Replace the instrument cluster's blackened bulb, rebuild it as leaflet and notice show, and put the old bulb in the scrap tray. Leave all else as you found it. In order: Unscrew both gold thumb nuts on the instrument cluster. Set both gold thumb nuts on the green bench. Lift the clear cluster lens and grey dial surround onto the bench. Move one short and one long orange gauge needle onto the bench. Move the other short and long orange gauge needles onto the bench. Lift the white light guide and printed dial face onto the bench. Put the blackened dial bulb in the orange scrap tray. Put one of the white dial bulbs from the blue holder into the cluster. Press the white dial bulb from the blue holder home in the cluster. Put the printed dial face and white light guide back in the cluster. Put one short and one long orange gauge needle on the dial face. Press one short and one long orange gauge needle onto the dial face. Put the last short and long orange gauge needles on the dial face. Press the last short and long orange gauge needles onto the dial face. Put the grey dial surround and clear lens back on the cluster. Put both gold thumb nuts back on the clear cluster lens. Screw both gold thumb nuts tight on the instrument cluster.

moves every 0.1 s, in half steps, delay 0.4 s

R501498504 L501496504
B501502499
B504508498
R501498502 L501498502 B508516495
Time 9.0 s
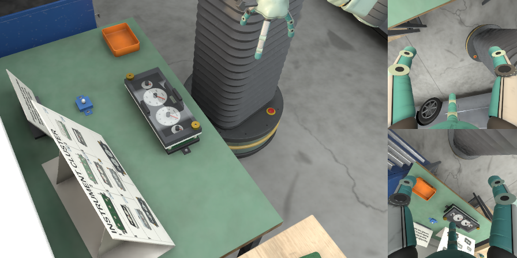C553 R494691554500600500567500426142t500418647i571541647m429541647e448650604 L557693481500600500433500574142t500582647i571459647m429459647e623659477

B513525493
B517533490
B521541488
B524547486
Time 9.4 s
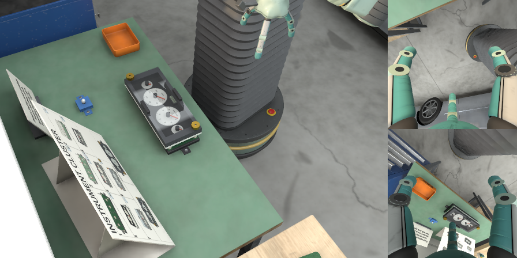C553 R494691553500600500567500426142t500418647i571541647m429541647e448650603 L557693480500600500433500575142t500582647i571459647m429459647e623659476

B527552485
B530556484
B532560483
B533563481
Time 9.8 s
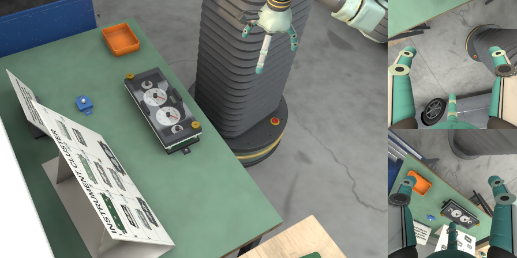C553 R496691539500600500564500424142t500418647i571541647m429541647e451650592 L557693464500600500436500576142t500582647i571459647m429459647e623659460

B534565481
L501498502 B534565481
B534564481
B532562482
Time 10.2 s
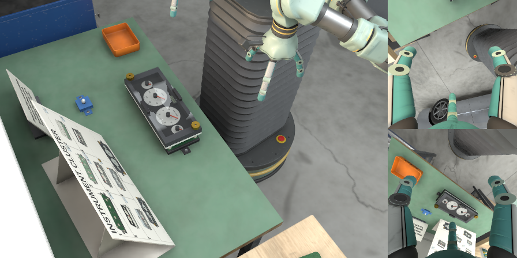C553 R499691516500600500561500421142t500418647i571541647m429541647e457650572 L557693439500600500439500579142t500582647i571459647m429459647e622659433

B531559483
B529555484
B526550485
B522544487
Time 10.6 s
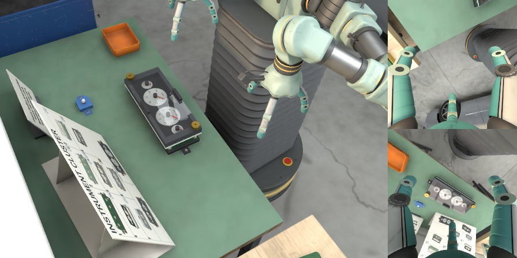C553 R501691493500600501557500418142t500418647i571541647m429541647e462650549 L555694413500600500443500582142t500582647i571459647m429459647e619659401

B519537489
B516529491
B511521494
B507513496
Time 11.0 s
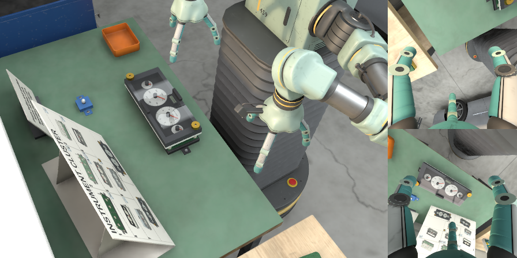C553 R502691469500600501552500415142t500418647i571541647m429541647e465650529 L551694386500600500448500585142t500582647i571459647m429459647e615659373

hold
hold
hold
hold
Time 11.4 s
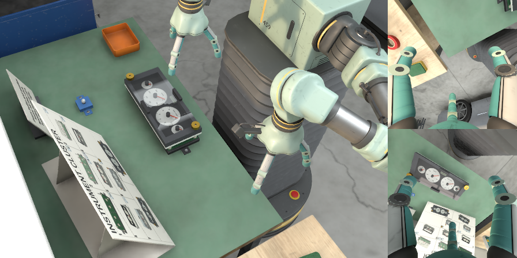C553 R502691458500600501550500414142t500418647i571541647m429541647e467650518 L549694375500600501450500586142t500582647i571459647m429459647e612659358

hold
L501500497
R501504502 L501502502
R500514506e499518503 L500514506e496516499
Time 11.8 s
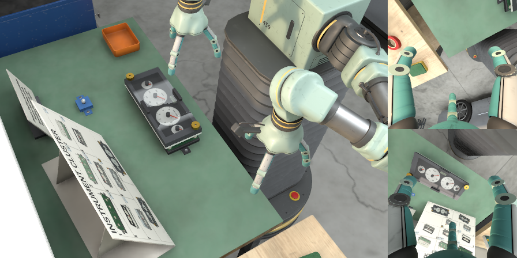C553 R502691459500600500550500414142t500418647i571541647m429541647e467650517 L549693375500600500450500587142t500582647i571459647m429459647e612659357

R501532508e498536501 L500530506e496534499
R502550506e497552499 L502550506e497550499
R501552502e499552498 L501550502e497552499
R500548500e499550498 L501548502e498548501
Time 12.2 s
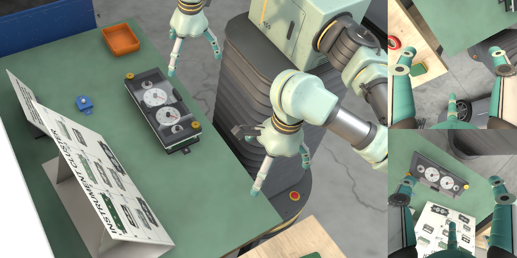C553 R502691458500600500550500414142t500418647i571541647m429541647e467650516 L549694374500600500450500586142t500582647i571459647m429459647e612659357

R501546502e500550500 L501546502e496548499
R501544504e500548500 L501542504e496548499
R501544504e500546500 L501542504e496548499
R501540504e500544500 L501540504e496544499
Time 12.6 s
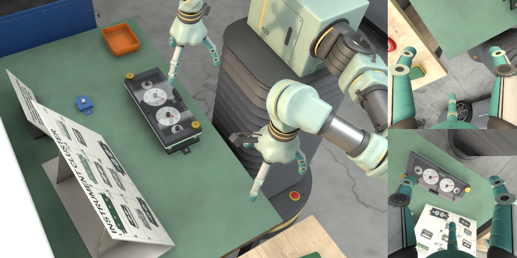C553 R502699459500600500550500414142t500418647i571541647m429541647e467657517 L549701375500600500450500587142t500582647i571459647m429459647e612666356

R501538504e502542499 L501538504e496542499
R501532504e502538499 L501532502e494540502
Re502526499 Le492530503
hold
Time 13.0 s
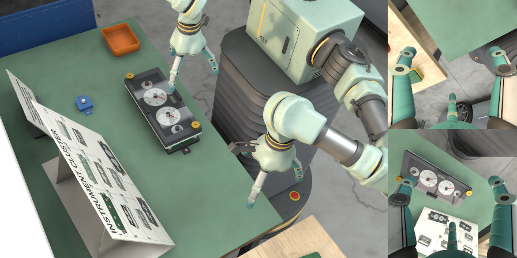C553 R502708459500600500550500414142t500418647i571541647m429541647e467665517 L549710375500600500450500586142t500582647i571459647m429459647e612674356

L501496504
hold
hold
R501500502
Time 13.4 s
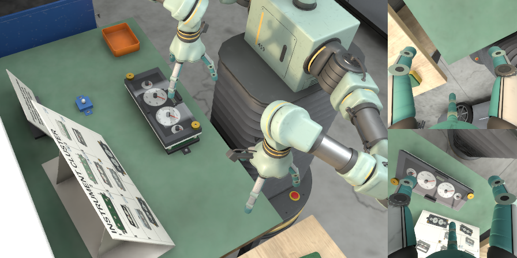C553 R502713459500600500550500413142t500418647i571541647m429541647e467672517 L549716374500600500450500586142t500582647i571459647m429459647e612681357

Rt500503500i497499500m503498500 L499500504500502500500t500497500i497502500m503502500
R497500503t500512500i490494500m510494500 L494500515500510500500t500488500i490506500m510506500
R494502506498502501500i490494500m510494500 L485500526500522500500t500488500i490506500m510506500
R485502513498506501500t500510499i491495499m509495499 L479502539500534500500t500490500i491505500m509505500
R478504518500508500500t500506499i491495499m509495499 L473502547500540500500t500494500i490505500m510505500
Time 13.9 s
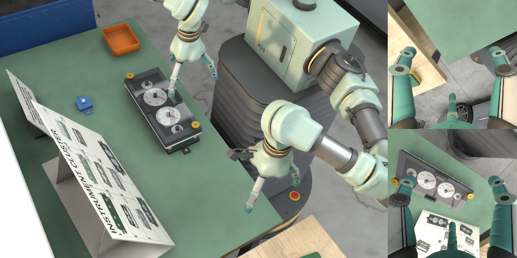C553 R502713459500600500550500414142t500418647i571541647m429541647e467672517 L549715375500600500450500586142t500582647i571459647m429459647e612681357

R469504521500510500500t500505500i490494500m510495500 L471504552500544500500t500495500i490505500m510505500
R463506523500510500500t500505500i490494500m511494500 L471504552498546501500t500495500i491506500m509506500
R458508526500512500500t500507500i489494500m511494500 L471504552500546500500t500494500i491506500m509506500
R453510530500514500500t500508500i490494500m510494500 L471502554500546500500t500493500i490506500m510506500
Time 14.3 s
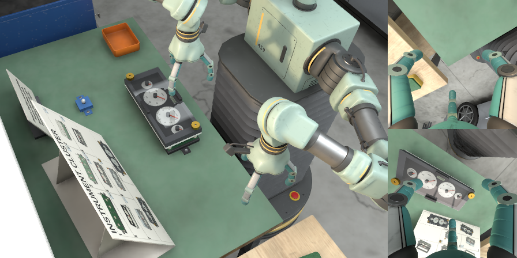C553 R501714459500600500549500413122t500431647i560534647m441534647e467673518 L547716378500600500459500591122t500569647i560465647m440465647e609681357

R450510533500516500500t500509500i490494500m510494500 L471502554500546500500t500492500i490506500m510505500
R448510534500516500500t500509500i490494500m510494500 L471504552500546500500t500491500i490506500m510506500
R449510531500516500500t500509500i490494500m510494500 L471504552500546500500t500491500i490506500m510506500
R449510531500514500500t500508500i490494500m510494500 L471504552500546500500t500492500i489506500m511506500
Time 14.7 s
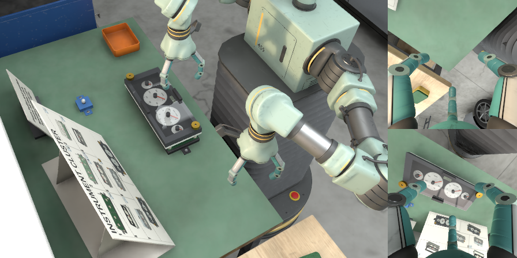C553 R495715462500600500544500410098t500438646i547527647m453527647e465674524 L542717386500600500485500599100t500562647i549472647m451472647e601680357

R449508531500514500500t500512500i490494500m510494500 L471504552501546502500t500490500i489506500m511506500
R447508532501516502500t500512500i496497500m504497500 L471504552501546502500t500488500i494503500m506504500
R447508532501516502500t500512500i496497500m504497500 L471504552500546500500t500488500i495503500m505503500
R449510531499516503500t500512500i497498500m503498500 L473502551500548500500t500487500i496502500m504502500
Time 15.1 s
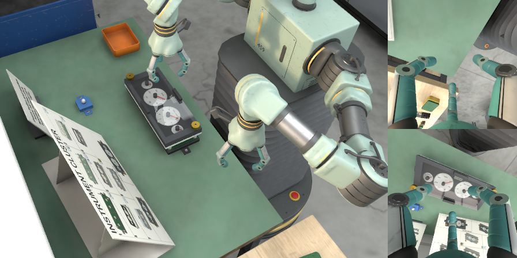C553 R486717468501600500535500406072t500450646i535520647m465520647e463675532 L536718394500600500512500599074t500551647i537479647m463479647e593679358

R449510531498516501500t500507498i488493496m512493496 L473504551500546500500t500496499i493504498m507504498
R449512531500516500500t500501500i498499500m502499500 L473504551500546500500t500485494i479512490m521512490
R449514531500514500500t500507498i492496497m508496497 L471504552500546500500t500495499i496502499m504502499
R452518528500514500500t500519493i480489489m519489489 L470504550500546500500t500488496i490506495m510506495
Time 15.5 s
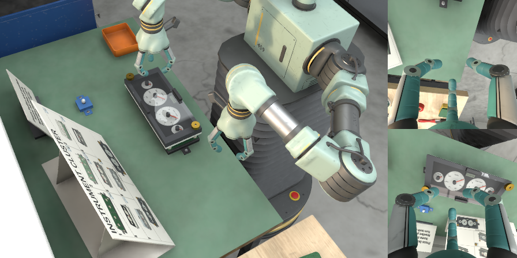C553 R478719472500600500528500404052t500462647i528516647m473516647e463676539 L532719402500600500536500593053t500540647i527484647m473484647e583678360

R458522526500512500500t500500501i501501500m499501500 L470504550500546500500t500504503i511494505m489494505
R463524523500512500500t500494503i510506504m490506504 L472504549500546500500i510494504
R472524518501510502500 L473504551502546499500
R479524513 L473504551502546499500
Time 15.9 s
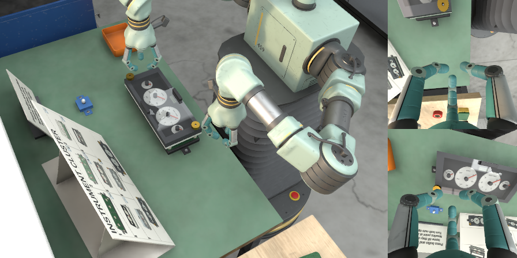C553 R467721478500600500517500402035t500471646i521512645m480512645e463678546 L526720412500600500563500578020t500524644i513492642m487492642e574676364

R487522511501504502500 L473504551501546502500m498499500e449504530
R492520507500504500500 L472506549501546502500
R496516506 L472512549501546502500
R497512503 L474520549500546500500
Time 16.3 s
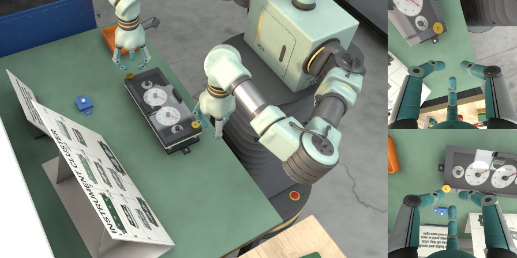C553 R460726482500600500511500401035t500473646i522512646m479512645e463681550 L521721420500600499582500557037t500527647i523487646m478487647e565675368

R499510503 L476530544500542500500
R500510500 L479538539500536500500
R502508499 L486538528500526500500
R502506499 L493532517
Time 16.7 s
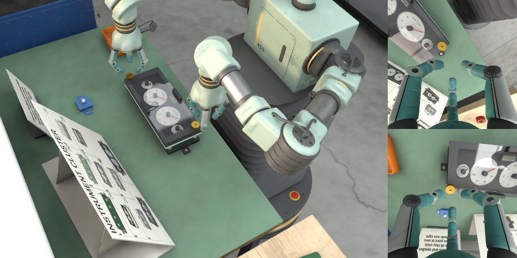C553 R458730483500600500508500400039t500472647i524514646m476514646e462684552 L515723429500600500595500533040t500528647i524486647m476486647e556675373

L498524507501506502500
R504502501 L501516502
L502508499
hold
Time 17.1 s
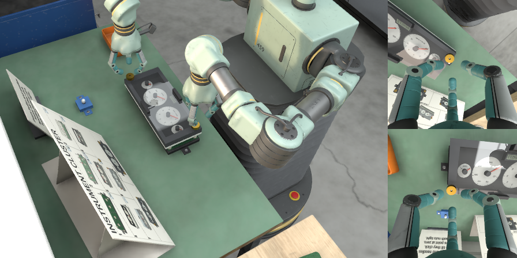C553 R457732483500600500508500400040t500472647i524514646m476514646e462685552 L511729436500600500599500510040t500528647i524486647m476486647e550677378

hold
hold
hold
L504498501
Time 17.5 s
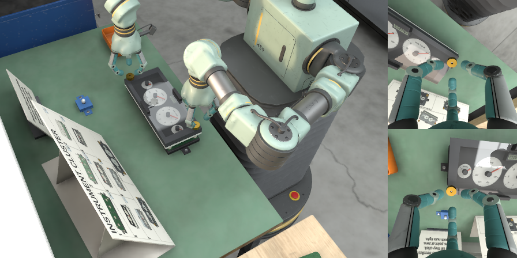C553 R457733483500600500508500400040t500472647i524514646m476514646e462686552 L510732437500600500600500508040t500528647i524486647m476486647e549679378

R504494501 L506496500
hold
hold
hold
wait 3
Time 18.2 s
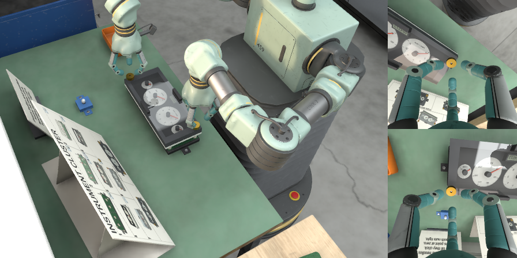C553 R457732483500600500508500400040t500472647i524514646m476514646e462685552 L511732436500600500600500508040t500528647i524486647m476486647e549679378

hold
R503510501t500502499i498499499m502499499 L503510501t500497499i496502499m503502499
R503522501t500509497i489494496m511494496 L501524502t500490496i488507495m512507495
R501534504t500503499i497498499m503498499 L501534502t500496499i495503498m505503498
R501536504t500509497i489494496m511494496 L499536503t500491497i488507495m512507495
R501532504t500497502i504502503m496502503 L499530503t500504502i506497503m495497503
R503524503t500496502i505503503 L501524502
R503516501 L503516501
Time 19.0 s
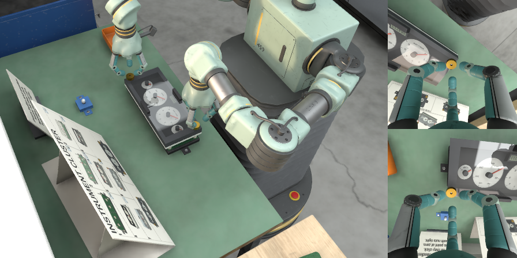C553 R458735484500600500508500400028t500477645i519511644m481511644e462686553 L511735437500600500600500508026t500522644i517490644m482490644e549680378

R503508501 L502510499500500500500
hold
hold
hold
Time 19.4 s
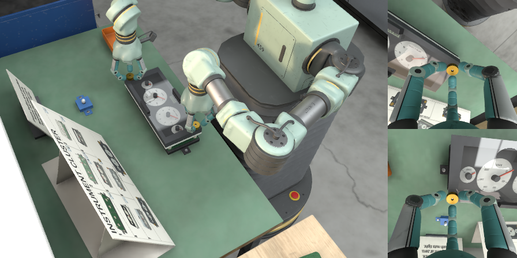C553 R457740484500600500508500400029t500477646i519511646m481511646e462690554 L510740437500600500600500508028t500523646i519489646m482490645e548684378

Rt500508500i492496500m508496500 Lt500492500i492504500m507504500
Rt500502500i497498499m503498499 Lt500498500i497502499m503501499
Rt500509497i488493495m512493495 Lt500491497i488507495m512507495
Rt500505500i495497500m501499500 Lt500495500i495503500m504502500
Rt500503501i501501501m499500501 Lt500497501i502499501m498499501
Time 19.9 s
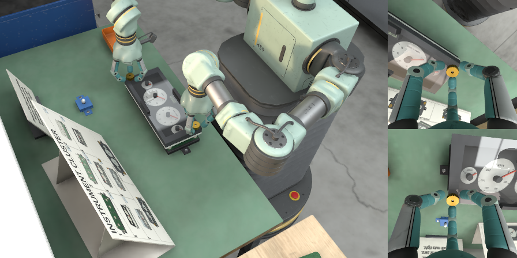C553 R457741484500600500508500400034t500475646i522513647m479512647e462691554 L510741437500600500600500508034t500525646i522488647m479488647e548685378

Rt500502499i495497497m506497497 L504498501t500496498i493504496m507504496
R502500499t500510494i484491490m518490490 Lt500488493i482510489m518511489
Rt500517489i476485483m526485482 Lt500482489i475514482m526515482
Rt500517490i476486484 Li476514484m524514484
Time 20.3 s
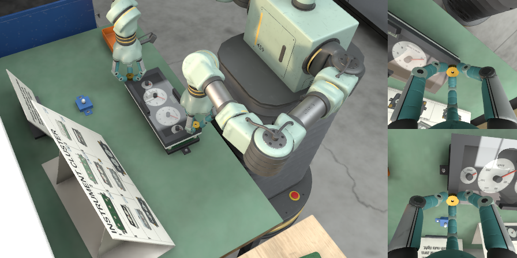C553 R457741484500600500508500400022t500482646i516510647m483510647e462691554 L510741437500600500600500508022t500519646i516491647m483490647e548685378

Rm524486484
Rm523486485 Lt500484491i478514485
hold
hold
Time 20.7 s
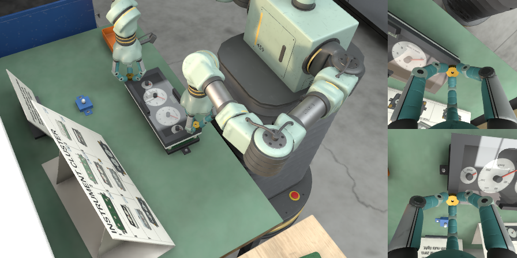C553 R457742484500600500508500400019t500483645i515509645m486509645e462691554 L510742437500600500600500508018t500517645i514491645m485491645e548685378

R503496501500454500500 L503496501500454500500e497522499
R503496501500408500500 L503496501500408500500
R503496501500372500500 L503496501500372500500
R503496501501370502500 L504496501500370500500
R503496501499406503500 L504496501500406500500
R503496501500450500500i479485485 L504496501500450500500i477513485m521516485
R503496501500484500500
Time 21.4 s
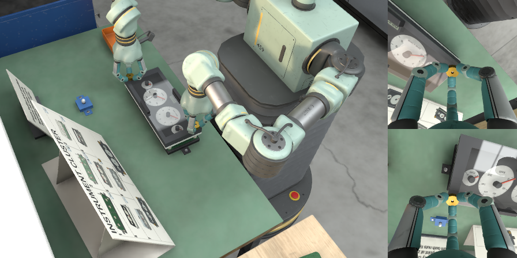C553 R457742484500600500529500404019t500483645i514510645m485509645e462690554 L510742437500600500596500529018t500517645i515491645m486490645e547688378

hold
L505496503500500500500
hold
hold
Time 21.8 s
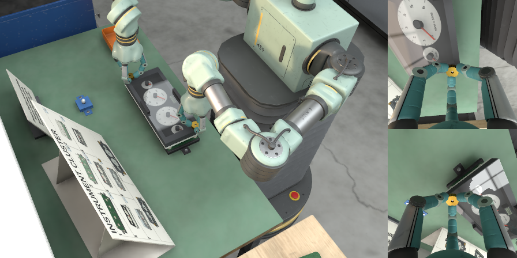C553 R457742484500600500577500436019t500483645i514510645m485509645e462687555 L510742437500600500564500577018t500517645i515492645m486490645e547692378

R503496501500460500500 L503496501500460500500i478512486m520515486e496522501
R503496501500418500500t500515492i480486487m522487486 L503496501500416500500t500485492i479511487m519515487
R503496501500386500500i481486488m521488487 L503496503500382500500t500486493
R503496501500378500500t500514493i482486488 L505496503500372500500i480511488m518514488
R503496501500376500500i482487489m520488488 L505496503500372500500t500487493e496538506
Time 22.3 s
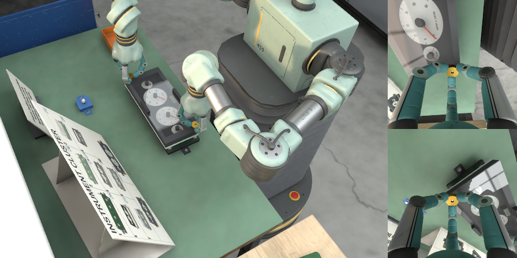C553 R457742484500600500579500439019t500483645i514509645m485509645e462686554 L510742437500600500561500579018t500517645i515491645m486490645e547692378

R503496501500376500500 L505496503500372500500e494528508
R503496501500376500500 L503496503498372501500m517514489e497516503
R503496501500378500500 L503496503498370501500e497506503
R502496499498378501500 L503496503500370500500i481510489e500502500
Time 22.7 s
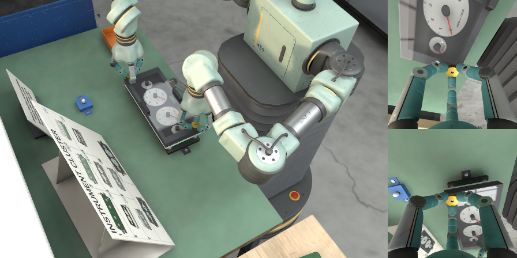C553 R457742484500600500598500480019t500483645i515509645m485509645e463684555 L510742437500600500518500598019t500517645i515491645m485490645e546697379

R502496499498376501500t500514493i483488489m519489488 L503496503500370500500e501500497
R502496499498376501500 L503496503500370500500e501498497
R502496499501376502500 L503496503500372500500
R502496499501376502500 L503496501500372500500m515513490e500502500
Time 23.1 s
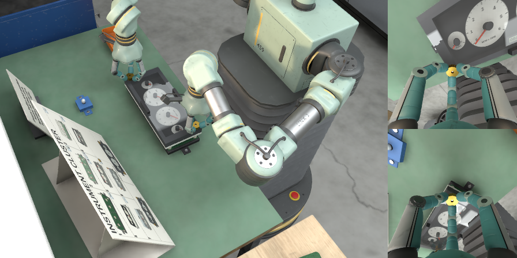C553 R457742484500600500586499551019t500482645i515509645m485508645e463680555 L510742436500600500445500583019t500517645i515491645m485490645e546701379

R502496499501376502500 L501496502500372500500e500498500
R502496499500376500500 L501496502500370500500e501494497
R503496501500378500500 L501496502498370501500e497498503
R503496501500378500500 L503496501498370501500e497502503
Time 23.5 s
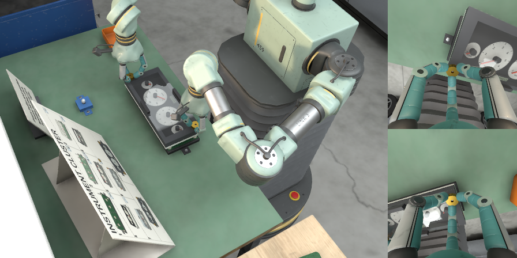C553 R457742484500600500522500598019t500482645i515509645m485509645e464677554 L510742437500600500401500512019t500518645i515492645m486491645e546701379

R504496501500376500500 L503496501500370500500e500498500
R504496499500376500500 L503496501500370500500e500498500
R504496501500376500500i484487489m519490489 L503496501500370500500e500500500
R504496501500376500500 L503496501500370500500e500502500
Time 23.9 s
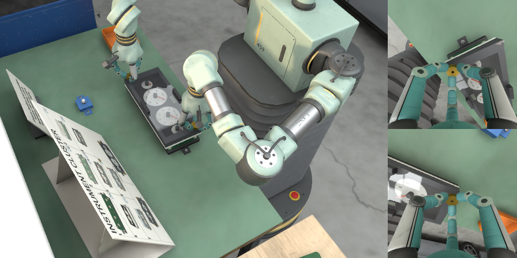C553 R457742484500600500451500587019t500482645i515509645m485508645e464674554 L510742437500600500420500440019t500518645i515492645m486491645e546701379

R504496501500376500500 L502496499500370500500e499500503
R504496501500376500500 L502496499500372500500
R504496501500384500500 L502496499498378501500
R504496501500418500500 L504496499498414501500
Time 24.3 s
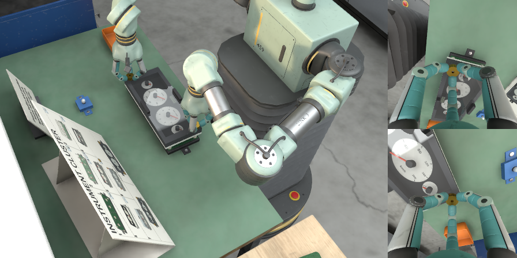C553 R457742484500600500409500540019t500482645i515509645m485508645e465671554 L510741437500600500475500403019t500518645i515492645m485492645e545701380

L504496501500454500500
R504496501501486502500
hold
hold
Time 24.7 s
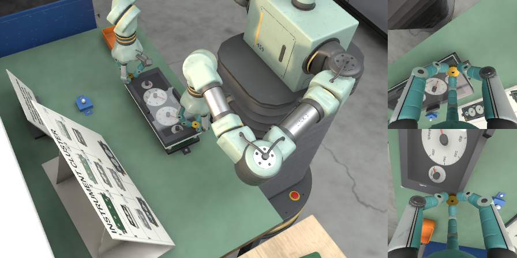C553 R457742484500600500408500461019t500483645i515509645m485509645e465669553 L510741437501600500557500418019t500518645i515492645m485492645e545702380

Rt500510495i487490492m514491492 Lt500489495i486507492m513509492
Rt500504499i495497498m505497498 Lt500496499i495502498m505503498
Rt500499500i501500500m499500500 Lt500501500i501500500m499500500
Rt500498500i502501500m498501500 Lt500502500i502499500m499499500
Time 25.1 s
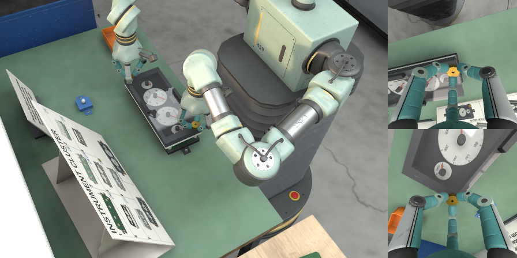C553 R457741484500600500417500444019t500483645i515509645m485509645e466668553 L510741437501600500572500431019t500518645i514492645m485492645e545704380

Rt500497500i503501500m498501500 Lt500503500i503499500m498499500
Rt500497500 L502498499t500503500i502499500
Rt500498500m499501500 Lt500501500
hold
Ri501501500m499501500 Li501499500m499499500
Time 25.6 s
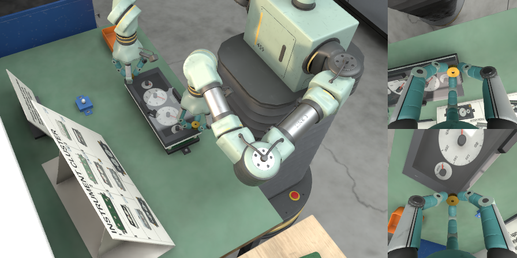C553 R457741484500600500417499444023t500481645i517510646m483510646e466668553 L510741437501600500572500430023t500520646i516491645m482490646e545704380

Rt500498500i502501500m498501500 Lt500501500i503498500m498498500
R502496499500508500500t500497501m497501500 L502498499501508502500t500502501i503498501
R502496499500546500500i502501501 L502498499501546502500t500503501i503498501m498498501
R502496499500590500500 L504498499500590500500
R502498499500624500500 L504496499500624500500
R503498501500638500500t500499500i501501500 L503496501500636500500m499500500
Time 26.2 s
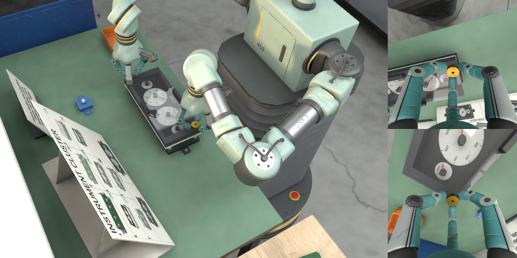C553 R457741484500600500417500444030t500477645i520511646m480512646e466668553 L510741437501600500572500430029t500523646i519489646m480489646e545704380

R503498501500642500500 L503496501500640500500
R503498501500642500500 L503498501500640500500
R502496499498642501500 L502498499500640500500
R502498499498640501500 L502498499500640500500
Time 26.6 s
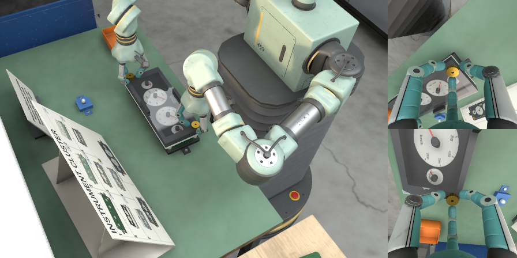C553 R457741484500600500400500493034t500475646i522512647m479512646e465670553 L510741437500600500528500404034t500525647i521487646m479487647e546700379

R502496499500640500500 L502496499502640499500
R504496501500640500500 L502496499502642499500
R503498501500642500500 L502496499502642499500
R504498501500642500500 L504498501501640502500
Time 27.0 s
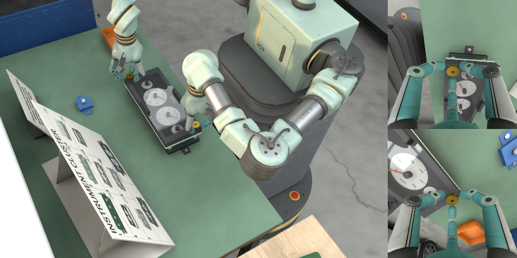C553 R457741484500600500421500562035t500475646i522513647m479512646e465672554 L510741437501600500457500410034t500525647i521487646m478488647e547692378

R502498499500642500500 L504498501501640502500e504476501
R502496499500642500500 L503498501500640500500
R502496499500640500500 L502498499500640500500
R504498501500640500500 L502498499500640500500
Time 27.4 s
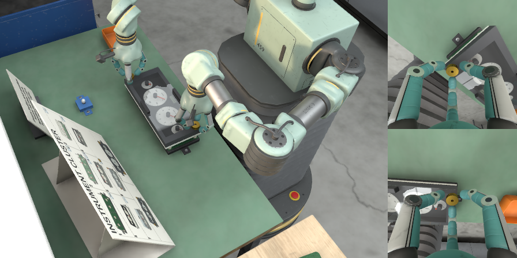C553 R457741484500600500503500600035t500475646i522513647m479512646e464676554 L510741437501600500402501482034t500525647i521487646m478488647e548685378

R503498501500640500500 L502498499502642499500
R504498499500642500500 L502496499502642499500
R502496499500642500500 L502496499500642500500
R502498499500642500500 L503498501500640500500
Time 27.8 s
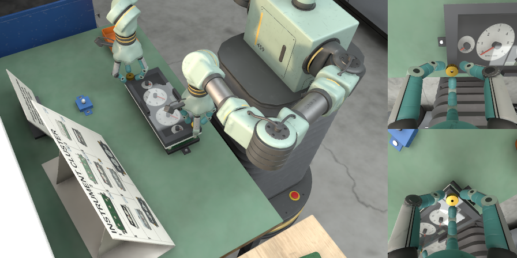C553 R457741484500600500569500572035t500475646i522513647m479512646e463679554 L510741437500600500414500552034t500525647i521487646m478488647e548680378

R502498499500640500500 L503498501500640500500
R503498501500640500500 L503498501502640499500
R504498501500642500500 L502498499502640499500
R504496499500642500500 L504498499500640500500
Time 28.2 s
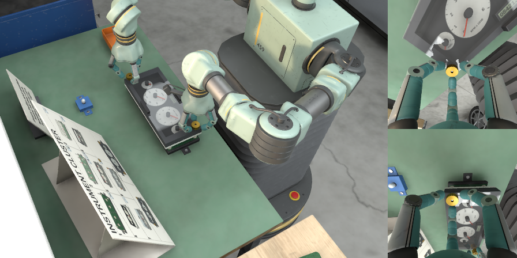C553 R457741484500600500599500486035t500475646i522513647m479512646e463683555 L510741437500600500492500600034t500525647i521487646m478488647e549674379

R504498499500642500500 L504498499500642500500
R502496499500632500500 L504496499500634500500
R502498499500594500500 L502498499500594500500
R502498499500550500500 L502496499500550500500
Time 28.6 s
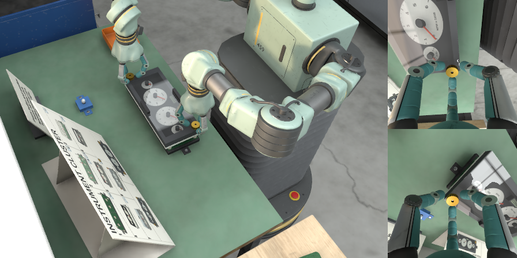C553 R457741484500600500556500417035t500475646i522513647m478512646e462688554 L510741437501600500568499573034t500525647i521487646m478488647e549670380

hold
Rt500503500i497498500m503498500 Lt500496500i497502500m504502500
Rt500511500i490494500m509495500 Lt500492500i493504500m507504500
Rt500504499i494497498m505497498 Lt500495499i494504498m506503498
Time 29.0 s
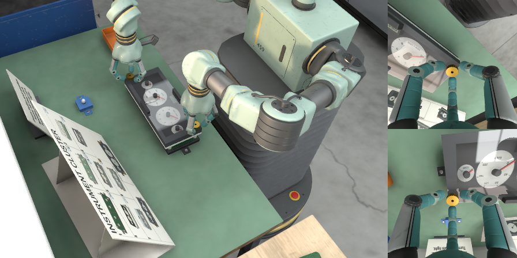C553 R457741484500600500490500401035t500475646i522513647m478512646e462693554 L510741437500600500599500512034t500525647i521487646m478488647e550666381

Rt500501500i498499500m501499500 Lt500498500i498501500m503501500
Rt500503499i495497498m504497498 Lt500498499i497502499m504502499
Rt500511496i486492493m513493494 L503498501t500491497i489506495m512507495
Rt500515493i481489489m519489490 Lt500485493i481511490m519511489
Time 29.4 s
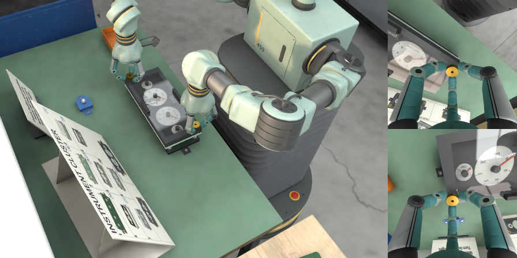C553 R457741484500600500486500401023t500481646i517510647m483510647e462693554 L510741437500600500600500508024t500520647i517490646m482490647e550666382

Lt500484492i480512488m521512487
R503496501500492500500 L503498501500492500500
R503494501500454500500t500514493i482489489 L504498501500454500500
R503494501500408500500i482488489m518489489 L504496501501408502500
R503496501500374500500 L504496501501374502500
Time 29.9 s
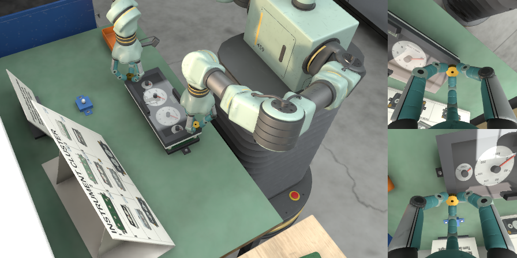C553 R457742484500600500486500401019t500482646i515509646m485509645e462693554 L510741437500600500600500509019t500517646i515491646m485491646e550666382

R503496501501362502500t500515493i481487489 L503496501500362500500
R503496501501360502500i481487488m519488488 L503498501500360500500e494534494
R503496501500360500500 L503498501500360500500m519514487
R503496501500360500500 L503498501500360500500
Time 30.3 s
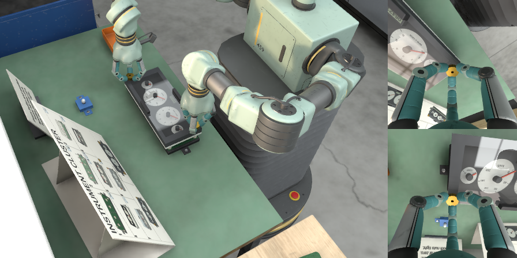C553 R457742484500600500518500402019t500483646i515510646m485509645e462692554 L510741437500600500592500540019t500517646i515491646m485490646e550667381

R503496501500358500500 L503498501500358500500
R503496501500358500500 L503498501500358500500
R503496501500358500500 L503498501498358501500
R502496499500360500500 L503496501498360501500
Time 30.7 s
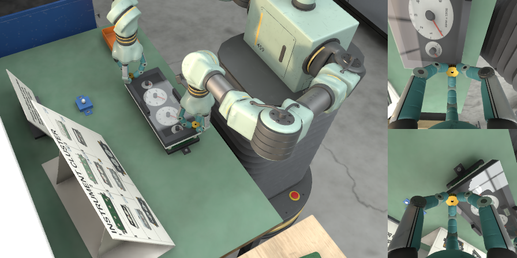C553 R457742484500600500585500447019t500483646i515509646m485509645e462687554 L510741437500600500533500594019t500517646i515491646m485490646e549672380

R502496499500360500500 L503498503498360501500
R502496499500358500500 L503498501500360500500
R502496499498358501500 L503498501500358500500
R503496501498358501500 L503498501500358500500m518514488
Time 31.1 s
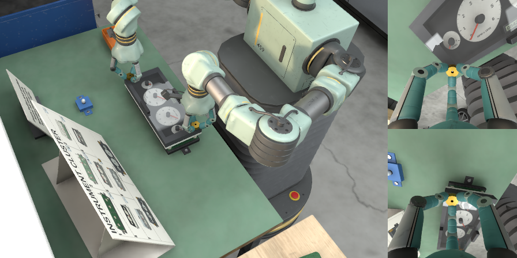C553 R457741484500600500596500528019t500482646i514509646m485508645e463682555 L510741437500600500452500588019t500517646i515491646m485491646e549676379

R503496501498358501500 L503498501500358500500
R502496499501358502500 L503498501500360500500
R504496499501358502500 L503498501498360501500
R504496499501360502500t500516492i482486488m520489488 L503498501498360501500e494544500
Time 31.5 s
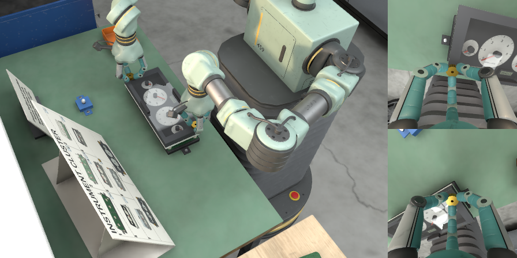C553 R457741484500600500544500590019t500483646i515509646m485509645e463679554 L510741437500600500403500523019t500517646i515491646m485491646e548681378

R504496501500360500500 L503498501500360500500
R503496501500360500500 L503498501500358500500
R503496501500358500500 L503498501500358500500
R504496499500358500500 L503498501500358500500
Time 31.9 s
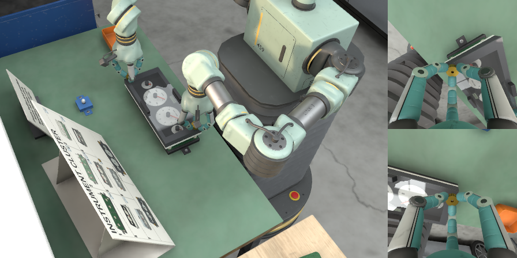C553 R457741484500600500472500596019t500483646i514510646m485508645e464675554 L510741437500600500412500453019t500517646i515491646m485491646e548686378

R504496499500358500500 L503498501500360500500
R504496499500358500500 L503498501500360500500
R504496501501366502500 L503498501500368500500
R504496501501406502500 L504498501500406500500
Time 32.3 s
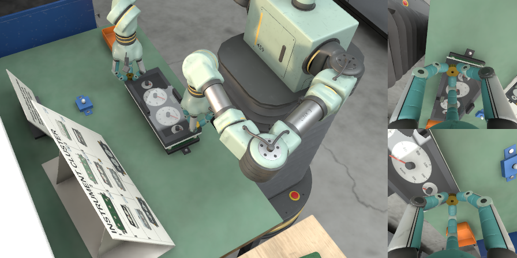C553 R457741484500600500406500535019t500482646i515509646m485509645e465672554 L510741437500600500487500401019t500518646i515492646m485491646e547694378

R504496501501450502500 L504498501500450500500
hold
hold
hold
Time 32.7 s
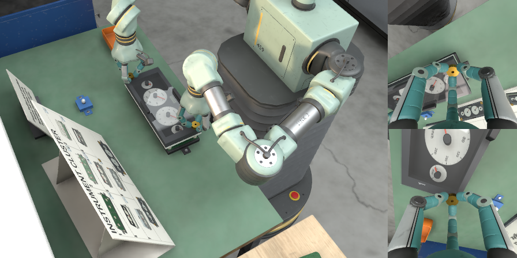C553 R457741484500600500407500464019t500482646i515509646m485509645e465670553 L510741437500600500555500417019t500518646i515492646m485492646e546700379

Rt500512494i486489492m514491492 Lt500488494i486509492m514510492
Rt500504499i495496498m505497498 Lt500496499i495503498m505504498
Rt500499500i501500500m499500500 Lt500501500i501500500m499500500
Rt500498500i502501500m499501500 Lt500502500i502499500m499499500
Rt500497499i502501499m498501499 Lt500503500i503499500m498499500
Rt500496499i503501499m497502499 Lt500504500i504498500m497498500
Rt500496500i505502500m495502500 Lt500504500i504498500m496498499
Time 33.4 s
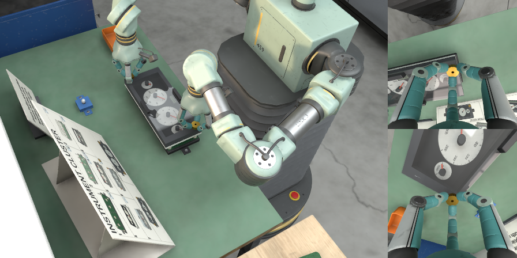C553 R457741484500600500417500444020t500482646i515509646m485509646e466669553 L510741437500600500572500431020t500518646i515491646m484491646e545702380

Rt500496501 Lt500503500i504498500m497498500
Ri502501501 Lt500502500
Li502499501
R502498499500508500500m499500501 L502498499500508500500
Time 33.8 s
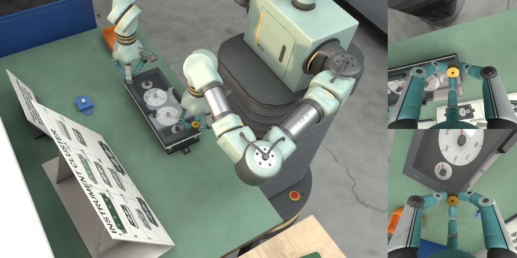C553 R457741484500600500417500444025t500480646i518511646m483511646e466669553 L510741437501600500572500430025t500521646i517490646m481490646e545702380

R502498499500546500500 L502498499500546500500
R502498499500590500500 L502498499500590500500e501478497
R503496501500624500500e497508497 L502496499501624502500
R503498501500638500500 L503496501501636502500
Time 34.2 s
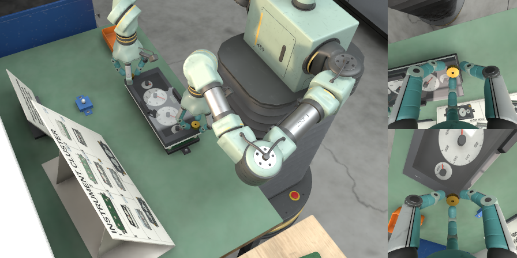C553 R457741484500600500417500444034t500475646i522512647m478513646e466669553 L510741437500600500572500430034t500525646i522488646m478488646e545702380

R503496501500642500500 L503496501501640502500
R504498499500642500500 L504498501500640500500
R502498499498640501500 L502498499500640500500
R502498499498640501500 L502498499500640500500
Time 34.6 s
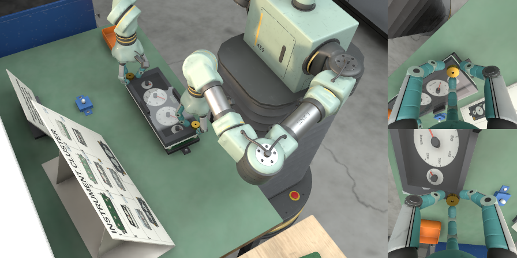C553 R457741484500600500400500493035t500475646i522512647m478513647e465670553 L510741437501600500528500404034t500525646i522487647m478488646e546699379

R503498501500642500500 L502498499500640500500
R503496501500642500500 L504498499500642500500
R503496501500642500500 L502496499500642500500e506470498
R502496499500640500500 L502496499500642500500
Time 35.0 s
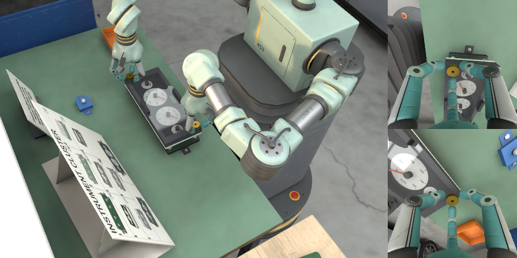C553 R457741484500600500428500569035t500475646i522512647m478513647e465672554 L510741437500600500448500415034t500525646i522487647m478488646e547691378

R504498499500640500500 L503498501500640500500
R502498499500640500500 L503498501500640500500
R502498499500642500500 L503498501502640499500
R503498501500642500500 L502496499502640499500
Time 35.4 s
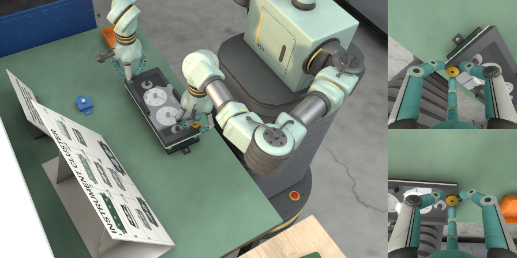C553 R457741484500600500503500600035t500475646i522512647m478513647e464675554 L510741437500600500402500482034t500525646i522487647m478488646e548684378

R504496499500642500500 L502496499500640500500
R504498501500642500500 L504498499500640500500
R502498499500640500500 L504498501500642500500
R503498501500640500500 L502498499502642499500
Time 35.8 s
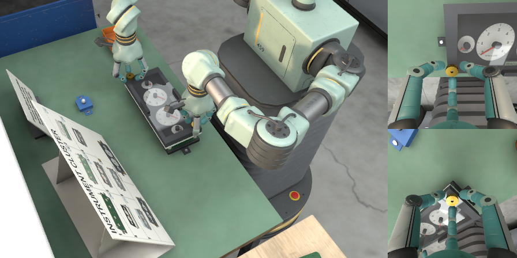C553 R457741484500600500576500565035t500475646i522512647m478513647e463679554 L510741437500600500420500561034t500525646i522487647m478488646e548679379

R502496499500640500500 L502498499502642499500
R504496499500642500500 L502498499500640500500
R504498499500642500500 L504498501500640500500
R502498499500642500500 L503498501500640500500
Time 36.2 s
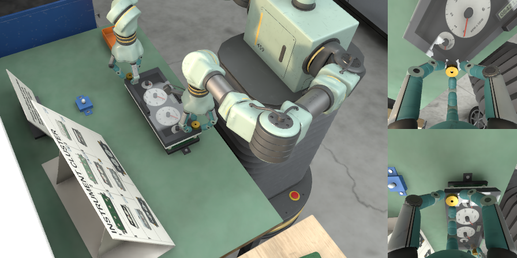C553 R457741484500600500599500487035t500475646i522512647m478513647e463683555 L510741437500600500492500600034t500525646i522487647m478488646e549674379

R503498501500640500500e497524492 L502496499502640499500
R502496499500634500500 L502498499502634499500
R504498499500594500500 L502496499500594500500
R502498499500550500500 L502498499500550500500
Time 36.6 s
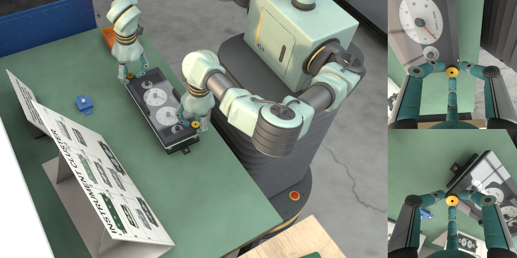C553 R457741484500600500556500417035t500475646i522512647m478513647e462688554 L510741437500600500568500573034t500525646i522487647m478488646e549669381

hold
Rt500504500i496498500m504498500 Lt500497500i496502500m503502500
Rt500510500i495497500m510495500 Lt500489500i491505500m509505500
Rt500510500i495497500m507496500 Lt500496499i494504498m506503498
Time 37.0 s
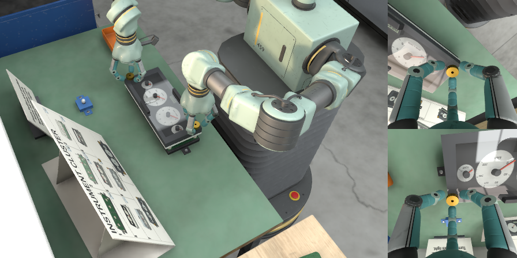C553 R457741484500600500490500401035t500475646i522512647m478513647e462692554 L510741437500600500599500512034t500525646i522487647m478488646e550666381

Rt500505500i495497500m505497500 Lt500499500i497502500m502501500
Rt500503499i496498498m505497498 Lt500497499i496502498m504502498
Rt500509495i488493493m513492493 Lt500490496i488507494m512507494
Rt500515492i481489488m520488488 Lt500484493i481511489m519511489
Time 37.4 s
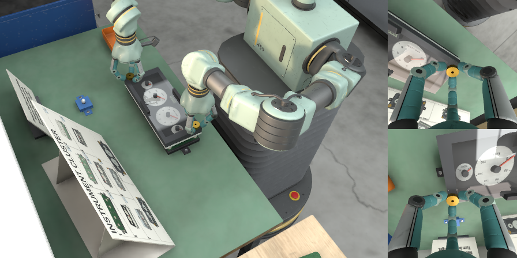C553 R457741484500600500486500401024t500481647i518510647m483510647e462692554 L510741437501600500600499509023t500519647i517490647m482490647e550666382

Rt500512494i485491492m516490491 Lt500488495i485509492m516509492
R504496501500492500500m515491491 L504496501501492502500
R504496501500454500500 L504496501501454502500
R504496499500408500500 L504496501500410500500
R504496499500376500500 L503498501500376500500
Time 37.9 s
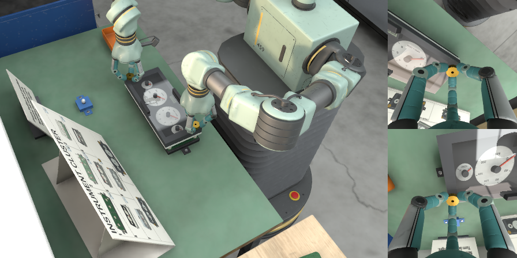C553 R457741484500600500486500401020t500483647i516510646m485509647e462692554 L510741437501600500600499509020t500518646i515491646m484491646e550666382

R504496501500362500500 L503498501500362500500i484510491m515511491e496528493
R504496501500360500500 L503496501498360501500t500487494i482511490m517512490
R503496501500358500500t500514493i484489491m518490490 L503498501500360500500t500485493i480512488m519513488
R503496501500358500500t500516492i483488489m520489488 L503496501500360500500t500484492i479512487m520514487
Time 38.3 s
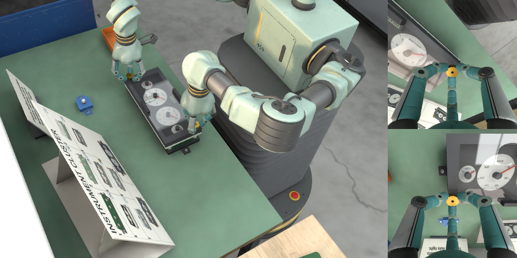C553 R457741484500600500500500400020t500483646i516510646m485509647e462691554 L510741437500600500597500522019t500517646i515491646m484490646e550667381

R503496501500358500500t500517491i481487488m522488486 L504498501501358502500
R504496501498360501500 L504498501498358501500
R504496501498360501500 L504498501498358501500
R503496501501360502500 L503496501500360500500
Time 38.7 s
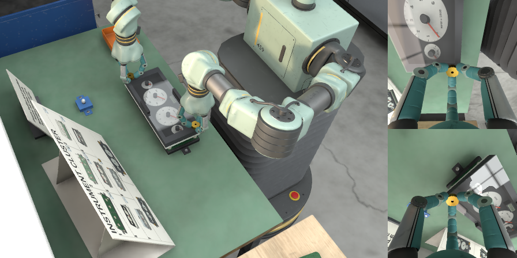C553 R457741484500600500579500438020t500483646i515510646m485508647e462686554 L510741437501600500543500590019t500517646i515491646m484490646e549671380

R503496501501358502500 L503496501500360500500e494536496
R503496501501358502500 L503498501500360500500
R503496501500358500500 L503498501500358500500
R503496501500358500500 L503498503498358501500
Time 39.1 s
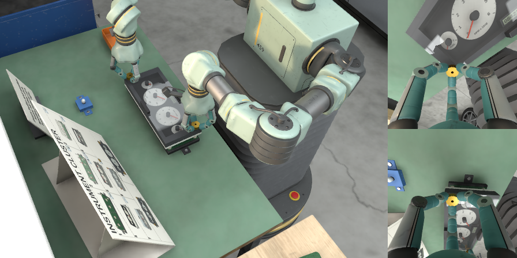C553 R457741484500600500599500517019t500483646i515510646m485509646e463682555 L510741437500600500462500592019t500517646i515491646m485490646e549675379

R503496501500358500500 L503498503498358501500
R503496501500360500500 L503498503500360500500
R503496501500360500500 L503498501500360500500
R503496501500360500500 L503498501500360500500
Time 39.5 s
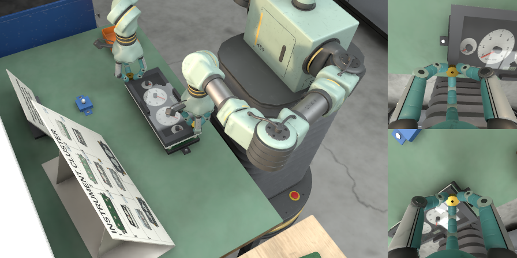C553 R457741484500600500553500585019t500483646i515509646m485509646e464678555 L510741437500600500406500534019t500517646i515491646m485490646e548680378

R503496501500358500500i482486488m521487487 L503498501500358500500
R503496501500358500500 L503498501500358500500
R502496499500358500500 L503498501500358500500e492546503
R502496499500358500500 L503498501500360500500
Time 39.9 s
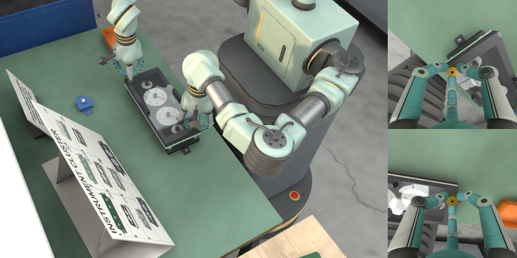C553 R457741484500600500473500596019t500483646i516510646m485509646e464675554 L510741437500600500412500453019t500517646i515491646m485491646e548686378

R502496499500358500500 L503498501500360500500
R502496499498358501500 L503498501500360500500i480512487m519514488
R503496501498366501500 L503498501500366500500
R504496501501406502500 L503498501500404500500t500486493i483510490m516512491
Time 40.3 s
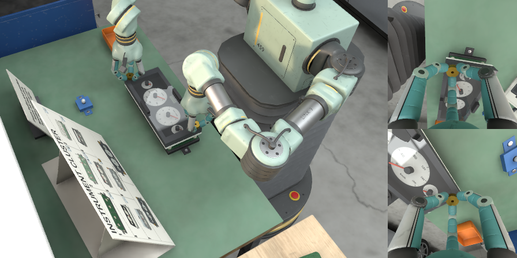C553 R457741484500600500410500544019t500483646i516509646m485509646e465672554 L510741437500600500476500403019t500517646i514491646m485491646e547692378

R504496501501450502500 Lt500484492i482512489m518513489
Rt500512494i487490493m514490492 Lt500488494i487509492m513510492
Ri488490493
hold
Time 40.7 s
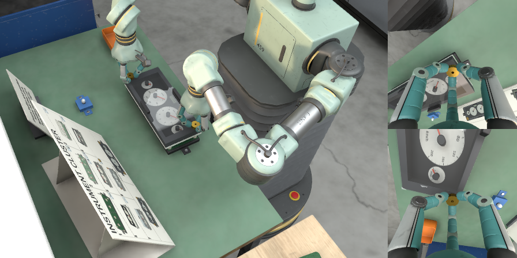C553 R457741484500600500407500463019t500483646i516509646m485508646e465669554 L510741437500600500555500417019t500518646i514491646m485491646e546700379

Rt500510496i490492495m511492494 L504498501500500500500t500491496i490507495m510507495
Rt500503498i497497498m504497498 Lt500497499i496502499m504502499
Rt500499500i501500500m499500500 Lt500501500i501500500m499500500
Rt500498500i502501500m498501500 Lt500502500i502499500m499499500
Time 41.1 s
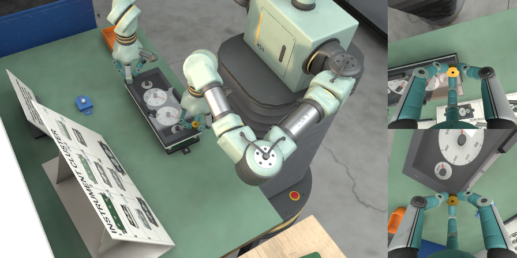C553 R457741484500600500417500444020t500483646i516509646m485509647e466669553 L510741437500600500572500431019t500518646i514492646m484491646e545701380

Rt500497500i502501500m498501500 Lt500503500i503499500m498499500
R502498499t500496500i503502500m497502500 Lt500504500i504498500m497498500
Rt500495500i504503500m495503500 L502498499t500504500i505497500m496497500
Rt500496500i503502500 Lt500503500
Lm498499500
Lt500501500
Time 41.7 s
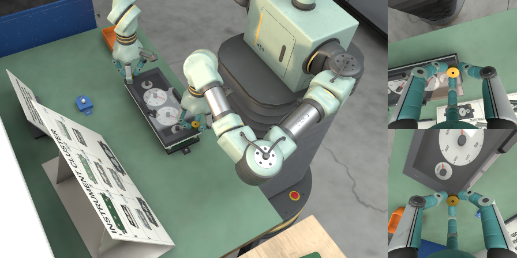C553 R458741484500600500417500444026t500480646i519511647m482510647e466669553 L510741437500600500572500431026t500521646i517490646m481490647e545701380

R503496501500508500500 L502498499500508500500i501500500
R503496501500546500500 L503498501500546500500
R503496501500592500500 L503498501500590500500
R502498499500626500500 L503496501500624500500e506470494
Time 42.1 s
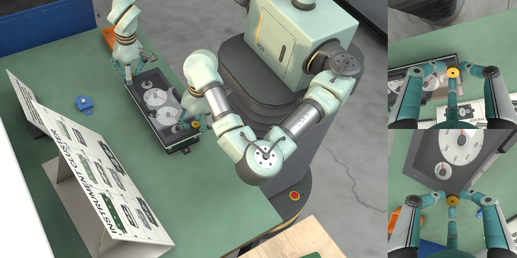C553 R457741484500600500417500444035t500475646i522513647m478513647e466669553 L510741437500600500572500431034t500525646i521488646m478487647e545701380

R504498499500638500500 L502498499500638500500
R504498499500640500500 L502498499500640500500
R502498499500640500500e496510495 L502496499501640502500
R502496499500640500500 L504496499500640500500
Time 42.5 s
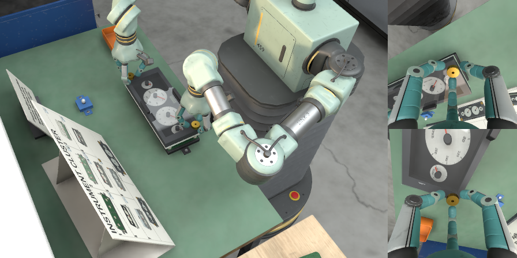C553 R457741484500600500407500464035t500475646i522513647m478513647e465669553 L510741437500600500555500416035t500525646i522488647m478487647e546699379

R503496501500642500500 L504496499500640500500
R504498501500642500500 L502498499500642500500
R503498501500642500500 L503498501502640499500
R502498499500640500500 L503498501502640499500
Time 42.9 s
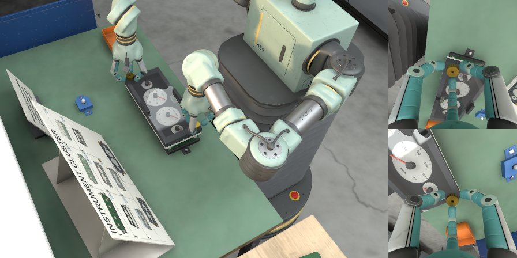C553 R457741484500600500415500553035t500475646i522513647m478513647e465672554 L510741437500600500467500406035t500525646i522488647m478487647e546693378

R502498499500640500500 L503498501500640500500
R502498499501642502500 L502498499500642500500
R503496501501642502500 L502498499500642500500
R503496501500642500500 L502496499500640500500
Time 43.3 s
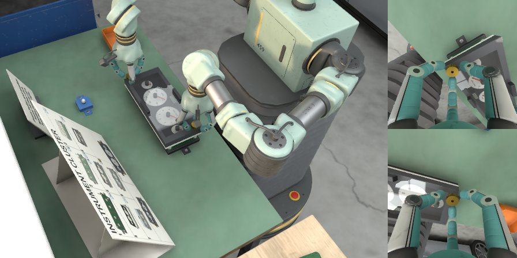C553 R457741484500600500472500596035t500475646i522513647m478513647e464674554 L510741437500600500412500452035t500525646i522488647m478487647e548686378

R503496501498640501500 L504496499500640500500
R504498501500640500500 L504498501500640500500e503478503
R504498499500640500500 L503498501502642499500
R504498499500642500500 L503498501502642499500
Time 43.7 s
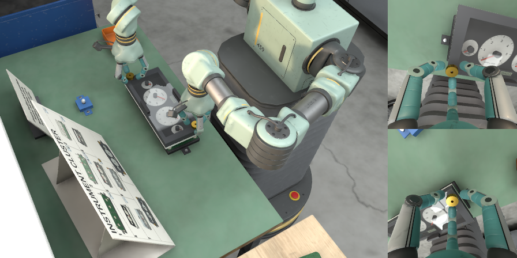C553 R457741484500600500561500579035t500475646i522513647m478513647e464677554 L510741437500600500410501543035t500525646i522488647m478487647e548679379

R502498499500642500500 L502496499500640500500
R502498499500642500500 L504498499500640500500
R502498499500640500500 L502498499500640500500
R502496499500640500500 L502498499502642499500
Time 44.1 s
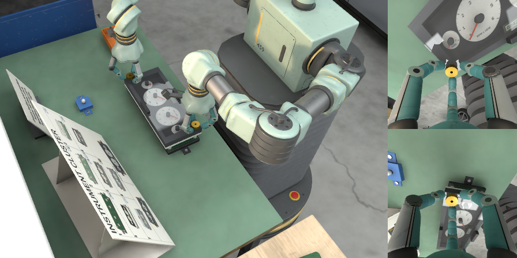C553 R457741484500600500598500518035t500475646i522513647m478513647e463681555 L510741437500600500461500592035t500525646i522488647m478487647e549675379

R504496499500640500500 L502498499500640500500
R504496499500642500500 L502498499500640500500
R504498501500634500500 L504498501500634500500
R503498501500596500500 L503496501500594500500
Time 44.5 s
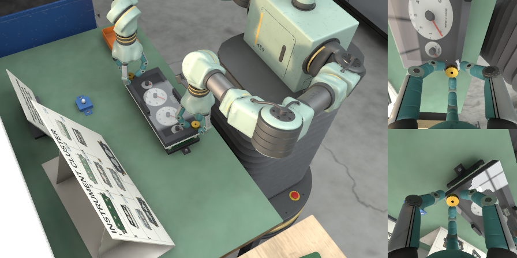C553 R457741484500600500572500431035t500475646i522513647m478513647e462686554 L510741437500600500552500586035t500525646i522488647m478487647e549670380

L502498499500550500500
L502498499
Rt500504500i496498500m505497500 Lt500496500i496502500m504502500
Rt500509500i493496500m508496499 Lt500489500i491505500m510505500
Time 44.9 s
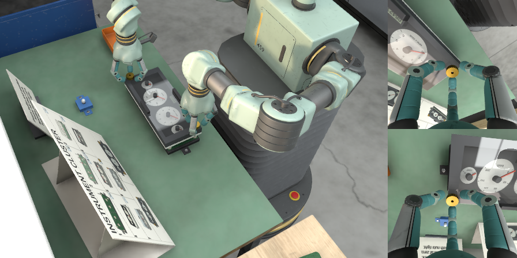C553 R457741484500600500499500400035t500475646i522513647m478513647e462690554 L510741437500600500598500522035t500525646i522488647m478487647e550666381

Rt500505498i493496497m507496497 Lt500496499i494503498m506503498
Rt500502500i497498500m503498500 Lt500498500i498501500m503501500
Rt500501500i498499499m502499499 Lt500497499i497502499m505503498
Rt500508497i489494495m510494495 Lt500489496i488507495m513508494
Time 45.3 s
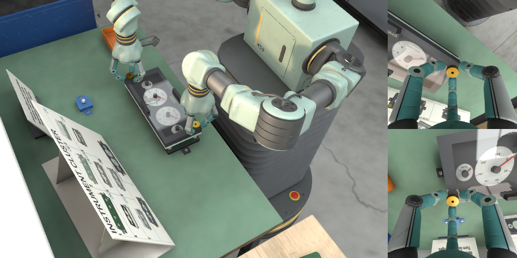C553 R457741484500600500486500401031t500477646i520512647m480512647e462692554 L510741437500600500600500509030t500523646i520489647m479488647e550666382

Rt500514494i481489490m518490490 Lt500484493i481511489m521512488
Rt500516492i479488487m521488487 Lt500483491i479512487m523513486
R502496499500494500500m520488488 L503496501500492500500t500488495i486508492m516509491
R502496499500454500500 L503496501500454500500
R502496499500410500500i480490488 L503496501500410500500m515510491
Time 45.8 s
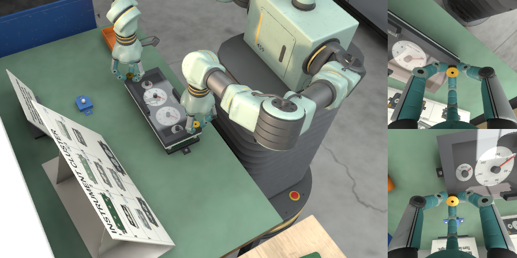C553 R457741484500600500487500401021t500482646i516509646m484509646e462692554 L510741437500600500600500509020t500518646i515491646m484490647e550666382

R502496499498374501500 L503496501500376500500t500487494i485509491m516511490
R502496499498362501500 L503498501501362502500t500486493i482510490m519512489
R502496499500360500500 L503496501501358502500t500484492i481511488m521513487
R502496499501360502500 L503496501501358502500i480512487m522514486
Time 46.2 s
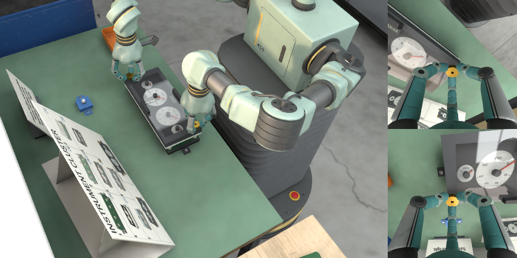C553 R457742484500600500493500400019t500483646i516508646m484508646e462691554 L510741437500600500599500516019t500517646i515491646m484490647e550666382

R502496499501358502500 L503496501500358500500e494534494
R502496499500358500500 L503496501500358500500
R502496499500358500500 L503498501500358500500
R504496499500358500500 L503496501500358500500
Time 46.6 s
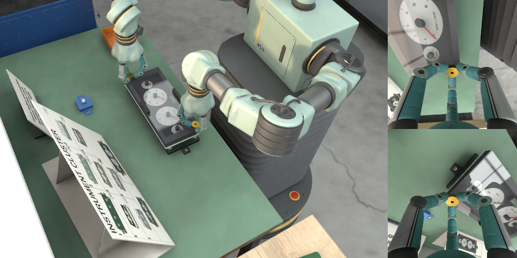C553 R457742484500600500572500430019t500483646i515509645m484508646e462687555 L510741437500600500552500585019t500517646i515491646m484490647e550669381

R504496499500358500500 L503496501498358501500
R504496499500358500500m521490488 L503496501498358501500
R504496501500360500500 L503498501498360501500
R504496501500360500500 L503498501501360502500
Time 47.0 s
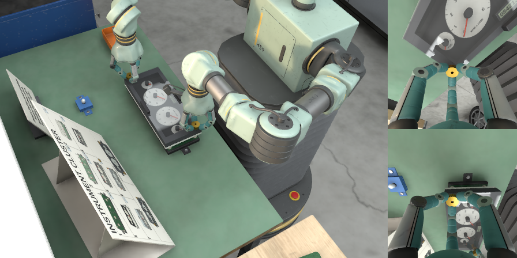C553 R457741484500600500600500507019t500483645i515509646m484508646e463682554 L510741437501600500472500596019t500517646i515491646m485490647e549674379

R504496501500360500500 L504498501501360502500
R504496501500358500500 L504498501500358500500
R503496501500358500500 L503498501500358500500
R503498501500358500500 L503496501500358500500
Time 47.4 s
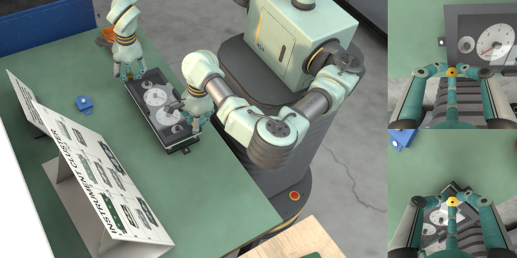C553 R457741484500600500562500579019t500483646i515509646m484508646e463679554 L510741437501600500410501543019t500517646i515492646m485491646e548678379

R503498501500360500500 L503498501498360501500
R503496501500360500500 L503498501500360500500
R503496501500358500500 L503498501500360500500e494542502
R503496501500358500500 L503498501500358500500
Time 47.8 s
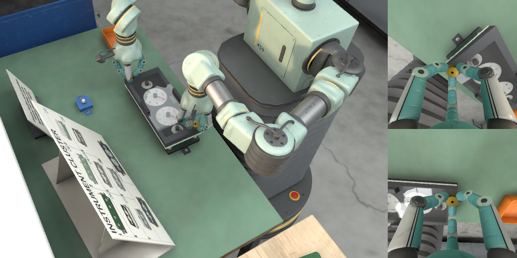C553 R457741484500600500483500598019t500483646i515508645m485509646e464675554 L510741437500600500408500462019t500517646i515492646m485491646e548684378

R503498501500358500500 L503498501500360500500t500483491i479511487m521513487
R503496501500360500500 L503496501500360500500
R503496501498360501500 L503498501500360500500
R503496501498366501500e502482493 L503496501500366500500e490544508
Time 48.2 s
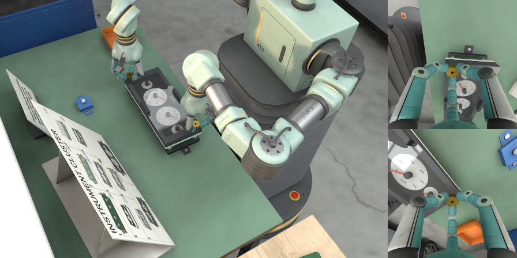C553 R457741484500600500415500553019t500483646i515508645m485509646e465672554 L510741437500600500466500406019t500517646i515492646m485491646e547690378

R503496501500404500500 L503496501500404500500
R502492499t500515492i480491489 L503494501500450500500
R503492501 L503492501
R503488501 L503488501t500488495i487508493m515509492
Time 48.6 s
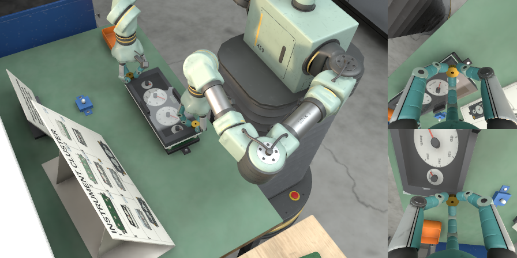C553 R457741484500600500404500473019t500483645i515508645m485509646e465670553 L510741437500600500547500412019t500517646i514491646m485491646e546697379

hold
Lt500488494
hold
R502496499
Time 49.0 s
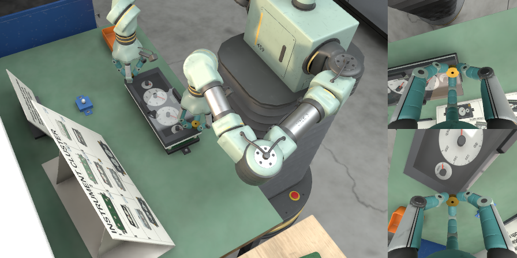C553 R457741484500600500417500444019t500483645i515509646m484509646e466667553 L510741437500600500572500431019t500517646i514491646m484491647e545701380

hold
L503496501
R503490501 L503490501
R503486501 L503486501
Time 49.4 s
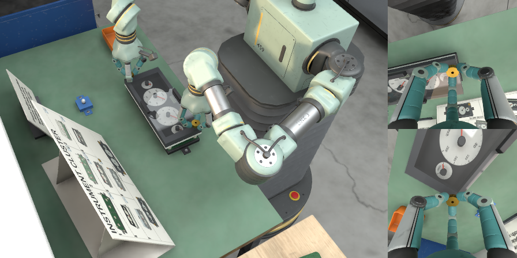C553 R457740484500600500417500444019t500484645i515509646m484509646e466667553 L510740437500600500572500431019t500518646i515491646m484491647e545700380

R503480501 L503480501
R502480499 L504482501
L504486499
R504492499
hold
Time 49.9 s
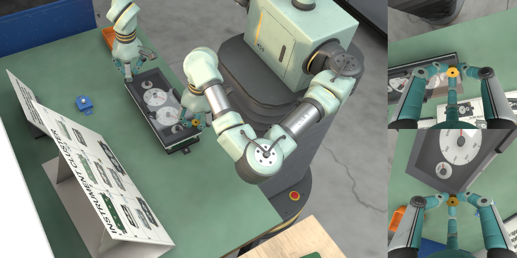C553 R457739484500600500417500444019t500484645i515509646m484509646e466667553 L510739437500600500572500431019t500518646i515491646m484491647e545699380

L502496499
hold
R501496502 L502496499
R494490502500508500500 L501490491
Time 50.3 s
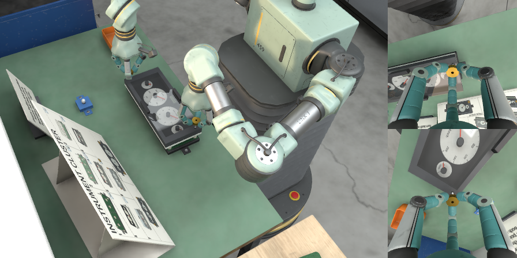C553 R457737484500600500417500445019t500484645i515509646m484509646e467665553 L510737437500600500572500431019t500518646i515491646m484491647e545698380

R484484503500518500500 L501484477500504500500
R472484505500530500500 L500486448500508500500
R465490507501538502500 L501492420500512500500
R459496509501544502500 L499498395500514500500
R458498507501546502500 L500498384500516500500i487509493m516509491
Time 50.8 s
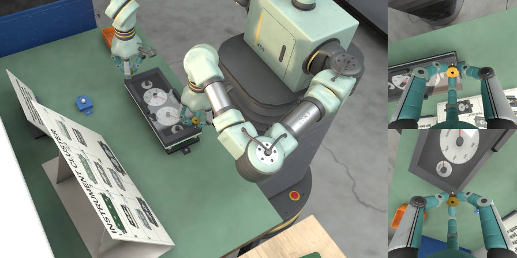C553 R457736484500600500416500446019t500484645i515509646m484509646e467665553 L510736436500600500572500431019t500518646i515491646m484491647e545698380

R458498507498546501500 L498500379500516500500
R458500507498546501500 L498500379500516500500
R457500510500546500500 L498500379498516501500
R457500510501546502500 L499500380498516501500
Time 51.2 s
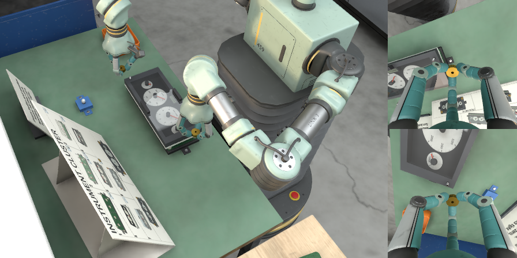C553 R450735486500600500406500467019t500484645i515509646m484509646e467665553 L510735422500600500567500426019t500518646i515491646m484491647e553695373

R457500510501544502500 L499502380498518501500
R456506508501544502500 L498508385500516500500
R456516508500544500500 L499526401500514500500
R459530509500544500500 L500544424500510500500
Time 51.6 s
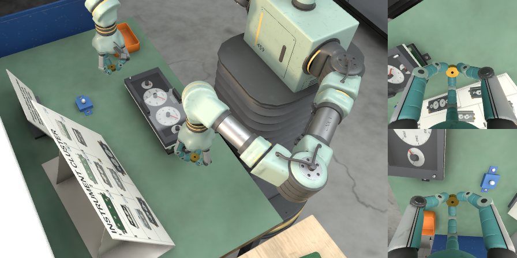C553 R442736487500600500400500494019t500484645i515509646m484509646e466667553 L509736401500600500559500419019t500518646i515492646m485490647e566692365

R469552508500536500500 L501566453
R478572505500524500500i480492489m521489487 L501578477498504501500
R491580503500512500500 L502574493
R496574501 L503562501
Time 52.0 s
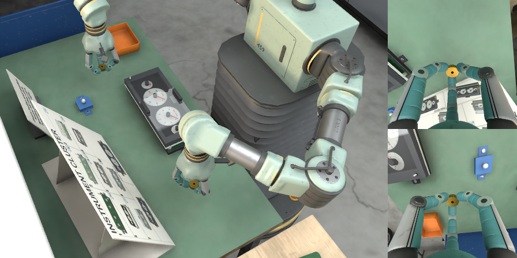C553 R435737488500600500402500520019t500484645i515509646m484509646e465669552 L508738382501600501552500414019t500518646i515492646m485490647e574690362

R501556502499502503500 L501544504i485508492m514510491
R503538501 L501530504
R503524501 L501518502
R503514501t499511495i485492492m516492491 L503512501t500491496i489506495m511507495
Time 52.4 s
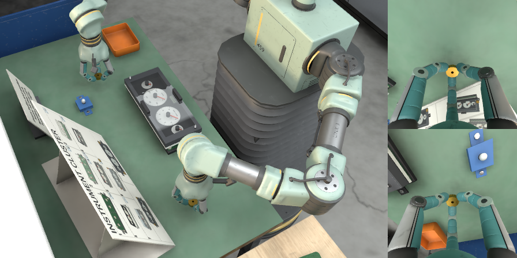C553 R431750489501600500406500534019t500484645i515510646m484509646e463676550 L508751378501600500550500413019t500518646i515492646m485490647e576697361

R503508501t500504499i495497498m506497498 Lt500497499i496502499m504502499
Rt500499500i501500500m499500500 Lt500501500i501500500m500499500
Rt500498500i502501500m499501500 Lt500502500i502499500m498499500
Rt500497500i502502500m498501500 Lt500503500i503498500m497498500
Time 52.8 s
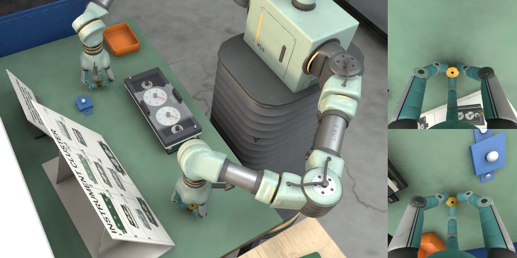C553 R430757489499600500406500535019t500484645i515510646m484509646e463681550 L508757378501600500550500413019t500517646i515491646m484491646e577701361

Rt500496500i503502500m497502500 Lt500504500i503498500m496498500
Rt500493500i506503500m493504500 Lt500509500i508495500m492496500
Rt500493500m492505500 Lt500509500i509495500m491495500
Rt500495501m493504501 Lt500508500i508495500m492495500
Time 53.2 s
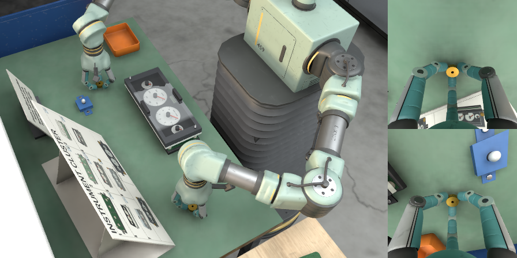C553 R431758489499600500406499535023t500482646i517511646m482510646e462681550 L508758378500600500550500413023t500520647i517491647m483490647e577702361

Ri503501501m495503501 Lt500505500i506497500m494497501
Lt500501500i501499500m498499500
Rt500499500 Lt500491498i490506497m509506497
Lt500484495i481511493m518510493
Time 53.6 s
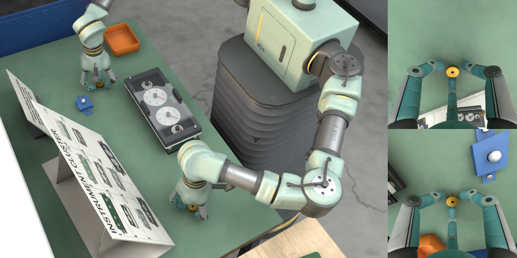C553 R431758489499600500406500535037t500474646i522513646m476514646e462681550 L508758378501600500550500413039t500528646i524486646m476486646e577702361

Rt500499500i501500500 Lt500482493i478512490m521512490
Lt500505502i507496503m494496503
Rm500501501 Lt500510504i512493505m489493505
Rm500500501 Lt500510504i513493505m488493505
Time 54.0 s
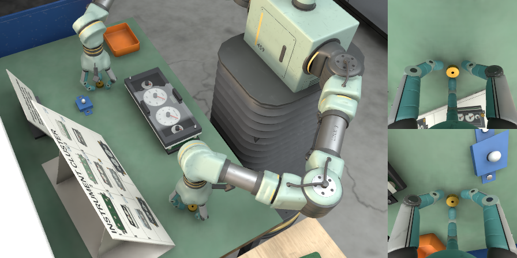C553 R431758489499600500406500535041t500473646i524514647m474515646e462681550 L508758378501600500550500413034t500526645i521488645m478488645e577702361

Rm501500501 Lt500505502i505497502m494497502
Li502499501
L500498500
Rm501500500 Lt500502499i503499500m497498500
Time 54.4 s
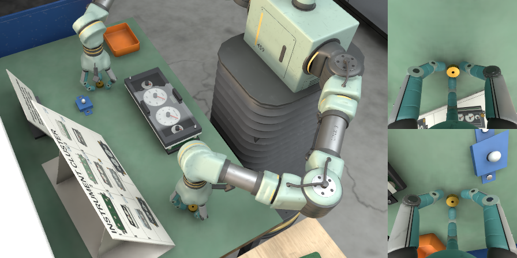C553 R431758489499600500406499535041t500472646i524514647m474515647e462681550 L508758378500600500550500413036t500527646i522487646m478487646e577702361

hold
Lt500500499
Lt500499500
Rm502499500
Li500499500m500500501
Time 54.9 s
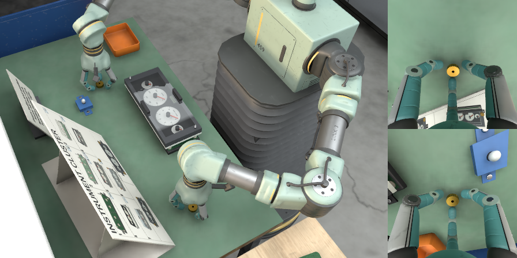C553 R431758489499600500406499535041t500472646i524514647m474515647e462681550 L508757378501600500550500413043t500530647i525485647m474485647e576702361

hold
Li499500500
R503490501t500491500i507504500m493504499 L503492501m501500500
R503472501t500483500i515509500m484510499 L503482501i499501500m501501500
R503442501t500477500i521512500m477514499 L503462501t500509500i507496500m493496500
R503408501t500475500i523513500m476514500 L503442501t500517500i514492500m486492499
R504390501500504500500t500474500i524514500m477513500 L503422501t500523500i520488500m480488499
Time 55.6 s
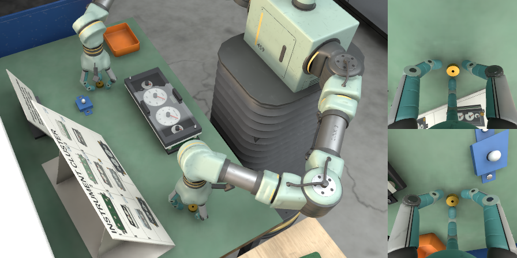C553 R430758489499600500406499535041t500472646i525514647m475514647e462681550 L508757378500600500550500413046t500530647i527484647m473484647e576702361

R508392499500514500500t500474500i524514499m478513500 L503412501t500525500i523487500m477487500
R518412496499538498500t500478500i519511499m482510500 L500412506t500526500i524486500m476486500
R531438492499572498500t500487499 L499422515t500526499i524486499m476486499
R541464489499600498500 L494440532t500516500i517490499m483490499
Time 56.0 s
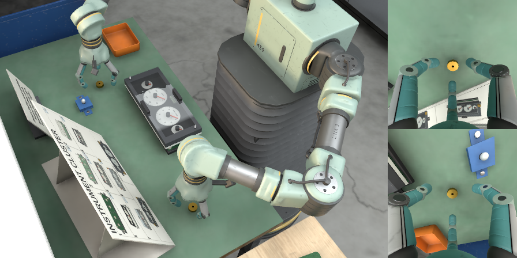C553 R430748489499600500406500535097t500443647i548528647m451529647e463677551 L508751378501600500550500413067t500542647i535479647m464479647e576699361

R549482488500618500500t500500499 L490456552t500510500
R551492488500626500500 L486470572t500505500
R553496487500628500500 L483482588t500502500i501500500
R553498487500630500500t500500501 L483492594
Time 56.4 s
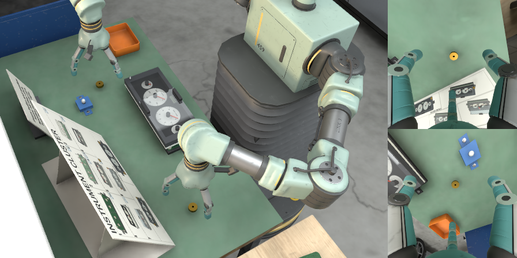C553 R434733488500600500419500558142t500418647i571541646m429541647e465669551 L508737379500600500550500413135t500576647i565462647m435462647e575690361

R553498487500630500500 L482498599
R553498487500630500500 L482498599
R554498486499630498500 L480498599
R554498486499630498500 L480498599
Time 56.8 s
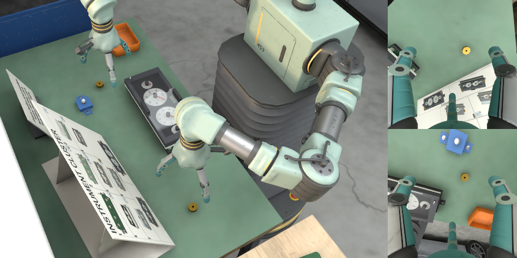C553 R442732485500600500479500598142t500418646i571541646m429541647e466668552 L505732391501600500550499413142t500582647i571459647m429459647e570687364

R554498486499630498500 L480498599
R553498487500630500500 L481498597
R553498487500630500500 L481496597e437514550
R553498487500630500500 L481498597
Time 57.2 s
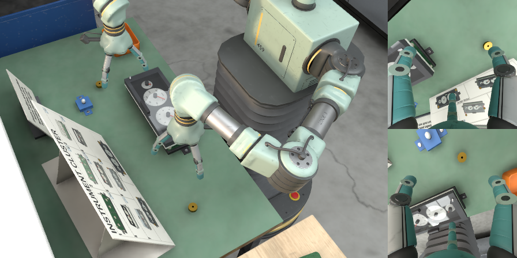C553 R451732483500600500553500585142t500418647i571541646m429541647e465670552 L501732408501600500550499413142t500582647i571459647m429459647e560687369

R554498486500630500500e494516483 L481498597
R554496486500630500500 L483498588
R554496484500630500500 L486498574
R550500486500622500500 L491502556
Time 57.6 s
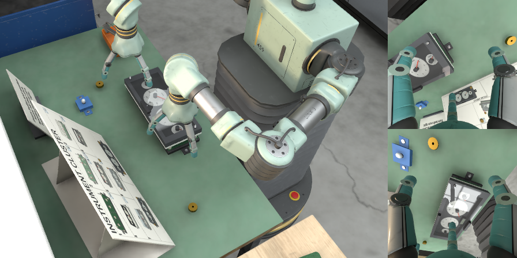C553 R460732481500600500597500524142t500418647i571541646m429541647e464673551 L498732425501600500550499413142t500582647i571459647m429459647e549688377

R544500488500606500500 L494504540
R535504491500582500500 L496508527
R525508494499556498500 L499510517
R515512495499534498500 L501510510
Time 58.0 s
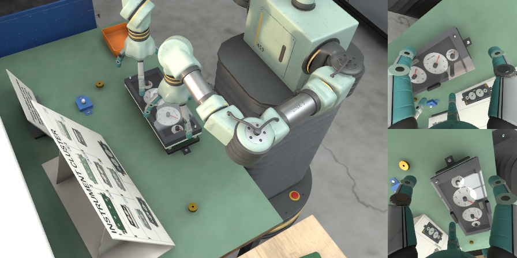C553 R468732478500600500587500450142t500418647i571541646m429541647e463676549 L494732439501600500550499413142t500582647i571459647m429459647e539690386

R509512497500518500500 L502508506501500502500
R506510498
hold
hold
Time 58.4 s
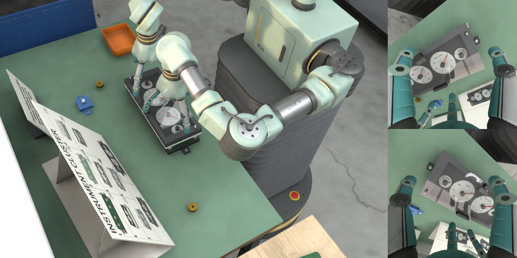C553 R474734477500600500554500416142t500418647i571541646m429541647e462679546 L493734444501600500550499413142t500582647i571459647m429459647e535691391

hold
hold
R503496501 Lt500505497i504498498m496498498
Lt500514492i512493493m488493493
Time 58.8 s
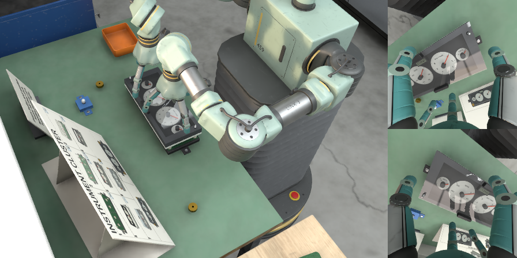C553 R474735477500600500550500413142t500418647i571541646m429541647e462681545 L493735445500600500550500413142t500582647i571459647m429459647e535692391

Lt500522485i520488486m480489486
Lt500521483i520488484m480489484
Lm486492488
hold
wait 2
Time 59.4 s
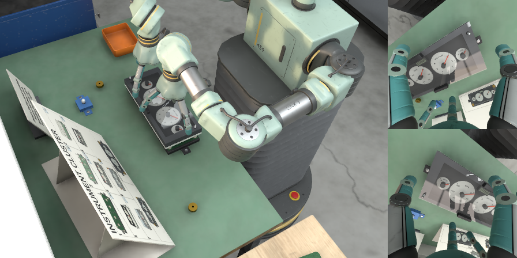C553 R474735477500600500550500413142t500418647i571541646m429541647e462681546 L493735445500600500550500413142t500592642i578455643m422455643e535692391

hold
Rt500495497i504502498m496502498
Rt500486492i512507493m488507493
Rt500478485i520512486m480511486
Rt500479483i520512484m480512484
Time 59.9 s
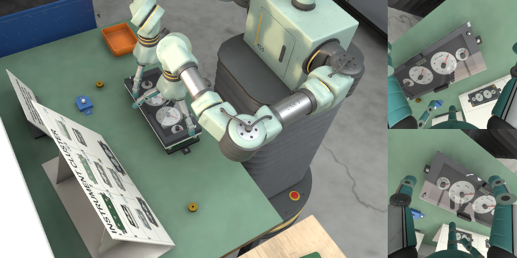C553 R474735477500600500550500413142t500418647i571541646m429541647e462681546 L493735445500600500550500413142t500608627i595445629m405445629e535692391

Rm486508488
hold
hold
hold
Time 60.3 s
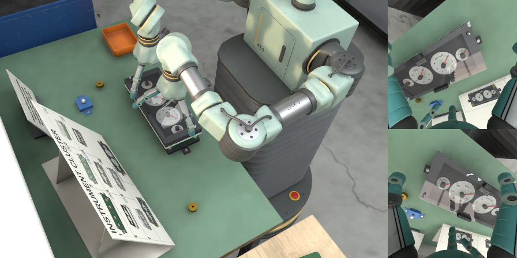C553 R474735477500600500550500413142t500400636i586549637m415549638e462681546 L493735445500600500550500413142t500608627i595445629m404445629e535692391

R504508499t500505504i496497503m504498502 L502508499t500495505i496503503m504502503
R504520499t500513511i489493509m511493508 L502520499t500487511i488507509m512507509
R504534499i489493509m511494508 L504534499
R501540497t500512509i490495507m511494508 L503540497t500488509i490506508m510506507
R502538499500502500500t500504503i493497504m508496506 L504538499t500495503i494504505m507504505
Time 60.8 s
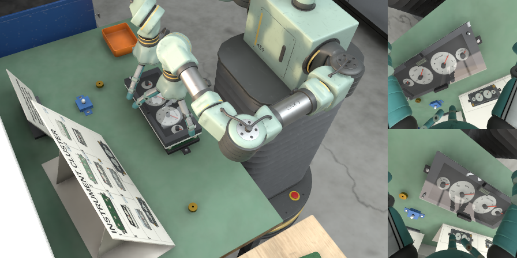C553 R474735477500600500550500413142t500392627i594554630m405555629e462681546 L493735445500600500550500413142t500608627i595445629m404445629e535692391

R502530499t500504503i496498503m505497504 L502532499t500496503i495503504m505503504
R504522501t500501500i496497502 L502522499t500498501i494503503m505503503
R504516499t500506503i490494506m508495504 L502516499t500499501i498501501m502501501
R502510499t500501500i498499501m503498501 L504512499t500497501i493503503m506503503
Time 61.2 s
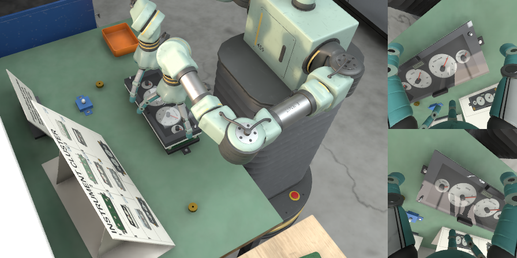C553 R474740477500600500550500413142t500405638i583548639m416549637e462684545 L493740444500600500550500413142t500595639i584452638m416452637e535696390

R502508499t500505502i493496503m509495504 L503508501t500501499i501499499m499499499
Rt500498499i505503497m496502498 Lt500496502i494503503m505503503
L503500501t500501500i504498499m497499499
Rt500497499 Li503498499
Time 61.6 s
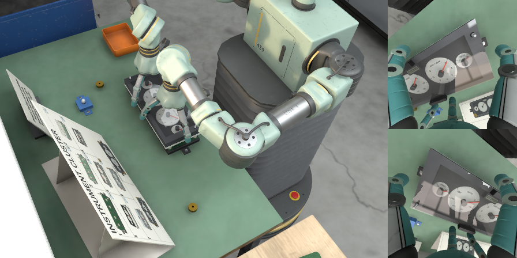C553 R474745477500600500549500413142t500409641i576544643m422545642e461688545 L493745444500600500550500413142t500591641i577455642m422455641e535699390

Rt500504503i499499501m501500501 Lt500498502i500500501m500500501
Rt500513506i491495505m508495505 Lt500488505i490506504m509505505
Rt500515505m509495505 Lt500487504i489507504m510506504
Rt500509502i492495503m508495503 Lt500490502i491506502m510505503
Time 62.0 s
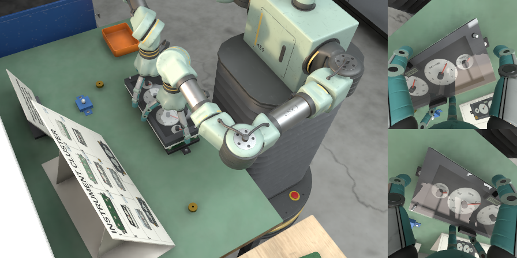C553 R474747476500600500549500413142t500410641i576544642m424544642e461689545 L493747444500600500550500413142t500589642i575457643m424456643e535700390

Ri490494501m509495501 Lt500496500i490506501m510506501
Rt500488497i499499501m509495501 Lt500506499i495502502m505503502
Rt500495499i492496503m507496503 Lt500502501i488506505m513507505
Rt500503502i483491506m515492506 Lt500494502i479511505m521511506
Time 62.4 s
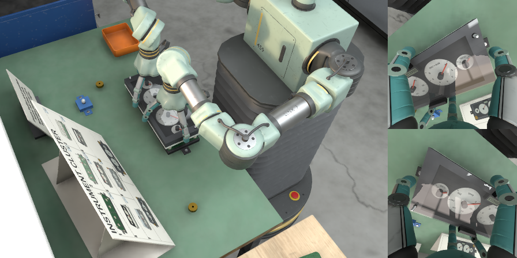C553 R474747477500600500549500413142t500418645i573542644m426542644e461689545 L493747444500600500550500413142t500582646i572458645m427458645e536700390

Rt500513504i475487506m522488506 Lt500490503i476513505m523513505
Lm523511505
Li477511504m524511505
R501498502500500500500
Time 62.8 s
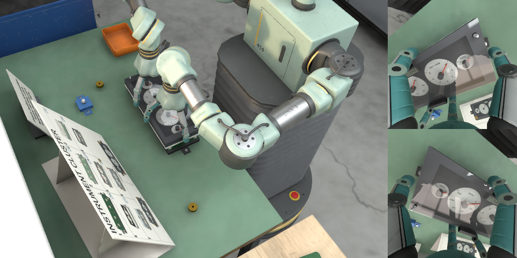C553 R474747476500600500549500413142t500416645i570539646m433538646e461689545 L493747444500600500550500413142t500581646i568462646m431461646e535700390

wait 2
R501496502m523490504 L503496497m524510505
R501490502 L503490497
R501480502 L504480499
R503468501 L504468499i476510504
R503458501i476490504m523491504 L504458499
R503452501 L506452498
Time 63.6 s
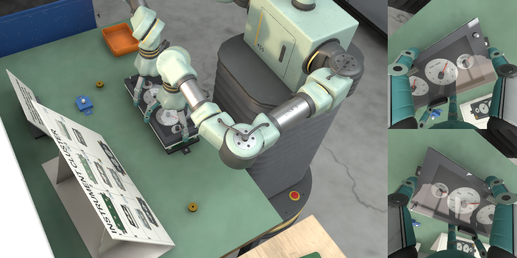C553 R474746476500600500549500413138t500423647i568537647m433536647e461689545 L493746444500600500550500413138t500578647i567464647m432463647e535700390

R503458501 L506458498
R503468501 L504468499
R503480501 L504480499m524510504
hold
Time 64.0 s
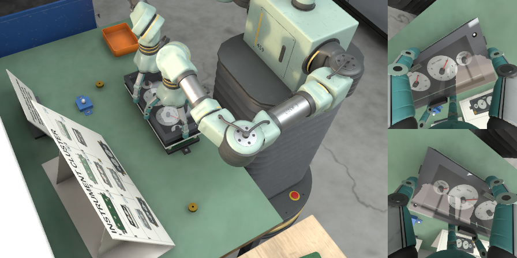C553 R474742476500600500549500413138t500422647i568537647m433536647e462686545 L493742445500600500550500413138t500578647i567464647m432463647e535697390

Ri477491504 L503494497
Lm524509505
Rm523492504
R504496499 L505496496i476509504
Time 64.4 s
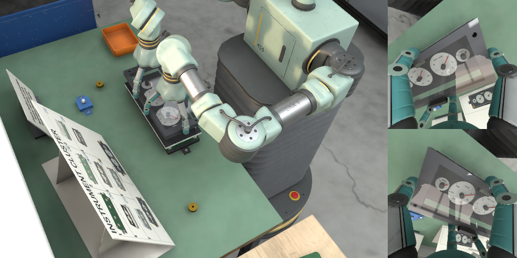C553 R475737476500600500549500413138t500422647i568537647m433536647e462683545 L493737445500600500550500413138t500578647i567463647m432463647e535693391

R513496487 L513496483
R524496469 L527496466
R541496444i476491504 L543496439
R557496422 L558496420
R567496409 L568496406m524509504
R572494405 L572496400
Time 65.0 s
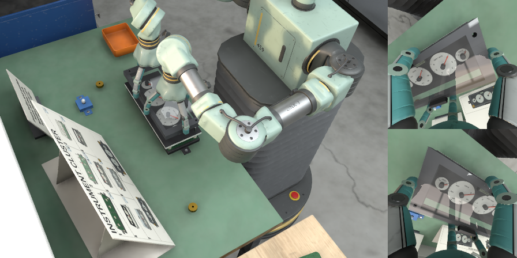C553 R475737476500600500549500413138t500422647i568537647m433536647e462682544 L493737444500600500550500413138t500578647i567463647m432463647e535693390

R572494405 L572496400e593508425
R570496405i476492504 L571494403
R570496405 L571494403
R570496405 L569494403
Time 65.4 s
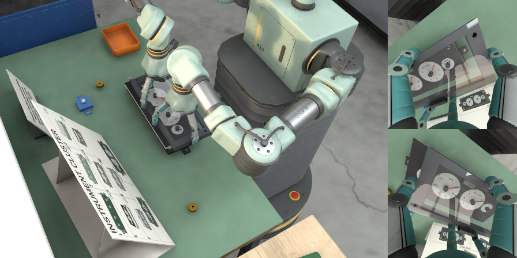C553 R481737467500600500549500413138t500423647i567537647m433537647e462682531 L500737435500600500550500413138t500578647i567463647m432463647e545693380

R571496407t500505501m524492504 L569496403
R571496407 L569496403m524508504
R571496407 L569494403i475509504
R571494407i476491505 L569494403
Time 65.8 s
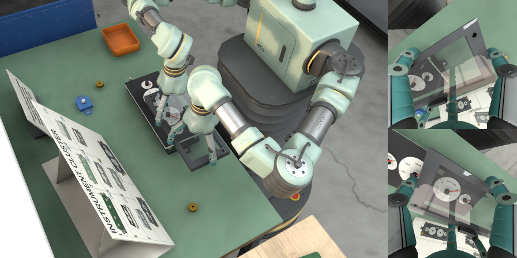C553 R495736448500600501549501413138t500423647i567538647m433537647e467682512 L513736416500600500550500413138t500578647i567463647m432463647e561694368

R569494408 L570494405
R567496409m524493505 L568496406t500494501
R561508417 L562506414
R553522430 L552522428
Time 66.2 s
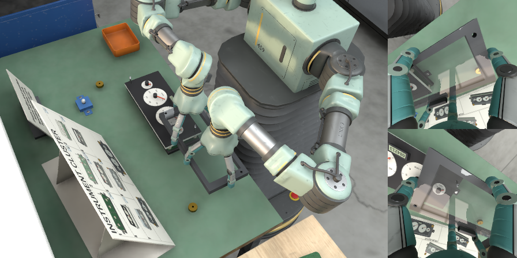C553 R506736431500600501549501413138t500423647i567538647m433537647e475682494 L525736399500600500549500413138t500578647i567463647m432462647e580693360

R536550455 L535548453
R518572479m525492504 L517570475m525508505
R507580496 L506578494i475508504
R501574502 L501572502
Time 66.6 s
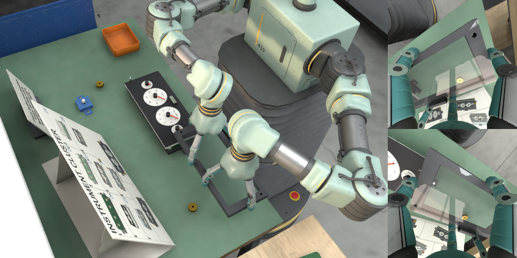C553 R517736417500600501549501413138t500423647i567538647m433537647e487681478 L535736385500600500550500413138t500577647i567463647m432462647e599692356

R501556504 L501556504
R501540504m525493504 L501540502
R503526503i475492504 L503524501
R501516504t500503501i482493504m518494504 L501514502t500496501i481507504m518507504
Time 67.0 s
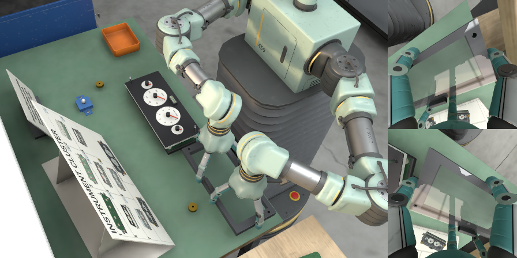C553 R523745409500600501549501413138t500423647i567538647m433537647e492689472 L541745376500600501549500413138t500577647i567463647m432462647e607697356

Rt500501501i494498502m506498502 L501506502t500499501i494502502m506502502
Rt500499500i501500500m499500500 Lt500501500i501500500m499500500
Rt500498500i502501500m499501500 Lt500502500i501499500m498499500
Rt500497500i502501500m498501500 Lt500503500i502499500m498499500
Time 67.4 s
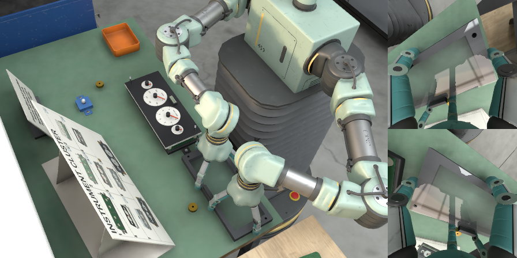C553 R523755409500600500549500413138t500423647i567538647m433537647e492695472 L541756376500600500550500413138t500577647i567463647m432462647e608701356

Rt500496499i503502499m498502499 Lt500504499i503498500m497498499
Rt500489494i509506494m490507494 Lt500511495i510493495m491494495
Ri508505495m491506494 Li508494495m493495495
Rt500493496m494504496
Ri502502499m498502499
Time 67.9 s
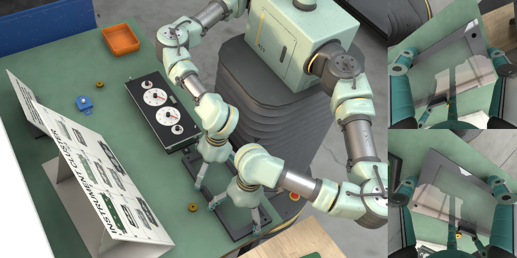C553 R522757409500600500549500413142t500420647i571539646m430539647e492695472 L541757376500600500550500413142t500580647i570461646m429460646e608702356

hold
Lm499499500
R501498504
hold
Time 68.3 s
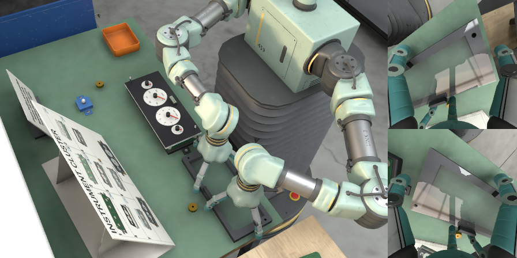C553 R522757409500600500549500413142t500411642i578544642m422544642e492695472 L541757376500600500550500413142t500590642i578456642m423456642e608702356

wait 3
L499498504
R499498504
L497496505
L499496504
hold
R501496504
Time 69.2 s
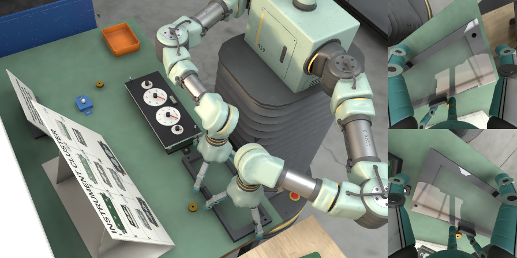C553 R523757409500600500549500413142t500409641i579546642m421546642e492695472 L541757376500600500550500413142t500591642i579455641m421454641e608702356

hold
R501494504 L501496502
R501486504 L501486502
R501474504t500506503i495497503m506497503 L501474502t500494503i497502502m505503503
R501454502t500513505i488493505m512493505 L501452504t500487505i490505505m512507505
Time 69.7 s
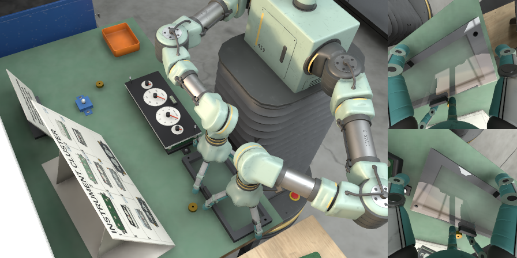C553 R522757409500600500549500413142t500409641i579546642m421546642e492696472 L541757377500600500550500413142t500591642i579455641m421454641e607702356

R501436502 L501436504t500488504i490505505
R501424504i492495502m507496502 L501422504t500492502i492505503
R500420506500498500500i490494501m511494501 L500420506i491505501m510506501
R492430515500496500500t500502500i489494500m511494500 L492430515500502500500t500498500i488507500m512507500
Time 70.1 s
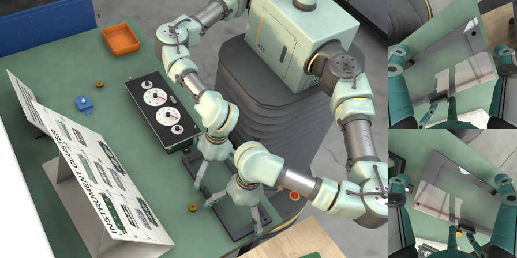C553 R522755409500600500549500413142t500411642i578545642m422545642e491694473 L540755377500600500550500413142t500590642i578455642m422455642e607701356

R483444527500492500500t500504500i489494500m511494500 L483442527500504500500t500497500i489506500m511506500
R470460544500486500500t500511500i490494500m510494500 L469460546500508500500t500490500i489506500m511506500
R459474560500480500500t500511500i489494500m511494500 L457474562499512498500t500490500i489506500m511506500
R450486573500476500500t500510500i489494500m511494500 L449486574499516498500t500491500i489506500m511506500
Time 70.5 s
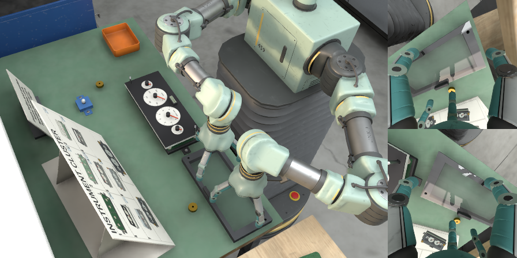C553 R522742409500600500550500413132t500422646i563536647m438536647e492686473 L541742377500600500550500413134t500577647i565463646m437464647e606696356

R447494581500474500500t500508500i489494500m510494500 L446492579500516500500t500492500i489506500m511506500
R445498583500474500500t500509500i489494500m510494500 L445496581500516500500t500491500i489506500m511506500
R445498581500474500500t500509500i490494500m510494500 L445498583501516502500t500491500i489506500m510506500
R445498581500472500500t500510500i490494500m510494500 L445498583500516500500t500490500i490506500m510506500
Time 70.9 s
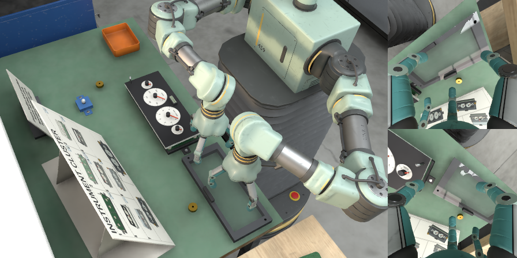C553 R517736416500600500557500418104t500434646i549528646m451529647e487681478 L535736384500600500545500411105t500567647i550471646m451472646e599692356

R445498581500472500500t500510500i490494500m510494500 L445498583500516500500t500490500i490506500m510506500
R445498583500474500500t500510500i490494500m510494500 L445498583500516500500t500490500i490506500m510506500
R445498583502474499500t500512500i490494500m510494500 L445498583500516500500t500488500i490506500m510506500
R443498582502474499500t500512500i490494500m510494500 L445498581501516502500t500488500i490506500m510506500
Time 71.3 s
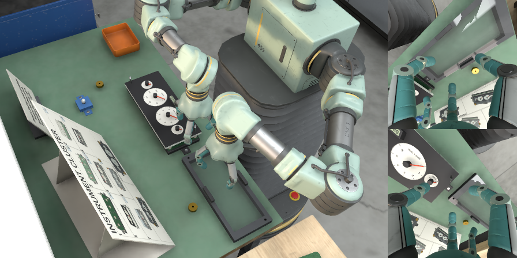C553 R508736428500600500568500426081t500444647i538522647m461522647e477679492 L526736396500600500537500407082t500557647i539477646m462478646e583692359

R445498581500472500500t500512500i496497500m506497500 L445498581501516502500t500488500i491505500m504503500
R445498581500472500500t500512500i495497500m505497500 L445498581501516502500t500487500i496503500m504503500
R445498581500474500500t500512500m503498500 L445498583500518500500t500487500i497502500m503502500
R446498579501474502500t500504500i498499500 L447498581500516500500t500496500m502501500
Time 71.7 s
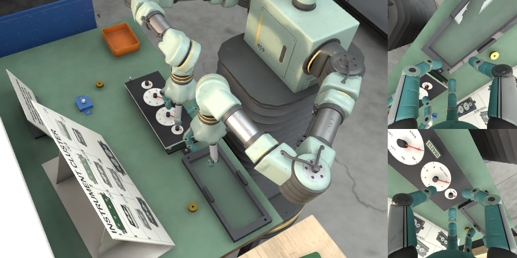C553 R497736444500600500580500440050t500459647i525514647m475515647e469679506 L515736412501600500527500404051t500542647i526485646m475486647e567692365

R449498576501476502500t500505498i490495496m510494496 L449498576500516500500t500495498i490506497m510505497
R458502564501478502500t500503500i499500500m501500500 L456502565501512502500t500496500i499501500m501500500
R466506551502484499500t500505499i494497498m505497498 L466506551501510502500t500493498i494503497m506504497
R480512534502488499500t500512495i487492493m513493493 L478512535501508502500t500486495i486508492m514508492
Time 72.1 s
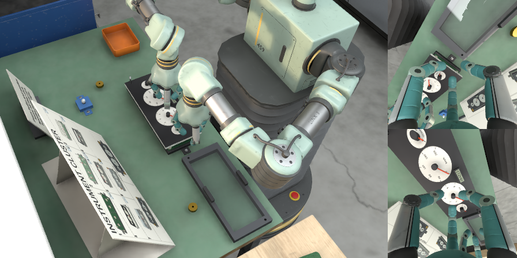C553 R488736456500600499588499452033t500472647i520511647m480511647e465677522 L507736424500600500519500402033t500527647i520489647m480489647e553691373

R488516521t500501500i500499500m500499500 L488516521t500500501i503498501m497498501
R495518510t500498502i507504503m493504503 L495518510
R499516504 L501516502t500506503
R502510499 L502512499
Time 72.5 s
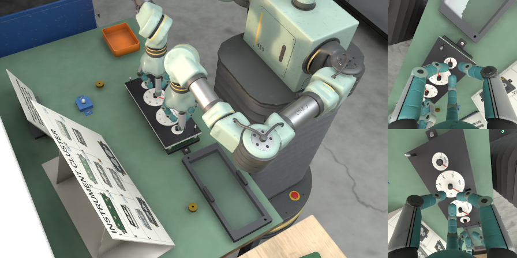C553 R479737468500600500594500465020t500479646i514508645m486508645e463677536 L498737436500600500510500401018t500520645i513492644m486492644e542691383

R502506499 L504508499i502499501
hold
hold
R503500501
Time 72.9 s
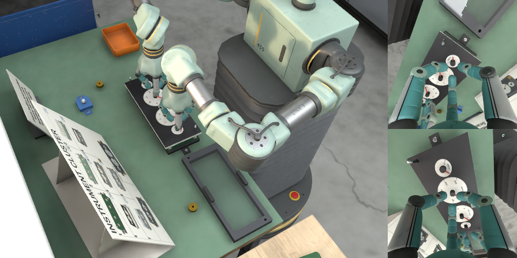C553 R478740470500600500594500467024t500479646i517509646m483510646e462679539 L496740438500600500508500400024t500521647i517490646m483490646e540693385

hold
hold
hold
hold
R504496499
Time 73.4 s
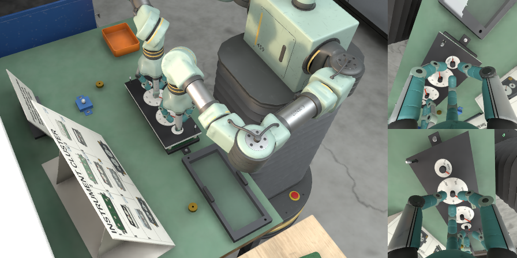C553 R478741470500600500594500467026t500479647i518510646m482510646e462679538 L496741438500600500508500400026t500521647i518490647m482489646e540694385

R505496496 L504498499
hold
hold
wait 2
R503498501
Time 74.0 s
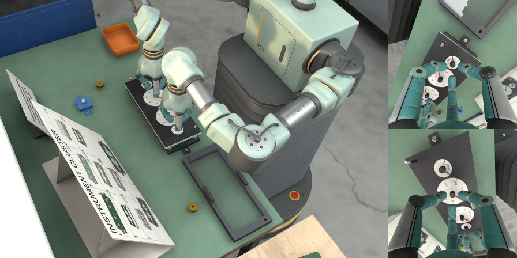C553 R478741470500600500594500467026t500479647i518510646m482510646e462680538 L496741438500600500509500400026t500521647i518490647m482489646e540694385

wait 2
R503510501t500502499i497499499m503499499 L502510499t500499500i499500500m501501500
R503520501t500506498i492496497m508496497 L502520499
R503526501t500502499i497498499m503498499 L502526499
R502524499t500499501i502501501m498501501 L502524499
R502518499 L503518501
R502512499 L503512501500502500500
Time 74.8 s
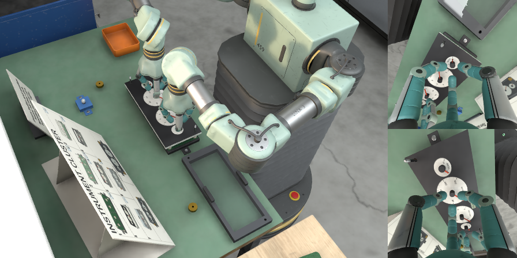C553 R478741470500600500594500467025t500479646i517510646m482510646e462680538 L497741438500600500509500400025t500521647i518490647m482489646e540694384

R503506501
hold
hold
Rt500504500i497498500m503498500 Lt500496500i497502500m503502500
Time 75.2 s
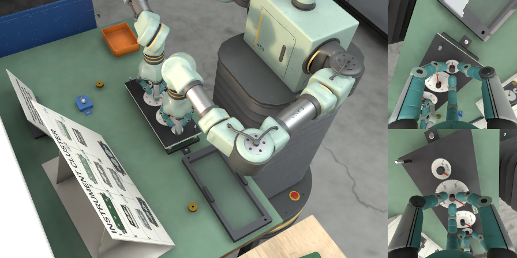C553 R478746470500600500594500467021t500481646i516509646m484509646e462683538 L497746438500600500509500400024t500520647i517490647m483490646e540697384

Rt500505500i496498500m504498500 Lt500495500i496503500
Rt500505500i496498500m504498500 Lt500495500i496503500m504502500
Rt500505500i496497500m504498500 Lt500495500i496503500m504502500
Rt500505500i496497500m504497500 Lt500495500i495503500m504502500
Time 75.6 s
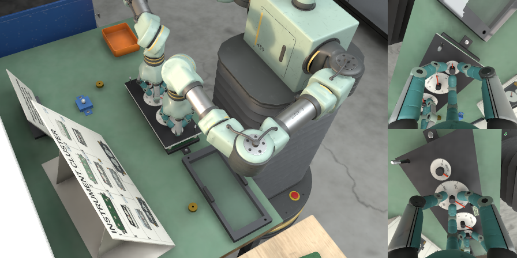C553 R478747470500600500594500467023t500480647i517510646m483510646e462684538 L497747438500600500508500400024t500520647i517490647m483490646e540698384

Rt500503500i496497500m504497500 Lt500499500i495503500m504502500
Rt500501500i499500500m501499500 Li499500499m504502500
Rt500509495i490494494m510494494 Lt500495498i494503497m504502498
Rt500517490i481489486m519489486 Lt500486493i485509490m513508491
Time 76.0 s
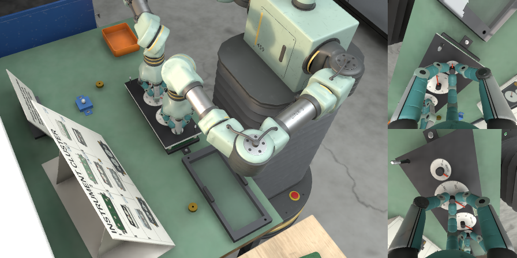C553 R478747470500600500594500467013t500486647i513508647m487508647e462684538 L497747438500600500508500400013t500514647i513493647m487492646e540698384

Rt500522486i475485480m526485480 Lt500482491i480512487m518511487
Rt500521487i476486481m524485481 Lm517510488
Rt500520488i476486482
Lm516510489
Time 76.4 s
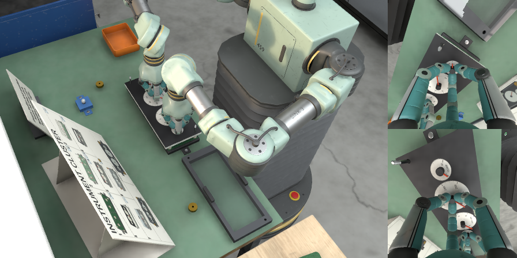C553 R478747470500600500594500467008t500488647i510506646m489506647e462683538 L497747438500600500508500400009t500513647i511494647m490494647e540698384

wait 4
R502494499
hold
hold
R504490499 L503494501
R504486499 L503490501
R504484499 L503488501
R504484499 L503486501t500483490i480513486m518510488
R504482499 L504486501t500481489i478515484m520512486
R503486501 L504486501t500479488i476516482m522513484
R503494501 L502492499t500485491i481513487m516510489
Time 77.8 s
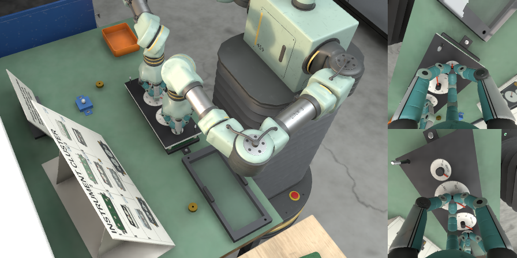C553 R478747470500600500594500467007t500489646i509505646m490506646e462683538 L496747438500600500508500400007t500512647i510494646m491494646e540698384

R500494500 L499494498
L500492500
R502492499 L503492501t500485492
R504490501m523484482 L504490501
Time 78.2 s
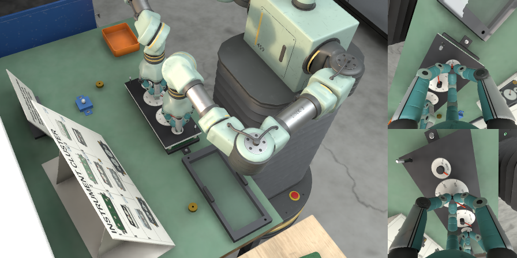C553 R479745470500600500594500467007t500489646i510505646m490507646e462682538 L497745438500600500508500400007t500511646i510494646m491494646e540697384

R503486501 L504488501
R503484501 L502484499
R503482501 L502484499
L502486499
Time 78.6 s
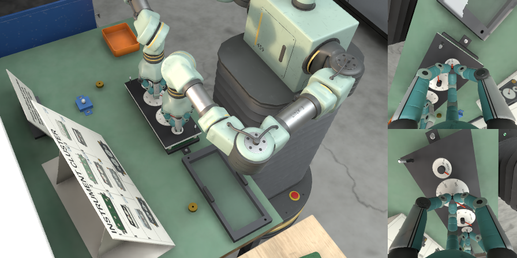C553 R478744470500600500594500467007t500489646i510505646m490507646e462682538 L496744438500600500508500400007t500511646i510494646m491494646e540696384

hold
hold
hold
hold
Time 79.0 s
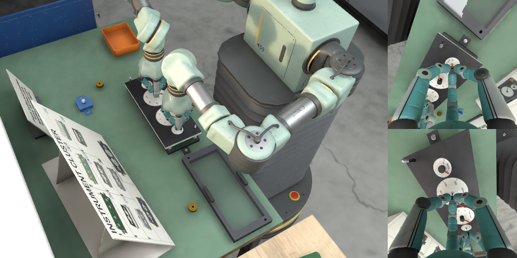C553 R478742470500600500594500467007t500489646i509505646m490506646e462680538 L497742438500600500508500400007t500512646i510494646m491494646e540694384

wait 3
R502500499 L503498501
hold
Li482514487
hold
R503496501m523483482
R497496497t500517491i481489487m518485486 L503498491t501487493i485511490m512508492
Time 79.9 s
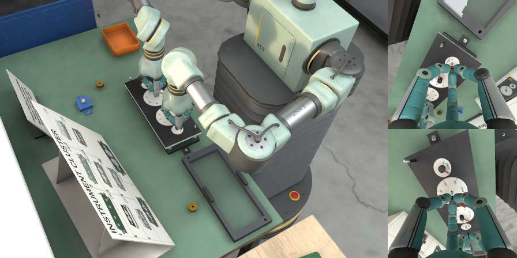C553 R478742470500600500594500467007t500489646i509505646m490506646e462680538 L497741438500600500508500400007t500512646i510494646m491494646e540694384

R485496492t500514493i484491490m515487489 L503498476t501489495i487510492m510506494
R466496480t500512494i486492492m513489491 L504498448t501490495i489509493m508505495
R445496468t500511494i488493493m512491492 L503496421t501491496i490508494m507505496
R429496458i490494494m511492493 L504496398t501492496i491507495m506504497
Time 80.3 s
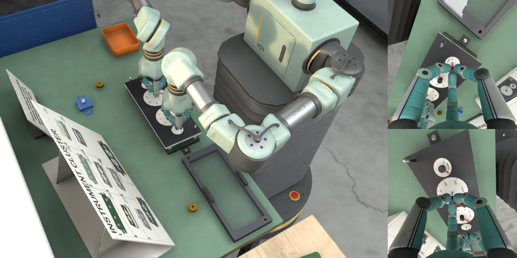C553 R478742470500600500594500467007t500489646i509505646m490506646e462680538 L497741438500600500508500400007t500512647i511495646m491495645e540694384

R419496453t500510495i491494495m510492494 L505496387m505504497
R414496450t500509495i492494495 L505496382i492507495m505503497
R414498450m509492494 L505496382
R420506455i492495495m509493494 L504498385t501493497m505503498
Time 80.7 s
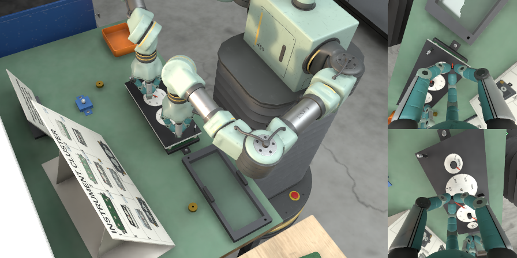C553 R473741467500600500594500467008t500488647i509506646m489505646e462680536 L497741431500600500508500400008t500512647i511495647m490494646e544693380

R432520461t500509496i493495496 L505504389i492506496m504503498
R451538472 L505520406
R472554484m509494495 L505540431
R487558494 L503558459i492506495
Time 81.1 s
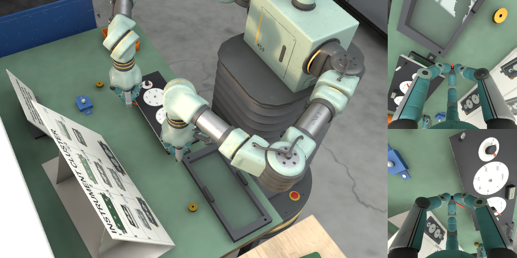C553 R457741457501600500594500467008t500488646i510505646m489505646e463679529 L497741408500600501508501400008t500512647i511494647m490494646e555691372

R496552499 L503562482m505504497
R501540502 L501554497t501492496
R503528501 L501542502
R503520503 L501528504
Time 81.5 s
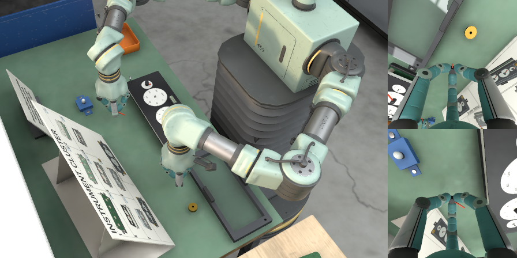C553 R448748452501600501594500467008t500487647i510505646m489506646e464683521 L498746393500600501508501400009t500512647i511494647m489494646e563692367

R503512501 L501518502
R501508502t500504498i497498498m504497498 L503510501t500496499i496504498m503502499
R501502502t500499500i499500500m501500500 Lt500501500i500501500m501500500
Rt500498500i501501500m499501500 Lt500501500i501499500m499499500
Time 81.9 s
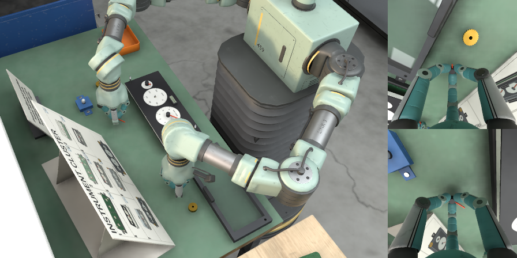C553 R448756452500600500594500467008t500488647i510505646m489506646e463688521 L498755391500600500508500400008t500512647i511494647m489494646e564698366

Rt500498500i502501500m498501500 Lt500503500i502499500m498499500
Rt500497500i503502500m497502500 Lt500503499i503498499m496498499
Rt500495500i505503500m495503500 Lt500506500i506497500m494497500
Ri505503500m496502500 Lm496497500
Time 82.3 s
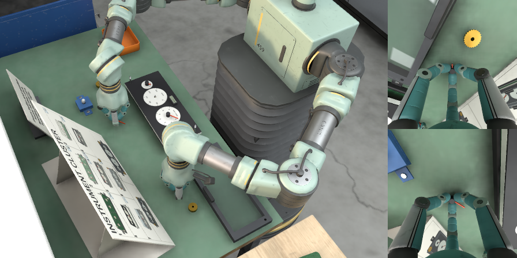C553 R448757452500600500594500467010t500486647i511506646m488506647e463689521 L498757391500600500508500400010t500514647i511494647m489494647e564700366

Lt500503500i503498500
Rm499501500
hold
hold
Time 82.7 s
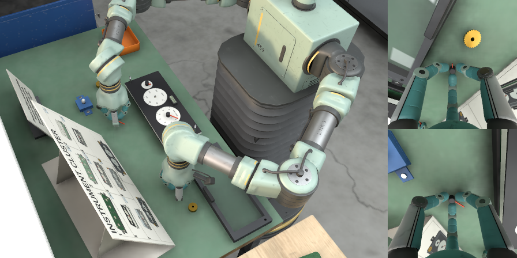C553 R448757452500600500594500467019t500482647i514508646m485509646e463689521 L498757391500600500508500400020t500518647i516491647m484492646e564700366

hold
hold
L501496504
hold
L499496504
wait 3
R501484504 L503478501t500501500i501500500m499499500
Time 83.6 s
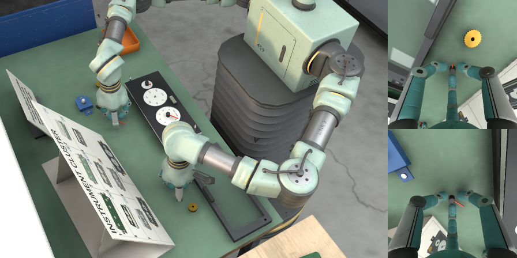C553 R448757452500600500594500467024t500480647i517510646m483510646e463689521 L498757391500600500508500400024t500520647i517490647m483490646e564700366

R501466504t500499500i501501500m499501500 L503456501
R501438504 L503422501
R503418503 L503400508
R506412506 L499398523
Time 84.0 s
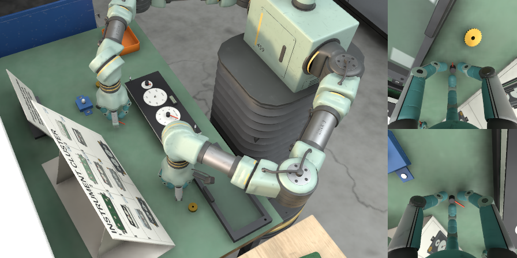C553 R448757452500600500594500467024t500480647i517510646m483510646e463689521 L498757391500600500508500400024t500520647i517490647m483490646e564700367

R511416513 L495416548
R523432530 L489448582
R538450551 L486472610
R553472571 L482488630
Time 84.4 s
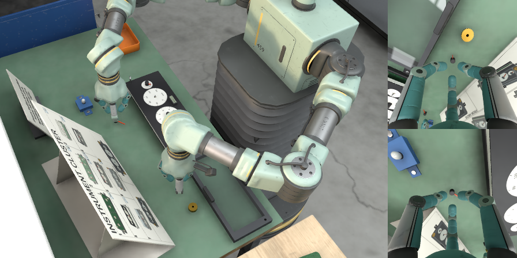C553 R448747452500600500594500467026t500479647i518510646m482511646e464684521 L498744392500600500508500400026t500521647i518490647m482489646e564693366

R562486585 L482494638e422512557
R567494589 L483498640500498500500e420516564
R569498589 L485500640e417518574
R565502584 L484500638
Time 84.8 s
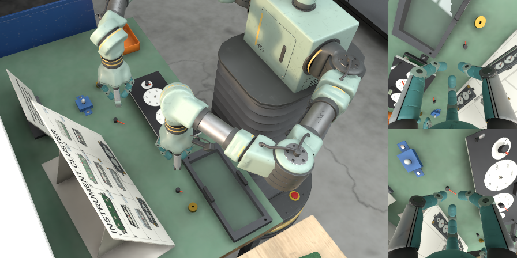C553 R452736458500600500594500467026t500479647i518510646m482511646e464676526 L496736405500600500508500400026t500521647i518490647m482489646e558687370

R559504575 L485500633
R546510556 L486504616
R531516538 L488510592
R519518519500498500500 L493516557
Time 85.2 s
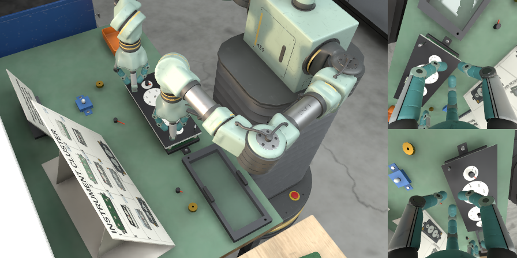C553 R463736473499600500594500467026t500479647i518510646m482511646e463676542 L492736429500600500509500400026t500521647i518490647m482489646e544688381

R511518507 L499522530
R506514500 L503520509
R504510499 L503516503
hold
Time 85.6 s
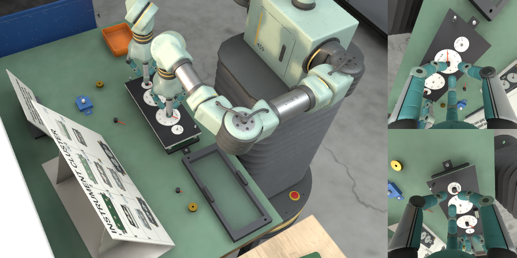C553 R470738483500600500594500467026t500479647i518510646m482511646e463677552 L489737449500600500509500400026t500521647i518490647m482489646e533690394

R503502501 L502502499
hold
hold
R502496499
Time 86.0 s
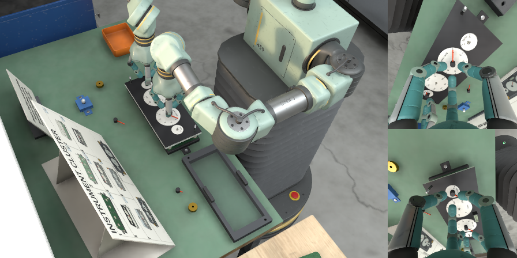C553 R471741483500600500595500468026t500479647i518510646m482511646e463679553 L489741451500600500509500400026t500521647i518490647m482489646e531693396

hold
hold
R504496499 L504498499
R503496497 L505498496
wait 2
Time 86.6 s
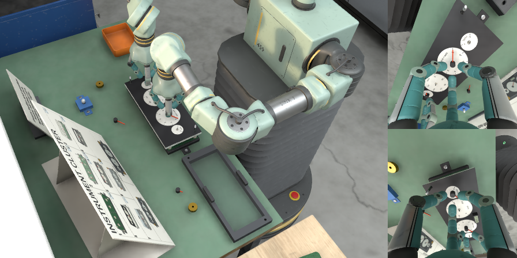C553 R471741483500600500595500468026t500479647i518510646m482511646e463680553 L489741451500600500509500400026t500521647i518490647m482489646e531693396

hold
hold
hold
hold
hold
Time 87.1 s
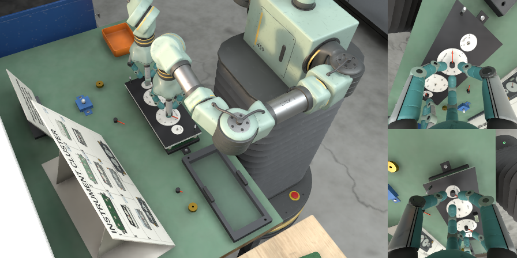C553 R471741483500600500595500468026t500479647i518510646m482511646e463679553 L489741451500600500509500400026t500521647i518490647m482489646e531693396

R504508499t500501500i499500500m501499500 L503508501t500499500i499500500m500501500
R504520501500502500500 L503520501
R504526501 L503526501
R502524499 L502524499
R502518499500502500500 L504518499
R504512499 L504514499
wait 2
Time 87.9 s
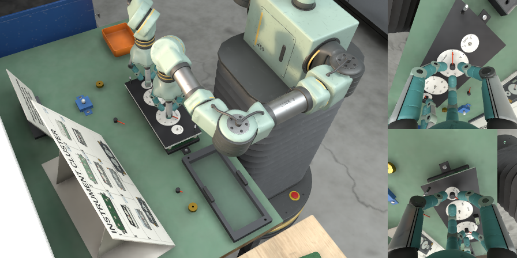C553 R471744483500600500594500467024t500480647i517510646m483510646e463681553 L489744451500600500509500400024t500520647i517490647m482490646e531695396

R502498499
Rt500506500i496497500m504498500 Lt500495500i495503500m504502500
hold
Rt500506500m504498500 Lt500494500i495503500m504502500
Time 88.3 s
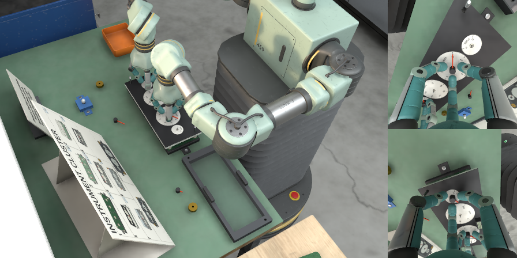C553 R471747483500600500594500466024t500480647i517510646m483510646e462683553 L489747451500600500509500400024t500520647i517490647m482490646e531697396

Rt500506500i496498500m504497500 Lt500495500i495503500m504502500
Rt500506500i496498500m504497500 Lt500495500i495503500m504502500
Rt500500499i496498500m504497500 Lt500499499i495503499m504502500
R504498501t500502499i499499500m501500500 Lt500500499i499500499m504502500
Rt500511495i490494494m510494494 Lt500493497i493504496m505503497
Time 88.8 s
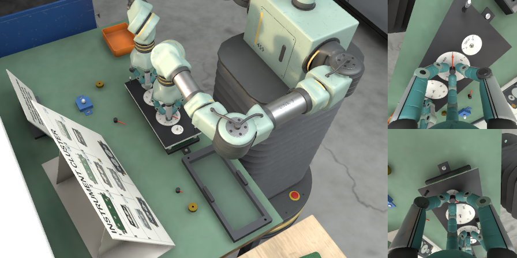C553 R471747483500600500594500466015t500486647i514508646m486508647e462683552 L489747451500600500509500400015t500515647i513493647m486492646e531697396

Rt500520490i481489487m520489486 Lt500485493i483510489m515508490
Rt500524486i474485481m526485480 Lt500482491i479512486m518510487
Ri475485481m525486481
Lm516510489
hold
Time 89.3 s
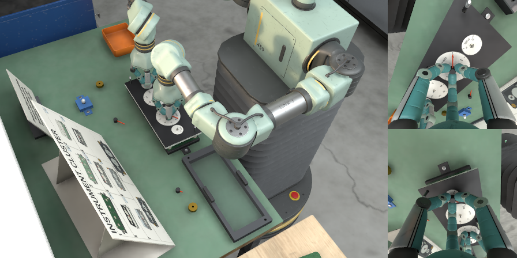C553 R471747483500600500594500466009t500488647i511507647m489506647e462683553 L489747451500600500509500400010t500513647i511494647m489494647e531697396

Li480513487
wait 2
R504492499 L502492499
R504488499 L502490499
R504486499 L502488499
R506486498 L502486499t500482490i478514484m519511487
R506486500 L504484499t500480489i476516481m521513485
R504490499 L504484499t500478487i474517479m523514482
R502492499 L504492499t500484491i480513485m517511488
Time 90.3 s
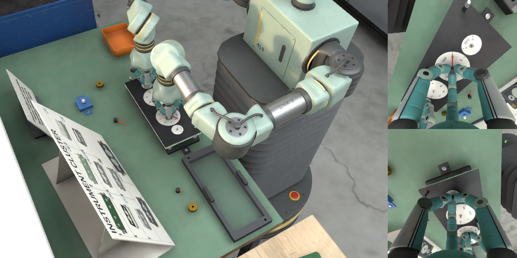C553 R470747483500600500594500466007t500490647i510506646m490505646e462683553 L489747451501600500509500400007t500512647i510494647m490494646e531697396

R499492498m526487481 L502494499t500484492i481513487m517510489
R502492499 L502494499
R502490499 L503492501
R504490501 L504490501
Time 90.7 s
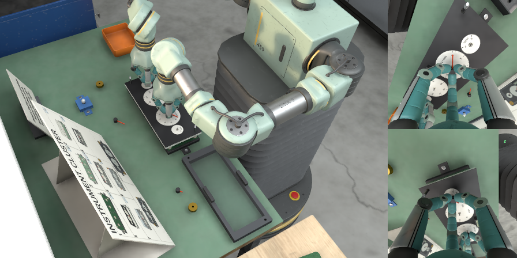C553 R471745483500600500594500466006t500490647i510507646m490505646e463682553 L489745451500600500509500400007t500511647i509494647m490494646e531696396

R504488499 L504488501
R504484499 L504484499
R502482499 L502484499
L502486499
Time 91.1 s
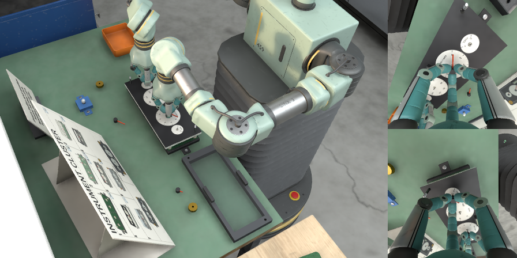C553 R471744483500600500594500466006t500490647i511506646m490506646e463682553 L489744451500600500509500400007t500512647i510495647m490494646e531695396

hold
hold
hold
hold
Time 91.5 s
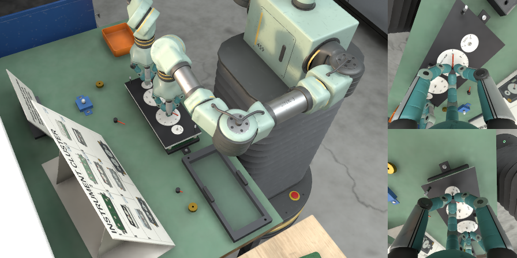C553 R471742483500600500594500466006t500490647i511506646m490506646e463680553 L489742451500600500509500400007t500512647i510495647m490494646e531694396

R504496499
hold
Lm516511489
R504498499
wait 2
R494498494t500517490i479488486m521488486 L503496482t500486493i484511490m513508492
R479496486t500515491i482490488m518490488 L504496461t500488494i487510491m510507494
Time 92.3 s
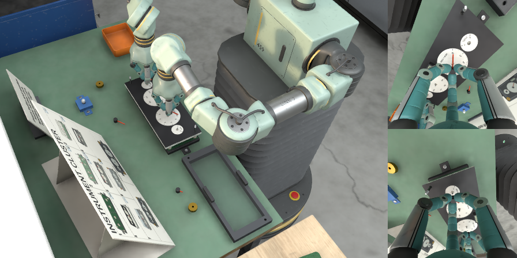C553 R471741483500600500594500466006t500490647i511506646m490506646e463680553 L489741451500600500509500400007t500512647i510495647m490494646e531693396

R455496473t500513493i484491490m515491490 L504496429t500490495i489509493m509506495
R436496460t500512494i486492492m514492492 L507498405i490509493m508506495
R423496452t500510495i487493493m513493493 L507496388t500491496i491508494m507505496
R416496450i488493493m512493493 L507496382t500492496i491507494m506505496
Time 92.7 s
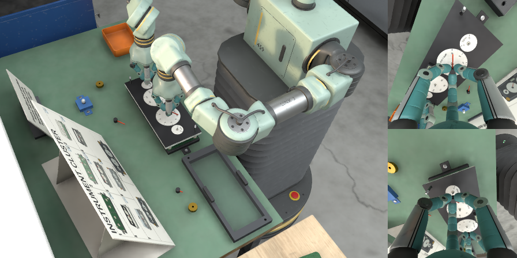C553 R471741483500600500594500466007t500490647i511506646m490506646e463680552 L489741451500600500508500400007t500512647i510494647m490495646e531693396

R414498450t500509495m511493493 L507496382i491507495m506505497
R417500452t500509496i489494494m511494494 L505496382i492506495m506504497
R427512457 L507502386
R440526465t500509496m510494494 L507510393
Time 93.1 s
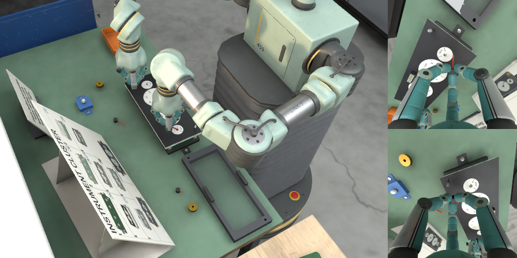C553 R459741476500600500594500466008t500490647i511507646m490506646e462680547 L490741434500600500509500400008t500512647i510495647m489494646e538692387

R461546479i490494494 L505530414i492507495
R482558489 L504548442
R495556497t500508496e498530486 L503560472e510548492
R500548500e497536492 L503560489
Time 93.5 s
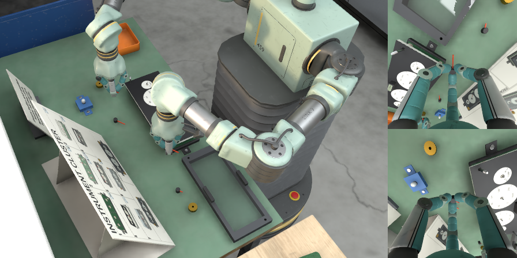C553 R445742467501600500594499466008t500490647i511507646m490506646e462680537 L491741414500600500509500400008t500512647i510494647m489494646e548691377

R501534502 L502550499m507505496
R503524501 L503536501
R503514501 L503524501
R503510501t500506497i492496496m507496496 L503514501t500494497i493506496m505504497
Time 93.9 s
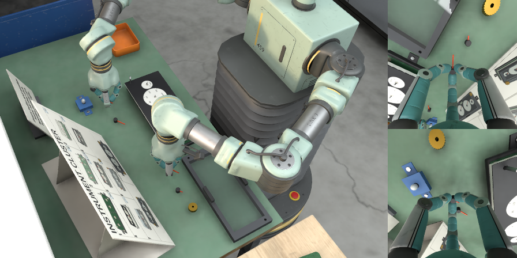C553 R441752465500600500594500466008t500490647i511507646m490506646e462685533 L491750403500600500509500400008t500512647i510494647m489494646e554695373

Rt500502499i497499499m503499499 Lt500498499i498502499m502501499
Rt500499500i501500500m499500500 Lt500501500i501500500m499500500
Rt500498500i502501500m498501500 Lt500502500i502499500m498499500
Rt500497500i503501500m497501500 Lt500503500i503498500m497498500
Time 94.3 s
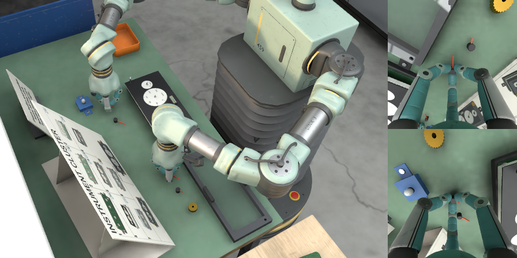C553 R441756465500600500594500466008t500490647i511507646m490506646e462689533 L491756403500600500509500400008t500512647i510494647m489494646e554700372

Rt500496500i503502500m497502500 L503498501t500504500i503498500m496498500
Rt500492499i505503500m495503500 Lt500505499i506497499m496497500
Rt500494499i503502500 Li504497499m497498500
hold
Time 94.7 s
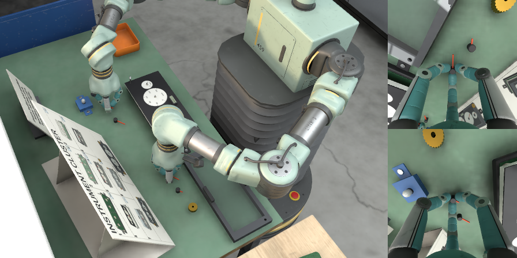C553 R441757465500600500594500466012t500487648i513508647m488507647e461689533 L491757403500600500509500400012t500515647i512493647m487493646e554701372

Li501499500
hold
hold
hold
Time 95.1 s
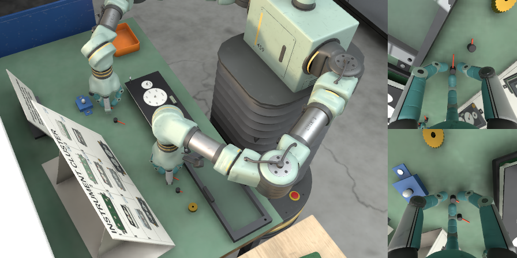C553 R441757465500600500594500466024t500480647i517510647m483510647e461689533 L491757403500600500509500400023t500520647i517490646m483491646e554701372

hold
R501498502 L501498502
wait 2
R503492503 L501492502
R503484503t500496500i504502500m496502500 L503486501t500504500i504498500m496497500
R503472501t500488500i511506500m489506500 L503476501t500513500i511494500m489493500
R503462501t500480500i517510500m482510500 L503468503t500520500i518490500m482490500
R503448501t500476500i522513500m478513500 L503456501t500525500i522487500m478487500
R503440501t500474500i524514500m477514500 L503448501t500526500i524486500m476486500
R503434501t500474500i524514500m476514500 L503442501t500526500i524486500m476486500
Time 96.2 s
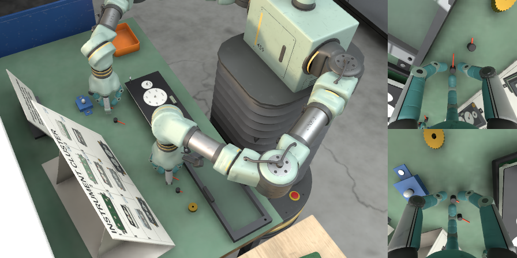C553 R440757465500600500594500466026t500479647i518511647m482510647e461689533 L491757403500600500509500400025t500521646i518490646m482490646e554701373

R504438501t500477500i524514500m476514500 L503440501t500523500i524486500m476486500
R509444503500504500500t500476499i523513498m476514498 L501444504t500524500i524486499m476487499
R516452505500508500500t500476496i523513494m477513494 L501450508t500523496i523487494m477487494
R526462508500514500500t500482495 L503458516500496500500t500518495
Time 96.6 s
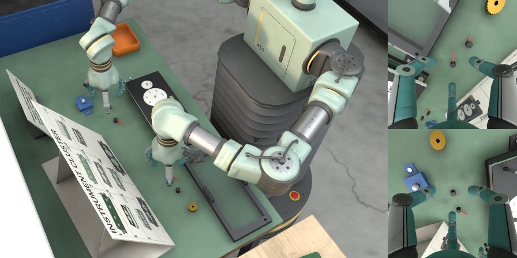C553 R440749465500600500594500466080t500451647i541524647m459524647e462684533 L491750404500600500509500400080t500549647i541476647m459476647e554697372

R533470512500518500500t500489495 L504464524500492500500t500511495
R540480514500522500500t500494497 L506472536500488500500
R543486515500524500500t500498499 L504478545500486500500
R543492515500524500500t500501500i500500499 L505486555500484500500t500499499
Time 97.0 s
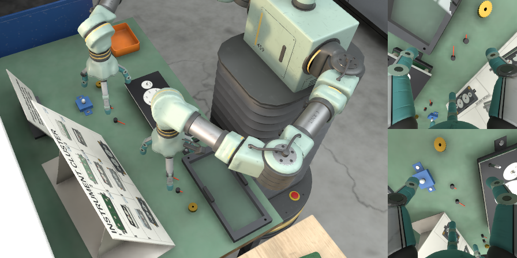C553 R441740466500600500593500464142t500419646i571541646m429541646e463679534 L491741404500600500509500400142t500581646i571459646m429459646e554690373

R542494513500524500500 L505492561500482500500t500499500
R542498513500524500500 L504496564500482500500
R542498513501524497500 L505498566500480500500
R543498515501524497500 L507498565500480500500
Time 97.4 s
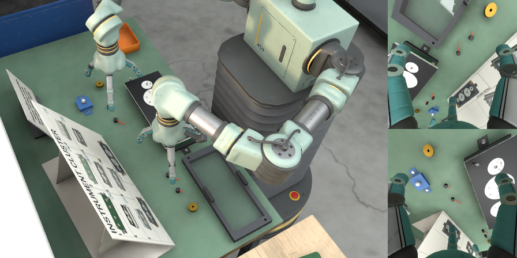C553 R447736468500600500588500453142t500407641i579545642m421545642e463677537 L491736409500600500514500401142t500592641i579455642m421455642e552688375

R544498513499524498500 L507496565500480500500
R545498515500524500500 L506496563500480500500
R544498513500524500500 L506498563500480500500
R544496513500524500500 L505498561500482500500
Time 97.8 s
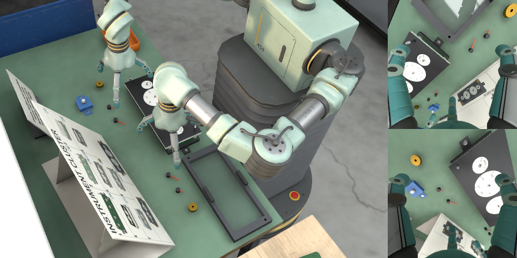C553 R453735470499600500582500442142t500409641i578545641m421545642e463677540 L492735418500600500524500403142t500591641i579455642m421455642e547688378

R544498513500524500500 L506498557500484500500
R542498513500524500500 L506498549500486500500
R542498513500524500500 L505500540501488502500
R538498513500522500500 L504502532501490502500
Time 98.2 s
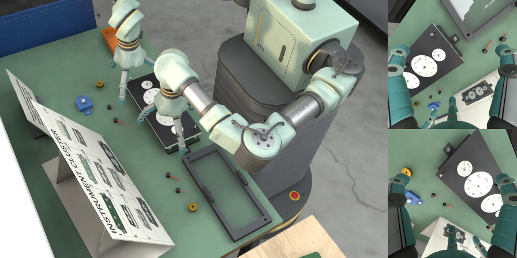C553 R461735472500600500571500430142t500409641i579545641m421545642e463678543 L492735431500600500537500407142t500591641i579455642m421455642e542690383

R535502510500520500500 L504504526502492499500
R528504508500516500500 L504506520502494499500
R523508505502512499500 L504508513
R516510503 L503510509500498500500
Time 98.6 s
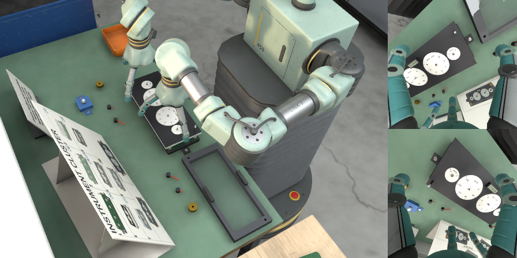C553 R468736474500600500562500421142t500409641i579545641m421545642e462679545 L493735439500600499544499410142t500591641i579455642m421455642e537691388

R511510503500504500500 L504508505
R507508502 L503506501
R504506501 L503504501
R504506499 L503504501
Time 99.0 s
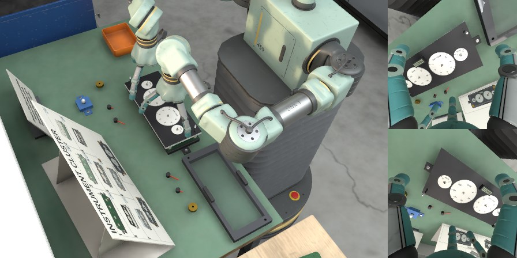C553 R473737476500600500551500414142t500409641i579545641m421545642e462681546 L493737444500600500549500413142t500591641i579455642m421455642e535693390

L502504499
R502502499
hold
hold
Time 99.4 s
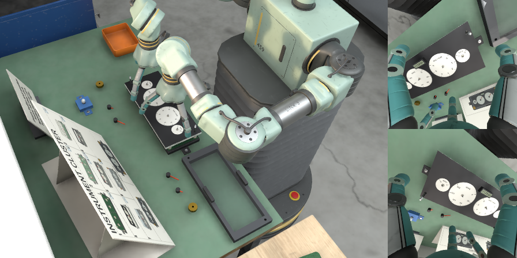C553 R474738477500600500550500413142t500409641i579545641m421545642e462682546 L493738444500600500549500413142t500591641i579455642m421455642e535694391

hold
hold
hold
hold
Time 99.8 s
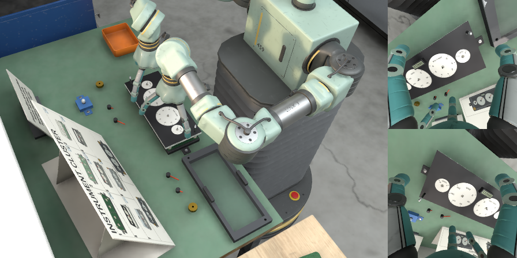C553 R474739477500600500550500413142t500409641i579545641m421545642e462683546 L493739444500600500549500413142t500591641i579455642m421455642e535695391

R504512501 L504512501501498502500
R504528501 L504528501
R504542501 L504544501
R502544499 L502546499
R502538499 L504540499
R502530499 L504530499
R503520501500500500500 L504520499
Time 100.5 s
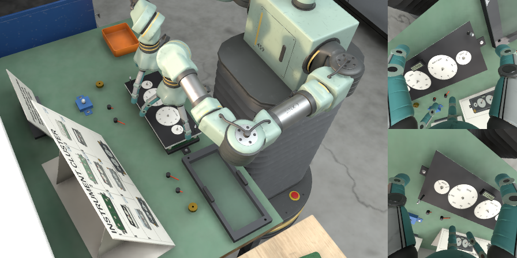C553 R475742477500600500550500413142t500409641i579545641m421545642e462684546 L493742444500600500550500413142t500591641i579455642m421455642e535697390

R502512499 L502512499
L502506499
R504500499
hold
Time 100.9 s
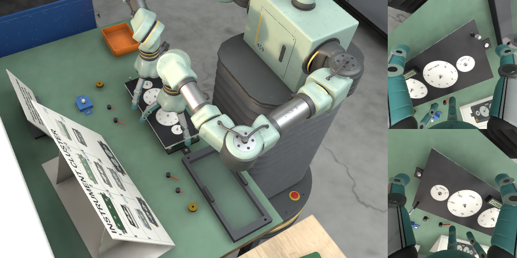C553 R474749477500600500550500413142t500409641i579545641m421545642e461689546 L493749444500600500550500413142t500591641i579455642m421455642e536702390

Rt500504503i498499502m506497504 Lt500495503i495503503m505503503
Rt500512505i491495505m513493504 Lt500487505i489506505m511507505
Rt500512504i490495505m513493504 Li489506504m511506504
Rt500509503i491495504m509495502 Lt500492502i492505502m508505502
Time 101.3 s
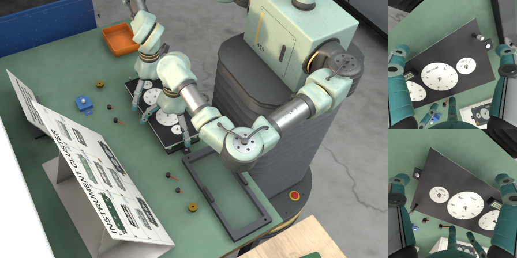C553 R474751477500600500550500413142t500409641i579545641m421545642e461690546 L493751444500600500550500413142t500591641i579455642m421455642e536703390

Rt500504501i491495502m500500501 Lt500497501i493504501m510506501
R503498501t500502500i496497501m500500501 Lt500498500i499501501m501500501
Rt500500499i498499501m504498502 Lt500495500i499500501
Rt500498500i492496503m514492503 Lt500501501i489505503m511505503
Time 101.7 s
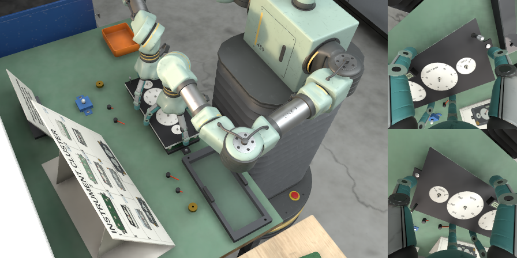C553 R474751477500600500550500413142t500421646i571541646m432540646e461690546 L493751444500600500550500413142t500579646i569460646m431460646e536703390

Rt500505503i483491505m521488505 Lt500497503i480511504m521511504
Rt500510504i476487505m525486504 Lt500491504i474514505m527515504
Li475513504m525513504
Lt500490502m525511503
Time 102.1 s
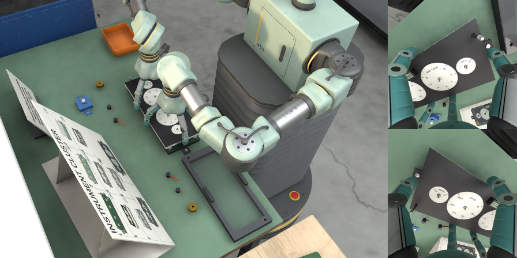C553 R474751477500600500550500413142t500422646i569539646m431539646e461690546 L493751444500600500550500413141t500576646i569460646m431461646e536703390

Ri477490504m524489504 Li475511504
hold
Ri477491504 Lm525510503
Rm524490504
hold
R502496499 L504494499
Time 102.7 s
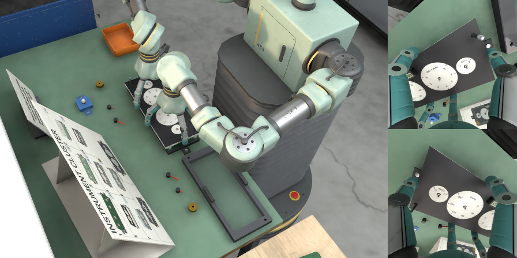C553 R474750477500600500550500413137t500423648i568536647m433536647e461690546 L493751444500600500550500413136t500576648i567464646m433465646e536703390

R502492499 L504490499m526509503
R502482499 L504480499
R502470499t500508502i476492505m525490504 L502470499
R502460499 L502460499500500500500
R502456499500500500500 L502456499t500492502i474510504m526508503e495476504
R502454499 L504454499e498476501
R502456499 L504456499e498476501
R502462499 L504460499m527507503e497476503
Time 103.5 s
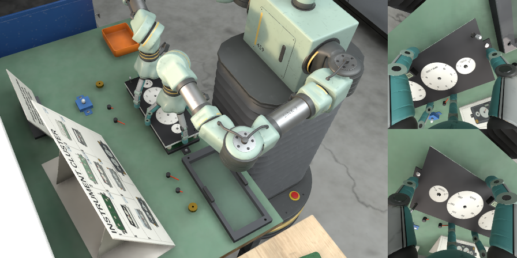C553 R474749477500600500550500414137t500423648i568537647m433536647e461689545 L493749444500600500550500413136t500576648i568464646m434465646e536702390

R503474501i475492504 L504470501
R503482501
hold
hold
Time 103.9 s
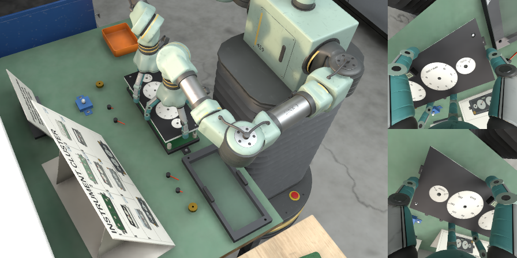C553 R474743476500600500550500414137t500423648i568537647m434536647e462685545 L493743444500600500550500413136t500576648i568464646m434465646e535697390

L502496499
Lm527506503
R503496497 L505496496
R514496485i475493504m525490504 L514496485
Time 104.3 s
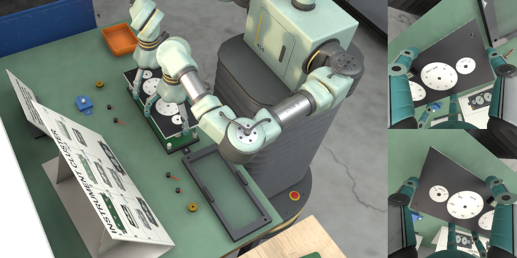C553 R474738477500600500550500414137t500423648i568537647m434536647e462683546 L493738444500600500550500414136t500576648i567464646m434465646e535695391

R525496467m526490504 L527496466m528506503
R544496441t500507502 L544496441
R558496420m526491504 L558494420t500493502
R569496408 L569494408i473509504
R572494405i474493504 L572494405
R572494405 L572494405
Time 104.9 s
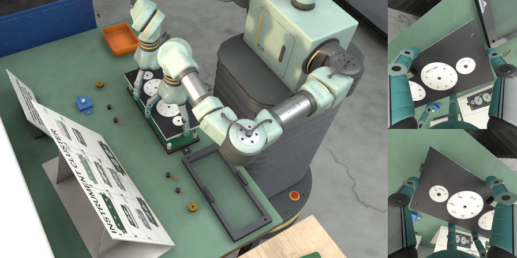C553 R476738475500600500550500414137t500423648i568537647m434536647e462683543 L494738442500600500550500414136t500576648i568464646m434465646e537695389

R570494405 L570494405
R570494405 L570494405
R570494405 L569496403
R570496405 L570494405m528505503
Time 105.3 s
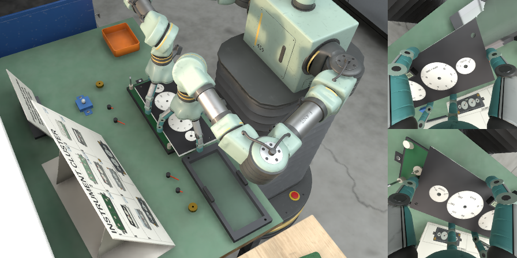C553 R486738460500600500550500414137t500423648i568537647m434536647e463683526 L505738428500600500550500414136t500576648i568463646m434465646e549695376

R570496405 L570494405
R568496406 L568494406t500494502
R569494408 L568494406
R567494409 L569494408
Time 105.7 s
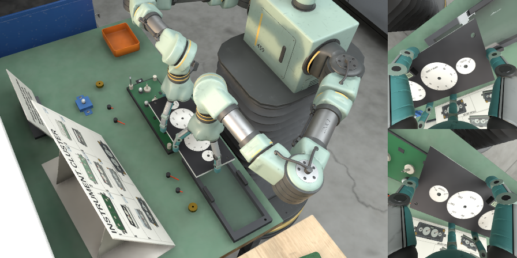C553 R498738443500600501550500413137t500423648i568537647m434536647e469683507 L516738411500600500550500413136t500576648i568463646m434465646e567695365

R567496410t500506501 L567496410m529505503
R560508419m527491504 L562508419
R550524433 L551522433
R532542458 L532542458
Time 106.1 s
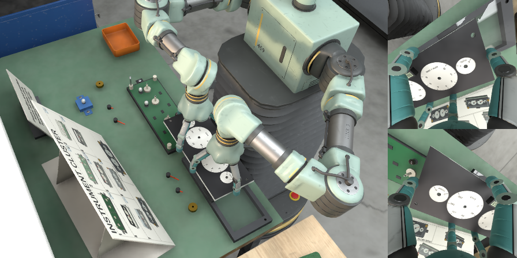C553 R508738428500600501550501413137t500423648i568537647m434536647e478682489 L527738396500600500550500413136t500576648i568464646m434465646e586693358

R515552480 L517552480
R503548497i474493504 L505548496t500495501
R499538504 L501536502
R501524504 L501522504
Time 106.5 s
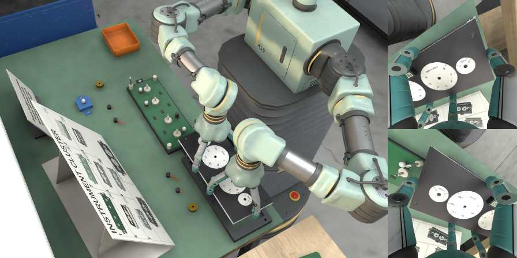C553 R521739412500600501550501414137t500423648i568537647m434536647e490683475 L539739379500600500550500414136t500576648i568463646m434464646e604693356

R501514504t500504502i482493504m520493504 L501516504501500502500t500496501i480508504m522504503
R501506504t500501501i494498502m507498502 Lt500499501i493502502m507501502
Rt500499500i501501500m499500500 Lt500501500i501500500m499500500
Rt500499500i502502500m498501500 Lt500502500i501499500m498499500
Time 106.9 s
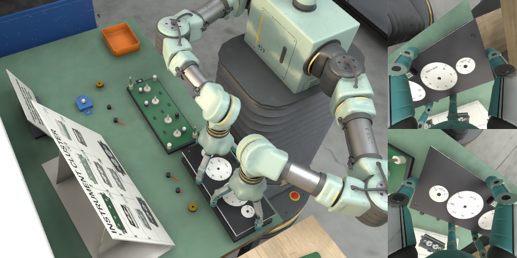C553 R522748409500600501550500414137t500423647i568537647m434536647e492689472 L541748376500600500550500414136t500576648i568463646m434464646e607698356

Rt500497500i502502500m498502500 Lt500503500i502499500m498498500
Rt500496499i503502499m497502500 Lt500504499i503498500m497498500
Rt500489494i509506494m491507495 Lt500512494i509493496m490492496
Ri507505495 Lt500510494m490493495
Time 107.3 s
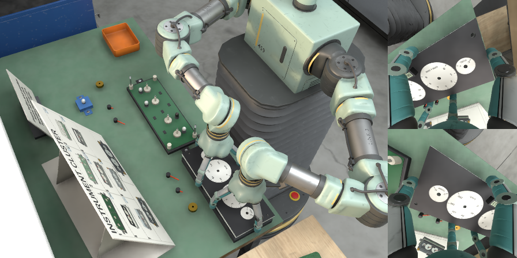C553 R522750409500600500550500413140t500422648i569538647m432537647e492690472 L541750376499600500550501414139t500577648i569463646m433464646e608699356

Ri505504496 Lm493494496
Li501498498
Rm499501499 Lt500501499
hold
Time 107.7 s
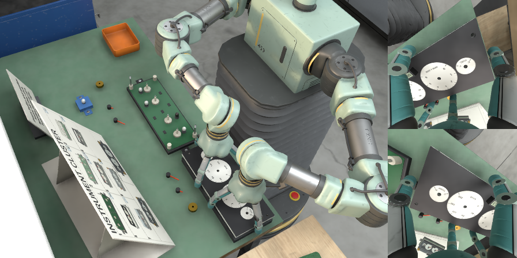C553 R522750409500600500550500414142t500416646i574541645m428540646e492691472 L541750376499600501550501414142t500584646i574460645m428460645e608699356

Ri500501500
hold
hold
hold
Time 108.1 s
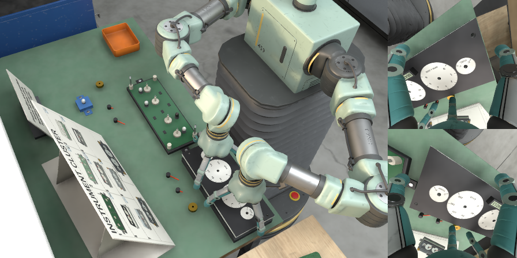C553 R522750409500600500550500414142t500409642i578545641m422545642e492691472 L541750376499600501550501414142t500590642i579455642m421455642e608699356

hold
hold
hold
R499498504
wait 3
R501488504 L501482504
R501474504t500505503i497498503m503499502 L501466504
R501454504t500512505i490494505m509495505 L499452504
R501442504t500512504i489493505m509495505 L499448504
R499438504501496502500i490494503m508495503 L501454504
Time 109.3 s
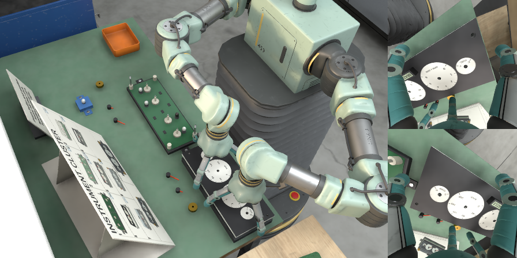C553 R522750409500600500550500414142t500409642i579546641m422545641e492691473 L541750376499600501550501414142t500591641i579455641m421455642e608699356

R498442507501490502500i491495501m509495502 L501464504
R493452517500476500500t500502500i489494500m512493500 L501474502
R486462528500458500500t500503500i490494500m511494500 L501482502
R478474543500436500500t500509500i490494500m510494500 L501488502
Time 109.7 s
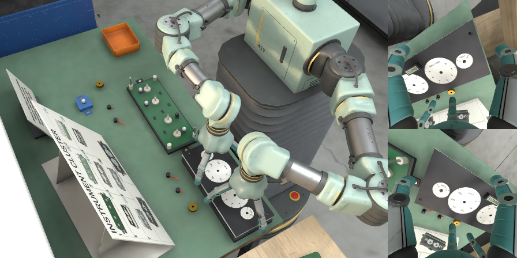C553 R522744409500600500550500414142t500420646i571541646m428541645e492687473 L541744376499600501550501414142t500591641i579455641m421455642e607696355

R473486553500420500500t500510500i490494500m510494500
R471494558500412500500t500510500i490494500m510494500
R469498559502410499500t500509500i490494500m510494500
R471498558502408499500t500508500i490494500m510494500
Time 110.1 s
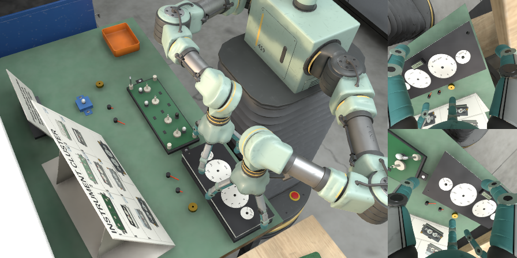C553 R521736411500600500560500420124t500424646i558534647m441534647e491680475 L541740376499600501550501414142t500591641i579455641m421455642e607694356

R471496558502408499500t500509500i490494500m510494500
R471498558500408500500t500509500i490494500m510494500
R469498561500408500500t500510500i490494500m510494500
R469498559500408500500t500509500i489494500m511494500
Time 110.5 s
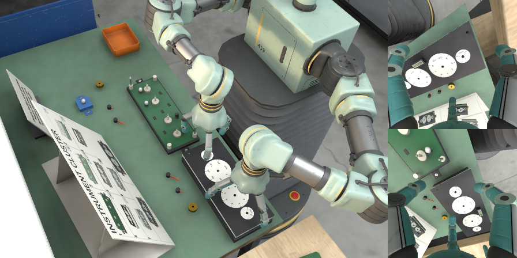C553 R516735420499600500591500458098t500437647i546527647m453527647e484676483 L541739377499600501550501414142t500591641i579455641m421455642e607694356

R469498559502408499500t500512500i489494500m511494500
R469498559502408499500t500512500i489494500m511494500
R471498558500408500500t500512500i490494500m511494500
R471498558500408500500t500512500i495497500m505497500
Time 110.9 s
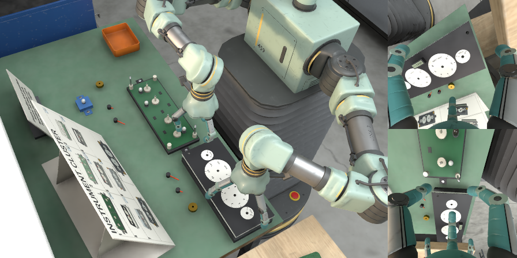C553 R511735429500600500599500512072t500449647i534520647m465520647e478673492 L541739376499600501550501414142t500591641i579455641m421455642e607694356

R471498558500408500500t500512500i496498500m505497500
R469498559502408499500t500512500
R469500559502410499500t500502499i495497498m505497498
R473506553500420500500t500507497i487493494m513493494
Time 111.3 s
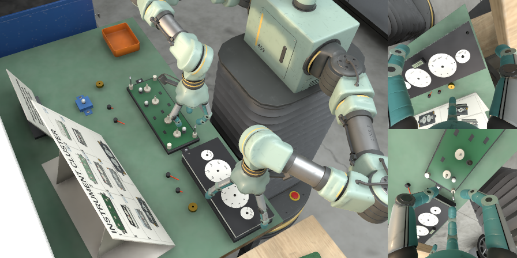C553 R505735439500600500578500562043t500463647i522512647m478513647e474670502 L541739376499600501550501414142t500591641i579455641m421455642e607694356

R479516545500432500500t500503499i497498499m503498499
R485526532500452500500t500510497i492495496m508495496
R492532520500470500500t500514494i486492491m514492491
R497534511t500497501i505503502m495503502
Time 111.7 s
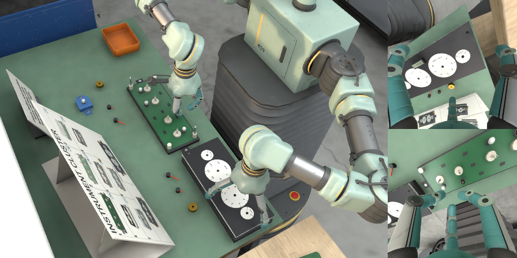C553 R500735448500600500535500594027t500476647i517510647m483510647e470667512 L541739376499600501550501414142t500591641i579455641m421455642e607694356

R499528504t500494504i511507505m489507505
R501522502
R501516502500500500500
R501512504i502501501m498501501
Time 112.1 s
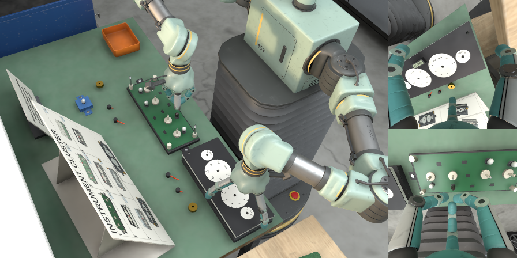C553 R496739455500600500502500600003t500486642i506503641m494503641e468669518 L541739376499600501550501414142t500591641i579455641m421455642e607694356

R501508504
hold
hold
hold
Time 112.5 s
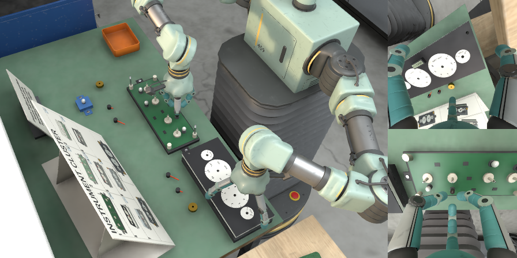C553 R496743455500600500500500600023t500480646i517510646m483510646e467672517 L541739376499600501550501414142t500591641i579455641m421455642e607694356

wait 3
R501512502
R501526502
R501536502
R501532502
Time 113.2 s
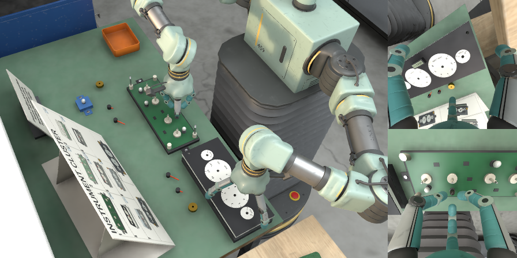C553 R496745455500600501500499600024t500480646i517510646m483510646e467672517 L541739376499600501550501414142t500591641i579455641m421455642e607694356

R501524502
R501516502
hold
hold
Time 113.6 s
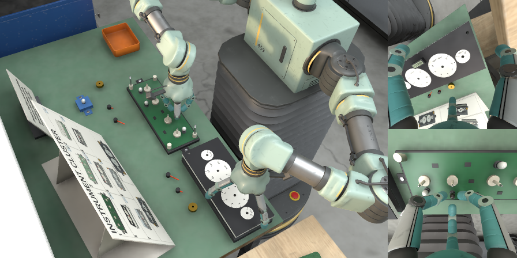C553 R496749455500600501500499600024t500480646i517510646m483510646e467675517 L541739376499600501550501414142t500591641i579455641m421455642e607694356

R501500504
Rt500504500i497498500m503498500
Rt500505500i496498500m504498500
Rt500505500i496498500m504498500
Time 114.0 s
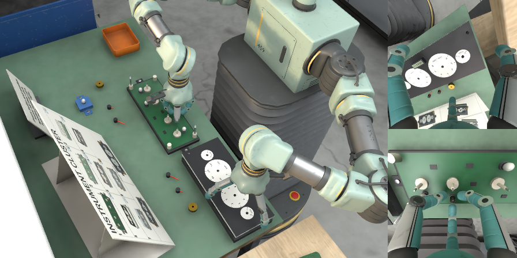C553 R496752455500600501500499600024t500480646i517510646m483510646e466677516 L541739376499600501550501414142t500591641i579455641m421455642e607694356

Rt500505500i496498500m504498500
Rt500505500i496498500m504497500
Rt500505500i496497500m504497500
Rt500500499i496497500m504497500
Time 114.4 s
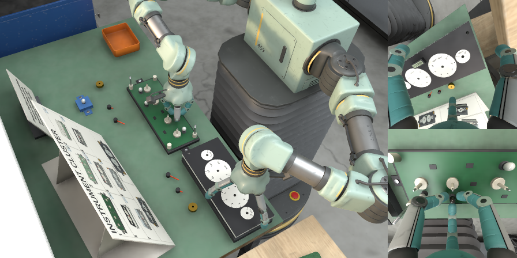C553 R496753455500600501500499600018t500484647i515509647m485509647e466678516 L541739376499600501550501414142t500591641i579455641m421455642e607694356

Rt500504498i495497498m505497498
Rt500512494i486492491m514492491
Rt500519489i478488483m522488483
Rt500521488i476486481m524486481
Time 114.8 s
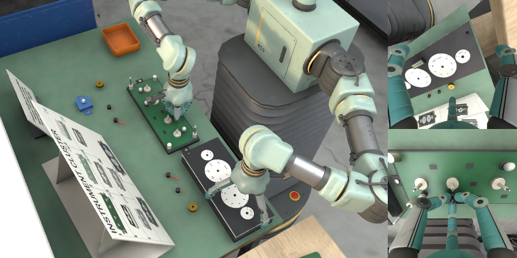C553 R496752455500600500500500600009t500488647i511507647m489506647e466678516 L541739376499600501550501414142t500591641i579455641m421455642e607694356

Rt500520488i477486482
Rm523487483
Rt500519489
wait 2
R501492502
R501488502
R501486502
R501484502
R501482502
hold
R501490504
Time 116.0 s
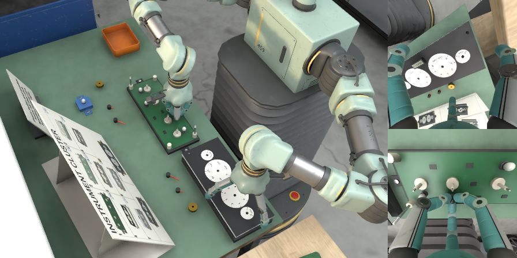C553 R496753455500600501500499600006t500489646i510506646m490505646e466678516 L541739376499600501550501414142t500591641i579455641m421455642e607694356

R501494504
R501494504
R501494504
R501490504
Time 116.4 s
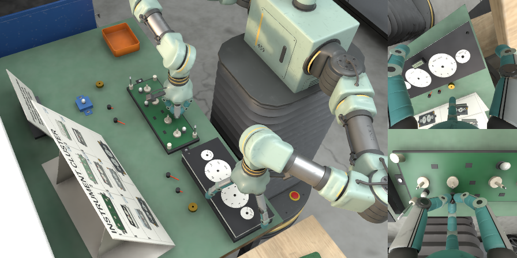C553 R496750455500600500500500600006t500490646i509506646m490505646e466676516 L541739377499600501550501414142t500591641i579455641m421455642e607693356

R501488502
R501484502
R501480502
R503478501
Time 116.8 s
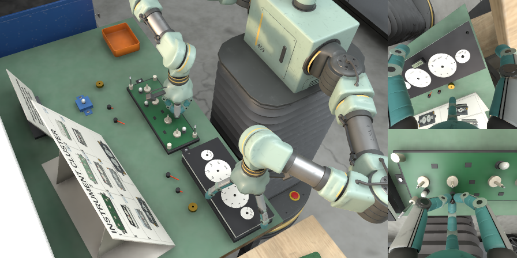C553 R496750455500600500500500600006t500490646i509506646m490505646e466676516 L541739376499600501550501414142t500591641i579455641m421455642e607694356

R501478504
R501484504
hold
hold
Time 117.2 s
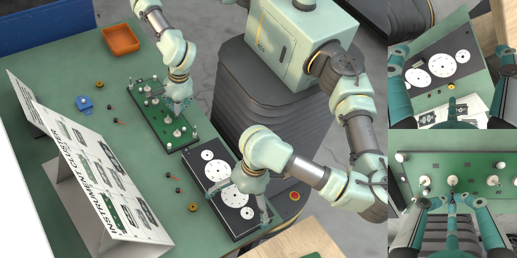C553 R496747455500600500500500600006t500490646i509506646m490505646e467674517 L541739376499600501550501414142t500591641i579455641m421455642e607694356

hold
R501478502t500517490i480487485m522489484
R500460506t500514492i483488488m518491487
R492446520500494500500t500512494i486490490m516492490
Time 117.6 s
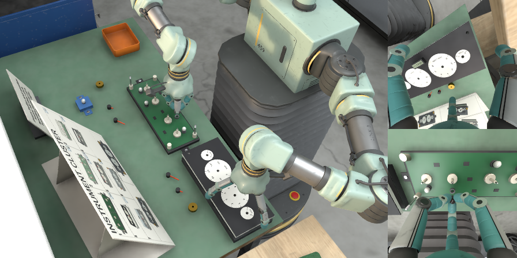C553 R496745455500600501500499600006t500490646i509506646m490505646e467673517 L541739376499600501550501414142t500591641i579455641m421455642e607694356

R482446540500488500500t500511495i487491492m513493492
R464460571500478500500t500510495i488492492m512493493
R450476597500468500500t500509496i488493493m510494494
R438490613500464500500i489494493
R434496619500460500500t500508496i489494494m509494495
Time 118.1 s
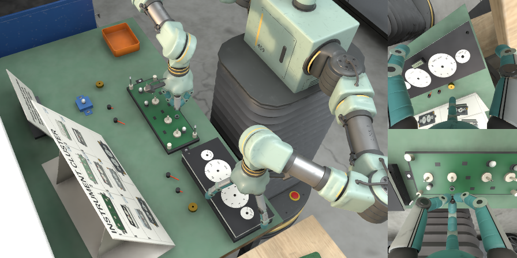C553 R496740455500600500500500600006t500489646i510505646m491506646e467669519 L541739376499600501550501414142t500591641i579455641m421455642e607694356

R434498621500460500500i490494494
R436500620502460499500
R436500620502460499500
R436498620500460500500
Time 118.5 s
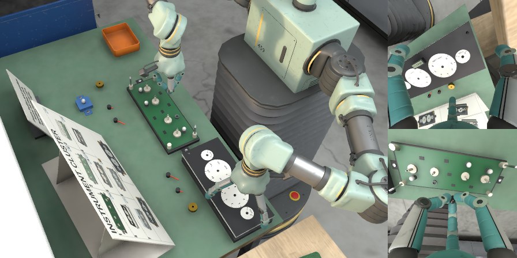C553 R489735467500600500486500599007t500489647i511505646m491506646e466666535 L541739376499600501550501414142t500591641i579455641m421455642e607694356

R436498620500460500500i491494495m508494495
R436498620501460502500t500507496
R436500620503460501500
R436500618503460501500
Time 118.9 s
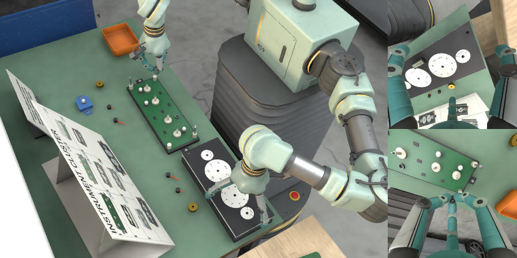C553 R476735489500600500461500592007t500489647i511506646m490506646e467667559 L541739377499600501550501414142t500591641i579455641m421455642e607694356

R436498618502460499500
R436500618500460500500
R438504617500460500500
R440510612501462502500
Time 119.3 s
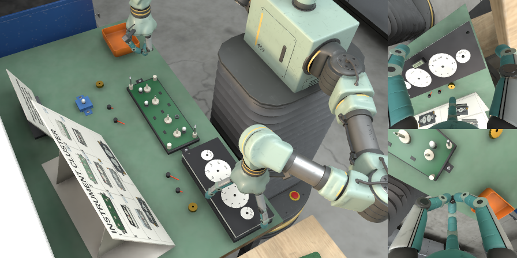C553 R465735510500600500440500580007t500489646i511506646m490506646e474670580 L541739377499600501550501414142t500591641i579455641m421455642e607694356

R450520592503468501500
R464530569503476501500
R480532540
R490530520501492502500
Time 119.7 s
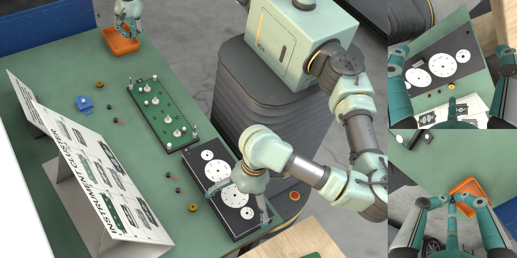C553 R453736530500600500424500564007t500489646i511506646m490505646e482675595 L541739377499600501550501414142t500591641i579455641m421455642e607694356

R496522508
R501514504500498500500
R503506501
hold
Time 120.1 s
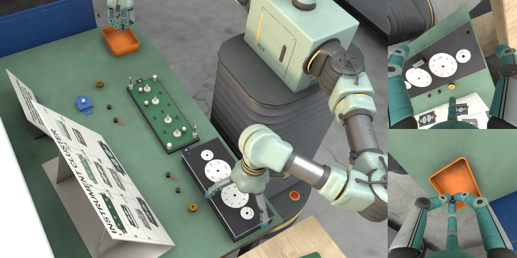C553 R446740544500600500414500552007t500489646i511506646m490505646e486680602 L541739377499600500550501414142t500591641i579455641m421455642e607694356

hold
R502498499
hold
R502500499
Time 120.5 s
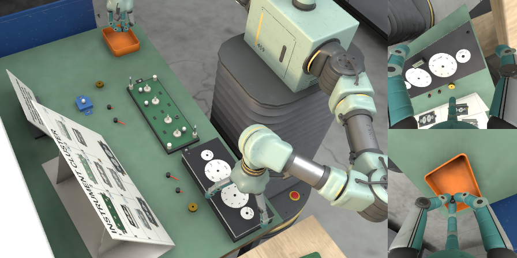C553 R445744545500600500413500550007t500489646i511506646m490505646e486681602 L541739377499600500550501414142t500591641i579455641m421455642e607694356

R502512499
R502528499
R500540500
R500546500
R500540500
R500530500
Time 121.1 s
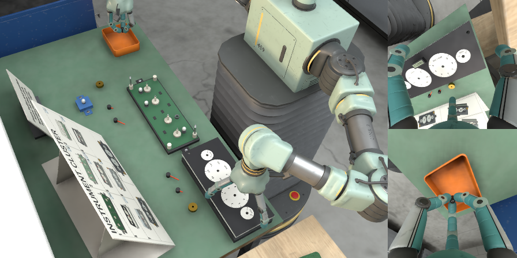C553 R445745544500600500413500550007t500489646i511506646m490505646e486681602 L541739377499600500550501414142t500591641i579455641m421455642e607694356

R500518500
R500510500t500506497i493496496m506496496
R502506499t500502499i497499499m502499499
Rt500499500i501500500m499500500
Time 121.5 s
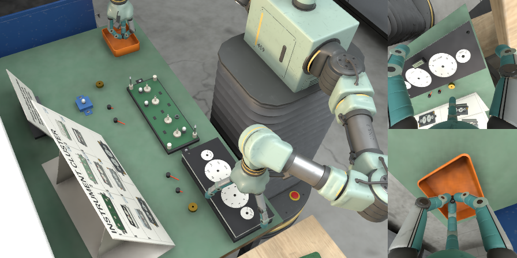C553 R445751544500600500414500550007t500489646i511506646m490505646e485684601 L541739377499600500550501414142t500591641i579455641m421455642e607694356

Rt500498500i502501500m498501500
Rt500497500i503501500m497501500
Rt500496500i504502500m497502500
R503496501t500495500i504502500m496503500
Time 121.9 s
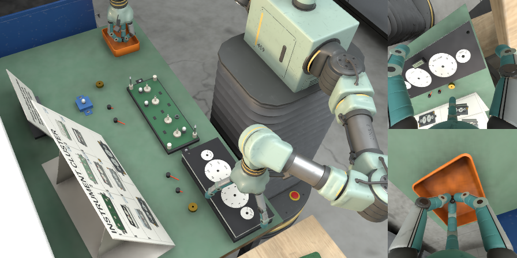C553 R445755544500600500414500550008t500489646i511506646m490506646e485684601 L541739377499600500550501414142t500591641i579455641m421455642e607694356

hold
Ri501501500
hold
hold
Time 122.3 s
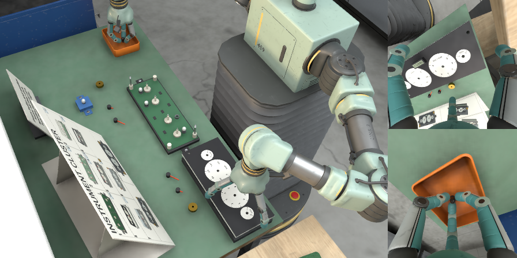C553 R445756544500600500414500550015t500485646i514507647m487507646e485684601 L541739377499600500550501414142t500591641i579455641m421455642e607694356

hold
hold
hold
R504498499
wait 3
R502480499t500499500i501501500m499501500
R502460499
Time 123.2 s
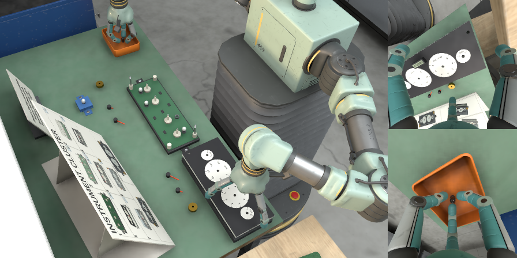C553 R445755544500600500414500550021t500481646i516509647m484509646e485685601 L541739377499600500550501414142t500591641i579455641m421455642e607694356

R501434497
R500422494
R493428473
R484446446
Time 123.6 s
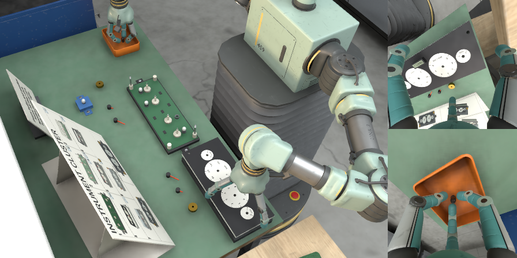C553 R445754544500600500413500550022t500481646i516509647m484510646e485684601 L541739377499600500550501414142t500591641i579455641m421455642e607694356

R474468414
R469484392
R464494379
R463496375
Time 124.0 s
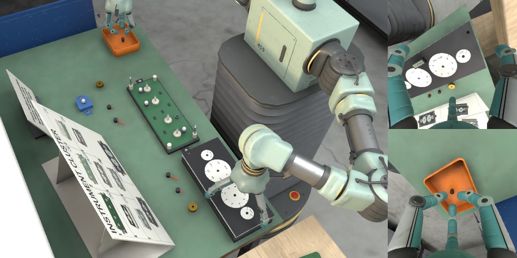C553 R444744543500600500414500550024t500480646i517510647m483510646e485681601 L541739377499600500550501414142t500591641i579455641m421455642e607694356

R463496375
R463496375
R463496375
R463496375
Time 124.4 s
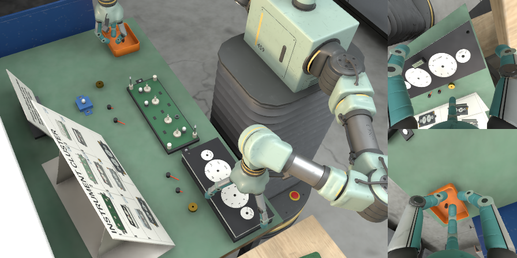C553 R438740523500600501414500550024t500480646i517510647m483510646e476675586 L541739377499600500550501414142t500591641i579455641m421455642e607694356

R464496377
R464496377
R464496379
R466500385
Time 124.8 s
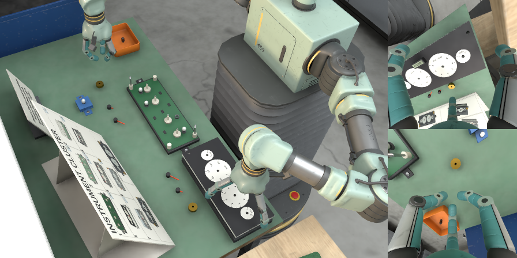C553 R432740501500600501414500550024t500480646i517510647m483510646e467672565 L541739377499600500550501414142t500591641i579455641m421455642e607694356

R473508404
R478516427
R488522456
R492522477
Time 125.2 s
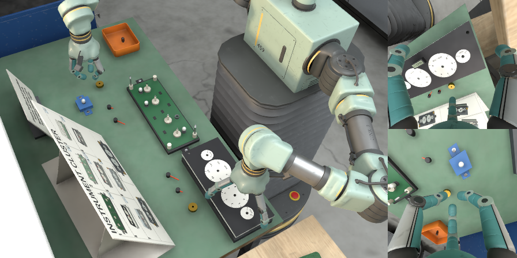C553 R426740483500600501414500550024t500480646i517510647m483510646e464673542 L541739377499600500550501414142t500591641i579455641m421455642e607694356

R497520492
R500514500
hold
hold
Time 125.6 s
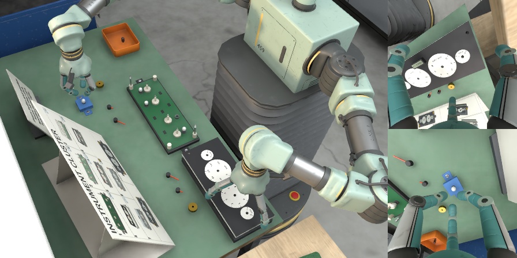C553 R421743467500600501414500550024t500480646i517510647m483510646e464677524 L541739376499600501550501414142t500591641i579455641m421455642e607694356

hold
hold
hold
hold
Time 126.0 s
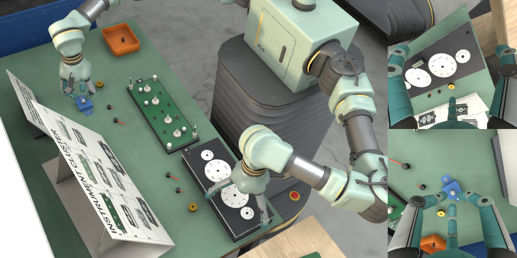C553 R421745466500600500413500550024t500480646i517510647m483510646e464679522 L541739376499600501550501414142t500591641i579455641m421455642e607694356

R502498506
hold
hold
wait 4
R501510504
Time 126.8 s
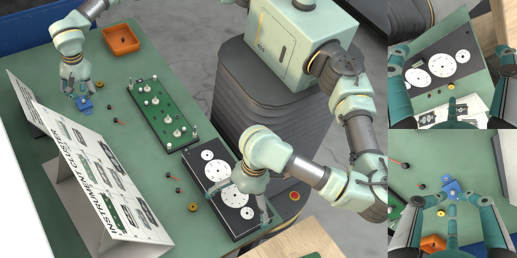C553 R421745467500600500413500550024t500480646i517510647m483510646e464679523 L541739376499600501550501414142t500591641i579455641m421455642e607694356

R502522506
R502532506
R502532506
R501528504
R501522504
R501514504
R501508504
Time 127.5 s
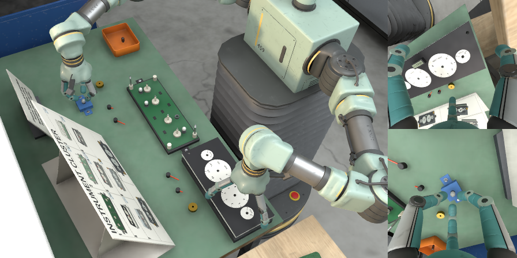C553 R421749467500600500413500550024t500480646i517510647m483510646e464681523 L541739376499600501550501414142t500591641i579455641m421455642e607694356

hold
hold
hold
Rt500505500i496498500m504497500
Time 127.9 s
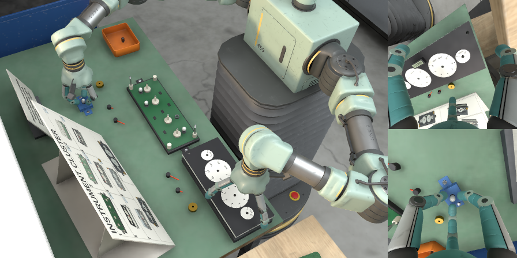C553 R421753467500600500414500550024t500480646i517510647m483510646e463683523 L541739376499600501550501414142t500591641i579455641m421455642e607694356

hold
Rt500505500i496497500
Rt500505500i495497500m504498500
Rt500505500m504498500
Rt500505500i495497500m504498500
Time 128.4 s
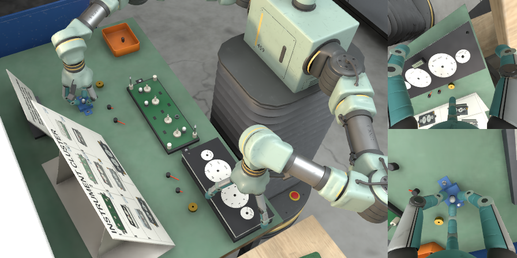C553 R421754467500600500413500550022t500481647i516510647m484510646e463684523 L541739376499600501550501414142t500591641i579455641m421455642e607694356

Rt500501499i498499499m501499499
Rt500504497i494496496m505497496
Rt500508495i489494493m510494494
Rt500510495i487493492m513493493
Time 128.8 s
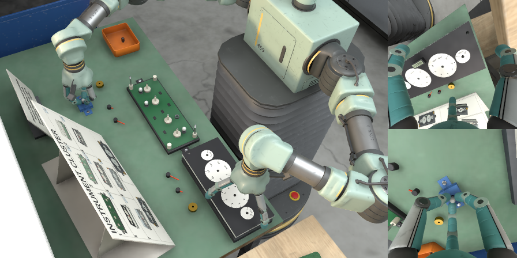C553 R421754467500600500413500550011t500487647i512507647m488507647e463684523 L541739376499600501550501414142t500591641i579455641m421455642e607694356

Ri488493493
Rm512494494
hold
hold
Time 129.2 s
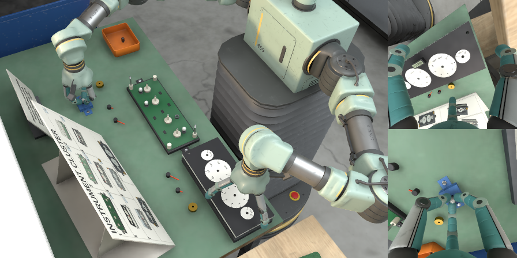C553 R421754467500600500413500550008t500489646i510506646m489506646e463684523 L541739376499600501550501414142t500591641i579455641m421455642e607694356

R503494503
R503488503
R501474504
R501456502
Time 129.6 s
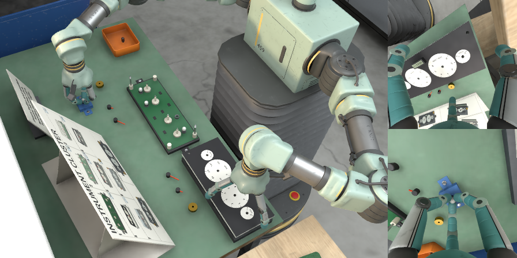C553 R421754467500600500413500550007t500489646i510506646m489506646e463684523 L541739376499600501550501414142t500591641i579455641m421455642e607694356

R503430501
R509412501500502500500
R529414499500510500500
R553430495500520500500
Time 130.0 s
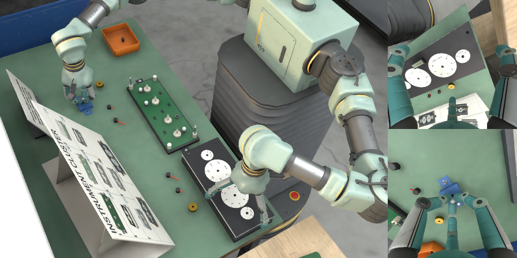C553 R421753467500600500414500550007t500489646i510506646m489506646e463683523 L541739376499600501550501414142t500591641i579455641m421455642e607694356

R581458490500532500500
R599478486500538500500
R611492485500544500500
R615498483500544500500
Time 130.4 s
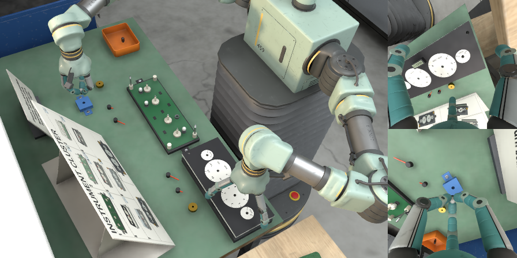C553 R422740467500600500414500552007t500489646i510506646m489506646e465675524 L541739376499600501550501414142t500591641i579455641m421455642e607694356

R615498483500546500500
R615498483499546498500
R615498483499546498500
R615500483499546498500
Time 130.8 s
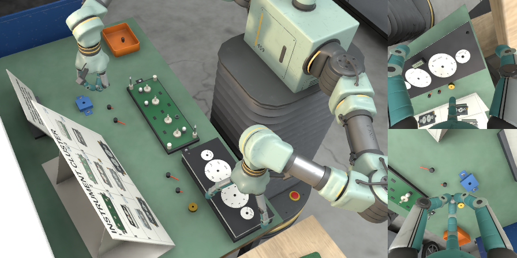C553 R437735465499600501427499568007t500489646i510506646m489506646e465670530 L541739376499600501550501414142t500591641i579455641m421455642e607694356

R615500483500546500500
R615500483500548500500m511493493
R615498483500548500500
R615500483499546498500
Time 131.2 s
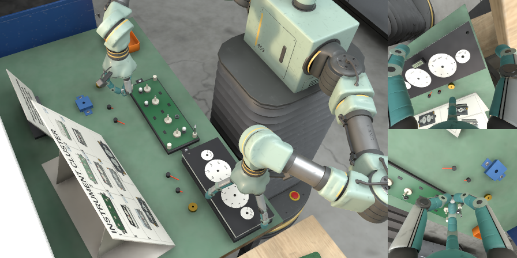C553 R454735462499600501445499583007t500489646i510506646m489506646e465668531 L541739376499600501550501414142t500591641i579455641m421455642e607694356

R610506483497544499500
R601516486499540498500
R575530490500530500500
R547540495500520500500
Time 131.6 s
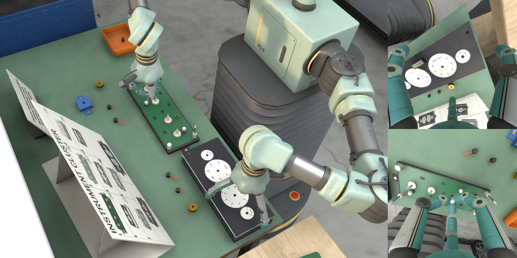C553 R476735458499600501473499596007t500489646i510505646m489506646e466668527 L541739376499600501550501414142t500591641i579455641m421455642e607694356

R521542499
R509536501
R503524503
R501516504
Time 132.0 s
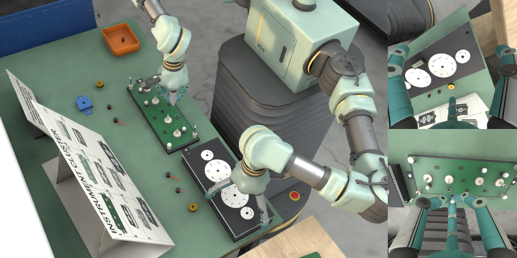C553 R492737455500600501494499600007t500489646i510505646m489506646e467671519 L541739376499600501550501414142t500591641i579455641m421455642e607694356

hold
R501502502
hold
hold
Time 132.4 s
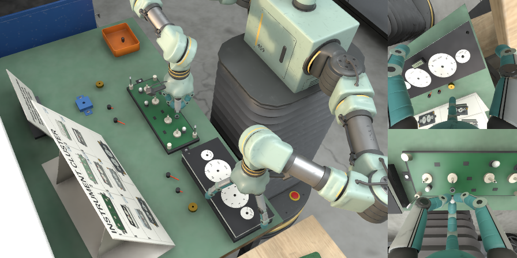C553 R496744455499600501500499600007t500489646i510505646m489506646e466675517 L541739376499600501550501414142t500591641i579455641m421455642e607694356

hold
hold
hold
R501498502
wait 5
R499508503
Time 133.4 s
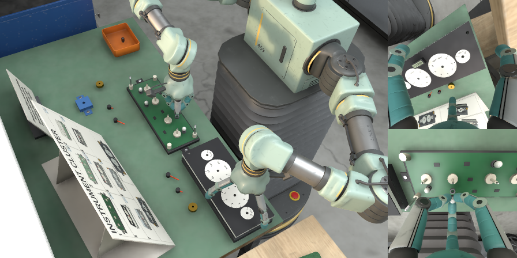C553 R496745455499600501500499600007t500489646i510505646m489506646e466676517 L541739376499600501550501414142t500591641i579455641m421455642e607694356

R499520503
R499528503
R499528504
R501520504
R501514504t500506497i491495495m509495495
R501506502t500502499i497498499m503498499
Rt500499500i501500500m499500500
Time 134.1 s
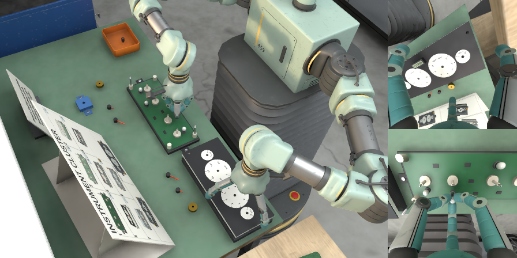C553 R496748454499600501500499600007t500489646i510505646m489506646e466678517 L541739376499600501550501414142t500591641i579455641m421455642e607694356

Rt500498500i502501500m498501500
Rt500497500i503502500m497502500
Rt500497500i503502500m497502500
Rt500497500i503502500
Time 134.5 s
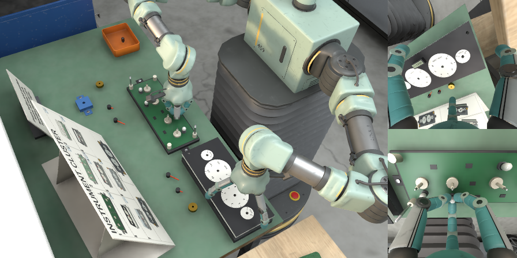C553 R496752455499600501500499600008t500489646i510506646m489506646e465680516 L541739376499600501550501414142t500591641i579455641m421455642e607694356

Rt500497500
hold
hold
hold
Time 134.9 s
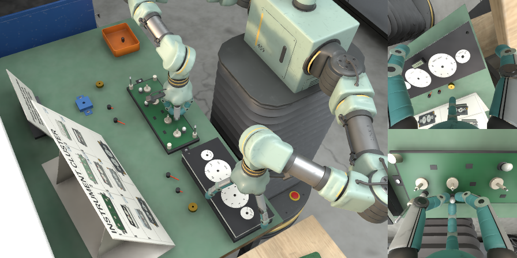C553 R496752455499600501500499600014t500485646i513507647m486508646e465680516 L541739376499600501550501414142t500591641i579455641m421455642e607694356

R501490504
R501482504
R501476504
R503476503
hold
R501490502
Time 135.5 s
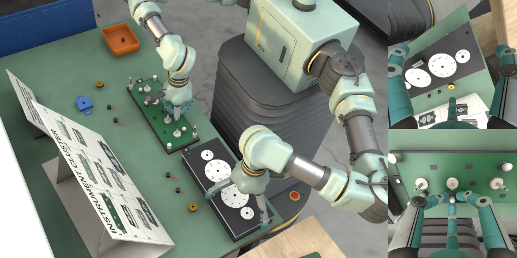C553 R496751455499600501500499600019t500483646i515508647m485509646e466680516 L541739376499600501550501414142t500591641i579455641m421455642e607694356

hold
Rt500504500i496498500m503498500
Rm504498500
Rt500504500i495498500m504498500
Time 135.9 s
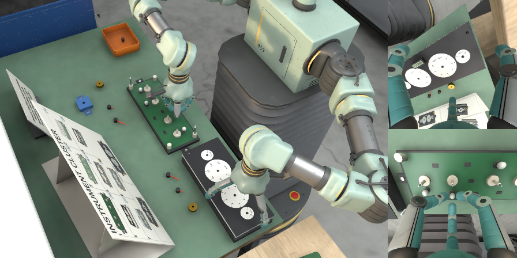C553 R496748455499600500500500600019t500483646i515508647m485509646e466678517 L541739376499600501550501414142t500591641i579455641m421455642e607694356

Rt500504500i495497500m504498500
Rt500504500i495497500m504498500
Rt500504500i495497500m504498500
Rt500504500i495497500m504498500
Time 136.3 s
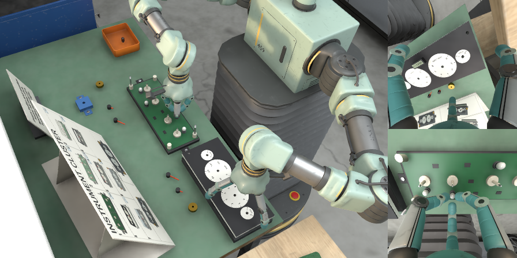C553 R496748455500600501500499600012t500486646i512507647m487507647e466678517 L541739376499600501550501414142t500591641i579455641m421455642e607694356

Rt500504500m504497500
Rt500505500i497498499m505497500
R501504504t500504498i493496496m506497497
R501512504t500505497m507496496
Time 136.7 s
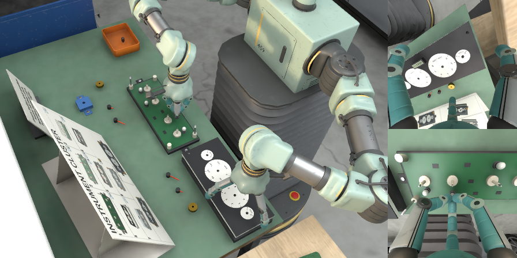C553 R496748455499600501500499600002t500491646i507504647m492505647e466678517 L541739376499600501550501414142t500591641i579455641m421455642e607694356

R501518504
R501518502t500505498i492495496
R501522502t500507497i489494495m509495495
R501526502
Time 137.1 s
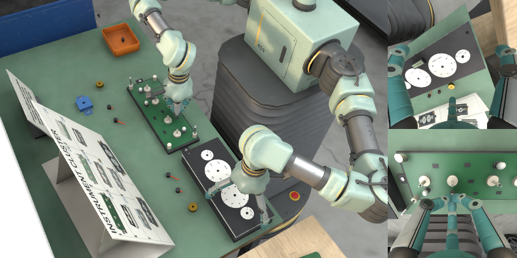C553 R496748455499600501500499600000t500492647i506504648m493504648e466678517 L541739376499600501550501414142t500591641i579455641m421455642e607694356

R501528502
R501528502i489494494
hold
hold
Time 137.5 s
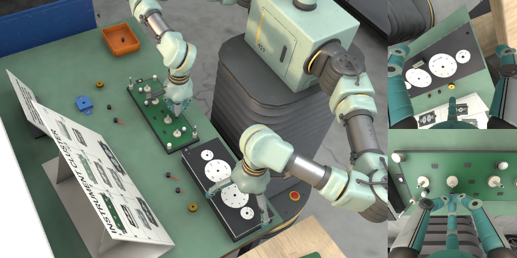C553 R496749455499600500500500600000t500493647i506503648m493503647e466679517 L541739377499600500550501414142t500591641i579455641m421455642e607694356

R501520502
R501510502
R501498502
R503490501t500505498i492495496m507496497
R503488501t500502499i497498499m503499499
R503488503t500497500i504502500m497501500
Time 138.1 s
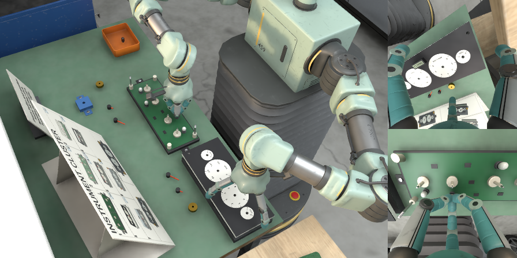C553 R496750455499600500500500600000t500493647i506503647m493504647e466679517 L541739377499600501550501414142t500591641i579455641m421455642e607694356

R501492504t500490500i509505499m492505499
R501498504m493504499
R501508504
R501516502
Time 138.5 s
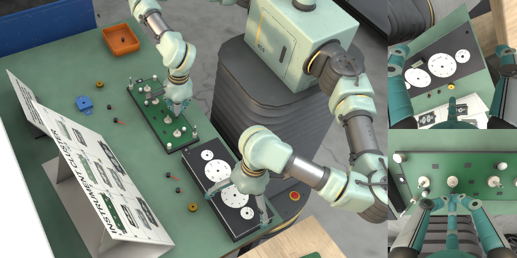C553 R496748454500600501500499600000t500492647i506504648m493504648e466678517 L541739376499600501550501414142t500591641i579455641m421455642e607694356

R501518502
R501516502
R501510502
R501506504
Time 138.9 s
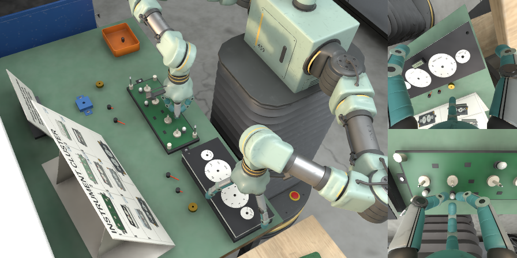C553 R496748455499600501500499600016t500483647i514508647m486508647e466678517 L541739376499600501550501414142t500591641i579455641m421455642e607694356

hold
hold
R501498502
hold
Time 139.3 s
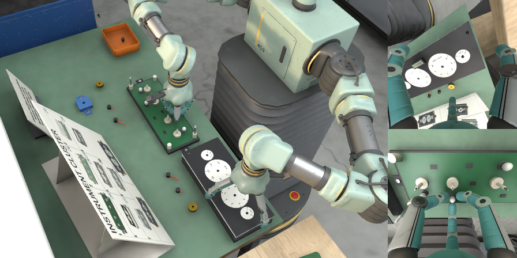C553 R496752455499600501500499600018t500483647i515509647m485508647e466680516 L541739376499600501550501414142t500591641i579455641m421455642e607694356

hold
Rt500506500i495497500m505498500
hold
Rt500506500i495497500m505497500
Rt500503498i496497498m503498498
Rm503498498
R501496504
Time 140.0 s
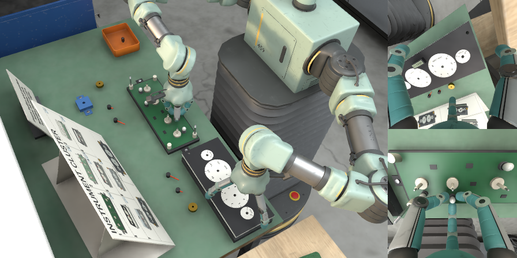C553 R496752455499600501500499600013t500486647i513508647m487508647e465681516 L541739376499600501550501414142t500591641i579455641m421455642e607694356

R501494502i497499498
R501492502
hold
hold
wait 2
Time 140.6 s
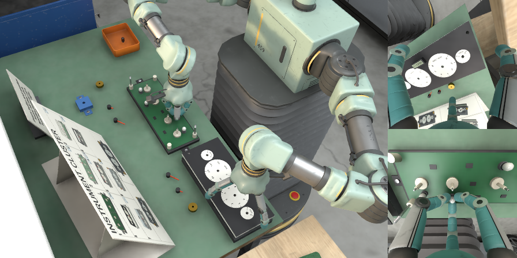C553 R496752455500600501500499600009t500488646i511506647m489507647e465681516 L541739376499600501550501414142t500591641i579455641m421455642e607694356

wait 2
Rt500501500i499499499m502499499
Rt500499500i500499500m500499500
Rt500498500i501501500m499501500
Rt500497500i502502500m497501500
Rt500496500i504502500m496502500
Rt500495500i505503500m495503500
Rt500496500
R501498504
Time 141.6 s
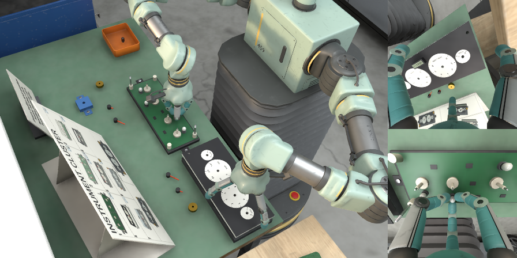C553 R496751455499600501500499600011t500487646i512507647m488507647e466680516 L541739376499600501550501414142t500591641i579455641m421455642e607694356

hold
Rt500499500i501500500
R501492502
R501484502
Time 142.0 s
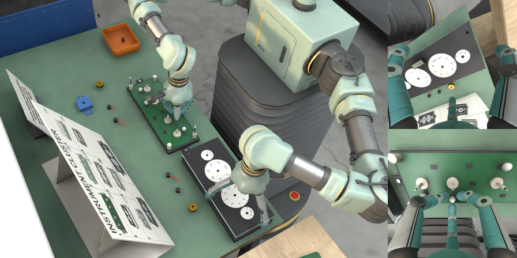C553 R496751455499600501500499600023t500481646i516510647m483510647e466680516 L541739376499600501550501414142t500591641i579455641m421455642e607694356

R501470502
R501456504
R501446504t500492500i507504500m493504500
R501440504t500483500i514508500m486508500
R502446499500504500500t500477500i520512500m480512500
R505454496500512500500t500475500i523513500m477513500
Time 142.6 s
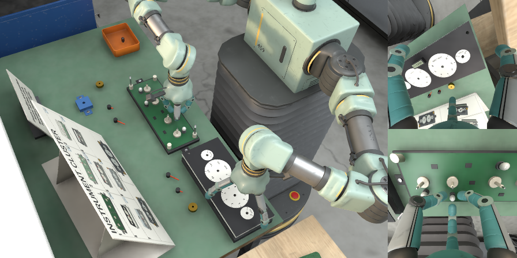C553 R496750455499600501500499600024t500480646i517510647m482510647e466679517 L541739376499600501550501414142t500591641i579455641m421455642e607694356

R510468486500526500500t500474500i524514500m476514500
R515476476500544500500t500474500i524514499m476514499
R522484465500560500500t500475500i524514499m476514499
R526490458500572500500t500474496i524514496m476514496
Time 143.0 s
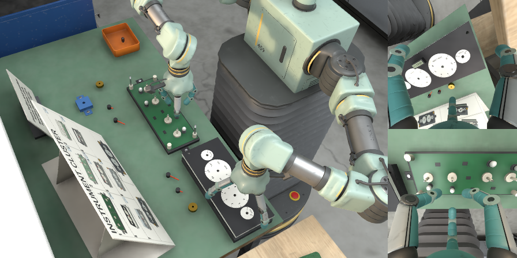C553 R496740455499600500501500600054t500464647i529517647m470517647e467673518 L541739376499600501550501414142t500591641i579455641m421455642e607694356

R529494455498580501500t500480495i520511494m481511494
R531496452498582501500t500487495
R531498452498584501500t500493497
R531498452500584500500
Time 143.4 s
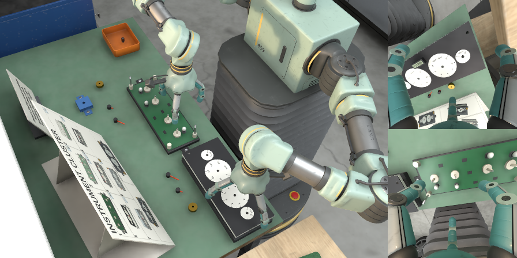C553 R498736451500600501523499597122t500430647i559534647m441534647e468671514 L541739376499600501550501414142t500591641i579455641m421455642e607694356

R531498452500584500500t500500499
R529498453498584501500t500501500
R529498453498584501500
R529498455498584501500
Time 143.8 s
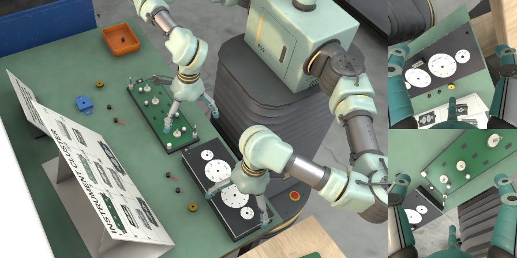C553 R503735443500600500560500580142t500410642i578545642m423545642e471673505 L541739376499600501550501414142t500591641i579455641m421455642e607694356

R531498454500584500500e527526447
R531498452498584501500
R531498452498584501500
R529498453498584501500
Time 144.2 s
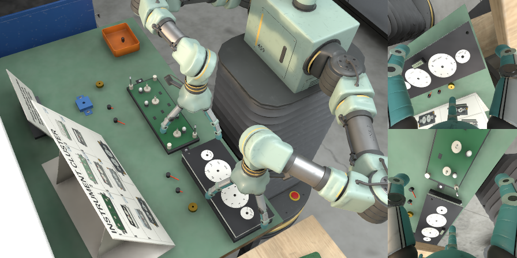C553 R508735434500600501594500535142t500409641i579545641m422545642e475675496 L541739376499600501550501414142t500591641i579455641m421455642e607694356

R529496453500584500500
R529498453500584500500
R529498455498580501500
R527498460498572501500
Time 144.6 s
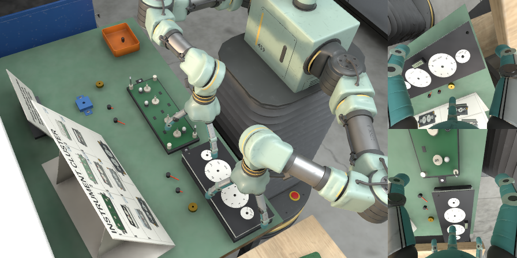C553 R513735425500600501599500486142t500409641i579545641m422545642e480679487 L541739376499600501550501414142t500591641i579455641m421455642e607693356

R523498467498562501500
R518502473500550500500
R513506481500538500500
R508508487498526501500
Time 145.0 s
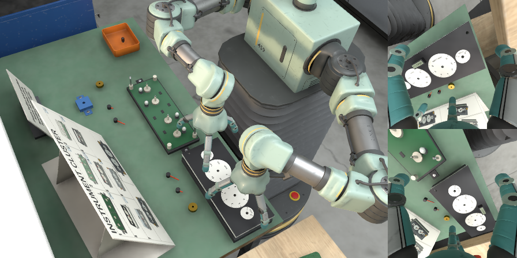C553 R518735416500600501580501440142t500409641i579545641m422545642e487682479 L541739376499600501550501414142t500591641i579455641m421455642e607693356

R506510494498516501500
R504510499
R503510501500504500500
R501508502
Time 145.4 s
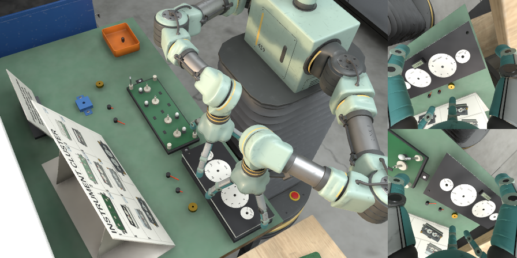C553 R522736411500600501556501417142t500409641i579545641m422545642e491683474 L541739376499600501550501414142t500591641i579455641m421455642e607693356

hold
hold
hold
hold
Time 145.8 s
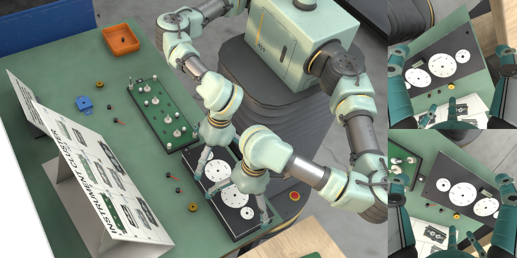C553 R522738409500600500550501414142t500409641i579545641m422545642e492685473 L541739376499600501550501414142t500591641i579455641m421455642e607693356

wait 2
R503512503 L501512504
R503528501 L501528504500502500500
R503544501 L503542503
R503546501 L503546501
R503540501 L503540501
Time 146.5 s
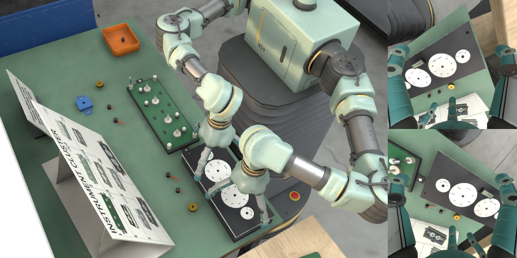C553 R522739409500600501550501413142t500409641i579545641m422545642e492686472 L541739376499600501550501414142t500591641i579455641m421455642e607693356

R501528504 L501530504
R501520504 L501518504
R499512504 L501510504
L501506504
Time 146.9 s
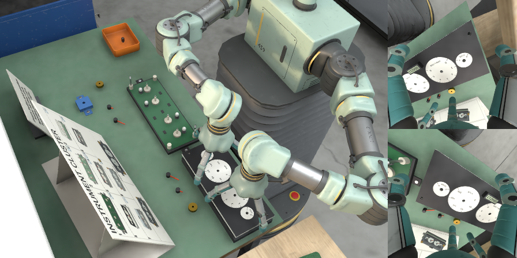C553 R522744409500600501550501413142t500409641i579545641m422545642e492690472 L541744376499600501549501413142t500591641i579455641m421455642e608696356

hold
L501498502
Rt500504503i496498503m503498503 Lt500495503i498501502m506503503
Rt500512505i490494505m510494505 Lt500488505i491505505m512507505
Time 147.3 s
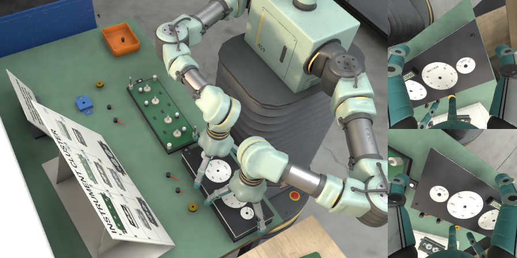C553 R523750409500600501550501413142t500409641i579545641m422545642e492694472 L541750376499600501549501413142t500591641i579455641m421455642e608699356

Rt500512505i489494505m511494505 Lt500488504i491505505
Rt500509503i490495503m510494503 Lt500492503i491505504
Rt500504501i490495501m510494501 Lt500497501i491505502m502501501
Rt500503500i499500500m501500500 Lt500498501i488507501
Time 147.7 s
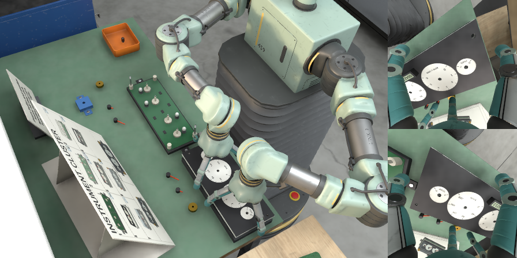C553 R522750409500600501550501413142t500409641i579545641m422545642e492694472 L541751376499600501549501413142t500591641i579455641m421455642e608699356

Rt500504500m500501501 Lt500496500i500500501
Rt500499501i490495502m510496502 Lt500490500
Rt500504503i481489504m519490504 Lt500497501i491504502m510505503
Rt500512504i475486504m525486503 Lt500493503i481510503m519510505
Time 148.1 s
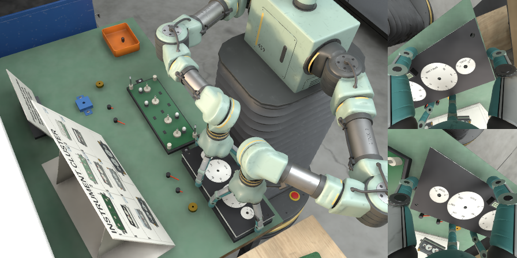C553 R522750409500600501550501413140t500423647i568539646m432539646e492694472 L541750376499600501549501413142t500578647i569461646m431460646e608699356

Rt500515504i475489504m525489503 Lt500488504i475514503m526515506
Li477511503m526512505
Ri475490503 Li477509503
Li477508503
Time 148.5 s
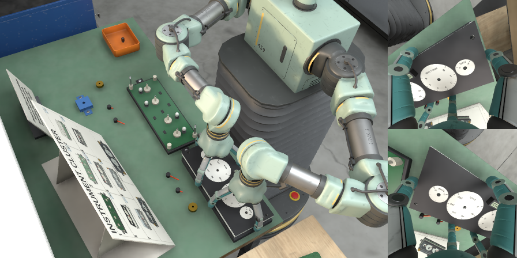C553 R522750409500600501550501413138t500422647i567536646m433536646e492694472 L541750376499600501550501413138t500574647i567462647m430460646e608699356

Lm524510505
R501498502 Li476508503
hold
R501496502 L499494504
R501490502 L499488504
R501474502 L499474504
R501456504 L499456504
R497438511t500513503i475491503 L496438512
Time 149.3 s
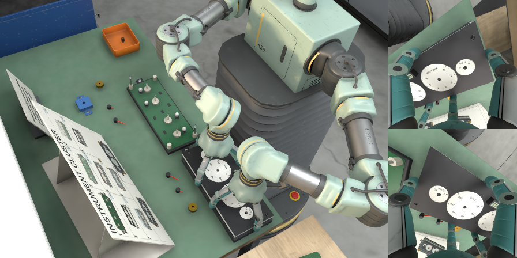C553 R522750409500600501550501413136t500423648i567535646m433535646e492694472 L541750376499600500549501413135t500574648i565465647m431463647e608699356

R490432522 L489430523
R471442545 L471442547t499488502i475507503m525509504
R454462570e445486558 L454462570
R438482588e431500578 L439482590
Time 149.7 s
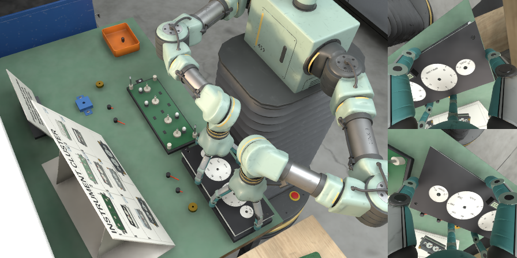C553 R522747409500600501550501413136t500423648i567535646m433535646e492692472 L541747376499600500550500413135t500574648i565465647m431463647e608697356

R433492596e428512587 L433492598
R433496598e431510592 L432496600
R434496600 L434496602
R434498600 L434498602t499488502m525508505
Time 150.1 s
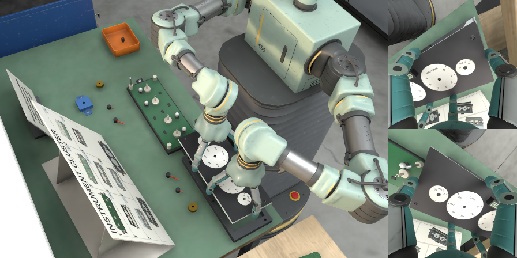C553 R520739413499600501550501413136t500423648i567535646m433535646e487685477 L538739381499600500549501413135t500574648i565465647m431463647e600693356

R434498600 L434496602t499488502
R433498598i474492503 L434498600t499489502
R433498598 L434498600t499489502
R433498598 L434498600500498500500t499489502
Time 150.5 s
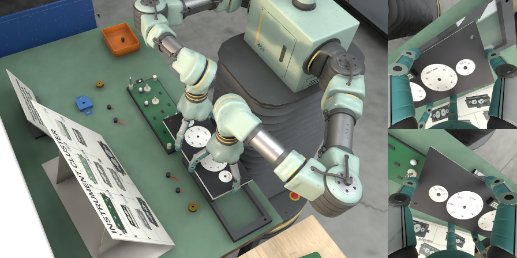C553 R506738431500600501550501413136t500423648i567535646m433535646e475686493 L525738399500600500549500413135t500574648i565465647m431463646e581694359

R432498600 L434496602t498489502
R434496600 L434496602t498489502
R435496597 L435496597t498489502
R442496585498500501500 L442496586t498489502i475507503
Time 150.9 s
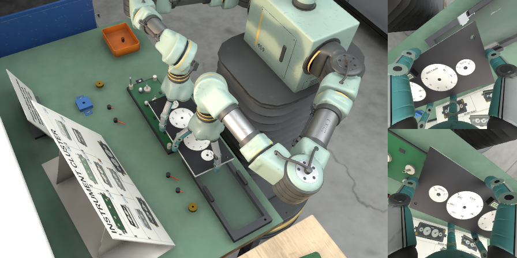C553 R495738448500600501550501413136t500423648i567535646m433535646e466687511 L514738415500600500550500413135t500574648i565465647m431463646e562695367

R452498571 L452498573t498489502
R466498551 L467498553t498489502
R478498535 L478500535t498489502
R487502517 L489502518t498490502
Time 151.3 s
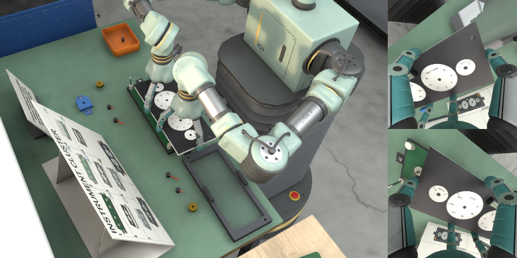C553 R483738465500600501550501414136t500423648i567535646m433535646e462686530 L502738432500600500550500413135t500574648i565465647m431463646e545694380

R494504508 L494504508t498490502
R500504500500500500500 L501504502t498490502
R502500499 Lt498490502
Lt498490502
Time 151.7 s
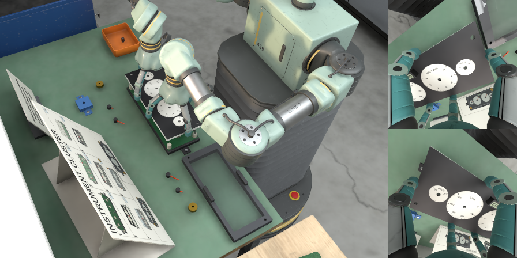C553 R475738475500600500551500414136t500423648i567535646m433535646e461686543 L495738443500600499550500414135t500574648i565465647m431463646e536694389

Lt498490502
Rt500512503i473493504m526489504 Lt498490502
Lt498490502i475506503
Lt498490502
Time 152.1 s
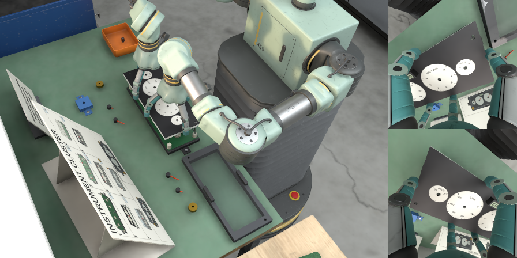C553 R474739476500600501551501414136t500423648i567535646m433535646e461687544 L493739444500600500550500414135t500574648i565465647m431463646e535695390

Lt498490502m525508505
Lt497491502
Lt497491502
Lt497491502
Lt497491502
Lt497491502
Lt497491502m525507505
R503498497 L504498499502500499500t497491502
R503500497 L506500498504500501500t497491502
R505512496 L506512498t497491502
R503524497 L506524498t497491502
R503536497 L503536497t497491502
R503540497 L503540497t497491502i474506503
R503538497 L504538499t497491502
R503532497 L504532499t497491502
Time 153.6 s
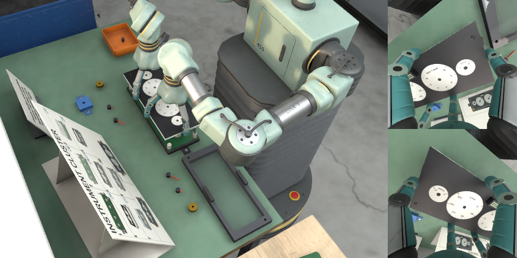C553 R474740476500600501551501414136t500423648i567535646m433534646e461687544 L494740444500600501550501414135t500574648i565464647m431463646e536696390

R503524497 L504524499t497491502
R503516497 L504516499t497491502
R503508497 L504508499t497491502
Lt497491502
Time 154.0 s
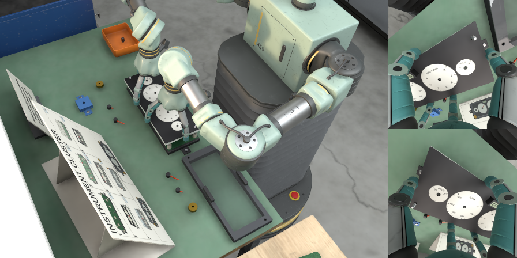C553 R475746476500600501551501414136t500423648i567535646m433534646e461691544 L494747444500600501550501414135t500574648i565464647m431463646e536701389

Lt497491502
R503498497 Lt497491502
Lt497491502
Lt497491502
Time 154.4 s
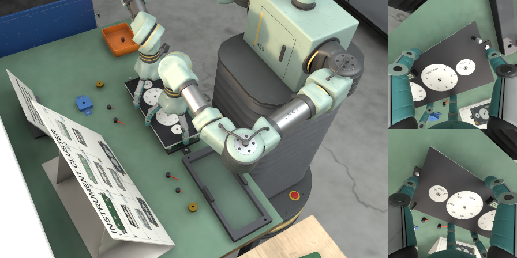C553 R475750476500600501551501414136t500423648i567535646m433534646e461694544 L494750444499600501550501414135t500574648i565465647m431463646e537704389

Lt497491502
Lt497491502
Lt497491502
Lt497491502
Lt497491502
Lt497491502
Lt497491502
Rt500509502i481493503m520492503 Lt498493502i482506503m518506504
Rt500503501i493498502m507497502 Lt499498501i494501502m506502502
Rt500499500i501501500m499500500 Lt500501500i501500500m499499500
Rt500498500i501502500m498501500 Lt500502500i502499500m498498500
Rt500498500i502502500m497502500 Lt500503500i502498500m498498500
Rt500497499i503503500m497502500 L503498497500500500500t500504500i503497500m498498499
Rt500488493i511509495m490508495 Lt500512495i510493495m492493494
Ri509508495m492508495 Lt500511494i510493494
Rt500494496i506506496m494507496 Lt500508495i508494495m496495497
hold
Ri500501500 Lt500502499
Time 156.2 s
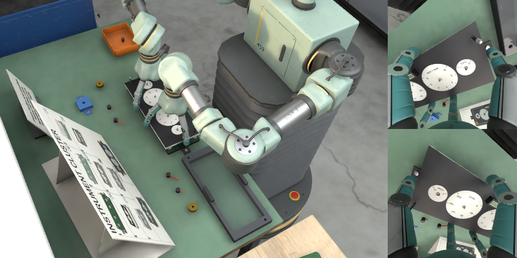C553 R475750476500600500551500414142t500418647i571537646m429536646e461694544 L494751444499600501550502414142t500579648i568462647m427461646e537704389

Rm500501500
hold
hold
hold
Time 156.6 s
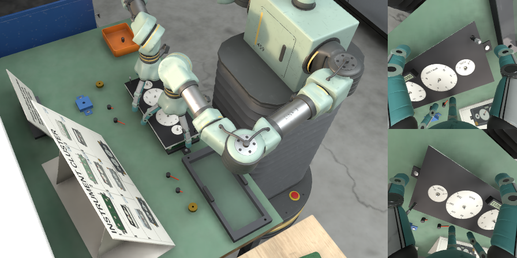C553 R475750476500600500551500414142t500408641i579545641m421544641e461694544 L494751444500600501550501414142t500590642i578455641m421455641e537704389

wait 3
R504496499 L504498499
hold
hold
R504490499 L504488499
R502478499t500505503i495498503m504498503 L504478499t500494503i498501502m504502503
R502462499t500513505i488494505m511494505 L502460499t500486505i491505505m511506505
R502448499i489494505m511494505 L503450501i490505505
R502444499i492495503m510495503 L502444499i490505504m509505503e496470501
R499446496501498502500t500503501i490494501m510494501 L503446497t500498501i491505502m510506501
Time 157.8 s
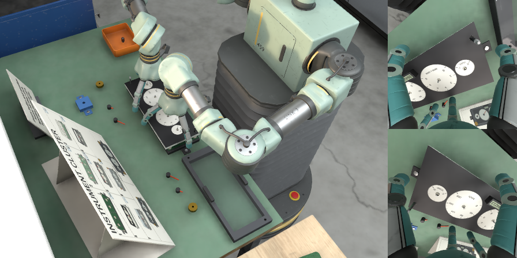C553 R475750476500600500551500414142t500409641i579545642m421545641e461694544 L494751443500600501550501414142t500591641i579455641m421455641e537704389

R492456490501492502500t500502500i490494500m511494500 L503454484500504500500t500499500i489507500m511506500
R481464481500484500500t500504500i491494500m510494500 L505464471500508500500t500497500i490506500m510506500
R472476473502476499500t500510500i491494500m510494500 L507476449500512500500t500491500i491505500m510506500
R466484467502472499500t500511500i490494500m510494500 L510484434500516500500t500490500i490506500m510506500
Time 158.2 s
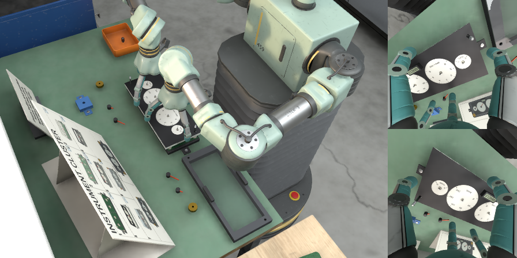C553 R475743476500600500551500414141t500421646i568540647m432539646e461690544 L494743443499600501550501414142t500578646i569460646m432461646e537699389

R465490465500470500500t500510500i490495500m510494500 L509490419500518500500t500490500i490506500m510506500
R465496465500470500500t500508500i490495500m510494500 L510494415500520500500t500491500i490506500m510506500
R463496466500470500500t500508500i490494500m510494500 L510498415500522500500t500492500i490506500m510506500
R463498466501470502500t500509500i490494500m510494500 L510498415500522500500t500491500i490506500m510506500
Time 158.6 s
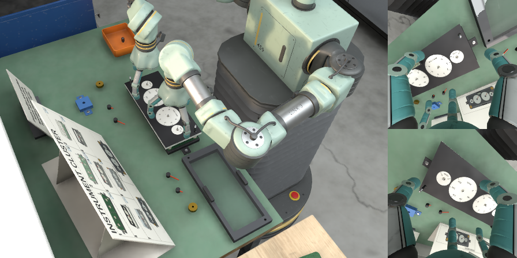C553 R472737473500600501557501418118t500427647i556532647m445532647e462685542 L494737439499600501547501412119t500573647i557467647m445468647e538694386

R463498466499470503500t500510500i490494500m510494500 L509498413500522500500t500491500i490506500m510506500
R464498468498470501500t500510500i490494500m511494500 L509498413498522501500t500490500i489506500m511506500
R464498468500470500500t500509500i489494500m511494500 L510498415498522501500t500491500i489506500m511506500
R462498468500470500500t500512500i489494500m511494500 L510500415498522501500t500489500i489506500m511506500
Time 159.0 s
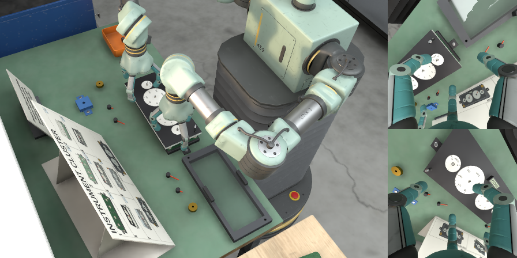C553 R465736467500600501571501429091t500440647i544525647m457525647e462682536 L496736425500600502536502407092t500560647i545474647m457475647e547692378

R463500466500470500500t500512500i489494500m509495500 L510500415501520502500t500488500i489506500m510505500
R462504466500470500500t500512500i495497500m505497500 L509506419500520500500t500488500i495503500m505503500
R464514468500472500500t500512500i496497500m504498500 L508514430500518500500t500488500i495503500m504502500
R468524473499474503500t500512500m502499500 L507526443498514501500t500487500
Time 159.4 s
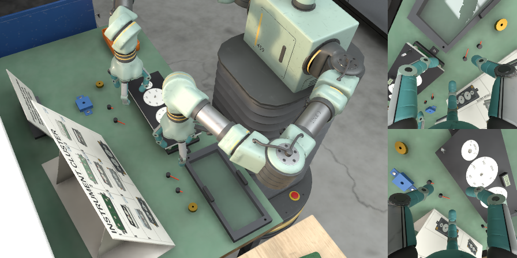C553 R459736462500600501581501441067t500451647i533519647m468518647e463681531 L497736412500600501525501403068t500550647i534481647m468482647e555689372

R477536480499480503500t500502499i494497498m505497498 L505536463498510501500t500498499i495503499m504503499
R485542488498486501500t500503500i499500500m501500500 L504544480t500496498i492505497m508505497
R494544494t500503499i498499499m502499499 L502544493500502500500t500498499i499501499m501501499
R498542501500498500500t500507499i495497498m505497498 L502538499t500494499i497502498m503501498
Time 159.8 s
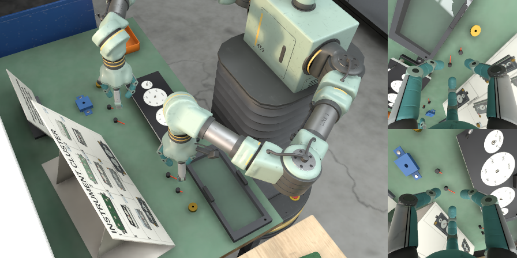C553 R453737456500600501590500457042t500465647i523513647m478513647e464680524 L498737397500600502513502401043t500536647i523486647m478487647e562688367

R501532502t500501500i500500499m499500500 L503530501t500492499i494503498m505503498
R503526503t500500501i503501501m497501501 L503522501t500492498i492504497m508504497
R503516501 L503518501t500501501i505497502m495497502
R503512501 L501512502t500504502
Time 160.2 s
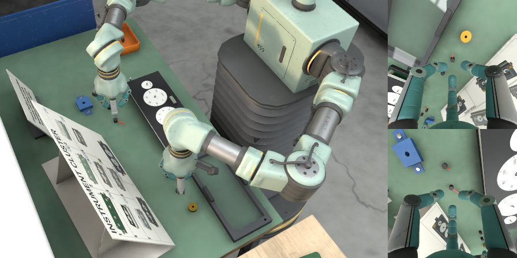C553 R448743452500600501595500468032t500473646i519511646m481511646e464684521 L499744391500600501507501400028t500528646i517490645m483491645e565692366

R501508502i501501500 L501508504
R501506502 L501506504
Lm498499501
hold
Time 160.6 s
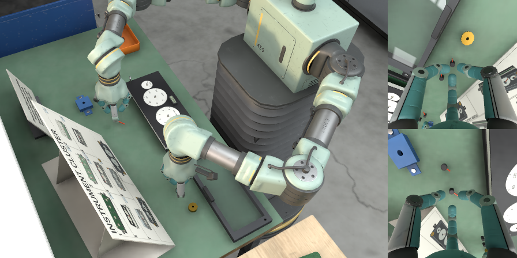C553 R448750452500600501595501468031t500476647i520511646m480511646e464687520 L499750390500600502507502400017t500520644i513493644m487493644e565695366

hold
hold
hold
R503498503
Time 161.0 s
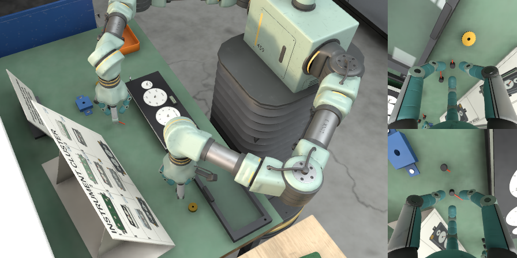C553 R448751452500600501595501468032t500476647i521512646m479512646e464688520 L499751391500600502507502400031t500524646i520488646m480488646e565696366

L501496502
R501498504
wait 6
R501508504500504500500t500502500i499500500m501500500 L501510504500496500500t500499500i499501500m502501499
R501520504500506500500t500505498i495497498m505497498 L499520504500492500500t500496498i495503498m506504497
R501528502500506500500t500504500i498499500m503499500 L499528503500492500500t500499500i499500500m501501500
R501526502500504500500t500502499i498499499m502499499 L498524501498494501500t500497499i496502499m504502499
R501518502t500504498i495497498m505497498 L501518502t500495498i493504497m507504497
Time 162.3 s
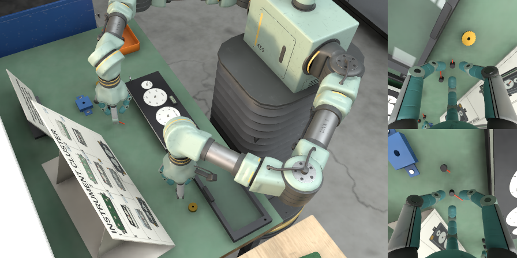C553 R448751452500600501595501468032t500476647i521512646m479512646e464688520 L499751391500600502507502400031t500524646i520488646m479488647e565696366

R501512502t500501500i500500501m500500501 L501512504t500501501i501500501m499500501
Rt500503499i497498499m503498499 Lt500499500i499501500m501501500
Rt500505499i494497498m506497498 Lt500501502i503498503m496498503
Rt500499500i500500501m500500501 Lt500499500i499501500m501500500
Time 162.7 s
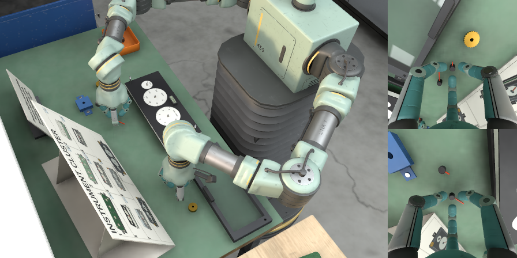C553 R448755452500600501594501465025t500480646i518511646m482510646e463691520 L498755391500600501511501401025t500521646i517490646m482490646e565699366

Rt500501500i498499499m502499499 Lt500499501i499500501m501500501
Rt500500502i499499502m500500502 Lt500491500i496502500m504502500
Rt500507502i499499502 L503498501
Rt500502502i499499502m501499502 Lt500495500i496502500m504502500
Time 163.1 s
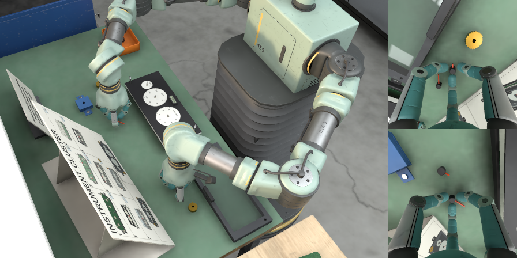C553 R448757452500600501594501465017t500484645i514508644m486508645e463692520 L498757391500600501512501401021t500519646i516491646m484491646e565700366

Rt500504500i497498500m503498500 Lt500497500i496502500m504502500
Ri496498500m504498500 Lt500500501i500501500m500501500
Rt500504498i496498498m503498498 Lt500497498i496503497m504502497
Rt500507497i492496496m507496496 Lt500493496i492505495m508504495
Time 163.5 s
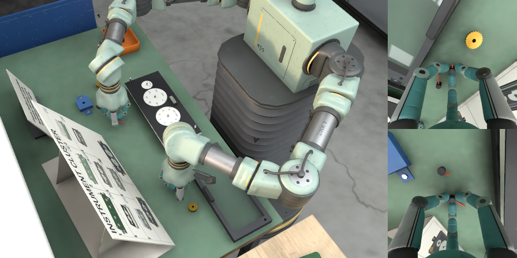C553 R448757452500600501594501465014t500486646i513508646m487508646e463692520 L498757391500600501512501401013t500513646i513492646m487492646e565700366

Rt500509495i489494493m510494493 Lt500491495i489506494m511506494
Lt500492496i490505495m510505495
hold
Rt500507497
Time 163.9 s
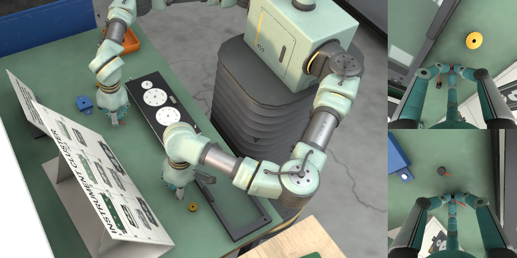C553 R448757452500600501594501465010t500488647i512507647m488507647e463692520 L498757391500600501512501401010t500512647i512493647m488493646e565700366

hold
hold
R501494502 L501492502
R503488501 L501486502
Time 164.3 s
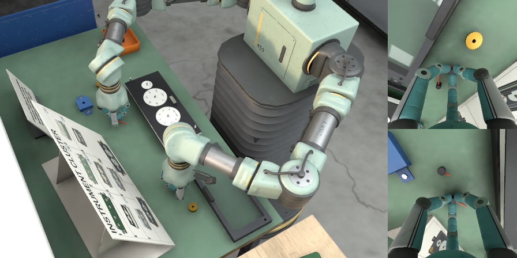C553 R448757452500600501594501465008t500490646i511506646m489506646e463692520 L498757391500600501512501401008t500510646i511493646m489494646e565700366

R503476503 L501472502
R503464503 L501456502
R503442503 L502434506
R506426504 L502420514
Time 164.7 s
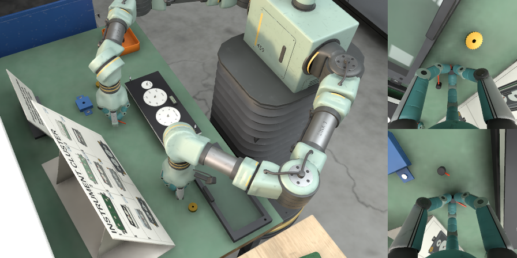C553 R448757452500600501594501465008t500489646i511506646m489506646e463692520 L498757391500600501512501401008t500510646i511493646m489494646e565700366

R519426513 L502424537
R535436522 L500440565
R558456536t500508496m510496495 L499464593500502500500
R574474545500498500500 L497480613
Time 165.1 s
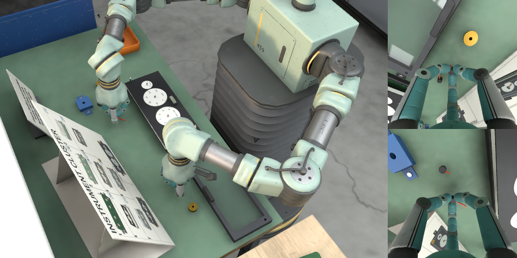C553 R448752452500600501594501465008t500489646i511506646m489506646e463689520 L498751391499600501512501401008t500510646i511493646m489494646e564696366

R586488552 L498492621500504500500
R592494554 L498496623e437516544
R588496551500498500500 L500498620e434522549
R583498546 L498498616502502499500e435516553
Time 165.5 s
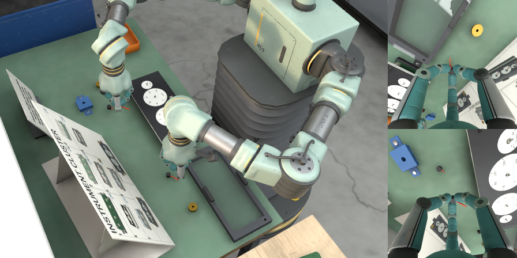C553 R451742454500600501594501465008t500489646i511506646m489506646e463682524 L498741398499600501512501401008t500510646i511493646m489494646e561690368

R568500539e498506520 L500498601e445512550
R552502531501498497500e497514518 L500500582
R534504520 L502504556
R523508511 L501508535501502502500
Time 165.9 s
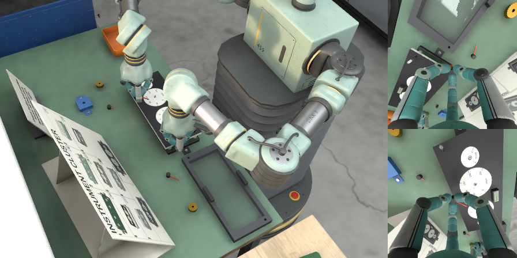C553 R467740464499600501594501466008t500490646i511506646m489507646e462682533 L497740420499600500510500400008t500510646i511493646m489494646e550692375

R512510504 L502512518
R507508502i489495494m509494495 L503510508
R504506501
hold
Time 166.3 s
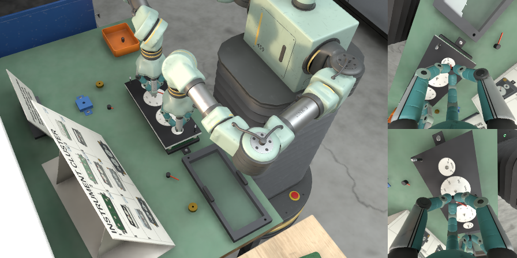C553 R477740469499600501594501467008t500490646i511506646m489507646e462683537 L497740436500600501509501400008t500510646i511493646m489494646e542693383

hold
hold
hold
hold
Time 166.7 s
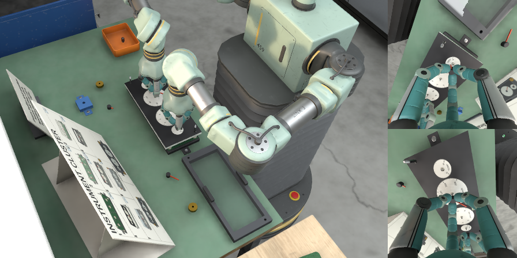C553 R478742470500600501594501467008t500490646i511506646m489506646e462684537 L497742438499600501508501400008t500510646i511493646m489494646e541695384

R502496499 L502498499
R501498497
Lm510504495
L504498499
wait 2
Ri489495494m509496495
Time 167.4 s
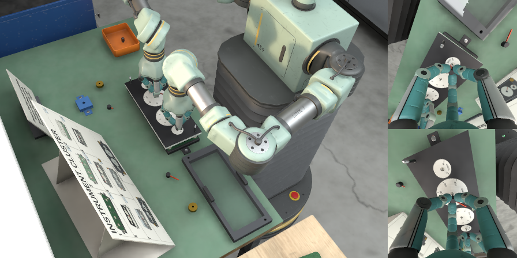C553 R478742470500600501594501467008t500490646i511506646m489506646e462685537 L497742438499600501508501400008t500510646i511493646m489494646e541695384

hold
hold
hold
hold
R501502502498506501500 L502504499500508500500
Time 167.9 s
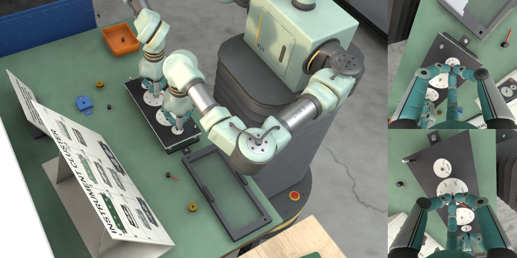C553 R478742470500600501594501467008t500490646i511506646m489506646e462685537 L497742438499600501508501400008t500510646i511493646m489493646e541695384

R499508504499512503500 L501510497500516500500
R499514504501512502500 L501516497500516500500
R501514502500508500500 L501518497500510500500
R502512499 L502516499
R502510499 L502512499
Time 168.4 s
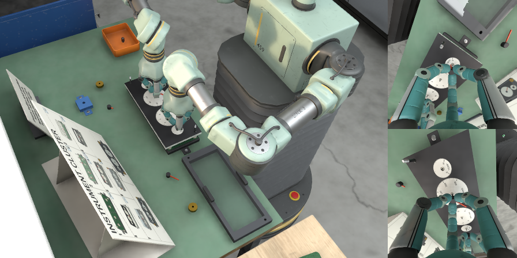C553 R478743470500600501594501466008t500490646i511507646m489507646e462685537 L497742438499600501507501400008t500510646i511493646m489493646e541695384

hold
R503502501
hold
hold
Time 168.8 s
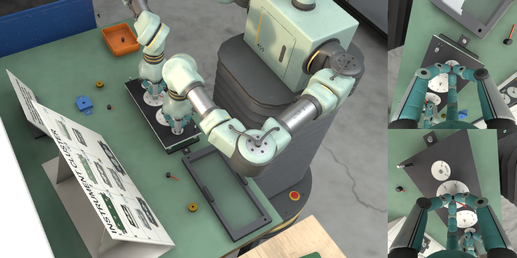C553 R478745470500600501592501461008t500490646i511507646m489507646e461687538 L497746437500600501500501400008t500510646i511493646m489493646e541697383

hold
hold
hold
Rt500504498i494497497m505498498 Lt500497499i495503498m505502498
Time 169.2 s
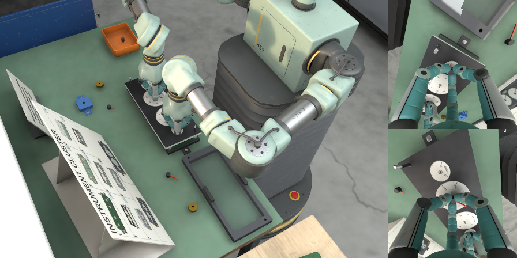C553 R478746470500600501592501461008t500490646i511507646m489507646e461688538 L497747437499600501500501400008t500510646i511493646m489493646e541698383

Rt500501500i499500500m501500500 Lt500499500i499500500m501500500
Rt500498500i501501500m499501500 Lt500501500i501499500m499499500
Rt500497500i502501500m498501500 Lt500503500i502499500m498499500
Rt500496499i503502499m497502499 Lt500504499i503498499m497498499
Rt500493500i505503500m495503500 Lt500507500i505497500m495497500
Ri504502500m496502500 Li504498500
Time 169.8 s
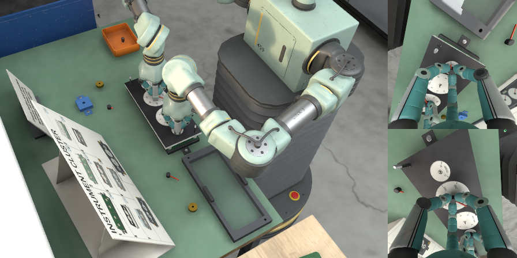C553 R478746470500600501592501461009t500490646i511507646m488507646e461688538 L497747437499600501500501400009t500510646i512493646m488493646e541698383

Rm498501501 Lt500504501m498499501
Rt500498500 Lt500502501
hold
Lt500501500
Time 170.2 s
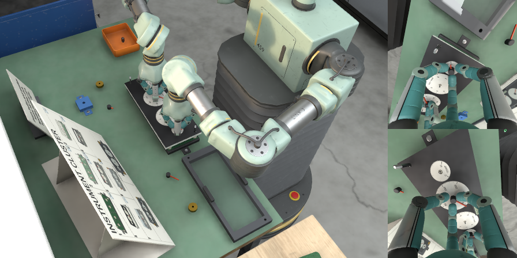C553 R478746470500600501592501461018t500484646i515509646m485509646e461688538 L497747437499600501500501400017t500515646i515491646m485491646e541698383

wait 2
R504490499 L503490501
R504484499 L503482503
R506478498 L503476503
R506478500 L503476503
R506482500 L503482503
hold
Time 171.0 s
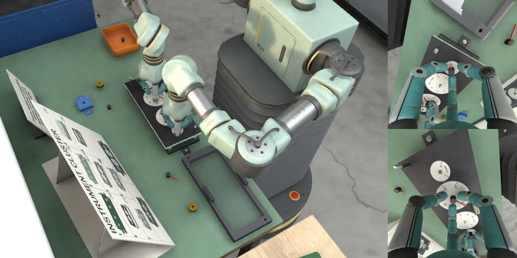C553 R478746470500600501592501461024t500480646i517510646m483510647e461688538 L497747437499600501500501400024t500520647i517490646m483490647e541698383

hold
Rt500503500i497498500m503498500 Lt500496500i497502500m503502500
Rt500504500m504497500 Lt500495500m504503500
R502498499i496498500m504497500 Lt500495500i497502500m504503500
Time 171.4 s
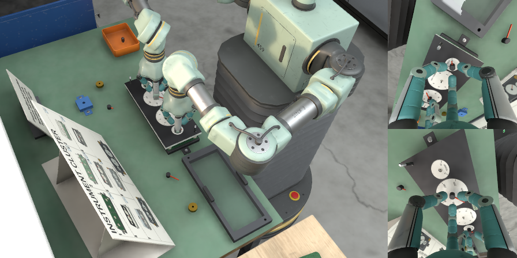C553 R478743470500600501592501461024t500480646i517510646m483510647e461686538 L497743438499600501500501400024t500520647i517490646m483490647e541695384

Rt500504500i496498500m504497500 Lt500495500i496502500m504503500
Rt500504500i496498500m505497500 Lt500495500i497502500m505502500
Rt500504500i496497500m505497500 Lt500495500i496502500m505502500
Rt500504500i496497500m505497499 Lt500495500i496502500m505502500
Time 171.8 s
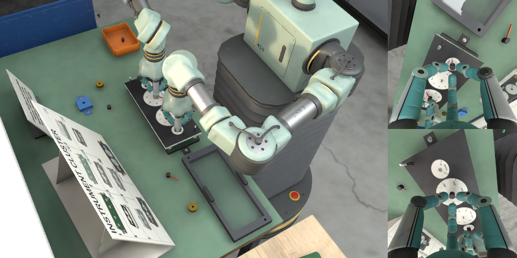C553 R478743470500600501592501461018t500483646i515509646m486508647e462685537 L497743438499600501500501400017t500516647i515491646m486492647e541695384

Rt500504500i496497500m505497499 Lt500495500i496502500m505503500
Rt500504500i496498500m505497500 Lt500495500i496502500m505503500
Rt500504500i496498500 Li496503500
R503498501t500504500i495498500 Li496503500
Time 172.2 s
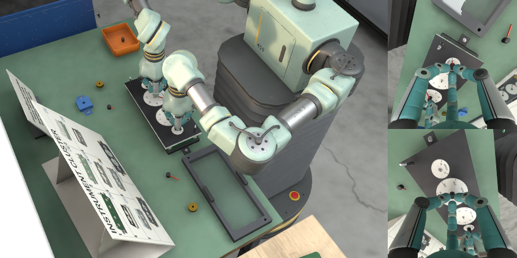C553 R478743470500600501592501461007t500488646i510506647m491505647e462685537 L497743438499600501500501400006t500510647i511493646m491494647e541695384

R503504501t500502500i498499499 L502506499i498502499m504503498
R503512501t500505498i493496496m507496496 L502512499t500494497i495503497m508505496
R502518499 L502520499m507505496
R502522499m508496496 L503522501t500488493i487508491m515510490
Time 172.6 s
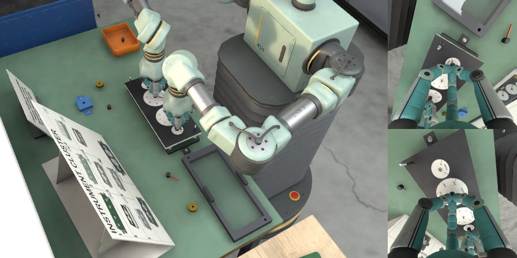C553 R478743470500600501592501461000t500491647i508504648m494503648e462685537 L497743438499600501500501400000t500507648i508495647m493495648e541695384

R501526502t500518489i477487483m524486482 L504528501t500474482i471517474m531519472
R501532502t500531477i463479463m538479462 L504532499t500463469i460523454m542525450
R499534503t500537468i457476448m544475446 L504536499t500462467i459524450m543526447
R499536503i457476449m544475447 L502538499
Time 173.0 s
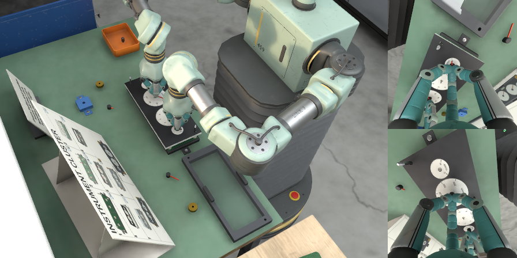C553 R479744470499600500592501461000t500492647i507503647m494503647e461686537 L496744438499600501500501400000t500506647i507496647m494496648e541696384

hold
hold
R499526503 L502528499
R499516503 L502518499
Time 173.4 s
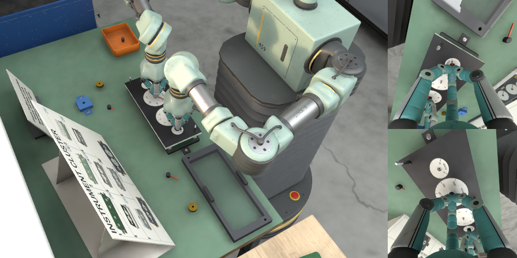C553 R479744469499600499592501461000t500493646i507503647m494503647e461687537 L497744438497600501500501400000t500506647i507496647m494496647e541696384

R499502503 L502504499
R499492503t500536470i458476450m543476448 L504494499t500463468i459524452m543526448
R499488504t500527479i466481465m535480464 L504490499t500472478i467519466m534521464
R501488504t500507493i487493488m512493488 Lt500493493i488507489m512508488
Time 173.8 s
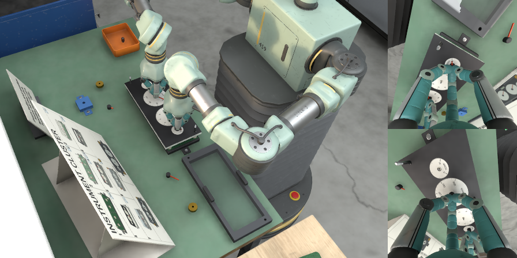C553 R479744469499600499592501461000t500493646i507503647m494503647e461687537 L497744438498600501500501400000t500506647i507496647m495496647e541696384

R501490504t500490500i506504498m493504498 L504492501t500510499i506497499m493497498
R503494501t500488502i510505501m490505500 L504494501t500513501i509495500m490495500
R504506501i508505502 L504506501t500510502i508495502
R502514499 L503514501m494497501
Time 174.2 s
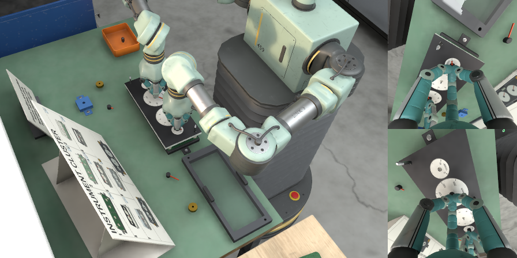C553 R478744470500600501592500461000t500495645i507504647m494503647e461686537 L496744438500600502500502400000t500505647i507496647m495496647e541696384

R502518499 L502518499
R503516501 L503514501
R503510501 L503508501
R503504501 L503504501
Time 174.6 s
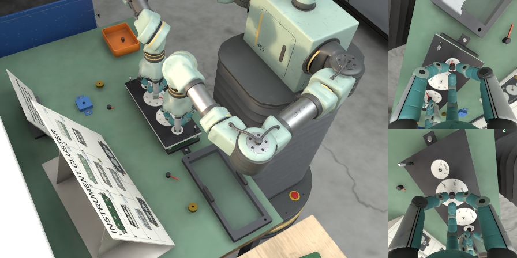C553 R478744470500600501592501461016t500483646i514508646m486508646e461686537 L497744438499600501500501400017t500517647i514492646m486492647e541695384

hold
hold
hold
Rt500504500i496498500m504498500 Lt500495499i497502500m503502500
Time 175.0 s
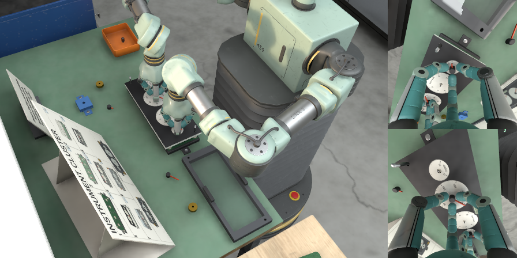C553 R478746470500600501592501461018t500483647i515508646m485508647e461688537 L497746438500600501500501400019t500517647i515492646m485491646e541697384

Rt500505500 Li496502500m504502500
Rt500505500i496498500m505498500 Lt500495500i496502500
Rt500501499i498499499m502499499 Lt500500501i496502500m504502500
Rt500502498i497499498m502499498 Li499501500m501500500
Lt500498498i497502498m502501499
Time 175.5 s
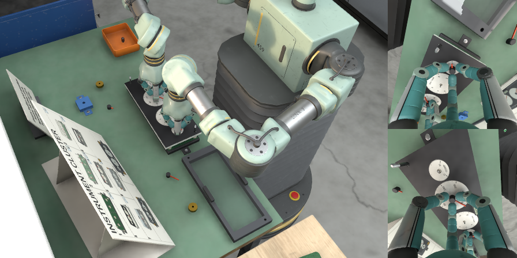C553 R478747470500600501592501461015t500485647i513507647m487508647e461688537 L497747438499600501500501400015t500515646i514492647m486492646e541698384

Rt500502499i498499499
L502496499m501501499
R502494499 Li498501499
R502492499 L502494499
L502492499
hold
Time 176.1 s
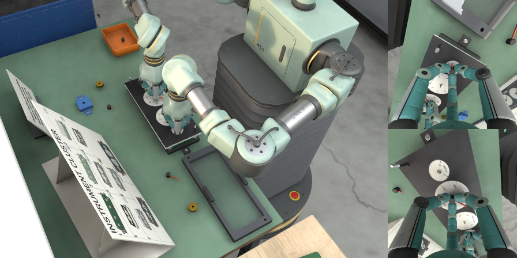C553 R478747470500600501592501461011t500487646i511507646m489507646e461688537 L497747438499600501500501400010t500513646i511494646m489493646e541698384

Ri498498499 L503494501t500498500
Rm501499500 Li497502498
hold
hold
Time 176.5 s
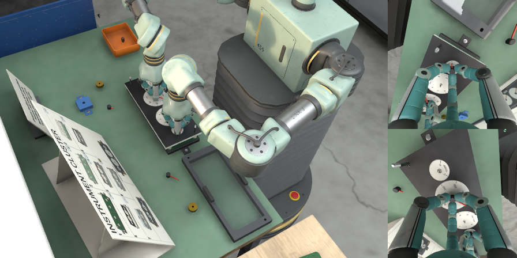C553 R478746470500600501592501461011t500487646i512507647m489507646e461688537 L497746438500600501500501400011t500513646i512493647m488493646e541697384

Ri497498498 Li498502499
R503496501
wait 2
Rt500501500i499499500 Lt500499499i499501499
Rt500499500i501500500m501500500 Lt500500499i499500500m500500501
Rt500498500i501501500m499501500 Lt500502500i501499500m499499500
Rt500497500i503502500m497502500 Lt500503500i503498500m497498500
Rt500496500i504502500m496502500 Lt500504501i504498500m496498500
Rt500496500i504502500m496502500 Lt500505500i505497500m496498500
Ri503502500m497502500 Li503498500m497498500
Rm498501500
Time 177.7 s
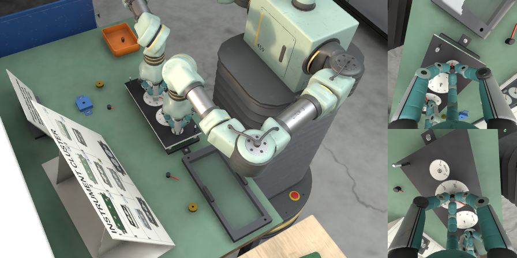C553 R478746470500600501592501461013t500485646i513507646m488507647e461688537 L497746438499600501500501400013t500515646i512493647m488493647e541697384

hold
hold
R504490501t500495500i503502500m496502500 L502490499t500504500i504498500m496498500
R504474501 L502476499
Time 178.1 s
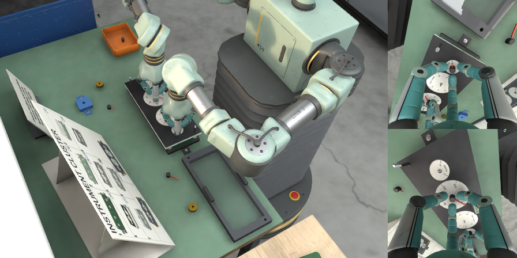C553 R478746470500600501592501461023t500481646i517509646m484510646e461688537 L497746438499600501500501400023t500520646i517490647m483491646e541697384

R499460498i503502500 L501462496
R491454499500498500500 L501456491
R467460496500496500500 L498460469
R437470493500492500500 L493470441500498500500
R408482490500490500500 L488482411500496500500
R391492488501490502500 L484492394500496500500
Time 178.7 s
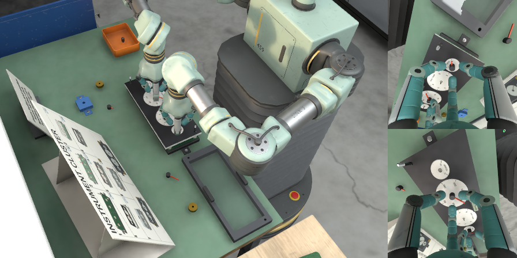C553 R478743470500600501592501461031t500476646i520511647m480511646e461686537 L496743438499600501500501400031t500524646i520488647m480489646e541695384

R384500486501488502500 L483498385500496500500
R382504486501488502500 L485506385500496500500
R393514489501488502500 L485518397498496501500
R413530493501492502500 L490534419498496501500
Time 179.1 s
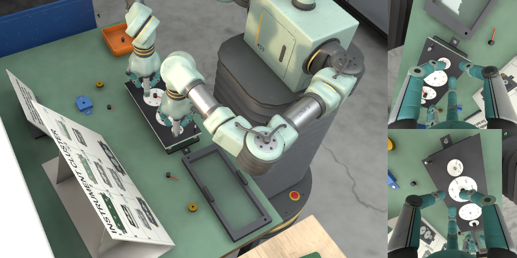C553 R469738469500600501594500465032t500476646i521512647m480512647e462681538 L495738429499600501501501400032t500524646i521488647m479488646e545690380

R444544495499494503500 L494546449
R470552497 L498550475
R489546499 L500546494
R499538503500500500500 L502534499
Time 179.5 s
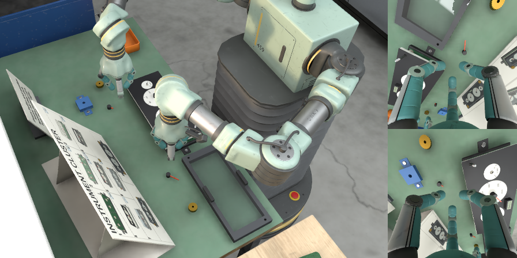C553 R449739466500600501596500471032t500476646i521512647m480512647e462680535 L492739410500600502504502400032t500524646i521488647m479488646e553689374

R503526501 L503524501
R503516501 L503514501
R503508501 L503510501
hold
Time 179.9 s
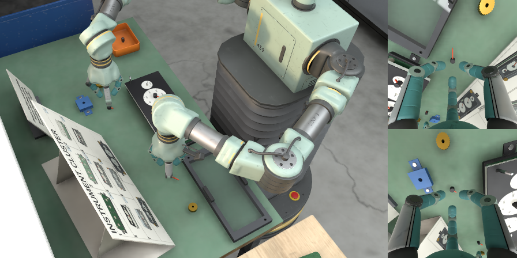C553 R441747465499600501596501474032t500476646i521512647m480512647e462685533 L491747403500600501505501400032t500524646i521488647m479488646e555694372

R503500501
hold
hold
hold
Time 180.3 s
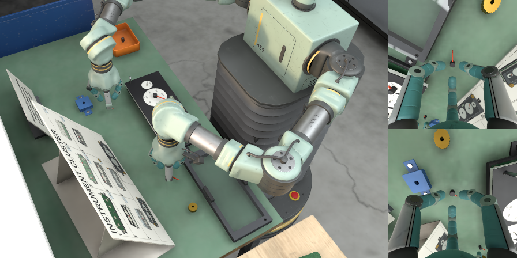C553 R441751465500600501596501474032t500476646i521512647m480512647e462688533 L491751403499600501504501400032t500524646i521488647m479488646e555696372

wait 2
R504508501500502500500i499499500m501499500 L503508501t500499499i498501499m502501499
R504520499500504500500t500504499i494497498m505497498 L501520502t500495499i494504498m506503498
R504528499t500503500i497499500m503499500 L500526500t500499500i499501500m501500500
R502524499500504500500t500501499i498499499m502499499 L500524500t500497500i496502499m504502499
R503518501t500504499i495497498m506497498 L502518499t500499501i500500501m500500501
R503512501t500500501i500499500m501500500 L503512501t500499500i497501500m502501500
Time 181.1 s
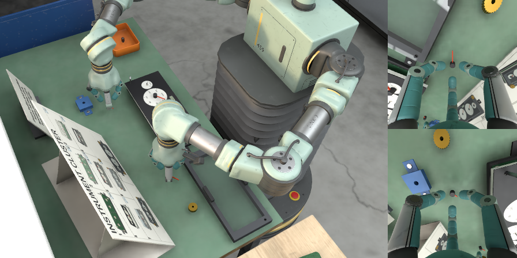C553 R441751465500600501596501473032t500476646i521512647m480512647e462688533 L491752403499600501505501400031t500524646i521488647m480488646e555697372

Rt500503500i497498499m503498499 Lt500500501i500499501m499500501
Rt500500501i502501502m497501502 L503500501
Rt500501499i499500500m501499500
Rt500502500i500500501m500500501 Lt500494500i496503500m506503500
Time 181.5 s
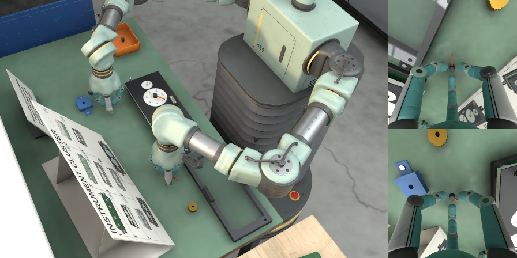C553 R441756465500600501596501471025t500478646i517510646m483510646e461691532 L491756403500600501505501400024t500521646i517490646m483490645e555700372

Rt500509501i497498501m503499501 Li496503500m509505500
Rt500509501m503499501 Lt500494500i496503500m504502500
Rt500504500i496498500m504498500 Lt500494500i495503500m504502500
Rt500502500i495497500m504497500 Lt500497500i497501500m501500500
Rt500502499i498499499m502499499 Lt500497498i496503498m505503498
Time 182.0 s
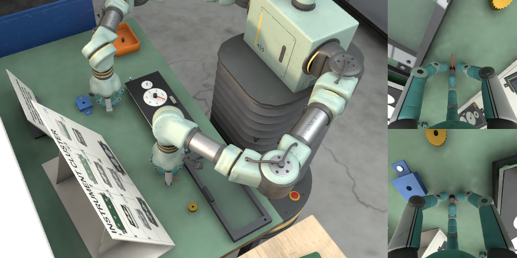C553 R441757465500600501596501471021t500481646i516509646m485509646e461692532 L491757403499600501505501400023t500520647i517490647m483490646e555700372

Rt500506498i494497497m506497497 Lt500494496i492505495m509506495
Rt500509496i490495494m510495494 Lt500492495i489507493m512507493
Ri489494494m511494494 Li490506494m510506494
Rt500507496i489494494 Lt500495497i494504496m507503496
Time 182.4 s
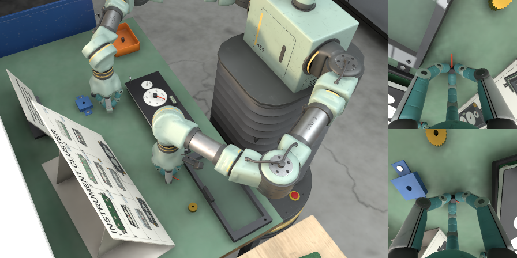C553 R441757465500600501596501471011t500488647i513507647m488507647e461692532 L491757403499600501505501400010t500513648i512493647m489493647e555700372

Rm510494494
hold
Ri489495494 Lt500495498m506503497
hold
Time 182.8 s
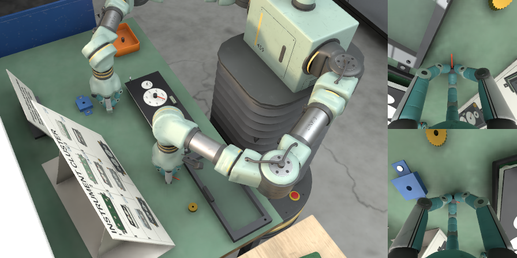C553 R441757465500600501596501471008t500491646i512506646m489507646e461692532 L491757403499600501505501400008t500512646i511493646m490495646e555700372

R503496501 L503496501
R503492501 L503492501
R503482501 L503480501
R503470501 L502464499
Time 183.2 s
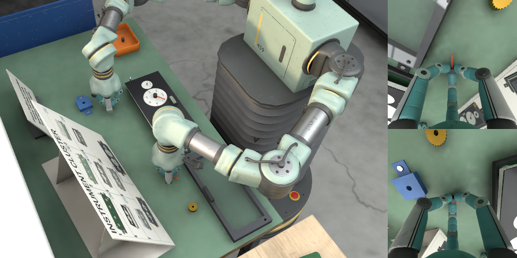C553 R441757465500600501596501471008t500491646i512506646m489507646e461692532 L491757403499600501505501400009t500513646i512493646m491494646e555700372

R503454501 L501444502
R503436503 L503424508
R511426507 L500420525
R526428515 L500430552500498500500
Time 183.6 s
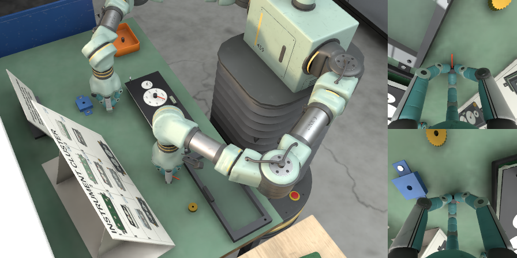C553 R441756465500600501596501471008t500491646i512506646m489506646e461691532 L491757403499600501505501400009t500513646i511493646m491494646e555700372

R547444527 L500454582
R566464541500502500500 L499474606e447504543
R581482549500504500500 L499488618500498500500e444510548
R589492553 L498496621502496499500e438514556
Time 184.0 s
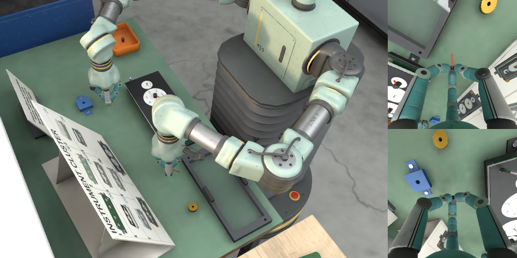C553 R441749465500600501596501471008t500491646i512506646m489506646e462685533 L491747404499600501505501400009t500513646i511493646m491494646e554693372

R589496553500504500500 L498498621e437512563
R583496548500504500500 L498496621
R573498543 L501498611500498500500
R559500533 L499498593
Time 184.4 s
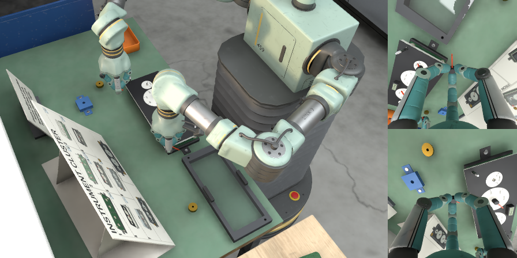C553 R451740471499600501595501470008t500491646i512506646m489506646e462681540 L490740420499600501506501400009t500513646i511493646m491494646e547691378

R543502522 L500502570i494505497m506504497
R528508514 L500506544
R517510507 L502510525
R509510501i489496494m510496494 L503512509
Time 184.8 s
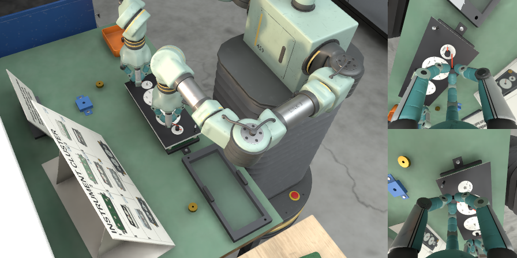C553 R465740480499600501595502468008t500491646i512506646m489506646e462682549 L489740441500600501507501400009t500513646i511493646m491494646e536692389

R504506501 L504510505
R502504499500502500500
L503498501501498502500
hold
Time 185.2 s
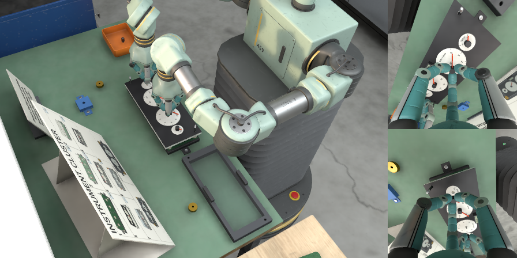C553 R470741483499600501595501468008t500491646i512506646m489506646e462684552 L489741450500600501508501400009t500513646i512494646m490495646e532693395

R504496499500500500500
L503498497500500500500
hold
hold
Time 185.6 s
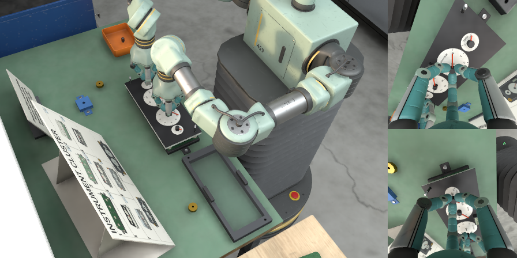C553 R471742483499600501594501467008t500491646i511507646m489507646e462684552 L489742451500600501508501400009t500513646i512494646m491495646e531695396

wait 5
R501500502500512500500 L503504501
R499506503500522500500 L503512501
R499512503500520500500 L503518501
R500516500500512500500 L502516499
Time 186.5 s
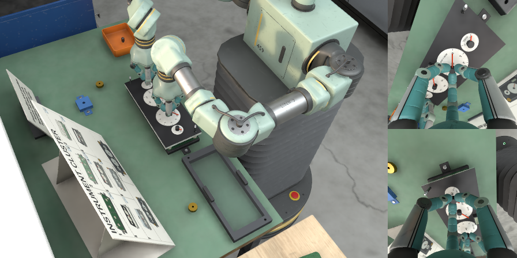C553 R471742483499600501594501467008t500491646i511507646m489507646e462684552 L489742451499600501509501400009t500513646i512494646m491495646e531695395

R500516500 L502512499
R502512499 L502508499
L504504499
hold
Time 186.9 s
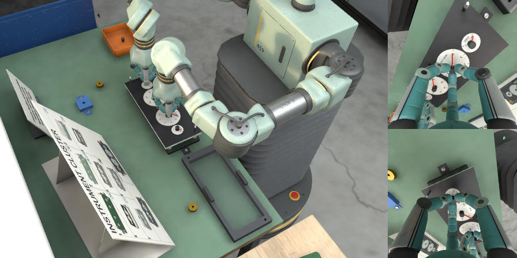C553 R470744483500600501591501458008t500491646i511507646m489507646e462686552 L489745451499600501509501400009t500513646i512494646m491495646e531696395

hold
L502498499
hold
hold
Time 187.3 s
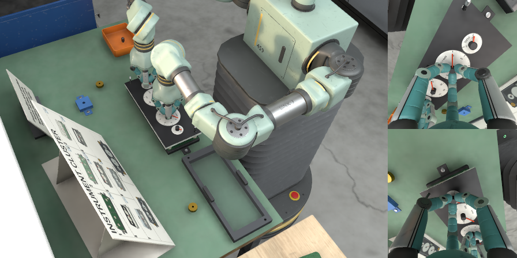C553 R470746483500600501590501457008t500491646i511507646m489507646e462687552 L489746451499600501509501400009t500513646i512494646m491495646e531698395

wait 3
Rt500504498i494498497m505498498 Lt500497499i496502498m503502498
Rt500499500i499500500m501500500 Lt500500499i499500500m501500500
Rt500498500i501501500m499501500 Lt500501500i501499500m499499500
Rt500497500i502501500m498501500 Lt500503500i503499500m498499500
Rt500497500i503502500m497502500 Lt500504500i504498500m497498500
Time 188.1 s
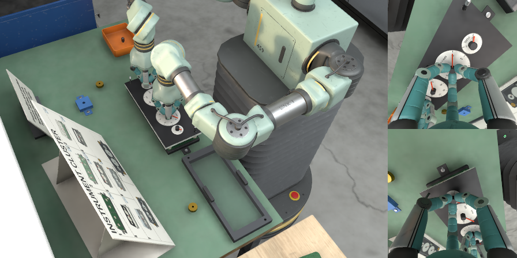C553 R470746483500600501590501457008t500491646i511507646m489507646e462687552 L489746451499600501509501400009t500513646i512494646m491495646e531698395

Rt500493500i505503500m495503500 Lt500505500i505497500m494497500
Rt500493500i503501500m496502500 Li503498500m495497500
Ri502501500m498500500
Rt500497501 Li500499500m498499500
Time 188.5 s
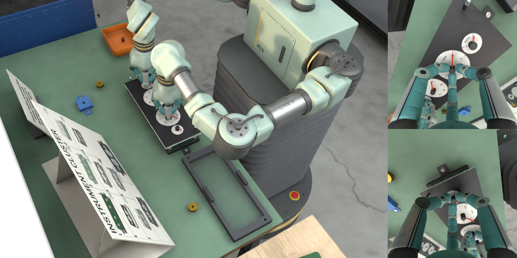C553 R470746483500600501590501457012t500489646i513508646m487508646e462687552 L489746451499600501509501400012t500515647i513493647m489494646e531698395

Lm499499500
hold
hold
R504492499 L504490499
R506484498 L504484499
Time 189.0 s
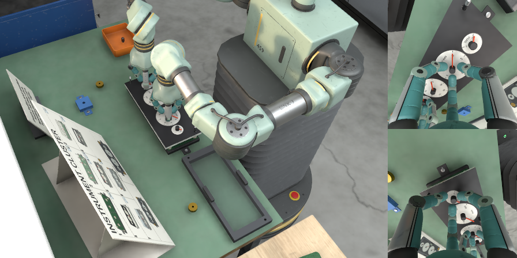C553 R470746483500600501590501457024t500480647i517510646m483510646e462687552 L489746451499600501509501400023t500520647i517490647m483490646e531698395

R508478497 L504476499
R508476497 L504476501
L504482501
R504490499
hold
Rt500505500i497498500m503499500 Lt500496500i497502500m503502500
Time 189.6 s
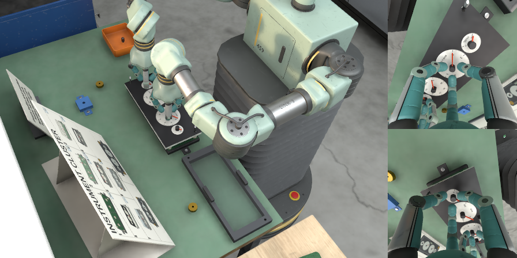C553 R470744483500600501590501457024t500480647i517510647m483510646e462686552 L489745451499600501509501400023t500520647i517490647m483490646e531696395

Ri496497500m503498500 Lt500495500i496503500m504502500
Rt500505500m504498500 Lt500495500i496503500m504502500
Rt500505500i496497500m504498500 Lt500495500i496503500m504502500
Rt500505500i496498500m504498500 Lt500495500i495502500m504502500
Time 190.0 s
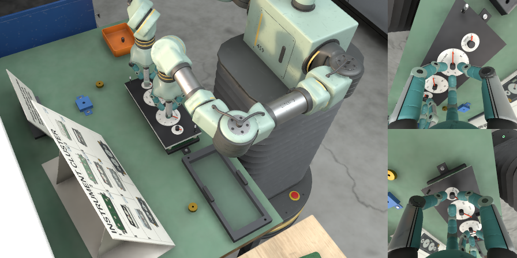C553 R471743483500600501590501457024t500480647i517510647m483510646e462685552 L489743451499600501509501400023t500520647i517490647m483490646e531695395

Rt500505500i496498500m504498500 Lt500495500i495502500m504502500
Rt500505500i495498500m504498500 Lt500495500i495502500m504503500
Rt500505500i495497500m504498500 Lt500495500i495503500m504503500
Rt500505500i495497500m504498500 Lt500495500i495503500m504503500
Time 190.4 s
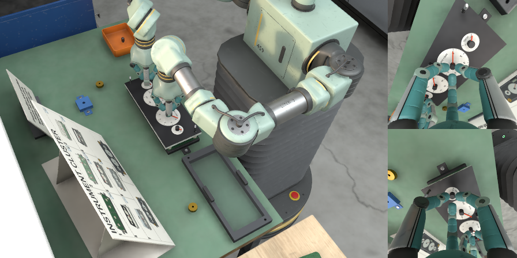C553 R471743483500600501590501457014t500486647i513507647m487508646e462685552 L489743451499600501509501400013t500514647i513493647m487492646e531695395

Ri495497499m504497500 Lm505503500
R504498499m504497500 Lt500496498i495503497m504502498
R504504499t500505498i494496497m504497498 L504506499t500494497i493505496m506504496
R504512499t500506497i493496497m505497497 L504512499
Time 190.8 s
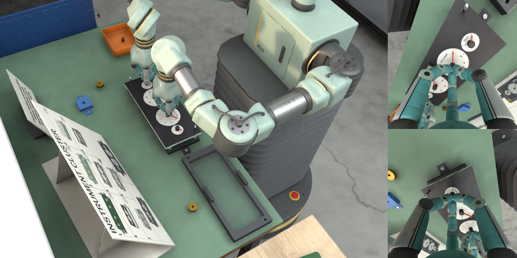C553 R471743483500600501590501457002t500492647i508505647m491505646e462685552 L489743451499600501509501400002t500508647i508495647m492495647e531695395

R502518499 L504520499m506504497
R502520499i494496496m505497497 L502520499t500488494i485509491m514508492
R502526499t500519488i477486482m522487483 L502528499t500474483i469519473m530518474
R502530499t500532476i463478462m536479464 L500532500t500463469i458525451m541524453
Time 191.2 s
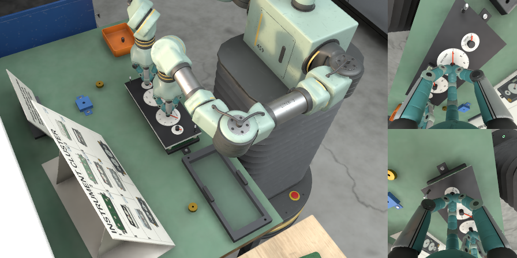C553 R471743483500600501590501457000t500493648i507504648m493504648e462686552 L489743451499600501509501400000t500507647i506496648m493496648e531695395

R502534499t500539467i457475448m541476450 L500534500t500462467i457526447m542524449
R502536499 L500538500
hold
L500536500
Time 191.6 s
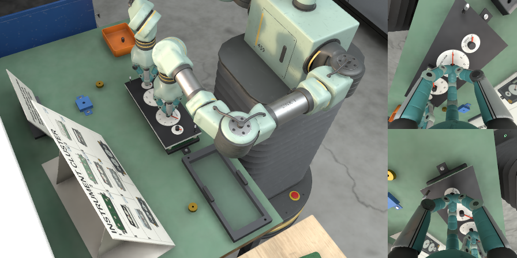C553 R471744483499600500590501457000t500494647i506504647m493504647e462687552 L489744451498600501509501400000t500506647i506496648m494496647e532696395

R502526499 L500528500
R502516499 L500516500
R502502499 L500504500
R502492499t500538468i458475449m541476451 L500492500t500463468i458526448m541524450
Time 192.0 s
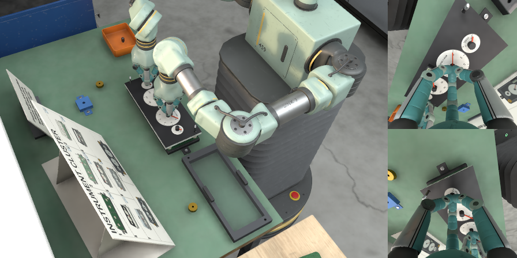C553 R471744483498600500590502457000t500494647i506504647m494504647e462687552 L489744451498600501509501400000t500506647i506496647m494496647e532696395

R504488501t500528478i466479465m533480466 L500490500t500472478i466521464m534520465
Rt500507493i488492488m512492489 Lt500493493i488508488m512508489
R504490501t500490499i507503498m494503499 Lt500510499i507497498m494497498
R504492501t500488501i510505500m491505500 L502494499t500513501i510495500m490495500
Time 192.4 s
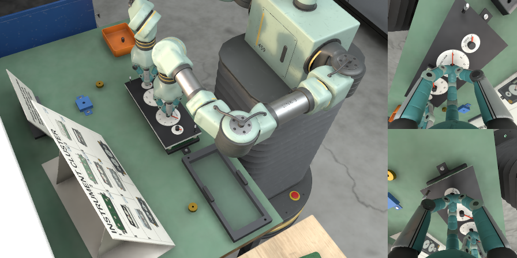C553 R471744483499600501590501457000t500495647i506504647m494504647e462687552 L489744451499600501509501400000t500506647i506496648m494496647e531696395

R504506501i509505502 L504506499t500510502m491495502
R504514499t500495501 L504514499i505497501
R502518499 L504516499
R502514499 L504514499
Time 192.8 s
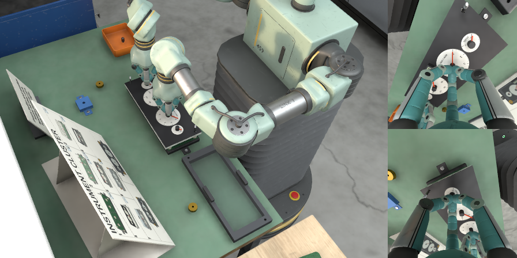C553 R471743483500600501590501457000t500492645i507504645m493504645e462686552 L489743451500600501509501400000t500508645i507496645m493496645e531695395

R502508499 L504510501
R504504499
hold
hold
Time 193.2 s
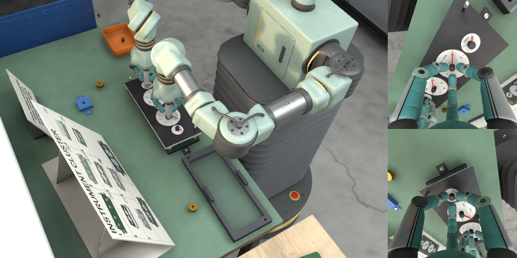C553 R471745483500600501590501457019t500483647i515509647m485509647e462687552 L489745451499600501509501400019t500518647i515491646m485492647e532696395

L502498499
hold
hold
Rt500505500i495497500m504497500 Lt500494500i496502500m505502500
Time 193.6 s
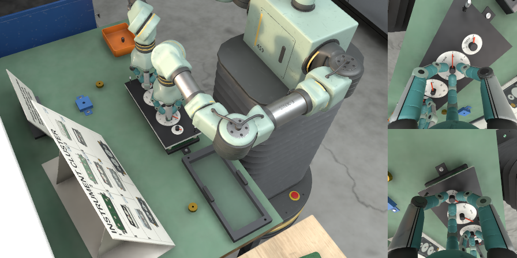C553 R471747483500600501590501457020t500482647i515509647m485509647e462688552 L489747451499600501509501400019t500518647i515491646m485491647e532697395

hold
Rt500505500i495497500m505497500 Lt500494500i496502500m505503500
Rt500501499i498499499m501500499 Lt500499499i496502500m504502499
Rt500503498i497499498m502499498 Lt500497498i498502498m502502498
hold
R502496499t500504499i497498499m503498499
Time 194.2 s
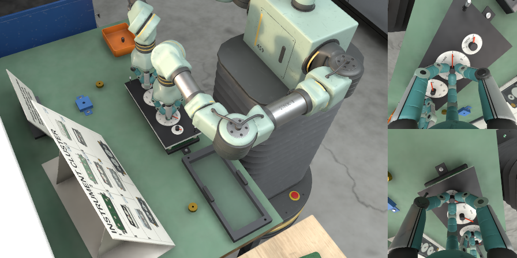C553 R471747483500600501590501457012t500486647i512507647m488507647e462688552 L489747451499600501509501400012t500514647i512493646m488493647e532697395

R502494499i497498499 L502496499i498501499m502501499
R502492499 L504494499
L502492499
R504492499
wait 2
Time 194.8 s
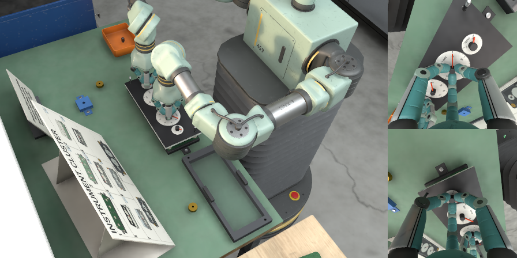C553 R471747483500600501590501457010t500487647i511506647m489506646e462688552 L489747451499600501509501400010t500513647i512493646m489494646e532698395

hold
hold
hold
hold
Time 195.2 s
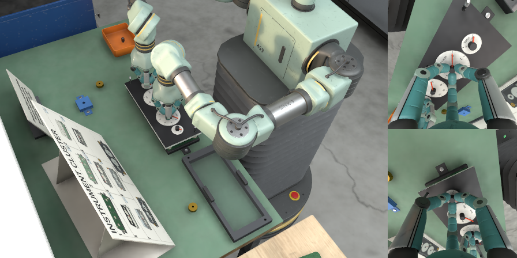C553 R471746483500600501590501457010t500487647i511507647m489506646e462688552 L489746451500600501509501400010t500513647i512493646m490494646e532697395

Rt500502499i498499499m501499499 L504496501t500499500i499501500m501500500
Rt500501500i500501500m500501500 Lt500499500i499500500m499500500
Rt500498500i501501500m499501500 Lt500501500i501499500m499499500
Rt500497500i503501500m497501500 Lt500503500i503498500m497499500
Rt500496500i504502500m496502500 Lt500504500i504498500m496498500
Rt500495500i506503500m495503500 Lt500505499i504498500m495497500
Rt500496499
Rt500498499
Lt500501500
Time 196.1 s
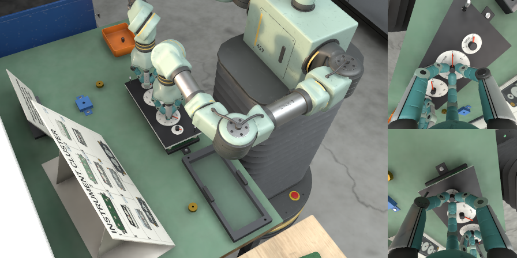C553 R471746483500600501590501457013t500485647i512507647m488507646e462687552 L489746451499600501509501400012t500515647i513492647m489493646e532697395

Ri500500499
Lm499500500
hold
hold
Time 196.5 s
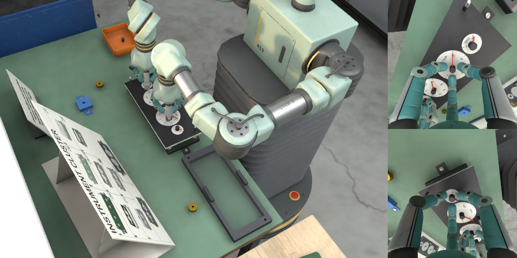C553 R471746483500600501590501457025t500480647i518510647m483510646e462687552 L489746451499600501509501400023t500520646i517490647m483490646e532697395

R503488501 L502486499
R503476501t500495500i504502500m496502500 L504474499t500504500i504498500m496497500
R502460499t500487500i511507500m489507500 L502458499t500513500i511494500m489493500
R504450499t500480500i518510500m482510500 L504452499t500520500i518490500m482490500
R510452491501502502500t500476500i522513500m478513500 L508454491t500525500i522487500m478487500
R515462482501504502500t500474500i524514500m476514500 L517462480500498500500t500526500i524486500m476486500
R528474463500508500500t500474500i524514500m476514500 L529474461500494500500t500526500i524486500m476486500
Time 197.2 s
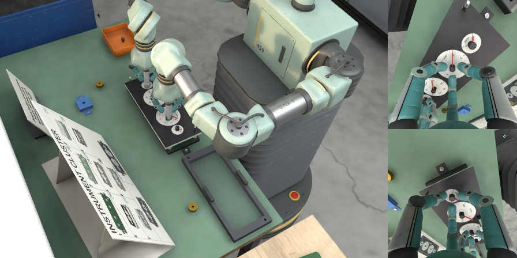C553 R471745483500600501590501457026t500478647i518510646m482510646e462687552 L489745451499600501509501400026t500521646i518490647m482490646e532696395

R539482445500512500500t500474500i524514500m476514500 L541482444500490500500t500523500i524486500m476486500
R551488431500516500500t500476499i524514499m476514498 L551490431500488500500t500524500i524486499m476487499
R557494422500518500500t500477495i522513494m478513494 L555494423500488500500t500523496i523487494m478487494e558512433
R558496420500520500500t500484494i514508494 L558496420500486500500t500518495
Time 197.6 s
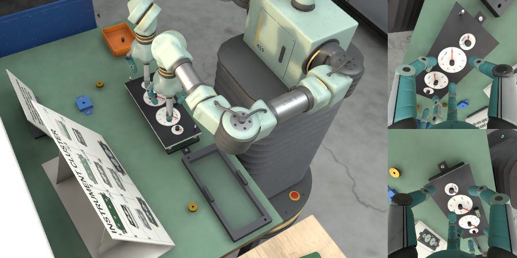C553 R471738482499600501590501457072t500455647i537522647m463522647e462682551 L489738450499600501509501400071t500545647i537479647m463478647e532691394

R558498420500520500500t500490496 L558498420499486498500t500511495
R560500419500518500500t500495498m495503497 L558498420499486498500m496497497
R558498420498518501500t500499499m496503497 L558498422499488498500m497497498
R558496420498518501500t500501500m496502498 L558498420500488500500t500499499
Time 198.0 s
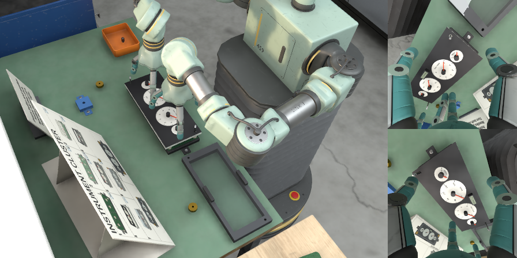C553 R479735471499600501586501449142t500418646i571541646m429541646e462681538 L497735439499600501515501401142t500581646i571459646m429459646e540690385

R558498422498520501500m497501498 L558498422500488500500t500499500
R558498422500520500500 L558498422500486500500
R558498422500518500500m499500500 L558498422500486500500
R557498422500518500500m501499501 L556498421499486498500m501501501
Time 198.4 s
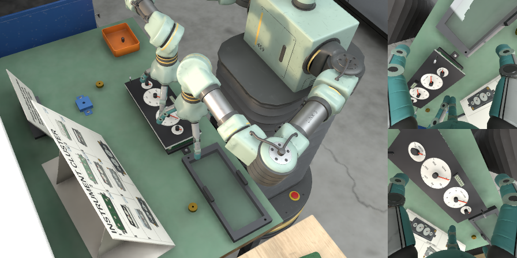C553 R489735457499600501580501440142t500408641i578545641m422545642e464682522 L507735425499600501524501403142t500592641i579455642m421455641e552692374

R557498422498518501500m502499501 L556498421499486498500
R557498422498520501500 L557496422499486498500
R557496422498520501500 L557496422500486500500
R557496422498518501500 L557496422500488500500
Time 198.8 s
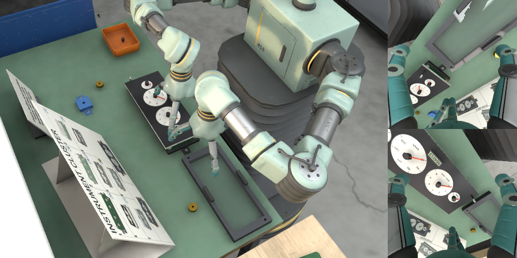C553 R499735443499600501572502431142t500409641i578545641m419546640e469683506 L517735411499600501531502405142t500591641i579455642m420453640e567692365

R555496423498518501500 L557498422500488500500
R555498425498518501500 L555498425499486498500
R552500428498518501500 L552498428497486499500
R546504441498516501500 L545502439498488501500
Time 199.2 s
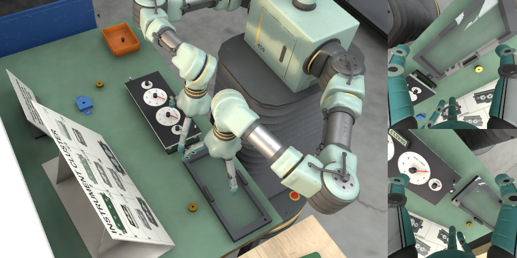C553 R507735431499600501565502424142t500409641i578545641m421545641e477683491 L525735399500600501538501408142t500591641i579455642m421454641e583692359

R535512453498512501500 L536510450498492501500
R522524472 L524522469
R512532485499504498500 L512532485
R503534497 L504534499
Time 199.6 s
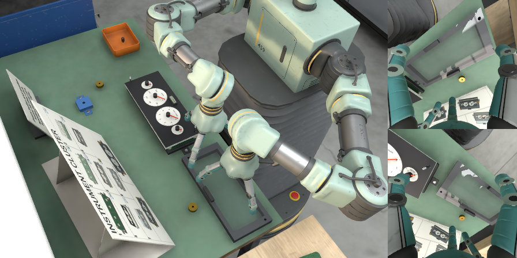C553 R518735416499600501555502416142t500409641i578545641m421545641e487683478 L536736384500600502546502411142t500591641i579455642m421454641e599692356

R501530502 L501530502500498500500
R501524504 L501522502
R503516503 L501516502
R503512503 L501512504
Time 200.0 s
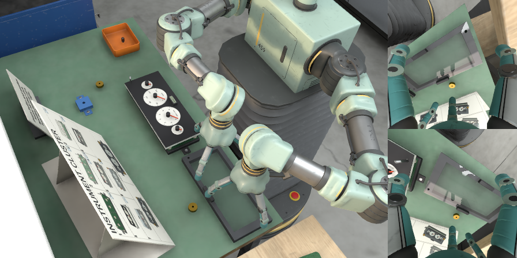C553 R523739409499600501550502414142t500409641i578545641m421545641e493686472 L541739376499600501549501413142t500591641i579455642m421454641e607693356

R501506504 L501508504
hold
hold
hold
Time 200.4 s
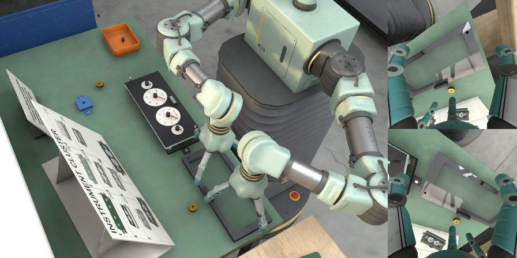C553 R523744409500600501550501413142t500409641i578545641m421545641e493689472 L541744376499600501550501413142t500591641i579455642m421454641e607696356

R501498502
hold
L499496504
hold
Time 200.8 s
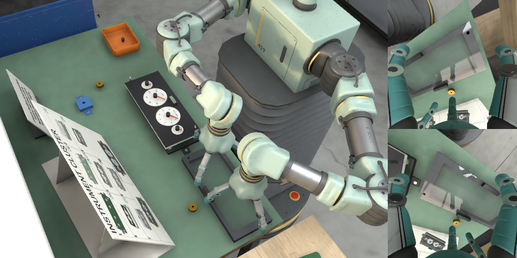C553 R523745409500600501550501413142t500409641i578545641m421545641e492690472 L541745376499600501550501413142t500591641i579455642m421454641e607696356

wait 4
R501512504 L501512502
R499528503 L501528502
R499544503501502502500 L501544502
R499548503 L501546502
R501540502 L501540502
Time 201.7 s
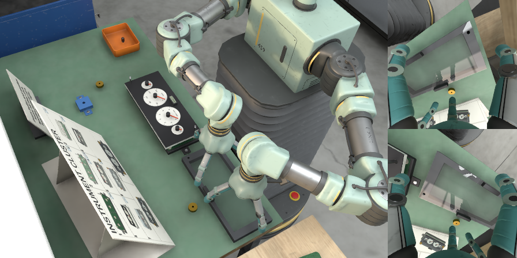C553 R523745409500600501550501413142t500409641i578545641m421545641e492690472 L541745377499600501550501413142t500591641i579455642m421454641e607696356

R501530502 L501530502
R501518504 L501520502
R501512504 L501512502
R501506504
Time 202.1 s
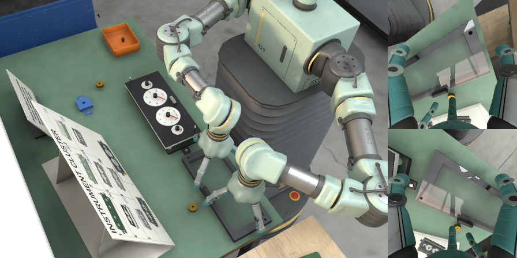C553 R523752409499600502549502413142t500409641i578545641m421545641e493694472 L541752376499600501550501413142t500591641i579455642m421454641e608699356

hold
hold
Rt500504503i498499502m503499502 Lt500495503i495503503m505503503
Rt500512505i491495505m509495505 Lt500487505i488507505m512507505
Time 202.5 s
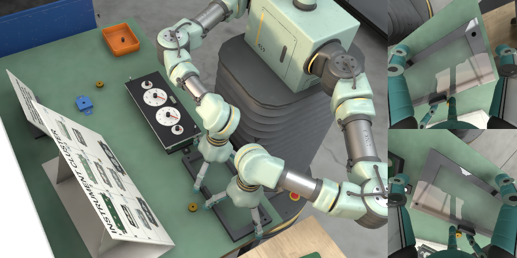C553 R523756409499600502549502413142t500409641i578545641m421545641e493697472 L541756376499600501550501413142t500591641i579455642m421454641e608702356

Rt500512504i490494505m509495505
Rt500509502i491494503m508495503 Lt500492502i492505502
Ri491495502m509495502 Lt500497501i498501501m510506501
Ri491495501m504497501 Lt500504499i497501501m504502501
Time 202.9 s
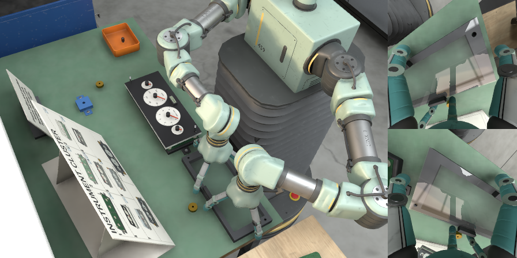C553 R523757409499600502549502413142t500411643i578545642m423545642e493698472 L541757376499600501550501413142t500588643i576456643m423456643e608702356

Rt500503500i499500501m501500501 Lt500503500i488506504m510505504
Rt500496500i494498502m507496503 Lt500496501i480511505m517510505
Rt500501502i486493504m517491505 Lt500490503i475514505m523513505
Rt500508504i477487505m524486505 Lm523511504
Rt500511503i476486504m525486504 Lm523510504
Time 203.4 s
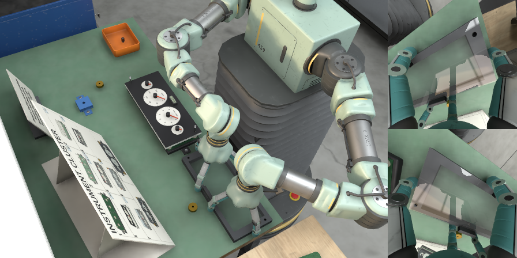C553 R523757409499600502549502413141t500423646i568539646m431540646e493698471 L541757376499600501550501413142t500579646i570460645m433462646e608702356

Ri476488504 Li476511504
hold
Ri475489504m524489504 Li476510505m523511504
L503498501
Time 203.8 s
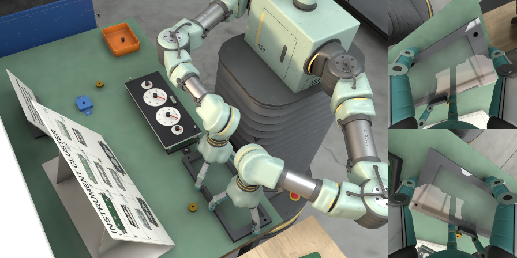C553 R523757409499600501549502413137t500423648i567536646m433537646e493698471 L540757376499600501550502413139t500579647i568463647m433464647e608702356

hold
Lt500493502m524510504
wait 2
R499496504 L501496502i475510504
R499490504 L501490502
R499474504 L501474502
R499454504i475490504m525490504 L503454501i476509504
R501426504 L503426501
R500406506 L501406504
R494404515 L494404513m524509504
R483418531 L483418527
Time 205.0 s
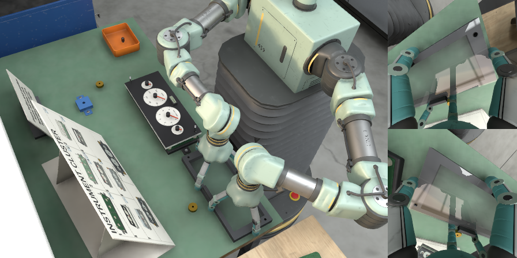C553 R523756409499600502549502413137t500423648i567536647m433537646e493697471 L540756376499600501550502413139t500579647i568463647m433464647e608701356

R465446554 L466446551
R447468576e439492564 L449468574i475509504
R436486593 L438486592
R432494600i475491504 L434492600
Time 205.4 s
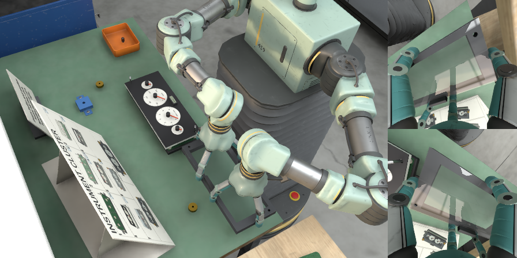C553 R522742409499600501549502413137t500424648i567536646m433537646e493688472 L540742377499600501550502413139t500579647i567463647m433464647e607695356

R433496602 L434496600
R434496602 L436498599
R436498599500500500500 L436498599
R434498600 L436498599
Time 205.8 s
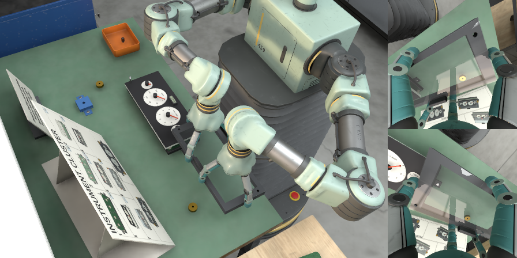C553 R513736421499600501549502413137t500424648i567536646m433537646e484684481 L531736389499600501550501413139t500579647i567463647m433463647e594693356

R434498600 L436498599m525509504
R432498600 L434498602
R434498600 L434498602m525508504
R432498600i474492504m525490504 L434498602
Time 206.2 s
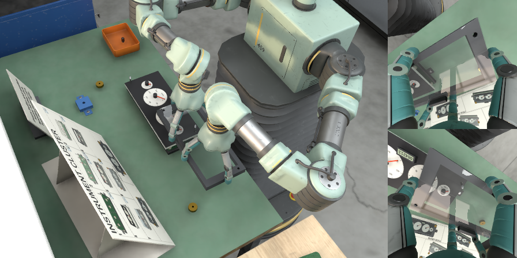C553 R502736438499600501549501413137t500424648i567537646m433537646e472684498 L520735406499600501550501413138t500579647i567463647m433463647e575693361

R434496600 L436498599t500494502i475509504
R435496597 L437498597
R444496586 L446498585
R454496570m526490504 L454498572
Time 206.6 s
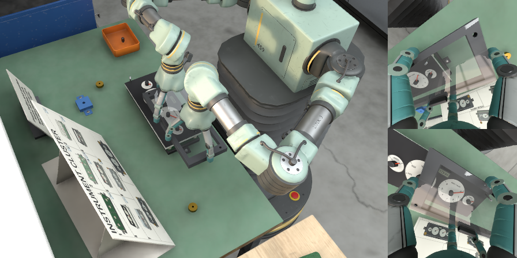C553 R491736452499600501549501413137t500424648i567537646m433537646e465685516 L510735420500600501550501413138t500579647i567463647m433463647e556694371

R466498551 L469500552
R477500533 L480502534
R487502519i474492504 L489504518
R494504508 L497506509
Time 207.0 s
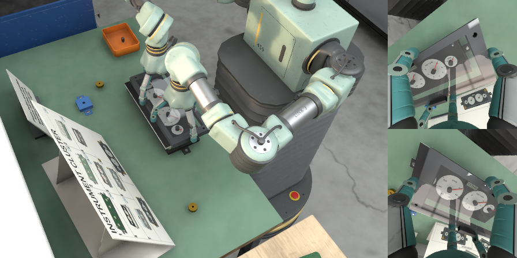C553 R479736470499600501550501413137t500424648i567537646m433538646e462684535 L497735438500600501550501413139t500578647i567462647m433463647e541693383

hold
Rt501507502 L503502501m526507504
Rt501507502 L504500501500500500500i475509504
Rt501507502i473493504
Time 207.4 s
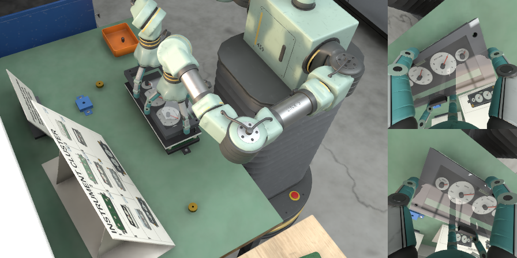C553 R475736476499600501550501413137t500424648i567537646m433538646e462684544 L493736444500600501550501413139t500578647i567462647m433463647e536693390

Rt501507502 L504498499
Rt501507502 L504498499
Rt501507502
Rt501507502 Lt500495501
Rt501507502
Rt501507502
Rt501507502
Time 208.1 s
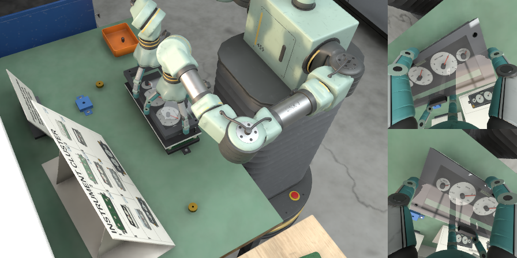C553 R474737477499600501550502413137t500424648i567537646m433538646e462685544 L493737445500600501550501414139t500578647i567462647m433463647e535694390

Rt501507502
Rt501507502
Rt501507502
R501498497t501506502
R501500497500500500500t501506502 L504502499
R501508497t501506501 L504512499m527507504
R501518497t501506501 L504522501
R502528499t501506501 L504530501i474508504
R502532499t501506502 L504534499
R501530497t501506502 L504532499500500500500
R501524497t501506502 L504526499
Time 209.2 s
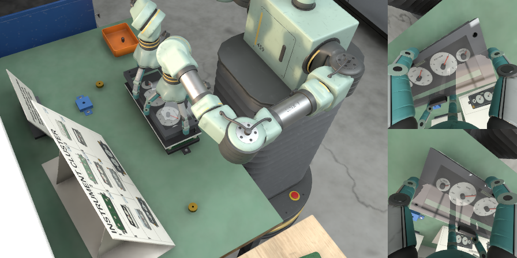C553 R474738477499600501550502413137t500424648i567537646m433538646e462685544 L493738445500600501550501414139t500578647i567462647m433463647e535694390

R504516499t501506501m527491504 L506518500
R504510499t501506501 L506512500t499496501
Rt501506501
R501502497t501506502 L504504499
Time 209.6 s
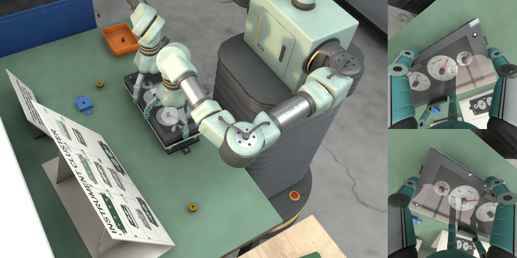C553 R474744477499600501550502413137t500424648i567537646m433538646e461689544 L493744445500600501551501414139t500578647i567462647m433463647e535698390

R501498497t501506502
Rt501506502 L504500499
Rt501506501 Lt499496501m527506504
Rt501506501m527490504 Lt499496501
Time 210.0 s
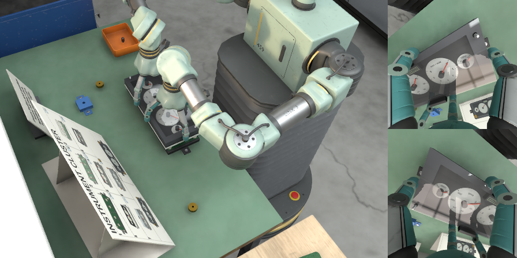C553 R474746477499600501550502413137t500424648i567537646m433538646e461691545 L493746445500600501551501414139t500579647i567462647m433463647e536700390

Rt501505501 Lt499496501
Rt501505502i472494504 Lt499496501
Rt501505502 Lt499496501
Rt501505502 Lt499496501
Rt501505501 Lt499496501
Rt501505501 Lt499496501
Rt501505501 Lt499496501
Rt501504501i479495504m520492504 Lt499497501i481507504m519507504
Rt500501501i493498502m507498502 Lt500499501i494502502m507502502
Rt500499500i501500500m499500500 Lt500501500i501500500m499500500
Rt500498500i501501500m498501500 Lt500502500i502499500m499499500
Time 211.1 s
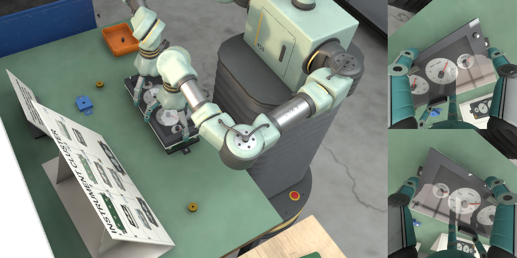C553 R474746477499600501550502413139t500423648i568537646m432538646e461691544 L493746445500600501551501414140t500579647i568462647m432463646e536701390

Rt500497500i502502501m498501501 Lt500503500i502499501m498498501
Rt500496499i502502500m497502500 Lt500504499i503498500m498498500
Rt500488494i510507495m491506495 Lt500510495i509494495m491493495
Rt500490494i508506495
hold
Ri502502498 Li502498498m498498498
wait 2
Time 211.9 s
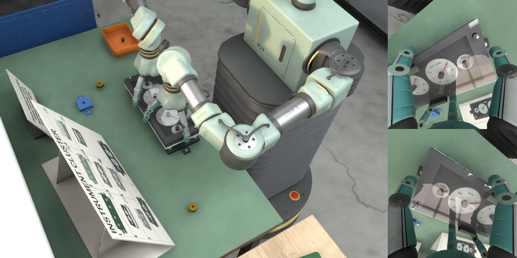C553 R474746476499600501550502413142t500416646i573541645m427541645e461691544 L493746444500600501551501414142t500585645i573459646m427459646e536701390

hold
hold
hold
hold
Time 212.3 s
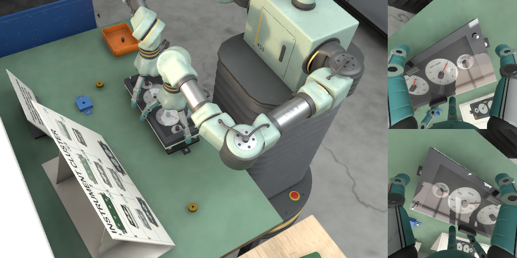C553 R474746476499600501550501413142t500409641i579545641m421545641e461691544 L493746444500600501551501414142t500591641i579455641m422455641e536701390

hold
hold
L503498497
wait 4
R503480501 L504486499
R503460501t500506504i496498503m504498503 L504472499t500494504i496502503m503502503
R502438499500496500500t500514505i489494505m510494505 L503454501t500486505i489506505m510506505
R498432501500488500500i489494505m510494505 L504442499i489506505m511506505
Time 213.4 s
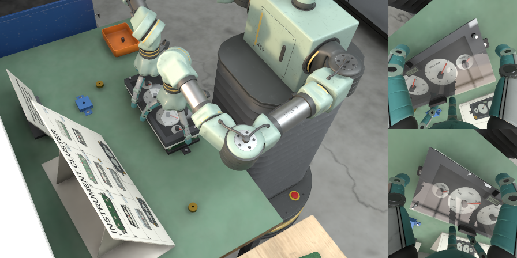C553 R474746476499600501550501413142t500409641i579545641m421545641e461691544 L493746444500600501550501414142t500591641i579455641m421455641e536701390

R487444504500458500500i491495503m509495503 L504444492t500492502i491505503m510506503
R473462509500424500500t500501500i490495501m510495501 L506452481i490506501m510506501
R460480513502394499500t500501500i489494500m511494500 L512468458i489506500m511506500
R454490513502378499500t500503500i489494500m510494500 L517480436t500497500i490506500m510506500
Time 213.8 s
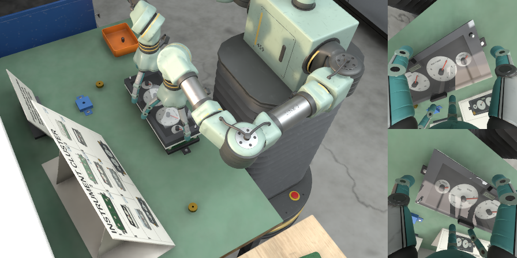C553 R474741477499600501550501413142t500416645i575543644m425543644e461688544 L493743444500600501551501414142t500585645i575457644m425457644e536698390

R452496514502370499500t500510500i490494500m510494500 L522490415500502500500t500491500i490506500m510506500
R450498514502368499500t500510500i489494500m510494500 L525496403t500490500i490506500m510506500
R450498514502368499500t500510500i489494500m510494500 L526498399t500490500i490506500m510506500
R450498514502368499500t500508500i489494500m510494500 L526498399500502500500t500491500i490506500m510506500
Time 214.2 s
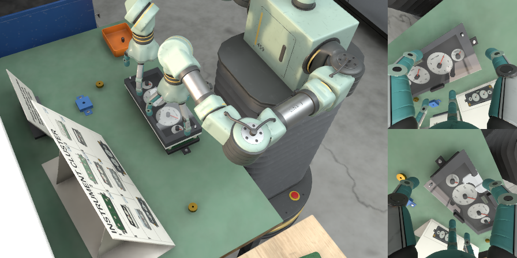C553 R469734478499600501583501444127t500424647i559535646m440535647e462680547 L494734440500600501551501414126t500577647i559466647m441466647e537692388

R451498516502366499500t500508500i489494500m510494500 L524498401t500491500i490506500m510506500
R451498516501366497500t500509500i490494500m510494500 L524498401500502500500t500491500i490506500m510506500
R451498516499366498500t500510500i490494500m510494500 L524500400500502500500t500491500i490506500m510506500e562504458
R451498516499368498500t500510500i490494500m510494500 L526500399t500490500i490506500m511506500
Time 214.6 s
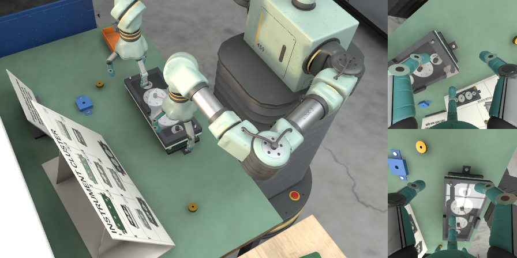C553 R461734480499600501600501509103t500435647i548528646m451528647e463676550 L497734426500600501550501413103t500566647i549472647m451472647e547691378

R451498516500366500500t500509500i490494500m511494500 L526500399500502500500t500491500i489506500m511506500
R451498516500366500500t500512500i496497500m509495500 L526500401t500489500i495503500m505502500
R451498516500366500500t500512500i496497500m505498500 L524502401498502501500t500488500i495503500m505503500
R451500516502368499500t500512500i497498500m503498500 L524508406t500488500i497502500
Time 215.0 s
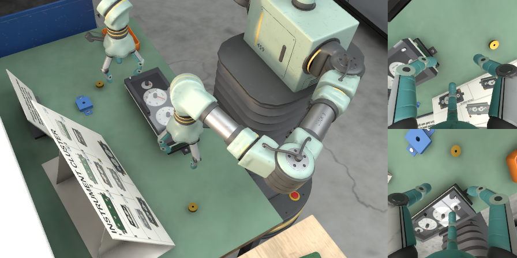C553 R452734483500600501564499577077t500446647i536521647m462521647e464672551 L501734409500600501549501413077t500554647i537479647m463479647e559690370

R448500515500366500500t500506500i499499500 L521520417500502500500t500494500i498501500m501501500
R450504514500368500500t500504499i493496498m508495498 L518532433500502500500t500495499i492505498m508504498
R454518515500378500500t500503500i499500500m501500500 L511546456t500496500i499500500m501500500
R460536513500392500500t500505499i495498499m505498499 L507552477t500494498i494503498m506503498
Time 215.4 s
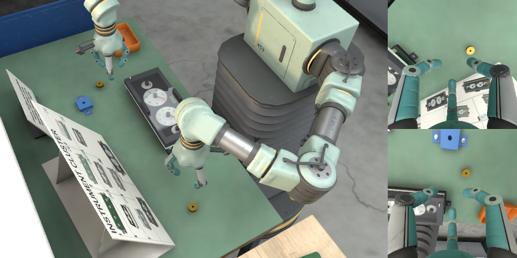C553 R442734486500600501480499598051t500462647i527516647m473516647e465670552 L506735389500600501548502412052t500539647i527484647m473484647e569689364

R474554511502426499500t500511497i489494496m510494496 L504548492t500488496i489506495m511507495
R485562507500456500500t500501500i499499500m499500500 L502538499t500499500i503499501m497499501
R497554503t500499502i505503502m494503502 L503526501
R501542502t500497502 L503518501
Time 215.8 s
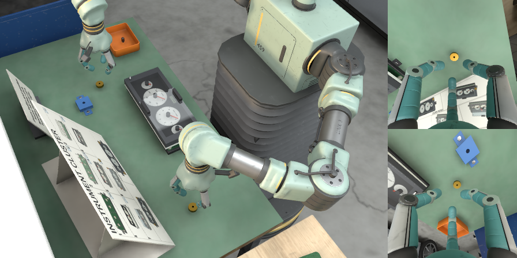C553 R433736488500600501419499558041t500468646i524514646m477513646e465669551 L509741378500600502547502412040t500531647i523487646m477486646e576692361

R503526501 L503512501
R503516501i502501500 L503508501i501499500m499499500
hold
hold
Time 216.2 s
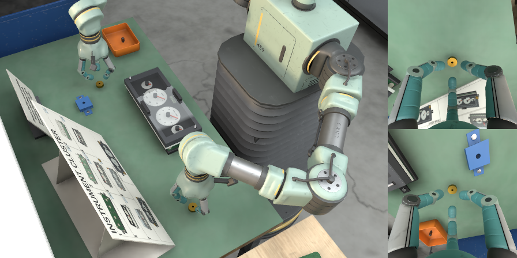C553 R430746489500600501406499534038t500471647i522513646m478513646e464675550 L509748377500600501547501412039t500528646i523487646m477487646e577696361

L501498502
hold
hold
hold
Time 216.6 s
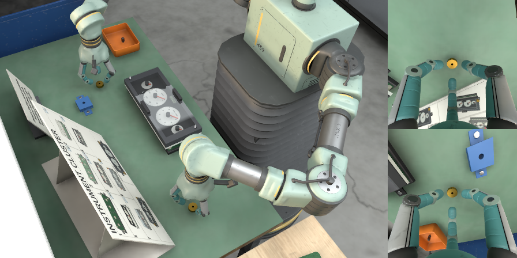C553 R430749489500600501406499534042t500471647i525515646m475514647e463677550 L509749377500600501547501412042t500529646i525486647m475486647e577697360

hold
R501498504
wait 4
L501498502
hold
hold
R503514501t500503499i498498499m504498499 L503512503t500498500i497502499m503502499
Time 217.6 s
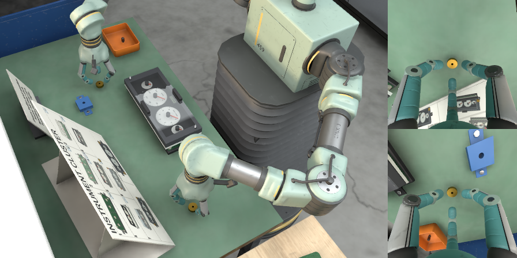C553 R430749489500600501406499534042t500471647i525515646m475514647e463677550 L509749377500600501547501412042t500529646i525486647m475485647e577698361

R503528501t500508497i491495497m510494496 L505526503t500493498i490506497m509506497
R503538501t500503499i497498499m504498498 L505536503t500497499i496502499m504502499
R503532501501500502500t500498501i501501501m498501501 L502532499t500492497i490505496m510505496
R503524501m495503502 L503524501t500502502i504497502m496497502
R503516501 L502516499m495497502
L503508501t500505502
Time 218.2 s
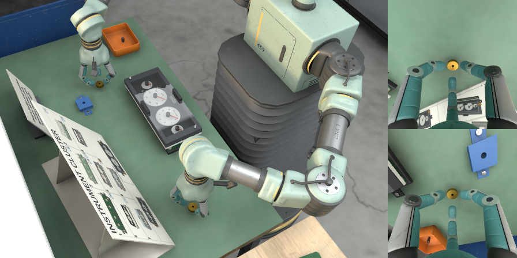C553 R430752489500600501406499535030t500476645i521512645m481511645e463678550 L509752378500600501547501412031t500525645i520489645m480489645e577699361

hold
hold
Rt500504500i497498500m503498500 Lt500495500i496503500m503502500
Rt500512500i490494500m510494500 Lt500488500i490506500m510506500
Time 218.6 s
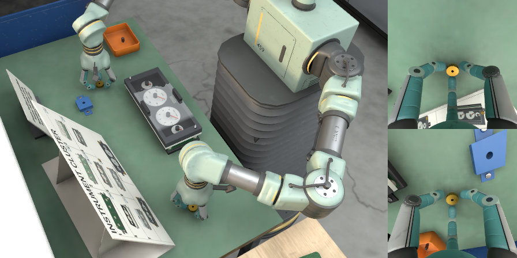C553 R430757489499600501406499535037t500473646i523513646m477513646e462681550 L509757377500600501547501412032t500525646i520488646m480488646e578702361

Lt500495498i494504497m505503498
Rt500504498i495497498m505497498 Lt500498500i497502500m501501500
Rt500507496i489494494m511494494 Lt500497499i497502499m503502499
Rt500513492i482490489m518490489 Lt500490497i489507495m511506496
Rt500515493i482490489m518490489 Lt500487495i485509492m515509493
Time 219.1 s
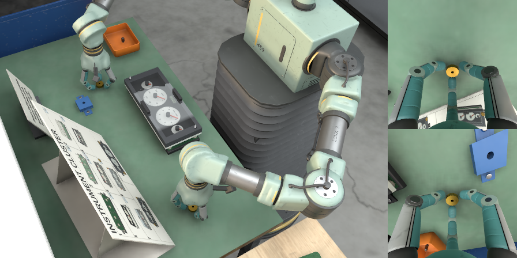C553 R430757489499600501406499535034t500475647i522513646m478512646e462681550 L509757377500600501547501412033t500524647i521488647m479487646e578702361

Rt500511495i486492492m515492492
Rt500508497i489494495m512493494
hold
Rt500509496
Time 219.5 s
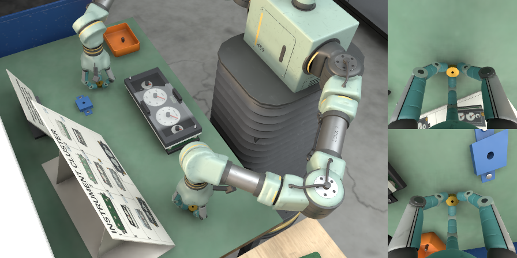C553 R430757489499600501406499535020t500482645i516509646m484509646e462681550 L509757377500600501547501412021t500518646i515491646m484490646e578702361

Ri489494494m512494494
hold
hold
R501494502 L501494502
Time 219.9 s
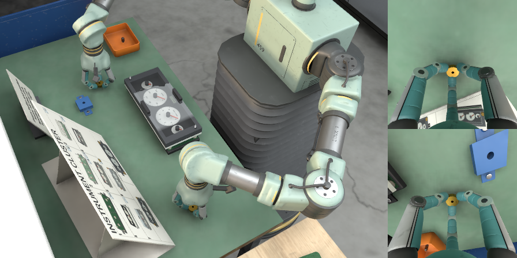C553 R430757489499600501406499535020t500482646i516509646m484508646e462681550 L509757377500600501547501412019t500518646i515491646m485491646e578702361

R501486502 L501488502
R503470501 L501474502
R503450501 L503458501
R503420501 L503430501
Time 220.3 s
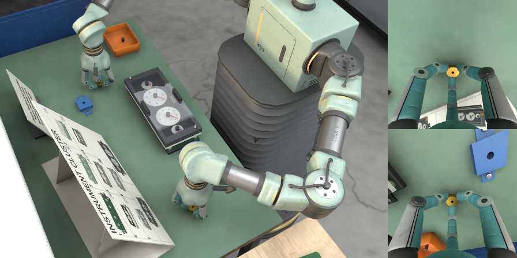C553 R430757489499600501406499535020t500482646i516509645m484509646e462681550 L509757377500600501547501412019t500518646i515491646m485491646e578702361

R504398501500498500500 L503408501
R515398499500488500500 L503400509
R527416498502476499500 L504410524
R536444494502464499500 L504434551
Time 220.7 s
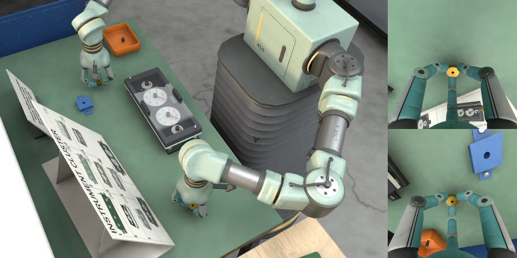C553 R430754489499600501406499534020t500482646i516509645m484509646e463679550 L509754378500600501547501412019t500518646i515491646m485491646e578700361

R540466493502456499500 L504456581
R544484494499454498500 L503476604
R546492493499452498500 L503488619
R546496493499452498500 L505496625
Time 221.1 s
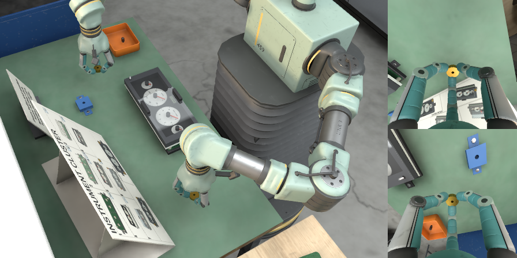C553 R431739489499600501405499531020t500482646i516509645m484509646e465670551 L509741378499600501547501412019t500518646i515491646m485491646e577691361

R546496493500452500500 L506500627i488509493m512508493
R546498493500454500500 L506498627
R546498493500454500500 L508500626
R546500493501452497500 L507498622
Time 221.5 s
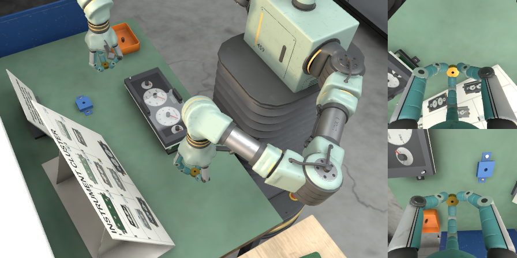C553 R439734488499600501400499503020t500482646i516509645m484509646e466667552 L509733394499600501547501412019t500518646i515491646m485491646e571689363

R546498493501452497500 L506500614
R546500491501452497500 L504500596
R544500492500456500500 L504504575
R536508494500464500500m512493494 L505508547
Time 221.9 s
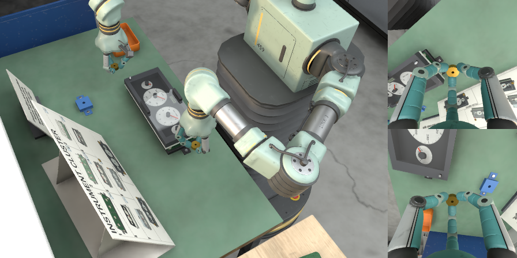C553 R447734486499600501403499475020t500482646i516509645m484509646e467666553 L510734416499600501547501412019t500518646i515492646m485491645e560691369

R528512495500474500500 L504514526
R516516497 L504514511
R508512497500494500500 L503512503
R504508499
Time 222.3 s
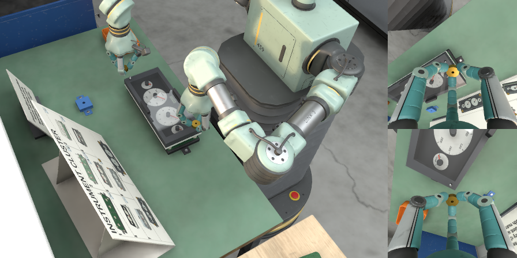C553 R453734485500600501413500451020t500482646i516509645m484509646e467665553 L510734432500600501547501412019t500518646i515492646m485491645e548693377

L502502499
Lt500488494m511509494
hold
hold
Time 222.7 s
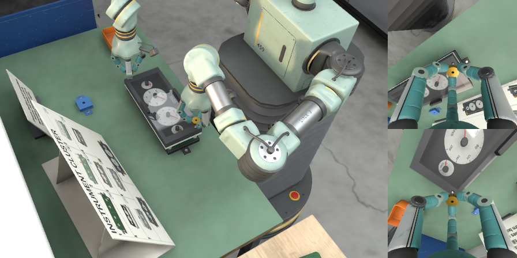C553 R457737484499600501421500439020t500482646i516509645m484508646e467666553 L510737437500600501547501412019t500518646i515492646m485491645e546695379

R503496501
hold
hold
L504496499
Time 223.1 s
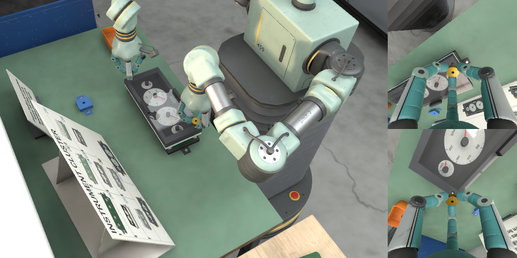C553 R457737484499600501421500439020t500482646i516509645m484508646e466666553 L510737437500600501547501412019t500518646i515492646m484491646e546696379

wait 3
L502498499
hold
hold
R504504499 L503506501
R506512498 L503514501
R506518498 L503518501
R504516499 L503516501
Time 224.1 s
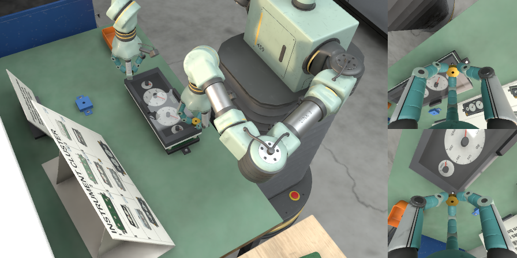C553 R457737484499600501421500439020t500482646i516509645m484508646e466666553 L510737437500600501547501412019t500518646i515492646m484491646e546696379

R502512499 L503512501
R502508499 L503510501
R502504499
hold
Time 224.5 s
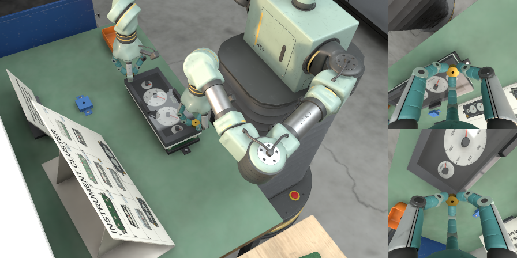C553 R458740484499600501421500439020t500482646i516509645m484508646e466667552 L510740437500600501547501412019t500518646i515492646m484491646e546697379

Lt500486493i486511492m514509492
Lt500484492i485512491m516510491
Lt500483491i483513489m517511490
hold
hold
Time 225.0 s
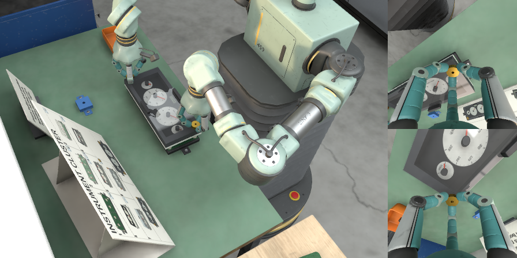C553 R457741484499600501421500439020t500482646i515509645m484508646e466668552 L510741437500600501547501412019t500518646i515492646m484491645e546699379

Ri490494495m512492493
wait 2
R503500501498546501500 L502500499501544502500t500482491i482513488m518512489
R503500501499592503500 L502500499499588503500
R503498501499628503500t500511495i488493494m514492492 L502500499499624503500e504470494
R503498501498638501500t500513494i485492493m516490491 L502500499498634501500
R503498501498642501500t500514493i483491491m518489489 L502500499498636501500
R503498501498642501500t500515493i482490490m518488489 L502500499499636503500
R502498499499642503500 L502500499501636502500
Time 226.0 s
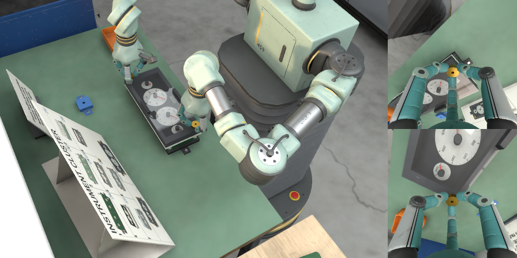C553 R457741484499600501410500457020t500482646i516508645m484508645e465669552 L510741437499600501528502404019t500518646i515492646m485491645e547697378

R502498499499642503500 L502498499501636502500
R503498501499642503500 L500498500498636501500
R503498501498642501500 L500500500499636503500
R503498501498640501500i481492490 L500500500499634503500
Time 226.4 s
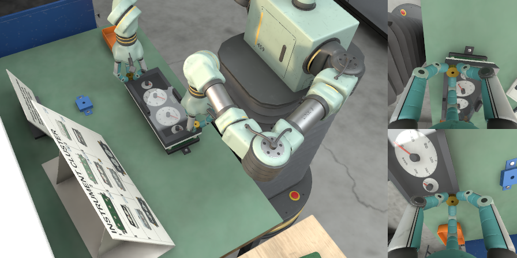C553 R457741484499600501404499527019t500483645i516508646m485509645e465672553 L510741437499600501460500408019t500518646i514492646m485491645e548690378

R503498501498640501500 L502498499501634502500
R503498501501642502500 L503498501499634503500
R503498501501642502500 L503498501499636503500
R503498501499642503500 L503498501499636503500
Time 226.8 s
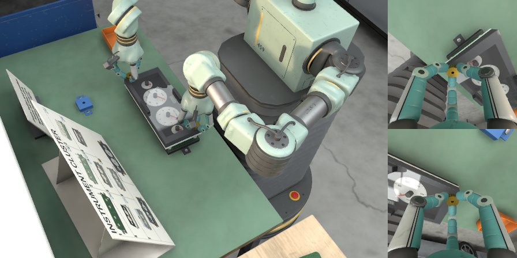C553 R457741484499600501466499594019t500483646i516508645m485509645e464675554 L510741437499600501403500475019t500518646i514491646m485491645e549684377

R503498501499642503500 L503498501498636501500e501482504
R503498501499642503500 L503498501498636501500
R502498499498642501500 L503498501498636501500t501482491i483515488
R502498499498640501500 L503498501500636500500
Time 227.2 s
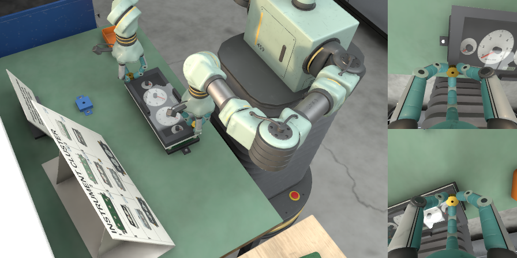C553 R457741484499600501537499593019t500483646i516508645m485508645e463678554 L510741436499600501410499543019t500518646i514491646m485491645e550678378

R502498499499640503500 L503498501501634502500
R502498499499640503500 L503498501501634502500
R502498499499642503500m518487488 L504498501499634503500
R502498499499642503500 L504498501498636501500
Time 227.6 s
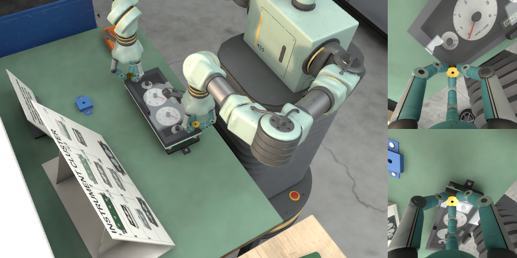C553 R457741484499600501597500524019t500483646i515508645m484508645e463683554 L510741436499600501478499598019t500518646i514492646m485491645e550674379

R502498499499642503500 L504498501498636501500
R502498499499640503500 L504498501500636500500
R500498500498634501500 L504498499500628500500
R500498500498594501500 L504496499500590500500
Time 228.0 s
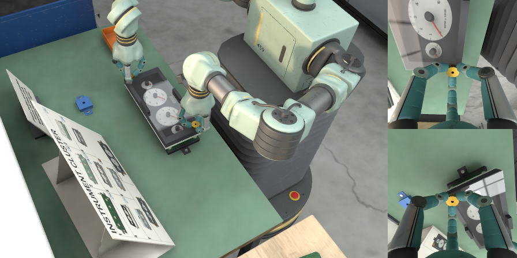C553 R457741484499600501583501445019t500483646i516508645m485508645e462687554 L510741437499600501554499584019t500518646i515492646m485491645e550670379

R501498502500550500500 L504498499500548500500t501482491i482514488m517514489
hold
hold
hold
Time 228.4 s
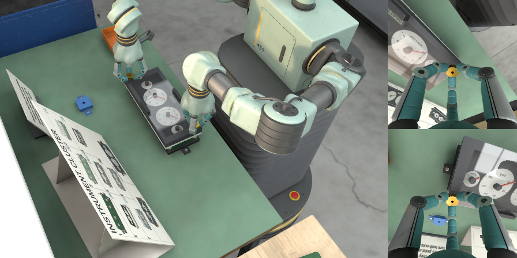C553 R457741484499600501525501403019t500483646i516508645m484508645e462692553 L510741437499600501596500529019t500517646i515492646m485491645e551667381

Rt500511495i485494493m514490492 Lt501486494i486511492m513510493
Rt500504498i495498498m505497498 Lt500495498i495504498m505504498
Rt500499500i501500500m499500500 Lt500501500i501500500m499500500
Rt500498500i502501500m498501500 L504498499t500502500i502499500m498499500
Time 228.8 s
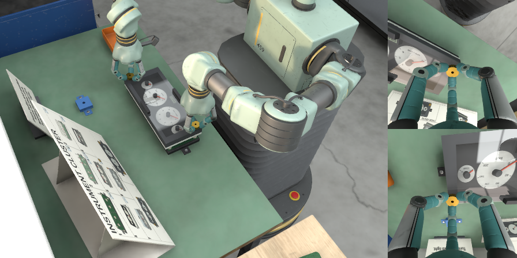C553 R457741484500600501493501400019t500483646i516508646m484508645e462694553 L510741437500600501600500498019t500518646i515492646m485491645e551666381

Rt500497500i502501500m497501500 Lt500503500i502499500m497499500
R502498499t500496500i503502500m497502500 Lt500504500i503499500m497499500
Rm498501500 Lt500505500i505498499m496498500
hold
Rt500498500i501501500m499501500 Li503498500m497499501
Rt500498500i501501500m498501500
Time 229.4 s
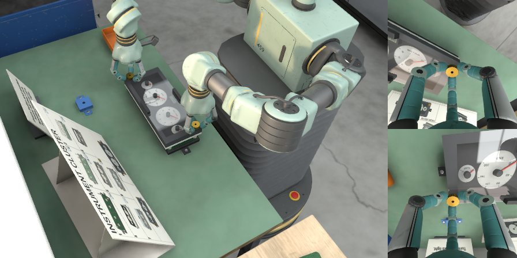C553 R457742484499600501494501400026t500480646i519510646m482510646e462694553 L510741436500600501600500499025t500521646i518490647m482489646e551666381

R502498499500494500500 L503498501501492502500
R502498499500458500500t500498501m498501501 L503498501500456500500
R503498501500416500500 L503498501500414500500
R503496501500384500500i501501500 L502498499500384500500
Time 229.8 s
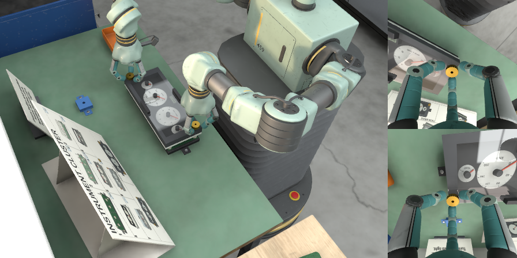C553 R457742484499600501494501400031t500477646i521512646m480511646e462694553 L510741436500600501600500499034t500525646i522488646m479487646e551666381

R503496501502374499500 L502498499500372500500
R504496499502372499500 L502498499502370499500
R504496499502370499500 L502498499502368499500
R504498499501370497500 L504498499502368499500
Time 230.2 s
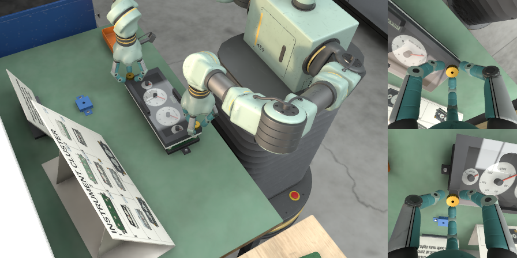C553 R457742484499600501514501401034t500475647i521512646m478512647e462692553 L510741437499600501598500520035t500525646i522487646m478487647e551667381

R502498499501370497500 L504498501501368497500
R502498499501370497500 L504498501501368497500
R503496501500370500500 L503498501501368497500
R503496501500370500500 L502498499500368500500
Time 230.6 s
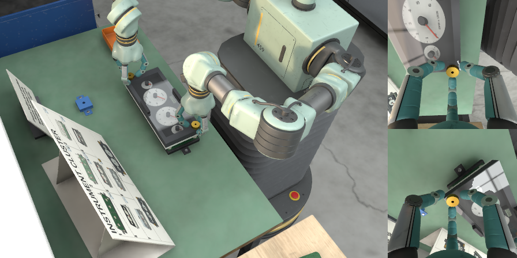C553 R457742484499600501584502446035t500474647i522513646m478512647e462688554 L510741437499600501549499587035t500525646i522487646m478487647e551670379

R503496501502370499500 L502496499500368500500
R502496499502370499500 L502498499500368500500
R504498499502370499500 L502498499502368499500
R502498499501370497500 L503498501501368497500e496538493
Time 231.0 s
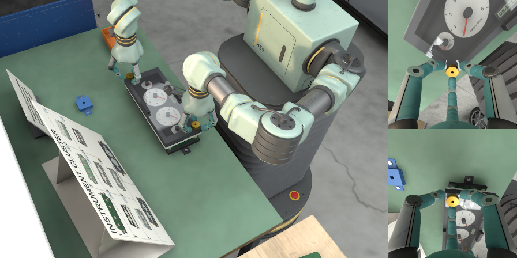C553 R457742484499600501599500510035t500474647i522513646m478512647e463683554 L510741437500600502482498598035t500525646i522487646m478487647e550674379

R503498501501370497500 L503498501501368497500
R502496499501370497500 L503498501499368498500
R503498501500370500500 L503498501499368498500
R502496499500370500500 L503498501500368500500
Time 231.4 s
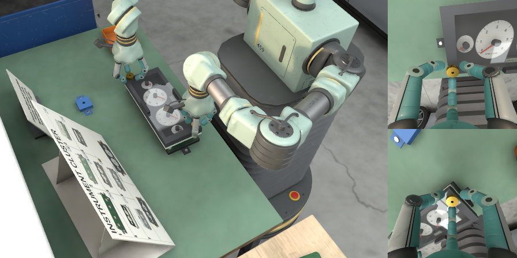C553 R457742484499600501564500576035t500474647i522513646m478512647e463679554 L510741436499600501418499557035t500525646i522487646m478487647e550678378

R503496501501370497500 L503498501502368499500
R503496501501370497500 L502498499502368499500
R504498499502370499500 L504498499501368497500
R504498499500370500500 L502498499499368498500
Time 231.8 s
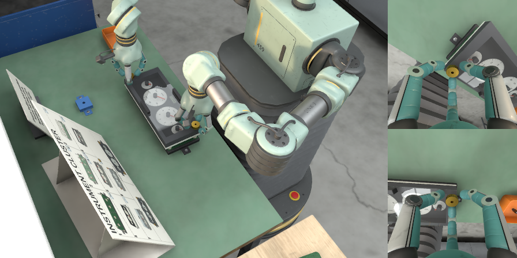C553 R457742484499600501483499599035t500474647i522513646m478512647e464676553 L510741437500600501404500473035t500525646i522487646m478487647e549684377

R504498499502370499500 L503498501499370498500
R503496501501370497500 L503498501500370500500
R503498501501370497500 L503498501502368499500
R502496499501370497500 L503498501502368499500
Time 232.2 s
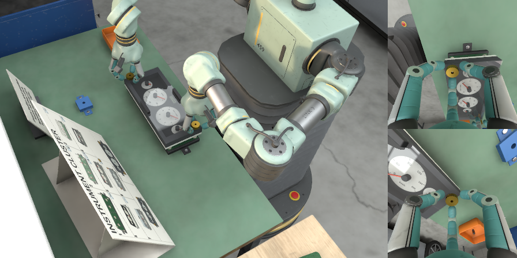C553 R457742484499600501425499566035t500474647i522513646m478512647e464673553 L510741436499600502443501418035t500525646i522487646m478487647e548689377

R502496499502378499500 L503498501502376499500e496544506
R502498499500414500500 L502498499499412498500
R503498501500454500500 L504498499500454500500
R503498501
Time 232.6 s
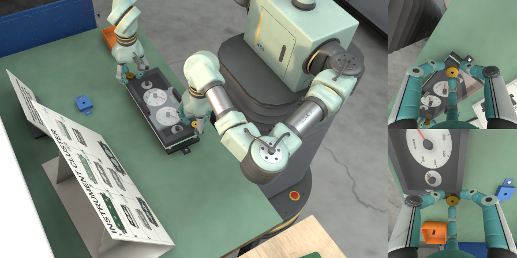C553 R457742484499600501401500486035t500474647i522513646m478512647e465670553 L510741437499600501526502404035t500525646i522487646m478487647e547695378

Rt500505500i497498501m504498500 Lt500496500i497502500m504502500
Rt500511500i490494501m510495500 L503496501500500500500t500490500i490505500m509505500
Rt500505498i495497498m506497498 Lt500496499i494503498m506504498
Rt500503499i497498499m503499499 Lt500498500i498501500m503502500
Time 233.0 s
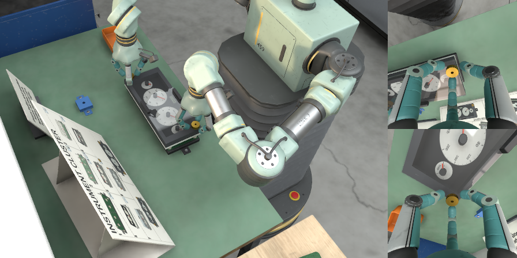C553 R457742484499600501419500442035t500474647i522513646m478512647e465669552 L510741436499600501568501427035t500525646i522487646m478487647e546701379

Rt500504499i495497498m504498499 L502498499t500497499i496502499m505503498
Rt500511496i487492494m512493495 Lt500490496i488507494m514508493
Rt500517493i479488489m519489490 Lt500484493i480512489m521512488
Rt500518491i477487486m521488487 Lt500483492i479512487m522513486
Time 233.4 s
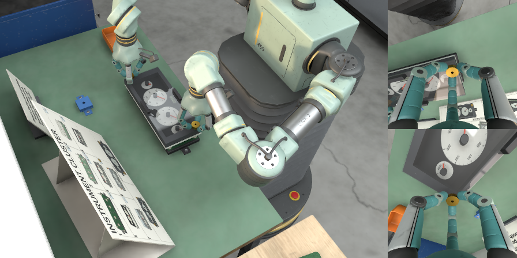C553 R457742484499600501419500441023t500481646i518510647m484509646e465668552 L510741437499600501569501427023t500519646i517490646m483490647e546701379

R503496501500508500500t500513494i484490491m514491492 L503496501500508500500t500486493i483510490m518511489
R503496501500544500500i485490492 L503496501500544500500t500489495i486509493m514510492
R503496501499584503500 L503496501498586501500
R503496501499614503500 L504496499499616503500i487509493m515509492
R504496499499626503500 L504498499499628503500
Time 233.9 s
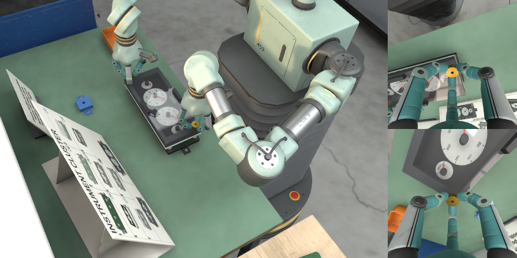C553 R457742484499600501419500442019t500483646i515510646m486509646e465669552 L510742437499600501569501427019t500517646i515491646m485491646e546701379

R502496499498630501500 L502498499501630502500
R502496499499630503500 L502498499500632500500i487510492
R502496499499630503500 L502496499498632501500
R502496499499630503500 L502498499499632503500
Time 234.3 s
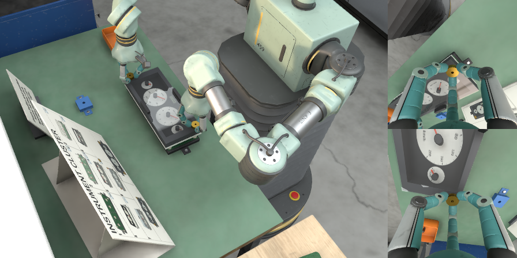C553 R457742484499600501403499477019t500482646i516509647m486509646e465670553 L510741437499600501535501406019t500517646i515490646m484491647e547697378

R502496499499630503500t500515493i482489490m515488491 L502498499499632503500e507472496
R502496499499630503500t500513494i484491491m513489492 L502496499501632502500i488510492
R502496499499630503500t500515493i483490490m515488490 L502496499501632502500
R500496500499630503500t500513494i485490492m513490492 L502496499498632501500
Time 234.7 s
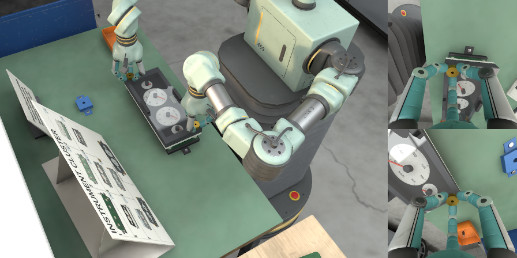C553 R457742484499600501419499559019t500482646i516509647m486509646e464672553 L510741437500600501451501413019t500517646i515490646m484491647e548690377

R500496500499630503500 L502496499499632503500i488510493
R500496500499630503500t500515493i483489490m515488490e497514497 L503496501499632503500t500487494i486511492m518509490
R500496500499632503500t500516492i481488489m517487489 L502496499501632502500t500485493i484512490m520510489
R501496502499632503500t500518491i479486487m520486487 L503496501498632501500t500483492i482514488m522512487
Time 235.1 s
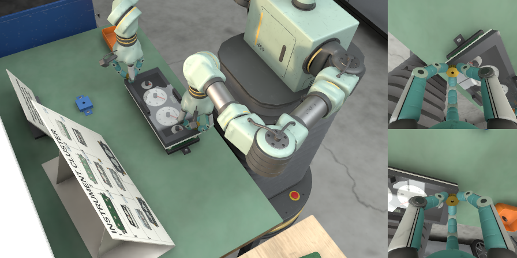C553 R457742484499600501483499599019t500482647i515509647m485509646e464676553 L510742437499600502404500473019t500518646i515491646m484491647e549685377

R501496502499630503500i480486487 L502496499498632501500t500485493i484512490m519511489
R501496502499630503500 L502496499499632503500t500487493i486511491m517510490
R500496500499630503500 L502496499501632502500t500488494i488509493m514508492
R501496502499630503500 L503496501501632502500t500487494i487510492m515509491
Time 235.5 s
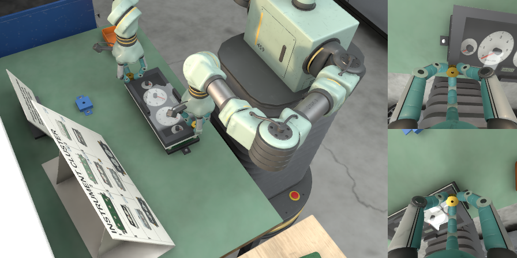C553 R457742484499600501557499582019t500482646i515509647m485508646e463678554 L510742436499600501413499549019t500518646i515491646m485491647e549679378

R501496502499630503500 L503496501498632501500t500488494i488509493m514508492
R501496502498630501500 L503496501499632503500
R501496502498630501500 L503496501499632503500
R501496502499630503500 L503496501499632503500
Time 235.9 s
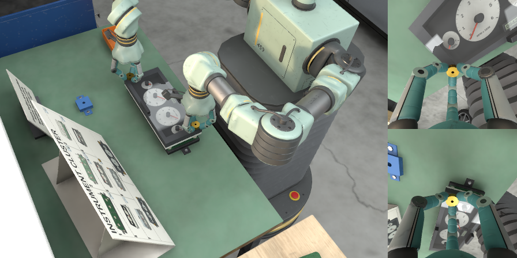C553 R457742484499600501598501520019t500483646i515509647m485509646e463682554 L510742436499600501473499596019t500518646i515491646m485492646e550674378

R501496502501632502500 L503496501498632501500
R503496501501632502500 L503496501498632501500
R503496501498630501500 L503496501498632501500
R503496501499622503500 L504496501500624500500
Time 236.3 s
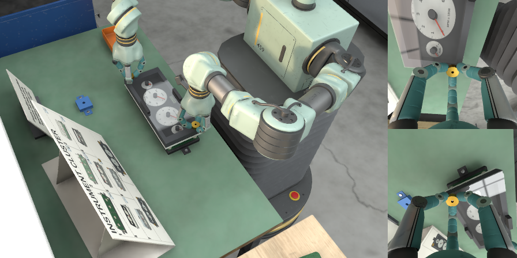C553 R457742484500600501584501446019t500483646i515509647m485509646e462686554 L510742436499600501548499588019t500518646i515491646m485492646e550670379

R503496501499588503500i480485487m518485487 L504496501500588500500
Rt500516492i482487489m516486489 L504496501500546500500
Rt500518491i480486487m518485487 Lt500487494i486511491m515510491
R503496503500502500500 Lt500485493i484512490m517511490
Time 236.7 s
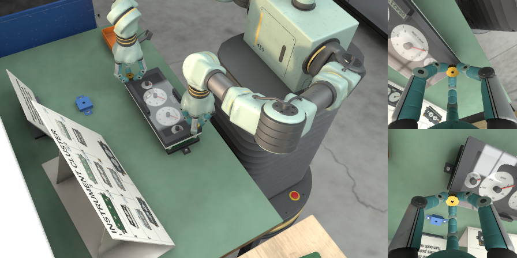C553 R457742484499600501523501403019t500483646i515509647m486509646e462691553 L510742437499600501596501528019t500518646i515491646m485491646e551667381

Lt500484492i482513488m519512488
Rt500514494i484489491m514488491 L504496499500500500500t500487494i485510491m515510491
Rt500505498i494496497m505496497 Lt500496498i495504497m505504497
Rt500499500i501500500m499500500 Lt500501500i501500500m499500500
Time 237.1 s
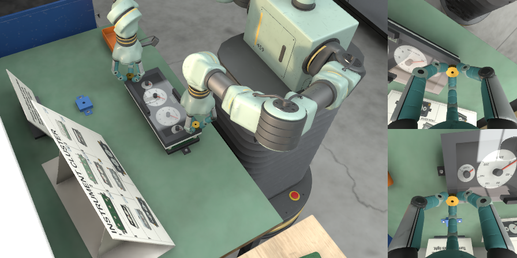C553 R457742484499600501493501400019t500483647i516509647m486509646e462693553 L510742437499600501600501499019t500518646i515491646m485491646e551665381

R503496501t500498500i502501500m498501500 Lt500502500i502499500m498499500
Rt500497500i502501500m497501500 Lt500503500i502499500m497499500
Rt500496500i503501500m497501500 Lt500504500i503499500m497498500
Rt500494500i505502499m495502500 Lt500505500i505498500m495497500
Ri503502500 Li504498500
Ri502501500m497501500 Li502499500m498499500
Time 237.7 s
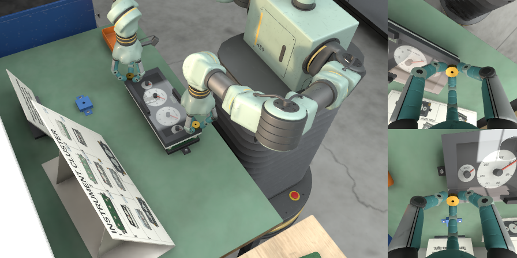C553 R457742484499600501493501400023t500481647i518510647m484511647e462693553 L510741437499600501600501499023t500519646i517490646m483490647e551665381

hold
R504498501500492500500 L503498501500492500500
R504498501502458499500 L503498501500456500500
R503496501502416499500 L503498501500416500500
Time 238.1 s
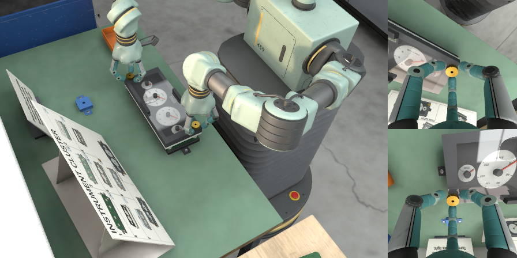C553 R457742484499600501493501400034t500475647i522512647m479512647e462693553 L510741436500600501600500499034t500525646i522487646m478487647e551665381

R502496499502386499500 L502498499500384500500
R502496499501374497500 L502498499502372499500
R502498499501370497500 L502498499502368499500
R502498499501370497500 L503498501502368499500
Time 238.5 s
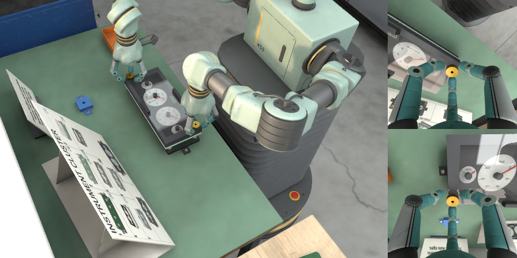C553 R457742484499600501506501400035t500474647i522512647m479512647e462693553 L510741437500600501599500512034t500525646i522487646m478487647e551665381

R502496499500370500500 L503498501500368500500e496528493
R503496501500370500500 L504498501500368500500
R503496501500370500500 L504498501502368499500
R503498501502370499500 L502498499502368499500
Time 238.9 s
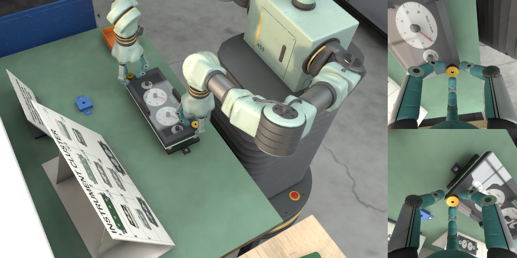C553 R457742484500600501572501431035t500474647i522512647m479512647e462688553 L510741436499600501564499576034t500525646i522487646m478487647e551668380

R504498499502370499500 L502498499502368499500
R504498499501370497500 L502498499501368497500
R502496499501370497500 L503498501501368497500
R503496501501370497500 L503496501499368498500
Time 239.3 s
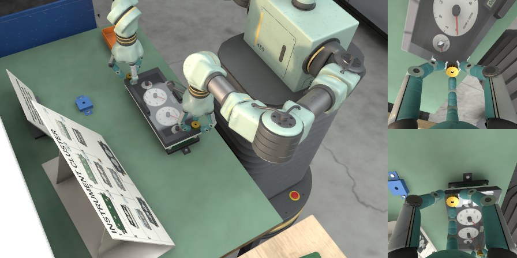C553 R457742484499600501600501500035t500474647i522512647m479512647e463684554 L510741437499600501492499600034t500525646i522487646m478487647e550672379

R502496499500370500500 L503498501499368498500
R503498501500370500500 L502498499500368500500
R502496499500370500500 L502498499502368499500
R503498501502370499500 L502498499500368500500
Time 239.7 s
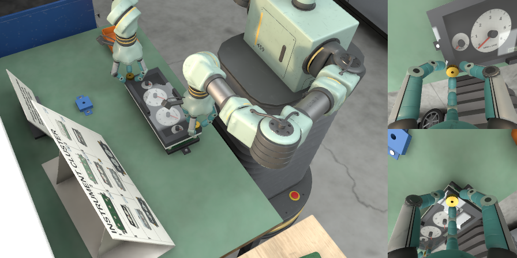C553 R457742484500600501578500563035t500474647i522512647m479512647e463680554 L510741437499600502431498572034t500525646i522487646m478487647e550677378

R504496499502370499500 L504498501502368499500
R504498501502370499500 L504498501499368498500
R502496499501370497500 L503498501502368499500
R503498501501370497500 L503498501501370497500e492544503
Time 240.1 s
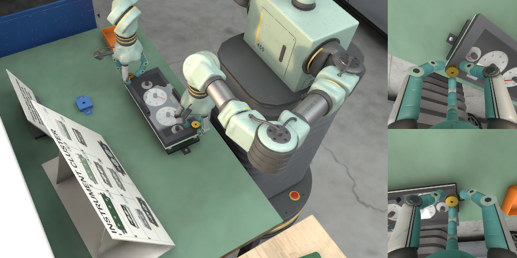C553 R457742484499600501502499600035t500474647i522512647m479512647e464677554 L510741437499600501400499492034t500525646i522487646m478487647e549681377

R502498499501370497500 L503498501502370499500
R502496499502370499500 L502498499501368497500
R502496499502370499500 L502498499499368498500
R503496501502370499500 L502498499499368498500
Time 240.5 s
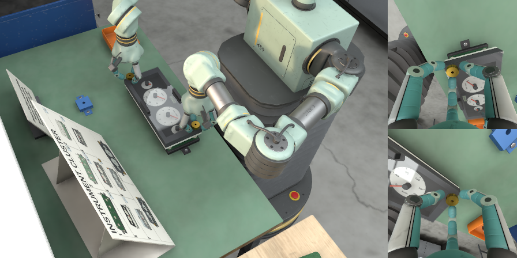C553 R457742484499600501432499573035t500474647i522512647m479512647e464673553 L510741437499600501435500424034t500525646i522487646m478487647e548687377

R504498501499370498500 L503498501500368500500
R503498501501378497500 L503498501502376499500
R502498499500414500500 L503498501502412499500
R502496499500454500500
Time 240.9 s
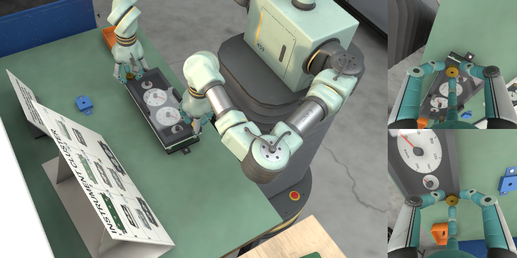C553 R457742484499600502401499515035t500474647i522512647m479512647e465671553 L510741436499600501497501400034t500525646i522487646m478487647e547694378

L502498499500486500500
Rt500505500i496498500m504498500 Lt500497501i497502500m504502500
Rt500509500i493496500m507496500 Lt500490501i491505500m509505500
Rt500506498i493496497m506496497 Lt500496499i494503498m506504498
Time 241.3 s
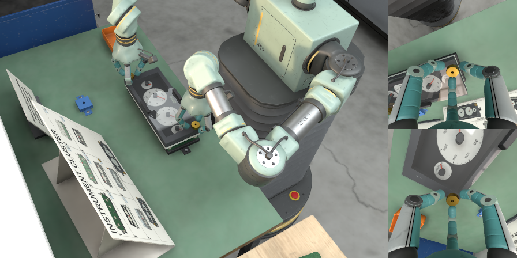C553 R457742484499600501417500444035t500474647i522512647m479512647e466669552 L510741437499600501566502425034t500525646i522487646m478487647e547700378

Rt500503500i497499500m502499500 Lt500497500i498501500m503502500
Rt500502499i497499499m502499499 Lt500495498i496502498m505503498
Rt500509497i489494495m510494496 L504496501t500488496i488507495m513507494
Rt500515493i481489489m518490490 Lt500483492i480512489m520512488
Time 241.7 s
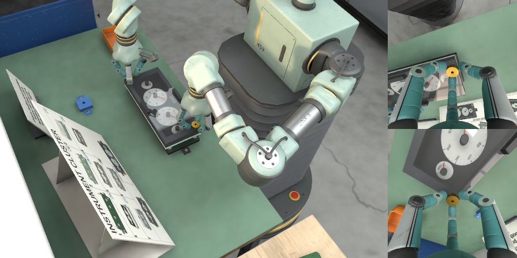C553 R457742484499600501419500441027t500479647i519511647m481511647e466668553 L510741437499600501569502427027t500521647i519489647m481489647e546700379

Rt500517491i479487487m521488487 Lt500482491i479513487m521513486
R503496501500508500500m520488488 L503496501500506500500
R503496501500544500500i480488488 L502496499500542500500i481513488
R503496501501584502500m518488489 L504496499498584501500m520513487
R504496499499614503500 L504496499499618503500
R504496499499626503500 L504496499499630503500
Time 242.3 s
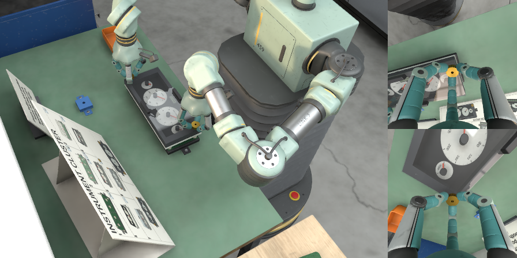C553 R457742484499600501419500442019t500483646i516509646m485509646e466669553 L510742437499600501568501427019t500517646i515490646m485491646e547700379

R502496499499630503500 L502496499501632502500
R502496499498630501500 L502496499501632502500
R502496499499630503500 L502496499501632502500
R502496499499630503500 L502496499499632503500
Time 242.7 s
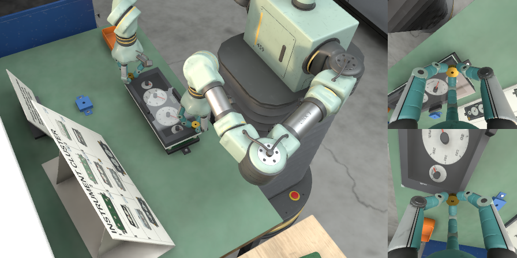C553 R457742484499600501405500468019t500483646i516509646m486509645e465670553 L510742437500600501544501410019t500517646i515490646m485491646e547696378

R502496499499630503500 L502496499499632503500
R502496499499630503500 L502496499499632503500
R502496499499630503500 L502496499499632503500i482514488e506474498
R502496499499630503500 L502496499499630503500
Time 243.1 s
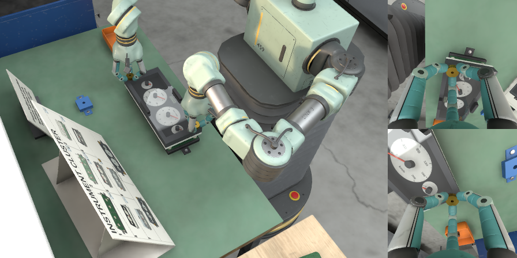C553 R457742484499600501414499551019t500482646i515509646m486509646e465672553 L510742437499600502459501409019t500517646i514490646m485491646e548690377

R500496500498632501500 L502496499499630503500
R500496500498632501500m518487488e497514497 L502496499498632501500
R500496500499630503500 L502496499498632501500
R500496500499630503500 L502496499500632500500
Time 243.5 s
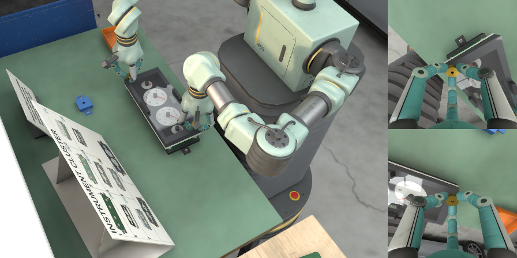C553 R457742484499600501473499596019t500482646i515509646m486509646e464675553 L510742437499600501407500464019t500517646i514490646m485491646e549684377

R501496502499630503500 L502496499501632502500
R501496502499630503500 L502494499501632502500
R501496502501630502500i482487488 L503496501499632503500i483515488
R500496500501630502500 L503496501499632503500
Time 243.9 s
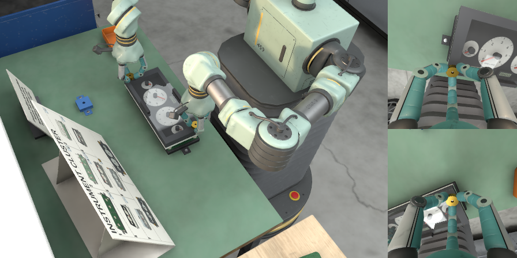C553 R457742484500600501548499587019t500483646i515509646m485509646e463678554 L510742437499600501408499540019t500517646i514491646m485491646e549679378

R501496502499630503500 L503496501499632503500
R501496502499630503500 L502494499498632501500
R501496502499630503500 L503494501498632501500
R501494502498632501500 L503496501498632501500
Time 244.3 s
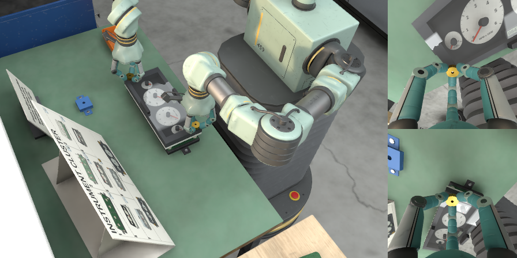C553 R457742484499600501592500538019t500483646i514509646m485509646e463682554 L510742436499600501454498589019t500517647i515491646m485491646e550674379

R501494502498632501500 L503494501501632502500
R503494501499630503500 L503496501501632502500
R503496501501630502500t500516492i482486488m518486488 L504494501499632503500
R503496501501622502500 L504494501498626501500
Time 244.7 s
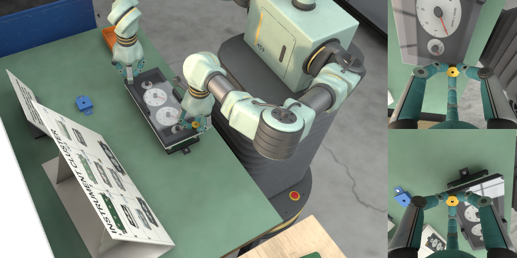C553 R457742484499600501589501454019t500483646i515509646m485509646e462686554 L510742436499600501539499592019t500518647i515492646m486491646e550670380

R503496501500588500500 L504494501498590501500
hold
R503494503
hold
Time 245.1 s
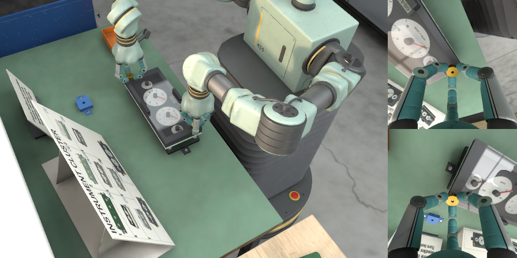C553 R457742484499600501532501405019t500483646i515509646m485509646e462690553 L510742437499600502593500538019t500517647i515491646m486491646e551667380

hold
Rt500513494i485490491m513490492 Lt500486493i486511491m514511491
Rt500504499i495496498m505496498 Lt500495498i495504498m505504498
Rt500499500i501500500m499500500 Lt500501500i501500500m499500500
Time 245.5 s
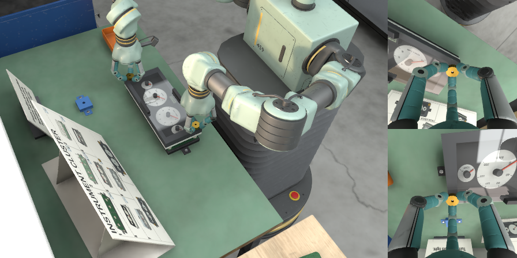C553 R457742484500600501494501400019t500483646i516508646m485509645e462693553 L510742437499600501600501499019t500517647i515491646m486491646e551665381

R504496501500500500500t500498500i501501500m498501500 Lt500502500i502499500m498499500
Rt500497499i502501499m497501499 Lt500503499i502499499m498499499
Rt500496499i503501499m497501499 L502498499t500504499i503499499m497499499
Rt500495500i504502500m496502500 Lt500506500i505498500m495498500
Rm496502501 Li503498500
R503498501500492500500t500498501i502502501 L502498499500494500500i502499501
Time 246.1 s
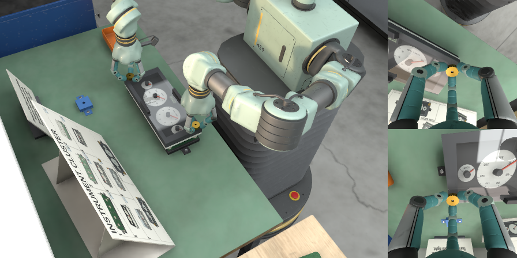C553 R457742484499600501493501400023t500481646i518510647m484510646e462692553 L510741437499600501600501499023t500519647i517490647m483489647e551665381

R503496501500456500500 L502498499500458500500
R503496501500416500500 L503498501500416500500
R502496499500386500500 L503498501502382499500
R502498499502374499500 L503498501502372499500
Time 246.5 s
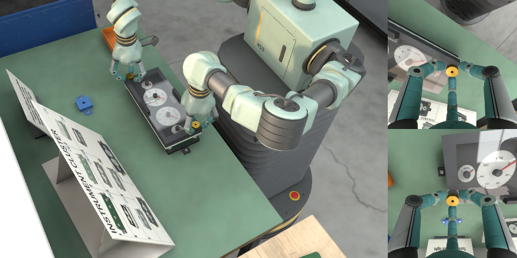C553 R457742484500600501493501400031t500476646i521511646m480512646e462692553 L510741437499600501600501499032t500524646i521488646m480488646e551665381

R502496499502370499500 L502498499502368499500
R504498499502370499500 L502498499500368500500
R504496499502370499500 L502498499502368499500
R503498501502370499500 L504498501502368499500
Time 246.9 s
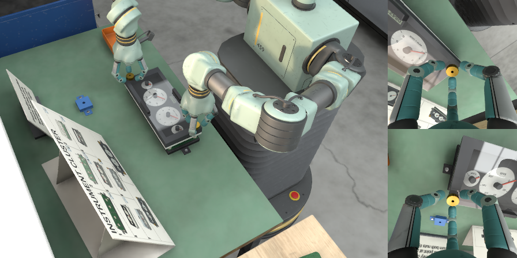C553 R457742484499600501532501405034t500475647i522512647m478513646e462690554 L510741437499600501593500537035t500526646i522488647m478487647e551666381

R503496501501370497500 L504498501502368499500
R503496501501370497500 L504498501499368498500
R502496499501370497500 L502498499501368497500e494532496
R502496499500370500500 L502498499501368497500
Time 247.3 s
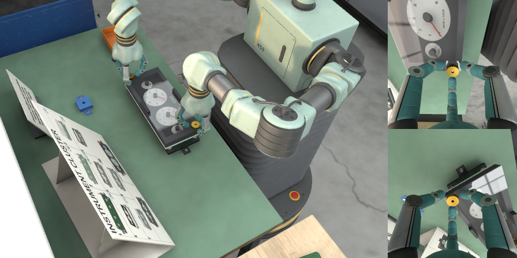C553 R457742484499600501589501454034t500475647i522512647m478513646e462685554 L510741436499600501540499592035t500526646i522488647m478487647e550670380

R502498499500370500500 L502498499502368499500
R503498501500370500500 L503498501500368500500
R504498501501370497500 L503498501500368500500
R504496501501370497500 L503496501500368500500
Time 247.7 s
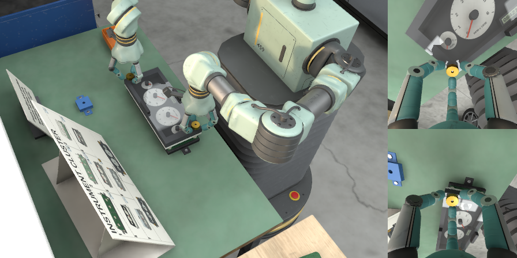C553 R457742484499600502596500529034t500475647i522512647m478513646e463681554 L510741437499600501463499593035t500526646i522488647m478487647e550673379

R503498501502370499500 L504498501501368497500
R502496499500370500500 L502498499501368497500
R502498499502370499500 L502498499501368497500
R502496499502370499500 L502498499500368500500
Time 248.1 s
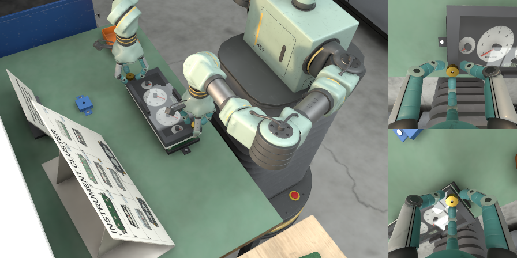C553 R457742484499600501548500587034t500475647i522512647m478513646e464678554 L510741437499600501408499540035t500526646i522488647m478487647e549679378

R502496499502370499500 L503498501500370500500
R503496501501370497500 L503498501500370500500
R503498501501370497500 L503498501502368499500
R502498499501370497500 L502496499502368499500e493544504
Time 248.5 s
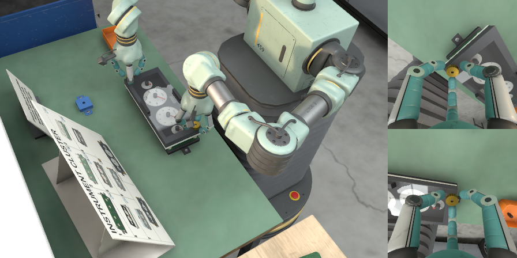C553 R457742484499600501474499596034t500475647i522512647m478513646e464675554 L510741436500600501407500464035t500526646i522488647m478487647e549683377

R502498499502370499500 L503498501501368497500
R504496499502370499500 L503498501501368497500
R504496499502370499500 L503498501501368497500
R503498501501378497500 L502498499500376500500
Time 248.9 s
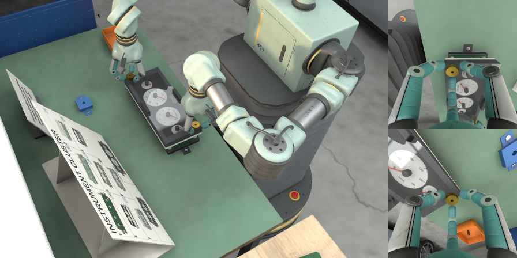C553 R457742484499600501414499551034t500475647i522512647m478513646e465672553 L510741437499600501459500409035t500526646i522488647m478487647e548689377

R503498501499414498500 L504498499500412500500
L504498499500454500500
R503496501500486500500
Rt500504500i496498500m503498500 Lt500496500i496502500m503502500
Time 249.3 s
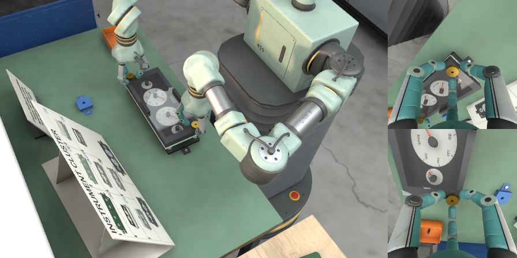C553 R457742484499600501401499486034t500475647i522512647m478513646e465669552 L510741437499600501526501404035t500526646i522488647m478487647e547696378

Rt500509500i493496500m507496500 Lt500489500i491505500m509506500
R502498499t500505498i493496497m506497498 Lt500496499i494503498m506504498
Rt500503500i497499500m502499500 Lt500498500i497501500m502501500
Rt500500501m501499500 Lt500497499i495502498m504502498
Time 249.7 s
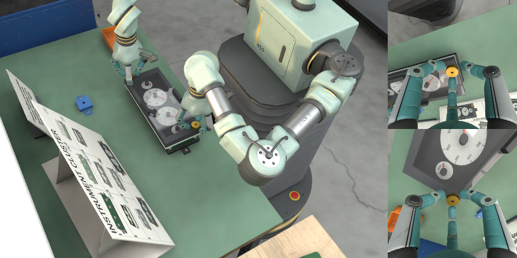C553 R457742484499600501418500442034t500475647i522512647m478513646e466669553 L510741436499600501569501427035t500526646i522488647m478487647e547699378

Rt500507498i492496497m507496497 Lt500490496i487507494m513507494
Rt500513494i484491491m515491492 Lt500485493i480511488m520511489
Rt500515492i482489489m517490490 Lt500489495i484510491m516509492
R502496499500506500500t500511494i486491492m513493493 L503496501500506500500t500489495
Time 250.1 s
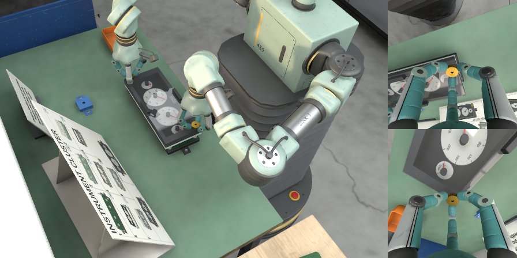C553 R457742484499600501419500442023t500481646i517510646m483510646e466668552 L510741436499600501569501427024t500519646i517490647m483490647e547699378

R502496499501542502500 L503496501500542500500i484510491m515510492
R502496499499584503500 L502496499501586502500t500488495m516510491
R504496499499616503500t500511495m512494494 L502496499499618503500i484510491
R504496499499626503500t500512494i484492491m513493493 L502496499499628503500t500487494m517509491
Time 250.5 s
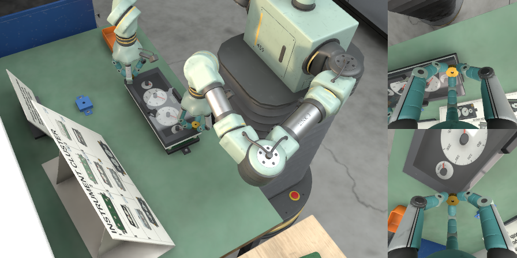C553 R457742484499600501419500442019t500483646i516509646m485508645e466668552 L510742436499600501568501427019t500517646i515491646m485491646e547699378

R502496499498630501500t500511495i485492492m512494494 L502496499499630503500i483511490m518509490
R502496499499630503500t500512494m513493493 L502496499501632502500t500486493
R502496499499630503500t500514493i483490490m515492491 L502496499501632502500m518510490
R502496499499630503500t500515492i481489488m517491490 L502496499498632501500i482512489
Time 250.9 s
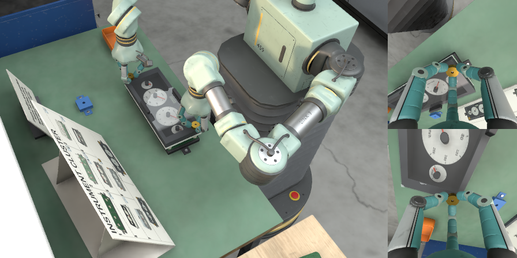C553 R457742484499600501403499477019t500482646i516508646m485508645e465670553 L510742437499600501535502406019t500517646i515491646m484491646e547696378

R502496499499630503500t500516492i480489488m518490490 L503496501498632501500t500485492i481513488m520511488
R500496500499630503500 L503496501499632503500
R500496500499630503500 L503496501501632502500t500484492m521511488
R500496500499630503500e497510497 L502496499501632502500i480513487m521512487
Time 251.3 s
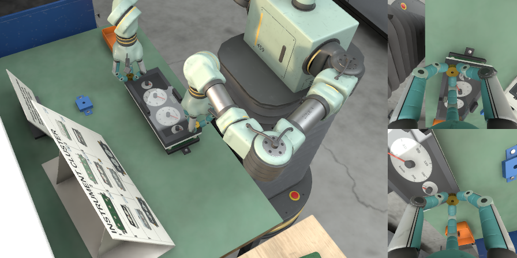C553 R457742484499600501409499542019t500482646i516509646m485508645e465672553 L510742437499600501469501405019t500517646i515491646m484491646e548689377

R500494500499632503500 L502496499499632503500
R500494500499630503500 L502496499499632503500
R501496502499630503500 L503496501499632503500
R501496502499630503500i481488488m519491489 L503496501498632501500
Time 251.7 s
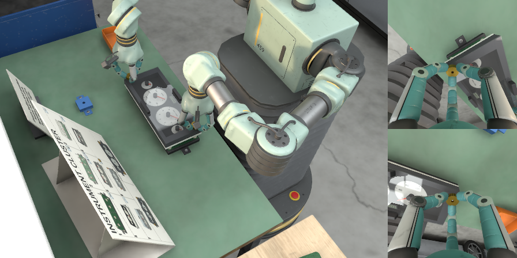C553 R458742484500600501473498596019t500483646i515509646m485508645e464675553 L510742437499600501407500464019t500517646i515491646m485491646e549683377

R501496502499632503500 L503496501498632501500
R501496502499632503500 L504496501499632503500
R501494502499630503500 L504496499501632502500
R501494504501630502500 L504496499501632502500
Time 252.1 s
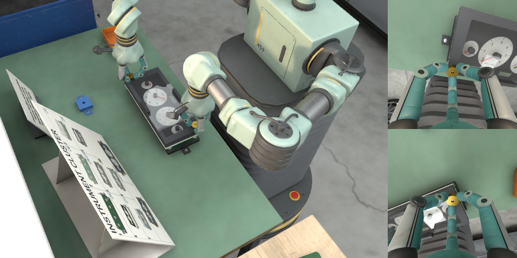C553 R458742484500600501548499588019t500483646i515509646m485508645e464677553 L510742437499600501408499540019t500517646i515491646m485491646e550678378

R501494504501630502500 L502496499498632501500i481514488
R501496504499632503500 L503496501498632501500
R503494503499630503500 L504496501499632503500
R503494503499630503500 L504496501499632503500
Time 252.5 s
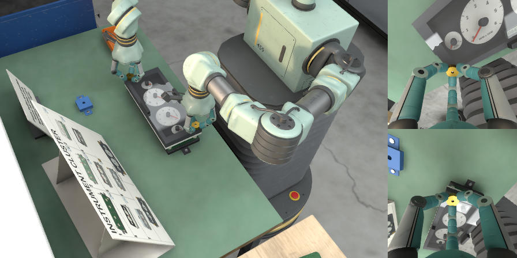C553 R457742484499600501592500538019t500483646i516509646m485508645e463681554 L510742437499600501454499589019t500517646i515491646m485492646e550673379

R503494503500630500500i479489487m517488489 L504496499499632503500
R505496503500632500500 L504496499498632501500t500483491m522509487
R505494503500632500500 L504496499498632501500
R507494502501624502500i477491487m514486490 L504496499498626501500i483515488m523507487
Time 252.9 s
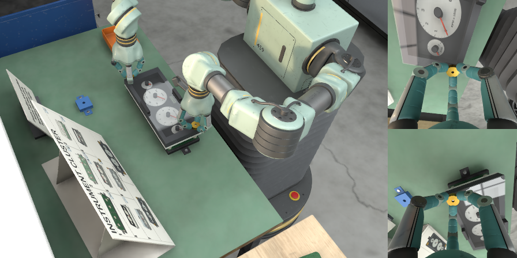C553 R457742484499600501589501454019t500483645i517508646m486510645e462685554 L510742437499600501539499592019t500517646i515491646m484492646e550669380

R504494501501588502500i476494488m513483490 L503496497499590503500
Ri475498488m511479489 L503496495500548500500i485516489m525505487
R502494499500516500500i475501489m510477489
Ri475502489m510476489 L501496497500504500500i485517489m526503487
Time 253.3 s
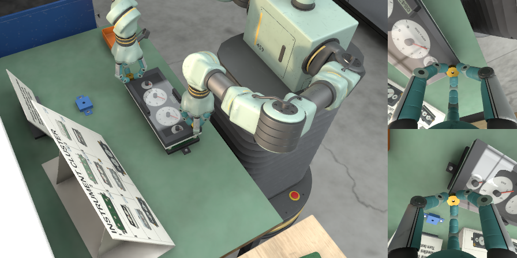C553 R457742484499600501541501409019t500483645i518506646m488512645e462689554 L510742437499600501588500547019t500517646i514491646m483494646e551666381

Rt501514493i474502488m509475489 Li484518488
hold
Rt501514493i474503488m509474489 Li484519487m525501488
hold
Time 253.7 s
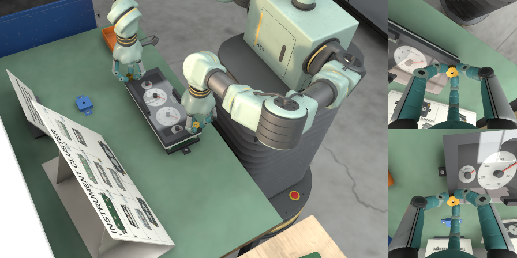C553 R457742484499600502494502400018t500484645i517502645m490515645e462692553 L510742437500600501600500499019t500517646i514490646m483496646e551665381

Rt501514493i474504488m510474488
R500496500
Li484520487m525500488
hold
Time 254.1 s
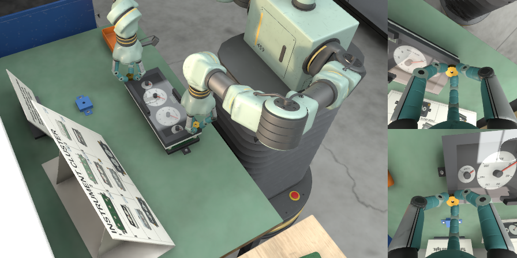C553 R458742484500600502494502400018t500484645i517503645m488513645e462692553 L510742437499600501600501499018t500517646i515490646m484495646e551665381

Rt501514492i475503488
hold
Li483520487m525499488
hold
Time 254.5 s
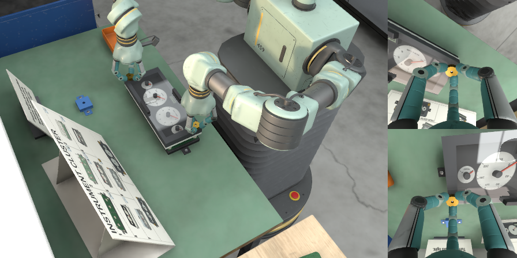C553 R458742484500600502494502400018t500484646i515505645m484510646e462692553 L510742436499600501600501500018t500516646i515490647m484495646e551665381

hold
Lt500492496i490509494m512502494
Lt500501500i499500500m500501500
Lt500501500i501499500m499500500
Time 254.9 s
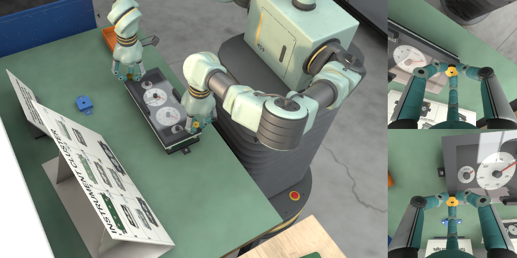C553 R458742484500600502494502400018t500484645i515506645m484509646e462692553 L510742436499600501600501500018t500516646i516491647m485494646e551665381

Lt500502500i502499500m498498500
Lt500503500i504499500m498497500
Rt501514493i476503489m515478486 Lt500505500i505498500m496495500
L502498499t500505500m496495500
hold
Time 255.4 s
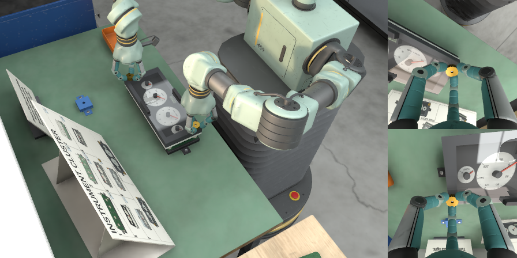C553 R458742484500600502494502400019t500484645i515506645m483509646e462692553 L510741437499600501600501499022t500519646i517489647m482494646e551665381

Lm499498500
hold
L502498499500476500500
L503498501500430500500
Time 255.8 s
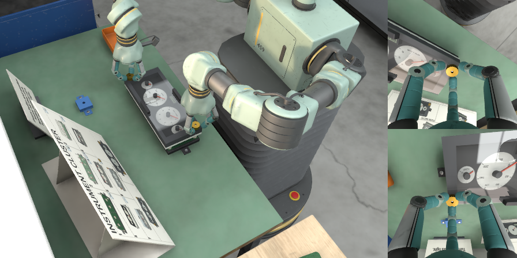C553 R458742484500600502494502400019t500484645i515507645m483509646e462692553 L510741437499600501600501499031t500523646i521488647m479490646e551664381

L503498501502388499500
L503498501502366499500
L502498499502360499500
L502498499499360498500e494528494
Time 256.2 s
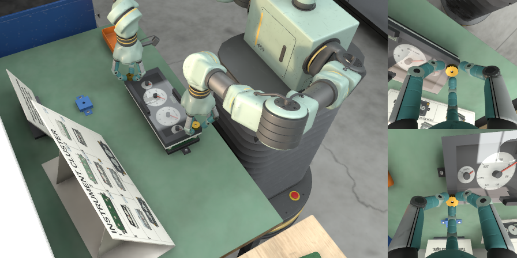C553 R458742484500600502494502400019t500484645i515507645m483509646e462692553 L510741436499600501600501502034t500525646i522487647m478488646e551665381

Ri477503489m517479485 L502498499499360498500
L501498502502360499500
L501498502502384499500
L503498501500428500500
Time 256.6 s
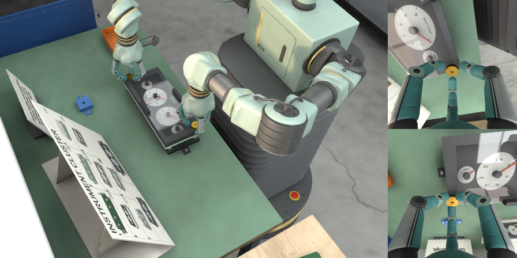C553 R458742484500600502494502400019t500484645i515507645m483509646e462692553 L510741436499600502575500566034t500525646i522487647m478488646e551667380

hold
L503498501500492500500
Lt500493501i495503500m507503501
Lt500490501m510505501
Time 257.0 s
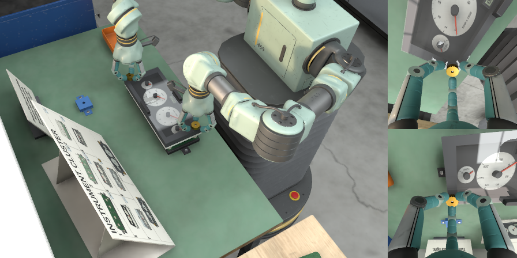C553 R458742484500600502494502400019t500484645i515507645m483509646e462692553 L510741436499600501504499600034t500525646i522487647m478488646e550672379

Lt500495500i495503499m506503500
Lt500500499i494503499m505503499
Lt500496498i498501499
Lt500489496i491505495m511507494
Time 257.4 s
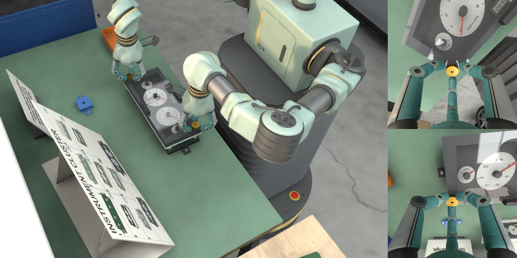C553 R458742484500600502494502400019t500484645i515507645m483509646e462692553 L510741437499600501490499600032t500523646i521488647m479488647e550672379

Ri478503490 Lt500484494i485509492m517510491
Lt500484493i484509491m518510489
L502496499500526500500t500484492i482510490m519511488
L499496498499570503500t500482491i480512488m521512487
L499496498499610503500t500484493i482511490m519511489
L502496499499632503500t500483492i482513489m522510487
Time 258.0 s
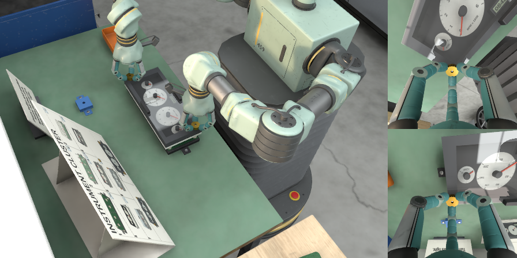C553 R458742484500600502494502400019t500484645i515507645m483509646e462692553 L510742437500600501491499600020t500518647i516491646m485492647e550673379

L502496499498614501500t500482491i483516488m525507486
L502496499498572501500i486519488m527503486
Rt500513494m518480485 L502496499500532500500i489523489m528499487
L498496501501510502500i489525488m526497488
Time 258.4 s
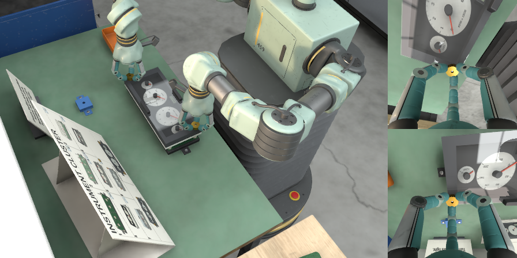C553 R458742484500600502494502400019t500484645i515507645m483509646e462692553 L510742437499600501522499597018t500517647i513489646m484496646e550671379

Li489527487m525496488
hold
Lt499482491i490528487m524498488
hold
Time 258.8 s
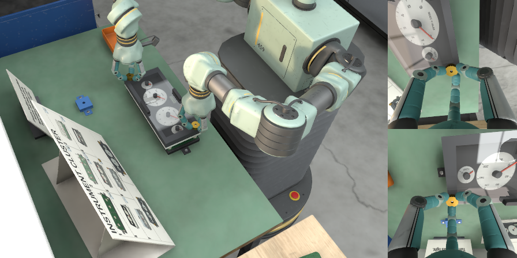C553 R458742484500600502494502400019t500484645i515507645m483509646e462692553 L511742436500600501567499575018t500516646i511484645m485500645e551668380

Ri479503491 L497496505
Lt499482490i489528486m522499489
hold
hold
Lt499481490m522498489
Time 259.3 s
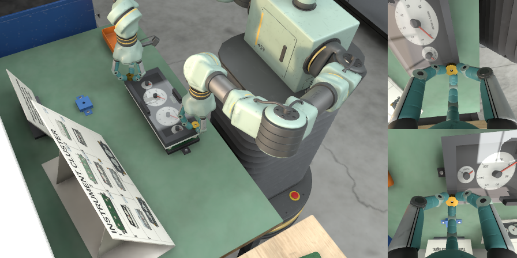C553 R458742484500600502494502400019t500483646i515507645m483508646e462692553 L511742436500600501567500574016t500517647i512486646m488496645e551668380

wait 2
L498496507501548502500
L498496507501594502500
L498496507499632503500
L499496509499634503500
L501496508498598501500
L501496510500554500500t499481490m521498490
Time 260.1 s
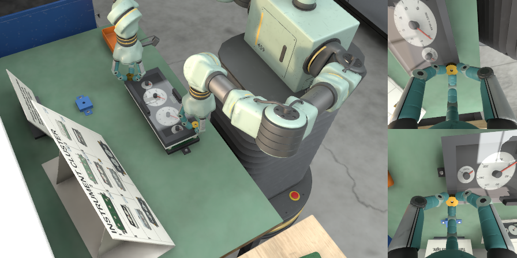C553 R458742484500600502494502400019t500483646i515507645m483508646e462692553 L511742436499600501576500565017t500517647i512486646m489494645e551668380

hold
Ri480503492m519481485
hold
Rt500510495i486499494m515485489 Lt499485493i492522491m516501492
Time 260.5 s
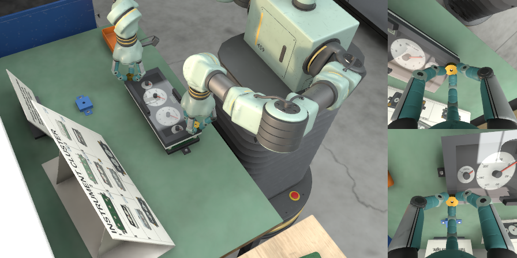C553 R458742484500600502494502400019t500483646i515507645m483508646e462692553 L510742435499600501600501505016t500517647i510484645m488495645e551665381

Rt500503498i495501498m505494497 Lt500495498i497506498m506500498
Rt500499500i500501500m499500500 Lt500501500i501500500m500499500
Rt500498500i501502500m498501500 Lt500502500i503500500m499498500
Rt500497500i502503500m497501500 Lt500503500i505500501m499497500
Rt500496500i502503500m496501500 Lt500504499i505499500m499497499
Rt500493500i506506500m494503500 Lt500508500i512500501m492491500
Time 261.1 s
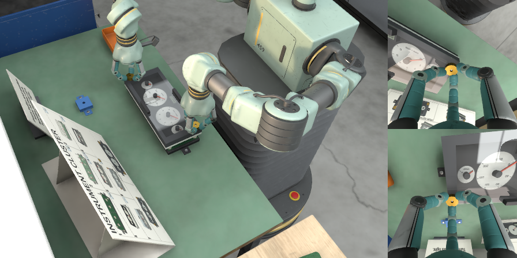C553 R458742484500600502494502400020t500483646i516506646m483509646e462692553 L510742436499600501600501500018t500517647i508483645m487496646e551665381

Rt500494500i506507500 L503498501t500507500i510502501m492490500
Ri504505500m497503500 Li508503501m493491500
Rt500498501i502502501 Li504503501m498497501
R504494501 L504496499
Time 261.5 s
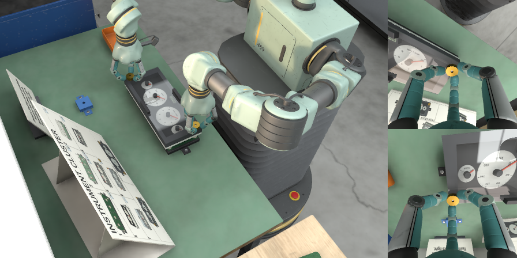C553 R457742484499600501493501400027t500479646i519508646m480510646e462692553 L510741436499600501600501499025t500521647i512482645m482495646e551665381

R504478499 L504486499i502501500
R502458499t500495500i503502500m496502501 L502470499t500504500i505499500m497499500
R502426499t500487500i510506500m489507501 L502446499t500513500i512494500m490494500
R505404503t500479500i517510500m482510501 L504426501t500520500i518490500m483490500
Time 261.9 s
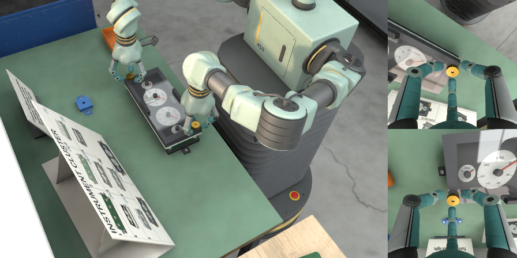C553 R457742484499600501493501400039t500473646i524514646m476514646e462692553 L510741437499600501600501499040t500528647i522484646m475485646e551665381

R516400518t500480500i518510500m482510500 L508412499t500520500i518490500m482490500
R530410534 L516410497
R550430562m494504499 L532416489
R567446581 L551426483
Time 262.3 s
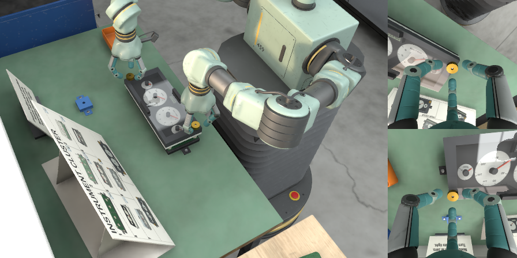C553 R457738484500600502493502400045t500470647i526515647m474515647e462688553 L510739436499600501600501499045t500530647i526485647m474485647e552662381

R577458595 L562440477
R578464596500500500500 L565452479
R569468582 L553464481
R555476566 L541474484
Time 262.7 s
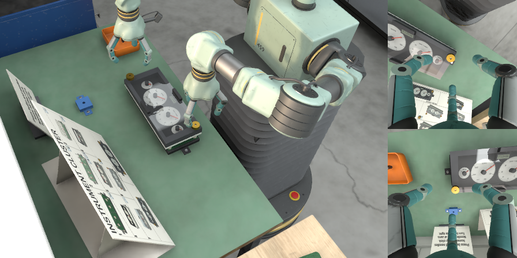C553 R460722488499600501493501400087t500448647i544526647m456525647e464678557 L511725436499600501600501499087t500552647i544474647m456474647e557654382

R538482546 L530482488
R528486533 L522488491
R518490522 L517490494
R513492513 L512492498
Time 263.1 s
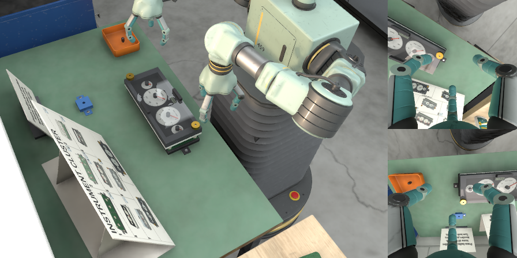C553 R474714505499600501493501400090t500447647i546526647m454527646e468677571 L522714432499600501600501499089t500553647i546474647m454474647e568649378

L508494499
R505496503
hold
hold
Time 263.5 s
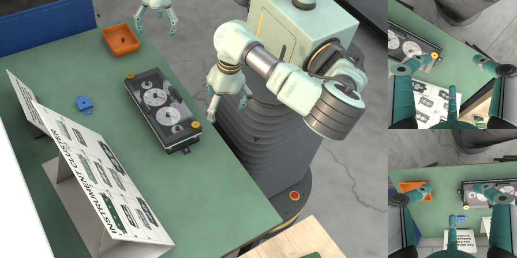C553 R479712512499600501493501400090t500447647i546526647m454527646e471676577 L526712431499600501600501499089t500553647i546474647m454474647e572648376

hold
hold
hold
hold
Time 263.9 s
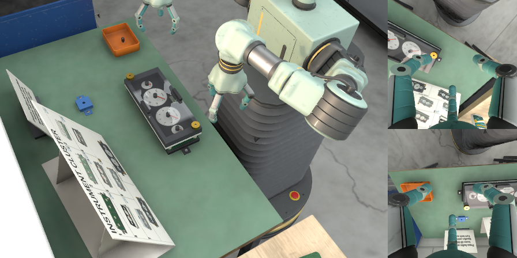C553 R479711513499600501493501400090t500447647i546526647m454527646e471676578 L527711430499600501600501499089t500553647i546474647m454474647e572648376

hold
hold
hold
hold
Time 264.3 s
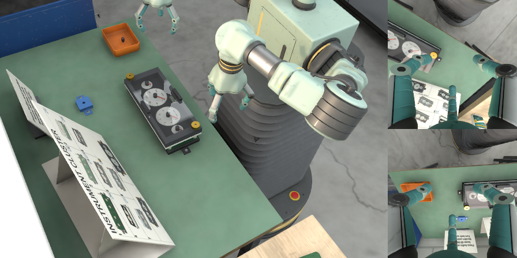C553 R479711513499600501493501400090t500447647i546526647m454527646e471676578 L527711430499600501600501499089t500553647i546474647m454474647e572648376

hold
hold
hold
hold
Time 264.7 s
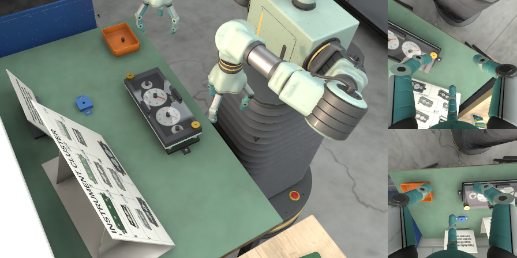C553 R479711513499600501493501400090t500447647i546526647m454527646e471676578 L527711430499600501600501499089t500553647i546474647m454474647e572648376

done
